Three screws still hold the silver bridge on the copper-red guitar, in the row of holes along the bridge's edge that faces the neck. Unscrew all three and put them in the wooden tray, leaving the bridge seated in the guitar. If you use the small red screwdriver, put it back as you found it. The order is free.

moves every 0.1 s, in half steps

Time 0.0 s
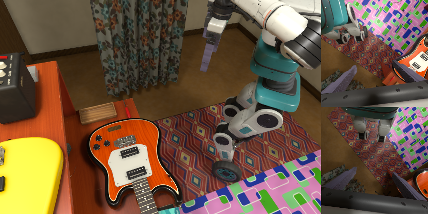C549 R564629477500600500458500409128e599575542 L553625415500600500458500409128e584561346

R500500500500500500460 L500500500500500500460
R495498498497500502460 L500500500500500500460
R487496498490500506460 L500500500500500500460
R476494495480500509460 L500500500500500500460
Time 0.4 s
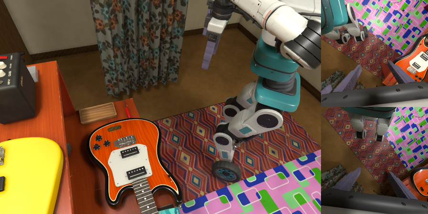C549 R562628476497600494458494409089e599576544 L553625415500600500458500409088e584561346

R467490494470500512460 L500500500500500500475
R457486489463500516460
R450482489456500520460
R446480489453500522460
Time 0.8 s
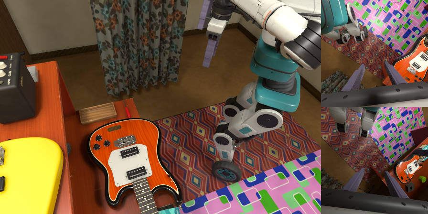C549 R552625474484592465461462416061e603583555 L553625414500600500458500409070e584561346

R444478490451500523463
R445476487451500523500
R446474489453500522500
R448476485453500522500
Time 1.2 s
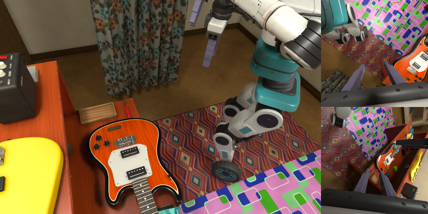C549 R540619472471570435471428437035e608598565 L553625415500600500458500409070e584561346

R453482481451500523500
R465490474457502522500
R476496470464502518500
R485500474471500514500 L500500500
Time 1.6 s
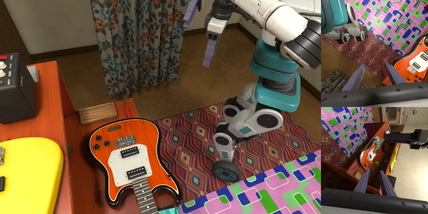C549 R533617466462542417483409462035e612615566 L553625415500600500458500409070e584561346

R491502480480500509500
R496502489489500504500
hold
R499500498
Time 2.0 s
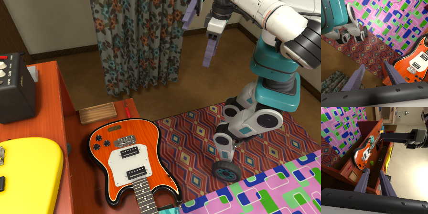C549 R532617464461534415486406469035e614622565 L553625415500600500458500409070e584561346

R500500500
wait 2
R500500500 L493498499503494501500
L480496497507486501500
L469496494512476500500
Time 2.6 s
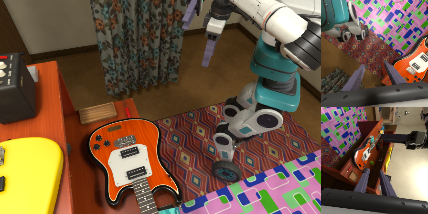C549 R532617464461534415486406469035e614621565 L551625414499600503463503407070e584563345

L458496491516466500500e510526481
L449496487519458501500e512530480
L439498481522452499500e507540480
L429502476525446495500e503552477
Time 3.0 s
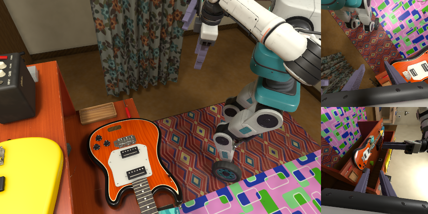C549 R532617464461534415486406469035e614621565 L540624412497598517493517402070e586570341

L422510471527440494500e501556481
L417522466526436490500
L416534465528434484500
L415548467528432480500e484576495
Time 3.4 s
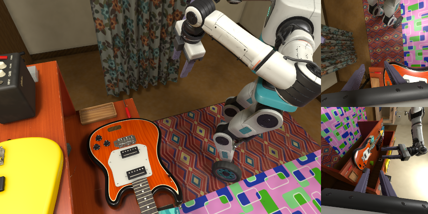C549 R532617464461534415485406469035e614621565 L524627405493594534535534413070e585585337

L416562473526432476500e475576505
Re499500498 L420574483522436474500e468576513
L423586493518438471500e464574522
L422594507515438466500e451564535
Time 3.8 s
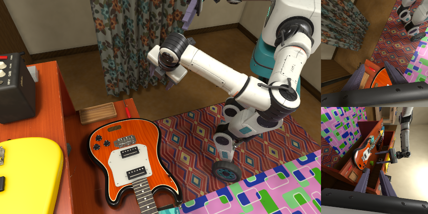C549 R532617464461534415486406469035e614621565 L504643400490587549581535453070e578602340

L432600518510446465500e448554543
L439592525504452470500e449544547
L447588532498456471500e450536553
L449578536493458474500e449522556
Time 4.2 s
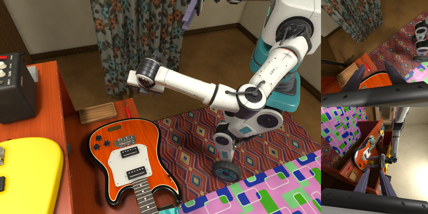C549 R532617464461535415485406469035e614621565 L490664406495586550599512489070e566612351

L452568536488462479500e450512558
L454554533486466483500e454502558
L457542526484470488500e457492554
L459530521483474494500e464490550
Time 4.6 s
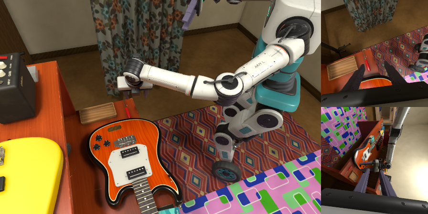C549 R532617464461535415485406469035e614622565 L480677413496592540599498515070e555613364

L460518515484476495500e470490549
L465508511485480497500e476486543
L469502506487484501500e480486534
L474498503488486502500e486486524
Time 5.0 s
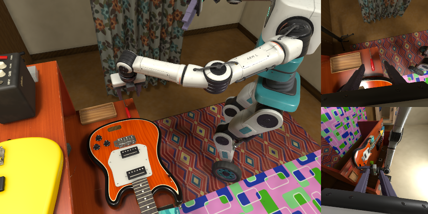C549 R532617464461535415485406469035e614622565 L472679415493596529595498530070e549611375

L482498501492490502500
L489498501497496502500
L496498500498498501500
hold
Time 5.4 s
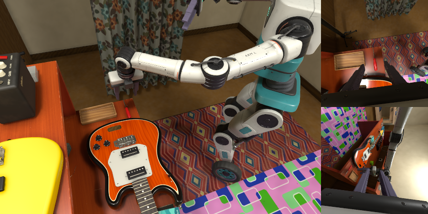C549 R532617464461534415485406469035e614622565 L469679416491597524594500535070e547609377

hold
hold
R500504500 L500504500
R500516500e502512503 L500516500e500514500
R500532500e502530503 L500534500e500532500
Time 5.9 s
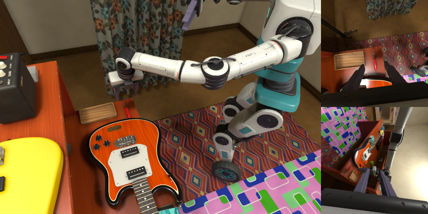C549 R532619464461534415486406469035e614623565 L469680416491597524594500535070e547610377

R500544500e501542502 L500546500e500544500
R500548500e503546501 L500550500e500546500
R500548500e503546501 L500546500e500544500
R500538500e500542500 L500538500e500540500
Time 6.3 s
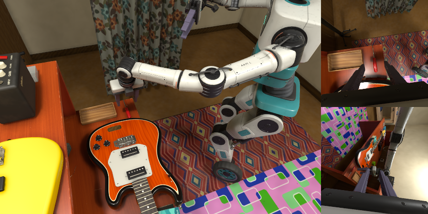C549 R532630464461534415486406469035e614633565 L470691416491597524594500535070e547620377

R500522500e498528501 L500522500e499530498
L500506500
hold
hold
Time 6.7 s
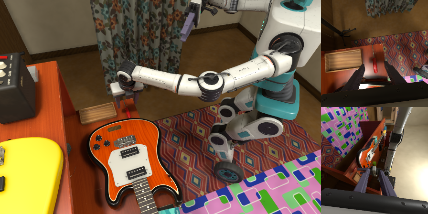C549 R532632464461534415486406469035e614636565 L469694416491597524594500535070e547624377

hold
hold
R500502500 L501512497500500500466
L501526493
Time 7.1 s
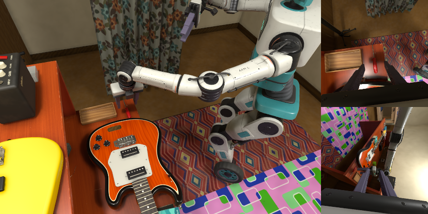C549 R532632464461534415486406469035e614636565 L469694416491597524594500535070e547624377

L500538491
L501546493
L501548497
L501546497
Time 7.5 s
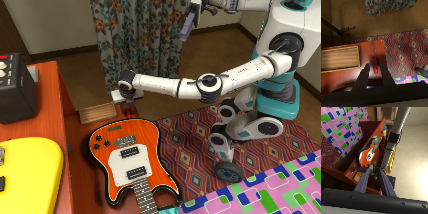C549 R532632464461534415485406469035e614636565 L470704414491597524594500535036e548628378

L500536500
L500526500
L500514500
hold
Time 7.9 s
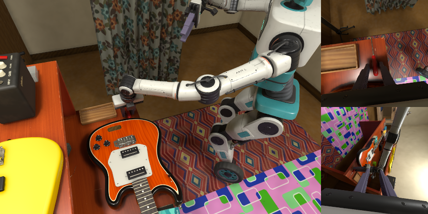C549 R532632464461534415486406469035e614636565 L470710414491596525594500535035e548631380

hold
L500504500500502500465
hold
hold
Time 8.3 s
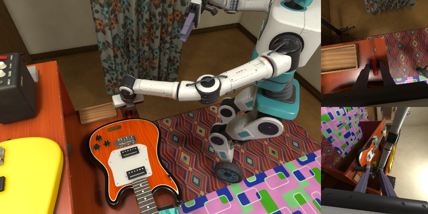C549 R532632464461534415486406469035e614636565 L470710414490596525594500535033e548631380

hold
hold
hold
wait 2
L501490502
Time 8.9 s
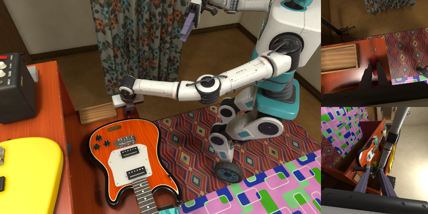C549 R532632464461534415486406469035e614636565 L469710414490596524594500535016e548631380

L501472502
L500446500500498500500
L500428500501496497500
L503414501503490496500
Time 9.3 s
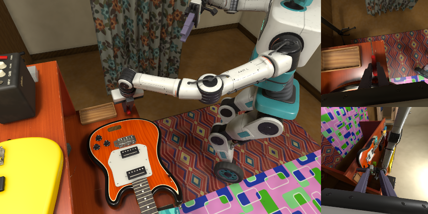C549 R532632464461534415485406469035e614636565 L470702414490597524593500536016e548626377

L510406506504484495500
L532414516508480493500
L554430527508478493500
L570440534507478492500
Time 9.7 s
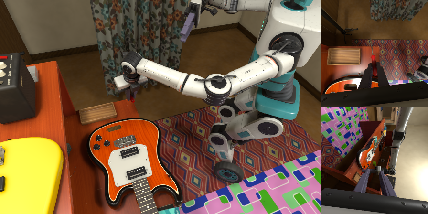C549 R532632464461534415485406469035e614636565 L476681417490596527587495549016e551620368

L577444539509478491500
L580446540509478491500
L580446540508478489500
L580446540508478489500
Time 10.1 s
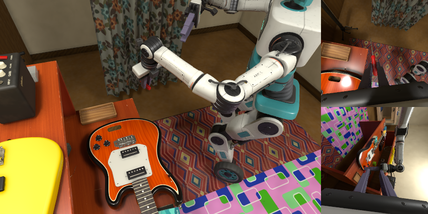C549 R532632464461534415486406469035e614636565 L494669426491595531576487563016e557617358

L581444542509478491500
L581444542509478491500
L581446542509480491500
L578444541509478491500
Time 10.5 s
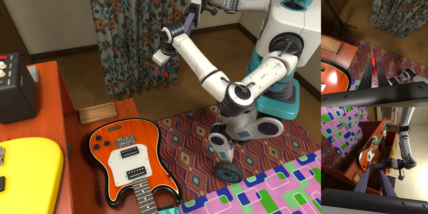C549 R532632464461534414486406469035e614636565 L509658433491594534565480573016e561614353

L580446540508478489500e503480494
L578446541509478491500
L578446541509480491500
L568452535507482492500
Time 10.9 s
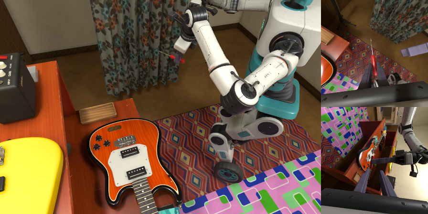C549 R532632464461534415485406469035e614636565 L527646442490592538550472582016e562610352

L556462530505484493500
L540472523504490495500
L527480515503494496500
L513490507
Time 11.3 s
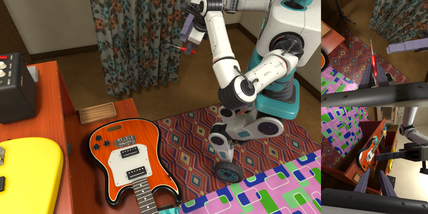C549 R532632464461534415485406469035e614636565 L539638448490591540540467586016e560608355

L503498501502500499500
L500500500
hold
R499500498
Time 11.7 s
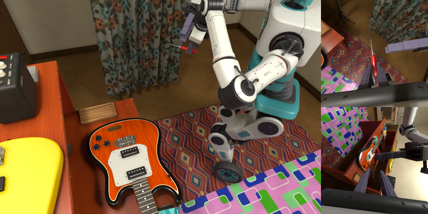C549 R532632464461534415485406469035e614636565 L539637448490591541539466585016e560608354

R493506488
R487512473
R481518458
R478520448
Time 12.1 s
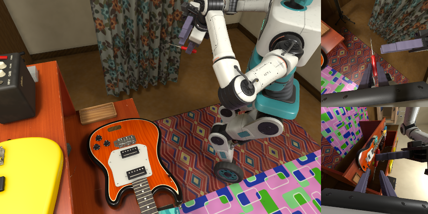C549 R529635458461535414486406469035e611637561 L539637448490591541540466585016e560608354

R480516456
R485512469
R491506484
hold
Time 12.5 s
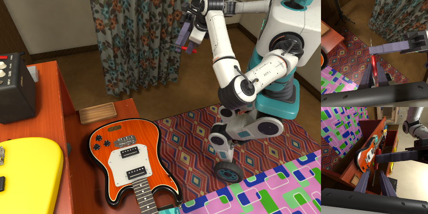C549 R526638451461534414485406469035e607637555 L539637448490591541540466585016e560608354

hold
R501500502500500500465
hold
hold
hold
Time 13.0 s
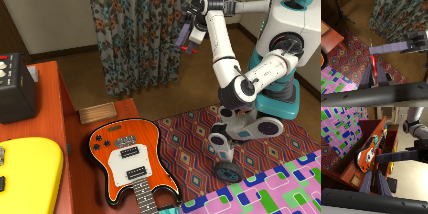C549 R526638451461534415485406469008e607637555 L539637448490591541540466585016e560608354

hold
hold
L500498500
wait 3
L500500500500500500524
hold
hold
L500498500
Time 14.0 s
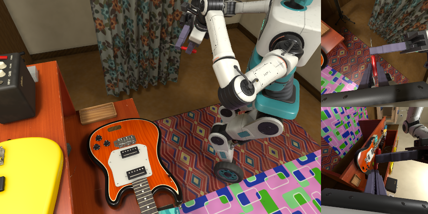C549 R526638451461534414485406469003e607637555 L539637448490591541539466585016e560608354

hold
hold
R500498500499502498500
R500498500491508484500 L496492497499506498500
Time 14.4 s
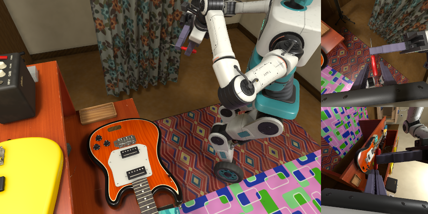C549 R526638451461535415485406469003e607637555 L539637448490591541539466585040e560608355

R500500500482514464500 L494482497497516499500
R500500500472524442500 L485474497496526500500
R500500500464530424500 L478468498495534498500
R500500500459534411500 L471470502494538497500
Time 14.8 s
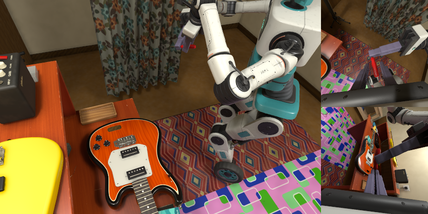C549 R526638451461534415444418493003e607636556 L536632448499592539554468578040e557607359

R500500500456538405500 L464476506495540498500
R500498500458538409500 L465484511495538498500
R500500500461534419500 L467490511495534498500
R500500500470526434500 L474498510496528500500e482486538
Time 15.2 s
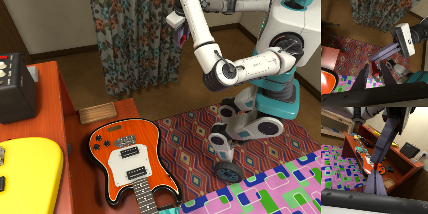C549 R526638451460534415409475533003e607634557 L528627450511593534574469560040e550605370

R500500500478518453500 L482502508496520500500e490484524
R502500499488510475500 L491500505498510501500e498490508
L498500501501502502460
hold
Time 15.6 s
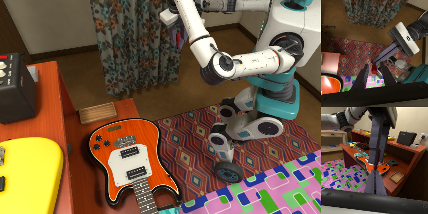C549 R526638451461534415409500542003e607634557 L526628451514594531580470553040e548603373

hold
hold
hold
hold
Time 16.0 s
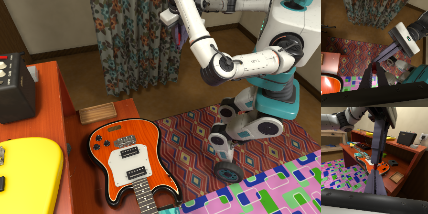C549 R526638451461534415409500542003e607634557 L526628451514594531579471553014e548603373

hold
hold
R500500500500500500532
hold
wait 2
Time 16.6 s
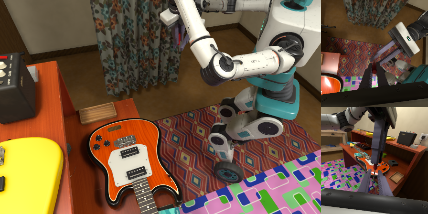C549 R526638451461534415409500542033e607634557 L526628451514594531579470553014e548603373

hold
hold
R503496505
R507492517
R512488530 L497502495
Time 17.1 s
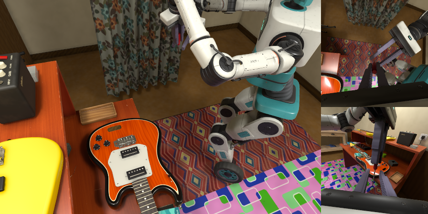C549 R527637453461534415409500542035e608633559 L526628451514594531579470553014e548603373

R518484540 L491506484
R520484539 L484512468500502500500
R515488531 L478518453498504501500
R508494518 L469524437497510504500
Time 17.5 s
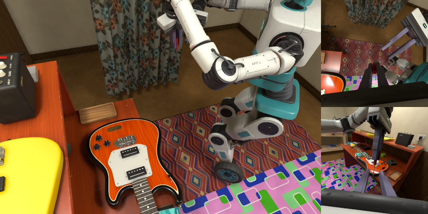C549 R530634460460534415409500542035e612633565 L524630446514594531580471552014e550604369

L462528420497518506500
L457528412497522506500
L454528409498524508500
L454532406496524509500
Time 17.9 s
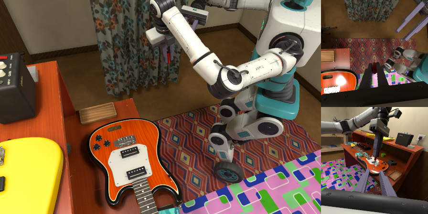C549 R531633462461534415409500542035e613633565 L513637425514595527589476539014e554607363

L454532406496524509500
L453530407496524509500
L453530407496524509500
L453530407494526510500
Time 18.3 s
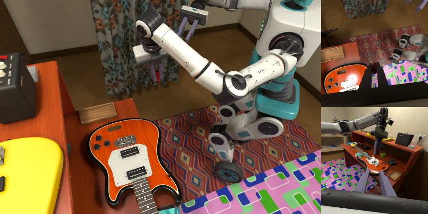C549 R531633462461534415409500542035e613633565 L503643404513597523596482522014e557609359

L453530407494526510500
L454530409496524509500
L452530410496524509500
L451530408494524510500
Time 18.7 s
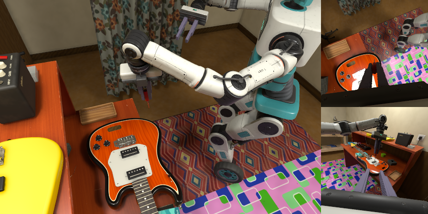C549 R531633462461534415409500542035e613633565 L493650384510598518599489504014e556609360

L449530409494524510500
L452536419496524509500
L460550437494524510500
L469558458493520508500
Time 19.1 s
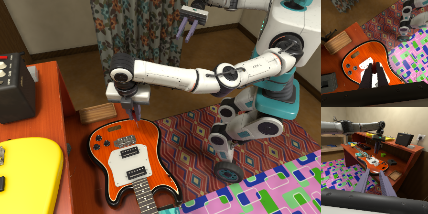C549 R531633462461534415409500542035e613633565 L483659366507599514599495486014e551608367

L479562479496514505500
L486554496497508504500
L493538499
R502498499 L497520499500502500500
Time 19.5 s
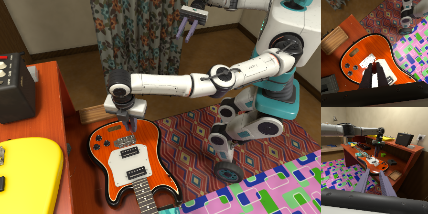C549 R531633462461534415409500542035e613633565 L480671363506599511598497479014e550611369

L500508500500502500500
hold
hold
hold
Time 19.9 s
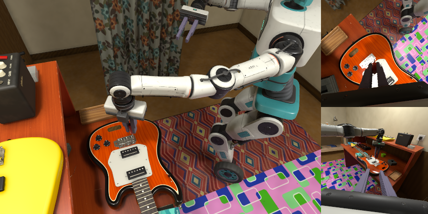C549 R531633462461534415409500542035e613633565 L480672363506599511597497478014e550612369

L499500498500496500500
L498502497500492500500
L495504496500488500500
L495506496501486502500
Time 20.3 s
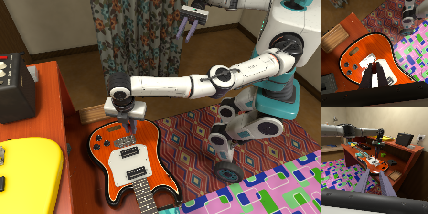C549 R531633462461534415409500542035e613633565 L480672363505599512599497484014e550612370

L498510497501490502500
R500500500 L501514497500496500500
L500514500
L500510500
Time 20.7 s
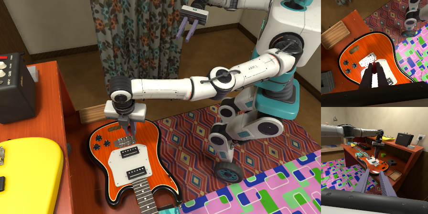C549 R531633462461534415409500542035e613633565 L480674362504599512599497488014e550613369

hold
hold
L500508500
L500506500500494500500
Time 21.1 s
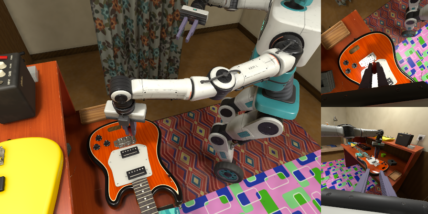C549 R531633462461534415409500542035e613633565 L480674362504599512599497488014e550613369

L504506500499470503500
L509506500498442505500
L512504500497428506500
L512504505497414506500
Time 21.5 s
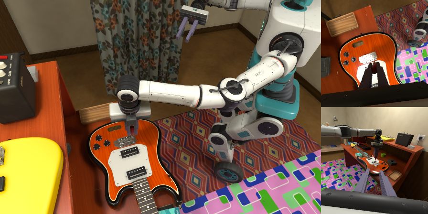C549 R531633462461534415409500542035e613633565 L481674362497599510597501523014e558615357

L511506508498400508500
L510506510498392508500
L508506514497390506500e528494473
L504506519495390507500e515494487
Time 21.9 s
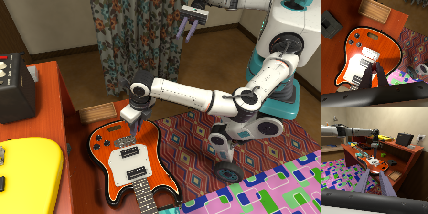C549 R531633462461534415409500542035e613633565 L484674363487599503552504585014e566615349

L500506521495388507500e500498500
L496506521495388507500
L493506520494390506500
L488506520492390507500
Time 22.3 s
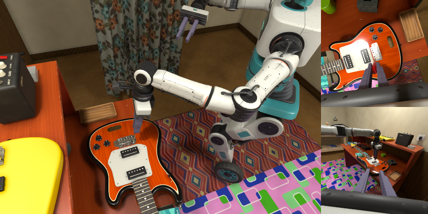C549 R531633462461534415409500542035e613633565 L484674366486599491482506598015e564615350

L485506518492388507500
L481506515494388506500
L479506512494390506500
L485506506496390505500
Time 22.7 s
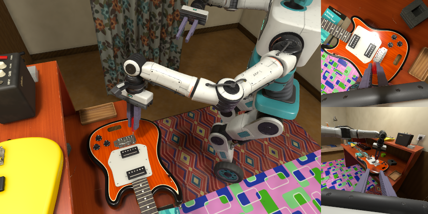C549 R531633462461534415409500542035e613633565 L482674369495598479414506551014e555617362

L487504501497390506500
L489504497497396506500
L489504497497402506500
L494504497497426504500
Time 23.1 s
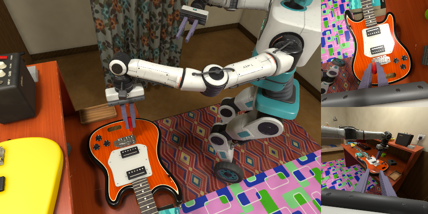C549 R531633462461534415409500542035e613633565 L479674369508597479404502474014e546615377

L498504497497464502500
L502504499497488499500
L502504499
hold
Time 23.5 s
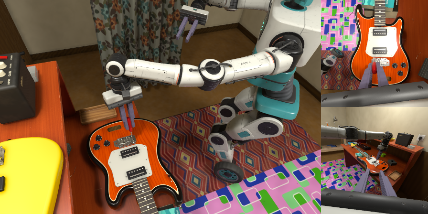C549 R531633462461534415409500542035e613633565 L478674369511597480413500451015e545614381

hold
L503504501499510498500
L505504502498520501500
L504496503498516501500
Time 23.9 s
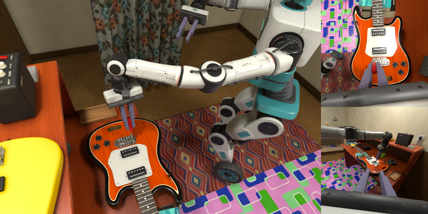C549 R531633462461534415409500542035e613633565 L478674369510597479410500456015e546616377

L503490501501514497500
L501490497509546491500
L502496495516582484500
L500498491519598485500
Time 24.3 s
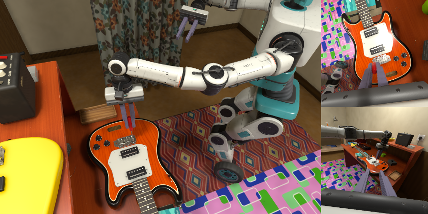C549 R531633462461534415409500542035e613633565 L479673369509598482401508492014e547615375

L501498493519602485500
L501498493518604488500
L501498493517604490500
L501500493517604490500
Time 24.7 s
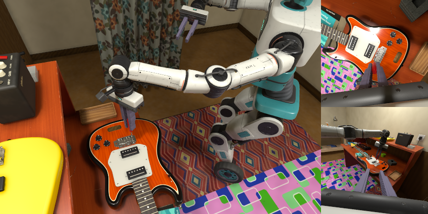C549 R531633462461534415409500542035e613633565 L479673367507599489426513566014e549614371

L501500493517604490500
L501500493517606493500
L502498492517606497500
L502500492518604499500
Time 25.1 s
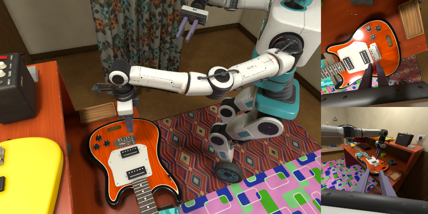C549 R531633462461534415409500542035e613633565 L479673365506600496498504600014e550613369

L501500493518604499500
L501500493516606500500
L502500495515606503500
L501500493515604506500
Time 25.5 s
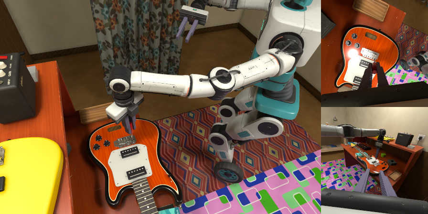C549 R531633462461534415409500542035e613633565 L479673364505600504571494570014e550613368

L501500493516604507500
L501500493515606510500
L501500493513598511500
L502500495508560507500
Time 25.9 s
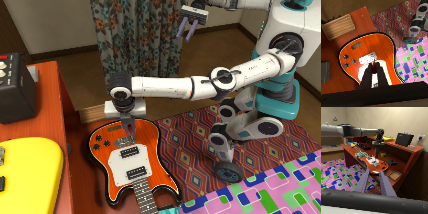C549 R531633462461534415409500542035e613633565 L480673362504599511600496500014e551612368

hold
L501500502500504500500
hold
hold
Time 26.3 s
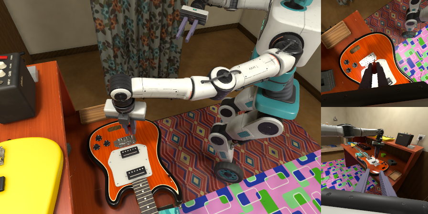C549 R531633462461534415409500542035e613633565 L480673362504599512599497490014e551612368

L502506499
L502510499
L500510500
L500506500500494500500
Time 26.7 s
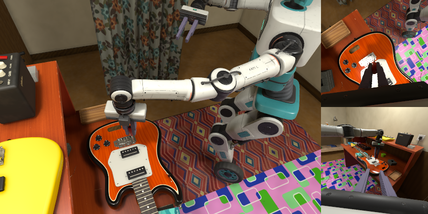C549 R531633462461534415409500542035e613633565 L480674362504599512599497490014e551613368

L503506501499468503500
L507506501498440505500
L510504501498426508500
L510504506498412508500
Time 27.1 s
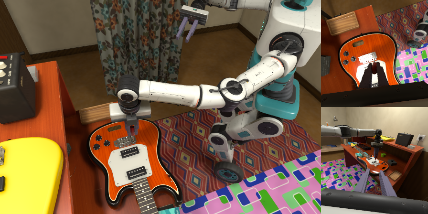C549 R531633462461534415409500542035e613633565 L481674362497599510597500526015e558615357

L511504508498400508500
L509504511498392508500
L506504515496390509500
L503506517496390509500
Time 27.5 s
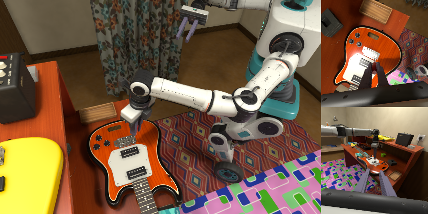C549 R531633462461534415409500542035e613633565 L484674363488599504559504581015e566616349

L499506519495390507500
L495506519493390508500
L490506519493390508500e474500524
L487506519492390507500
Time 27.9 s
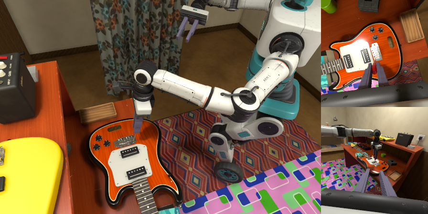C549 R531633462461534415409500542035e613633565 L484674367487598489470506595015e564616351

L484506516492390507500
L483506514492390507500
L484506509494390506500
L486504503497390506500
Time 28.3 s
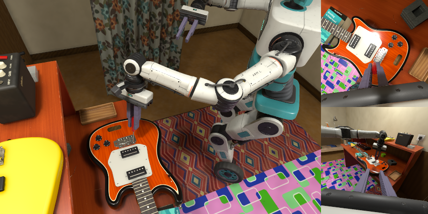C549 R531633462461534415409500542035e613633565 L481674369497597477409507541015e555617362

L487504501498392508500
L487504498497396506500
L489504497497400506500
L494504497498430505500
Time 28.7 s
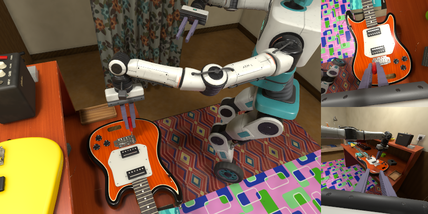C549 R531633462461534415409500542035e613633565 L478674369510597479407502464015e546616378

L499504498499472503500
hold
L501504497499496498500
hold
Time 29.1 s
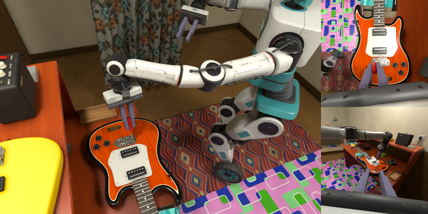C549 R531633462461534415409500542035e613633565 L478674369511597480412501453015e545615380

hold
L502504499499518498500
L507504501499536498500
L505496502500528500500
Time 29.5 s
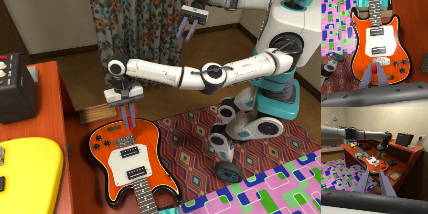C549 R531633462461534415409500542035e613633565 L478674369510597479408501461015e547616376

L503490501502518499500
L501490497507544492500
L501494493515580485500
L500498491516598484500
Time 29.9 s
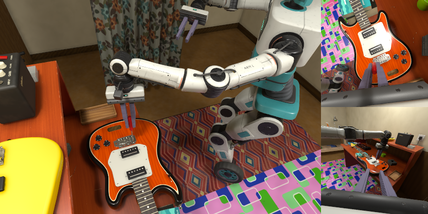C549 R531633462461534415409500542035e613633565 L479673369507598481400508501014e548615373

L501500493516600484500
L499498494517600486500
L499498494518602488500
L501498493517602490500
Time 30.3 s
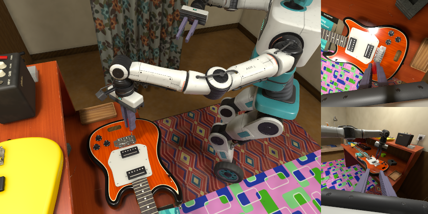C549 R531633462461534415409500542035e613633565 L479673367506599488431513571014e549615371

L502500492517602493500
L501500493517602493500
L501500493516602496500
L501500493517602497500
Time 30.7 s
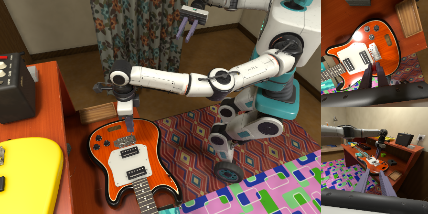C549 R531633462461534415409500542035e613633565 L479673366505600496502504600014e551614368

L502500492515602498500
L500500496514602501500
L501500493515602503500
L502500492516602505500
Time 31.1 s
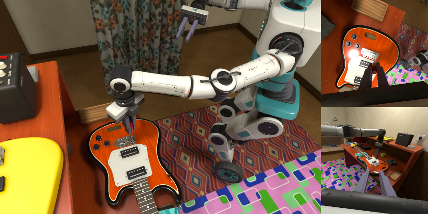C549 R531633462461534415409500542035e613633565 L479673364504600504572494569014e551613367

L501500493516602507500
L501500493514602508500
L502500495512596509500
L501500497508558507500
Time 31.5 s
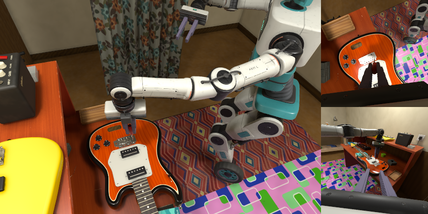C549 R531633462461534415409500542035e613633565 L480673362504599511600496499014e551613368

L499500498502520503500
hold
hold
L502504499
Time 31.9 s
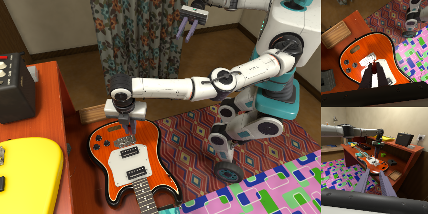C549 R531633462461534415409500542035e613633565 L480673362504599512599498490014e551613368

L502508499
L500508500
L502508499500494500500
L504504500499466503500
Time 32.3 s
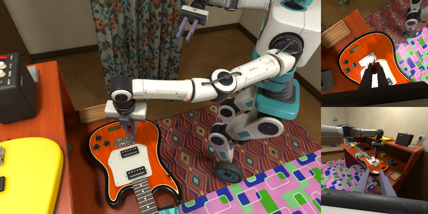C549 R531633462461534415409500542035e613633565 L480674362503599512600498491014e551614366

L509504500498436505500
L512504500498420508500
L512504505498406508500
L511504508497396506500
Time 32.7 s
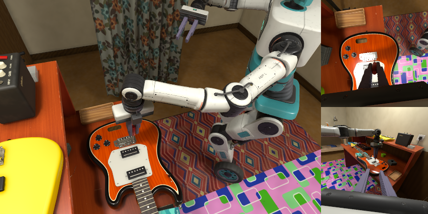C549 R531633462461534415409500542035e613633565 L482674362493599509589502546015e561616353

L509504511497392506500
L506504515496390509500
L503504517496390509500
L499504519495390507500
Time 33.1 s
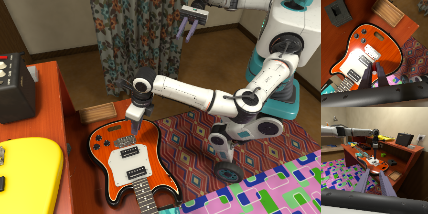C549 R531633462461534415409500542035e613633565 L484674364486599498527505596015e566616349

L495504519493390508500
L492506518493390508500e477504524
L489506518493390508500e465504536
L484506516492390507500e458506549
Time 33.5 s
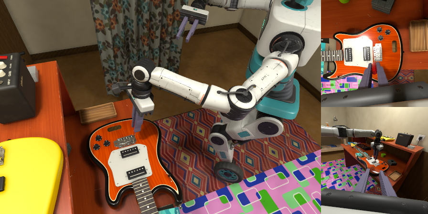C549 R531633462461534415409500542035e613632565 L484674367489598485447507585015e562617353

L482506512494390506500e453506556
L481506511494390506500
L487504505494390506500
L488500502497392506500
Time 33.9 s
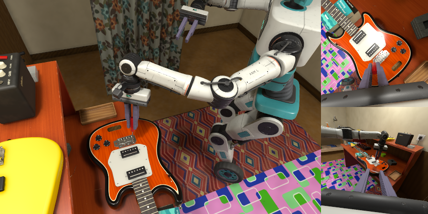C549 R531633462461534415409500542035e613633565 L480675369501597477402505517015e552618366

L488500500498396505500
L491500500498404505500
L495500503497440504500
L499500503500478500500
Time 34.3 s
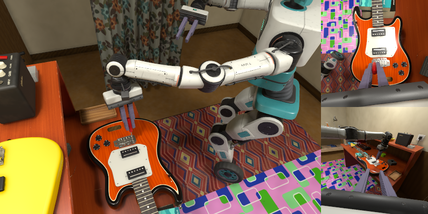C549 R531633462461534415409500542035e613632565 L478675368512597479411501454015e545615380

hold
hold
L500492504
L500486504504508500500
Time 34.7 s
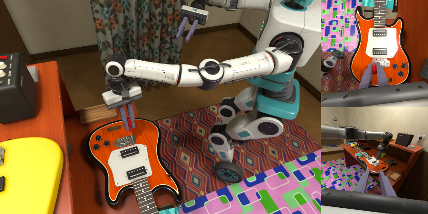C549 R531633462461534415409500542035e613633565 L478674368512597479412501452015e545615382

L500490500512546493500
L502498492517584486500
L501498493519600485500
L501498493520606487500
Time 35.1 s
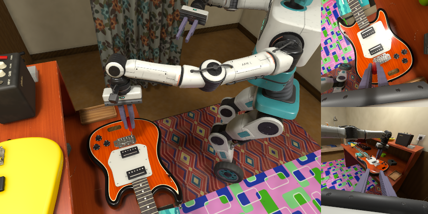C549 R531633462461534415409500542035e613633565 L478673368511598484401512504015e546614378

L501498493521606488500
L502500492522606490500
L501500493520606491500
L501500493519606494500
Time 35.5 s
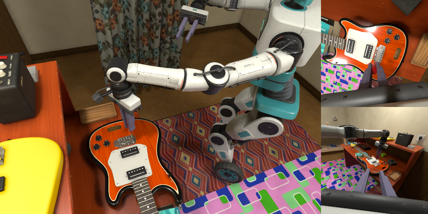C549 R531633462461534415409500542035e613633565 L478673366509599492437512577015e547613375

L502498495519608496500
L503498494520608498500
L502500492518608499500
L501500493517608502500
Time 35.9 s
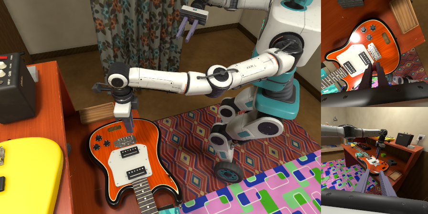C549 R531633462461534415409500542035e613633565 L479673365507600499515500599015e549613371

L502500495517606502500
L503500494516606505500
L502500495516608507500
L502500492514608508500
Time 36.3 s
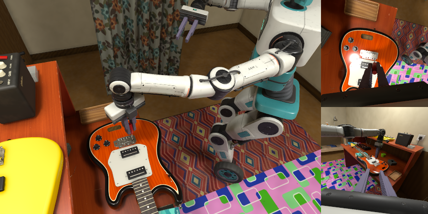C549 R531633462461534415409500542035e613633565 L479673363505600506583493556015e550613369

L502500492515606510500
L502500495513600511500
L501500497508562507500
L502500499504522503500
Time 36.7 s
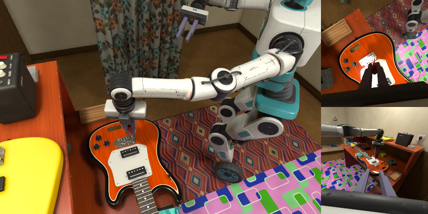C549 R531633462461534415409500542035e613633565 L480673362504599512600497492015e551613368

hold
hold
L498504501
L498508501497498499500
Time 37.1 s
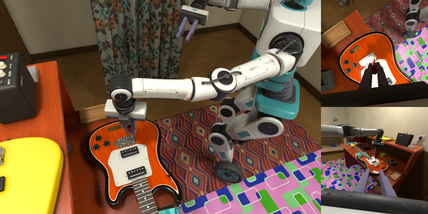C549 R531633462461534415409500542035e613633565 L480673362504599512599498490014e551613368

L500510500
L500508500500500500500
L502506499
hold
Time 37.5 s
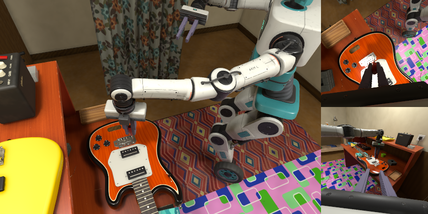C549 R531633462461534415409500542035e613632565 L480674362504599511600497490014e551613368

hold
L504506500499468503500
L509506500498434505500
L512504500498416508500
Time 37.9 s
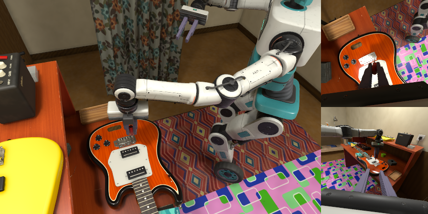C549 R531633462461534415409500542035e613633565 L481674362499599510599499513015e556615360

L512504505498406508500
L511506508498398508500
L509506511498392508500
L506506515496388509500
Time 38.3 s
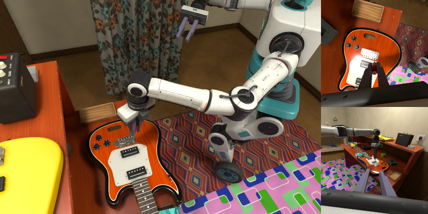C549 R531633462461534415409500542035e613633565 L483674363489599504563504577015e564616350

L503506517496388509500
L499506519493390508500
L495506519493390508500
L492506518493390508500
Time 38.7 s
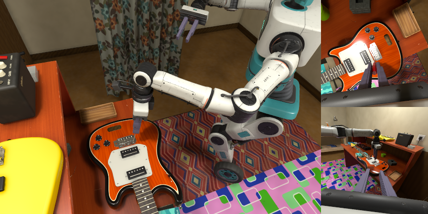C549 R531633461461534415409500542035e613633565 L484674366486599492485506599016e565617350

L487506519492390507500
L485506518492388507500
L483506514492388507500
L486506508494390506500
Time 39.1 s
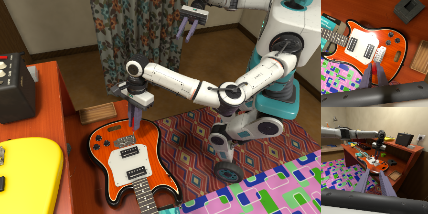C549 R531633462461534415409500542035e613632565 L482674369495598479416507554015e556619360

L488506502498392508500
L487504498498392508500
L487504498497394506500
L491504496497404504500
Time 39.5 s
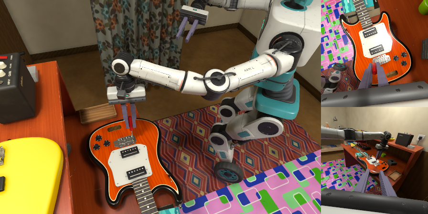C549 R531633462461534415409500542035e613632565 L479674369508597478403502476015e547618375

L496504497499438503500
hold
hold
L502504499
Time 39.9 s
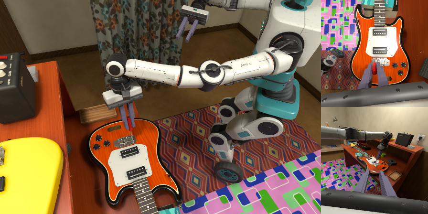C549 R531633462461534415409500542035e613632565 L478674369511598481412500452015e545616380

hold
hold
L504504500498522497500
L507504501500544496500
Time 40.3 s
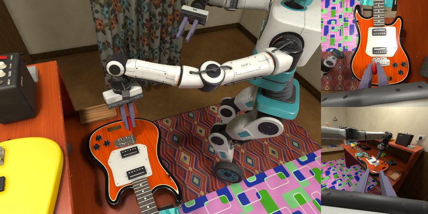C549 R531633462461534415409500542035e613633565 L478674369510597480409501457015e546617379

L505498502501534497500
L503492501501522497500
L501490497509552491500
L501494493518590483500
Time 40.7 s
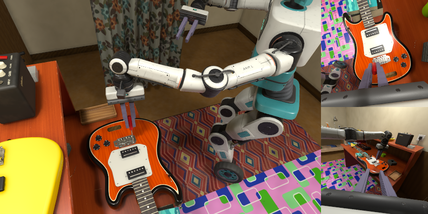C549 R531633462461534415409500542035e613633565 L479673369508598480401506488014e547617375

L500498491521608481500
L500498491521612484500
L501498493520614487500
L500498491519614489500
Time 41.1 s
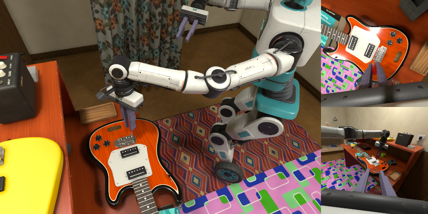C549 R531633462461534415409500542035e613633565 L479673367507599488427513567014e549615372

L500500491520614491500
L501500493518614492500
L501500493518614495500
L501498493519614496500
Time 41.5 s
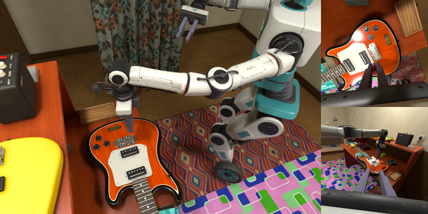C549 R531633462461534415409500542035e613633565 L479673366506600496506504600014e549614370

L502498492519614501500
L501500493518616504500
L501500493516616505500
L502500492517614506500
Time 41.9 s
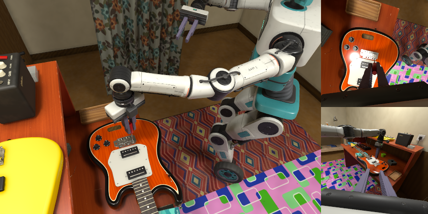C549 R531633462461534415409500542035e613633565 L479673364505600503574494567014e550614369

L502500492517614509500
L502500492515606510500
L501500497508566507500
L500502500
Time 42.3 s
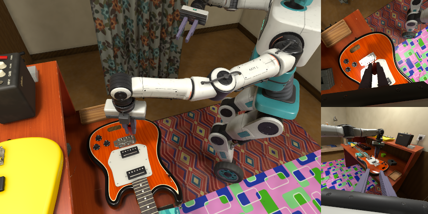C549 R531633462461534415409500542035e613633565 L480672362504599511600497493014e551613368

L500500500500504500500
hold
L500500500
hold
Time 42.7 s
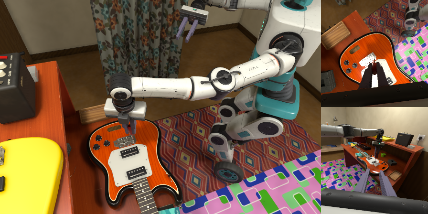C549 R531633462461534415409500542035e613633565 L480673362504599511599497488014e550613368

L500506500
L501508502
L501508502
L500508500500494500500
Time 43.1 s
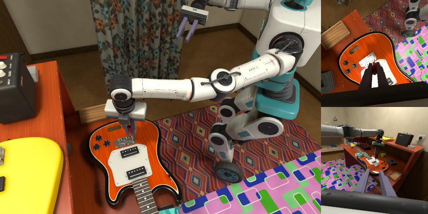C549 R531633462461534415409500542035e613633565 L480674362504599511599497489014e551614368

L504506500499466503500
L509506500497436506500
L512506500498418508500
L511506503498406508500
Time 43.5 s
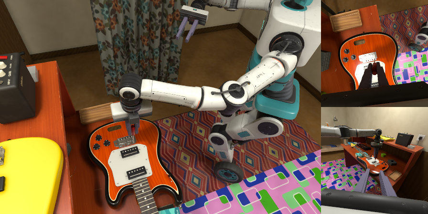C549 R531633462461534415409500542035e613633565 L481674363497600509596501527015e558616357

L510506506498396508500
L508506509498390508500
L505506513496388509500
L503506517495388507500
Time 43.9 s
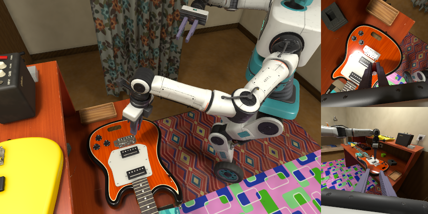C549 R531633462461534415409500542035e613633565 L484674364487599500537505593015e565617350

L500506516493388508500
L496506518493390508500
L492506518493390508500
L489506518492388507500
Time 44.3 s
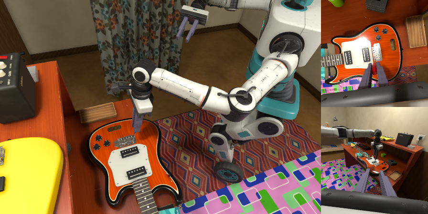C549 R531633462461534415409500542035e613633565 L484674367488598487456506590016e563618352

L486506517492388507500e457502547
L485508513494388506500e455504555
L481508511494390506500e453504563
L481508506493390504500
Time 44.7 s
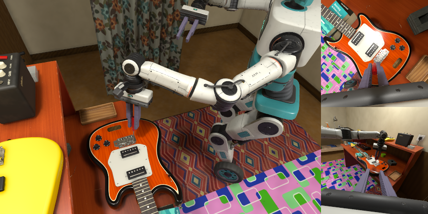C549 R531633462461534415409500542035e613633565 L481674369499598478404505528015e555619362

L483506503495390503500
L484508500495392507500
L486508499494400506500
L490508499497436502500
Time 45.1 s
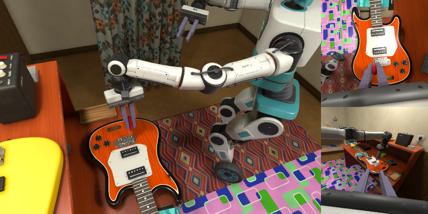C549 R531633462461534415409500542035e613633565 L479674369511597481411501455015e546616378

L494508501498476501500
hold
L496508500
hold
hold
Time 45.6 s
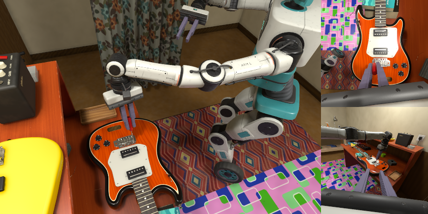C549 R531633462461534415409500542035e613633565 L479674369512598481413501451015e545616380

L497508502497512499500
L499506503497526499500
L499500503500522500500
L499494503500514500500
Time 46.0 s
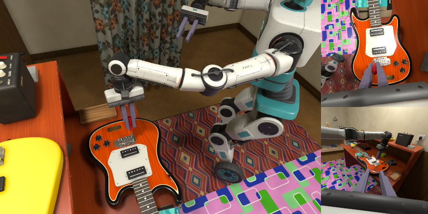C549 R531633462461534415409500542035e613633565 L479674369509597480407501464014e547617376

L497492499506542494500
L499494494515580485500
L500496491520598482500
L501498493519600485500
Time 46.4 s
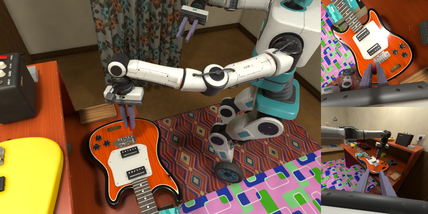C549 R531633462461534415409500542035e613633565 L479673368509598484402511514014e547615375

L501498493518602488500
L501500493518604488500
L501500493519602489500
L499500494518602492500
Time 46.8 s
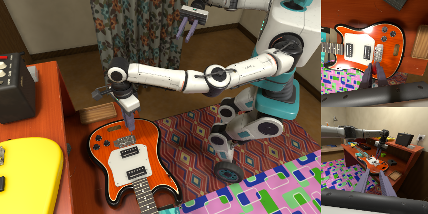C549 R531633462461534415409500542035e612633565 L479673366508599492450511586014e548614373

L501500493518604495500
L502500495517604497500
L502500495517604497500
L502500495516604500500
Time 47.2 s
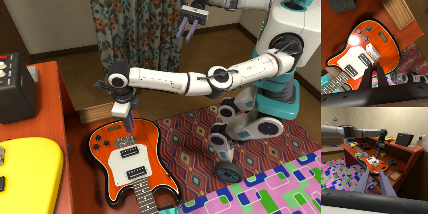C549 R531633462461534415409500542035e613633565 L479673365506600499527499596014e549614371

L502498495517604502500
L502500492515604503500
L502500495515604506500
L502500495516604507500
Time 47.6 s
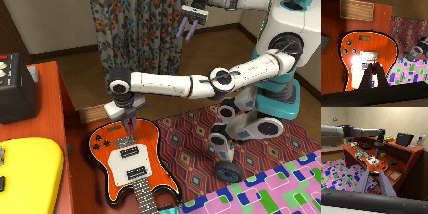C549 R531633462461534415409500542035e613633565 L479672364505600505583493556014e550614369

L502500492514604508500
L503500494513598511500
L503500496508564507500
hold
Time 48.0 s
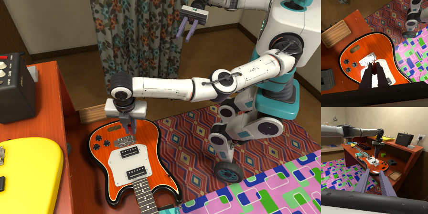C549 R531633462461534415409500542035e613633565 L480672362504599511600497491014e551613367

L500500500500504500500
hold
hold
L498504501
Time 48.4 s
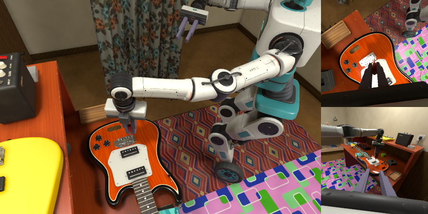C549 R531633462461534415409500542035e613633565 L480673362504599511599497490014e551613367

L498508501502500499500
L500508500
L500508500500496500500
L504506500499470503500
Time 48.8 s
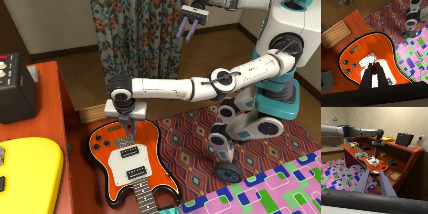C549 R531633462461534415409500542035e613633565 L480674363503599511600498493014e551614368

L507506501497438506500
L512506500498418508500
L511506503498406508500
L511506508498398508500
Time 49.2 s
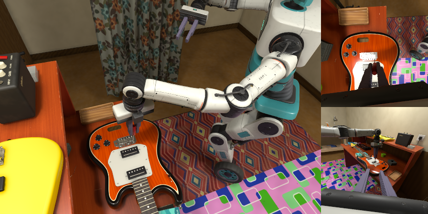C549 R531633462461534415409500542035e613633565 L482674363492599508585502553015e561617354

L509506511498392508500
L505506513495390507500
L502506515495390507500
L500506516495388507500
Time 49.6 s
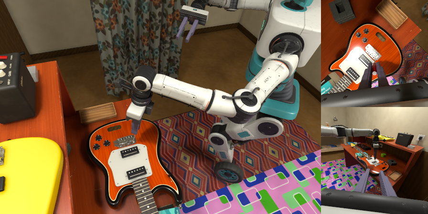C549 R531633462461534415409500542035e613633565 L484674365486599497519505598015e566617349

L496506518493388508500
L492506518493388508500
L489506518492390507500
L486506517492390507500
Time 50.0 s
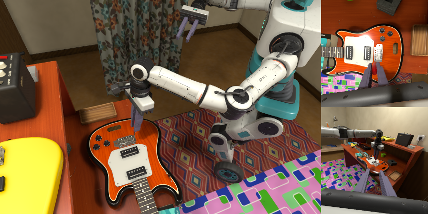C549 R531633462461534415409500542035e613633565 L483674368490598484440507579015e561618354

L485506513492388507500
L481506511494388506500
L481508506496390505500
L481508504496390505500
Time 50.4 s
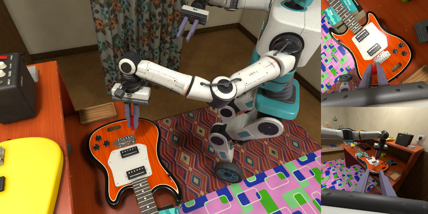C549 R531633462461534415409500542035e613633565 L481674369500598478402504519015e553620365

L482508501496394505500
L483508498496400505500
L492506498497432502500
hold
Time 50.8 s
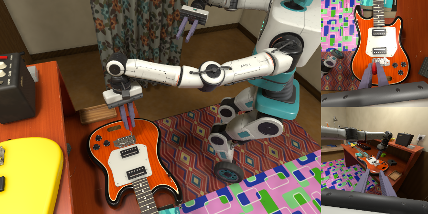C549 R531633462461534415409500542035e613633565 L478674369511598481412500452015e545616380

L502506499499492498500
hold
hold
L504506500499514498500
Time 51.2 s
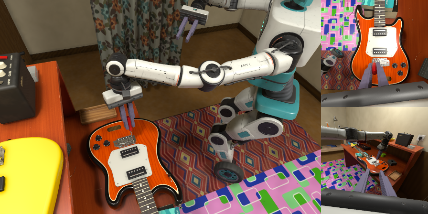C549 R531633462461534415409500542035e613633565 L478674369511597480412500453015e545616380

L506504503497528499500
L505498502499520498500
L503492501501514497500
L500490500508546493500
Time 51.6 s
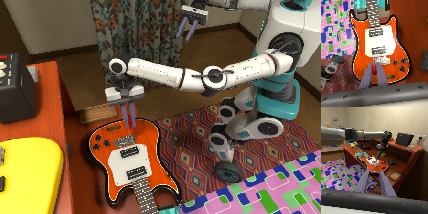C549 R531633462461534415409500542035e613633565 L479673369508597479405502470014e547618376

L501494493515582485500
L500498491518598483500
L499500494519602485500
L499498494518602488500
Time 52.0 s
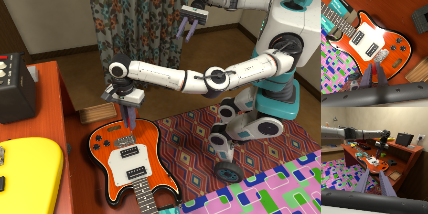C549 R531633462461534415409500542035e613633565 L479672368507599486411513544014e548616373

L501498493518602488500
L501500493517604490500
L499500494517604493500
L501500493517604493500
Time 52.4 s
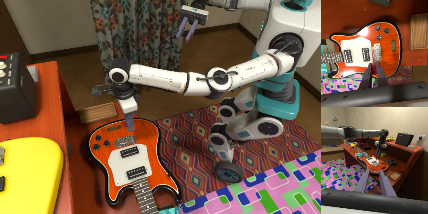C549 R531633462461534415409500542035e613633565 L479672366506600492461509592014e549615371

L502500495518604495500
L502500495517604497500
L501498493516604500500
L501498493515602503500
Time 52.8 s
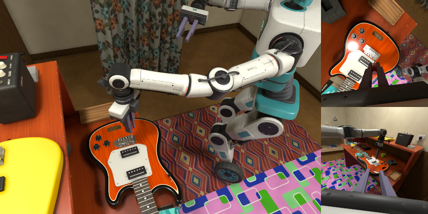C549 R531633462461534415409500542035e613633565 L479672365505600501548497588014e550614370

L502500495515604503500
L502502495515604506500
L502500495516604507500
L503500494514604508500
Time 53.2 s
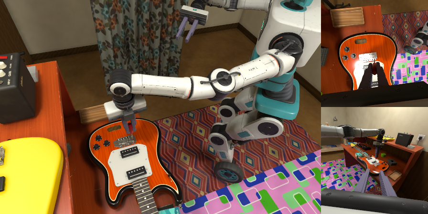C549 R531633462461534415409500542035e613633565 L479672363504600508596494527014e551614368

L503500494512596509500
L502500495508560507500
hold
hold
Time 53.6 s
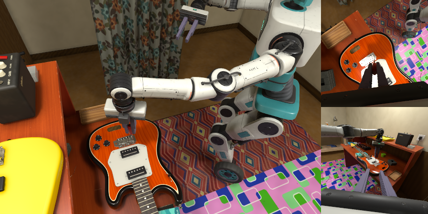C549 R531633462461534415409500542035e613633565 L480672362504599512600497490014e551613368

hold
L500506500
L500510500
L500510500
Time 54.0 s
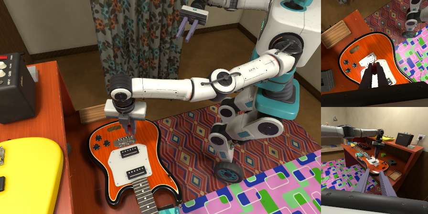C549 R531633462461534415409500542035e613633565 L480673363504599511600497491014e551614368

L500508500500496500500
L504506500499468503500
L510506501498436505500
L512506500499418507500
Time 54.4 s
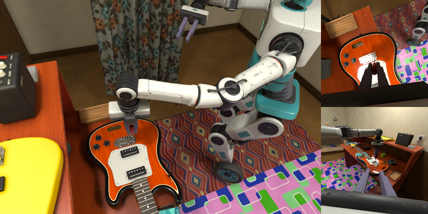C549 R531633462461534415409500542035e613633565 L481673363497599510598500521015e556616360

L512506505498406508500
L509506509498396508500
L509506511498392508500
L505506513497390506500
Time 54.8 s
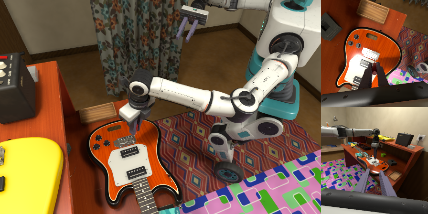C549 R531633462461534415409500542035e613633565 L483673364487599503555504583015e564617350

L503506517495388507500
L499506519495388507500
L496506518495388507500
L492506518492390507500
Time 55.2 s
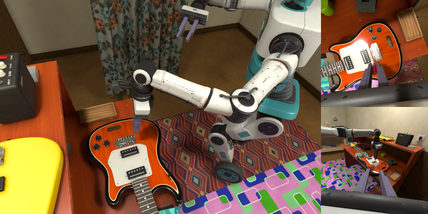C549 R531633462461534415409500542035e613633565 L484674366487599490475506597015e564618351

L489508518492390507500
L486508517492390507500
L483508514494390506500
L481508511494388506500
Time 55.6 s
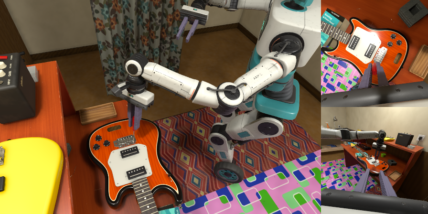C549 R531633462461534415409500542035e613633565 L482674369496598479412506546015e557620359

L482508505494388506500
L483508503495390507500
L484508500494396506500
L484508500496404505500
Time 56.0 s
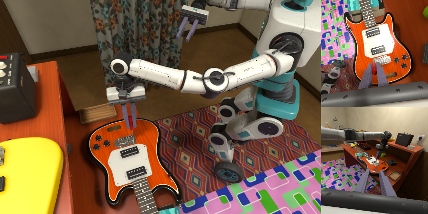C549 R531633462461534415409500542035e613633565 L479674369509597479405503469015e548619375

L488508500496436505500
L494508501497474502500
hold
hold
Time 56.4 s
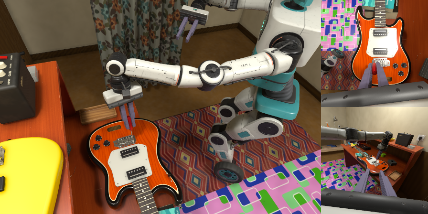C549 R531633462461534415409500542035e613633565 L478674369512597480413501452015e545616381

L498508501500510500500
L501506502498520501500
L501500502498514501500
L498492501500512500500
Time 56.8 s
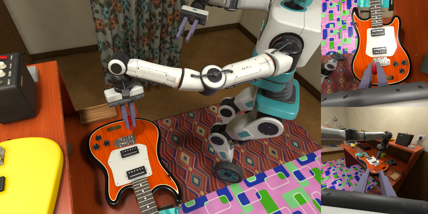C549 R531633462461534415409500542035e613633565 L479673369510597479408501460014e546618377

L499490498508546493500
L501494493517582486500
L500498491520598482500
L499500494519604485500
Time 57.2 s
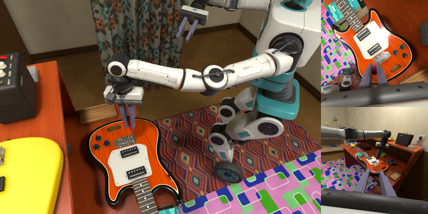C549 R531633462461534415409500542035e613633565 L479672368509598485403512522014e547616376

L499498494518604488500
L501498493517604490500
L501500493518604492500
L501500493518604492500
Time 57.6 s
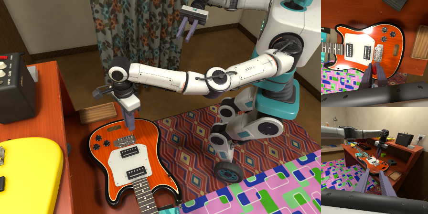C549 R531633462461534415409500542035e613633565 L479672366507599492450511586014e549616372

L499500494517604493500
L500500496516606496500
L502500495517606497500
L502500495518604499500
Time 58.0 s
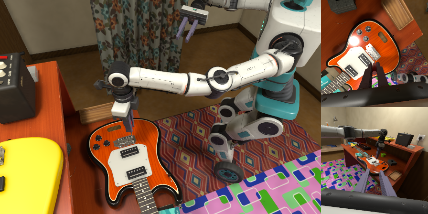C549 R531633462461534415409500542035e613633565 L479672365506600499528499596014e549615371

L502498495517604502500
L502498492516606505500
L502500492515606506500
L502500495516604507500
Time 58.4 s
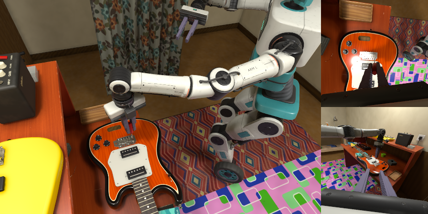C549 R531633462461534415409500542035e613633565 L479672364505600506589493546014e550614369

L502500495515604510500
L503500494513598511500
L503502496508560507500
L500500500503520501500
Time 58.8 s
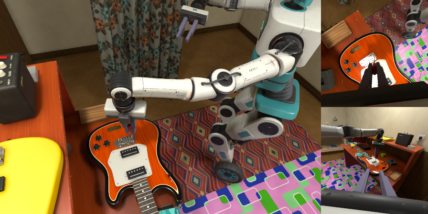C549 R531633462461534415409500542035e613633565 L480672363504599512600497491014e551614368

L500500500500504500500
hold
hold
L501504502
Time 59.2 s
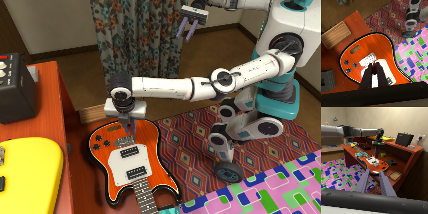C549 R531633462461534415409500542035e613633565 L480672363504599512599497490014e551614368

L501508502502500499500
L500508500
L500506500501494502500
L503506501499468503500
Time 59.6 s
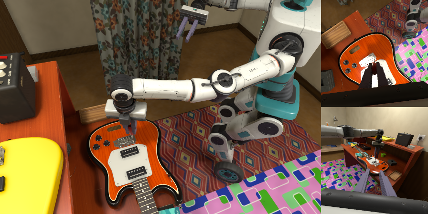C549 R531633462461534415409500542035e613633565 L480673363504599512600498491014e551614367

L507506501498440505500
L508506502498426508500
L509506504498412508500
L508506507498400508500
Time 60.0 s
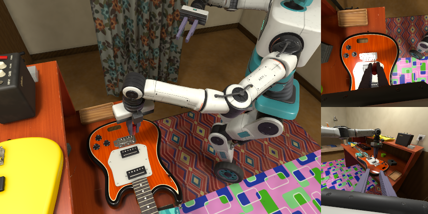C549 R531633462461534415409500542035e613633565 L482673363494599510591502542015e560617355

L508506509498392508500
L504506511495390507500
L503506514495390507500
L500506516495390507500
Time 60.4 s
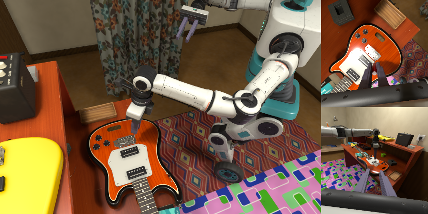C549 R531633462461534415409500542035e613633565 L484673365485599498522505597015e566618349

L495506516493388508500
L493506516492388507500
L490506515492390507500
L487506514492390507500
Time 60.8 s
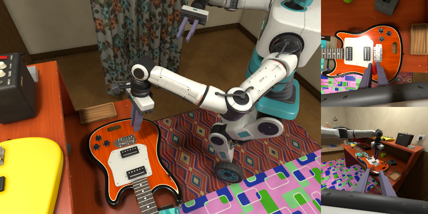C549 R531633462461534415409500542035e613633565 L483673368489598485442506581015e562619353

L485506513492390507500
L483506510494390506500
L481506506494390506500
L481508504495390503500
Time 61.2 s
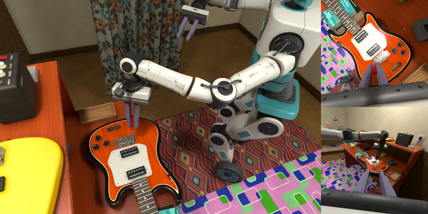C549 R531633462461534415409500542035e613633565 L481673369501597478401504512015e553621365

L482508501495394503500
L486508499495398503500
L495506498497430502500
L500506500498470501500
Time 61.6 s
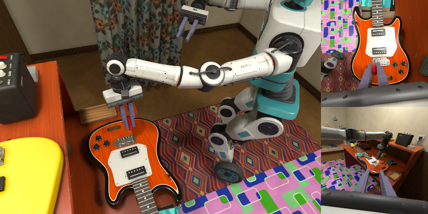C549 R531633462461534415409500542035e613633565 L478673369511597480411500455015e545617380

hold
hold
L505506502499516498500
L508504502499534498500
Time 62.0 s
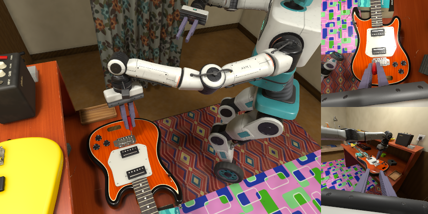C549 R531633462461534415409500542035e613633565 L478673369509597479408500461015e546618379

L506498503499528498500
L504492503501518497500
L499490498507550492500
L500494491516590484500
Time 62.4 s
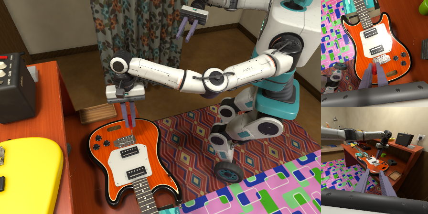C549 R531633462461534415409500542035e613633565 L479672369507598480400506495014e548618374

L499498489520608482500
L498500492520612482500
L499498494519614485500
L501498493518614488500
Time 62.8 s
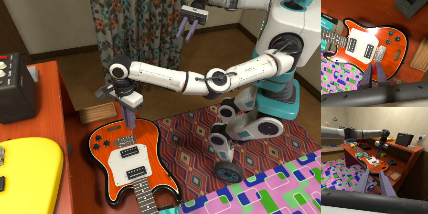C549 R531633462461534415409500542035e613633565 L479672367506599488433513573014e549617372

L501500493518614492500
L499500494518614492500
L501500493518614495500
L502500495519614496500
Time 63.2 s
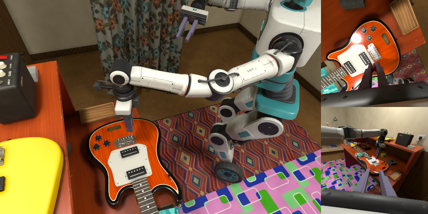C549 R531633462461534415409500542035e613633565 L479672366505600497514502599014e550616369

L502500492518614499500
L502498495517614502500
L502500495516614505500
L502500492516614507500
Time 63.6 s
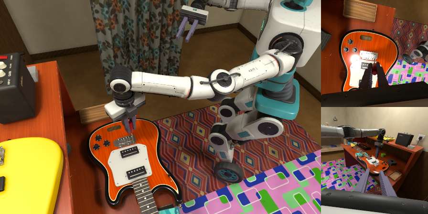C549 R531633462461534415409500542035e613633565 L479672364504600506585493552014e551615368

L502500492517614509500
L502500492515606510500
L501500497509566509500
L502500499504524503500
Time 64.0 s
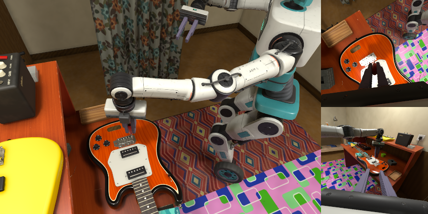C549 R531633462461534415409500542035e613633565 L480672363503599512600498493014e551614367

hold
hold
L500504500
L500508500
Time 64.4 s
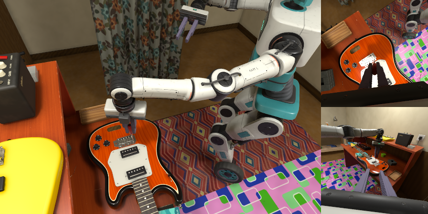C549 R531633462461534415409500542035e613633565 L480672363504599512600497492014e551614368

L498510501
L500508500500494500500
L503506501499468503500
L507506501497436506500
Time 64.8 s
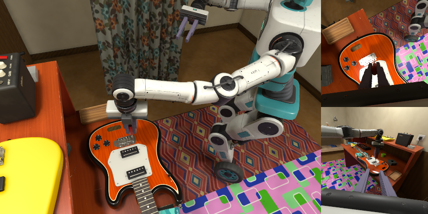C549 R531633462461534415409500542035e613633565 L480673363502599512600498501015e553615365

L510506501498418508500
L509506504498404508500
L509506509498394508500
L509506511496390509500
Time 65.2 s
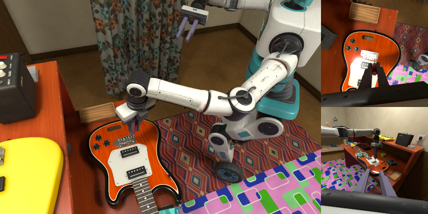C549 R531633462461534415409500542035e613633565 L482673364490599507576503565015e563618352

L505506513496390509500
L502506515495390507500
L498506517495390507500
L495506516493390508500
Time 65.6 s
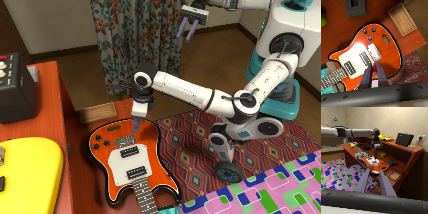C549 R531633462461534415409500542035e613633565 L484673366485599495504506600015e565618350

L492506518492390507500
L489506518492390507500
L488506516494390506500
L485506513494390506500
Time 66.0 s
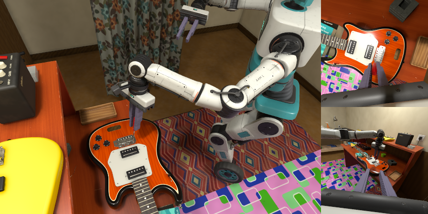C549 R531633462461534415409500542035e613633565 L482673368492598481422506562015e559620357

L483506510493390504500
L482506508496390505500
L482508505496392505500
L483508503496396505500
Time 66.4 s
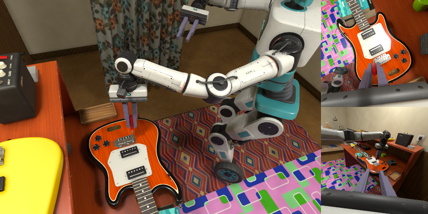C549 R531633462461534415409500542035e613633565 L480673369506597478401502486015e550620370

L486508499497406504500
L490508499498442501500
L497508499499478498500
hold
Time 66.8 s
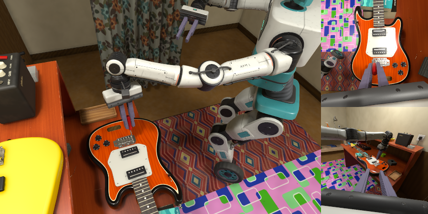C549 R531633462461534415409500542035e613633565 L478673369511597480412500453015e545617381

L502506499
hold
hold
L504506500499514498500
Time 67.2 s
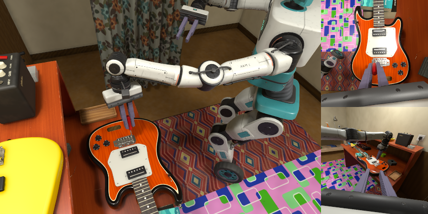C549 R531633462461534415409500542035e613633565 L478673369511597480412500453015e545617381

L506506503497528499500
L505498502500520500500
L503492501502514499500
L499492498507544492500
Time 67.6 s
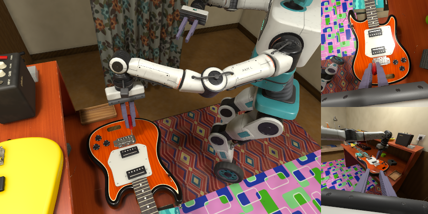C549 R531633462461534415409500542035e613633565 L479672369508597478404502472014e547619376

L499494494515582485500
L500498491518598483500
L501498493519602485500
L499498494517602486500
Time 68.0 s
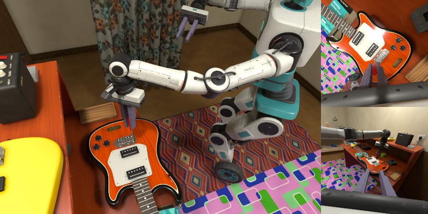C549 R531633462461534415409500542035e613633565 L479672368507599486412513545014e548617373

L499500494518602488500
L499500494517602490500
L499500494517602493500
L500498496518604495500
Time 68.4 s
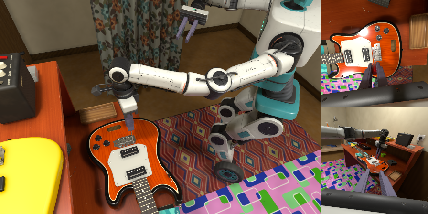C549 R531633462461534415409500542035e613633565 L479672366506600493471508595014e549616371

L500498496518604495500
L501500493517602497500
L502500495516602500500
L503500494514604501500
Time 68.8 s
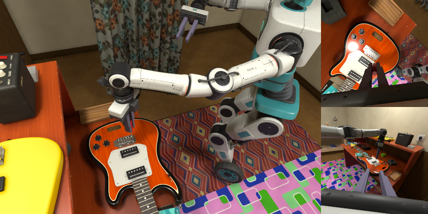C549 R531633462461534415409500542035e613633565 L479672365505600501548497588014e550615370

L502500495515604503500
L502500495515604506500
L502500495516604507500
L503500494515602510500
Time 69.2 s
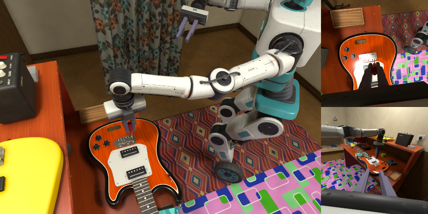C549 R531633462461534415409500542035e613633565 L479672364504600509596494526014e550614369

L503500494513596511500
L502500495508560507500
L500500500503520501500
hold
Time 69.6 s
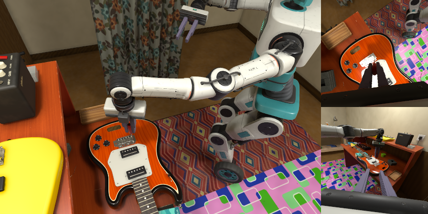C549 R531633462461534415409500542035e613633565 L479672363504599512599497490014e550614369

hold
L501504497
L501508497502500499500
L502510499
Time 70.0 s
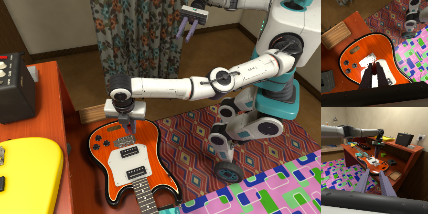C549 R531633462461534415409500542035e613633565 L480673363504599513599497490014e550614369

L500508500501494502500
L503506501497468504500
L507506501498440505500
L508506502499424507500
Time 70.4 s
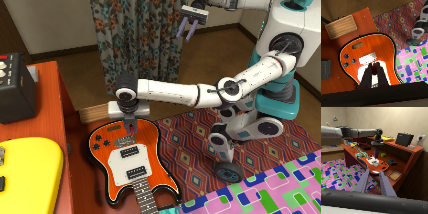C549 R531633462461534415409500542035e613633565 L481673363498599512598500519015e555617361

L509506504498410508500
L508506507498400508500
L508506509498394508500
L504506511495390507500
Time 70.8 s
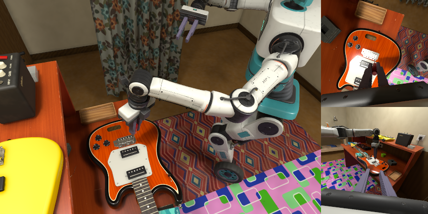C549 R531633462461534415409500542035e613633565 L483673364487599505559504581015e564618351

L501506513495388507500
L499506514495388507500
L495506516493388508500
L493506516492388507500
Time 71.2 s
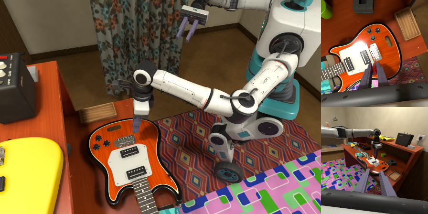C549 R531633462461534415409500542035e613633565 L484673366486599491479506598015e565619350

L490506515492390507500
L487506514492390507500
L485506511492388507500
L482506508493388504500
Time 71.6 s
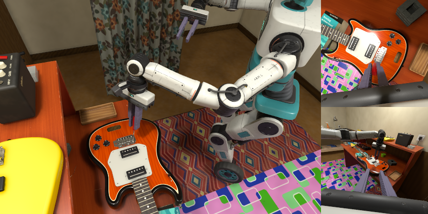C549 R531633462461534415409500542035e613633565 L482673369492598481419505559015e557621359

L482506505493388504500
L483508503493390504500
L484508500496394505500
L485508497496400505500
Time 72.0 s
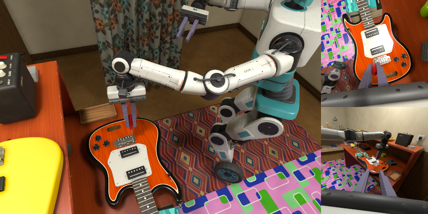C549 R531633462461534415409500542035e613633565 L479673369506597478402502481015e548620374

L489508497497428502500
L499506498499468498500
L503506498
L503506498499496498500
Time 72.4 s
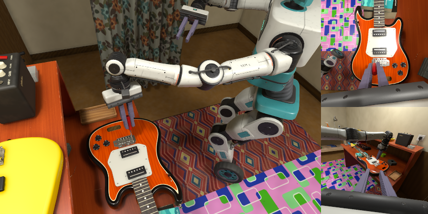C549 R531633462461534415409500542035e613633565 L478673369511597480412500452015e545616382

hold
hold
L503506498499498498500
L504506500499512498500
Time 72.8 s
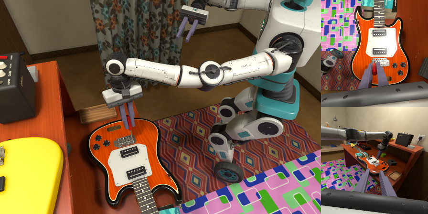C549 R531633462461534415409500542035e613633565 L478673369511597480412500452015e545617381

L507504501499526498500
L505498502499520498500
L504492503501514497500
L499490498508546493500
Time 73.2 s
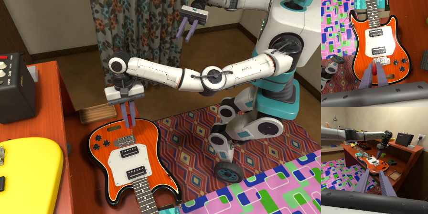C549 R531633462461534415409500542035e613633565 L479672369509597478405502470014e547618377

L500494491515582487500
L500498491518598483500
L499500494518602483500
L499498494517602486500
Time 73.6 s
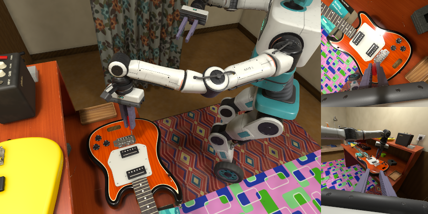C549 R531633462461534415409500542035e613633565 L479672367508599485411513544014e548617374

L499500494519602489500
L500500496517604490500
L500500496517604493500
L500498496518604495500
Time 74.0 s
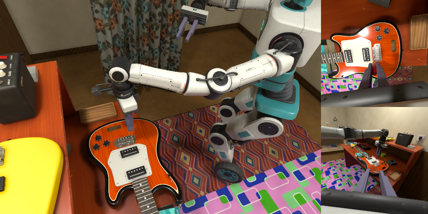C549 R531633462461534415409500542035e613633565 L478672366506600492461510592014e549616371

L500498496518604495500
L500500496517604497500
L502500495516604500500
L502500492514604501500
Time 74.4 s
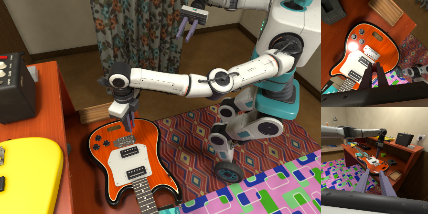C549 R531633462461534415409500542035e613633565 L479671365505600501548497588014e550615370

L503500494515604503500
L503500496515604506500
L502500495516602507500
L503500494514602508500
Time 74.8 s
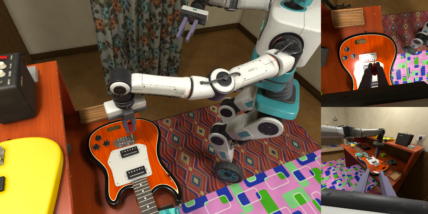C549 R531633462461534415409500542035e613633565 L479672364504600509596494527014e550614369

L503500494513596511500
L502500495508560507500
L500500500503522501500
hold
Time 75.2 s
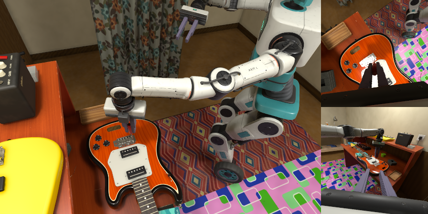C549 R531633462461534415409500542035e613633565 L479672363504599512599497490014e550613369

hold
L502504499
L500508500
L500510500
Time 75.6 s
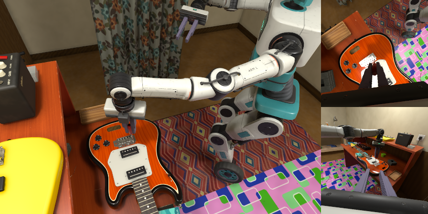C549 R531633462461534415409500542035e613633565 L480673363504599512599497490014e550614369

L500508500501494502500
L503506498500466504500
L506506499498436505500
L509506500498418508500
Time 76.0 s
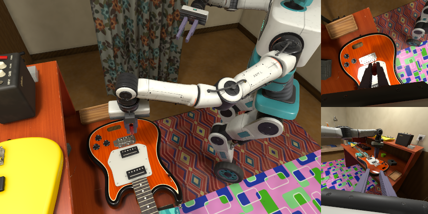C549 R531633462461534415409500542035e613633565 L480673363499599511599500513014e555617361

L509506504498406508500
L507506505497396506500
L507506508497392506500
L506506510495390507500
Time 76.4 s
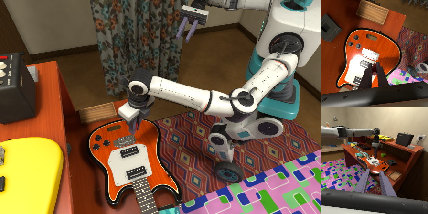C549 R531633462461534415409500542035e613633565 L483673364487599503556504583015e564618351

L502506512495388507500
L499506514495388507500
L497506515493390508500
L494506515492390507500
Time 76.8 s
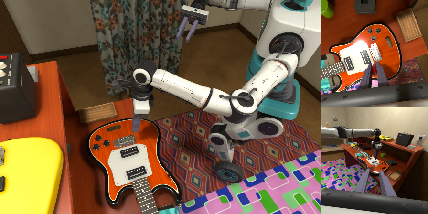C549 R531633462461534415409500542035e613633565 L483673367486598490476506597015e564619351

L490506515494390506500
L489506513492390507500
L486506512492388507500
L484506509494388506500
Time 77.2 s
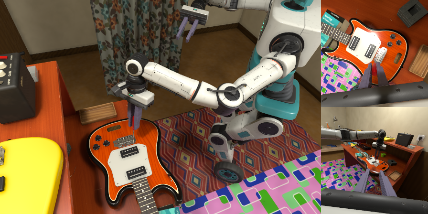C549 R531633462461534415409500542035e613633565 L482673369495598479412505547015e557621360

L482506505495390503500
L481508504495392503500
L485508502493394504500
L486508499496402505500
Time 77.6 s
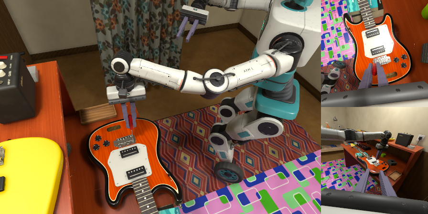C549 R531633462461534415409500542035e613633565 L479673369509597479405502470015e548619374

L490508499497438502500
L496508500498476501500
hold
hold
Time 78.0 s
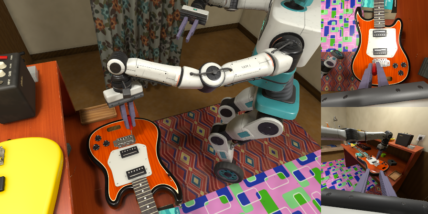C549 R531633462461534415409500542035e613633565 L478673369511597479412500453014e545617380

L498508501501510497500
L499508503500520500500
L499500503500514500500
L498492501503512498500
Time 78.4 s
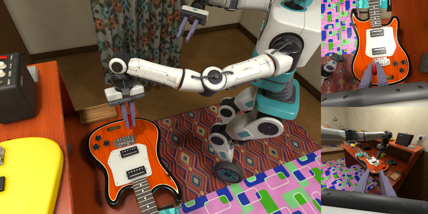C549 R531633462461534415409500542035e613633565 L478673369509597479407500462014e547619377

L499492498509544491500
L500494491515582485500
L499498489519598485500
L498498492519602485500
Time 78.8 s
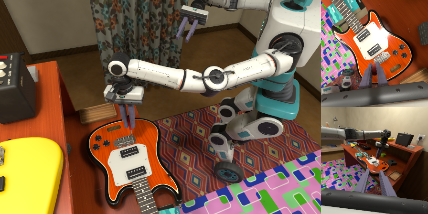C549 R531633462461534415409500542035e613633565 L478672368508598483401510513014e547617375

L500498496518604488500
L500500496519604489500
L499500494517602490500
L499500494517602493500
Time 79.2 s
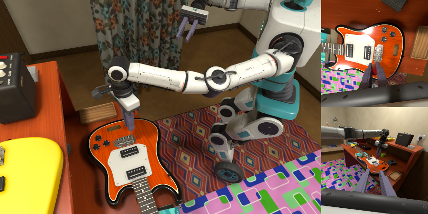C549 R531633462461534415409500542035e613633565 L478671366507599492450510586014e548616373

L500500496518604495500
L500500496516604496500
L500498496515604498500
L502498495516604500500
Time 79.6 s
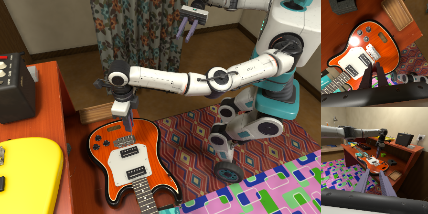C549 R531633462461534415409500542035e613633565 L478671365505600498518501598014e549615371

L503500494516604500500
L503500494515604503500
L503500496515604506500
L503500494516604507500
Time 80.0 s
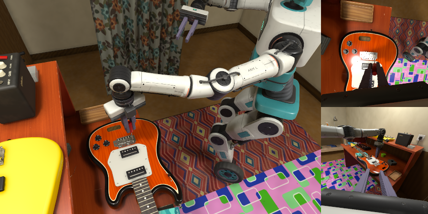C549 R531633462461534415409500542035e613633565 L479671364504600505583493556014e550614369

L503500494515604510500
L502500495513596511500
L503500496508560507500
hold
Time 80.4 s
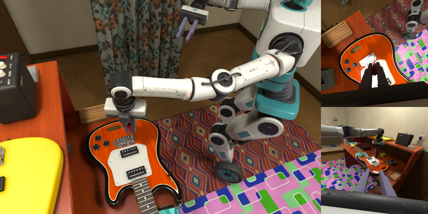C549 R531633462461534415409500542035e613633565 L480671363503599512600498492014e551614368

hold
hold
L500504500
L500508500
L500510500
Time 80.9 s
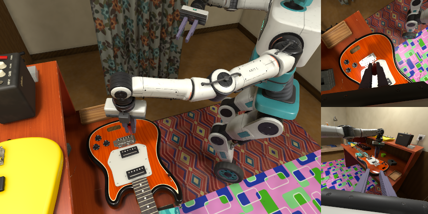C549 R531633462461534415409500542035e613633565 L480672363504599512600497492014e551614368

L499508498500496500500
L503506501499468503500
L507506501497434506500
L510506501498414508500
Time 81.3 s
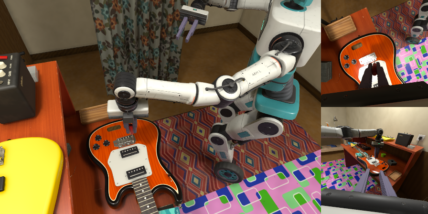C549 R531633462461534415409500542035e613633565 L480673363499599511599500516014e555617361

L509506504498402508500
L508506507498394508500
L508506509496390509500
L504506511495388507500
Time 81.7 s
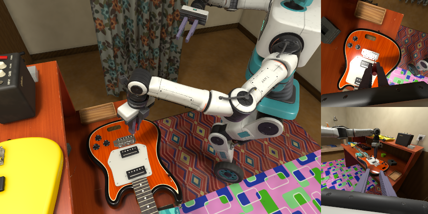C549 R531633462461534415409500542035e613633565 L483673364488599504560504580014e564618351

L501506513495390507500
L499506514494390506500
L494506515492390507500
L493506516492390507500
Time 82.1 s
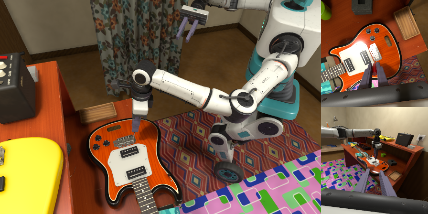C549 R531633462461534415409500542035e613633565 L483673366486599491482506598015e563619352

L490506515492390507500
L486506512492390507500
L485508511494390506500
L484508509494390506500
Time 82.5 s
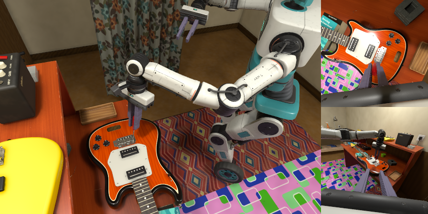C549 R531633462461534415409500542035e613633565 L482673368492598481421506561015e556621360

L482508505493390504500
L483508503495392503500
L484508500496396505500
L487510498497408502500
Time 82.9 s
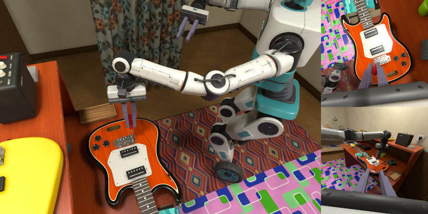C549 R531633462461534415409500542035e613633565 L479672369507597479403502475014e548619375

L490510499498446501500
hold
L502506499499494498500
L503506498
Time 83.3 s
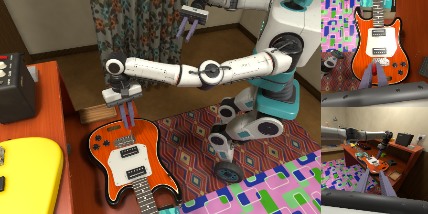C549 R531633462461534415409500542035e613633565 L478673369511597480411500454014e545616382

hold
L503506498499500498500
L504506500500506500500
L504504500500510500500
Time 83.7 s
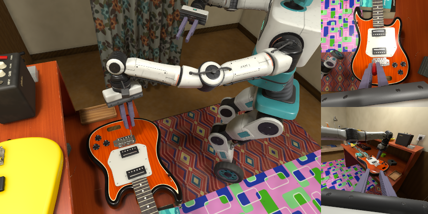C549 R531633462461534415409500542035e613633565 L478673369510597480411500455014e545617380

L504498500500508500500
L504492500501514497500
L501490497509550491500
L499494494517586486500
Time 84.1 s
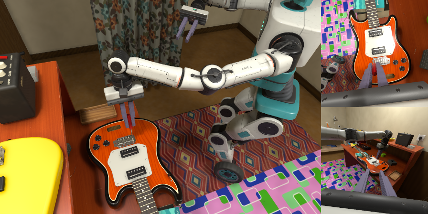C549 R531633462461534415409500542035e613633565 L478671369509598480403504474014e546617378

L500498491519600485500
L500500491519602485500
L499500494520604487500
L497500495519606489500
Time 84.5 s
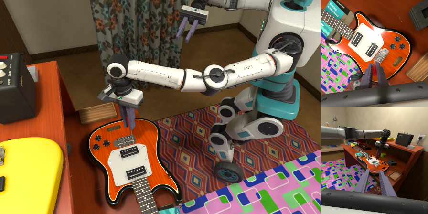C549 R531633462461534415409500542035e613633565 L478671367508599488415513551014e547616375

L499498494517606490500
L500498496517604493500
L500500496518604495500
L502500495519606496500
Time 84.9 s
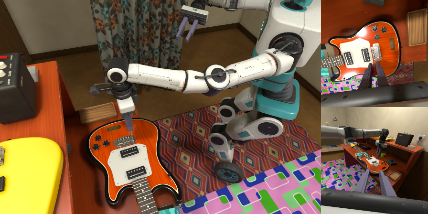C549 R531633462461534415409500542035e613633565 L478671366507600494469508595014e548614374

L500500496518606499500
L502500495516606500500
L502500495515606503500
L502500495516606505500
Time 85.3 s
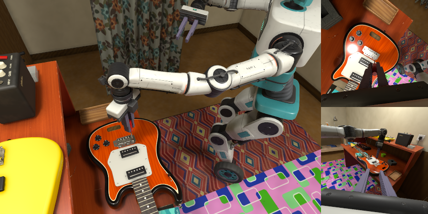C549 R531633462461534415409500542035e613633565 L478671365506600501548496588014e549614371

L504500495515604506500
L503500494514604508500
L503500494515606510500
L503500494514596508500
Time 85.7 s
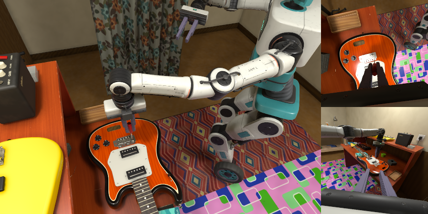C549 R531633462461534415409500542035e613633565 L479671363504600509599495515014e550614369

L503500496507556505500
hold
L500500500500502500500
hold
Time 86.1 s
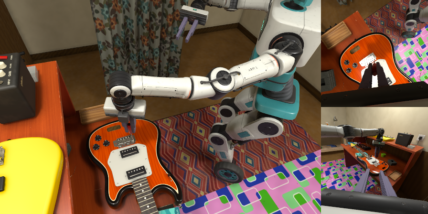C549 R531633462461534415409500542035e613633565 L479671363504599511599497490014e550613369

hold
L498504501
L498508501
L500508500
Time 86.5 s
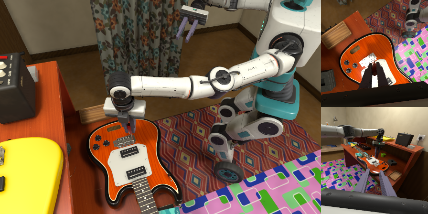C549 R531633462461534415409500542035e613633565 L479672363504599511599497490014e550613370

L501508502498494501500
L504506500497466504500
L507506501498434505500
L510506501498416508500
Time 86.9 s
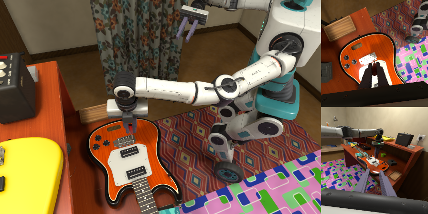C549 R531633462461534415409500542035e613633565 L480672363499599510599499514014e555616362

L510506506498402508500
L509506509498392508500
L506506510496390509500
L503506514495390507500
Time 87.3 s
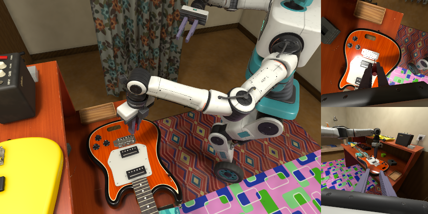C549 R531633462461534415409500542035e613633565 L482672364488599504561504579015e563618351

L502506515495388507500
L498506517495388507500
L494506517495390507500
L491506517492390507500
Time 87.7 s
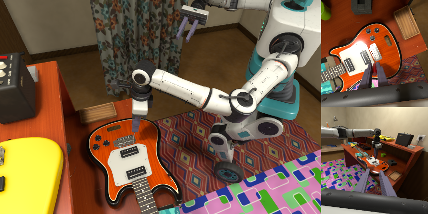C549 R531633462461534415409500542035e613633565 L483672366487599492482506598015e563619352

L488506516492390507500
L485506515492390507500
L484508512494390506500
L483508510494390506500
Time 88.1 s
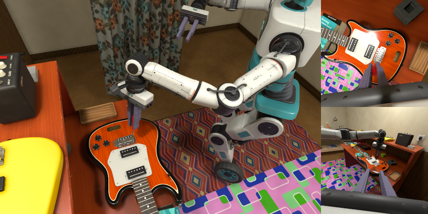C549 R531633462461534415409500542035e613633565 L481673369495598480416506553014e555621361

L487506505494390506500
L486506503497390506500
L485508502496394505500
L487508501496408505500
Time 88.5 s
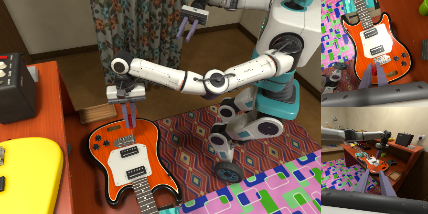C549 R531633462461534415409500542035e613633565 L479672369506598479401503485014e547619376

L492508502497446504500
L495508503498480501500
hold
hold
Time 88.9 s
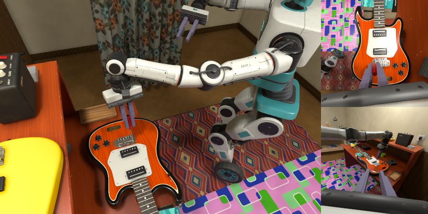C549 R531633462461534415409500542035e613633565 L478672369511598481412501453014e545616381

L497508504498506501500
L498506505498512501500
L498500505498510501500
L497494504500512500500
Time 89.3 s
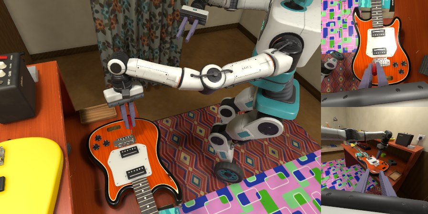C549 R531633462461534415409500542035e613633565 L478672369509598480409500458014e546618378

L497492499507546492500
L501492493517582486500
L500498491521600484500
L498500492519604485500
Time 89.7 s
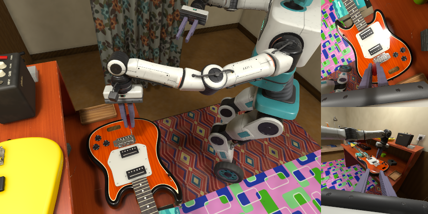C549 R531633462461534415409500542035e613633565 L478671368509598485401510511014e547616377

L499498494518604488500
L499498494519604489500
L499500494517604490500
L500500496517604493500
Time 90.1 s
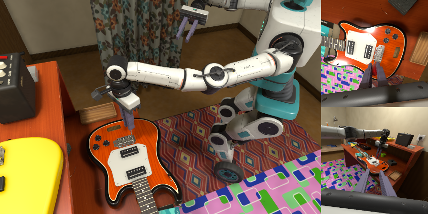C549 R531633462461534415409500542035e613633565 L478671367508599491440512579014e547615376

L500500496518604495500
L500500496519604496500
L502500495517604497500
L503500494516606500500
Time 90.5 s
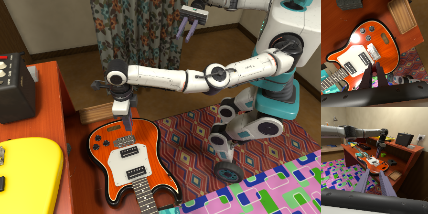C549 R531633462461534415409500542035e613633565 L478671366507600498516501599014e548614374

L502500495515606503500
L502500495515604503500
L504500495515604506500
L503498496516606507500
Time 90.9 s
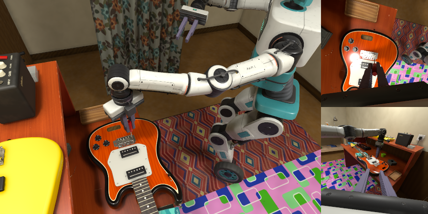C549 R531633462461534415409500542035e613633565 L479671365505600504582493556014e549614370

L503500494515606510500
L503500496513598511500
L503500496508560507500
hold
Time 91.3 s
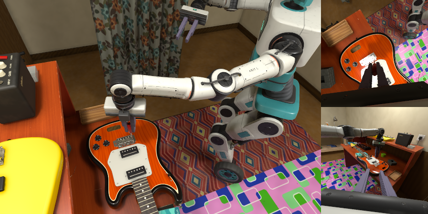C549 R531633462461534415409500542035e613633565 L479671363503599511600498493014e551614368

hold
hold
L502504499500500500500
L502508499
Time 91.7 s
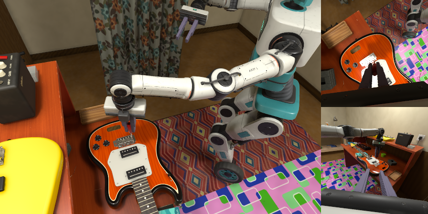C549 R531633462461534415409500542035e613633565 L479671363503599511600498492014e551614368

L499510498502500499500
L500508500502494499500
L504506503499464503500
L509506500498432508500
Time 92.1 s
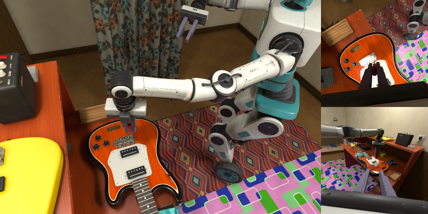C549 R531633462461534415409500542035e613633565 L479672363503599511600498497014e553615365

L510506501498412508500
L509506504498400508500
L508506507498392508500
L508506509498390508500
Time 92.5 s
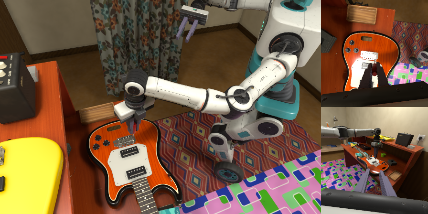C549 R531633462461534415409500542035e613633565 L482672364490599506574503568015e562618353

L505506513495390507500
L502506515495390507500
L499506514495390507500
L495506516494390506500
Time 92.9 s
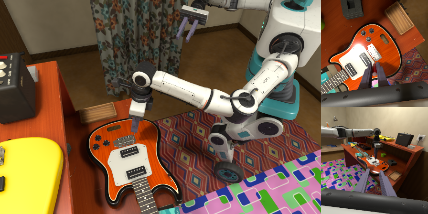C549 R531633462461534415409500542035e613633565 L483672366486599494500506600015e564619351

L493506516492390507500
L490508515492390507500
L487508514494390506500
L484508512494390506500
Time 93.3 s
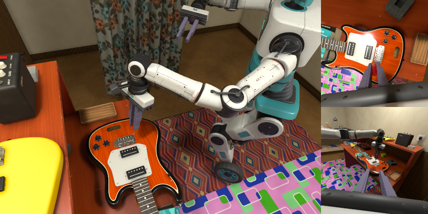C549 R531633462461534415409500542035e613633565 L482672368492598482427506568015e558621358

L483508510493390504500
L487508505495390503500
L488508502494392506500
L487508501495396503500
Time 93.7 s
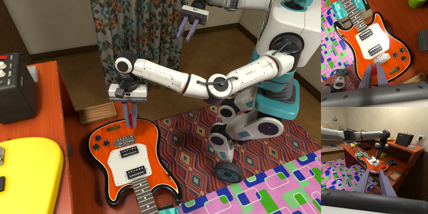C549 R531633462461534415409500542035e613633565 L479672369504598479400503493015e549620372

L488508500497410502500
L494508501497450502500
L497508504497484499500
hold
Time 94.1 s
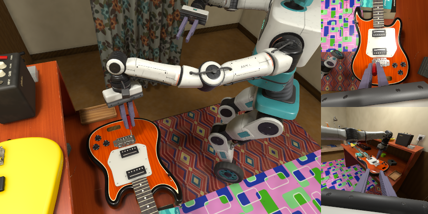C549 R531633462461534415409500542035e613633565 L478672369511597480411500454015e545616381

hold
L501508502500508500500
L502506503500518500500
L502500503500516500500
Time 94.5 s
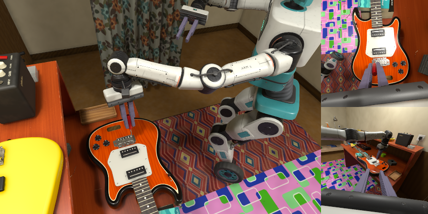C549 R531633462461534415409500542035e613633565 L478672369509597480409500460014e546618378

L501494502499514498500
L501492497507544492500
L501494493517582486500
L499496489521598484500
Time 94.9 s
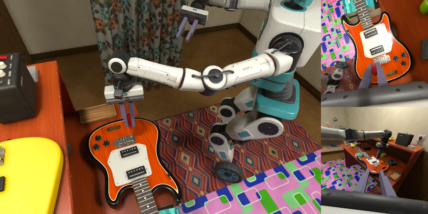C549 R531633462461534415409500542035e613633565 L478671368508598482400507494014e547617376

L496498493519602485500
L498500497517604486500
L499500494516604488500
L499500494517604490500
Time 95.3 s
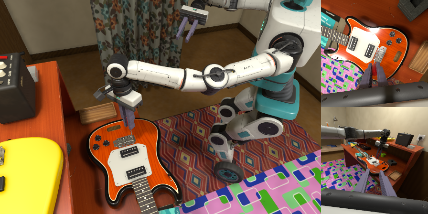C549 R531633462461534415409500542035e613633565 L478671367508599489428513568014e547615375

L500500496518604492500
L500498496518604495500
L501498493517604497500
L502500495517604497500
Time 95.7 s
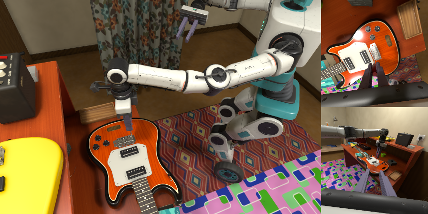C549 R531633462461534415409500542035e613633565 L478671366506600496499504600014e548614373

L501500497515604498500
L501500497514604501500
L503500494515604503500
L503500494516604505500
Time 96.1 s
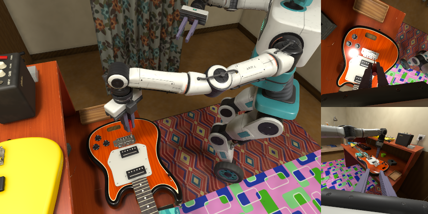C549 R531633462461534415409500542035e613633565 L478671365505600502571494570014e549614372

L504500495517606506500
L503500494515606510500
L503500494513596511500
L503500496508558507500
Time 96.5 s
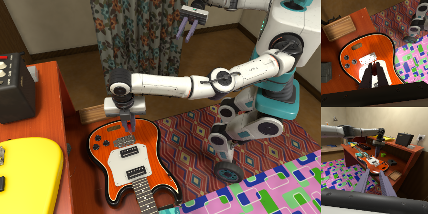C549 R531633462461534415409500542035e613633565 L479671363504599510600497499014e550614368

L502500499503520501500
L500500500
hold
hold
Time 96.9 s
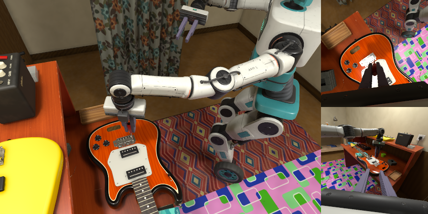C549 R531633462461534415409500542035e613633565 L479671363504599511599497490014e550613369

L498504501
L498508501
L500510500
L502508499500494500500
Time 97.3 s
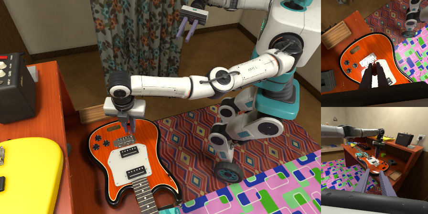C549 R531633462461534415409500542035e613633565 L479672363504599511599497490014e550614369

L504506500497466504500
L507506501497436506500e543532434
L509506500499418507500
L509506504498404508500
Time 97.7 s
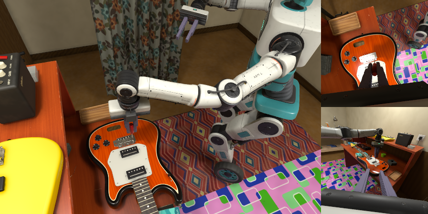C549 R531633462461534415409500542035e613633565 L480672363497600509596501529015e557618359

L508506507498396508500
L508506509498390508500
L505506513496388509500
L502506515495388507500
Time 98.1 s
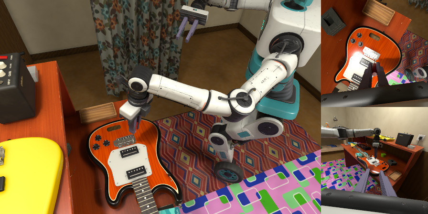C549 R531633462461534415409500542035e613633565 L482672364488599502554504584015e564619351

L498506517495388507500
L495506516493388508500
L494508517492398507500
L493506513494438506500
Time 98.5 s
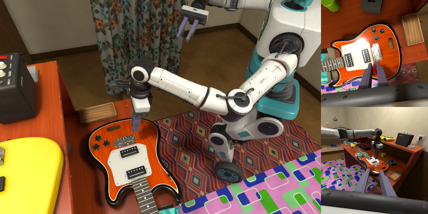C549 R531633462461534415409500542035e613633565 L483672367488599489466506594015e562621354

hold
hold
L494506506497490502500
L491508508495452503500
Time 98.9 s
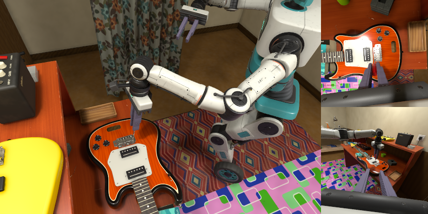C549 R531633462461534415409500542035e613633565 L483672367488598487456507590015e561621355

L488508511494412506500
L485508511494396506500
L484508509494392506500
L482508505494390506500
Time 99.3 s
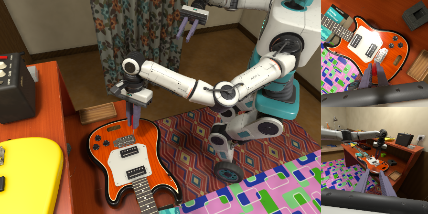C549 R531633462461534415409500542035e613633565 L481672369497598480408505538015e554622364

L481508504494392506500
L482510501494396506500
L484510500496402505500
L494508497497434502500
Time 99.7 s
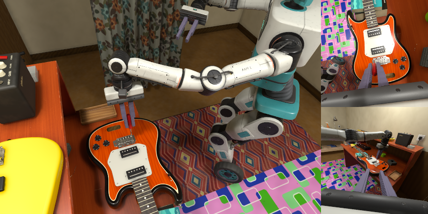C549 R531633462461534415409500542035e613633565 L478672369508598480405502470015e545618380

L497508499497472499500
hold
hold
L504508503497514499500
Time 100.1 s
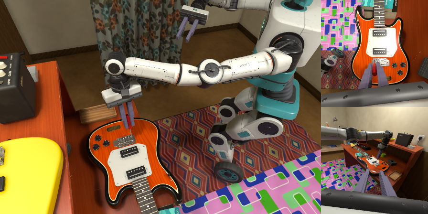C549 R531633462461534415409500542035e613633565 L477672369511598481412501452015e544616383

L505506504497528499500
L504500503500520500500
L502494503502514499500
L499492498508546493500
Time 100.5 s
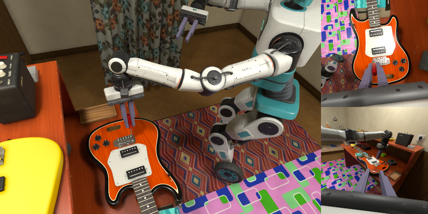C549 R531633462461534415409500542035e613633565 L478672369508598480406501466014e546619377

L500494491515582485500
L500498491518598483500
L499498494519602485500
L499498494518602488500
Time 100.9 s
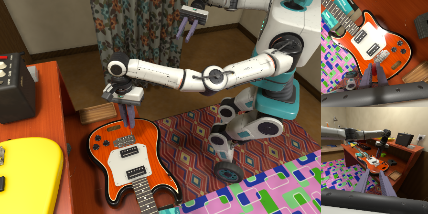C549 R531633462461534415409500542035e613633565 L478671368508599485404512525014e547617376

L499500494518602488500
L499500494517602490500
L498498497517602493500
L500500496518604495500
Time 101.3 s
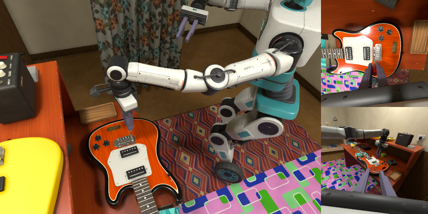C549 R531633462461534415409500542035e613633565 L478671367507599493460510591014e547615375

L500500496518604495500
L501500493517602497500
L500498496516602500500
L502500495515604503500
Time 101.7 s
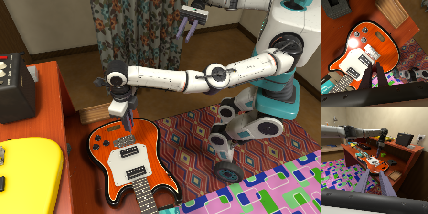C549 R531633462461534415409500542035e613633565 L478671365507600499528499596014e548614374

L503500496514604504500
L504500495515604506500
L503500494516602507500
L503500494514602508500
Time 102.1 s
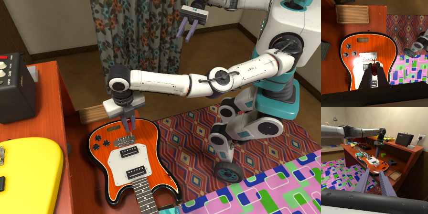C549 R531633462461534415409500542035e613633565 L479671364504600505588494546014e550614370

L503500494514596508500
L503500496508560507500
hold
L500500500500504500500
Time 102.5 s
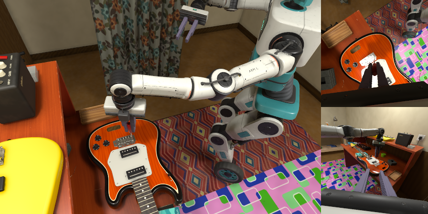C549 R531633462461534415409500542035e613633565 L479671363503599510600498492014e551614368

hold
hold
L500504500
L500508500502498499500
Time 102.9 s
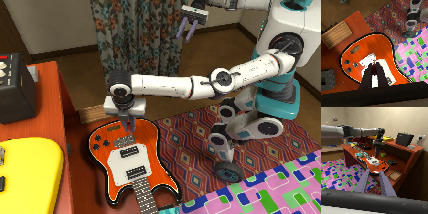C549 R531633462461534415409500542035e613633565 L479671363504599510600497491014e550614369

L500508500
L500506500501494502500
L504508500498468505500
L509506500498436508500
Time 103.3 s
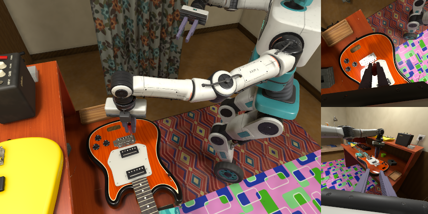C549 R531633462461534415409500542035e613633565 L480672363501599510600499501014e553616365

L510506501499418507500
L509506504498414505500e540518452
L505506504498440505500e525514470
L502506503499476503500
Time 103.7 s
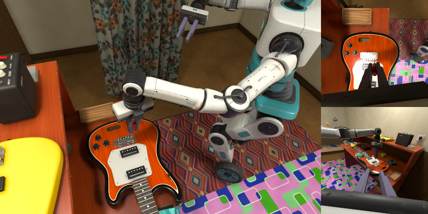C549 R531633462461534415409500542035e613633565 L481672364492599508585502552014e560619355

hold
hold
L503508505497460504500
L505508509497424506500
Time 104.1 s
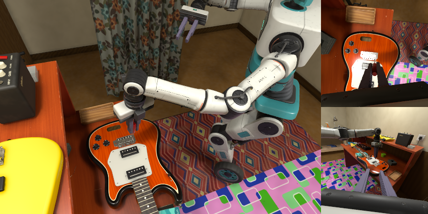C549 R531633462461534415409500542035e613633565 L482672364491599507577503563014e561619354

L503508510497412506500
L502508512496410505500
L501508513494410506500
L499508514494410506500
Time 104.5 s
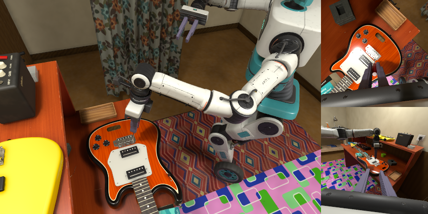C549 R531633462461534415409500542035e613633565 L483672365486599498522505597015e564620351

L496508514494410506500
L498508508496418505500
L497508504499450503500
L500506500500482500500
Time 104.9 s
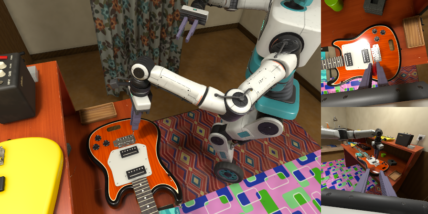C549 R531633462461534415409500542035e613633565 L482673368486598487467508594014e561622354

hold
hold
hold
L501490502
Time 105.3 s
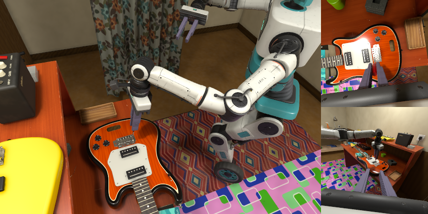C549 R531633462461534415409500542035e613633565 L482673368486598487466507594014e562622354

L500482500501508497500
L490484494501544490500
L481494487503584485500
L476500486504598486500
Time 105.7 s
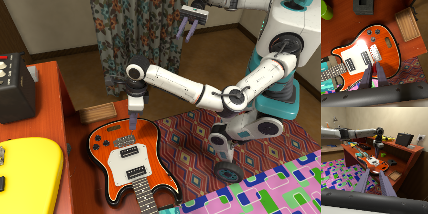C549 R531633462461534415409500542035e613633565 L480670366490599492499508600014e559620357

L473500485504598491500e480478525
L478504485506598494500
L485510485507600496500
L491518489508602498500
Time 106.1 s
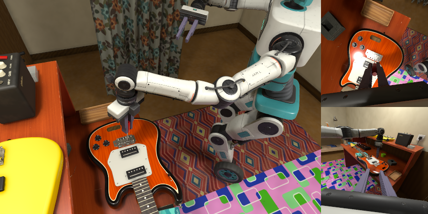C549 R531633462461534415409500542035e613633565 L476671364494600502561502579014e554616363

L496520489510600501500
L498516492508574502500
L500508496503534501500
L500500500500510500500
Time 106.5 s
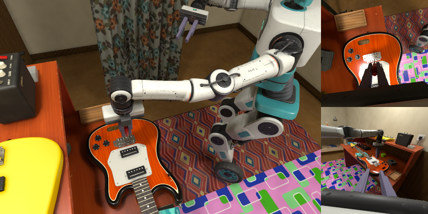C549 R531633462461534415409500542035e613633565 L475675361497599511596499529014e550615369

hold
L500500500
hold
hold
L499504498
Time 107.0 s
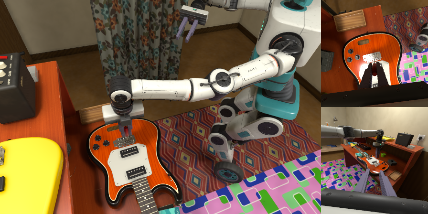C549 R531633462461534415409500542035e613633565 L475674361498599511596499528014e550615369

L501508497
L501508497
L499508498498494501500
L503508501497470502500
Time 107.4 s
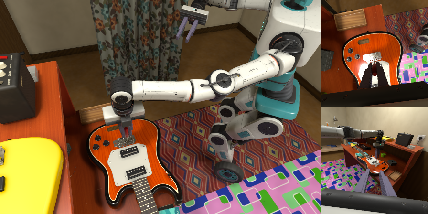C549 R531633462461534415409500542035e613633565 L475675361497599510595500532014e550615369

L505506502496442505500
L507506501497428506500
L506508503497416506500
L506508506497402506500
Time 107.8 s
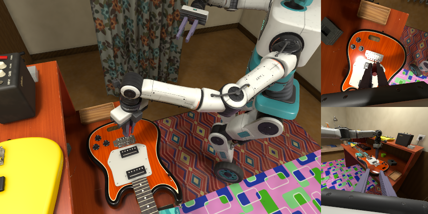C549 R531633462461534415409500542035e613633565 L477675363488599503561505579014e558619357

L505506509496392505500
L503506510496388505500
L501502513497390506500
L498502513497390506500
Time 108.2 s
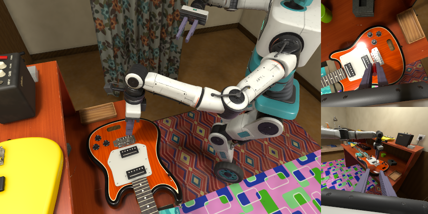C549 R531633462461534415409500542035e613633565 L477676365486598489481508598014e560621356

L496502509498390505500
L494500510498390505500
L493500508497390506500
L491502508497390506500
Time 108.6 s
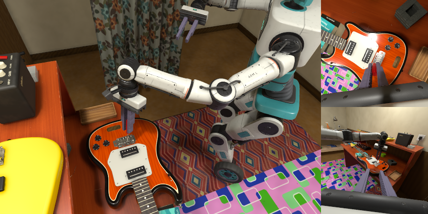C549 R531633462461534415409500542035e613633565 L476676366494598480420507559014e553622365

L490502506497396506500
L489500504498404505500
L492500502498426505500
L497500504499462503500
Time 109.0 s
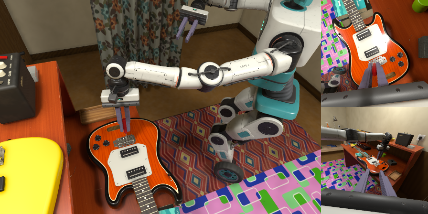C549 R531633462461534415409500542035e613633565 L473676367506597477401503489014e545618381

hold
hold
L501494502
L501488502503508498500
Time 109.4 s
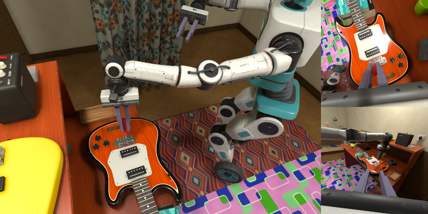C549 R531633462461534415409500542035e613633565 L474676367506597478401504488014e544617383

L499490498511546491500
L500494491517588486500
L500498488519604485500
L500500491517608486500
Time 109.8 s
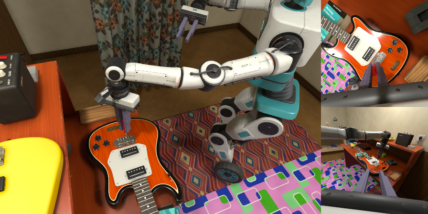C549 R531633462461534415409500542035e613633565 L474675366505599485410511542014e545615380

L499500494516610488500
L500498491517608493500
L501498490516608496500
L503500494516610496500
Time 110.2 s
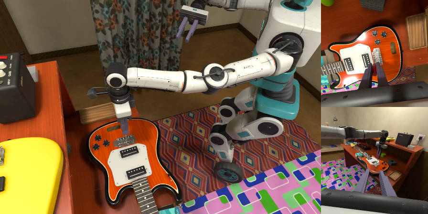C549 R531633462461534415409500542035e613633565 L474674364502600495482505598014e547615376

L502500495513610499500
L502500495513610502500
L504500491512610505500
L505500493513610507500
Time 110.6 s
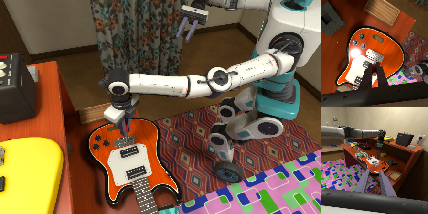C549 R531633462461534415409500542035e613633565 L474674362499600503562498578014e549615371

L505500493511610508500
L503500494510602510500
L503500496507562508500
L501500497501520502500
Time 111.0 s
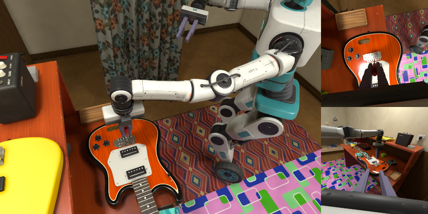C549 R531633462461534415409500542035e613633565 L475675361497599510595500530014e550615368

L500498500500504500500
hold
hold
L500506500
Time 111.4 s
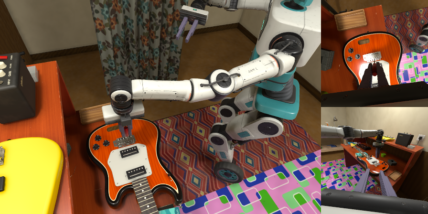C549 R531633462461534415409500542035e613633565 L475674361497599510596500529014e550615369

L500510500497500499500
L500510500
L502508499498494501500
L504508500499466503500
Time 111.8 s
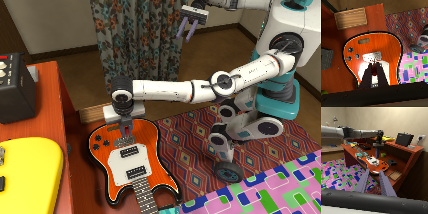C549 R531633462461534415409500542035e613633565 L475675361497600509595500531014e551616367

L505508502497436506500
L506508503495420507500
L508506507496408505500
L509502509497398504500
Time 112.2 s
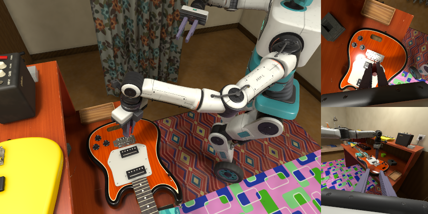C549 R531633462461534415409500542035e613633565 L477676363487599501554506584014e559620357

L506502510498394505500e511514491
L504502511498390505500
L500502512498390505500
L498502513498390505500
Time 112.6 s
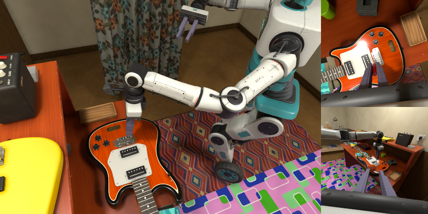C549 R531633462461534415409500542035e613633565 L477676365487598488474508596014e559622357

L495502512498390505500
L494502510498390505500
L491502509498390505500
L491502508498392505500
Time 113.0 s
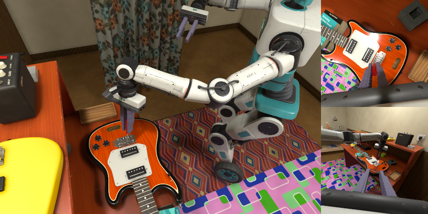C549 R531633462461534415409500542035e613633565 L475676367497598479410507544014e552623368

L491502505498400505500
L491502505498408505500
L495500503500436504500
L499500503501474502500
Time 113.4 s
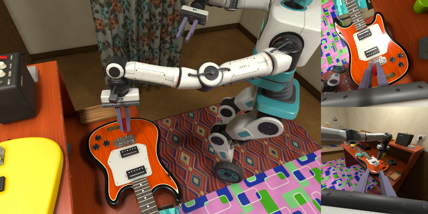C549 R531633462461534415409500542035e613633565 L473677367506597478401503488014e545618382

hold
hold
L500494504
L500488504503508498500
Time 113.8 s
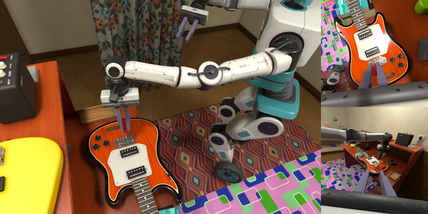C549 R531633462461534415409500542035e613633565 L474676367506597478401503489014e545618383

L500488500511546491500
L500494491517588486500
L500500488519606485500
L501500490518608488500
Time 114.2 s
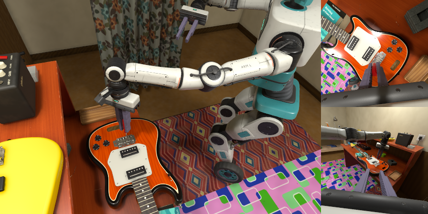C549 R531633462461534415409500542035e613633565 L474675366504599485410510543014e545616380

L501498493516610488500
L502498492514610492500
L501498493515610494500
L502500492514610497500
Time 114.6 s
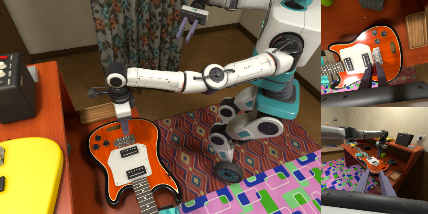C549 R531633462461534415409500542035e613633565 L474674364502600495484505599014e547615376

L502500495513610499500
L502500492512610500500
L502500492513610502500
L502500492512612505500
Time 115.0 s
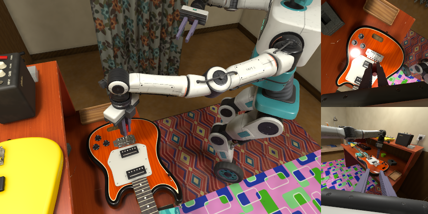C549 R531633462461534415409500542035e613633565 L475674363500600502555498584014e548615372

L502500492512610509500
L503500494510602510500
L503500496506564506500
hold
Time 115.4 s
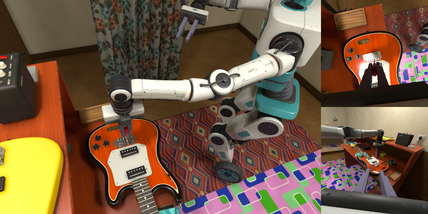C549 R531633462461534415409500542035e613633565 L475674361498600509596500529014e550615369

L500500500500504500500
hold
hold
L500502500497498499500
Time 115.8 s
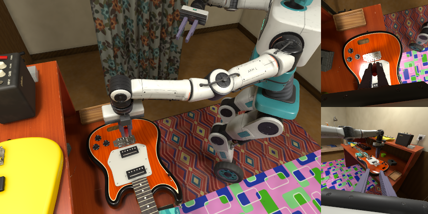C549 R531633462461534415409500542035e613633565 L475675361498600509596500527014e550615369

L500506500
L500510500
L502508499500494500500
L504508503497466502500
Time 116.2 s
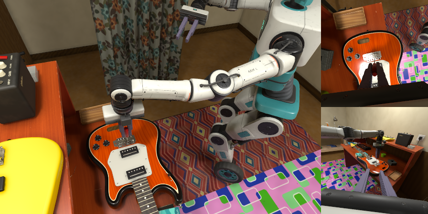C549 R531633462461534415409500542035e613633565 L475675361498600508596500529014e550616369

L507508505496432505500
L508508507498414508500e539528444
L508508509498400508500e534526458
L505508513496390509500
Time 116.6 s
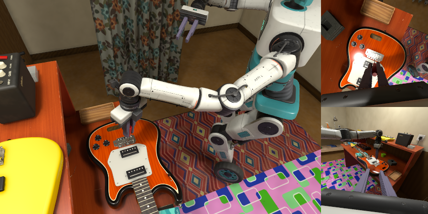C549 R531633462461534415409500542035e613633565 L477675362490599501554505584015e557621359

L502508515496386509500
L500508516495386507500
L495508516495388507500
L491508517493388508500
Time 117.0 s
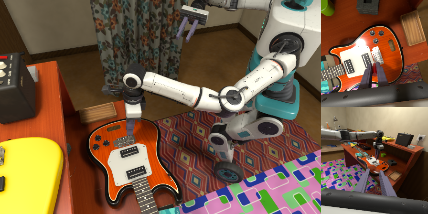C549 R531633462461534415409500542035e613633565 L478675364489599492482506598015e558623358

L488508516492386507500
L485508515492386507500
L484508512492388507500
L483508510492390507500
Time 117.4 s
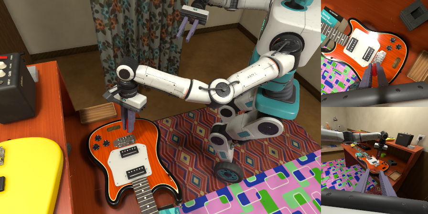C549 R531633462461534415409500542035e613633565 L476675367497598482409505542014e552623367

L482508505493394504500
L490508503495406503500
L496506500497444504500
hold
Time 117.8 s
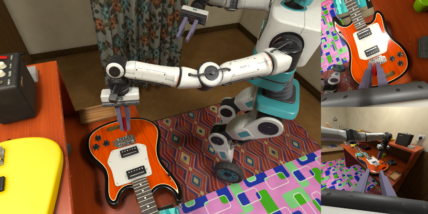C549 R531633462461534415409500542035e613633565 L473676367505598480401503490014e545618382

L501506497
L501506497500496500500
hold
hold
L502498499500500500500
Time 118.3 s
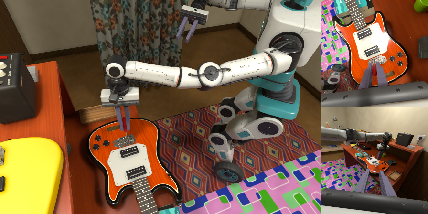C549 R531633462461534415409500542035e613633565 L473676367505598480401503489014e545618382

L503492498501510502500
L503490496508548493500
L502494492516586484500
L500498491518604483500
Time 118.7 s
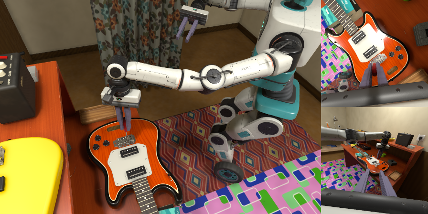C549 R531633462461534415409500542035e613633565 L474674366504599484403508525014e546618379

L500500491517608486500
L501498493515608489500
L502498495514608492500
L501500493513608495500
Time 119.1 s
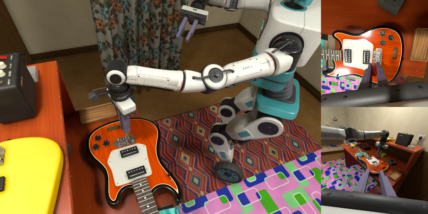C549 R531633462461534415409500542035e613633565 L474674365503600492454509589014e547616377

L501500493513608495500
L502500492512610498500
L502498495512610500500
L502500492511608503500
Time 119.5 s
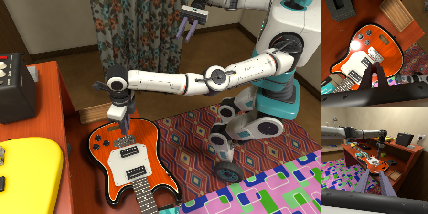C549 R531633462461534415409500542035e613633565 L475674363501600499536501593014e548615374

L502500492510608506500
L502500492511608508500
L502500492511602508500
L502500495507562505500
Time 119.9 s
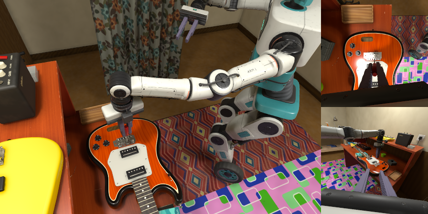C549 R531633462461534415409500542035e613633565 L475674361498600507592499538014e550615370

L502500499501520502500
hold
L500500500500500500500
hold
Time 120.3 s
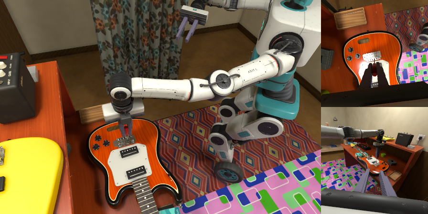C549 R531633462461534415409500542035e613633565 L475674361498600508595500530014e550616369

hold
L498504501
L500508500497500499500
L500510500
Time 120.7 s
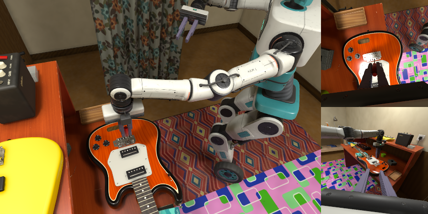C549 R531633462461534415409500542035e613633565 L475675361498600507595500530014e550616369

L502508499498496501500
L504506503499466503500
L506506503498432505500e534532451
L508506507497414506500
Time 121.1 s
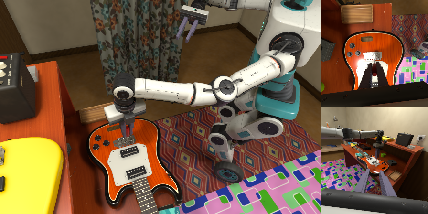C549 R531633462461534415409500542035e613633565 L476675361496600506589501545014e554619363

L508506509497400506500
L504506511495390507500
L503506514495386507500
L499508514495386507500
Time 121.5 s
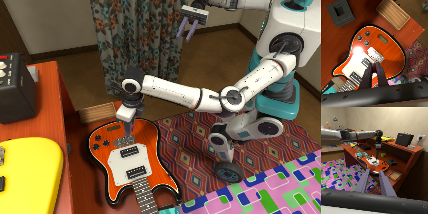C549 R531633462461534415409500542035e613633565 L478675363489599497523506597014e558622358

L495508516495388507500
L493508516494388506500
L490508515492388507500
L487508514492386507500
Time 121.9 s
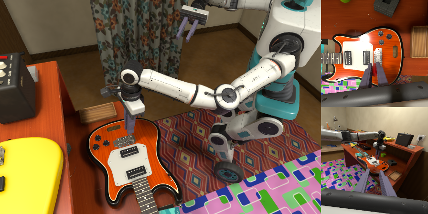C549 R531633462461534415409500542035e613633565 L477675366492599486443507582015e555624363

L486508512492386507500
L483508510492390507500
L482508505494394506500
L484508504495406503500
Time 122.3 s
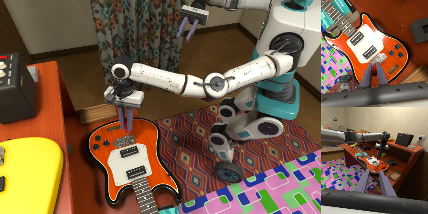C549 R531633462461534415409500542035e613633565 L475675367500598481403504523014e547621376

L492508502497444502500
hold
hold
hold
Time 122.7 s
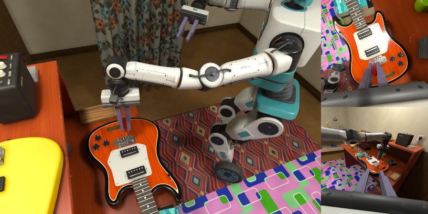C549 R531633462461534415409500542035e613633565 L474675367505598481401503490014e545618382

L499508503498504501500
L500506504498510501500
L500500504498508501500
L499492503502512499500
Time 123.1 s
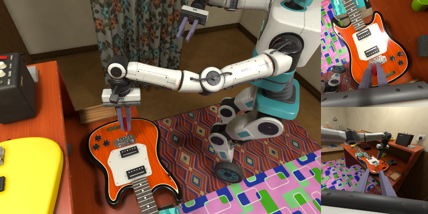C549 R531633462461534415409500542035e613633565 L474675367503598480400502494014e546620378

L501490497507546492500
L501494493515584485500
L500500491518600483500
L498498492516604484500
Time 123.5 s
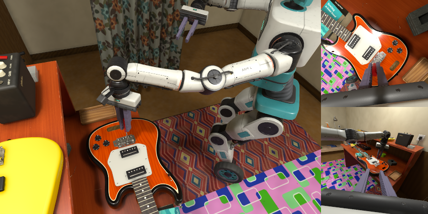C549 R531633462461534415409500542035e613633565 L474674366503599486408509538014e546617378

L501498493513606490500
L502498492512606493500
L501500490512608493500
L501500493513608495500
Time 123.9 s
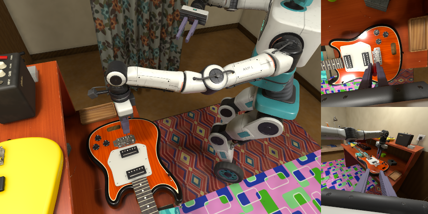C549 R531633462461534415409500542035e613633565 L474674364503600493475507597014e547616376

L502500495512606498500
L502500492512606500500
L502500492511606503500
L502500492510606506500
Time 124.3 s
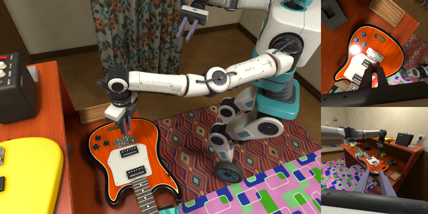C549 R531633462461534415409500542035e613633565 L475674363500600500553499585014e548616372

L502500492511606508500
L503500494511600508500
L502500495506562506500
L502500499501520502500
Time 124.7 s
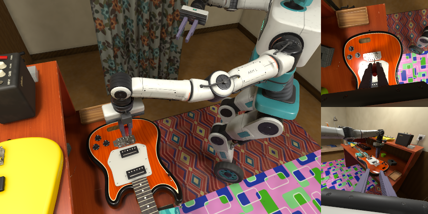C549 R531633462461534415409500542035e613633565 L475674361497600507595500533014e550616368

L500500500
hold
hold
L500504500
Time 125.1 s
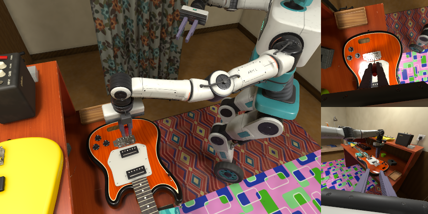C549 R531633462461534415409500542035e613633565 L475674361498600507595500532014e550616369

L500508500
L500508500
L500506500500494500500
L504506503497462504500e523524467
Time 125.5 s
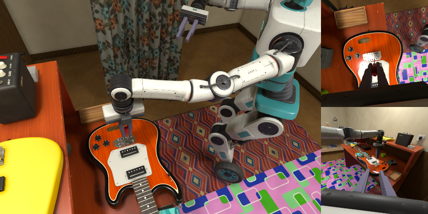C549 R531633462461534415409500542035e613633565 L475675361498600507595500532014e550617369

L507506505497426506500
L508506507498404508500
L506506510496394509500
L505506513496390509500
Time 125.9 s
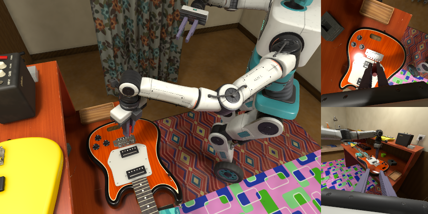C549 R531633462461534415409500542035e613633565 L477675362490600501555505583014e558622359

L502506515495390507500
L497506515495390507500
L495508516495388507500
L493508516492388507500
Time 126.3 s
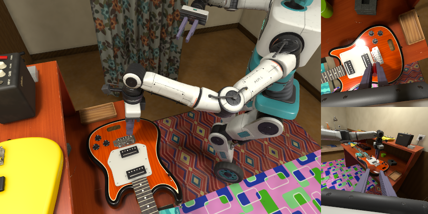C549 R531633462461534415409500542035e613633565 L478675365489599491475506597014e558623359

L490508515492388507500
L487508514492390507500
L485508511492390507500
L484508509493390504500
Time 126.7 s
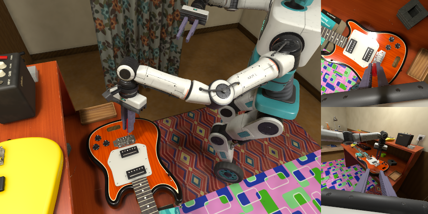C549 R531633462461534415409500542035e613633565 L476675367496598482412505547014e551624369

L482508505493392504500
L487508505493418504500
L495508503496460500500
hold
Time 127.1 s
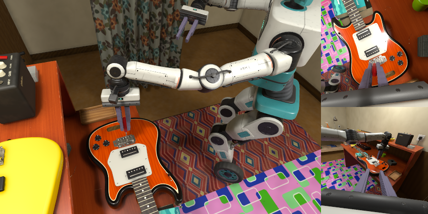C549 R531633462461534415409500542035e613633565 L474675367504598480400503493014e545619381

hold
hold
hold
L502508503497506499500
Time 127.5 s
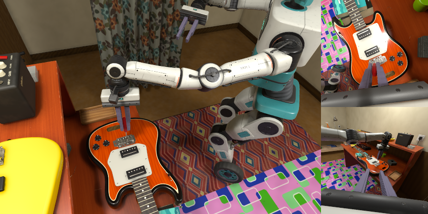C549 R531633462461534415409500542035e613633565 L474675367504598480400503492014e545619382

L502506503498512501500
L502500503498508501500
L500492504500510500500
L499490498507546492500
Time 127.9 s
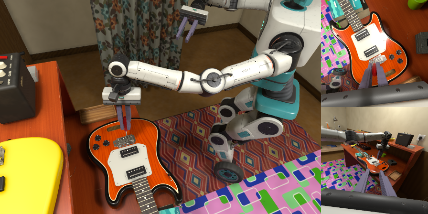C549 R531633462461534415409500542035e613633565 L474675368502598479400502499014e547621378

L501494490515584482500
L500498491518600483500
L499500494515604487500
L501500493513604490500
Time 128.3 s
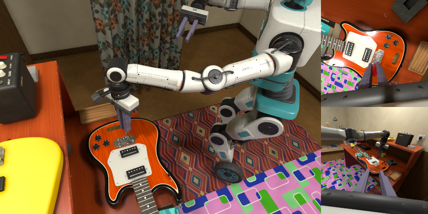C549 R531633462461534415409500542035e613633565 L474674366503599489432510572014e546617377

L502498492512606493500
L502498492512606493500
L501500493512606493500
L501500493512606498500e503502494
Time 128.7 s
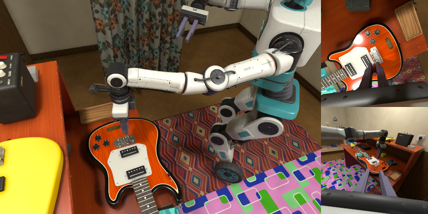C549 R531633462461534415409500542035e613633565 L474674364502600496506503600014e547616375

L502500492512606500500
L502500492510606501500
L501500493511606503500
L501500493511606508500
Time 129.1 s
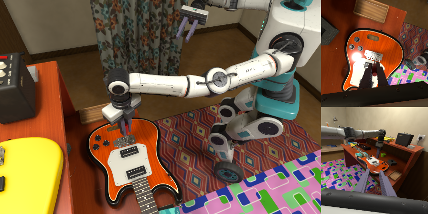C549 R531633462461534415409500542035e613633565 L475674362500600504577498564014e548616373

L502500492510598510500
L503500494506560506500
L502500499501520502500
hold
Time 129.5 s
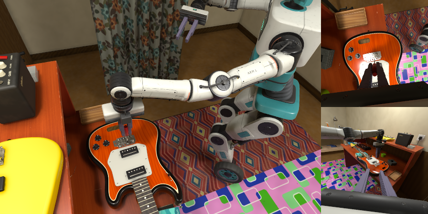C549 R531633462461534415409500542035e613633565 L475674361498600507595500531014e550617369

hold
L500504500
L500508500502500499500
L500510500
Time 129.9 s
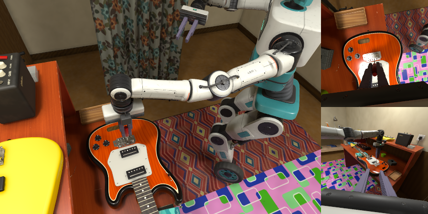C549 R531633462461534415409500542035e613633565 L475675361498600508595499532014e550617370

L500508500501494502500
L504506503497464504500
L506506503497428506500
L507506505496408509500
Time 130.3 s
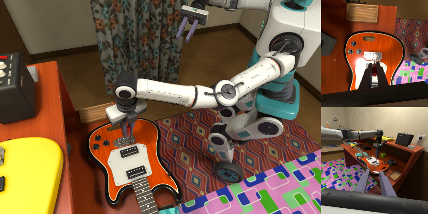C549 R531633462461534415409500542035e613633565 L476675362493600505578503562014e554620363

L506506510496396509500
L504506511495390507500
L501506513495388507500
L499506514493388508500
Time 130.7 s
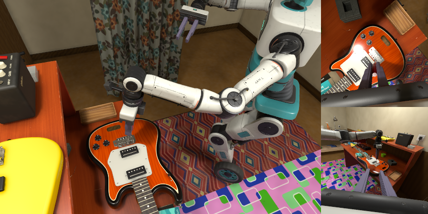C549 R531633462461534415409500542035e613633565 L478675364488599495508506600014e559623358

L497506515492390507500e487516521
L493506516492390507500e477516536
L490506515492388507500e471512546
L489508513492388507500
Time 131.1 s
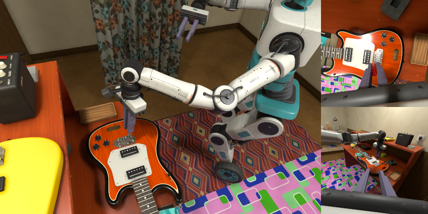C549 R531633462461534415409500542035e613633565 L477675366492598485432506573014e555626363

R498502501 L486508512491390505500
L484508509493390504500
L483508507493392504500
L487508505494416501500
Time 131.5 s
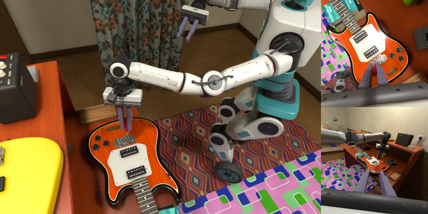C549 R531633462461534415409500542035e613633565 L474675367503598480400503502014e547623377

L491508505496458500500
L499506503497486499500
L501506502
hold
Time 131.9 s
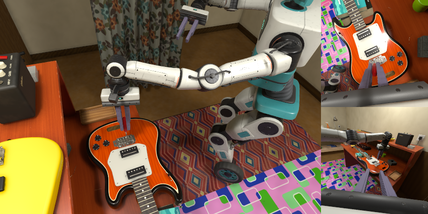C549 R531633462461534415409500542035e613633565 L474675367505598480400503492014e545620382

L501502502497498499500
L502496503498502501500
L503490501501524497500
L502490495512564489500
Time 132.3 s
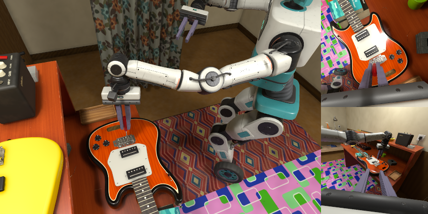C549 R531633462461534415409500542035e613633565 L474674367503598480400505507014e546621380

L500496488518594483500
L499498489519604485500
L498498492516606488500
L501498493513606490500
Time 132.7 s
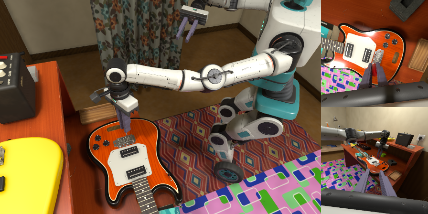C549 R531633462461534415409500542035e613633565 L474673365503599490436510576014e546617379

L501500493512606493500
L502500495513608495500
L502500495512608498500
L502500492512608500500
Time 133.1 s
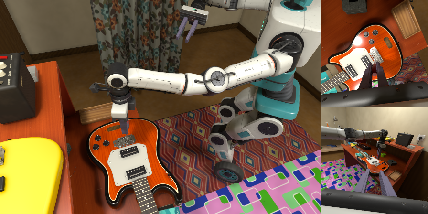C549 R531633462461534415409500542035e613633565 L474673364501600497513503599014e547617375

L502500492512608500500
L502500492513606502500
L502498495512606505500
L502500492509608509500
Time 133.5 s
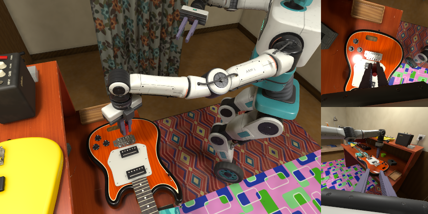C549 R531633462461534415409500542035e613633565 L475673362499600504575498566014e549616372

L503500494508588509500
L503500496505544504500
hold
hold
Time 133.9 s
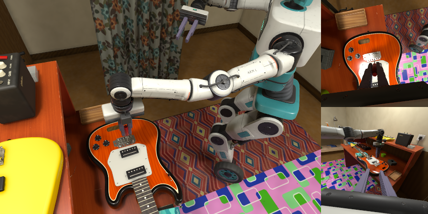C549 R531633462461534415409500542035e613633565 L475673361498600508595499531014e550616370

L500500500
L500502500
L500506500
L500510500
L500510500
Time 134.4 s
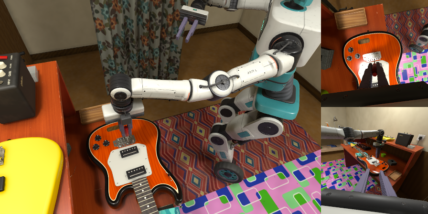C549 R531633462461534415409500542035e613633565 L475675361498600508595499531014e550617370

L501506502499484503500
L504506503498450505500
L507506505498422508500
L507506508498406508500
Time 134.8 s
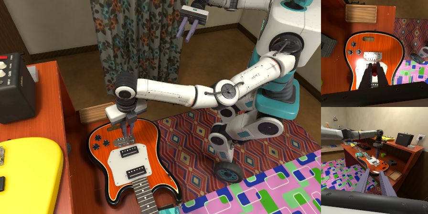C549 R531633462461534415409500542035e613633565 L476675362493600505580503560014e555621362

L505506509497396506500
L502506512495390507500
L501506513495388507500
L497506515495388507500
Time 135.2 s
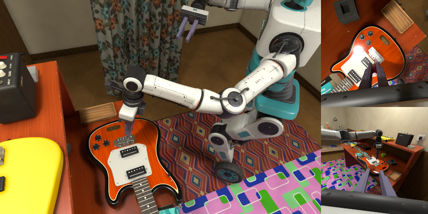C549 R531633462461534415409500542035e613633565 L478675364487599496513506599014e559623357

L494506515492388507500
L492506514492388507500
L490506515492388507500
L488508511492390507500
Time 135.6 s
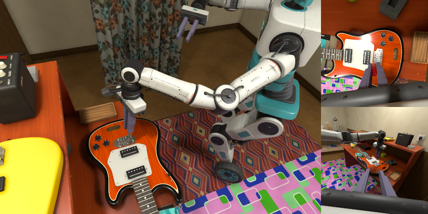C549 R531633462461534415409500542035e613633565 L477675366491599486443506582014e555625364

L485508511492390507500
L484508509493392504500
L482508505493398504500
L487508505495426503500
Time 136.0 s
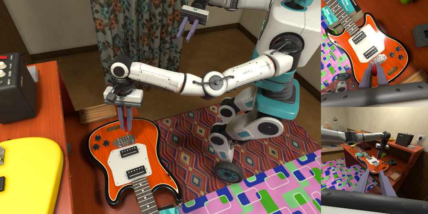C549 R531633462461534415409500542035e613633565 L474675367502598480400503506014e546621378

L497506502497466499500
hold
hold
hold
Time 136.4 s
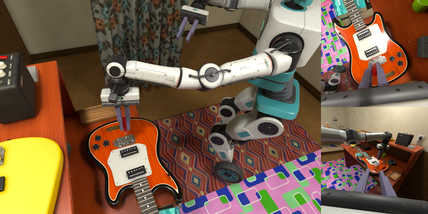C549 R531633462461534415409500542035e613633565 L474675367505598480400503492014e545619382

L502506503498504501500
L503506505498510501500
L502498503498508501500
L500492504501512497500
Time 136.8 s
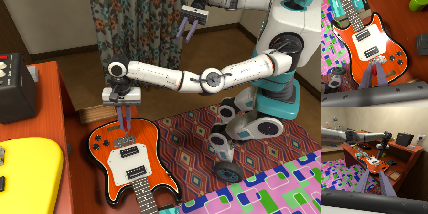C549 R531633462461534415409500542035e613633565 L474675367503598479400502496014e546621378

L501492497509546491500
L500494491516582484500
L500498488516600484500
L499498494515604487500
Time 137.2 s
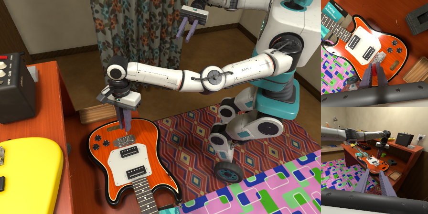C549 R531633462461534415409500542035e613633565 L474673366503599486413509549014e546618377

L498500492514604488500
L499500494513606490500
L502498495513606495500
L502500492512606498500
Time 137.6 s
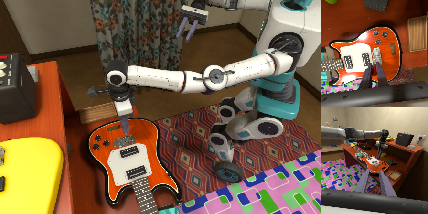C549 R531633462461534415409500542035e613633565 L474673365502600494476507597014e547616376

L502500492512606498500
L501500493511606499500
L502500495513606502500
L503500494512606505500
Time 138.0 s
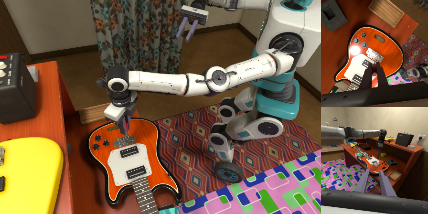C549 R531633462461534415409500542035e613633565 L474673363500600502554499584014e548615373

L504500491509606509500
L502500492509598509500e509510483
Re499494503 L503500496506560506500
L502498499501520502500e502504499
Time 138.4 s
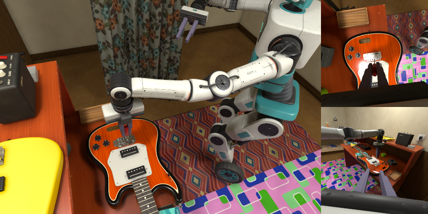C549 R531634462461534415409500542035e612633566 L475674361498600508594499535014e550617369

hold
hold
L498502501500500500500
L500500500
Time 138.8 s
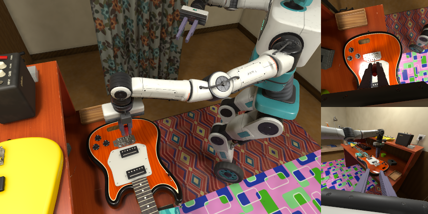C549 R531633462461534415409500542035e613632566 L475673362497600508595500531014e550617370

L500504500
L499508498
L499508498
L500508500501494502500
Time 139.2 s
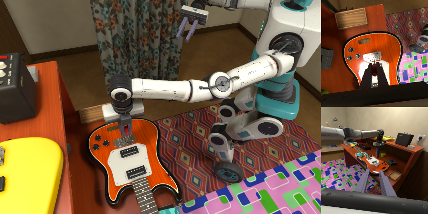C549 R531633462461534415409500542035e613632566 L475674361497600508595500532014e550617370

L504506503499464503500
L506506503498432505500
L508506507498412508500
L508506509498398508500
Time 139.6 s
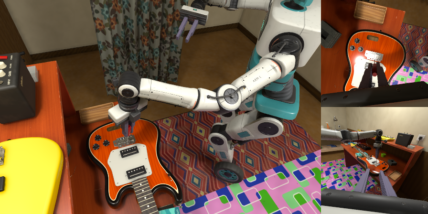C549 R531633462461534415409500542035e613632566 L477674362490599504567504575014e556622361

L504506511497390506500
L501506513495390507500
L499508514495390507500
L495508516495388507500
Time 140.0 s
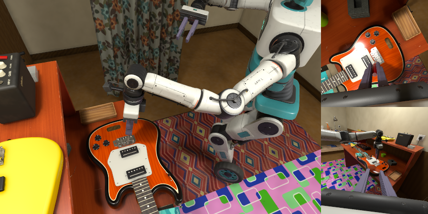C549 R531633462461534415409500542035e613632566 L477674364487599494501506600014e559625358

L493508516492388507500
L490508515492388507500
L487508514492390507500
L485508513494390506500
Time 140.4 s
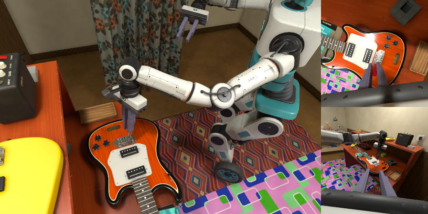C549 R531633462461534415409500542035e613632566 L476674366494598482419506559014e553626366

L483508510494392506500
L485508506493396504500
L489508504494410506500
L491508505495448503500
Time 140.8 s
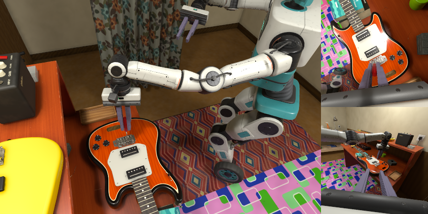C549 R531633462461534415409500542035e613632566 L474674367504598479400503494014e546621380

hold
hold
hold
L497508504498506501500
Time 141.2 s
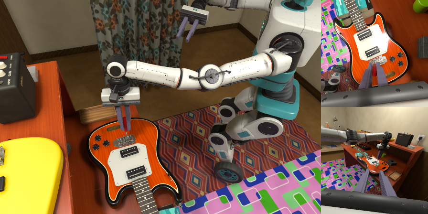C549 R531633462461534415409500542035e613632566 L474674367504598479400503492014e545620382

L498506505498512501500
L498500505498510501500
L497494504500512500500
L499492498507544492500
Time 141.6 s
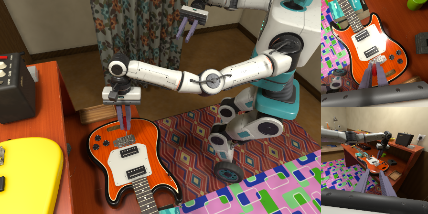C549 R531633462461534415409500542035e613632566 L474674367502598479400503504014e546622379

L500492491516582484500
L499496489516600484500
L498498492515604485500
L499500494514604488500
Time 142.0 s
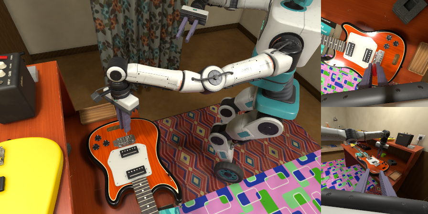C549 R531633462461534415409500542035e613632566 L474673365503599487424510565014e546618378

L499500494514604492500
L500500491513606495500
L501498493513606495500
L502498495512604498500
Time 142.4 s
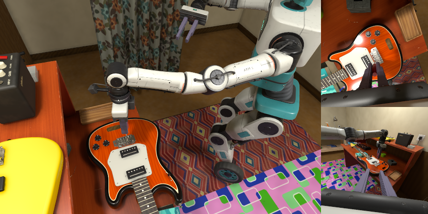C549 R531633462461534415409500542035e613632566 L474673364501600496495504600014e547616376

L503500494512604500500
L505502493511606503500
L503500494510606506500
L503500494509604509500
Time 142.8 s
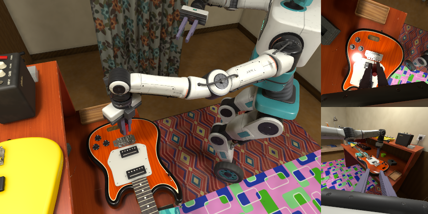C549 R531633462461534415409500542035e613632566 L475673362498600504576499565014e549617371

L503500494509596509500
L502500495506560506500
L502500499503522501500
L500500500500504500500
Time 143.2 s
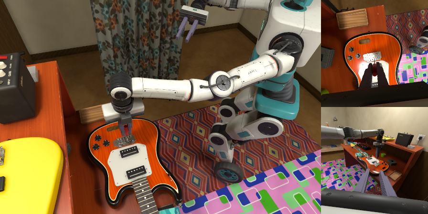C549 R531633462461534415409500542035e613632566 L475673362497600509594499533014e550616369

hold
hold
L501504502
L501508502503500501500
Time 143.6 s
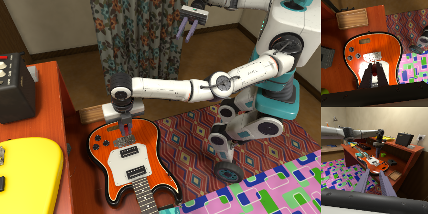C549 R531633462461534415409500542035e613632566 L475674362497600509594500533014e550617369

L500508500
L502508499500494500500
L504506503497464504500
L506506503497428506500
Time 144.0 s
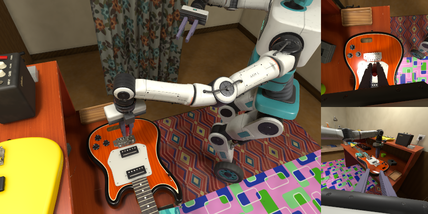C549 R531633462461534415409500542035e613632566 L476674362493599508587502549014e553619365

L507506505497408506500
L505506509497398506500
L504506511495392507500
L502506512495390507500e508516493
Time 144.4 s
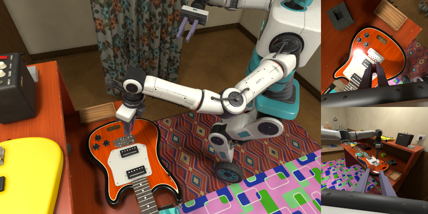C549 R531633462461534415409500542035e613632566 L477674363486599498528506596014e559623357

L499506514495390507500e494518510
L497506515494390506500
L494506515494390506500
L492506514494390506500
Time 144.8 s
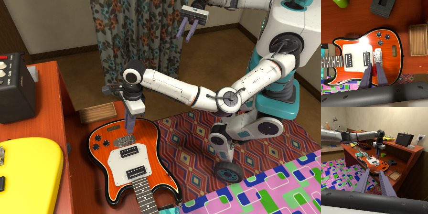C549 R531633462461534415409500542035e613632566 L477674365489598486449506586014e557625360

L489506513494390506500
L486506512493392504500
L485508511493392504500
L484508509493394504500
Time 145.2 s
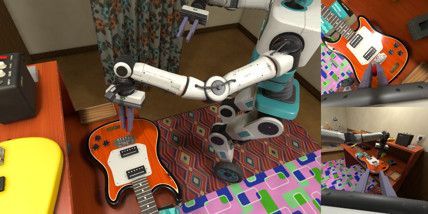C549 R531633462461534415409500542035e613632566 L475674367500598479402504521014e549624372

L485508506495416503500
L491508505496458500500
L498506501497486499500
hold
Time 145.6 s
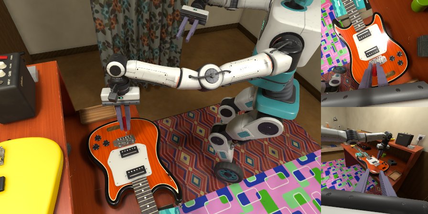C549 R531633462461534415409500542035e613632566 L474674367505598479400503493014e545619382

L499506503
L499506503498500501500
L501506502498508501500
L501502502498512501500
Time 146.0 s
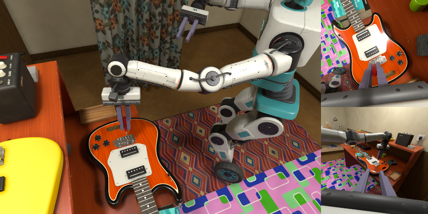C549 R531633462461534415409500542035e613632566 L474674367503598478400503497014e546621380

L502496503
L500492500503522496500
L499490494511562487500
L499494489516592484500
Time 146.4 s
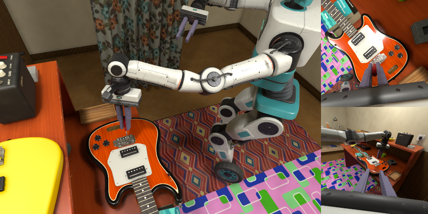C549 R531633462461534415409500542035e613632566 L474673367503598482405508530014e546620378

L500498491516602484500
L498500492515604487500
L497498495515604489500
L501500493514604492500
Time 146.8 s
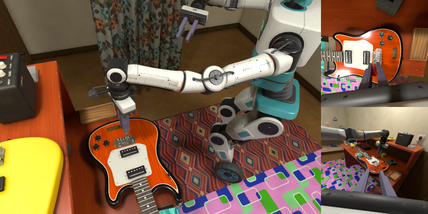C549 R531633462461534415409500542035e613632566 L474673365502600490447509585014e547617377

L501500493513604495500
L501498493512606498500
L502498495511606499500
L502500495512604500500
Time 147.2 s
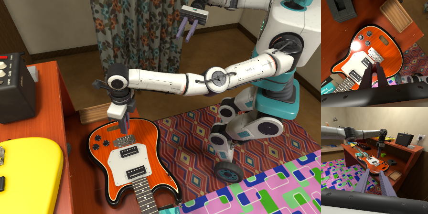C549 R531633462461534415409500542035e613632566 L474673363500600499535501594014e548616374

L503500494512604505500
L503500494511606508500
L504500491509606509500
L503500496508584507500
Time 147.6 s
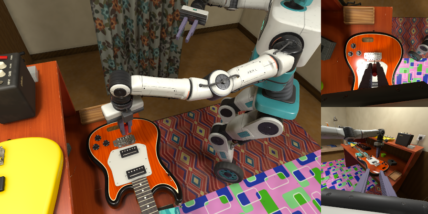C549 R531633462461534415409500542035e613632566 L475673362498600507587499549014e550616370

L503500496505542504500
L500500500501512502500
hold
L501500502
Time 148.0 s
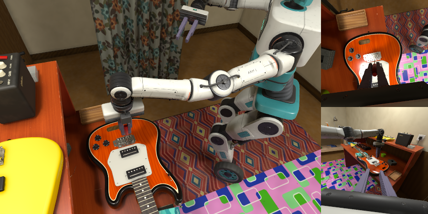C549 R531633462461534415409500542035e613632566 L475673362497600509595500531014e550616369

hold
hold
L500504500
L500508500502500499500
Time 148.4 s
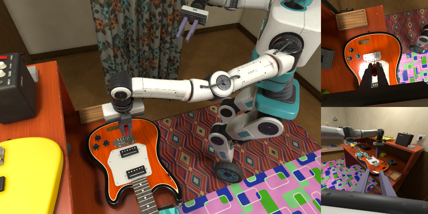C549 R531633462461534415409500542035e613632566 L475673362497600509595500531014e550616369

L500510500
L500508500501494502500
L503506501497466504500
L506506503497434506500
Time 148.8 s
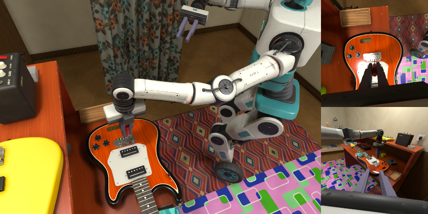C549 R531633462461534415409500542035e613632566 L475674362496600509591501541014e552618366

L507506505496416509500
L507506508495402507500
L503506510495392507500
L501506511495390507500
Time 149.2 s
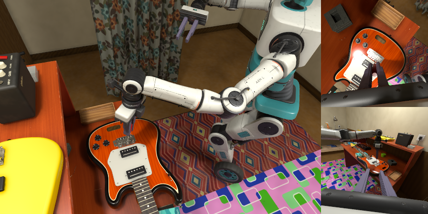C549 R531633462461534415409500542035e613632566 L477674363487599500534505594014e559622357

L500506512494390506500
L496506514494390506500
L494506515492388507500
L493506516491388505500
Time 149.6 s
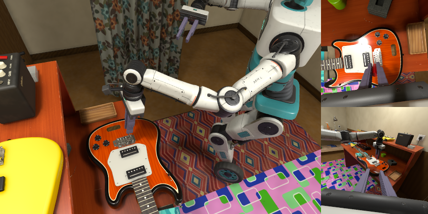C549 R531633462461534415409500542035e613632566 L477674365488598487453506588014e557624359

L491506512493390504500
L488506511493392504500
L487506510493392504500
L486506508493392504500
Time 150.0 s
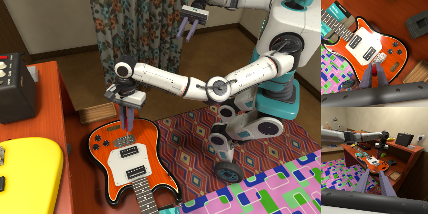C549 R531633462461534415409500542035e613632566 L475674367499598480403504526015e550623371

L486508508495406503500
L491508505496448500500
hold
L501506502
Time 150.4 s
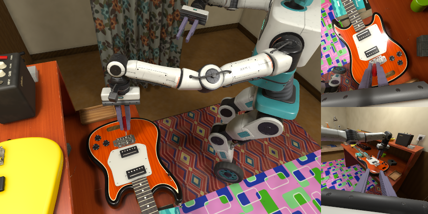C549 R531633462461534415409500542035e613632566 L474674367504598479400503494014e545619381

hold
hold
L501506502497506499500
L504504503498510501500
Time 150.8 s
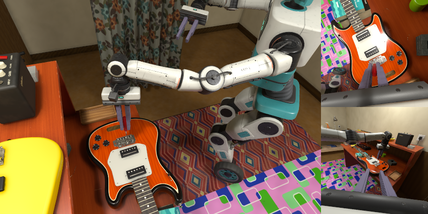C549 R531633462461534415409500542035e613632566 L474674367503598478400502497014e546620380

L502496503
L501492502503516496500
L500492496508554489500
L499494489515588485500
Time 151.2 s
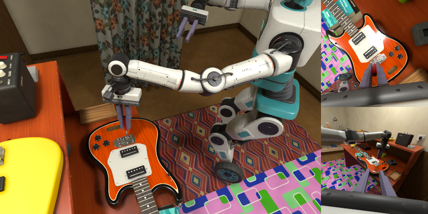C549 R531633462461534415409500542035e613632566 L474673367502598480402506517014e547620378

L499498489516600484500
L498498492515604485500
L498498492514604488500
L499500494514604492500
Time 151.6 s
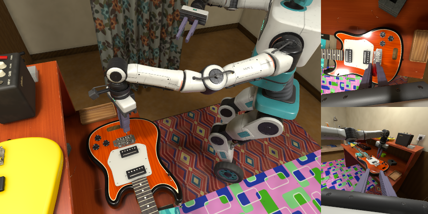C549 R531633462461534415409500542035e613632566 L474673365502600491452509587014e547617377

L501500493513606495500
L502500495513606495500
L502498495512604498500
L502500495513604502500
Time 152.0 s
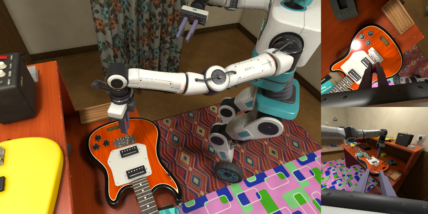C549 R531633462461534415409500542035e613632566 L474672364501600498521502598014e548615374

L502500492512606505500
L503500494510606506500e507506487
L505500493509606509500
L503500494509592509500
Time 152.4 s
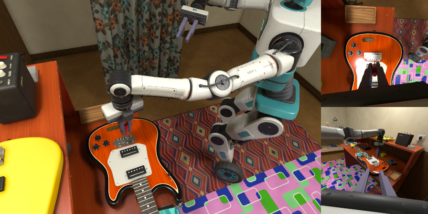C549 R531633462461534415409500542035e613632566 L475673362497600508590499544014e550617370

L503500496506550506500
L501500502501516502500
L500500500
hold
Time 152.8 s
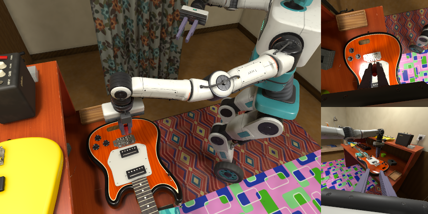C549 R531633462461534415409500542035e613632566 L475673362497600509595500531014e550616369

hold
L500504500
L500508500
L499510498
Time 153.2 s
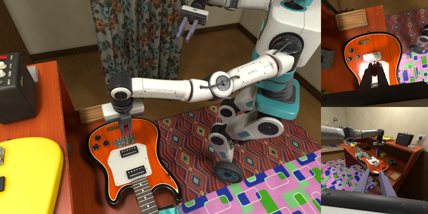C549 R531633462461534415409500542035e613632566 L475674362497600509595500531014e550617369

L501508497501494502500
L504506503499464503500
L506506503498432505500
L507506505497416506500
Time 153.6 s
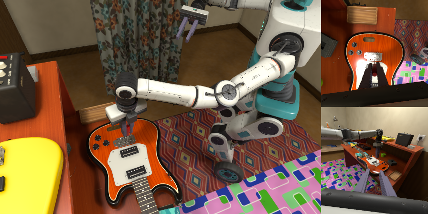C549 R531633462461534415409500542035e613632566 L476674362493599507585502553014e554620363

L507506508497402506500
L505506509497392506500
L502506512495388507500
L501506513495388507500
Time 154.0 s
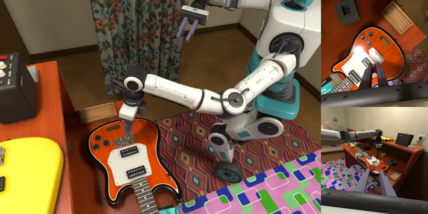C549 R531633462461534415409500542035e613632566 L477674364486599496513506599014e559623357

L496506514494388506500e488518523
L494506515494388506500
L492506514494388506500
L489506513494390506500
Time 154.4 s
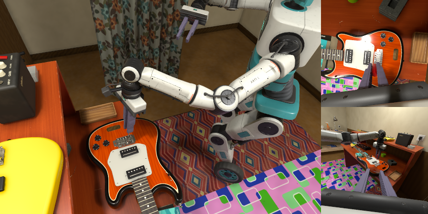C549 R531633462461534415409500542035e613632566 L477674366491598484435506576014e555626363

L486506512494390506500
L485506511493390504500
L484508509493394504500
L485508506493408504500
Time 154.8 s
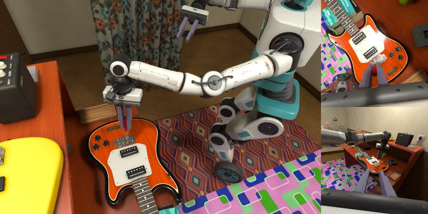C549 R531633462461534415409500542035e613632566 L474674367503598479400504506014e547622377

L495506503497446502500
hold
L499506503497494499500
hold
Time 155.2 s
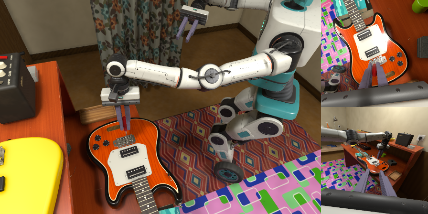C549 R531633462461534415409500542035e613632566 L474674367505598479400503492014e545619382

hold
L499506503497506499500
L502506503498512501500
L502498503498508501500
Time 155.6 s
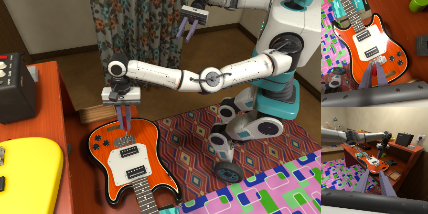C549 R531633462461534415409500542035e613632566 L474674367503598478400502496014e546621380

L500492504500510500500
L499492498507546492500
L499496489514584483500
L498498488518600483500
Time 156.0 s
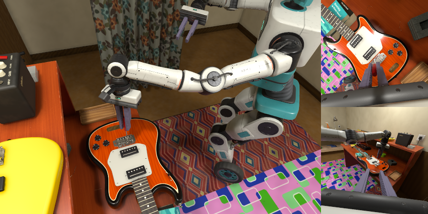C549 R531633462461534415409500542035e613632566 L474673366503598482405508530014e546620378

L498498492517604486500
L499498494515604489500
L499498494513604490500
L499498494512606493500
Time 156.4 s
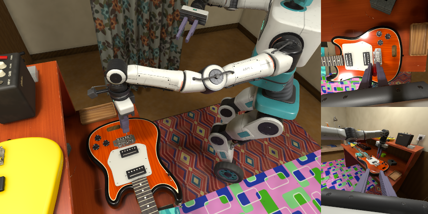C549 R531633462461534415409500542035e613632566 L474672365502600493466507594014e546616377

L500500496514606497500
L503500494512606498500
L503500494512606500500
L502500495511606503500
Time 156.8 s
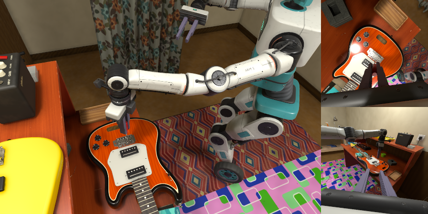C549 R531633462461534415409500542035e613632566 L474672363500600501545499589014e548616374

L503500494512606505500
L505500493511606508500
L505500493510598510500
L503500496507560508500
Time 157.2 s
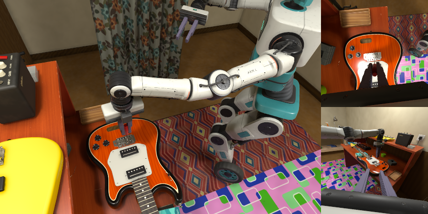C549 R531633462461534415409500542035e613632566 L475672362497600509594499535014e550616370

L500500500502520503500
L500500500500504500500
hold
hold
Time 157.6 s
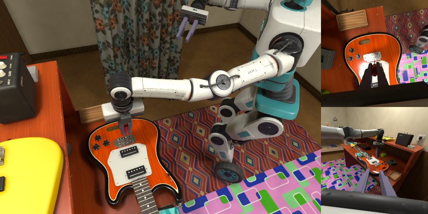C549 R531633462461534415409500542035e613632566 L475672362497599510595500531014e550616369

L500504500
L501508502
L499510503503500501500
L500508500503494501500
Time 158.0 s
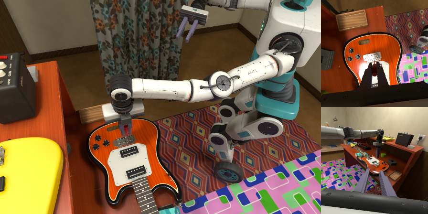C549 R531633462461534415409500542035e613632566 L475674362497599510595500531014e550617369

L503506501499466503500
L506506503497434506500
L507506505497414506500
L506506506497400506500
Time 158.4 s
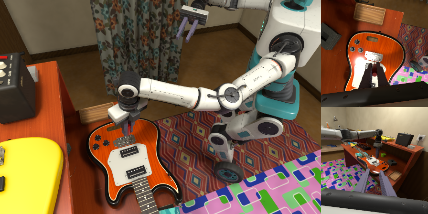C549 R531633462461534415409500542035e613632566 L476674363489599505568504573014e556621360

L505506509495392507500
L501506511495390507500
L501506513494390506500
L499506514494390506500
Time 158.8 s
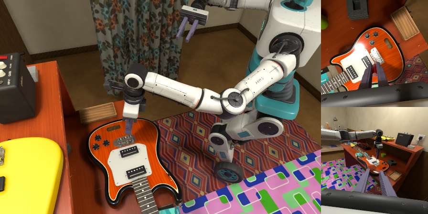C549 R531633462461534415409500542035e613632566 L477674364486599494503506600014e559623357

L494506515494390506500
L492506514494390506500e467514548
L490506515494390506500
L489506513494388506500
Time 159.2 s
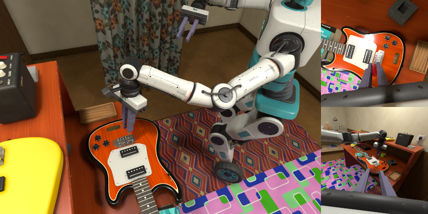C549 R531633462461534415409500542035e613632566 L476674366493598482422506562015e554625365

L485506511493390504500
L484508509495396503500
L486508508495410503500
L496506505497446502500
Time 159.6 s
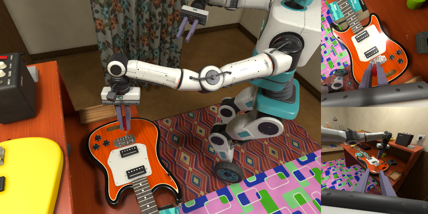C549 R531633462461534415409500542035e613632566 L474674367504598479400504501014e545620380

L497506504497480499500
L500506504497494499500
L500506504
hold
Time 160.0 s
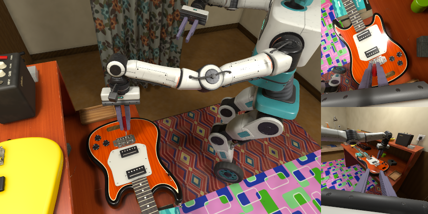C549 R531633462461534415409500542035e613632566 L474674367504598479400503493014e545619381

hold
L500506504497506499500
L502504503498512501500
L501498506
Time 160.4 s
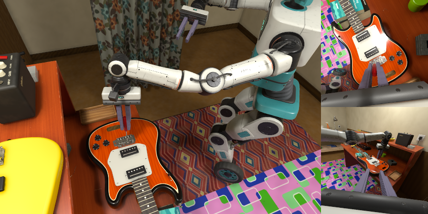C549 R531633462461534415409500542035e613632566 L474674367503598478400502498014e546621379

L500492504501514497500
L498490497507550492500
L499494489515584485500
L499498489518600483500
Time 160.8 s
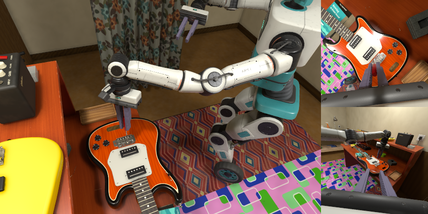C549 R531633462461534415409500542035e613632566 L474672366502599484410509543014e546619378

L498498492515604485500
L499498494514604488500
L499500494513604490500
L499500494513604495500
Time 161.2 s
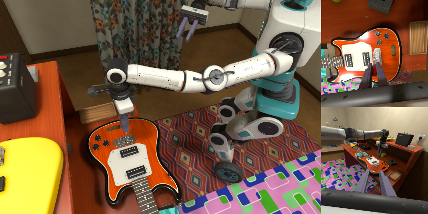C549 R531633462461534415409500542035e613632566 L474672365501600492469508595014e547617376

L501500493514606497500
L502500495512606498500
L502498495512604500500
L503500494511606503500
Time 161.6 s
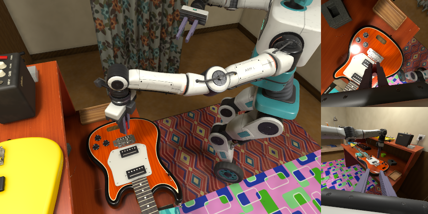C549 R531633462461534415409500542035e613632566 L474672364500600500538500592014e548615374

L503500494512606505500
L503500494511604508500
L504500495510594510500
L504500495506556506500
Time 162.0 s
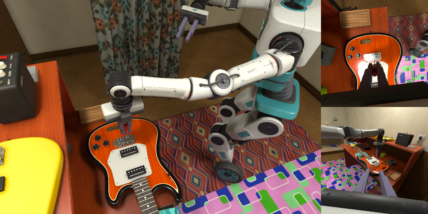C549 R531633462461534415409500542035e613632566 L475672362497599510594499534014e550615370

L502500499501518502500
L499500503
hold
hold
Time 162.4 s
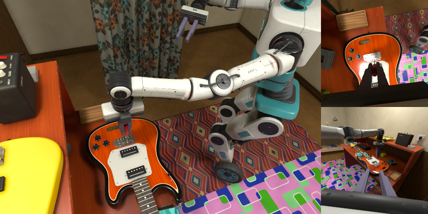C549 R531633462461534415409500542035e613632566 L475672362497599510595500531014e550615370

L500504500
L502508499503500501500
L502510499
L502508499500492500500
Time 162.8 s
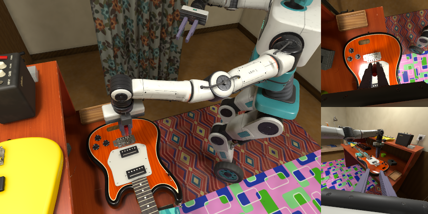C549 R531633462461534415409500542035e613632566 L475674362497599511595500531014e550616369

L504506503497462504500
L506506503497432506500
L506506506497414506500
L505506509495400507500
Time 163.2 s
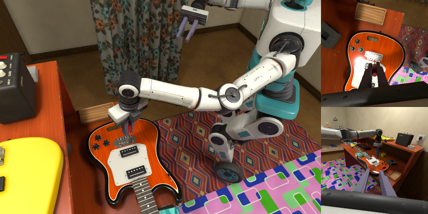C549 R531633462461534415409500542035e613632566 L476674362490599506573503568014e557621360

L503506510495392507500
L501506511494390506500
L498506513494390506500
L496506514494390506500
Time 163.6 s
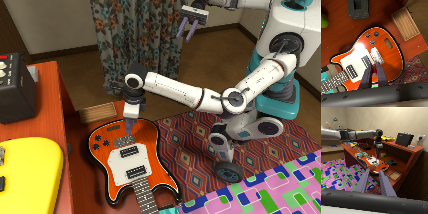C549 R531633462461534415409500542035e613632566 L477674364486599493491506599015e559623357

L493506513492390507500
L492506514492390507500
L489506513492388507500
L487506510493388504500
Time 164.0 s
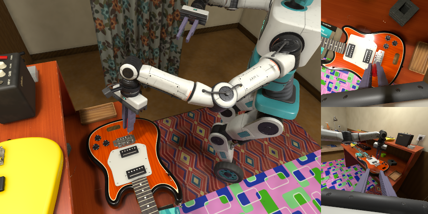C549 R531633462461534415409500542035e613632566 L476674366493598482420505560015e554624364

L484506509493392504500
L485508506493394504500
L487508505495410503500
L493508504496452500500
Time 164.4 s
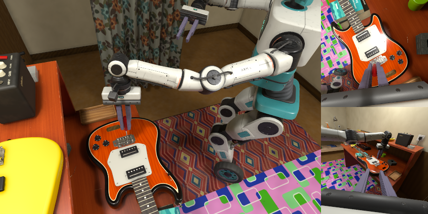C549 R531633462461534415409500542035e613632566 L474673367504598479400503495015e546620379

L495508503
hold
L497508504499498498500
hold
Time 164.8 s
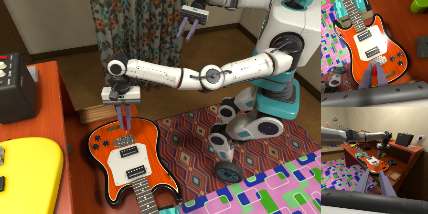C549 R531633462461534415409500542035e613632566 L474673367504597478400502493014e545619380

hold
L497508504499506498500
L499506503500512500500
L499500503
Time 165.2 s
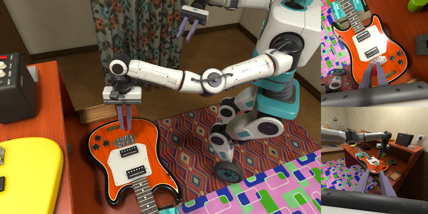C549 R531633462461534415409500542035e613632566 L474674367502597477400502499014e547621378

L497492502503510496500
L499490498508544489500
L500492491513582486500
L498498488516600484500
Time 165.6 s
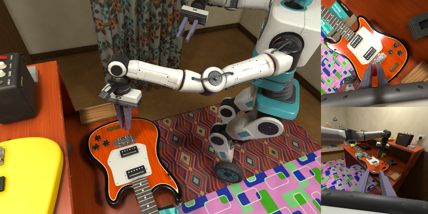C549 R531633462461534415409500542035e613632566 L474672366502599483409509541014e547619377

L496500493515604487500
L497500495515604489500
L501500493513604490500
L500500496512604493500
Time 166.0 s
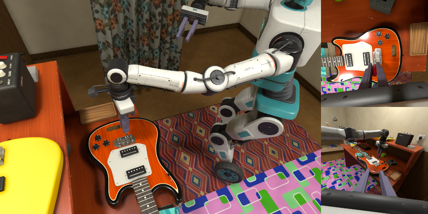C549 R531633462461534415409500542035e613632566 L474672365501600492467508594014e547616375

L500498496513604495500
L502498492512604498500
L503500494512604500500
L503502494511604503500e507508487
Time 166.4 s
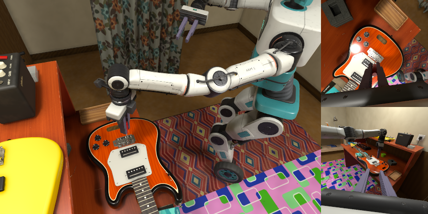C549 R531633462461534415409500542035e613632566 L474672363499600501545499589014e548615373

L502500495512604505500
L505500493511604508500
L506498494510596510500
L503500496506560506500
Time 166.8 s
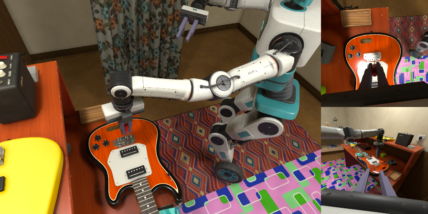C549 R531633462461534415409500542035e613632566 L475672362497599510593499537014e550616369

L500500500501520502500
hold
L502500499500500500500
hold
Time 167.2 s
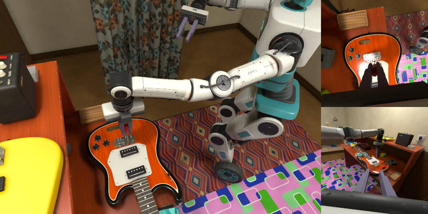C549 R531633462461534415409500542035e613632566 L475672362497599510594499533014e550616369

L500502500
L497504499501500502500
L497508499
L500510500
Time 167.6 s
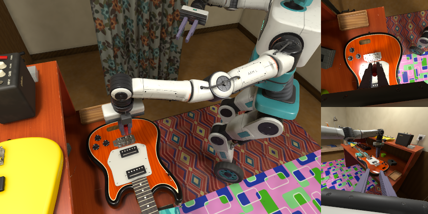C549 R531633462461534415409500542035e613632566 L475673362496599510594500533014e550617369

L501508502500494500500
L504506503499466503500
L506506503498434505500
L507506505497416506500
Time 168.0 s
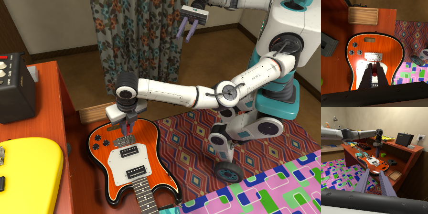C549 R531633462461534415409500542035e613632566 L476673362491599507579503561014e555620362

L505506509497402506500
L503506510497394506500
L502506512495392507500
L499506514494390506500
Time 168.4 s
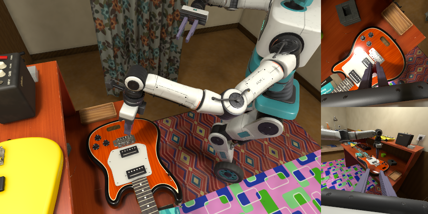C549 R531633462461534415409500542035e613632566 L477673364485599496513506599014e560623356

L496508514494390506500
L494508515494390506500
L492508514494390506500
L489508513494390506500
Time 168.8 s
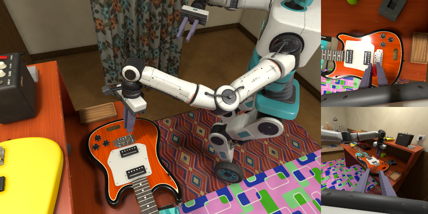C549 R531633462461534415409500542035e613632566 L476673366490598484436506576014e556625362

L486508512493390504500
L484508509493392504500
L484510509495396503500
L490508503496408505500
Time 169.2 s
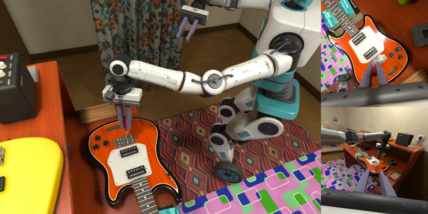C549 R531633462461534415409500542035e613632566 L474673367502598478400504508014e547621377

L495508503497446502500
hold
L497508504497496499500
hold
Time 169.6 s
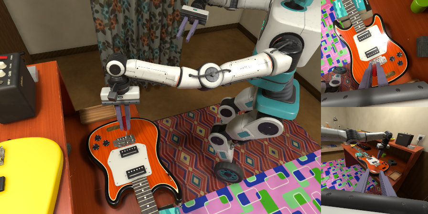C549 R531633462461534415409500542035e613632566 L474673367505598478400503494014e545619382

hold
L498508505498504501500
L500506504498510501500
L500500504498510501500
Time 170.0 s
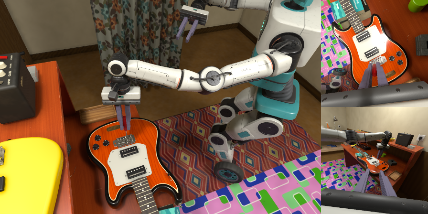C549 R531633462461534415409500542035e613632566 L474673367503597478400503497014e546620380

L500494504500512500500
L499492498507544492500
L498494492514582483500
L497496490516600484500
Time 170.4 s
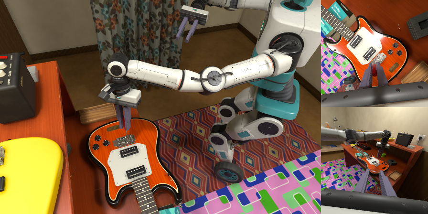C549 R531633462461534415409500542035e613632566 L474672366502599483409509541014e546619378

L498498492515602487500
L499500494515602489500
L499500494513604490500
L499500494512604493500
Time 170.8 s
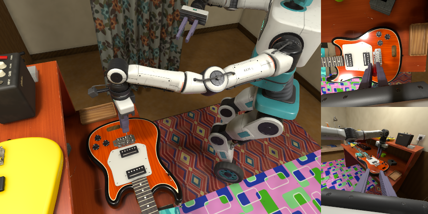C549 R531633462461534415409500542035e613632566 L473672365501600491457508590014e547617375

L500498496511604496500
L502500495512606498500
L503500494512606500500
L503500494511604503500
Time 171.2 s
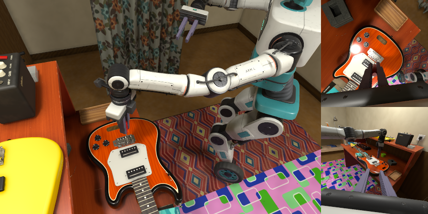C549 R531633462461534415409500542035e613632566 L474672363498600501545500589014e548616373

L503500494512604505500
L503500494511604508500
L504500495509596509500
L504500495506560506500
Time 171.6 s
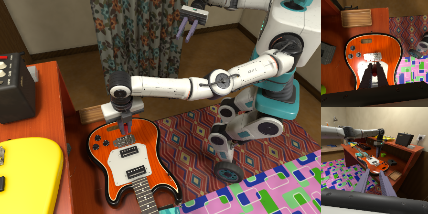C549 R531633462461534415409500542035e613632566 L475672362497599510593499537014e550615370

hold
L500500500
L499500503500500500500
hold
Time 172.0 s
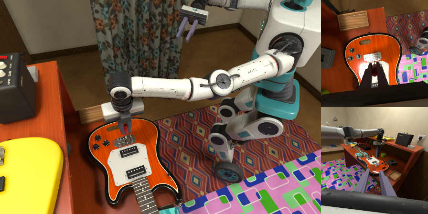C549 R531633462461534415409500542035e613632566 L475672362497599510594500533014e550615370

L502504499
L500508500503500501500
L500508500
L501508502500496500500
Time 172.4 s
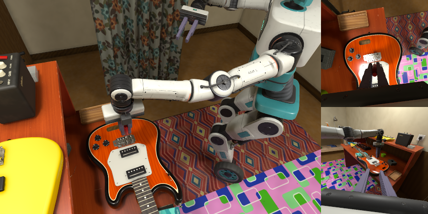C549 R531633462461534415409500542035e613632566 L475673362496599511594500533014e550616369

L502506503497468504500
L505506504497436506500
L505506504497418506500
L505506509497406506500
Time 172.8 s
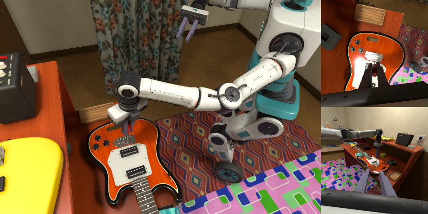C549 R531633462461534415409500542035e613632566 L476673363489599506568503573014e556620360

L503506510495396507500
L502506512494390506500e509516492
L499506514494390506500e498518508
L497506515494390506500
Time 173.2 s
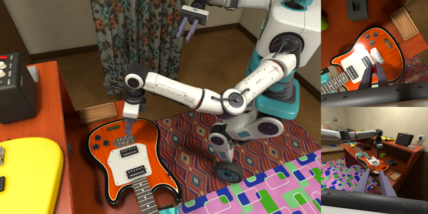C549 R531633462461534415409500542035e613632566 L477673364485599493494506600015e559623357

L494506515494390506500
L492508514493390504500
L489508513493392504500
L486508512493392504500
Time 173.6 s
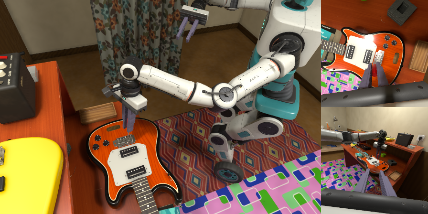C549 R531633462461534415409500542035e613632566 L476673366492598482423505563015e554625364

L485508511493392504500
L488508507493394504500
L488508507495406503500
L491508505497442502500
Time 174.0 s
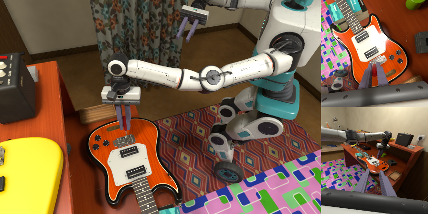C549 R531633462461534415409500542035e613632566 L474673367503598478400503502015e546620380

L497508504497478499500
hold
hold
L499508503498510501500
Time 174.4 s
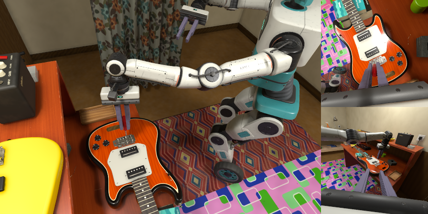C549 R531633462461534415409500542035e613632566 L473673367504597478400503493015e545618382

L502506503498520501500
L502500503500514500500
L499494503502512499500
L499492498507544492500
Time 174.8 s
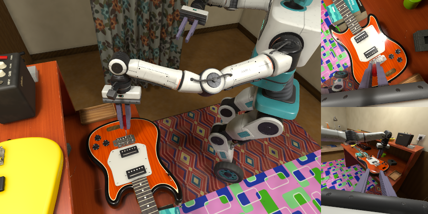C549 R531633462461534415409500542035e613632566 L474673367502598478401504510014e546621378

L500494491512582484500
L497496490515598485500
L498498492515602487500
L498500492514602488500
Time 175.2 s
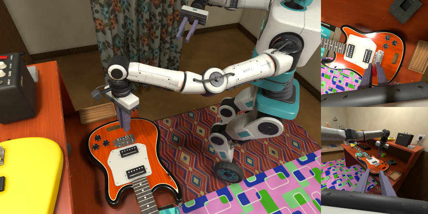C549 R531633462461534415409500542035e613632566 L474672366501599487428510568014e547618376

L499500494513602490500
L500500496512602493500
L500498496511602496500
L502498495512604498500
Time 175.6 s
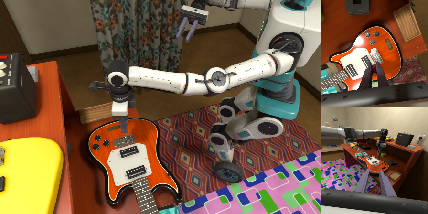C549 R531633462461534415409500542035e613632566 L473672364499600497508503600014e548616374

L502500495512604500500
L502500495511602503500
L503500494512602505500
L505500493511602508500
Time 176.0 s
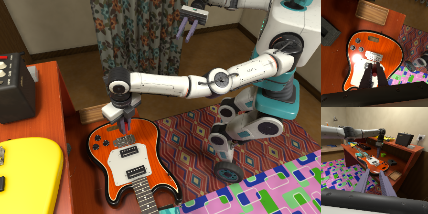C549 R531633462461534415409500542035e613632566 L474672363498600506576498565014e549615371

L505500493509596509500
L503500496506560506500
hold
hold
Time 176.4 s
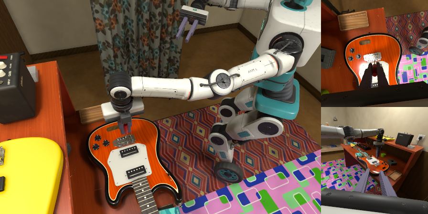C549 R531633462461534415409500542035e613632566 L475672362497599511594500533014e550615370

L502500499500500500500
hold
L500500500
hold
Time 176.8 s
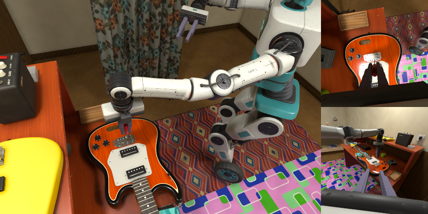C549 R531633462461534415409500542035e613632566 L475672362497599511594500533014e550615369

hold
L500504500
L500508500
L500510500
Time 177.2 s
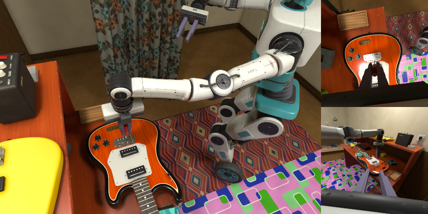C549 R531633462461534415409500542035e613632566 L475673362497599511594499533014e550616369

L500508500501494502500
L503506501499466503500
L505506502497434506500
L507506505495416507500
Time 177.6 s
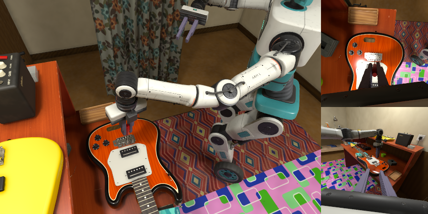C549 R531633462461534415409500542035e613632566 L476673363491599507579503561014e555619362

L506506506497402506500e532528464
L503506510497394506500e521518477
L502506512495392507500e511510487
L501506513494390506500e500512504
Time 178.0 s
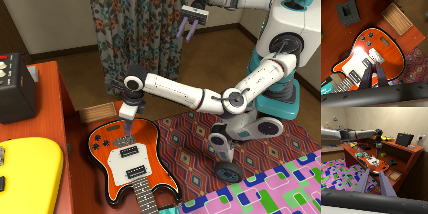C549 R531633462461534415409500542035e613632566 L477673364485599496513506599015e559623357

L496506514494390506500
L494508515494390506500
L493508516494390506500
L490508515493390504500
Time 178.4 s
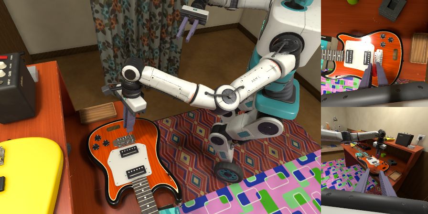C549 R531633462461534415409500542035e613632566 L476673365489598485444506582015e556624362

L486508512493392504500
L485508511493394504500
L488508507496396505500
L490508506495408503500
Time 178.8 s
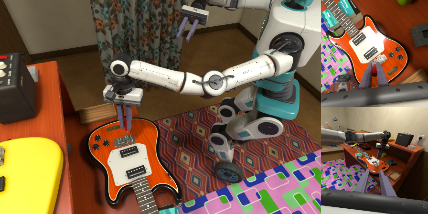C549 R531633462461534415409500542035e613632566 L474673367502598478400504508014e547622376

L492508507496446500500
L496508505497482499500
hold
hold
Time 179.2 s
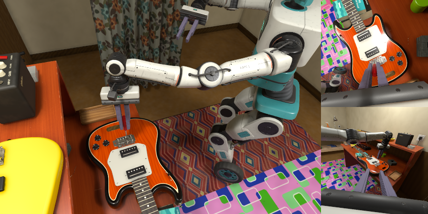C549 R531633462461534415409500542035e613632566 L474673367505597478400504494014e545618383

L499508503498508501500
L502506503499518503500
L502500503500516500500
L499494503502514499500
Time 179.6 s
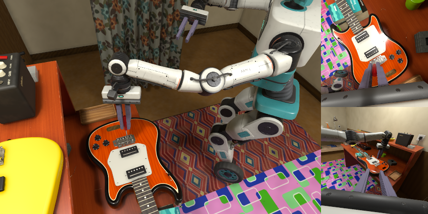C549 R531633462461534415409500542035e613632566 L474673368502597478400503504014e546621379

L498490497506544494500
L499494489513580486500
L498498492515598482500
L499498494515602485500
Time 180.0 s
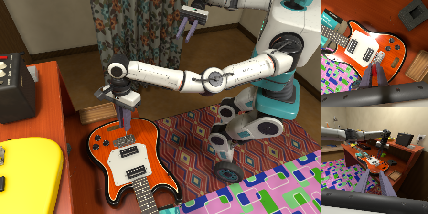C549 R531633462461534415409500542035e613632566 L474672366501599485421510561014e547619376

L498498492514602488500
L498500492513602490500
L498500497512602493500
L500498496511602496500
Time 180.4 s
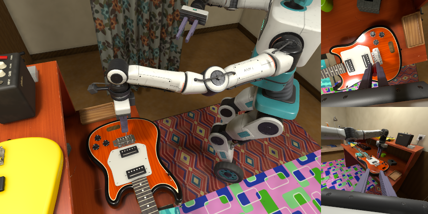C549 R531633462461534415409500542035e613632566 L473672365500600493478507597014e547616375

L502500495512604498500
L503500494513604499500
L503500494513602502500
L503500494510602506500
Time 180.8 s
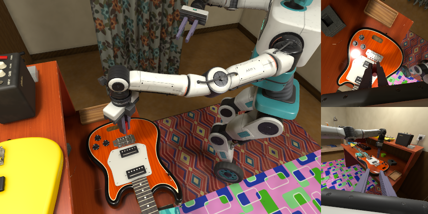C549 R531633462461534415409500542035e613632566 L474672363498600504562498578014e548615372

L503500494509604509500
L504500495509596509500
L504500495506558506500
hold
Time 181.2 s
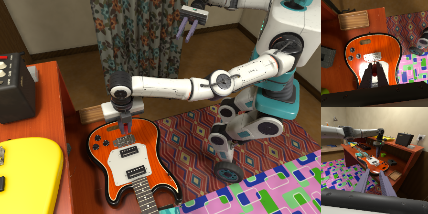C549 R531633462461534415409500542035e613632566 L475672362496599510594500534014e550615369

L500500500500504500500
hold
hold
L500504500
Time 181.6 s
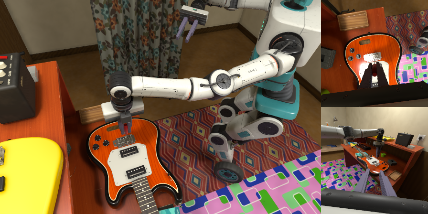C549 R531633462461534415409500542035e613632566 L475672362497599510594500533014e550615369

L500508500
L500510500503500501500
L500508500501494502500
L504506503499466503500
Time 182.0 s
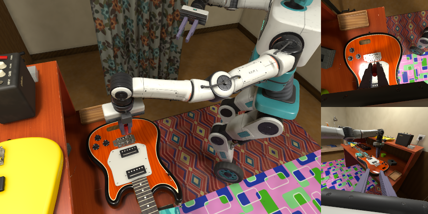C549 R531633462461534415409500542035e613632566 L475673362496599510594500534014e551616368

L506506503498434505500
L507506505497416506500
L506506506497402506500e531528465
L505506509497392506500e520522478
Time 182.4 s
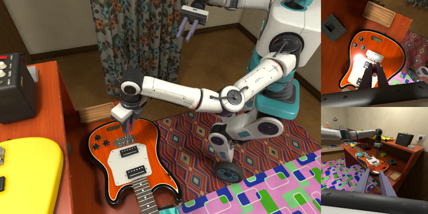C549 R531633462461534415409500542035e613632566 L476673363487599503551505586014e558622358

L502506512494390506500
L501506513494390506500
L497506515494390506500
L494508515494390506500
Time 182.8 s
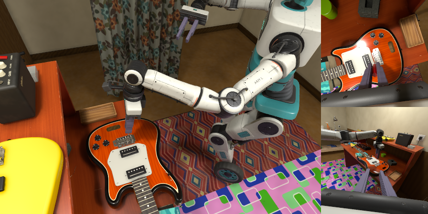C549 R531633462461534415409500542035e613632566 L477673365486598489472507596014e558624358

L493508516494390506500
L490508515494390506500
L487508514495392503500
L486508512495394503500
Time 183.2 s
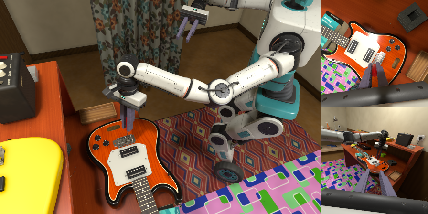C549 R531633462461534415409500542035e613632566 L475673367496598480411505545014e552624368

L485508511495396503500
L490508506496408505500
L494508506497446502500
hold
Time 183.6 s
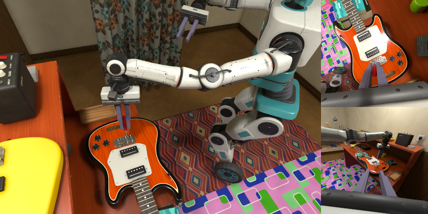C549 R531633462461534415409500542035e613632566 L474673367504598478400503495014e545619382

hold
hold
L497508506498504501500
L498506505498510501500
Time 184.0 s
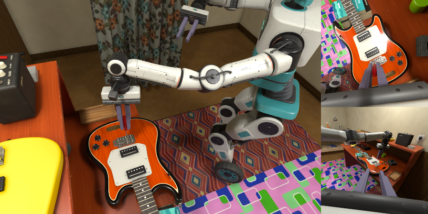C549 R531633462461534415409500542035e613632566 L474673367503597478400503496014e545619381

L498500505498510501500
L498494505500512500500
L497492499507544492500
L500494491515582485500
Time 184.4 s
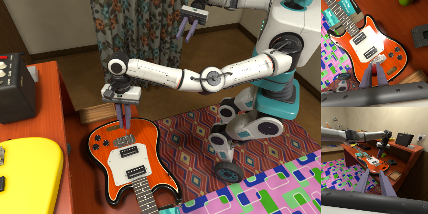C549 R531633462461534415409500542035e613632566 L474672367502598481403507523014e546620379

L500496491516598484500
L498498492515602485500
L496498493514604488500
L499500494513604490500
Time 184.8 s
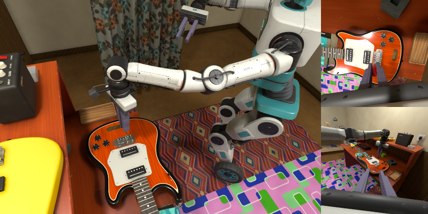C549 R531633462461534415409500542035e613632566 L473672365501599490449509585014e547617377

L501500493512604493500
L500500496513604495500
L500500496512604498500
L502500495512604500500
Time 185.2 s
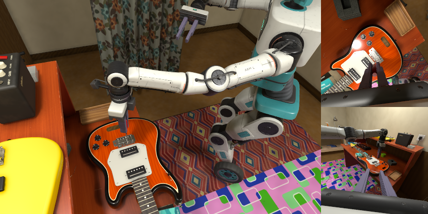C549 R531633462461534415409500542035e613632566 L473672364499600498526502597014e548615374

L505500493513604502500
L503500494512604505500
L503498494511604508500
L504498495510598510500
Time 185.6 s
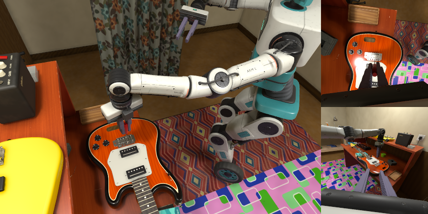C549 R531633462461534415409500542035e613632566 L474671363497600508587498549014e549615371

L503500496507560508500
L501502497501520502500
L501500502
hold
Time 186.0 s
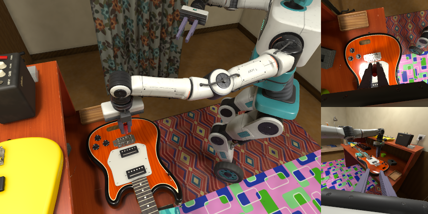C549 R531633462461534415409500542035e613632566 L475671362497599510594500533014e550615370

L502500499500500500500
hold
hold
L500504500
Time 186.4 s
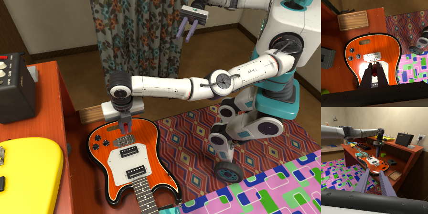C549 R531633462461534415409500542035e613632566 L475672362497599510594500533014e550615369

L499508498
L499510498503500501500
L500508500501494502500
L504506503497466504500
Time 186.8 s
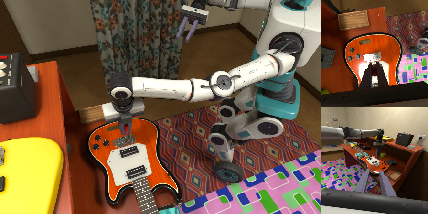C549 R531633462461534415409500542035e613632566 L475673362496599509593500537014e550616369

L506506503497434506500
L507506505497416506500
L505506509497402506500e531526465
L503506510495394507500
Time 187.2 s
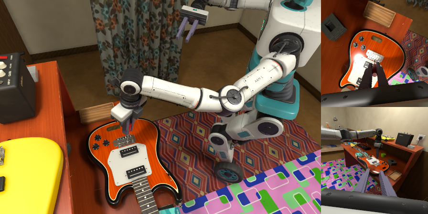C549 R531633462461534415409500542035e613632566 L476673363487599502551505586014e558621359

L502506512495390507500
L501506513495390507500
L496508514494390506500
L494508515494390506500
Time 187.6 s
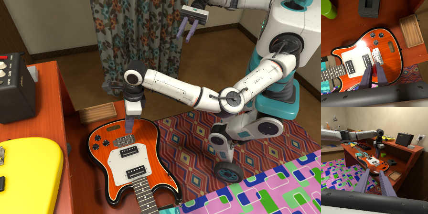C549 R531633462461534415409500542035e613632566 L477673365487599490471506596014e558624358

L493508516494390506500
L490508515493392504500
L486508512493392504500
L485508511493392504500
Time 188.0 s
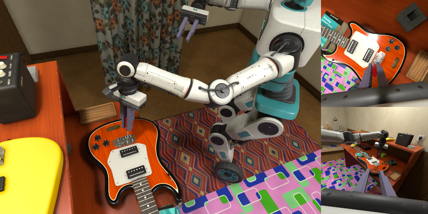C549 R531633462461534415409500542035e613632566 L475673367496598480411506545014e552624368

L488508507495396503500
L490508506496408505500
L492508507497446502500
L496508505497482499500
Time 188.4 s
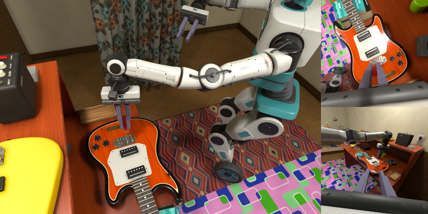C549 R531633462461534415409500542035e613632566 L474673367504597478400503494014e545619381

hold
hold
hold
L498508505498504501500
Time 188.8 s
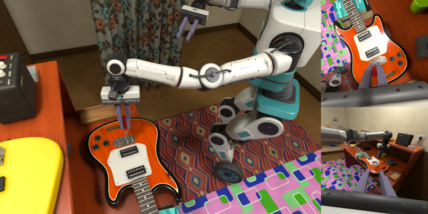C549 R531633462461534415409500542035e613632566 L474673367504597478400503494014e545619382

L498506505498512501500
L498500505
L498494505502510499500
L499490498507544492500
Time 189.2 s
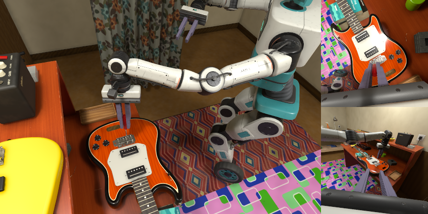C549 R531633462461534415409500542035e613632566 L474672368502598478400504506014e546620379

L499492489515582485500
L499498489516600484500
L498500492515602485500
L497500495514604488500
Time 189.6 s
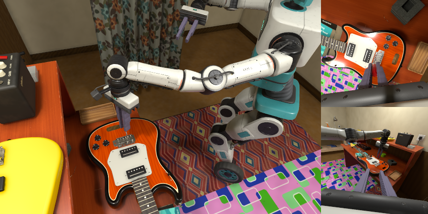C549 R531633462461534415409500542035e613632566 L474672365502599488432510573014e546617377

L497498495514604492500
L501498493513604495500
L502500495513604495500
L502500495512604498500
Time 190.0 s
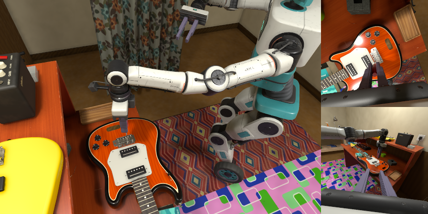C549 R531633462461534415409500542035e613632566 L474671364500600497506503600014e547616375

L502500495512604500500
L503500494511604503500
L504500495510604506500
L505500493511606508500
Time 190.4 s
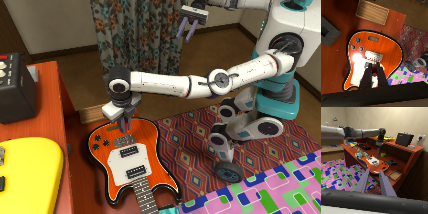C549 R531633462461534415409500542035e613632566 L474671363498600505576498565014e549616371

L503500494509598509500
L503500496506560506500
hold
hold
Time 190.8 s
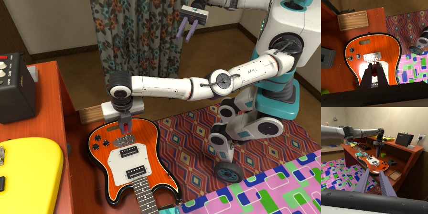C549 R531633462461534415409500542035e613632566 L475671362497599510594500533014e550615369

hold
L500504500501500502500
L500508500
L500508500
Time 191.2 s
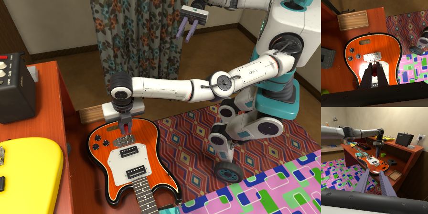C549 R531633462461534415409500542035e613632566 L475673362496599510594500533014e550616368

L500506500502494499500
L501506502499466503500
L505506504497434506500
L507506505497416506500
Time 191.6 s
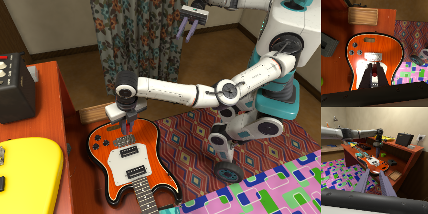C549 R531633462461534415409500542035e613632566 L475673362492599508584502555015e554619362

L505506509497404506500e534524463
L503506510495394507500e523520476
L501506511495392507500e510514490
L498506513495392507500e498516505
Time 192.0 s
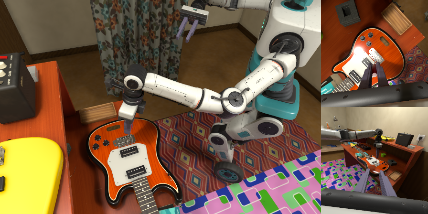C549 R531633462461534415409500542035e613632566 L477673364486599496514506599015e559623357

L496506514494390506500e488514520
L494506515494390506500
L492506514492392507500
L489506513492392507500
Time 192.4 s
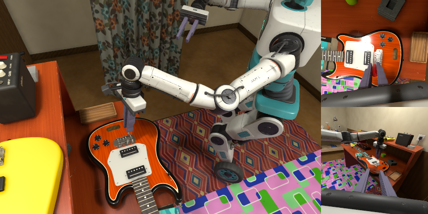C549 R531633462461534415409500542035e613632566 L476673366490598484437506577015e556625362

L486506512493390504500
L485506511493392504500
L484508509493396504500
L486508508495410503500
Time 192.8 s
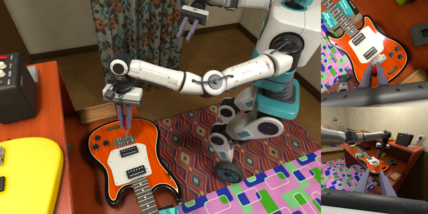C549 R531633462461534415409500542035e613632566 L474673367502598478401505510014e547621377

L495506503497448502500
L497506504496482500500
hold
hold
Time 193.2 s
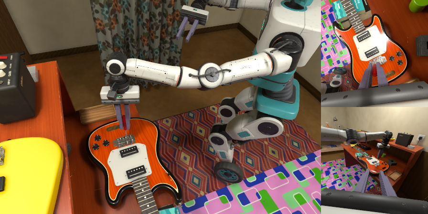C549 R531633462461534415409500542035e613632566 L473673367504598478400503496014e545618382

L500506504498506501500
L502506503498512501500
L500498504
L500492504500510500500
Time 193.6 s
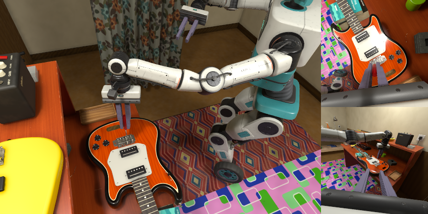C549 R531633462461534415409500542035e613632566 L474672368502597478400503502014e546620379

L499490498507544492500
L499496489514582483500
L497498490516598484500
L498498492515602487500
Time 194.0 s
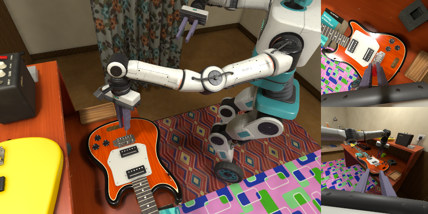C549 R531633462461534415409500542035e613632566 L473671366501599486420510559014e546618377

L499498494515602489500
L500500496513602490500
L500500496512604493500
L500500496511604496500
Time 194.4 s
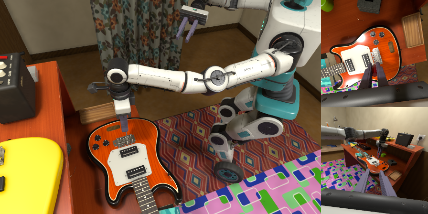C549 R531633462461534415409500542035e613632566 L473671365500600494487506599014e547616375

L501500493512604498500
L502500492512604500500
L503500494511604503500
L504500495512604505500
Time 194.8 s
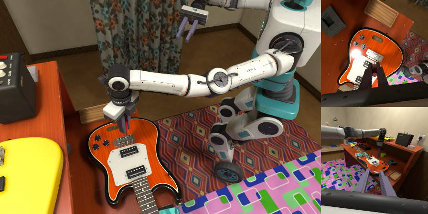C549 R531633462461534415409500542035e613632566 L474671363498600502554499584014e549615372

L504500495511602508500
L503500494510596510500
L503500496506560506500
L502500499501520502500
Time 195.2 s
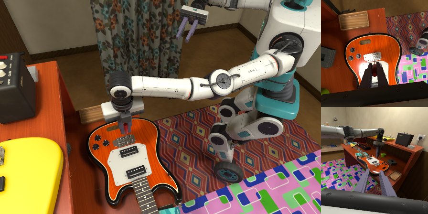C549 R531633462461534415409500542035e613632566 L475671362497599510594500533014e550615370

hold
hold
L500504500502500499500
L500508500503500501500
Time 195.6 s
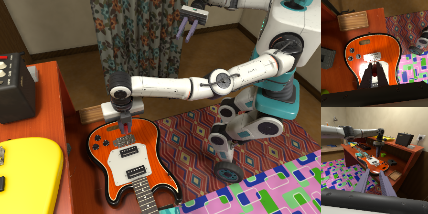C549 R531633462461534415409500542035e613632566 L475672362497599511594499533014e550615370

L500508500
L502508499500494500500
L504506503499470503500
L505506504497442506500
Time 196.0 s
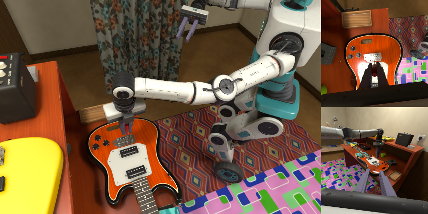C549 R531633462461534415409500542035e613632566 L475672362493599509589502546014e552617366

L505506504497424506500
L504506507496418505500
L504506507496416505500
L502506508496416505500
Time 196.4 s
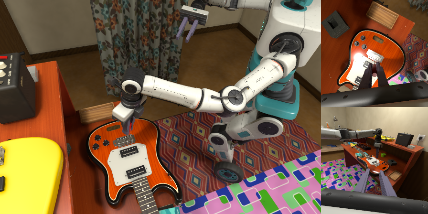C549 R531633462461534415409500542035e613632566 L476672363486599502547505588015e559621357

L500506509496440505500
L498506505497474502500
hold
hold
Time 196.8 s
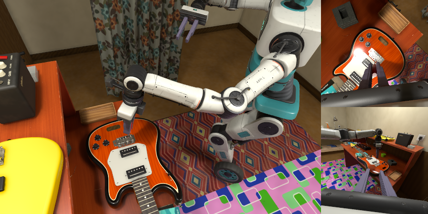C549 R531633462461534415409500542035e613632566 L477672364486599499530505595015e559622356

L498506508495456503500
L498506513494412506500
L496506514494398506500
L492506514494398506500
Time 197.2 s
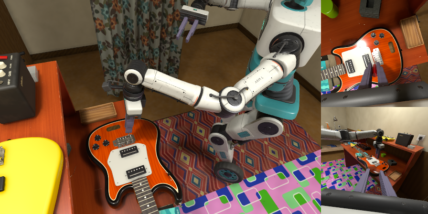C549 R531633462461534415409500542035e613632566 L477672365487599490470506595015e558623358

L492506514493396504500
L489506513493396504500
L488508511493398504500
L485508511493398504500
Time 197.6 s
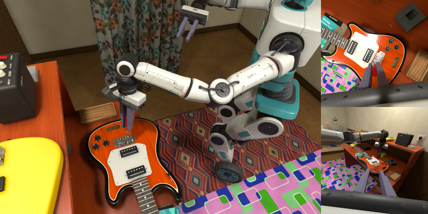C549 R531633462461534415409500542035e613632566 L475672367495598480412506547015e552623368

L490506506493398504500
L490508506495404503500
L494508506497438502500
L497508506496478500500
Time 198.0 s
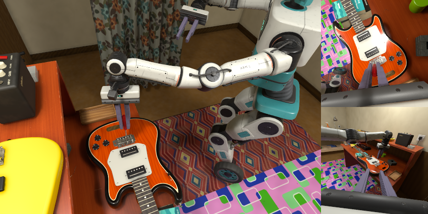C549 R531633462461534415409500542035e613632566 L473672367504597478400503495015e545618381

hold
L499506503
hold
hold
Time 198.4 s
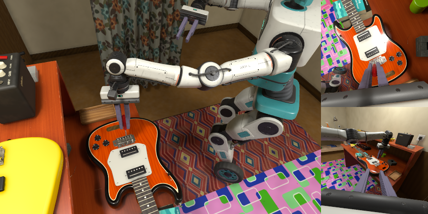C549 R531633462461534415409500542035e613632566 L473672367504597478400503494015e545618382

L501506502500508500500
L504506503498518501500
L504500503498516501500
L501492502502514499500
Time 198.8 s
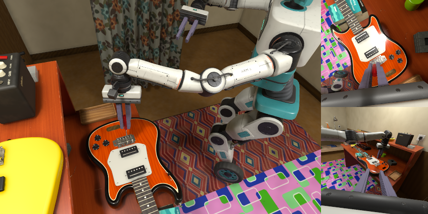C549 R531633462461534415409500542035e613632566 L474672367502597477400503504014e547620378

L498490497507544492500
L498494492512580484500
L498500492514598483500
L498498492515602485500
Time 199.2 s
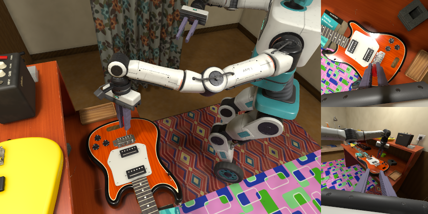C549 R531633462461534415409500542035e613632566 L474671366501599484416510553014e547618376

L498498492515602489500
L499500494514602492500
L499500494512602493500
L500498496513602495500
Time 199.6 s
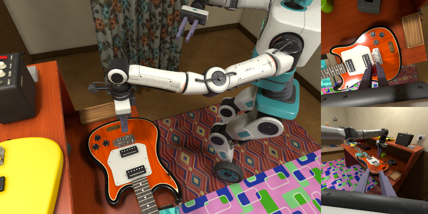C549 R531633462461534415409500542035e613632566 L473671365499600495488505599014e548616374

L501500497512602498500
L502500495512604500500
L503500494511604503500
L503500494510602506500
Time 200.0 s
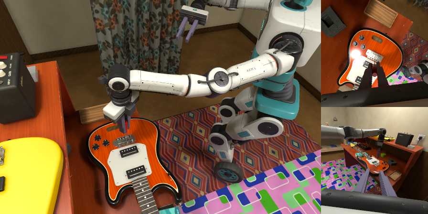C549 R531633462461534415409500542035e613632566 L474671363498600504562498578014e549615371

L503500494509602509500
L503498494509596509500
L504500495506560506500
hold
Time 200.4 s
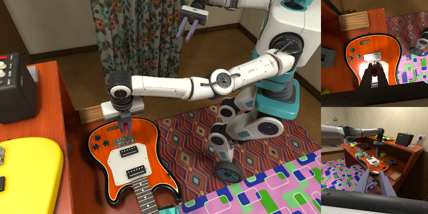C549 R531633462461534415409500542035e613632566 L475671362496599511594500533014e550614369

hold
hold
L500504500
L500508500503500501500
L500510500
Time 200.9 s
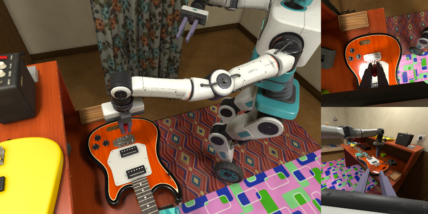C549 R531633462461534415409500542035e613632566 L475672362496599511594500533014e550615369

L500508500500496500500
L504506503497470502500e520528470
L506506503497440506500
L506506503497422506500
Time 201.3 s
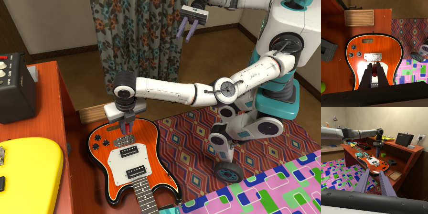C549 R531633462461534415409500542035e613632566 L475672362492599509585502553015e554619363

L506506506497416506500
L504506507497436504500
L502506503497470502500
L500506500500492500500
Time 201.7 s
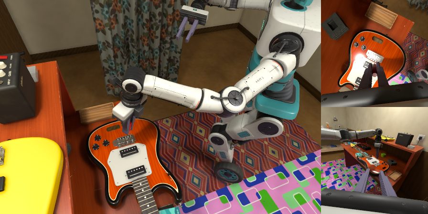C549 R531633462461534415409500542035e613632566 L476672364486599503555505584015e559622357

hold
hold
L500506500498476501500
L502506503497440502500
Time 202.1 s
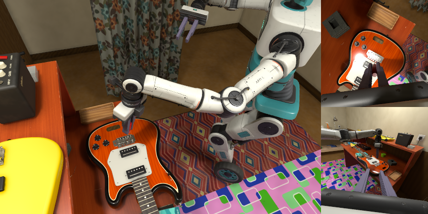C549 R531633462461534415409500542035e613632566 L476672364486599503552505585015e559622357

L500506504497418504500
L500506504497412504500
L499506507497412504500
L499506507497412504500
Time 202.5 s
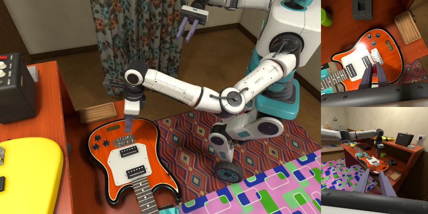C549 R531633462461534415409500542035e613632566 L476672365485598490486508599015e558623358

L497506506497412504500
L497506506497412504500
L497506504499436503500
L499506503500472500500
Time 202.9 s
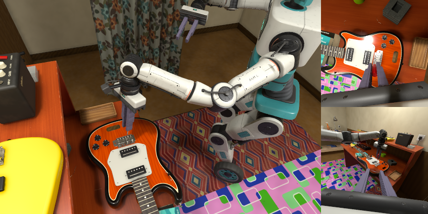C549 R531633462461534415409500542035e613632566 L475673367490598481433507574015e554624365

L500506500500492500500
hold
L502506499
L502506499502508499500
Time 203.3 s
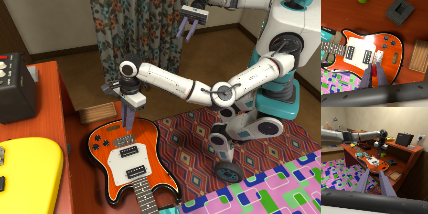C549 R531633462461534415409500542035e613632566 L475673367490598481431507572015e554624365

L503506498502518499500
L503500498502518499500
L502494499
L498490497503528494500
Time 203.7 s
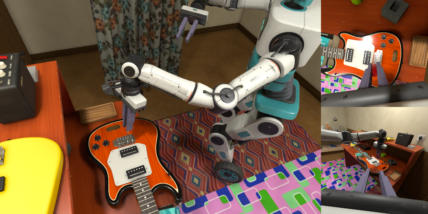C549 R531633462461534415409500542035e613632566 L476672367489598483438507579015e555624363

L494492494504568486500
L494496494506592485500
L494500494507598487500
L498500492506598490500
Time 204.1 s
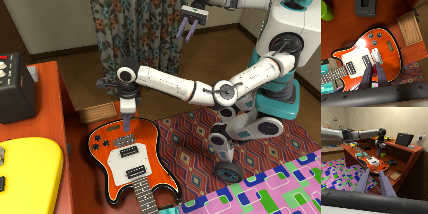C549 R531633462461534415409500542035e613632566 L475671365492599493496507600015e554621364

L499500494507600492500
L499498494509600495500
L499500494510600497500
L498500492509600500500
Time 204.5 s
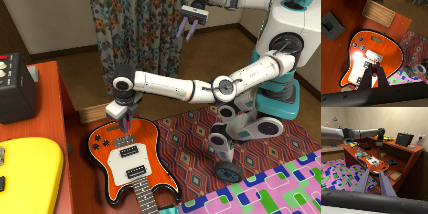C549 R531633462461534415409500542035e613632566 L475671364494600503559501581015e552618366

L498500492509600504500
L500500496507574505500
L501500497504532503500
hold
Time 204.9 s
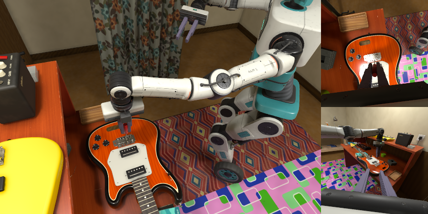C549 R531633462461534415409500542035e613632566 L474671362497599512595500531015e550615370

hold
L502504499
L501508497497500499500
L501508497
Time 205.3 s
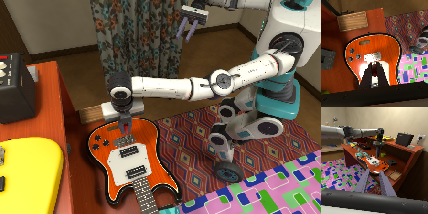C549 R531633462461534415409500542035e613632566 L475672362497599511595500531015e550615370

L500506500500496500500
L503506501499470503500
L506506503497442506500
L506506503497426506500
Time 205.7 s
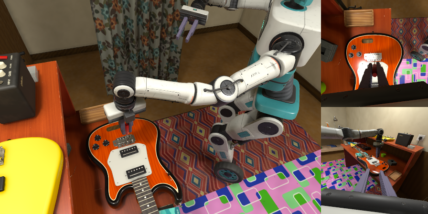C549 R531633462461534415409500542035e613632566 L475672362494599509589502546015e554619363

L506506503497418504500e528524468
L504506503499436503500
L503506501500470500500
hold
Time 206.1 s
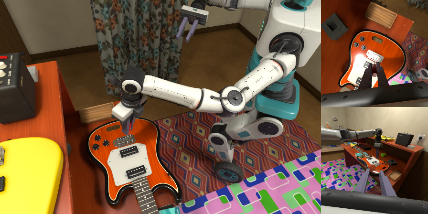C549 R531633462461534415409500542035e613632566 L476672363487599503556505583015e558622358

hold
L503506501498462501500
L503506505497426502500
L503506505497414504500
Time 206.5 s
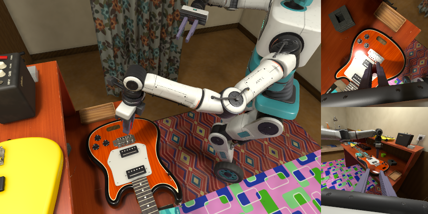C549 R531633462461534415409500542035e613632566 L476672364485599498531507595015e559623357

L501506506497412504500
L499506507497412504500
L499506507497412504500
L497506506499412503500
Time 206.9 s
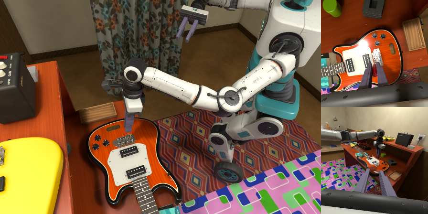C549 R531633462461534415409500542035e613632566 L476672365486598488474508596015e557624360

L497506506499418503500
L498506505499448503500
hold
hold
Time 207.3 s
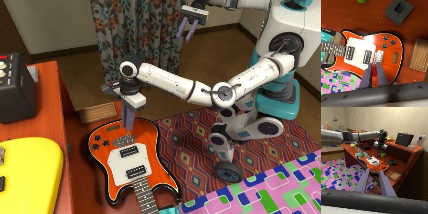C549 R531633462461534415409500542035e613632566 L476673366491598481432508573015e554624365

L500506500
L500506500502502499500
L502506499502512499500
L502504499502520499500
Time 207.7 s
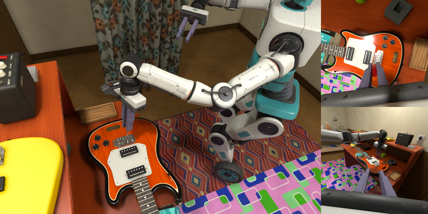C549 R531633462461534415409500542035e613632566 L476673366490598482435507576015e554624364

L502498499502514499500
L500492500501512497500
L496490497504542491500
L494494494506578485500
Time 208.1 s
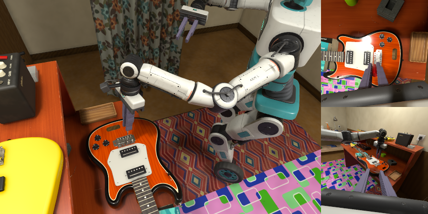C549 R531633462461534415409500542035e613632566 L476671366490598486452508587015e554623364

L494498494506594485500
L496500493507596487500
L497500495506596490500
L499498494508598493500
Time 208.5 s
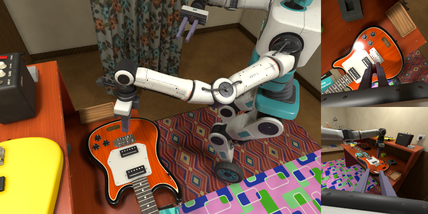C549 R531633462461534415409500542035e613632566 L475671365494600496523505597015e553620365

L500498491509598495500
L500500491509598500500
L499500494510598501500
L501500493509590504500
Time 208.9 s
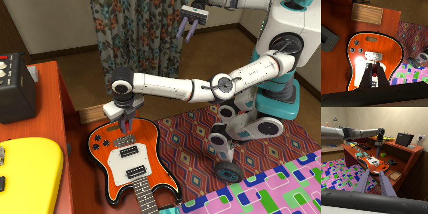C549 R531633462461534415409500542035e613632566 L475671363496600507583499556015e551616368

L501500497506556503500
hold
hold
hold
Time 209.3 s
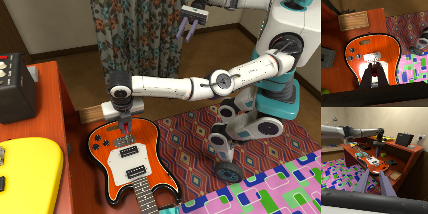C549 R531633462461534415409500542035e613632566 L475671362497599510594500534015e550615369

L500498500499502503500
L498494501497498504500
L492496498499482503500
L484498495501468502500
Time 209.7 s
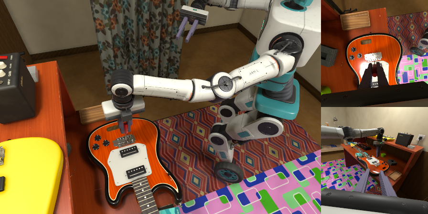C549 R531633462461534415409500542035e613632566 L474670362494599509592502539015e551616368

L475500491499460503500
L471502489496458505500
L477508492497460504500
L488514495499460503500
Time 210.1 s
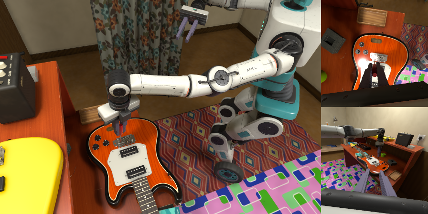C549 R531633462461534415409500542035e613632566 L469671360490599506576504565015e548614372

L494518497501460502500
L498520497502464499500
L498512501502478499500
hold
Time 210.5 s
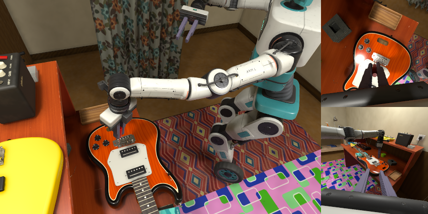C549 R531633462461534415409500542035e613632566 L468675360489599504557503582015e549616371

hold
L502500499500500500500
hold
L500500500
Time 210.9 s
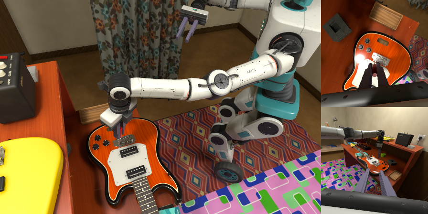C549 R531633462461534415409500542035e613632566 L468675360488599504557503582015e549616371

hold
hold
L500504500
L500508500
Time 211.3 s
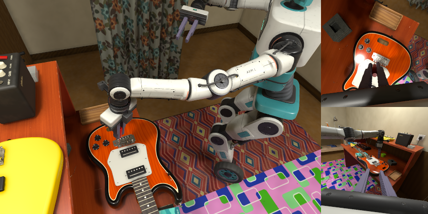C549 R531633462461534415409500542035e613632566 L468675360488599504557503582015e549616371

L500508500
L500506500500494500500
L502506503497462504500
L504506507494426506500
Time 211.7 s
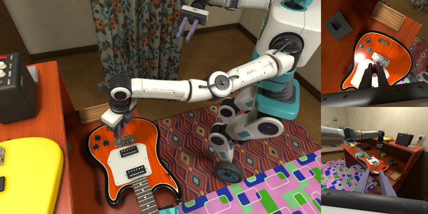C549 R531633462461534415409500542035e613632566 L468676360487599502547504588015e551618368

L502506508494406506500e515530482
L500508512494398506500e502522503
L498508513494392506500
L495508512494390506500
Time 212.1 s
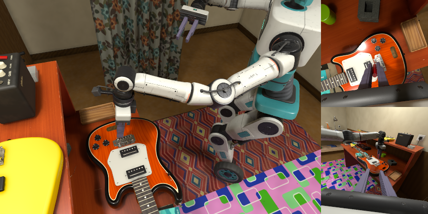C549 R531633462461534415409500542035e613632566 L469676362486599490475506597015e552622367

L492508514493392504500
L491508512493392504500
L492508511493420504500
L494508510494464501500
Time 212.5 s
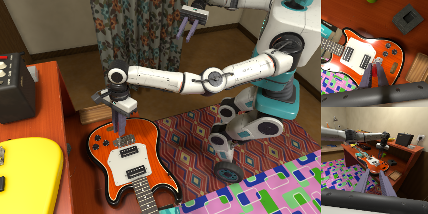C549 R531633462461534415409500542035e613632566 L468676363494598481417505555015e546619378

hold
L497506506
hold
hold
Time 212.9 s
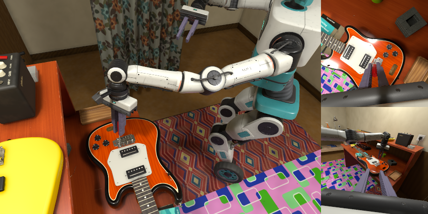C549 R531633462461534415409500542035e613632566 L468676363494598480415505552015e546619378

L497508506498510497500
L498506505498530497500
L500502504498532497500
L500494504501516497500
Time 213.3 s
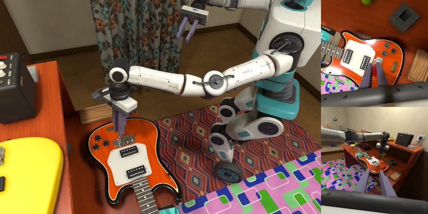C549 R531633462461534415409500542035e613632566 L468676363492598481425507565014e548621375

L498492501503528494500
L499492494506562490500
L498496492509584491500
L500500491509592491500
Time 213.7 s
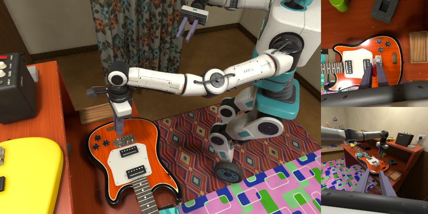C549 R531633462461534415409500542035e613632566 L467675362491599489465507593014e548619375

L500500491506592494500
L501498493505592497500
L504500491504592500500
L502500492505592502500
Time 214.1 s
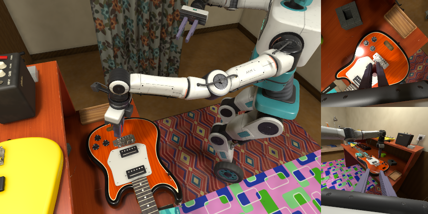C549 R531633462461534415409500542035e613632566 L468675360489599499534504594014e549617372

L503500494504568503500
L502500499501530502500
L500500500
hold
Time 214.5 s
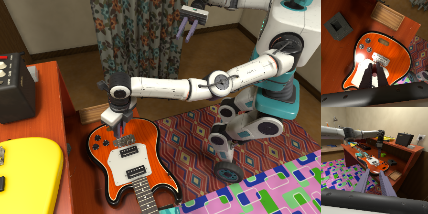C549 R531633462461534415409500542035e613632566 L468674360488599503554504584014e550617370

hold
L500504500
L500508500503500501500
L500508500504500503500
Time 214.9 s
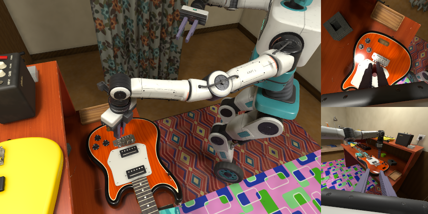C549 R531633462461534415409500542035e613632566 L468676360488599504554503584014e550617370

L500508500
L501506502497476502500
L501508506495438503500
L500508509494410506500e517530481
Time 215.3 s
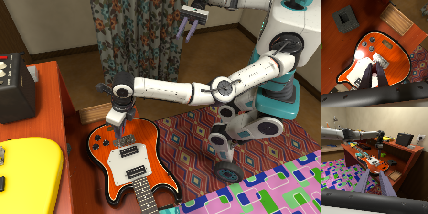C549 R531633462461534415409500542035e613632566 L469676361486599499527505596014e552620366

L500508512494400506500
L497508511494396506500
L495508512494396506500
L493508513493396504500
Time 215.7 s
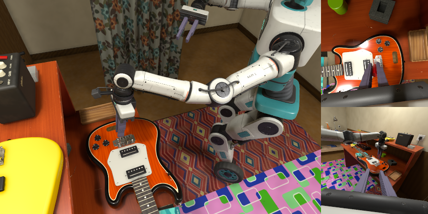C549 R531633462461534415409500542035e613632566 L468676362487598487452506588014e552623368

L491508512493396504500
L492508511493416504500
L493508508496456500500
hold
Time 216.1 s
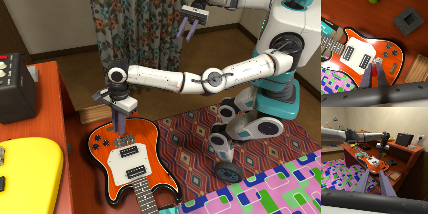C549 R531633462461534415409500542035e613632566 L468676363493598481417505555014e547620378

hold
hold
L498508505497506499500
L500506504500512500500
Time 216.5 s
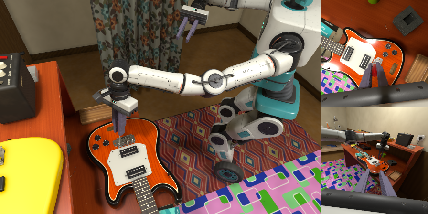C549 R531633462461534415409500542035e613632566 L468676363492598480418505558014e547621376

L497500504500510500500
L497492504501512497500
L498490501502542492500
L499494494505578488500
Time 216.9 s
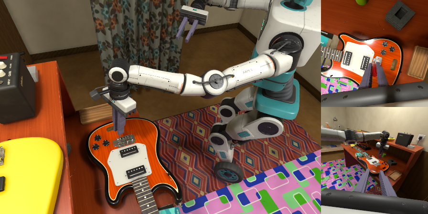C549 R531633462461534415409500542035e613632566 L468675363492598483429506571014e548620375

L499500489508594489500
L500500491509598491500
L502498492506598494500
L501498493506598499500
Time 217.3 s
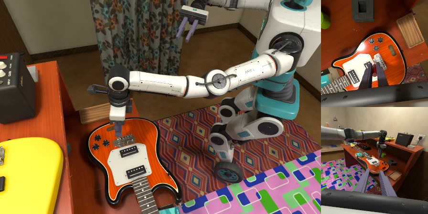C549 R531633462461534415409500542035e613632566 L468674361490599496505505600014e548618373

L501500493505598502500
L502500492504592503500
L504500495502558503500
L502500499
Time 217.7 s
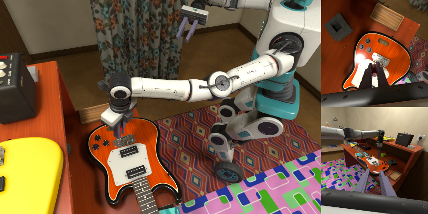C549 R531633462461534415409500542035e613632566 L468674360488599504555504583014e550617370

hold
hold
L500504500
L500508500
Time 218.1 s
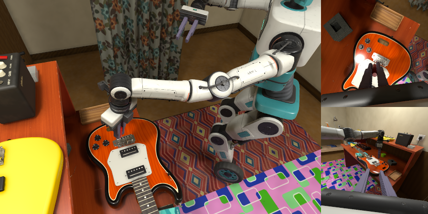C549 R531633462461534415409500542035e613632566 L468675360488599504555503583014e550617370

L500510500
L500508500500494500500
L502506503497462504500
L504506507496426505500
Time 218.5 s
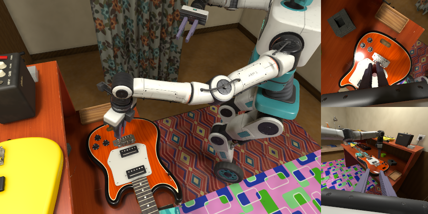C549 R531633462461534415409500542035e613632566 L468676360486599502545505589014e551619367

L502508508494406506500e511528487
L500508512494396506500
L497508511494394506500
L495508512495394503500
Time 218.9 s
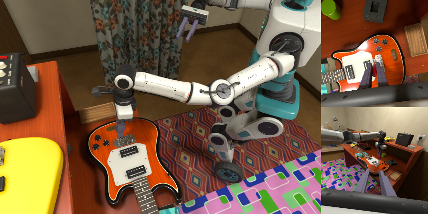C549 R531633462461534415409500542035e613632566 L469676362486598488464506593014e552623367

L493508513493392504500
L492508514493394504500
L492508511495426503500
L496508509496468500500
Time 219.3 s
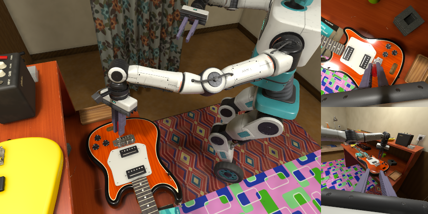C549 R531633462461534415409500542035e613632566 L468676363493598480416505554014e547620378

hold
L497508506
hold
hold
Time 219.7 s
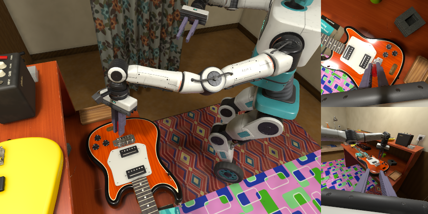C549 R531633462461534415409500542035e613632566 L468676363493598480416505553014e546620378

L498508505499504498500
L498506505500512500500
L500502504500512500500
L498494505
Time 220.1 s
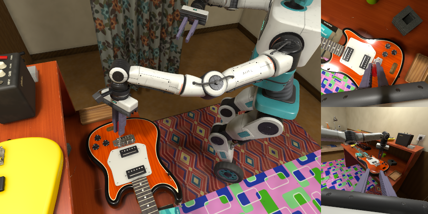C549 R531633462461534415409500542035e613632566 L468676363492598481419504559014e548621375

L497490504502532495500
L499492494505570488500
L500498488509592488500
L500500491509598491500
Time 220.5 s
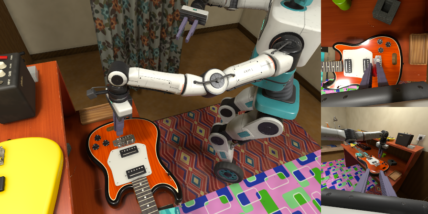C549 R531633462461534415409500542035e613632566 L467674362491599490461506592014e548619375

L501500490506600494500
L502498492505600497500
L501498493504600500500
L502500492504598503500
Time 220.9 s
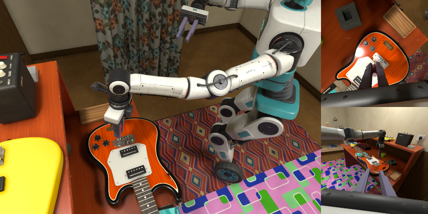C549 R531633462461534415409500542035e613632566 L468674360489599500536504593014e549617372

L503500494504570503500
hold
L499500503500506500500
hold
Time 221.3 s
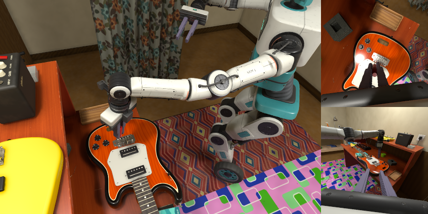C549 R531633462461534415409500542035e613632566 L468674360488599504556503583014e549617371

hold
L502504499
L499508498501500502500
L499510498
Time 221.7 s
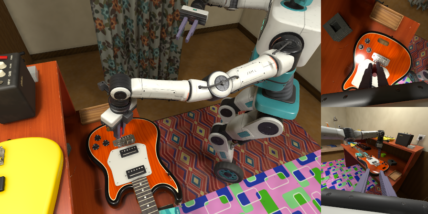C549 R531633462461534415409500542035e613632566 L468675360488599504556503583014e550617370

L500508500500498500500
L501506502498472501500
L501508506496434505500
L503508510494410506500e518536479
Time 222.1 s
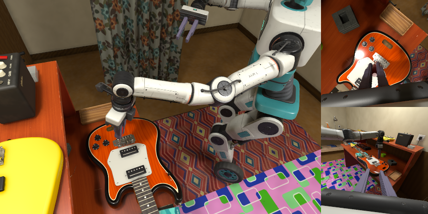C549 R531633462461534415409500542035e613632566 L469675361485599499527505596014e552620367

L500508512494398506500e506526499
L498508513494394506500
L495508512494394506500
L493508513493394504500
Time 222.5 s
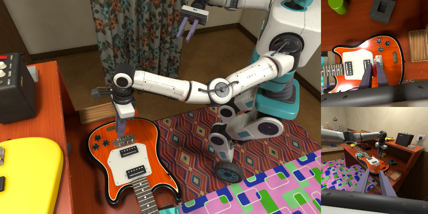C549 R531633462461534415409500542035e613632566 L468676362488598486451506587014e551623369

L491508512493392504500
L491508512493414504500
L493508508494456501500
hold
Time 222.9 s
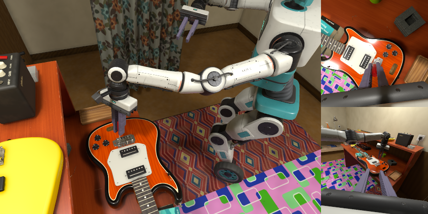C549 R531633462461534415409500542035e613632566 L468676363494598480416505554014e546620378

hold
L497508506499506498500
L498506505500512500500
L498500505500510500500
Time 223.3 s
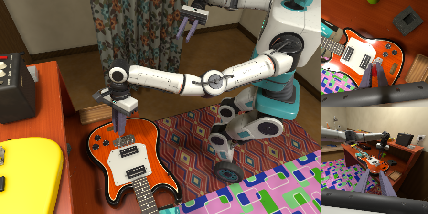C549 R531633462461534415409500542035e613632566 L468675363492598480418505558014e547621376

L498494505501510497500
L499492498503542494500
L500494491508578489500
L500498488508594489500
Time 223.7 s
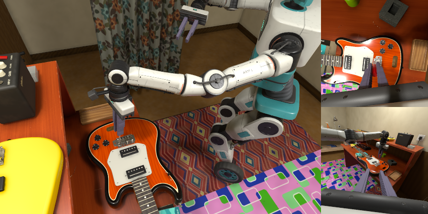C549 R531633462461534415409500542035e613632566 L468674362491599487449507586014e547620375

L499498494507598492500
L501498493506598494500
L502498492505598497500
L502500492505598502500
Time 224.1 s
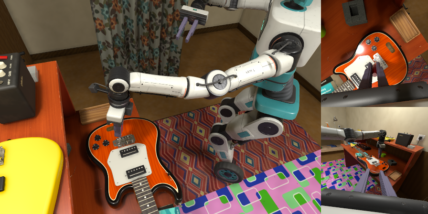C549 R531633462461534415409500542035e613632566 L468674361489599498522504598014e549618372

L502500492505592504500
L502500495504558503500
hold
hold
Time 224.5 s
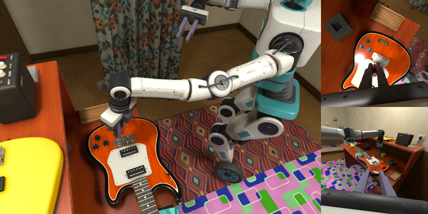C549 R531633462461534415409500542035e613632566 L468674360488599504554503584014e549617371

hold
L500504500
L500510500501500502500
L500510500
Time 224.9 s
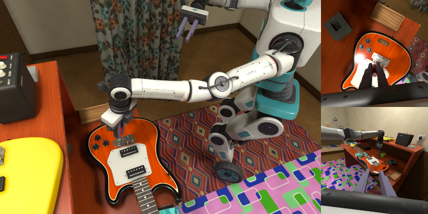C549 R531633462461534415409500542035e613632566 L468675360488599504554503584014e550618370

L500508500499494503500
L500506504497462502500
L501508506494424506500e517534477
L500508509494404506500e514530488
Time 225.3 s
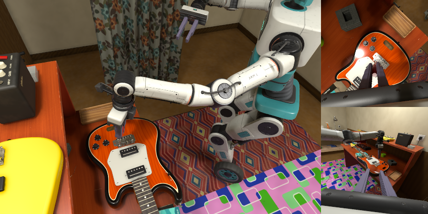C549 R531633462461534415409500542035e613632566 L469675361485599497519506598014e552622366

L499508510494398506500
L495508512494396506500
L495508512493396504500
L492508511493396504500
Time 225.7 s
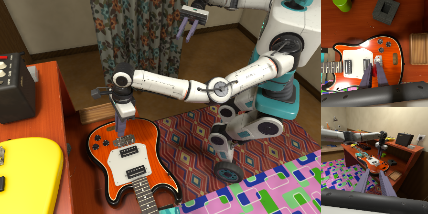C549 R531633462461534415409500542035e613632566 L468675362488598486445506584014e551623370

L491508512493398504500
L491508509494430501500
hold
L499508503497492499500
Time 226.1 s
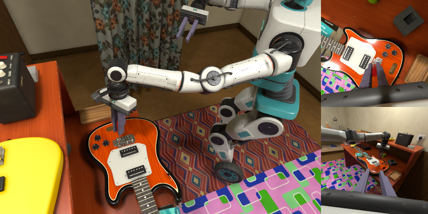C549 R531633462461534415409500542035e613632566 L467675363493598480417506556014e546620379

hold
hold
L499508503497506499500
L501506502500512500500
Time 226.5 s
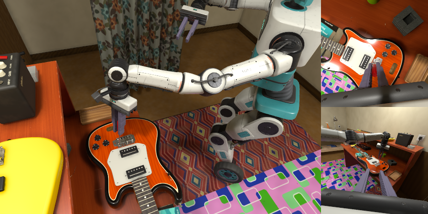C549 R531633462461534415409500542035e613632566 L467675363492598480419505558014e547621378

L501500502500510500500
L501492502501512497500
L500490496503542494500
L500494491508578489500
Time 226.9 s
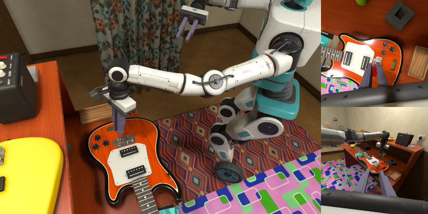C549 R531633462461534415409500542035e613632566 L468674363491598484436507576014e547621376

L500500491508594489500
L499500494507598492500
L501498493507598496500
L502498492506598499500
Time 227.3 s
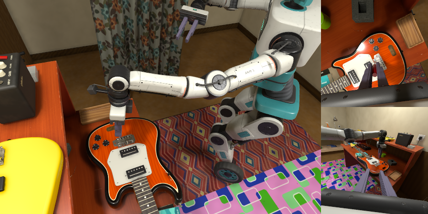C549 R531633462461534415409500542035e613632566 L468674361489599496505505600014e549618373

L502500492505598502500
L502500492504592503500
L501500497503556501500
L500500500500518500500
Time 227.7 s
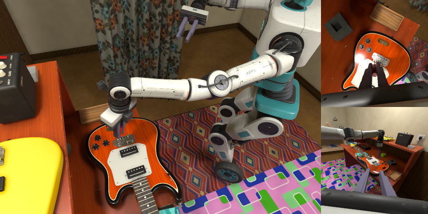C549 R531633462461534415409500542035e613632566 L468674360488599505555503583014e549617371

hold
hold
L502504499501500502500
L501508497
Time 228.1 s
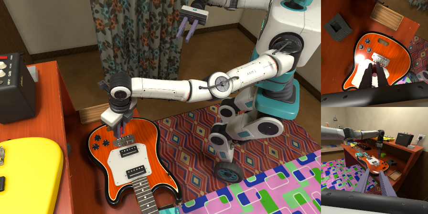C549 R531633462461534415409500542035e613632566 L468675360487599504555504583014e550618370

L501508497
L500508500500494500500
L500506504497462504500
L502506508496426505500e519532473
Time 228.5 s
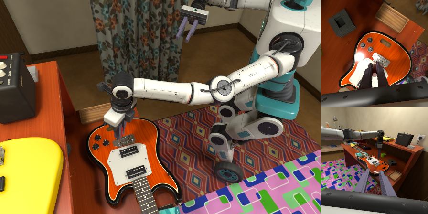C549 R531633462461534415409500542035e613632566 L469675360486599501539505592014e551620367

L500508509494406506500e510530490
L498508513494396506500
L495508512494394506500
L493508513494394506500
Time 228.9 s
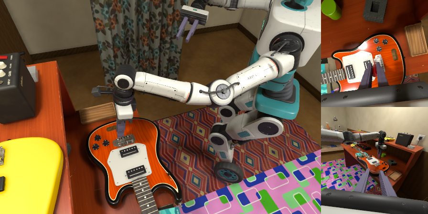C549 R531633462461534415409500542035e613632566 L469675362486598488464506593014e552624368

L491508512493392504500
L490508510493394504500
L491508509495426503500
L494508506496468500500
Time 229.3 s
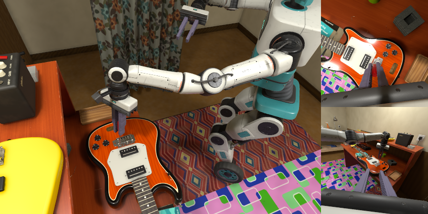C549 R531633462461534415409500542035e613632566 L468675363494598480416505554014e546621378

hold
hold
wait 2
L497508502497506499500
L497506502500512500500
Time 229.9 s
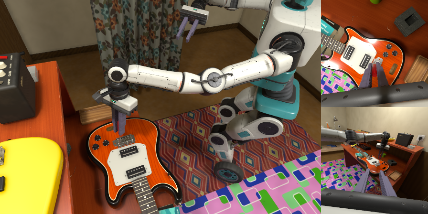C549 R531633462461534415409500542035e613632566 L468675363493598480416505554014e547621378

L497500502500510500500
L497494502499512498500
L499492498502544492500
L499492494508578489500
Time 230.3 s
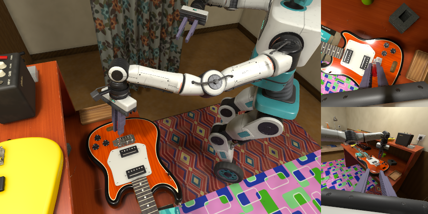C549 R531633462461534415409500542035e613632566 L467674363492598482429507570014e547621376

L499498489508594489500
L500500491507598492500
L501498493507600496500
L502498492506600499500
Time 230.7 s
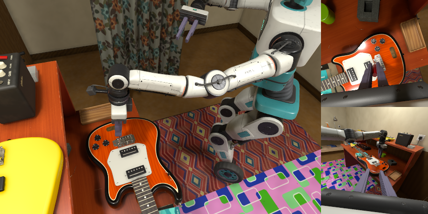C549 R531633462461534415409500542035e613632566 L467674361489599494495505600014e549619373

L503502494504600500500
L503500494504592503500
L503500496504558503500
hold
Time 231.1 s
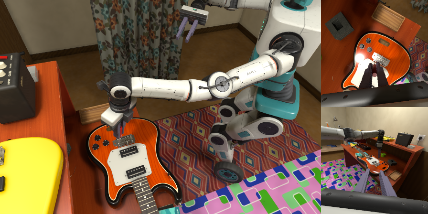C549 R531633462461534415409500542035e613632566 L468674360488599504554503584014e550618370

hold
hold
L500504500
L500508500
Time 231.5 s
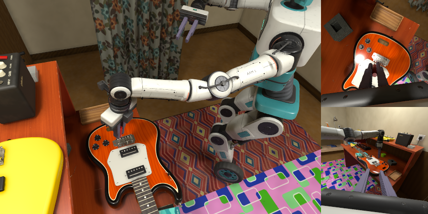C549 R531633462461534415409500542035e613632566 L468674360488599504555503583014e550618370

L500508500
L500506500501494502500
L499506503497462504500
L501506506494426506500e519536473
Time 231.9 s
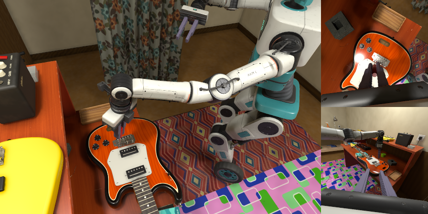C549 R531633462461534415409500542035e613632566 L468675360487599504551503586014e551620368

L500506509494406506500
L499508510494398506500
L495508512494394506500
L494508510494392506500
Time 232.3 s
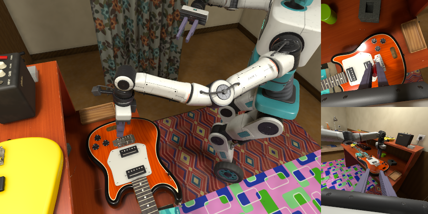C549 R531633462461534415409500542035e613632566 L469675362486598490473506596014e552624368

L492508511493392504500
L490508510493394504500
L491508509492426502500
L494508506496468500500
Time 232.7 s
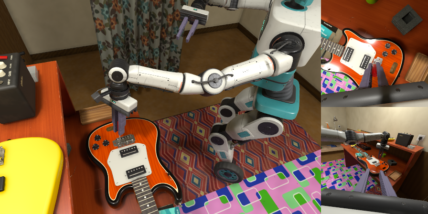C549 R531633462461534415409500542035e613632566 L468675363493598480417505556014e546621378

hold
hold
hold
L500508500499506498500
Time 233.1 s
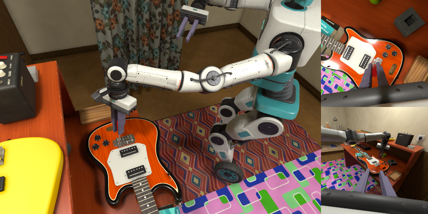C549 R531633462461534415409500542035e613632566 L467675363493598480416505554014e546620380

L502506499500512500500
L503500501500510500500
L502492499501512497500
L498490497503546494500
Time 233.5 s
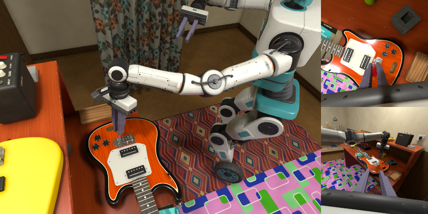C549 R531633462461534415409500542035e613632566 L467674363492598481424506564014e547621377

L499494494508582489500
L500500491509600488500
L500500491509604491500
L498498492506604494500
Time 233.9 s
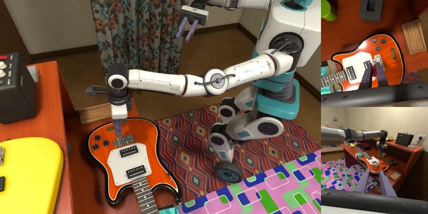C549 R531633462461534415409500542035e613632566 L467674361490599493489505599014e548618375

L501498493506606499500
L502498492505606502500
L504500491505598504500
L503500496504560503500
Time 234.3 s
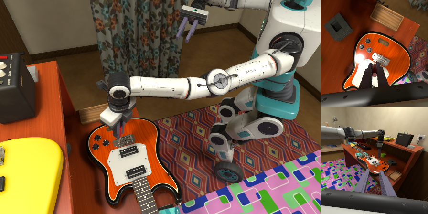C549 R531633462461534415409500542035e613632566 L468674360488599505559503581014e549616372

hold
hold
hold
L500506500
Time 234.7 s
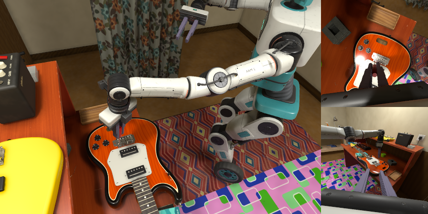C549 R531633462461534415409500542035e613632566 L468674360489599505561503579014e548615373

L500510500501502502500
L500510500
L499506498500494500500
L501506502497466502500e512528480
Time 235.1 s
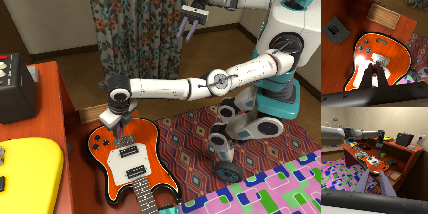C549 R531633462461534415409500542035e613632566 L468675360488599506561503579014e549617372

L502506503496436505500
L501506506494420506500
L499508510494404506500
L497508511494390506500
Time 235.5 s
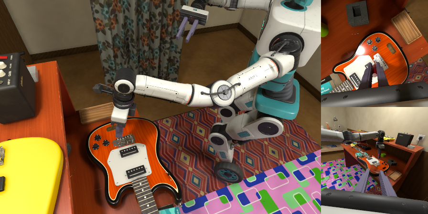C549 R531633462461534415409500542035e613632566 L469675361485599494498506600014e553623366

L495508512494384506500
L492508511492384507500
L491508509493390504500
L490508510493396504500
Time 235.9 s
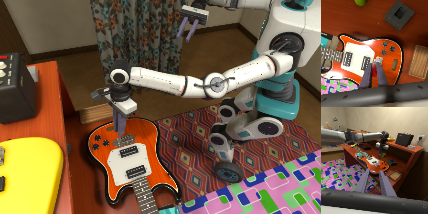C549 R531633462461534415409500542035e613632566 L468675363492598482424505565014e548622375

L491508509494428501500
L494508506496470500500
hold
hold
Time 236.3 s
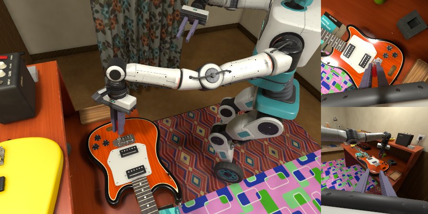C549 R531633462461534415409500542035e613632566 L467675363495598479412505547014e545619382

L498508501499504498500
L500506500500510500500
L501500502498510501500
L500492500500512500500
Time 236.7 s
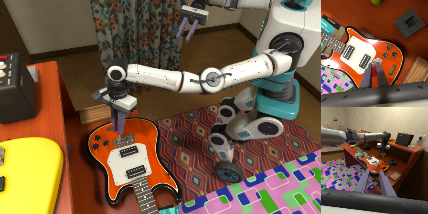C549 R531633462461534415409500542035e613632566 L467675363493598479414505551014e546620379

L499492498505546493500
L500494491508586486500
L499498489509604488500
L500498491509608491500
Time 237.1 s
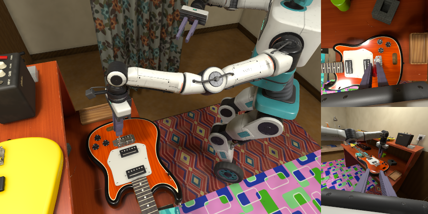C549 R531633462461534415409500542035e613632566 L467674362492599488455507589014e547618377

L501498493507610496500
L502500492506610499500
L503502494507608501500
L503500494506600503500
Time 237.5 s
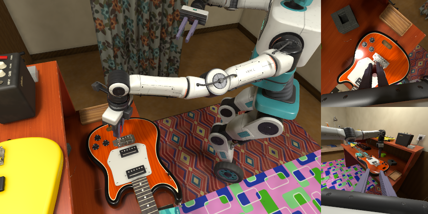C549 R531633462461534415409500542035e613632566 L467674360489599503544503590014e548617373

L503500496502562503500
L501498497500522500500
L500500500
hold
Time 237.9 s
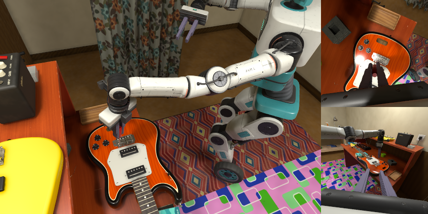C549 R531633462461534415409500542035e613632566 L468674360489599505560502580014e548615373

hold
hold
L500504500501500502500
L500506500
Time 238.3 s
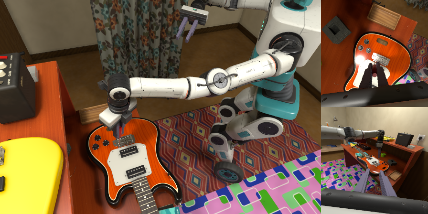C549 R531633462461534415409500542035e613632566 L468675360488599505560503580014e548616373

L500508500
L501508502500494500500
L502506503497466504500
L501506506496434505500
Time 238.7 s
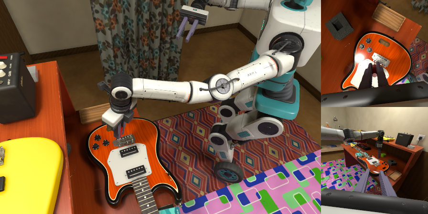C549 R531633462461534415409500542035e613632566 L468675360487599504552504585014e550619369

L502506508494416506500
L499506510494402506500
L497508511494390506500
L495508512493386504500
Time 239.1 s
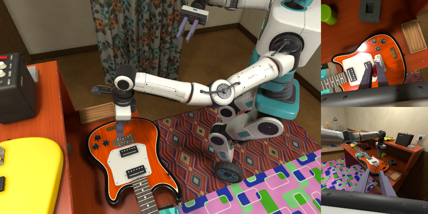C549 R531633462461534415409500542035e613632566 L468675362486598490473506596014e552623367

L493508513493386504500
L491508512493388504500
L490508510493400504500
L493508508494440501500
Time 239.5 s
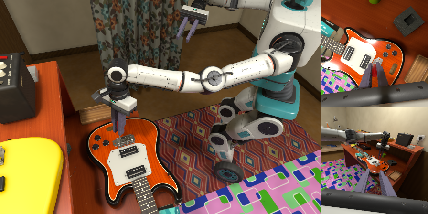C549 R531633462461534415409500542035e613632566 L468675363493598481417505555014e546620379

hold
hold
hold
L501508502500504500500
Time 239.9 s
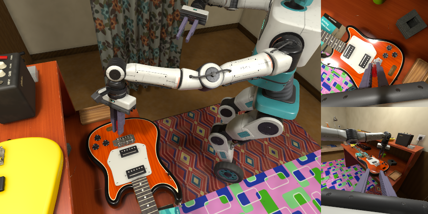C549 R531633462461534415409500542035e613632566 L467675363494598479413505549014e545618382

L503506501500512500500
L503498501500510500500
L501492502502512499500
L498492497503546494500
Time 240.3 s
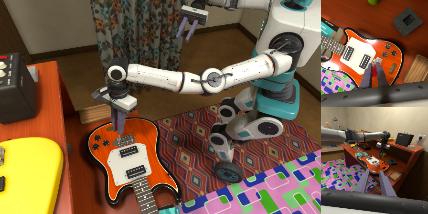C549 R531633462461534415409500542035e613632566 L467674363492598481420505560014e547620378

L498494492507586487500
L500498491508604486500
L500498491509608491500
L501498493509608495500
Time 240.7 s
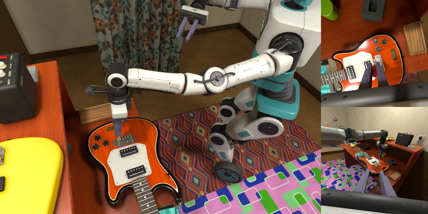C549 R531633462461534415409500542035e613632566 L467674361491599493487506599014e547617375

L501500493508608498500
L502500492505610502500
L503500494505602504500
L503500496504562503500
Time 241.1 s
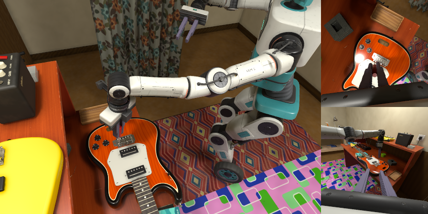C549 R531633462461534415409500542035e613632566 L468674360488599505559503581014e548616373

L502500499500522500500
hold
hold
L500504500
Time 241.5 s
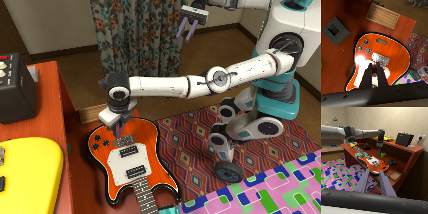C549 R531633462461534415409500542035e613632566 L468674360489599505562503578014e548615373

L500508500501500502500
L499508498
L501508497500494500500
L501506502498468501500e514528483
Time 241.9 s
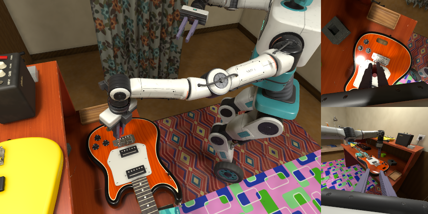C549 R531633462461534415409500542035e613632566 L468675360488599505559503581014e549616372

L502506503496440505500
L501506506496424505500
L500506509494408506500
L499506510494392506500
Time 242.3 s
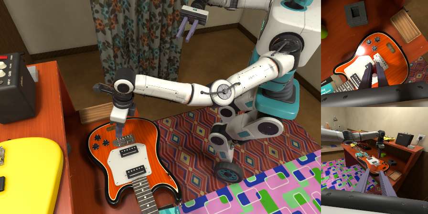C549 R531633462461534415409500542035e613632566 L468675361485599496512506599014e552623367

L497506511494386506500
L493506513494384506500
L492508511494386506500
L490508510493392504500
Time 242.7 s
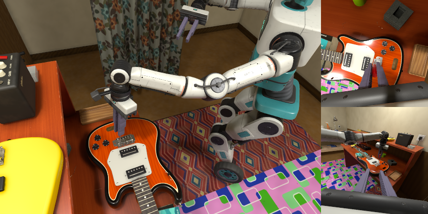C549 R531633462461534415409500542035e613632566 L468675363491598482426506567014e548622374

L491508508494426501500
L494506506496470500500
hold
hold
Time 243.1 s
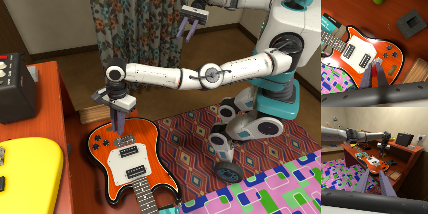C549 R531633462461534415409500542035e613632566 L467675363495598480413505549014e545618382

L498508501498504501500
L500506500498512501500
L501498502
L501492502502510499500
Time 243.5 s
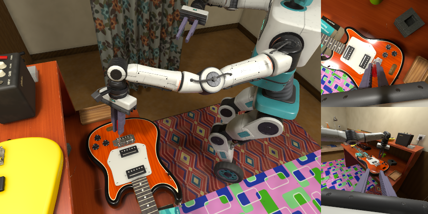C549 R531633462461534415409500542035e613632566 L467675364493598480416505554014e546620379

L500490496505546493500
L499494489509588488500
L497498490509604488500
L499500494509608491500
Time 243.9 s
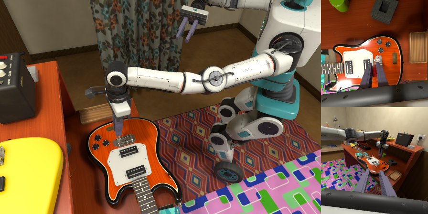C549 R531633462461534415409500542035e613632566 L467674362491599490466506594014e547618377

L502500495506610494500
L502500492506608499500
L502500492507608501500
L503498494506602503500
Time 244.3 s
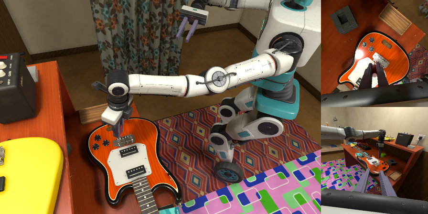C549 R531633462461534415409500542035e613632566 L467674360489599503547502588014e548616374

L503498496502564503500
hold
hold
L501500502500500500500
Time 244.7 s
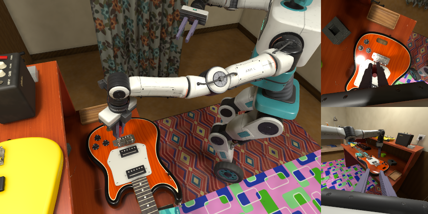C549 R531633462461534415409500542035e613632566 L468673360489599505562503579014e548615373

hold
hold
L498506501
L498510501501500502500
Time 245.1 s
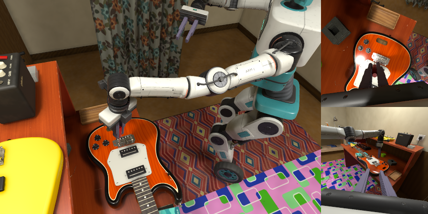C549 R531633462461534415409500542035e613632566 L468674360489599505562503578014e548616373

L498510501
L500508500501494502500
L499506503499464503500
L500506504496432505500
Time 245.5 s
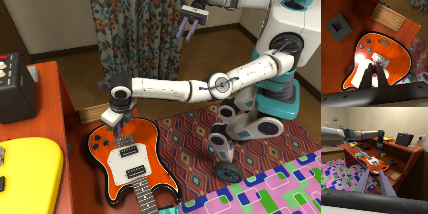C549 R531633462461534415409500542035e613632566 L468675360487599504553504585014e550619370

L502506508494414506500e517538477
L500508509494400506500
L497508511494388506500
L495508512494382506500
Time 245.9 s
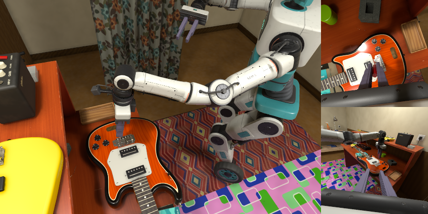C549 R531633462461534415409500542035e613632566 L468675362485599491484507598014e552624368

L493508513494384506500
L492508511494390506500
L490508510495400503500
L493508508496436500500
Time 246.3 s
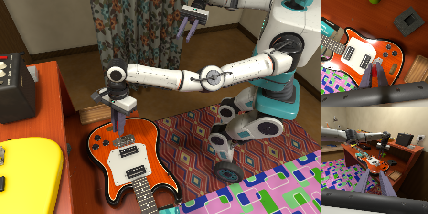C549 R531633462461534415409500542035e613632566 L467675363495598480414506550014e545619380

L495508507496476500500
hold
hold
L499508503500506500500
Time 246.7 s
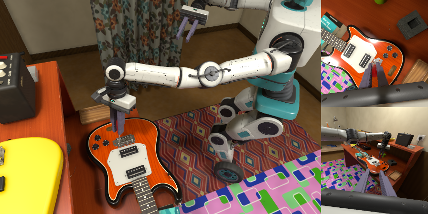C549 R531633462461534415409500542035e613632566 L467675363495598479412506547014e544618383

L501506502501512502500
L501500502
L500494500500512500500
L498492497503548494500
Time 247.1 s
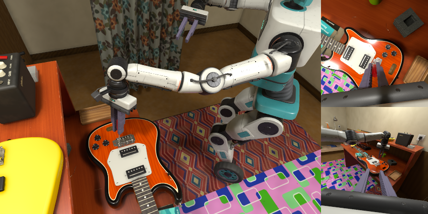C549 R531633462461534415409500542035e613632566 L467674363493598480419506558014e546620379

L498494492508586486500
L498496492509604488500
L499498494509608491500
L502500492508608493500
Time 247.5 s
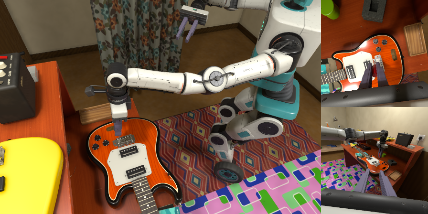C549 R531633462461534415409500542035e613632566 L467674362491599493485506599014e547617377

L503500494508610498500
L502500492505610502500
L503500494505600504500
L503498496504562503500
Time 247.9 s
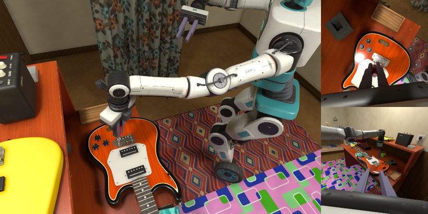C549 R531633462461534415409500542035e613632566 L468674360488599504557503582014e548616373

L502500499501522502500
hold
hold
L499504498
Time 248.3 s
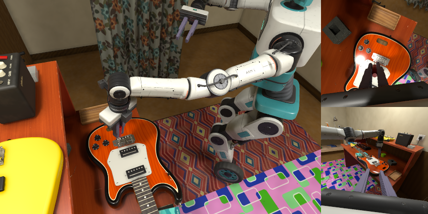C549 R531633462461534415409500542035e613632566 L468674360488599505560503580014e549616372

L499508498
L502508499
L500508500501494502500
L501506502499466503500
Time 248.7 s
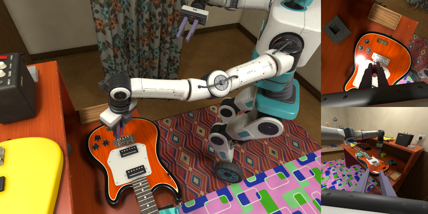C549 R531633462461534415409500542035e613632566 L468675360488599505559503580014e549617372

L501506506496434505500
L502506508494416506500
L500506509494402506500
L497508511494390506500
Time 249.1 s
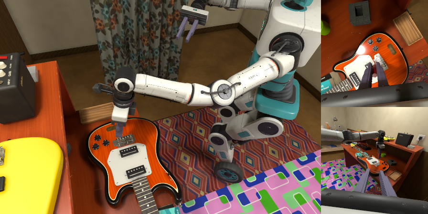C549 R531633462461534415409500542035e613632566 L468675361485599495505506600014e552622366

L495508512494386506500e479510537
L492508511494386506500e473502554
L491508512494388506500
L490508510493400504500
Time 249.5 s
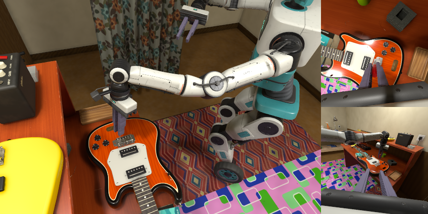C549 R531633462461534415409500542035e613632566 L468675363492598481422506562014e548622376

L493508508496440500500
L496508505497480499500
hold
hold
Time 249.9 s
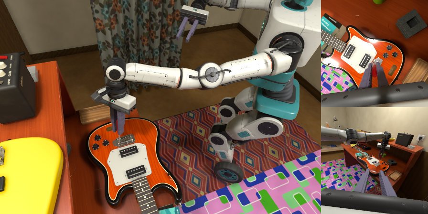C549 R531633462461534415409500542035e613632566 L467675363495598479413506549014e545618382

L499508503498504501500
L501506502501510502500
L501500502501508502500
L500492500502512499500
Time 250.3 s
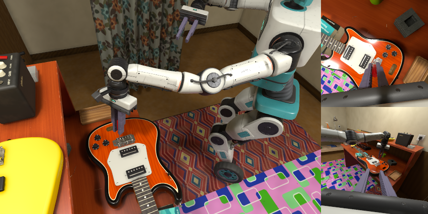C549 R531633462461534415409500542035e613632566 L467675364493598480416505554014e546621379

L498492497505548493500
L498494492507586487500
L498498492508602489500
L499500494509606491500
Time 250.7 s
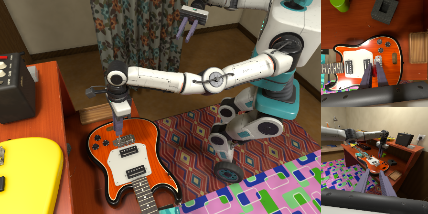C549 R531633462461534415409500542035e613632566 L467674362491599490466507594014e547618377

L501498493508608493500
L502498492508608498500
L502500492505606502500
L503500494505600504500
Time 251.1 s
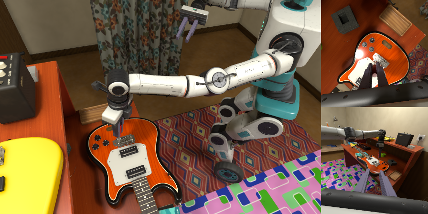C549 R531633462461534415409500542035e613632566 L467673360489599502545503589014e548616374

L503500496504562503500
L502500499501522502500
hold
hold
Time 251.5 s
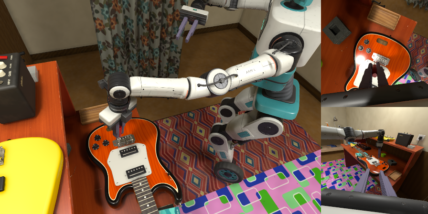C549 R531633462461534415409500542035e613632566 L468673360488599505561503579014e549616372

L500504500
L500508500
L500508500
L500508500501494502500
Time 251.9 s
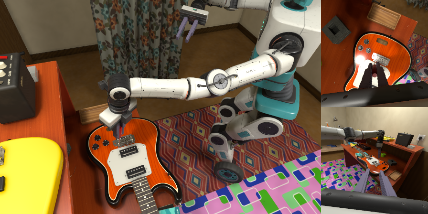C549 R531633462461534415409500542035e613632566 L468675360488599505560503580014e549617372

L500506504499464503500
L501506506496432505500
L502506508494412506500
L500506509494398506500
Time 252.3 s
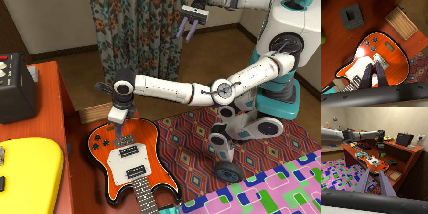C549 R531633462461534415409500542035e613632566 L468675361485599496513506599014e552622366

L497508511494388506500
L495508512494386506500
L492508511494386506500
L490508510494388506500
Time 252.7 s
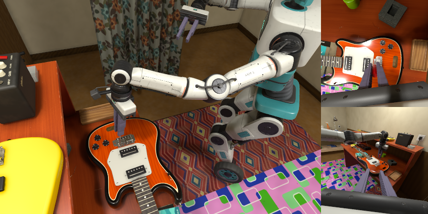C549 R531633462461534415409500542035e613632566 L468675363490598483434506575014e549622372

L491508509493404504500
L492508507494446501500
L496508505497482499500
hold
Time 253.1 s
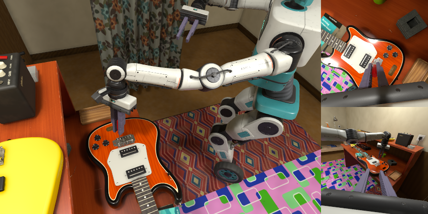C549 R531633462461534415409500542035e613632566 L467675363495598480413505549014e545618381

hold
L497508504498506501500
L499506503500512500500
L497500504500508500500
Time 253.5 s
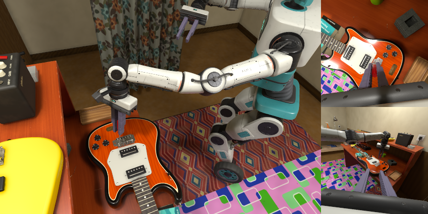C549 R531633462461534415409500542035e613632566 L467675363493598480415505552014e546620378

L497492504501510497500
L497492499504546491500
L499494494508586489500
L499498489509604491500
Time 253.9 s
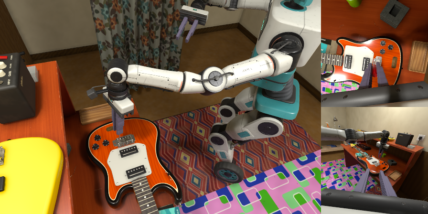C549 R531633462461534415409500542035e613632566 L467673362491599486447507585014e547618377

L500500491509606491500
L501498493508606493500e503496496
L502498495505608497500
L503502494505608502500
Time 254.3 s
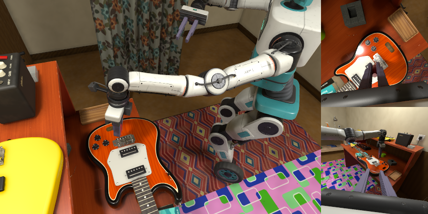C549 R531633462461534415409500542035e613632566 L467673361489599499526504596014e548617375

L503500494505600504500
L502500495504562503500
L502500499500522500500
hold
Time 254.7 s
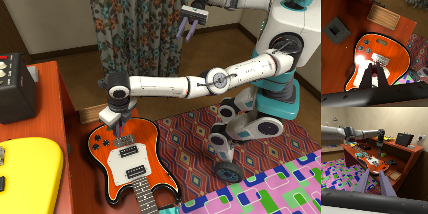C549 R531633462461534415409500542035e613632566 L468673360489599505561503580014e548616373

hold
L497504499501500502500
L497508499
L499510498503500501500
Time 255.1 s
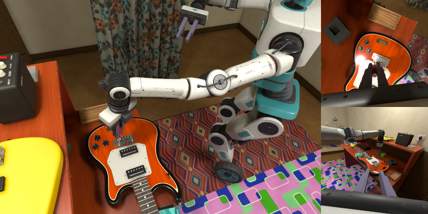C549 R531633462461534415409500542035e613632566 L467674360488599505561503580014e548617373

L500508500501494502500
L502506503497466502500
L502506503496434505500
L501506506496416505500
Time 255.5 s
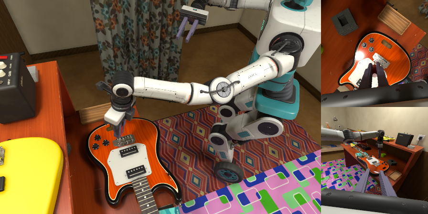C549 R531633462461534415409500542035e613632566 L468674360485599501540505592014e551621368

L499506510494400506500
L497506511494388506500
L495506512494386506500
L493506513494388506500
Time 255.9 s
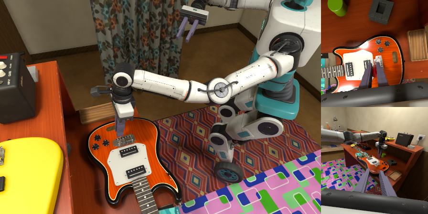C549 R531633462461534415409500542035e613632566 L468674362486598488463506593014e551623370

L491508512493390504500
L490508510493400504500
L493508508495440503500
L497506504497478499500
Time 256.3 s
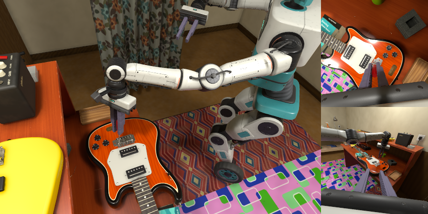C549 R531633462461534415409500542035e613632566 L467675363494598479413505549014e545619381

hold
hold
L499506503498504501500
L501506502499510503500
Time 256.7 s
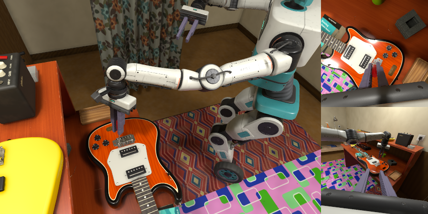C549 R531633462461534415409500542035e613632566 L467675363493598479414505551014e545619381

L501498502500510500500
L499492503501512497500
L498492497503546494500
L498494492508584489500
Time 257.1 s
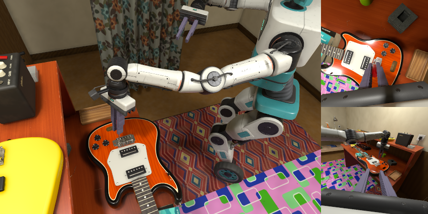C549 R531633462461534415409500542035e613632566 L467673363492598483431507572014e546619378

L500498491509602488500
L499500494509606491500
L499500494507608496500
L502498492506608499500
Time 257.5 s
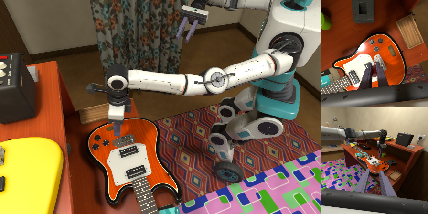C549 R531633462461534415409500542035e613632566 L467673361489599496506505600014e547617375

L503500494505608502500
L504500495505600502500
L503500496504562503500
L500498500501522502500
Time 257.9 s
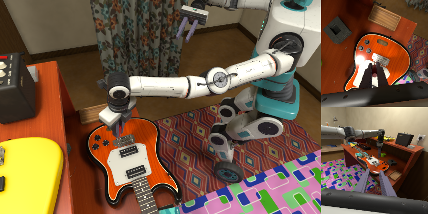C549 R531633462461534415409500542035e613632566 L467673360488599506560503580014e548615373

hold
hold
L501506502
L501510502501500502500
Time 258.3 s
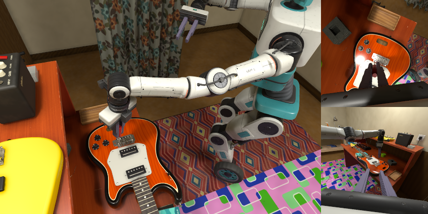C549 R531633462461534415409500542035e613632566 L467674360488599505560503580014e548616373

L502510499
L502508499500494500500
L501506502498466501500
L502506503496434505500
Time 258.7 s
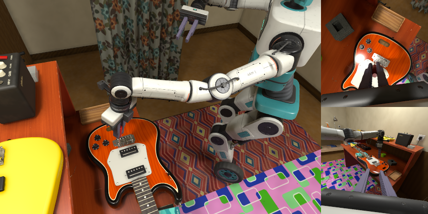C549 R531633462461534415409500542035e613632566 L468674360486599504552504585014e550619370

L501506506494414506500
L500508509496400505500
L499508510496390505500
L497508511494386506500
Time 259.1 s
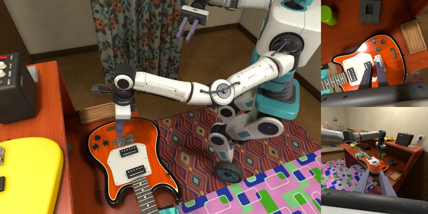C549 R531633462461534415409500542035e613632566 L468674362485598489473506596014e552623367

L494508510493386504500
L491508509495390503500
L491508509495402503500
L493508508494440501500
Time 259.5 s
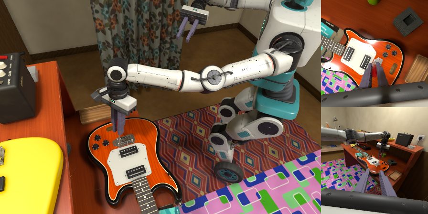C549 R531633462461534415409500542035e613632566 L467674363493598480418506556014e546619379

L497508506497478499500
hold
hold
L499508503500504500500
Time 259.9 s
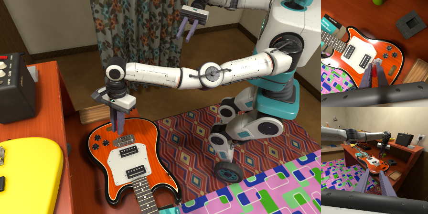C549 R531633462461534415409500542035e613632566 L467674363494598479413506549014e545618382

L501506502500510500500
L501500502500510500500
L501492502502512499500
L499492498505546493500
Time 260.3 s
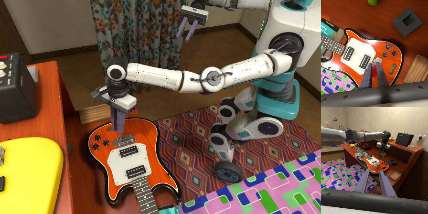C549 R531633462461534415409500542035e613632566 L467674363493598481420506560014e546619378

L499494494508584489500
L498498492508602489500
L500500491509608491500
L501498493508608493500
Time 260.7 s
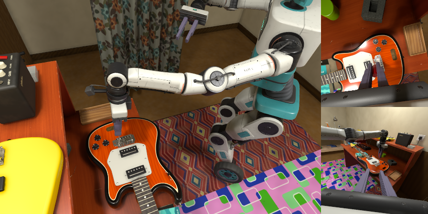C549 R531633462461534415409500542035e613632566 L467673362491599491476506597014e547617376

L502498495508608498500
L502500495505608502500
L503500494505600504500
L504500495504562503500
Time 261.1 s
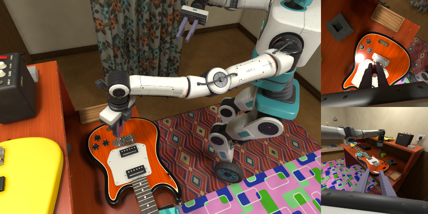C549 R531633462461534415409500542035e613632566 L467673360488599505557503582014e548616373

L502500499
hold
hold
L500504500
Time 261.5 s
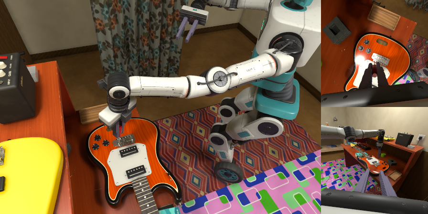C549 R531633462461534415409500542035e613632566 L467673360488599505560503580014e548615373

L499508498501500502500
L499508498
L500508500500496500500
L500506504497468502500e514532481
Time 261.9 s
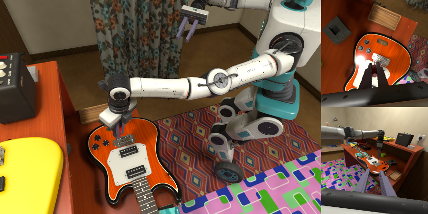C549 R531633462461534415409500542035e613632566 L467674360487599505557503582014e549616372

L501506506496436505500
L501506506496418505500
L499506510494404506500
L497506511494392506500
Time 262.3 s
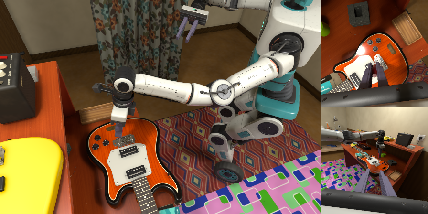C549 R531633462461534415409500542035e613632566 L468674361484599495507506600014e552623367

L495506512494386506500
L493508513493386504500
L491508512493390504500
L491508512493398504500
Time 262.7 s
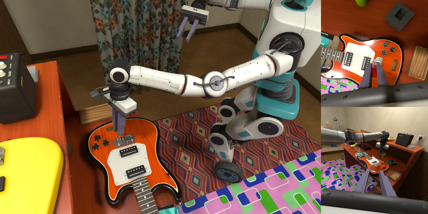C549 R531633462461534415409500542035e613632566 L467674363491598481424506564014e548622375

L491508509495436503500
L498506505497476499500
L497506504
hold
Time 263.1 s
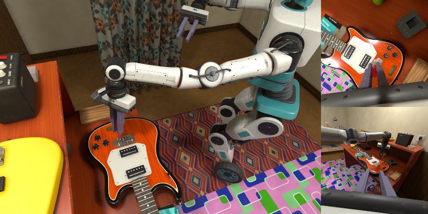C549 R531633462461534415409500542035e613632566 L467674363495598479413506549014e544618383

hold
L499508503500504500500
L502506503501510502500
L500500504500510500500
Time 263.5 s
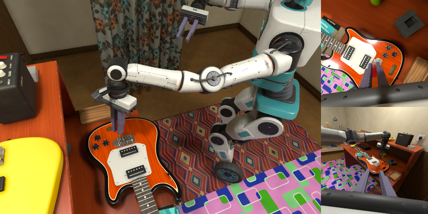C549 R531633462461534415409500542035e613632566 L467674363493598480415505553014e546620379

L499492503501512497500
L497490499503546494500
L498494492508584489500
L500500491509600488500
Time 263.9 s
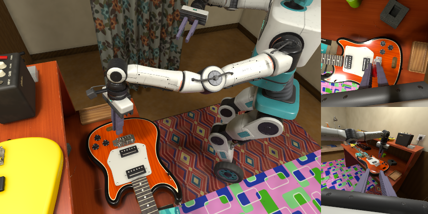C549 R531633462461534415409500542035e613632566 L467673363492598485439507579014e546618378

L501500493509604491500
L501500493507606496500
L501498493506606499500
L503500494505608502500
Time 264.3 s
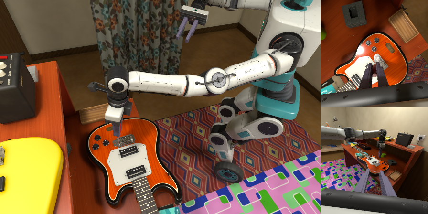C549 R531633462461534415409500542035e613632566 L467673361489599499525504597014e548617374

L504500495505600504500
L503500496504560503500
L502500499502520499500
hold
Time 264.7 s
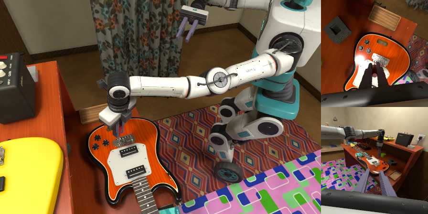C549 R531633462461534415409500542035e613632566 L467673360488599505559503581014e548615373

L500500500
hold
hold
L500504500
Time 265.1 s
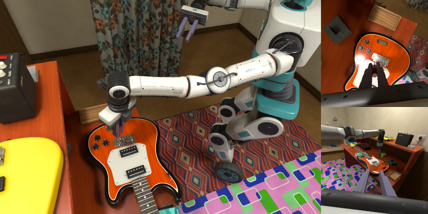C549 R531633462461534415409500542035e613632566 L467673360488599505559503581014e548615373

L500508500501500502500
L499508498
L499508498498494501500
L501506502497464502500
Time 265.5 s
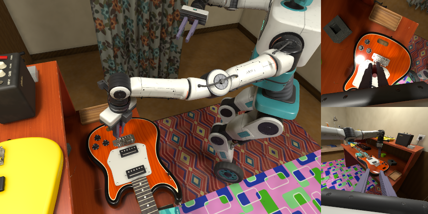C549 R531633462461534415409500542035e613632566 L467674360487599504555504584014e549617372

L503506505496430505500
L502506508494412506500
L499506510494398506500
L497506511494390506500
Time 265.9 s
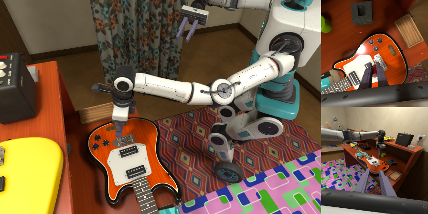C549 R531633462461534415409500542035e613632566 L468674361485599492489506599014e552622367

L495506512494388506500
L492506511493388504500
L490508510493388504500
L491508509493410504500
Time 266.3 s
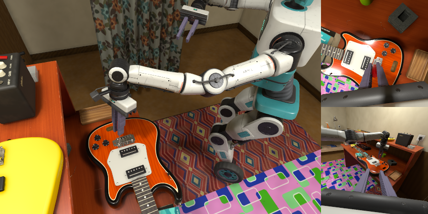C549 R531633462461534415409500542035e613632566 L467674363491598482425506566014e547620376

L495506507494454501500
hold
hold
L497506504499498498500
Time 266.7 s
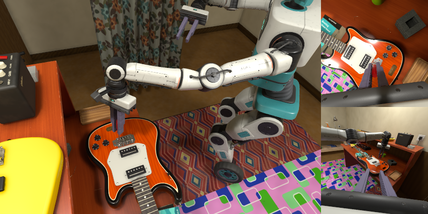C549 R531633462461534415409500542035e613632566 L467674363494598479414506550014e545618381

hold
hold
hold
L499508503500506500500
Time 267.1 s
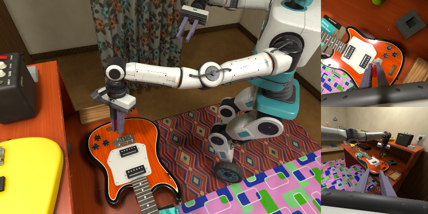C549 R531633462461534415409500542035e613632566 L467674363494598479414506551014e545617382

L501506502501512502500
L501498502
L499492503502512499500
L499490498503546494500
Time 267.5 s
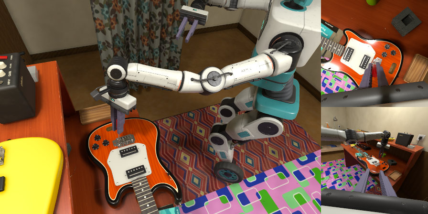C549 R531633462461534415409500542035e613632566 L467674363492598480418505557014e546619378

L500494491507584487500
L498500492509600488500
L499500494509604491500
L501498493507604496500
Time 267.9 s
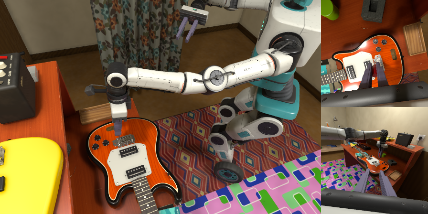C549 R531633462461534415409500542035e613632566 L467673362491599493486506599014e547617376

L501498493506604499500
L503500494505606502500
L504500495505598504500
L503500496504560503500
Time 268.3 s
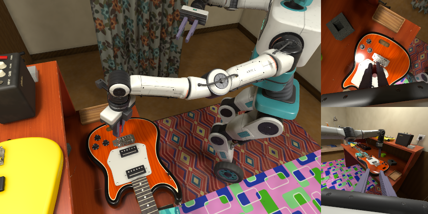C549 R531633462461534415409500542035e613632566 L467673360488599504556503583014e549616372

hold
L499500503500504500500
hold
hold
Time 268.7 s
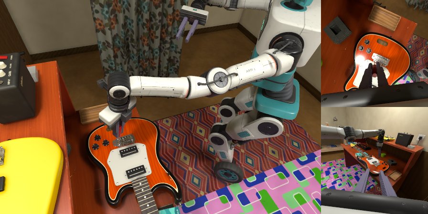C549 R531633462461534415409500542035e613632566 L467673360488599505559503581014e548615372

L500504500
L499508498
L499510498
L500508500498494501500
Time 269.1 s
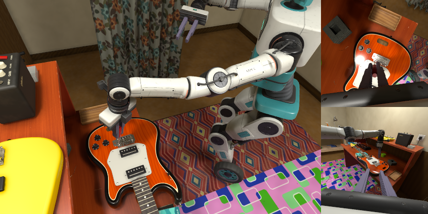C549 R531633462461534415409500542035e613632566 L467674360488599505559503581014e548616373

L502506503497464504500e516536471
L503506505496432505500
L502506508494414506500
L499506510494402506500
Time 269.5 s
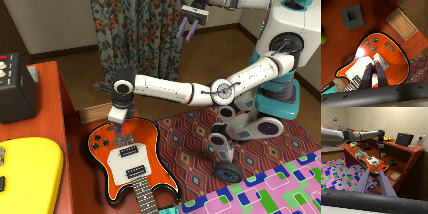C549 R531633462461534415409500542035e613632566 L468674361484599498521506598014e552622367

L497506511494392506500
L495506512493388504500
L493506513493388504500
L491508512493388504500
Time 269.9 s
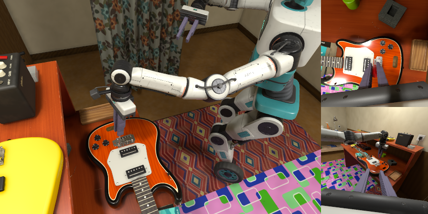C549 R531633462461534415409500542035e613632566 L468674362490598483434506575014e549622373

L491508512493406504500
L493508508494450501500
L497506504497484499500
hold
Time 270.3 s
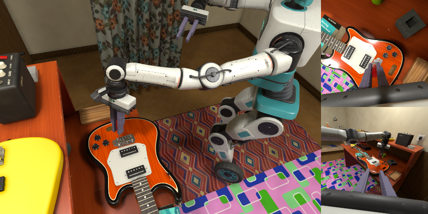C549 R531633462461534415409500542035e613632566 L467674363494598480414506551014e545618382

hold
hold
L499508503498504501500
L501506502498512501500
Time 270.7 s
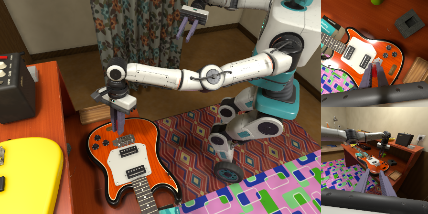C549 R531633462461534415409500542035e613632566 L467674363493598480415505553014e545619380

L499498503500510500500
L499492503502510499500
L499492498503544494500
L498494492507584487500
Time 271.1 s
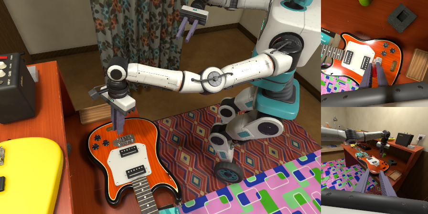C549 R531633462461534415409500542035e613632566 L467673363492598483432507573014e546619378

L500498491509600488500
L499498494509604492500
L501500493507606496500
L502500495505606497500
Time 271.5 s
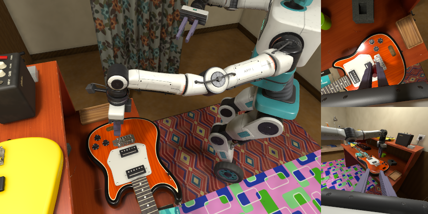C549 R531633462461534415409500542035e613632566 L467673361490599496506505600014e547617375

L502500495505604502500
L503498494505596504500
L504500495504560503500
L502500499500522500500
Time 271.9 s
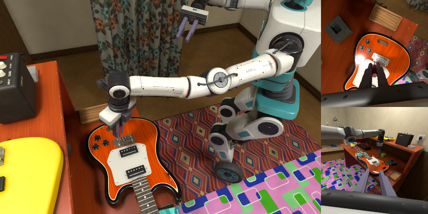C549 R531633462461534415409500542035e613632566 L467673360488599505557503582014e548615373

hold
hold
L500506500
L500510500501500502500
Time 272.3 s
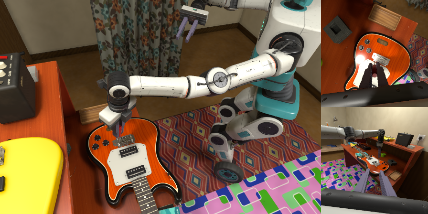C549 R531633462461534415409500542035e613632566 L467673360488599505559503581014e548615373

L500510500
L502506499501494502500
L501506502498464501500e514526483
L502506503496430505500
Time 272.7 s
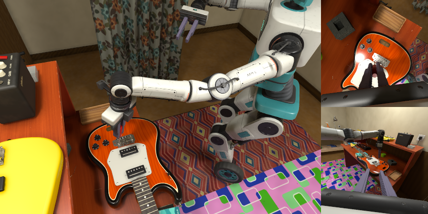C549 R531633462461534415409500542035e613632566 L468674360486599502544505590014e550619370

L501506506494410506500
L500508509494398506500
L497508511494390506500
L494508510494388506500
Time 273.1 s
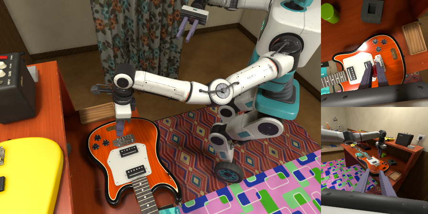C549 R531633462461534415409500542035e613632566 L468674362485598490479506598014e551623368

L492508511494388506500
L492508511493388504500
L491508509495410503500
L494508506496454500500
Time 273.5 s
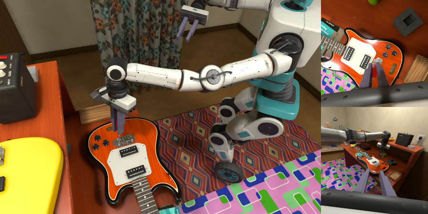C549 R531633462461534415409500542035e613632566 L467674363494598480415506553014e545619380

L499506503497484499500
L499506503
hold
hold
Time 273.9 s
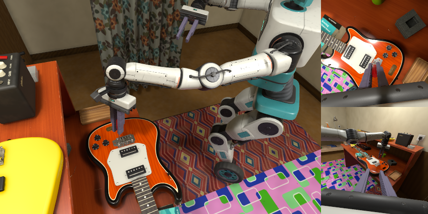C549 R531633462461534415409500542035e613632566 L467674363494598479414506550014e545618382

L499508503500506500500
L501506502500512500500
L501500502500508500500
L500492500502510499500
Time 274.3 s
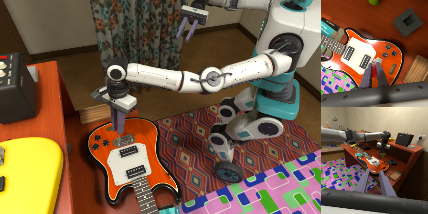C549 R531633462461534415409500542035e613632566 L467674363493598480417505556014e546620379

L498490497503546494500
L498494492508584489500
L498498492509600488500
L499500494509604491500
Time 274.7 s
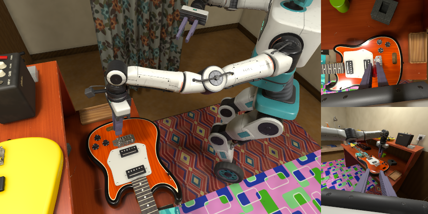C549 R531633462461534415409500542035e613632566 L467673362491599490466506594014e546617377

L500498496507606496500
L503500494506604499500
L503500494505604502500
L503500494505598504500
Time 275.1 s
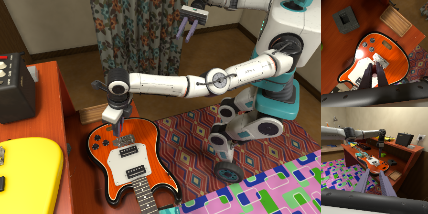C549 R531633462461534415409500542035e613632566 L467673360488599502543503590014e548616373

L503500496504560503500
L501500497500520500500
hold
hold
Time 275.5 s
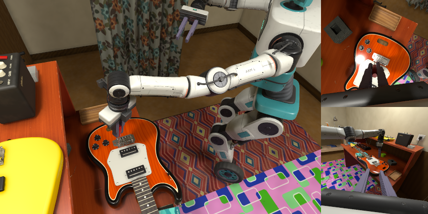C549 R531633462461534415409500542035e613632566 L467673360488599505559503581014e548615373

L501504502
L501508502501500502500
L500510500
L502508499500494500500
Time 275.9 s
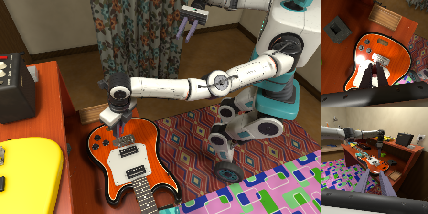C549 R531633462461534415409500542035e613632566 L467674360487599505558504581014e549617371

L500506504498464501500
L501506506496432505500
L502506508494412506500
L500508509494398506500
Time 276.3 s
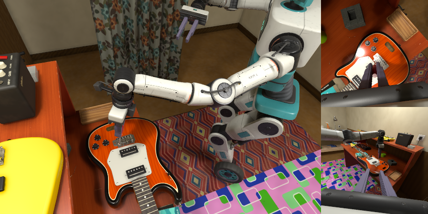C549 R531633462461534415409500542035e613632566 L468674361484599495510506599014e552621366

L497508511496390505500
L495508512494388506500
L492508511494388506500
L490508510494388506500
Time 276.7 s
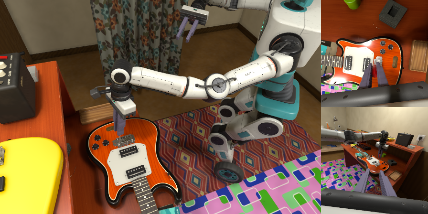C549 R531633462461534415409500542035e613632566 L468674363490598483433506574014e549622372

L491508509495408503500
L493508508496454500500
L496508505497486499500
hold
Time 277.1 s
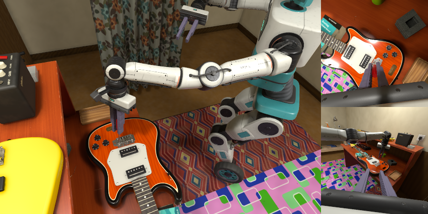C549 R531633462461534415409500542035e613632566 L467674363495598479414506550014e545617382

hold
L499508503500506500500
L501506502501512502500
L501500502
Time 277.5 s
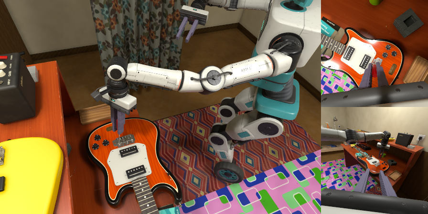C549 R531633462461534415409500542035e613632566 L467674363493598480416505554014e546619379

L500494500502512499500
L498492497503546494500
L498494492508584489500
L498498492509602488500
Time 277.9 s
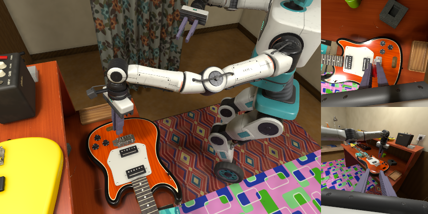C549 R531633462461534415409500542035e613632566 L467673362491599487448507585014e547618377

L499498494509606491500
L502498495506606494500
L502500495505606497500
L501500493505606502500
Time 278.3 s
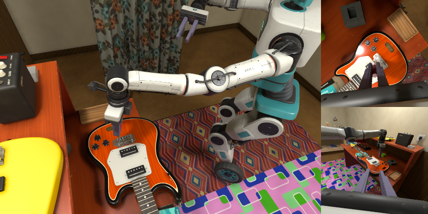C549 R531633462461534415409500542035e613632566 L467673361490599498517504598014e547616375

L503500494506598503500
L504500495504562503500
hold
hold
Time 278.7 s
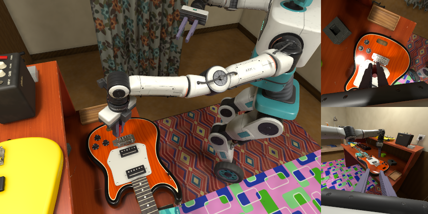C549 R531633462461534415409500542035e613632566 L467673360489599505560503580014e548615373

hold
L500504500
L500508500
L500510500
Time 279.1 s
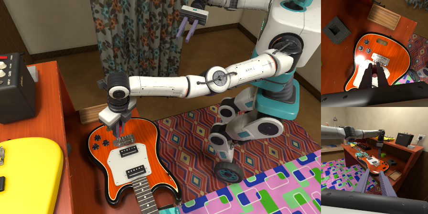C549 R531633462461534415409500542035e613632566 L467674360489599505560503580014e548615373

L500508500501496502500
L501506502497468504500e515534473
L500506504496438505500
L500506504496422505500
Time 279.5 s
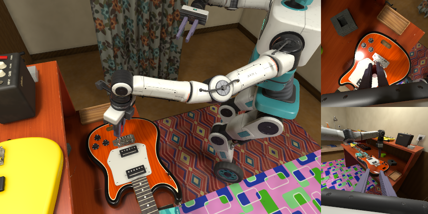C549 R531633462461534415409500542035e613632566 L468674361486599500534505594014e551620369

L499508507494406506500
L499508510494392506500
L496508509494386506500
L494508510493386504500
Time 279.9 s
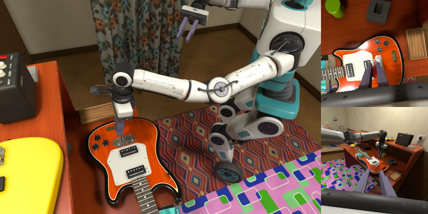C549 R531633462461534415409500542035e613632566 L468674362486598489467506594014e551623370

L492508511493390504500
L492508511493396504500
L493508508494430501500
L495508507496472500500
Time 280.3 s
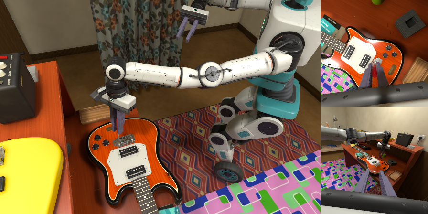C549 R531633462461534415409500542035e613632566 L467674363495598479413506549014e545617383

hold
hold
L499508503499504498500
L501506502500512500500
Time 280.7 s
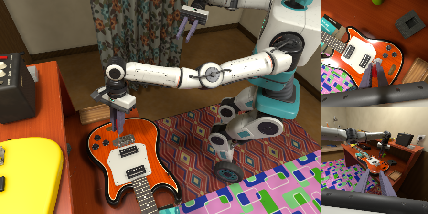C549 R531633462461534415409500542035e613632566 L467674363494598480414505551014e545618382

L503500501
L501492502502510499500
L498490497503546494500
L498494492508586489500
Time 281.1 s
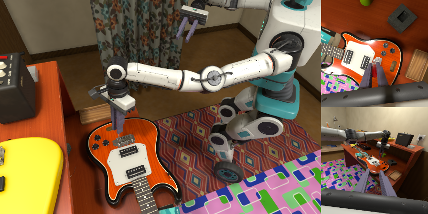C549 R531633462461534415409500542035e613632566 L467673363492598483431507572014e546619379

L500500491509602488500
L500498491509604491500
L499498494506606494500
L502500495505606497500
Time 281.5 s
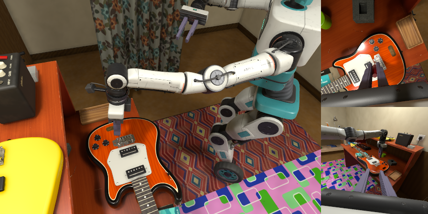C549 R531633462461534415409500542035e613632566 L467673361490599496505505600014e547616376

L503500494505606502500
L503500494506600503500
L503500496504562503500
hold
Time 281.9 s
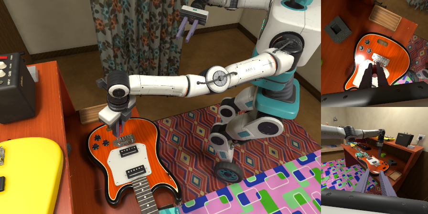C549 R531633462461534415409500542035e613632566 L467673360488599505559503581014e548615374

hold
L502500499500500500500
hold
hold
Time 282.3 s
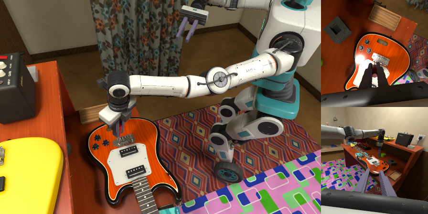C549 R531633462461534415409500542035e613632566 L467673360488599505559503581014e548615373

L500504500
L500508500
L500510500
L500508500501494502500
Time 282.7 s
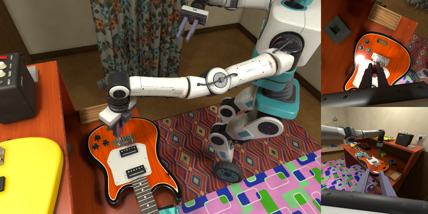C549 R531633462461534415409500542035e613632566 L467674360488599505559503581014e548616373

L499506503497466504500
L500506504496434505500
L499506507494414506500
L499508510494400506500e507528496
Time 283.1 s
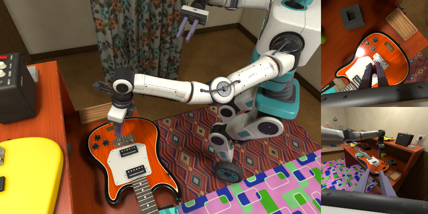C549 R531633462461534415409500542035e613632566 L468674361485599496512506599014e552621368

L497508511494392506500e495522516
L494508510494388506500
L492508511494388506500
L491508509493388504500
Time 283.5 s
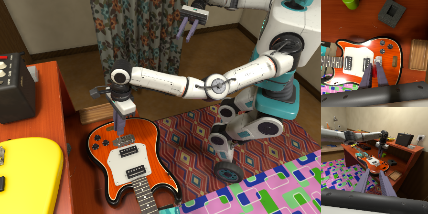C549 R531633462461534415409500542035e613632566 L468674363490598484435506575014e549622373

L491508509493406504500
L493508508494448501500
hold
L499506503
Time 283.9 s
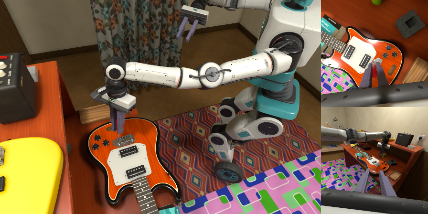C549 R531633462461534415409500542035e613632566 L467674363494598480414505550014e545618382

hold
L499508503497500499500
L501508502500508500500
L501504502500512500500
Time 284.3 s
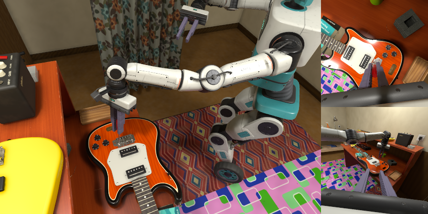C549 R531633462461534415409500542035e613632566 L467674363493598480415505553014e545619380

L501498502
L500492500501520497500
L498490497505558493500
L498496492509588488500
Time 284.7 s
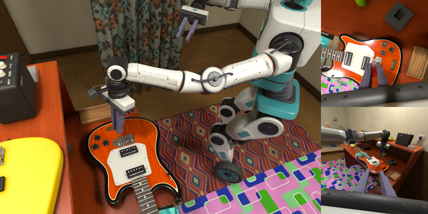C549 R531633462461534415409500542035e613632566 L467673363492598483430507571014e546619378

L499500489508600489500
L499498494507604492500
L502498495507604496500
L502498495506604499500
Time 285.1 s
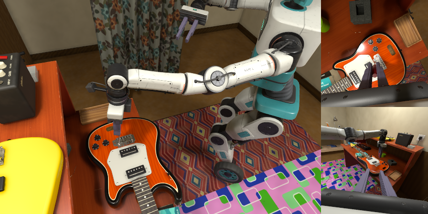C549 R531633462461534415409500542035e613632566 L467672361490599497510504599014e547616375

L502500492505604502500
L504500495505586504500
L503500496502546503500
hold
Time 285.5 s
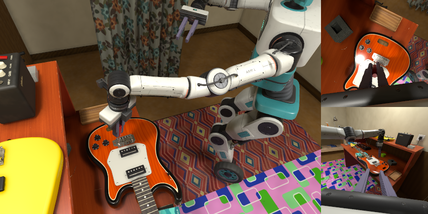C549 R531633462461534415409500542035e613632566 L467672360488599505557503582014e548616373

hold
hold
L502506499
L501510502
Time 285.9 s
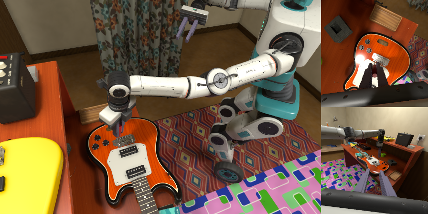C549 R531633462461534415409500542035e613632566 L467673360488599504557503582014e548616373

L500510500
L500506500501494502500
L501506502497462504500
L503508505496428505500
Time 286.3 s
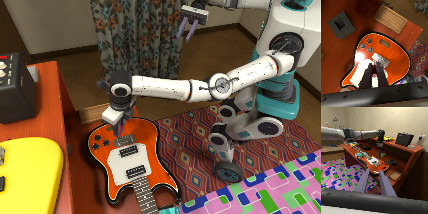C549 R531633462461534415409500542035e613632566 L468674361486599501541505591014e550619370

L501508506494406506500
L500508509494396506500
L497508511494392506500
L494508510493390504500
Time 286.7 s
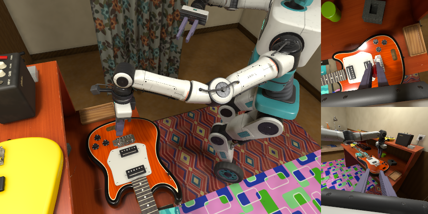C549 R531633462461534415409500542035e613632566 L468674362486598488466506594014e551622368

L494508510493390504500
L492508511493392504500
L494508510495420503500
L496508509496462500500
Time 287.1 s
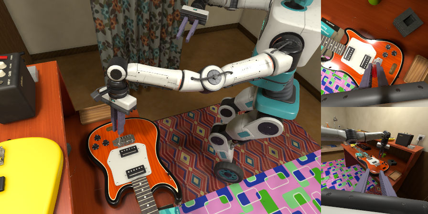C549 R531633462461534415409500542035e613632566 L467674363493598480415505553014e546619379

hold
L497508506
hold
hold
L498508505497504499500
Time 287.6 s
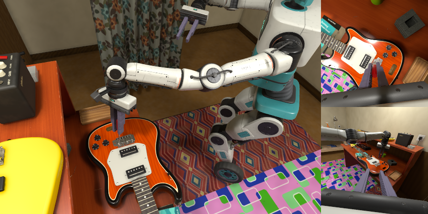C549 R531633462461534415409500542035e613632566 L467674363494598480415505552014e545618381

L498508505500510500500
L500502504500510500500
L498496505499506498500
L497492504502530495500e495498507
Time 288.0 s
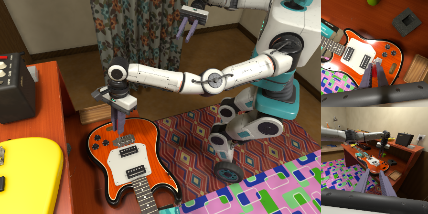C549 R531633462461534415409500542035e613632566 L467674363492598480418505557014e546620378

L498492497506568490500
L499498489508594489500
L499498489508600489500
L501498493508602493500
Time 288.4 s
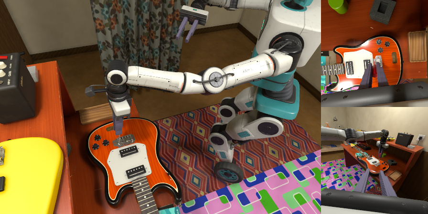C549 R531633462461534415409500542035e613632566 L467673362491599489459507591014e547617377

L500498496507602496500
L502500492504602500500
L503500496505602504500
L504500495504576503500
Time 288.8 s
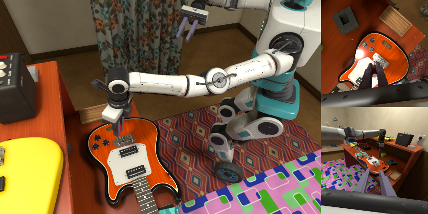C549 R531633462461534415409500542035e613632566 L467672361488599502544504590014e548616373

L501500497503534501500
hold
hold
L502500499
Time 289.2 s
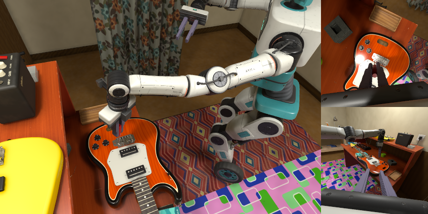C549 R531633462461534415409500542035e613632566 L467672360488599505557503582014e548615374

L502504499
L502508499501500502500
L500510500
L500508500501494502500
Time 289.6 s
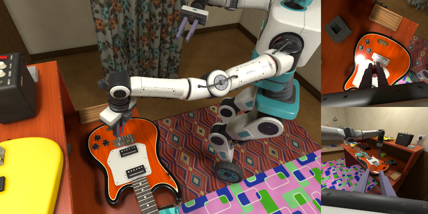C549 R531633462461534415409500542035e613632566 L467674360488599505557503582014e549617372

L499506503497462502500
L501506506496426505500
L500506509494406506500
L499508510494396506500e502524503
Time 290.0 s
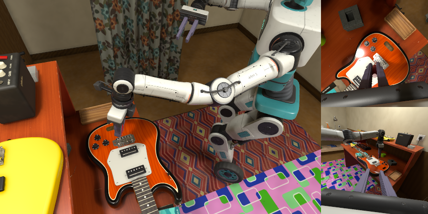C549 R531633462461534415409500542035e613632566 L468674361485599497515506599014e552622367

L497508511494392506500e489516522
L494508510494390506500e480506539
L492508511493390504500
L491508512493392504500
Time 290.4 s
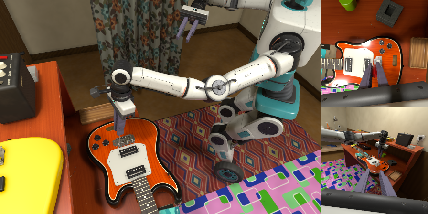C549 R531633462461534415409500542035e613632566 L468674363489598484438506579014e548622374

L493508508495420503500
L494508506496464500500
hold
hold
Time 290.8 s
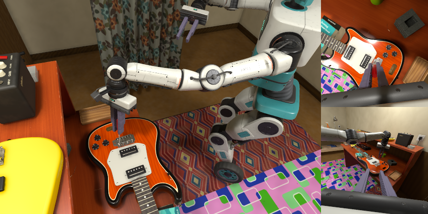C549 R531633462461534415409500542035e613632566 L467674363494598480415505552014e545619381

L497508504497504499500
L499506503500512500500
L497500504
L497494504499510498500
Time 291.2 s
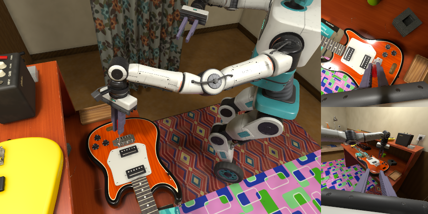C549 R531633462461534415409500542035e613632566 L467674363492598481418505557014e546621378

L497492499502544492500
L498494492508582489500
L500496491510598490500
L501500493507602492500
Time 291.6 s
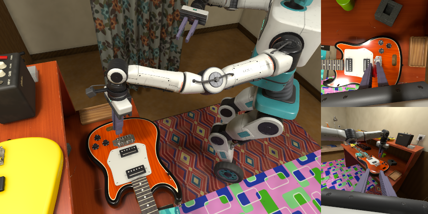C549 R531633462461534415409500542035e613632566 L467672362491599489457506590014e547618376

L499500494506602494500
L501498493505602497500
L503498494505602502500
L504500495505596504500
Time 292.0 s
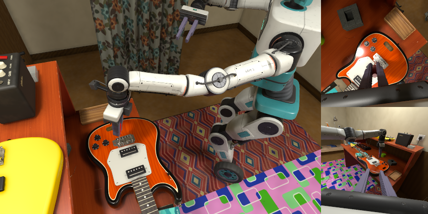C549 R531633462461534415409500542035e613632566 L467672361488599500534504594014e548617373

L503502496504558503500
L502500499500520500500
hold
L500500500500500500500
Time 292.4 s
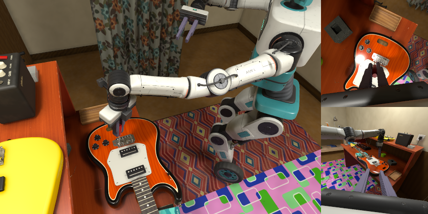C549 R531633462461534415409500542035e613632566 L467672360488599504557504582014e548616372

hold
hold
L498504501
L498508501501500502500
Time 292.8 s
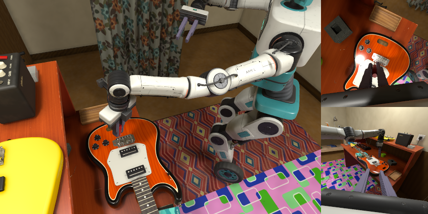C549 R531633462461534415409500542035e613632566 L467673360488599505557503582014e548616373

L500508500
L502508499501494502500
L501506502497462502500
L503506505495426503500
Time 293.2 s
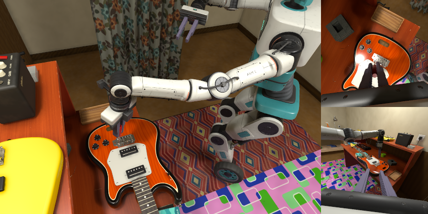C549 R531633462461534415409500542035e613632566 L467673361486599503548504588014e550619370

L501506506494406506500
L500506509494396506500
L497508511494392506500
L495508512493390504500
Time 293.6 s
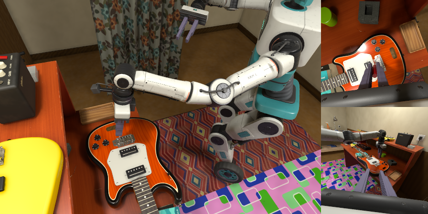C549 R531633462461534415409500542035e613632566 L468673362484598492485506599014e551623368

L494508510493390504500
L492508511493392504500
L494508510495420503500
L496508509496464500500
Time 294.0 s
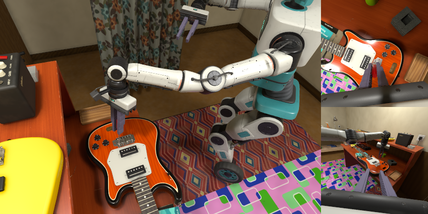C549 R531633462461534415409500542035e613632566 L467674363493598480417506555014e546619380

hold
hold
hold
L499508503500504500500
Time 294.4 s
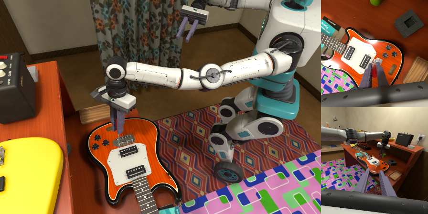C549 R531633462461534415409500542035e613632566 L467673363494598479415506553014e545618381

L501506502500510500500
L502500503500510500500
L501492502502512499500
L498490497503544494500
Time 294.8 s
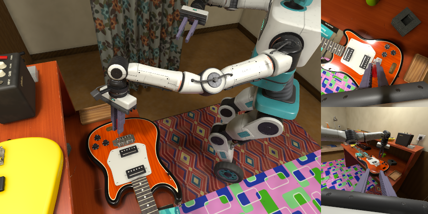C549 R531633462461534415409500542035e613632566 L467673363492598480420505559014e547620378

L497494495507582487500
L499500494508600489500
L499500494507602492500
L501500493506602494500
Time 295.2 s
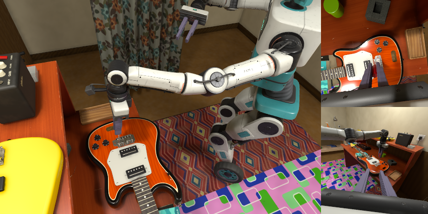C549 R531633462461534415409500542035e613632566 L467672362490599491477507597014e547617375

L502498495507604496500
L503500494507604501500
L503500494505596504500
L503500496502560503500
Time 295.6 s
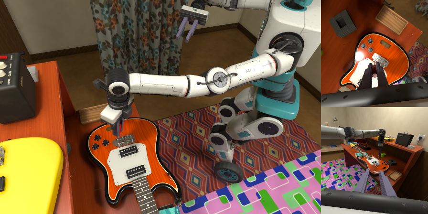C549 R531633462461534415409500542035e613632566 L467672361488599504551503586014e548616373

hold
hold
L502500499500500500500
hold
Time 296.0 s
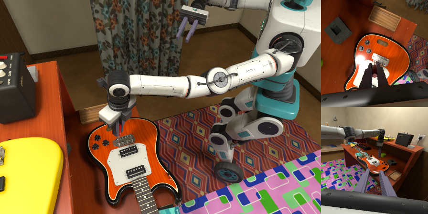C549 R531633462461534415409500542035e613632566 L467672361488599505559503581014e548615372

hold
L499504498
L499508498
L500510500
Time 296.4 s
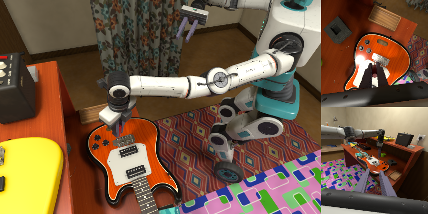C549 R531633462461534415409500542035e613632566 L467673360488599505559503581014e548616373

L500508500500496500500
L501506502497466504500
L502506503496432505500e523542464
L501506506494414506500
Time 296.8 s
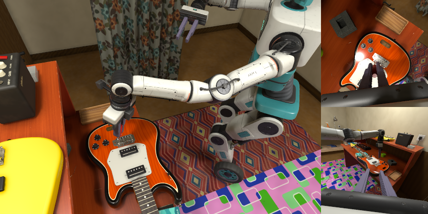C549 R531633462461534415409500542035e613632566 L468673361485599501537505593014e551620368

L498508508494400506500
L498508508494392506500
L496508509494388506500
L494508510493388504500
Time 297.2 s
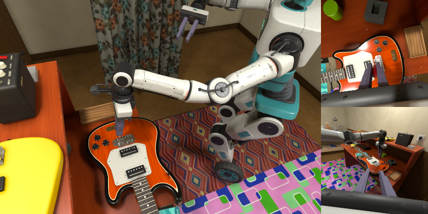C549 R531633462461534415409500542035e613632566 L468673362486598489471506596014e550623370

L492508511493388504500
L492508511493406504500
L495508507496448500500
hold
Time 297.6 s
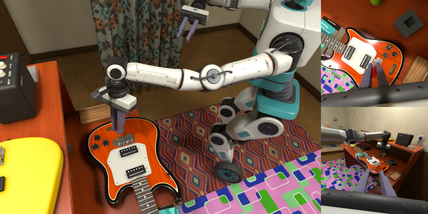C549 R531633462461534415409500542035e613632566 L467673363494598480414505551014e545618381

hold
L497508504497506499500
L499506503500512500500
L497500504500508500500
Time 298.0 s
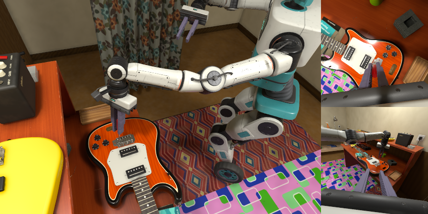C549 R531633462461534415409500542035e613632566 L467673363492598480416505554014e546620378

L497494504501510497500
L498492501502544492500
L499494494508582489500
L499496489508600489500
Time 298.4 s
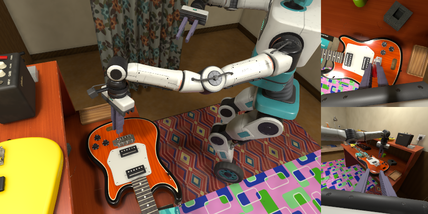C549 R531633462461534415409500542035e613632566 L467672363492599485439507579014e546618378

L501498493507604492500
L500500496506604494500
L502500495508602498500
L503500494507602501500
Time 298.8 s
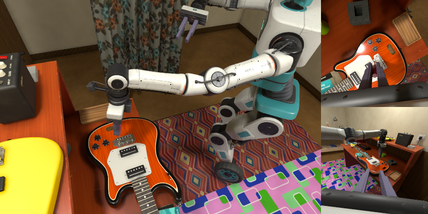C549 R531633462461534415409500542035e613632566 L467672362490599495505505600014e548616374

L503500494505596504500
L503500496502560503500
L502500499500522500500
hold
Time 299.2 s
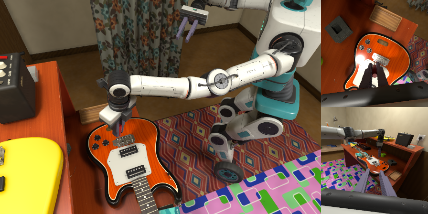C549 R531633462461534415409500542035e613632566 L467672360488599505557503582014e549616372

hold
L499504498501498502500
L497508499
L500510500
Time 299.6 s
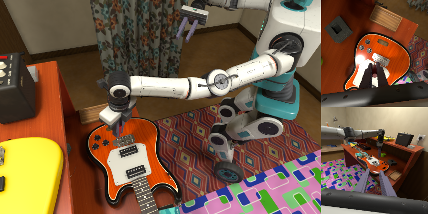C549 R531633462461534415409500542035e613632566 L467673360487599505557503582014e549616372

L499508503500494500500
L500506504497462504500
L501506506496428505500
L502508508494408506500e512534484
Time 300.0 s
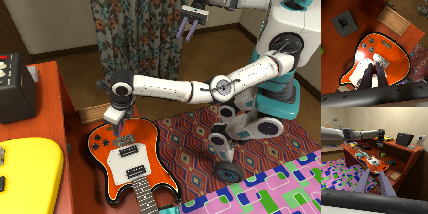C549 R531633462461534415409500542035e613632566 L468673361485599500533505594014e552620367

L499508510494396506500
L497508511494390506500
L495508512493390504500
L492508511493392504500
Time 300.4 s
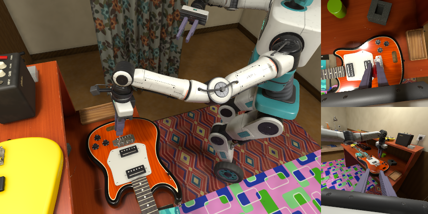C549 R531633462461534415409500542035e613632566 L468673362487598486456506589014e550623371

L491508512495392503500
L492508511495418503500
L493508508496464500500
L499508503497490499500
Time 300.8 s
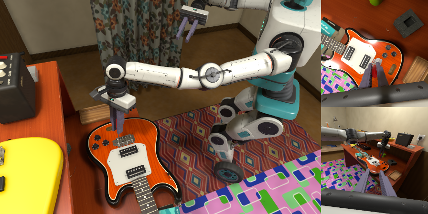C549 R531633462461534415409500542035e613632566 L466673363494598480415506553014e545617382

L502508503497496499500
hold
hold
L501508502499502498500
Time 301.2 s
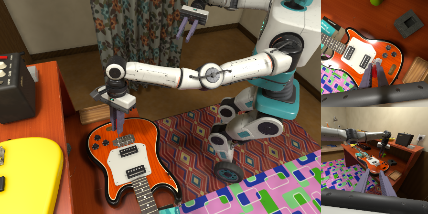C549 R531633462461534415409500542035e613632566 L466673363494598480415505552014e545618382

L501508502500510500500
L503502501500510500500
L501496502500506500500
L500492500503530496500
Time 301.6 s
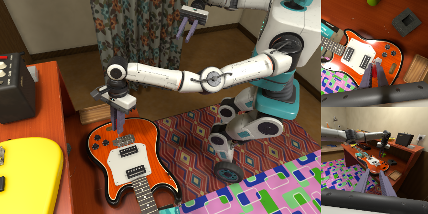C549 R531633462461534415409500542035e613632566 L467673363492598480418505557014e546620379

L499492494506570490500
L498496492508594489500
L499500494509602491500
L499500494508604493500
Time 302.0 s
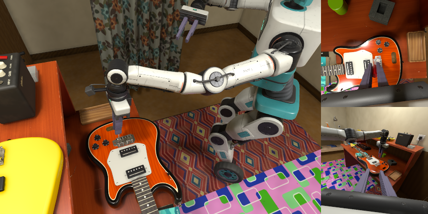C549 R531633462461534415409500542035e613632566 L466672362490599490469506595014e547618376

L501498493505604497500
L503498494504604500500
L503500494505602502500
L503500496504576503500
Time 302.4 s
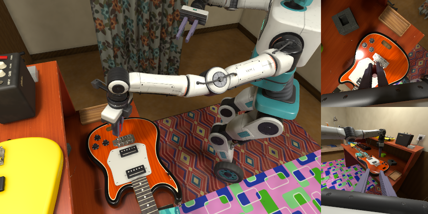C549 R531633462461534415409500542035e613632566 L467672361488599501537503593014e548615374

L502500499501534502500
hold
hold
hold
L500504500
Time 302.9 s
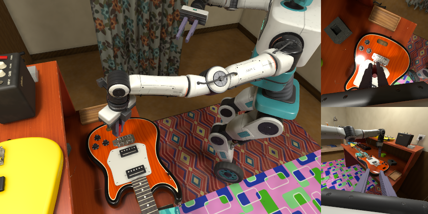C549 R531633462461534415409500542035e613632566 L467672360488599505559503581014e548615373

L500508500501500502500
L500510500
L500508500500494500500
L499506503498466501500
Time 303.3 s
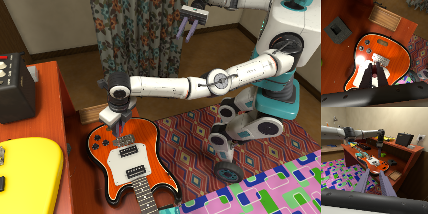C549 R531633462461534415409500542035e613632566 L467673360487599505558503581014e549616372

L501506506496434505500e521542468
L502506508494414506500
L500506509494400506500
L497508511494392506500
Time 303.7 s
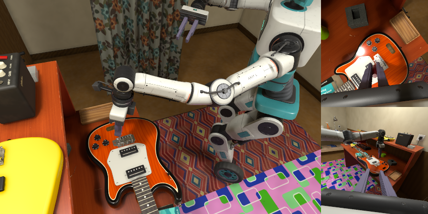C549 R531633462461534415409500542035e613632566 L468673361484599494502506600014e552623368

L495508512494388506500
L492508511493388504500
L492508511495392503500
L492508511495408503500
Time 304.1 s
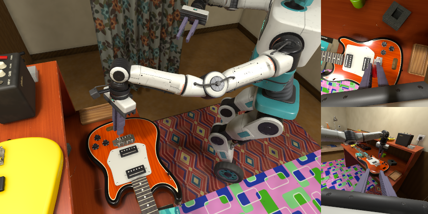C549 R531633462461534415409500542035e613632566 L467673363491598482428506569014e547621376

L493508508496446500500
hold
hold
L499508503500506500500
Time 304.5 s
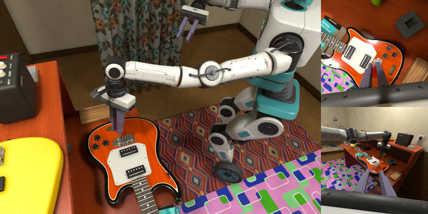C549 R531633462461534415409500542035e613632566 L466673363494598479414506550014e544617383

L501506502501512502500
L501500502
L499492503502510499500
L497492499503546494500
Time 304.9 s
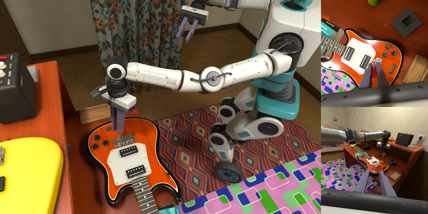C549 R531633462461534415409500542035e613632566 L467673363493598480418505557014e546619379

L498494492506584490500
L498498492508600489500
L499498494509604491500
L502498495508606493500
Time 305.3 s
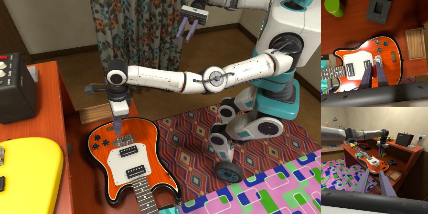C549 R531633462461534415409500542035e613632566 L466672362490599491476506597014e547617376

L503500494505606497500
L503500494505604502500
L503500494506596503500
L503500496504560503500
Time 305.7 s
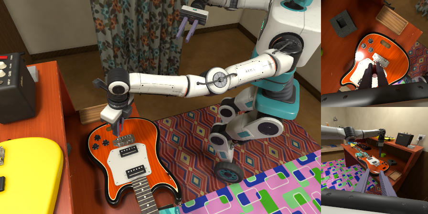C549 R531633462461534415409500542035e613632566 L467672361488599504551503586014e548615373

hold
L500500500498504501500
hold
hold
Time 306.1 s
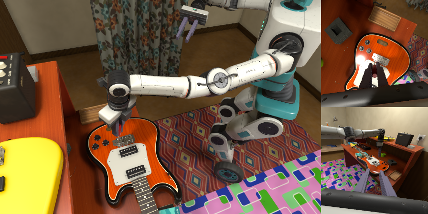C549 R531633462461534415409500542035e613632566 L467672360487599505559503581014e548616372

L500506500
L500510500
L500510500
L500506500501494502500
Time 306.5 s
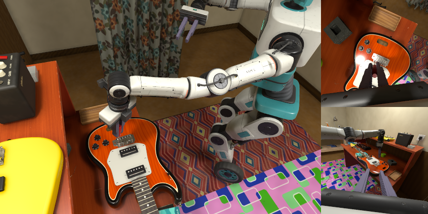C549 R531633462461534415409500542035e613632566 L467673361488599505559503581014e548616372

L501506502499466503500
L500506504496432505500
L501506506494414506500
L499508507494400506500
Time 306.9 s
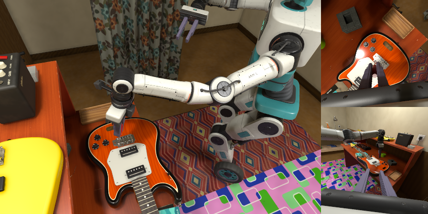C549 R531633462461534415409500542035e613632566 L468673361484599497521506597014e552621367

L498508508496390505500
L494508510494388506500
L494508510493390504500
L492508511493392504500
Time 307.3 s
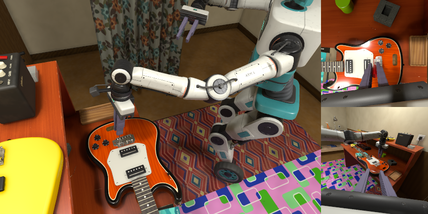C549 R531633462461534415409500542035e613632566 L467673362487598486452506587014e549621373

L492508511495406503500
L493508508497446502500
L495508507497482499500
hold
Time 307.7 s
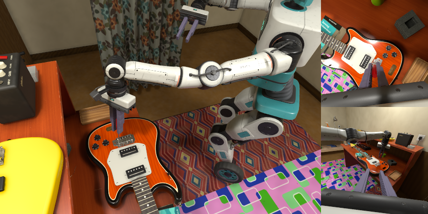C549 R531633462461534415409500542035e613632566 L466673363494598479414506551014e544617382

hold
L499508503500504500500
L501506502500512500500
L502500503500510500500
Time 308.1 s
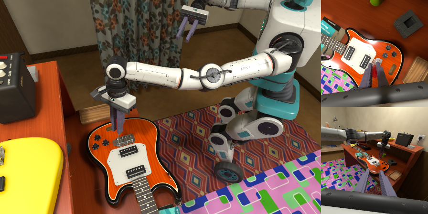C549 R531633462461534415409500542035e613632566 L467673363493598479416505554014e545618380

L501492502502510499500
L499492498503546494500
L499494494508584489500
L498498492509600488500
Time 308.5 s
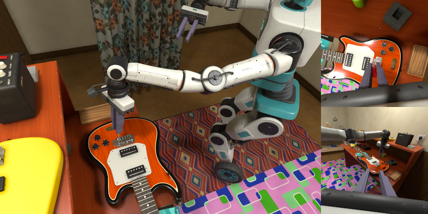C549 R531633462461534415409500542035e613632566 L467672363491598485440507580014e546618377

L498500492509604491500
L499498494507604496500
L502498495506604499500
L503500494505606502500
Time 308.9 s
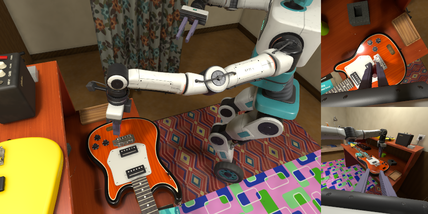C549 R531633462461534415409500542035e613632566 L467672361489599498515504599014e547616374

L504500495504598503500
L503500498504560503500
L500500500501520502500
L500500500500504500500
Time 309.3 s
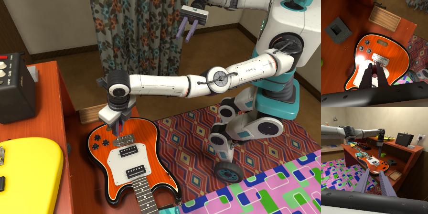C549 R531633462461534415409500542035e613632566 L467672361488599505558503581014e548615373

L500500500
hold
hold
L500504500
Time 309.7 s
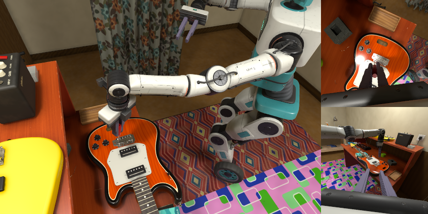C549 R531633462461534415409500542035e613632566 L467672361488599505559503581014e548614373

L502508499
L500510500
L500508500501494502500
L499506503497466504500e518536474
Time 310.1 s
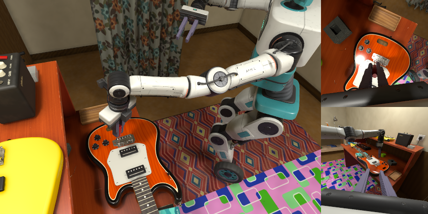C549 R531633462461534415409500542035e613632566 L467673361488599505558503581014e549616372

L500506504496432505500
L501508506494414506500
L498508508494400506500
L496508509494392506500
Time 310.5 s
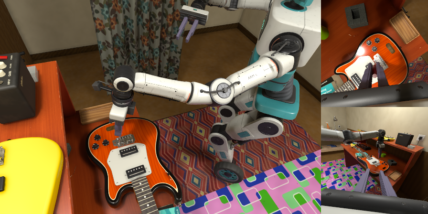C549 R531633462461534415409500542035e613632566 L468673361485599495502506600014e551622368

L494508510494388506500
L494508510494388506500
L491508509493392504500
L491508509493406504500
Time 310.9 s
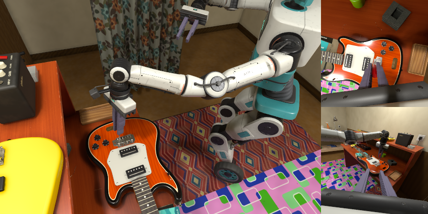C549 R531633462461534415409500542035e613632566 L467673363491598482428506569014e547620377

L493508508494446501500
hold
L499508503
hold
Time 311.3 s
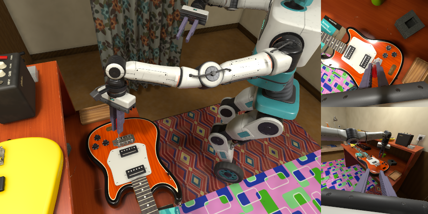C549 R531633462461534415409500542035e613632566 L467673363494598479414506551014e545617382

hold
L499508503500504500500
L501506502500512500500
L501500502500510500500
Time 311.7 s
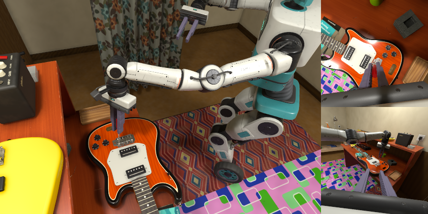C549 R531633462461534415409500542035e613632566 L467673363493598480415505553014e546619380

L501492502502510499500
L498492497503544494500
L498494492508582489500
L498498492509600488500
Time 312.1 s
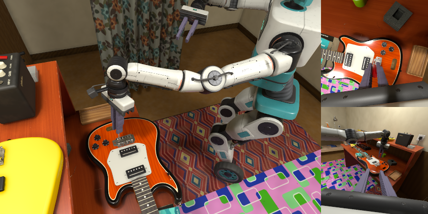C549 R531633462461534415409500542035e613632566 L466672363492598485439507579014e546618378

L499500494509604491500
L500498496506604494500
L503498494506604499500
L502500492505604502500
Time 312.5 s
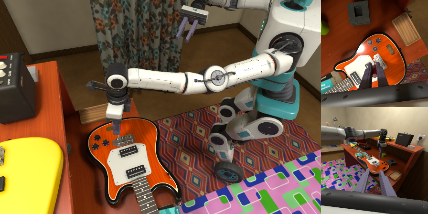C549 R531633462461534415409500542035e613632566 L467672361489599497515504599014e547616375

L503502494505596504500
L503500498502558503500
L502500499500520500500
hold
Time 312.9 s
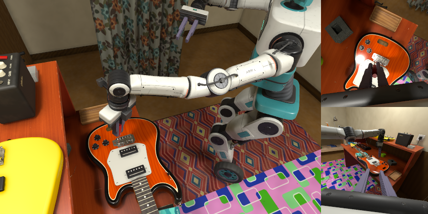C549 R531633462461534415409500542035e613632566 L467672360488599504557503582014e548615373

L498500501500500500500
hold
L500500500
L501502502
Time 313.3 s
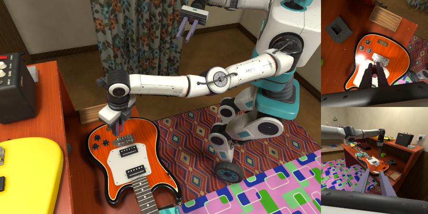C549 R531633462461534415409500542035e613632566 L467672360488599504557503582014e548615373

L500508500501500502500
L500510500
L500508500500494500500
L499506503498464501500
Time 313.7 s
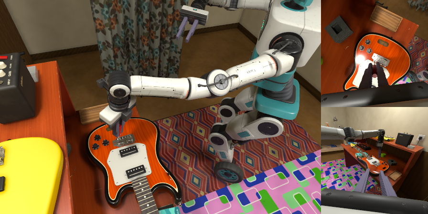C549 R531633462461534415409500542035e613632566 L467673361487599504553504584014e549617372

L501506506496430505500
L502506508494410506500
L500506509494398506500e503524501
L497508511494392506500
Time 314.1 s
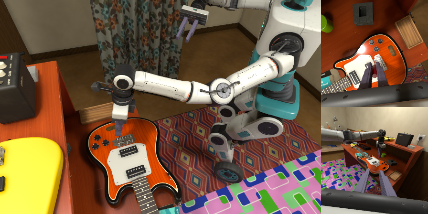C549 R531633462461534415409500542035e613632566 L468673362485598492487506599014e552622368

L495508512494390506500
L492508511493390504500
L491508512495392503500
L492508511495416503500
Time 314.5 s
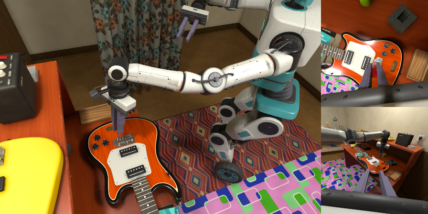C549 R531633462461534415409500542035e613632566 L467673363492598482425506566014e546620378

L493508508496458500500
hold
hold
hold
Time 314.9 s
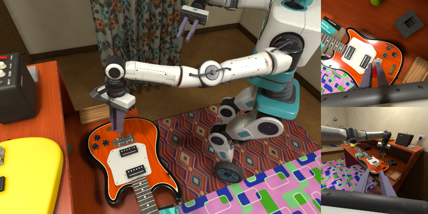C549 R531633462461534415409500542035e613632566 L466673363494598480415506552014e544617383

L500508504500506500500
L502506503501512502500
L502500503500510500500
L499492503502512499500
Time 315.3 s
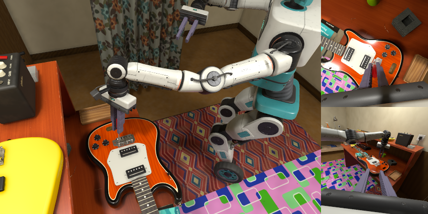C549 R531633462461534415409500542035e613632566 L467673364492598480419505558014e546619379

L496492497503544494500
L498494492508580489500
L498498492508598489500
L499500494507602492500
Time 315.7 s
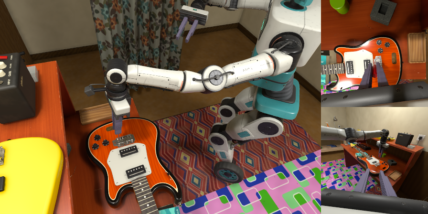C549 R531633462461534415409500542035e613632566 L466672362491599490467507594014e546617377

L500500496506602494500
L502498495506602499500
L503498494505602502500
L503500494505596502500
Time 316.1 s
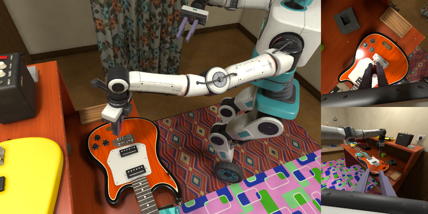C549 R531633462461534415409500542035e613632566 L467672361488599502542503591014e548616374

L503500496504558503500
L501500502501520502500
L502500499
hold
L500500500
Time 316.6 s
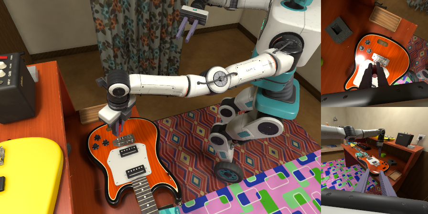C549 R531633462461534415409500542035e613632566 L467672361488599505557503582014e548615373

L500504500
L500508500
L502510499
L502508499500494500500
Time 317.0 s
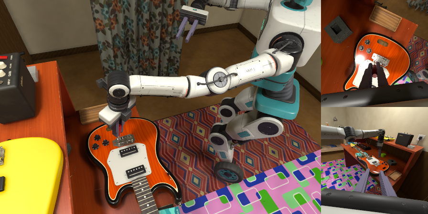C549 R531633462461534415409500542035e613632566 L467673361488599505557503582014e548616373

L501506502497466504500
L503506505494436506500
L501506506494418506500
L499506507496414505500
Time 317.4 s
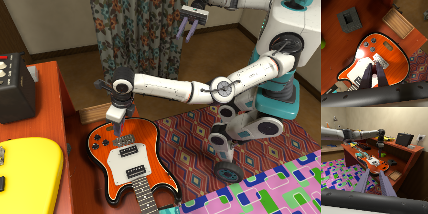C549 R531633462461534415409500542035e613632566 L468673361485599499529506596014e552621367

L498506505495440503500
hold
L499506503497494499500
hold
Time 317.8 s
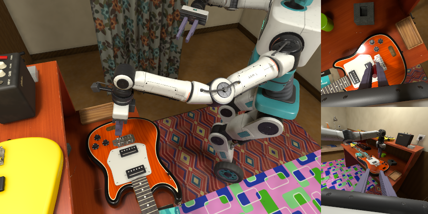C549 R531633462461534415409500542035e613632566 L468673362484599494495506600014e552621367

L497506504496496500500
L498506505496468500500
L498508508495434503500e486512524
L496506509495418503500
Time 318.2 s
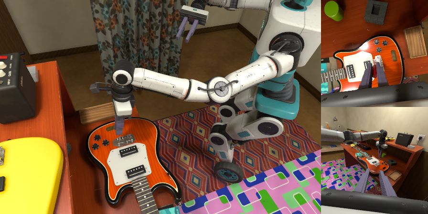C549 R531633462461534415409500542035e613632566 L467673363486598486464508593014e551622370

L496506505497416504500
L496506505497416504500
L496506505497418504500
L497506504499444503500
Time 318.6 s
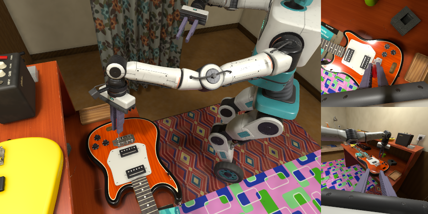C549 R531633462461534415409500542035e613632566 L466673363493598479420507560014e545618381

L501506502501478502500
L501506497500494500500
hold
hold
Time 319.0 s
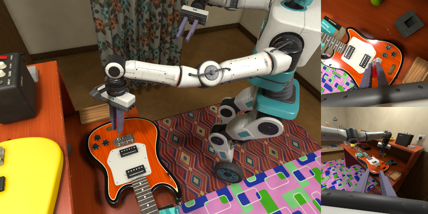C549 R531633462461534415409500542035e613632566 L466673364495598479414506551014e544617383

L502492499
L503476501500502500500
L506452503501508497500
L513438511504516495500
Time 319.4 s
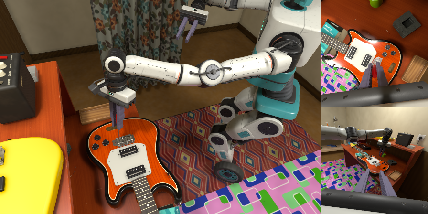C549 R531633462461534415409500542035e613632566 L467668364495598479416507554014e544615382

L522440531509528495500
L534450548510540494500
L546460566511548496500e523518446
L553466583514554497500e527514446
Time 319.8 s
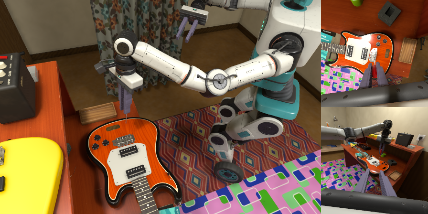C549 R531633462461534415409500542035e613632566 L475655377492599488439504579014e548617373

L560470590516556496500e527498450
L562470594516558496500e521486460
L562468594516558496500e516478471
L560468595518556495500e514472476
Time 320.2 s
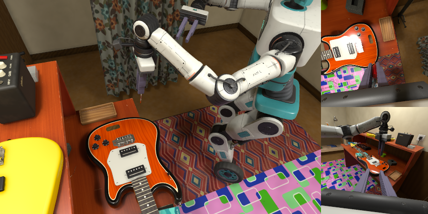C549 R531634462461534415409500542035e613632566 L489648397491600502478496598014e553615364

L560470595519556496500e509472483
Re500498500 L563468596517558497500e507470492
L564468595516558496500e499476503
L562468594516556496500
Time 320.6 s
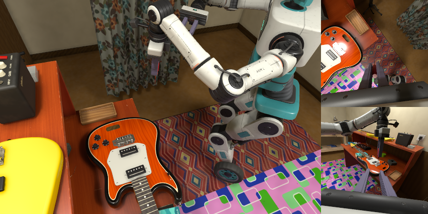C549 R531633462461534415409500542035e613632566 L503641417497599516521485597014e555609362

L562468594517556497500e489486518
L563468593517558497500e488480520
L562468591515556498500
L560468590515554498500e482486533
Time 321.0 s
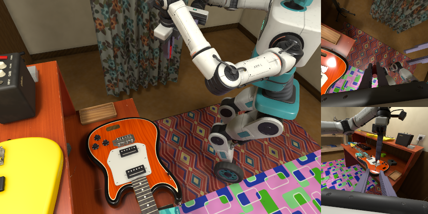C549 R531633462461534415409500542035e613632566 L517634438507596525559475577014e552606367

L551470579515548498500e484484532
L539474565514538501500e486488528
L526482550511528503500e489494525
L517488534508518502500e492496518
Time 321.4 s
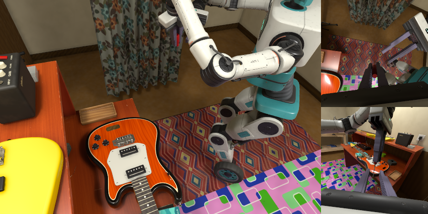C549 R531633462461534415409500542035e613632566 L524630450513594530577471557014e548603373

L510492517504508500500
hold
hold
L498500501500500500500
hold
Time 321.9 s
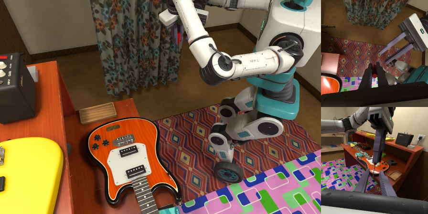C549 R531633462461534415409500542035e613632566 L525629452514594532579470553014e548603374

R496504493 L500502500
R491508480 L500504500
R486512467
R480518461
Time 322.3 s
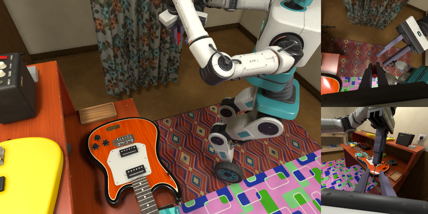C549 R529635457461534415409500541035e610632563 L525629452514594531579470553014e548603374

R481516462
R486512471
R493506483
hold
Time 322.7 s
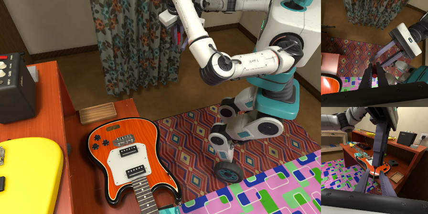C549 R526638451461534415409500541035e607633558 L525629452514594531579470553014e548603374

hold
R500500500500500500465
R500500500
hold
hold
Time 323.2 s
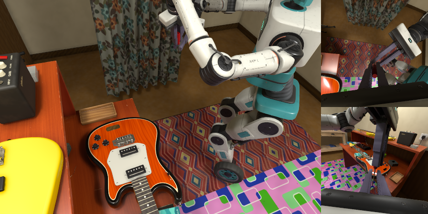C549 R526638451461534415409500542006e607633558 L525629452514594532579470553014e548603374

hold
hold
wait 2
L502500499500500500526
hold
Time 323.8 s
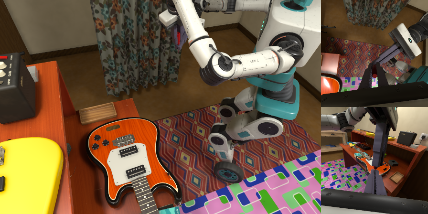C549 R526638451461534415409500542003e607633558 L525629452514594532579470554014e548603374

hold
hold
hold
hold
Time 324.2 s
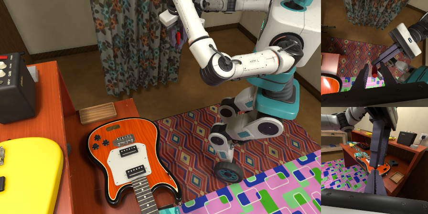C549 R526638451461534415409500542003e607633558 L525629452514594532579470554040e548603374

R500500500503498505500 L502498499500498500500
R500500500510492522500 L506498494501492502500
R500500500518484540500 L512496489503484501500
R502500499528474562500 L522494483504474500500
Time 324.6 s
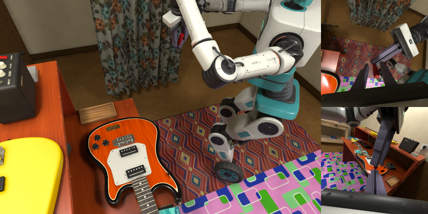C549 R526638451461534415409475532003e607634557 L527629450511593534574470560040e550603371

R500500500537468578500 L531496482505466502500
R500500500541464589500 L536508487505460502500
R500500500543462593500 L537522493505460502500
R500500500542464591500 L533532498505462502500
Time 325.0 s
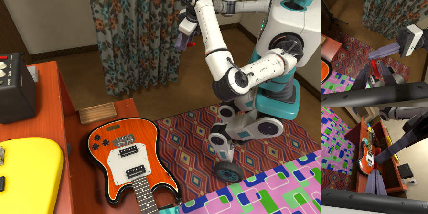C549 R526638451461534415444418493003e607636556 L535632448498592539554468578040e556605360

R500500500536468581500 L528532500504466500500
R500500500528476562500 L520528503504474500500
R498500501520484544500 L511522503504482500500
R500500500510492522500 L504510503502492499500
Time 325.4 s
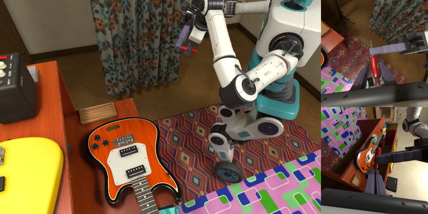C549 R526638451460534415485406469003e607638555 L539637449490591541539465585040e561607354

L500502500499498498460
L500500500
hold
hold
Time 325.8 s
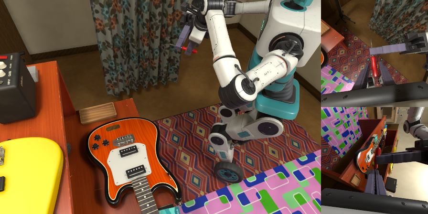C549 R526638451460534415486406469003e607638555 L539637449490591541538466586035e561607354

hold
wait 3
R500500500500500500532
hold
hold
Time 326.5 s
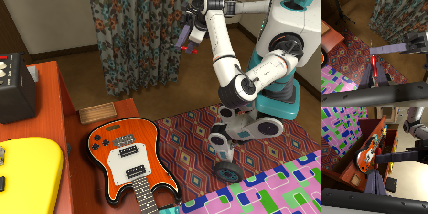C549 R526638451460534415486406469012e607638555 L539637449491591541539466586016e560607354

hold
hold
hold
R502498503
R506494515
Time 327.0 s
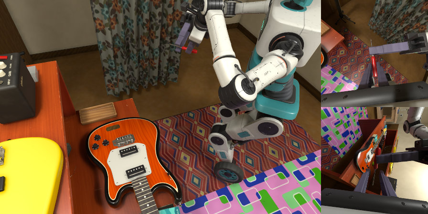C549 R526638451460534415486406469035e607638556 L539637449491591541539466586016e560607354

R515488531 L498502497
R521482546 L492506486
R523480549 L484512475501502502500
R520482539 L472522466499506503500
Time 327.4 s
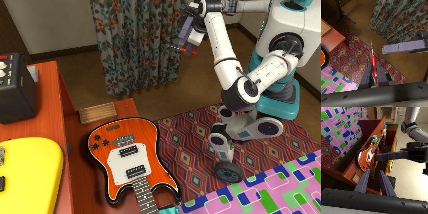C549 R530634460460534415486406469035e612637562 L537639446490591541539465585016e563608352

R513490527 L457534460496510505500
R505496513 L442546462494518506500
L428554465492522507500
L423556465491524509500
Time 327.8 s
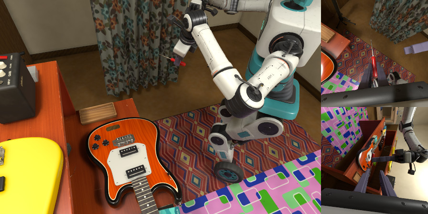C549 R532632464460534415486406469035e614637565 L525648437492592539551470581016e565611350

L421556466492524511500
L421556466492524511500e486506512
L421558466491524509500
L420556467492524511500
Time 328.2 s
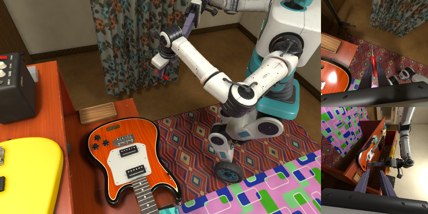C549 R532632464460534415486406469035e614637565 L507661430493594535567479571016e562613353

L422556468492526511500
L421556466492526511500
L420556467491524509500
L420556467490524510500
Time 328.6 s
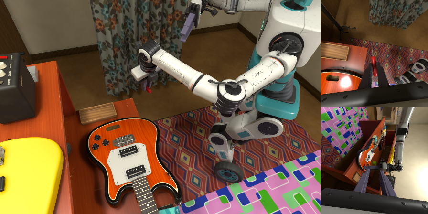C549 R532633464460534415486406469035e614637565 L490673422494595531581487557016e556617360

L421556469491524512500
L421556469492524511500
L427556472492524511500
L454560482493520508500
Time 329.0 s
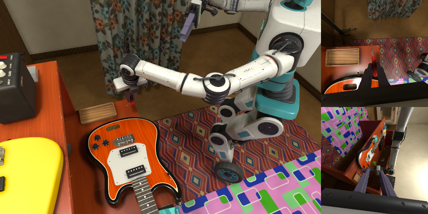C549 R532633464460534415486406469035e614637565 L473686415492596527591496541016e549621372

L477562492494514506500
L490562499
L497560502499502503500
L501558502
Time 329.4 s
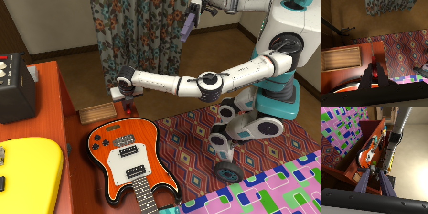C549 R532633464460534415486406469035e614637565 L470700414492597524594499535016e547626378

L501552502
L501542502
L500528500
L500512500
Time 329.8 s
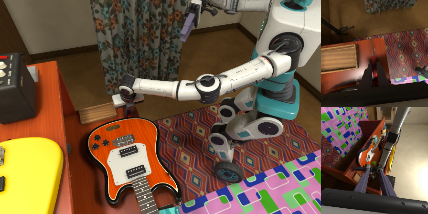C549 R532633464460534415486406469035e614637565 L470709414491597525594499535016e548630380

hold
hold
hold
L500506500500500500514
hold
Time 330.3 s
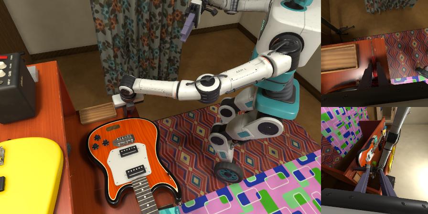C549 R532633464460534415486406469035e614637565 L470709414491597524594500535016e547630380

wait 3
L498502501
hold
hold
L498488501
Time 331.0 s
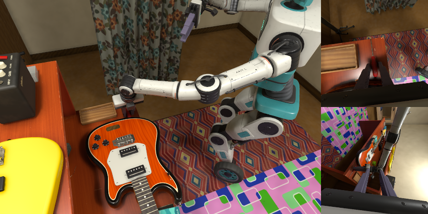C549 R532633464460534415486406469035e614637565 L470710414491597524594500535030e548630380

L498468501500496500495
L499446498498486497500
L501430497496474493500
L502422495496458489500
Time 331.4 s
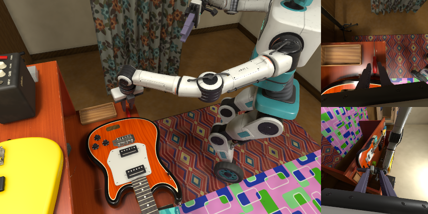C549 R532633464461534415486406469035e614637565 L470697414491597521587497549024e547625377

L503422485494444485500
L506444458491436484500
L511468434490434487500
L515486416490434490500
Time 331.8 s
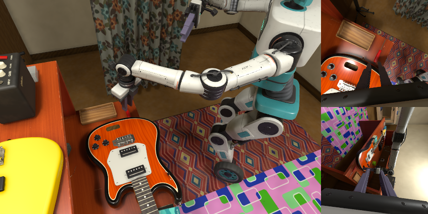C549 R532633464461534415486406469035e614637565 L472686402493599512553494584024e548619374

L517496408491434491500
L518498405491434491500
L520498404491434491500
L520498404490434490500
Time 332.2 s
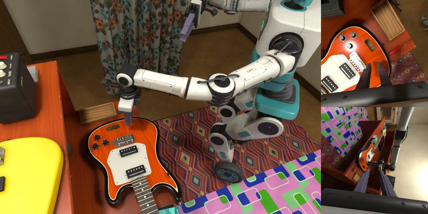C549 R532633464461534415486406469035e614637565 L476686381496600502505498600024e552618366

L518500410490436490500
L516506427490444494500
L513516445491454496500
L508524470494470497500
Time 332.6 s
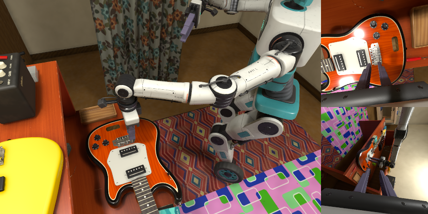C549 R532633464460534415486406469035e614637565 L479688366502600496465505594024e553618365

L502526492496488497500
L499516498
L498506501500500500500
hold
hold
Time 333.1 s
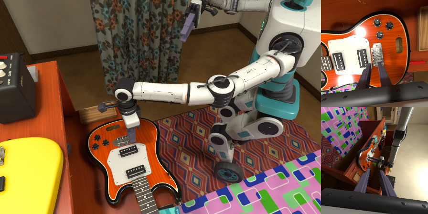C549 R532633464460534415486406469035e614637565 L479691366503600495462506592024e552619366

L502506499
L503512498
L503514501
L503510501
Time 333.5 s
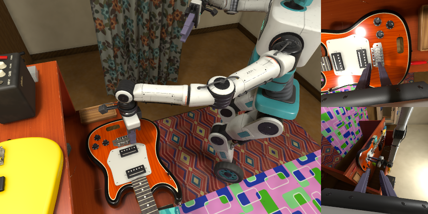C549 R532633464460534415486406469035e614637565 L479693366503600495462506592024e552620366

L503506501
L500502500
hold
L500500500500502500476
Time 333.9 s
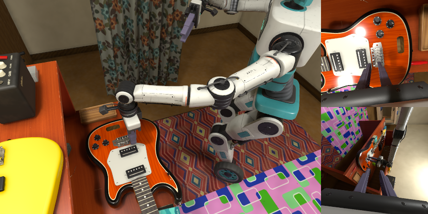C549 R532633464460534415486406469035e614637565 L480694366503600495462506592024e553620365

hold
hold
hold
hold
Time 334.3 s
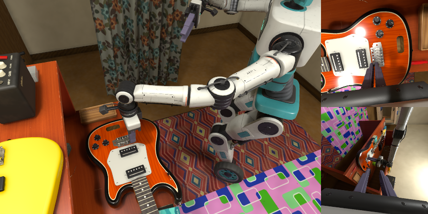C549 R532633464460534415486406469035e614637565 L480694366503600495463506593006e553620365

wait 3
L500494500
L498490501
L498492501
hold
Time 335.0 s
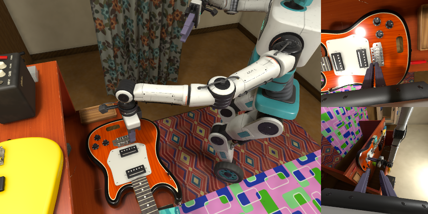C549 R532633464460534415486406469035e614637565 L480692366503600495463506593006e553619365

hold
L500486500
L499472503
L494462510500500504500
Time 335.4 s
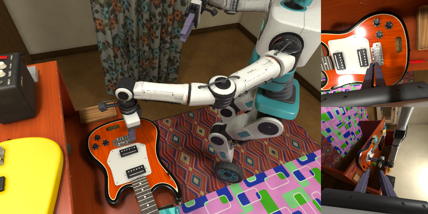C549 R532633464460534415486406469035e614637565 L479689366503600495463506593006e553618365

L485460522499500507500
L465476547502500515500e496486505
L447498573504500523500
L438508585504500528500
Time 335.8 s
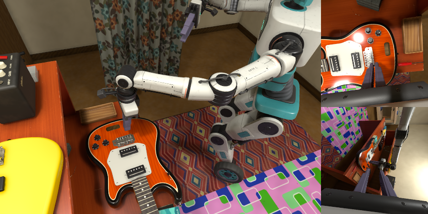C549 R532633464460534415486406469035e614637565 L472684376491600496463501593006e552616366

L435510589505500529500
L435508589506502531500
L436506591506502531500
L435506589506500531500
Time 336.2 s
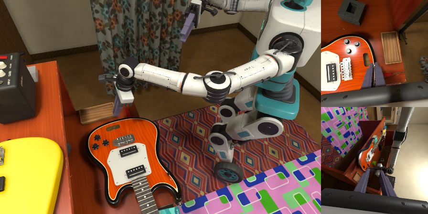C549 R532633464460534415486406469035e614637565 L458686396470595500465489593006e549619371

L434508587503500530500
L440514582504502528500
L450522570503502526500
L467538544503500517500
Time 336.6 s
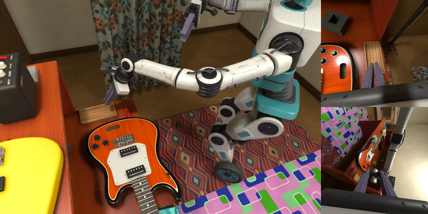C549 R532633464460534415486406469035e614637565 L445689415451587503469479593006e546623380

L486550519500500509500
L494546506500500504500
L498534501
L500516500
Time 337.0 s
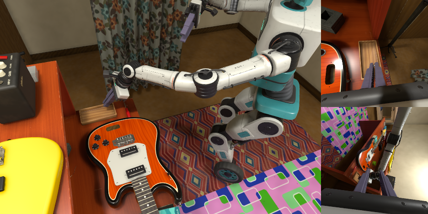C549 R532633464460534415486406469035e614637565 L443697417447585503469478592006e546627384

L501506497
L501500497
hold
L500502500
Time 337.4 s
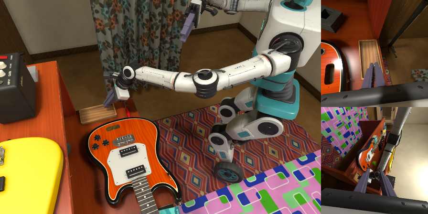C549 R532633464460534415486406469035e614637565 L443699417447585503469478593006e546628384

L500512500
L500526500
L500530500
L501526502500500500510
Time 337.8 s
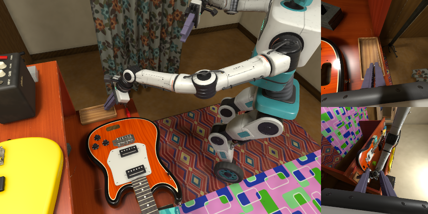C549 R532633464460534415486406469035e614637565 L443704417447585503469478593006e546630385

L500516500
hold
hold
hold
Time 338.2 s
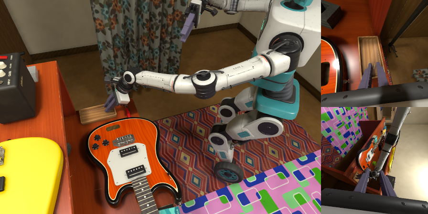C549 R532633464460534415486406469035e614637565 L443705417447585503469478593016e546631386

hold
hold
hold
L500484500
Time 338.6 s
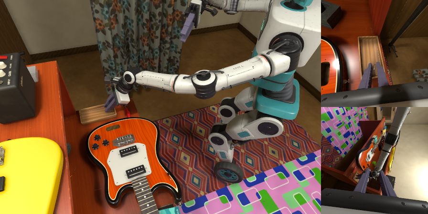C549 R532633464460534415486406469035e614637565 L443705417447585503469478593016e546631386

L500466500500500500508
L500444500500500496500
L503430498498500492500
L512426484497500486500
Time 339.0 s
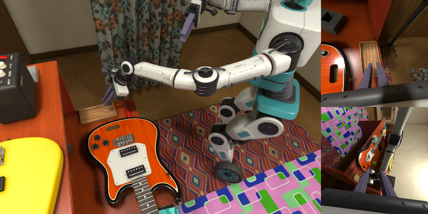C549 R532633464461534415486406469035e614637565 L444692417451587502468480593020e545625384

L522436465496498481500
L536462438495498480500
L549488415494500478500
L554498403495500480500
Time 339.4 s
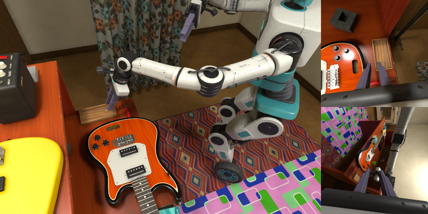C549 R532633464461534415486406469035e614637565 L452685401465594498465489593024e546620378

L556500404495500480500
L556500404494498478500
L556500404494498478500
L555498402494498481500
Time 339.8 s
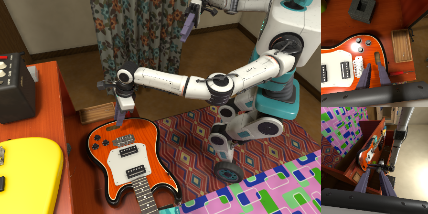C549 R532633464461534415486406469035e614637565 L465685380480598494463498593024e551618367

L553500406494500481500
L545508424496500481500
L533516445496498484500
L519524469497498490500
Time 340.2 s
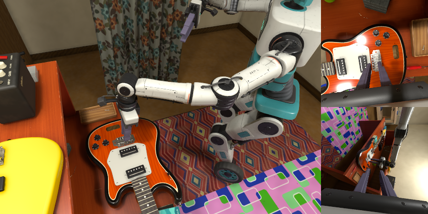C549 R532633464461534415486406469035e614637565 L474687365492599491463505593024e554617363

L508526489
L502516499499500498500
L500506500
hold
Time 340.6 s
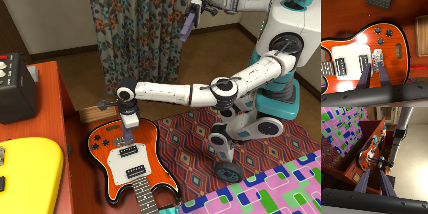C549 R532633464460534415486406469035e614637565 L474690364493599491463506593024e554619363

hold
L498506501
L500512500
L499514498
L499514498
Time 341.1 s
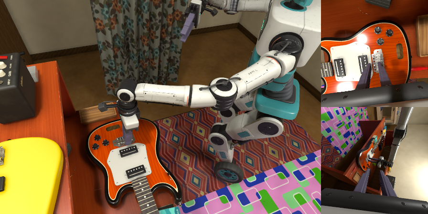C549 R532633464460534415486406469035e614637565 L474692364493599491463506593024e554619364

hold
hold
L500500500500500500476
hold
L500500500
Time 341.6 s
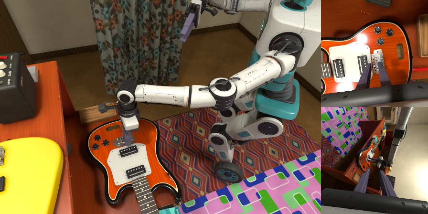C549 R532633464460534415486406469035e614637565 L474694364493599491463506593024e554620364

hold
hold
hold
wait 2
L500488500
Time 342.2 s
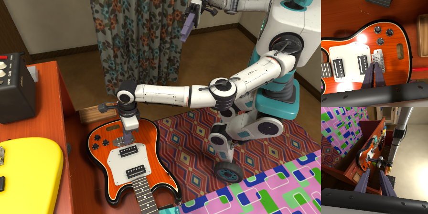C549 R532633464460534415486406469035e614637565 L474693364493599491463506593006e554620364

L498474501
L497462504
L494456510501500502500
L481468536502502508500e500480500
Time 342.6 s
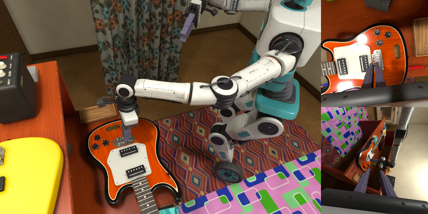C549 R532633464460534415486406469035e614637565 L474686365492599491463505593006e554617364

L464484562503502517500e494488506
L449498581506500522500e492504514
L443506591507500526500
L443510594506502527500
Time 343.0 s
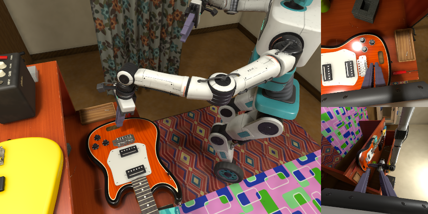C549 R532633464460534415486406469035e614637565 L463684381477597495463496593006e552617366

L442508597507502528500
L442506597507502528500
L443508594506502527500
L446512588506502524500
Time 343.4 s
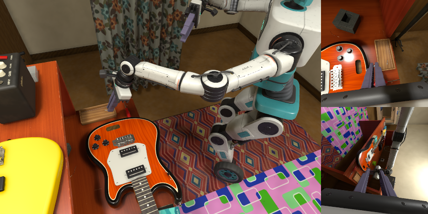C549 R532633464460534415486406469035e614637565 L451686403458591499467485593006e548620374

L453522577506500522500
L468538550504500516500
L484548525503500510500
L494546506
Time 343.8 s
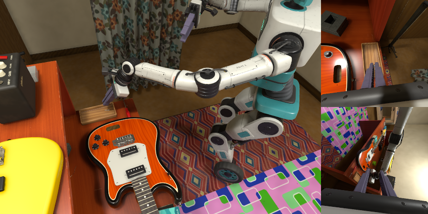C549 R532633464460534415486406469035e614637565 L443694415448585503469478592006e546625381

L500534500
L502518499
hold
hold
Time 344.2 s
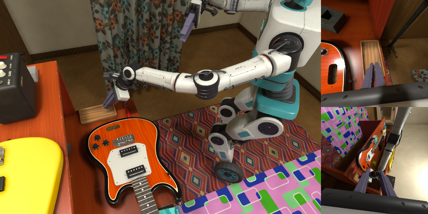C549 R532633464460534415486406469035e614637565 L443698415447585503469478592006e546627382

hold
L499512498
L499526498
L498532501
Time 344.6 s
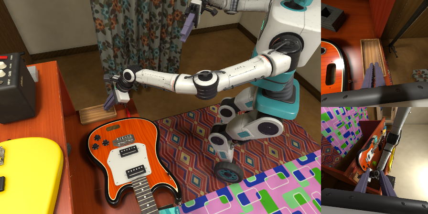C549 R532633464460534415486406469035e614637565 L443702415447585503469478592006e546628383

L500526500498500501510
L502514499
L500504500
hold
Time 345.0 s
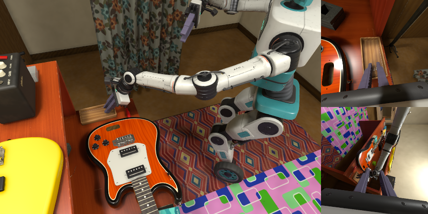C549 R532633464460534415486406469035e614637565 L443705415447585502469478593016e546630384

hold
hold
hold
L500486500
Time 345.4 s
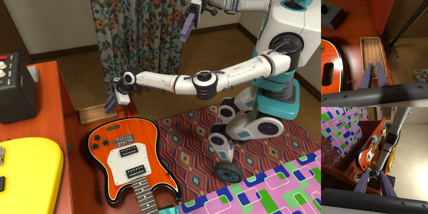C549 R532633464460534415486406469035e614637565 L443705415447585502469478593016e546630384

L500468500501500497508
L500446500500500496500
L503432498499500494500
L509428483496500489500
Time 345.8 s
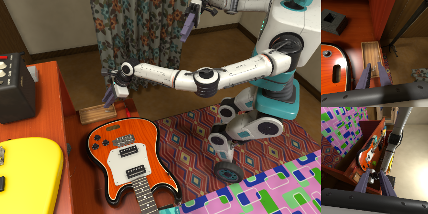C549 R532633464461534415486406469035e614637565 L444692414450587502468480593024e545625383

L515436466494500485500
L525462438495498482500
L536486413494498481500
L541498401494498481500
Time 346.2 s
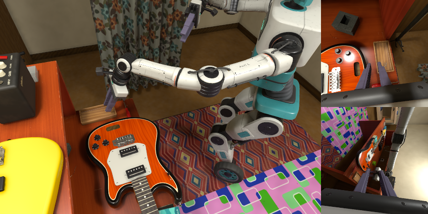C549 R532633464461534415486406469035e614637565 L449685402461592497466488593024e546620378

L541500401495498482500
L542500399495500482500
L542498399493500483500
L541498401493498483500
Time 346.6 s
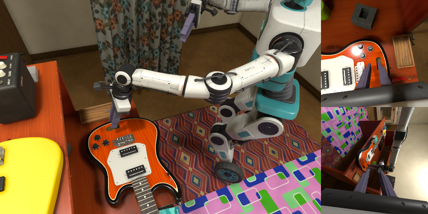C549 R532633464461534415486406469035e614637565 L458685379473596493464497593024e550618369

L539500407495498482500
L532508422496498484500
L524518445495500487500
L515524469495500491500
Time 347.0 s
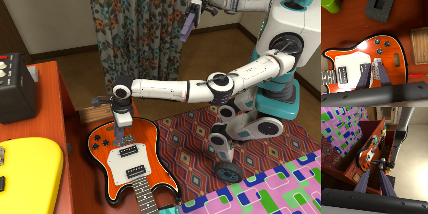C549 R532633464460534415486406469035e614637565 L466686362485598489463504593024e551617367

L505526488
L500516500
hold
L500500500
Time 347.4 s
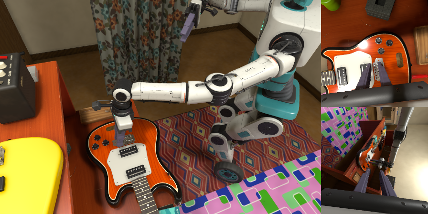C549 R532633464460534415486406469035e614637565 L466690361486598488463506593024e551619368

hold
L500502500
L500508500
L500512500
L499514498
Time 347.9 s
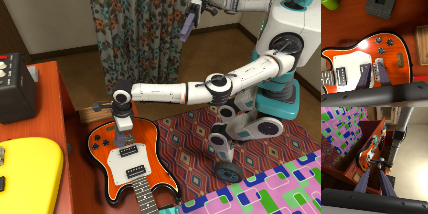C549 R532633464460534415486406469035e614637565 L466692361486598488463506593024e551619369

L499512498
L500508500
hold
hold
L500500500500500500476
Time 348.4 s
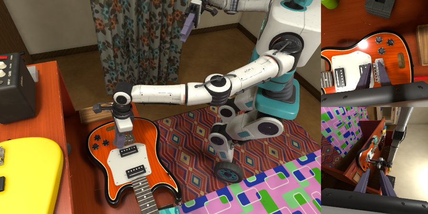C549 R532633464460534415486406469035e614637565 L466693361486598488463506593024e551620369

hold
hold
hold
hold
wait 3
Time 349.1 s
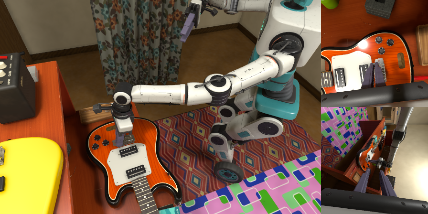C549 R532633464460534415486406469035e614637565 L466693361486598488463506593006e551620369

L500488500
L498474501
L499462503
L498458508
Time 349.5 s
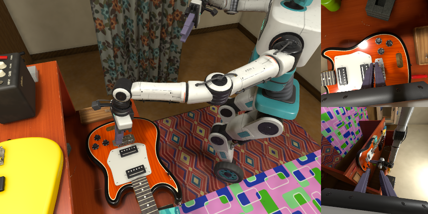C549 R532633464460534415486406469035e614637565 L466689361486598488463506593006e551618368

L486468533503500505500
L472484561505500513500
L464496582506500519500
L459504594508502523500
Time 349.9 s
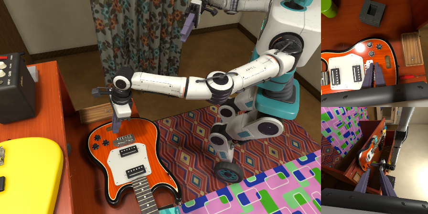C549 R532633464460534415486406469035e614637565 L461684373477597491463500593006e551617368

L457508600508502523500e496502509
L457510600508502523500e493502516
L457508600508502523500e493510520
L456508598508502523500e491518528
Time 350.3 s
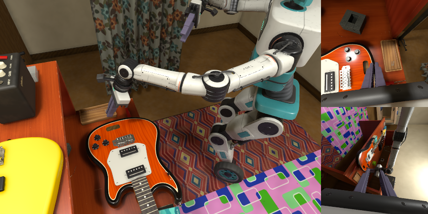C549 R532633464460534415486406469035e614637565 L451685395461592497465488593005e549619372

L460514591507502521500e492520530
L466522579506502519500e488518532
R500500500 L478536551503500514500
L489546525502500508500
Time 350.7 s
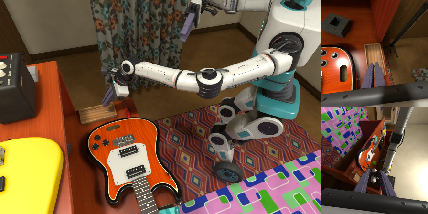C549 R532632464460534415486406469035e614637565 L445689411449586501468480593005e546623379

L496546509
L498534501
L500516500
hold
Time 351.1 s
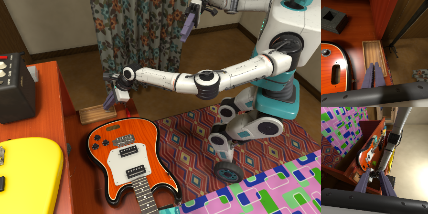C549 R532633464460534415486406469035e614637565 L444698413447585502469479593005e546626381

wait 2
L500500500
L500506500
L500520500
L500530500
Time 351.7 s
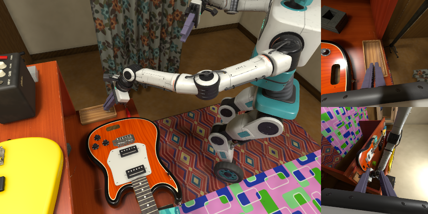C549 R532632464460534415486406469035e614637565 L444700413448585502469479593005e546627382

L501528502
L501520502500500500510
L500510500
hold
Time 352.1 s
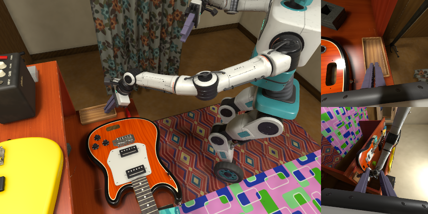C549 R532632464460534415486406469035e614637565 L444704413448585502469479593005e546629383

hold
hold
hold
hold
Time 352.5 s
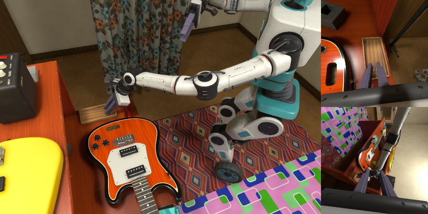C549 R532632464460534415486406469035e614637565 L444704413448585502469479593015e546629383

hold
L500486500
L500468500
L503450501
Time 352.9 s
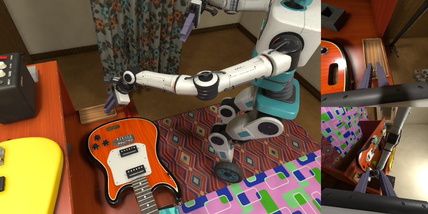C549 R532632464461534415486406469035e614637565 L444701413447585502469479593015e546628382

L512438500500500500540
L529428498500500500540
L546426497500500500540
L552436498500500500540
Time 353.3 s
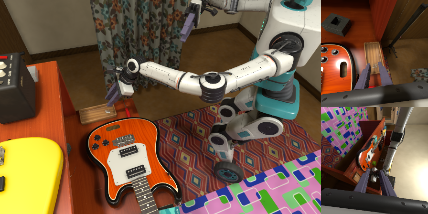C549 R532632464461534415486406469035e614637565 L450686413447585502469479593038e549621372

L547450499500500500540
L536466498501500497540
L523476501501500497540
L513488502500500500540
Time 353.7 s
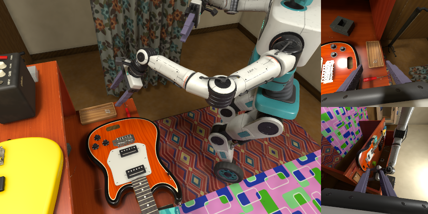C549 R532632464461534415486406469035e614637565 L458678412447585502469478593085e553618365

L504498500500500500533
hold
hold
hold
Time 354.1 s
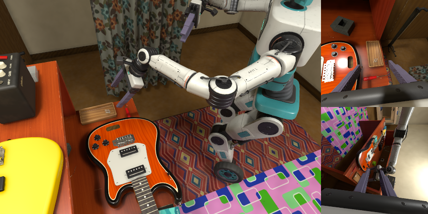C549 R532633464461534415486406469035e614637565 L459677413447585502469478593112e553618364

hold
hold
hold
hold
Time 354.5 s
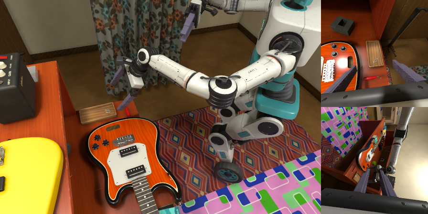C549 R532632464460534415486406469035e614637565 L459677413447585502469478593128e553618364

hold
hold
hold
hold
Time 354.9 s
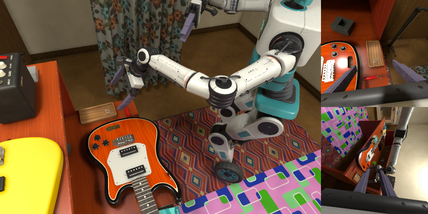C549 R532632464460534415486406469035e614637565 L459677413447585502469478593128e553618364

done
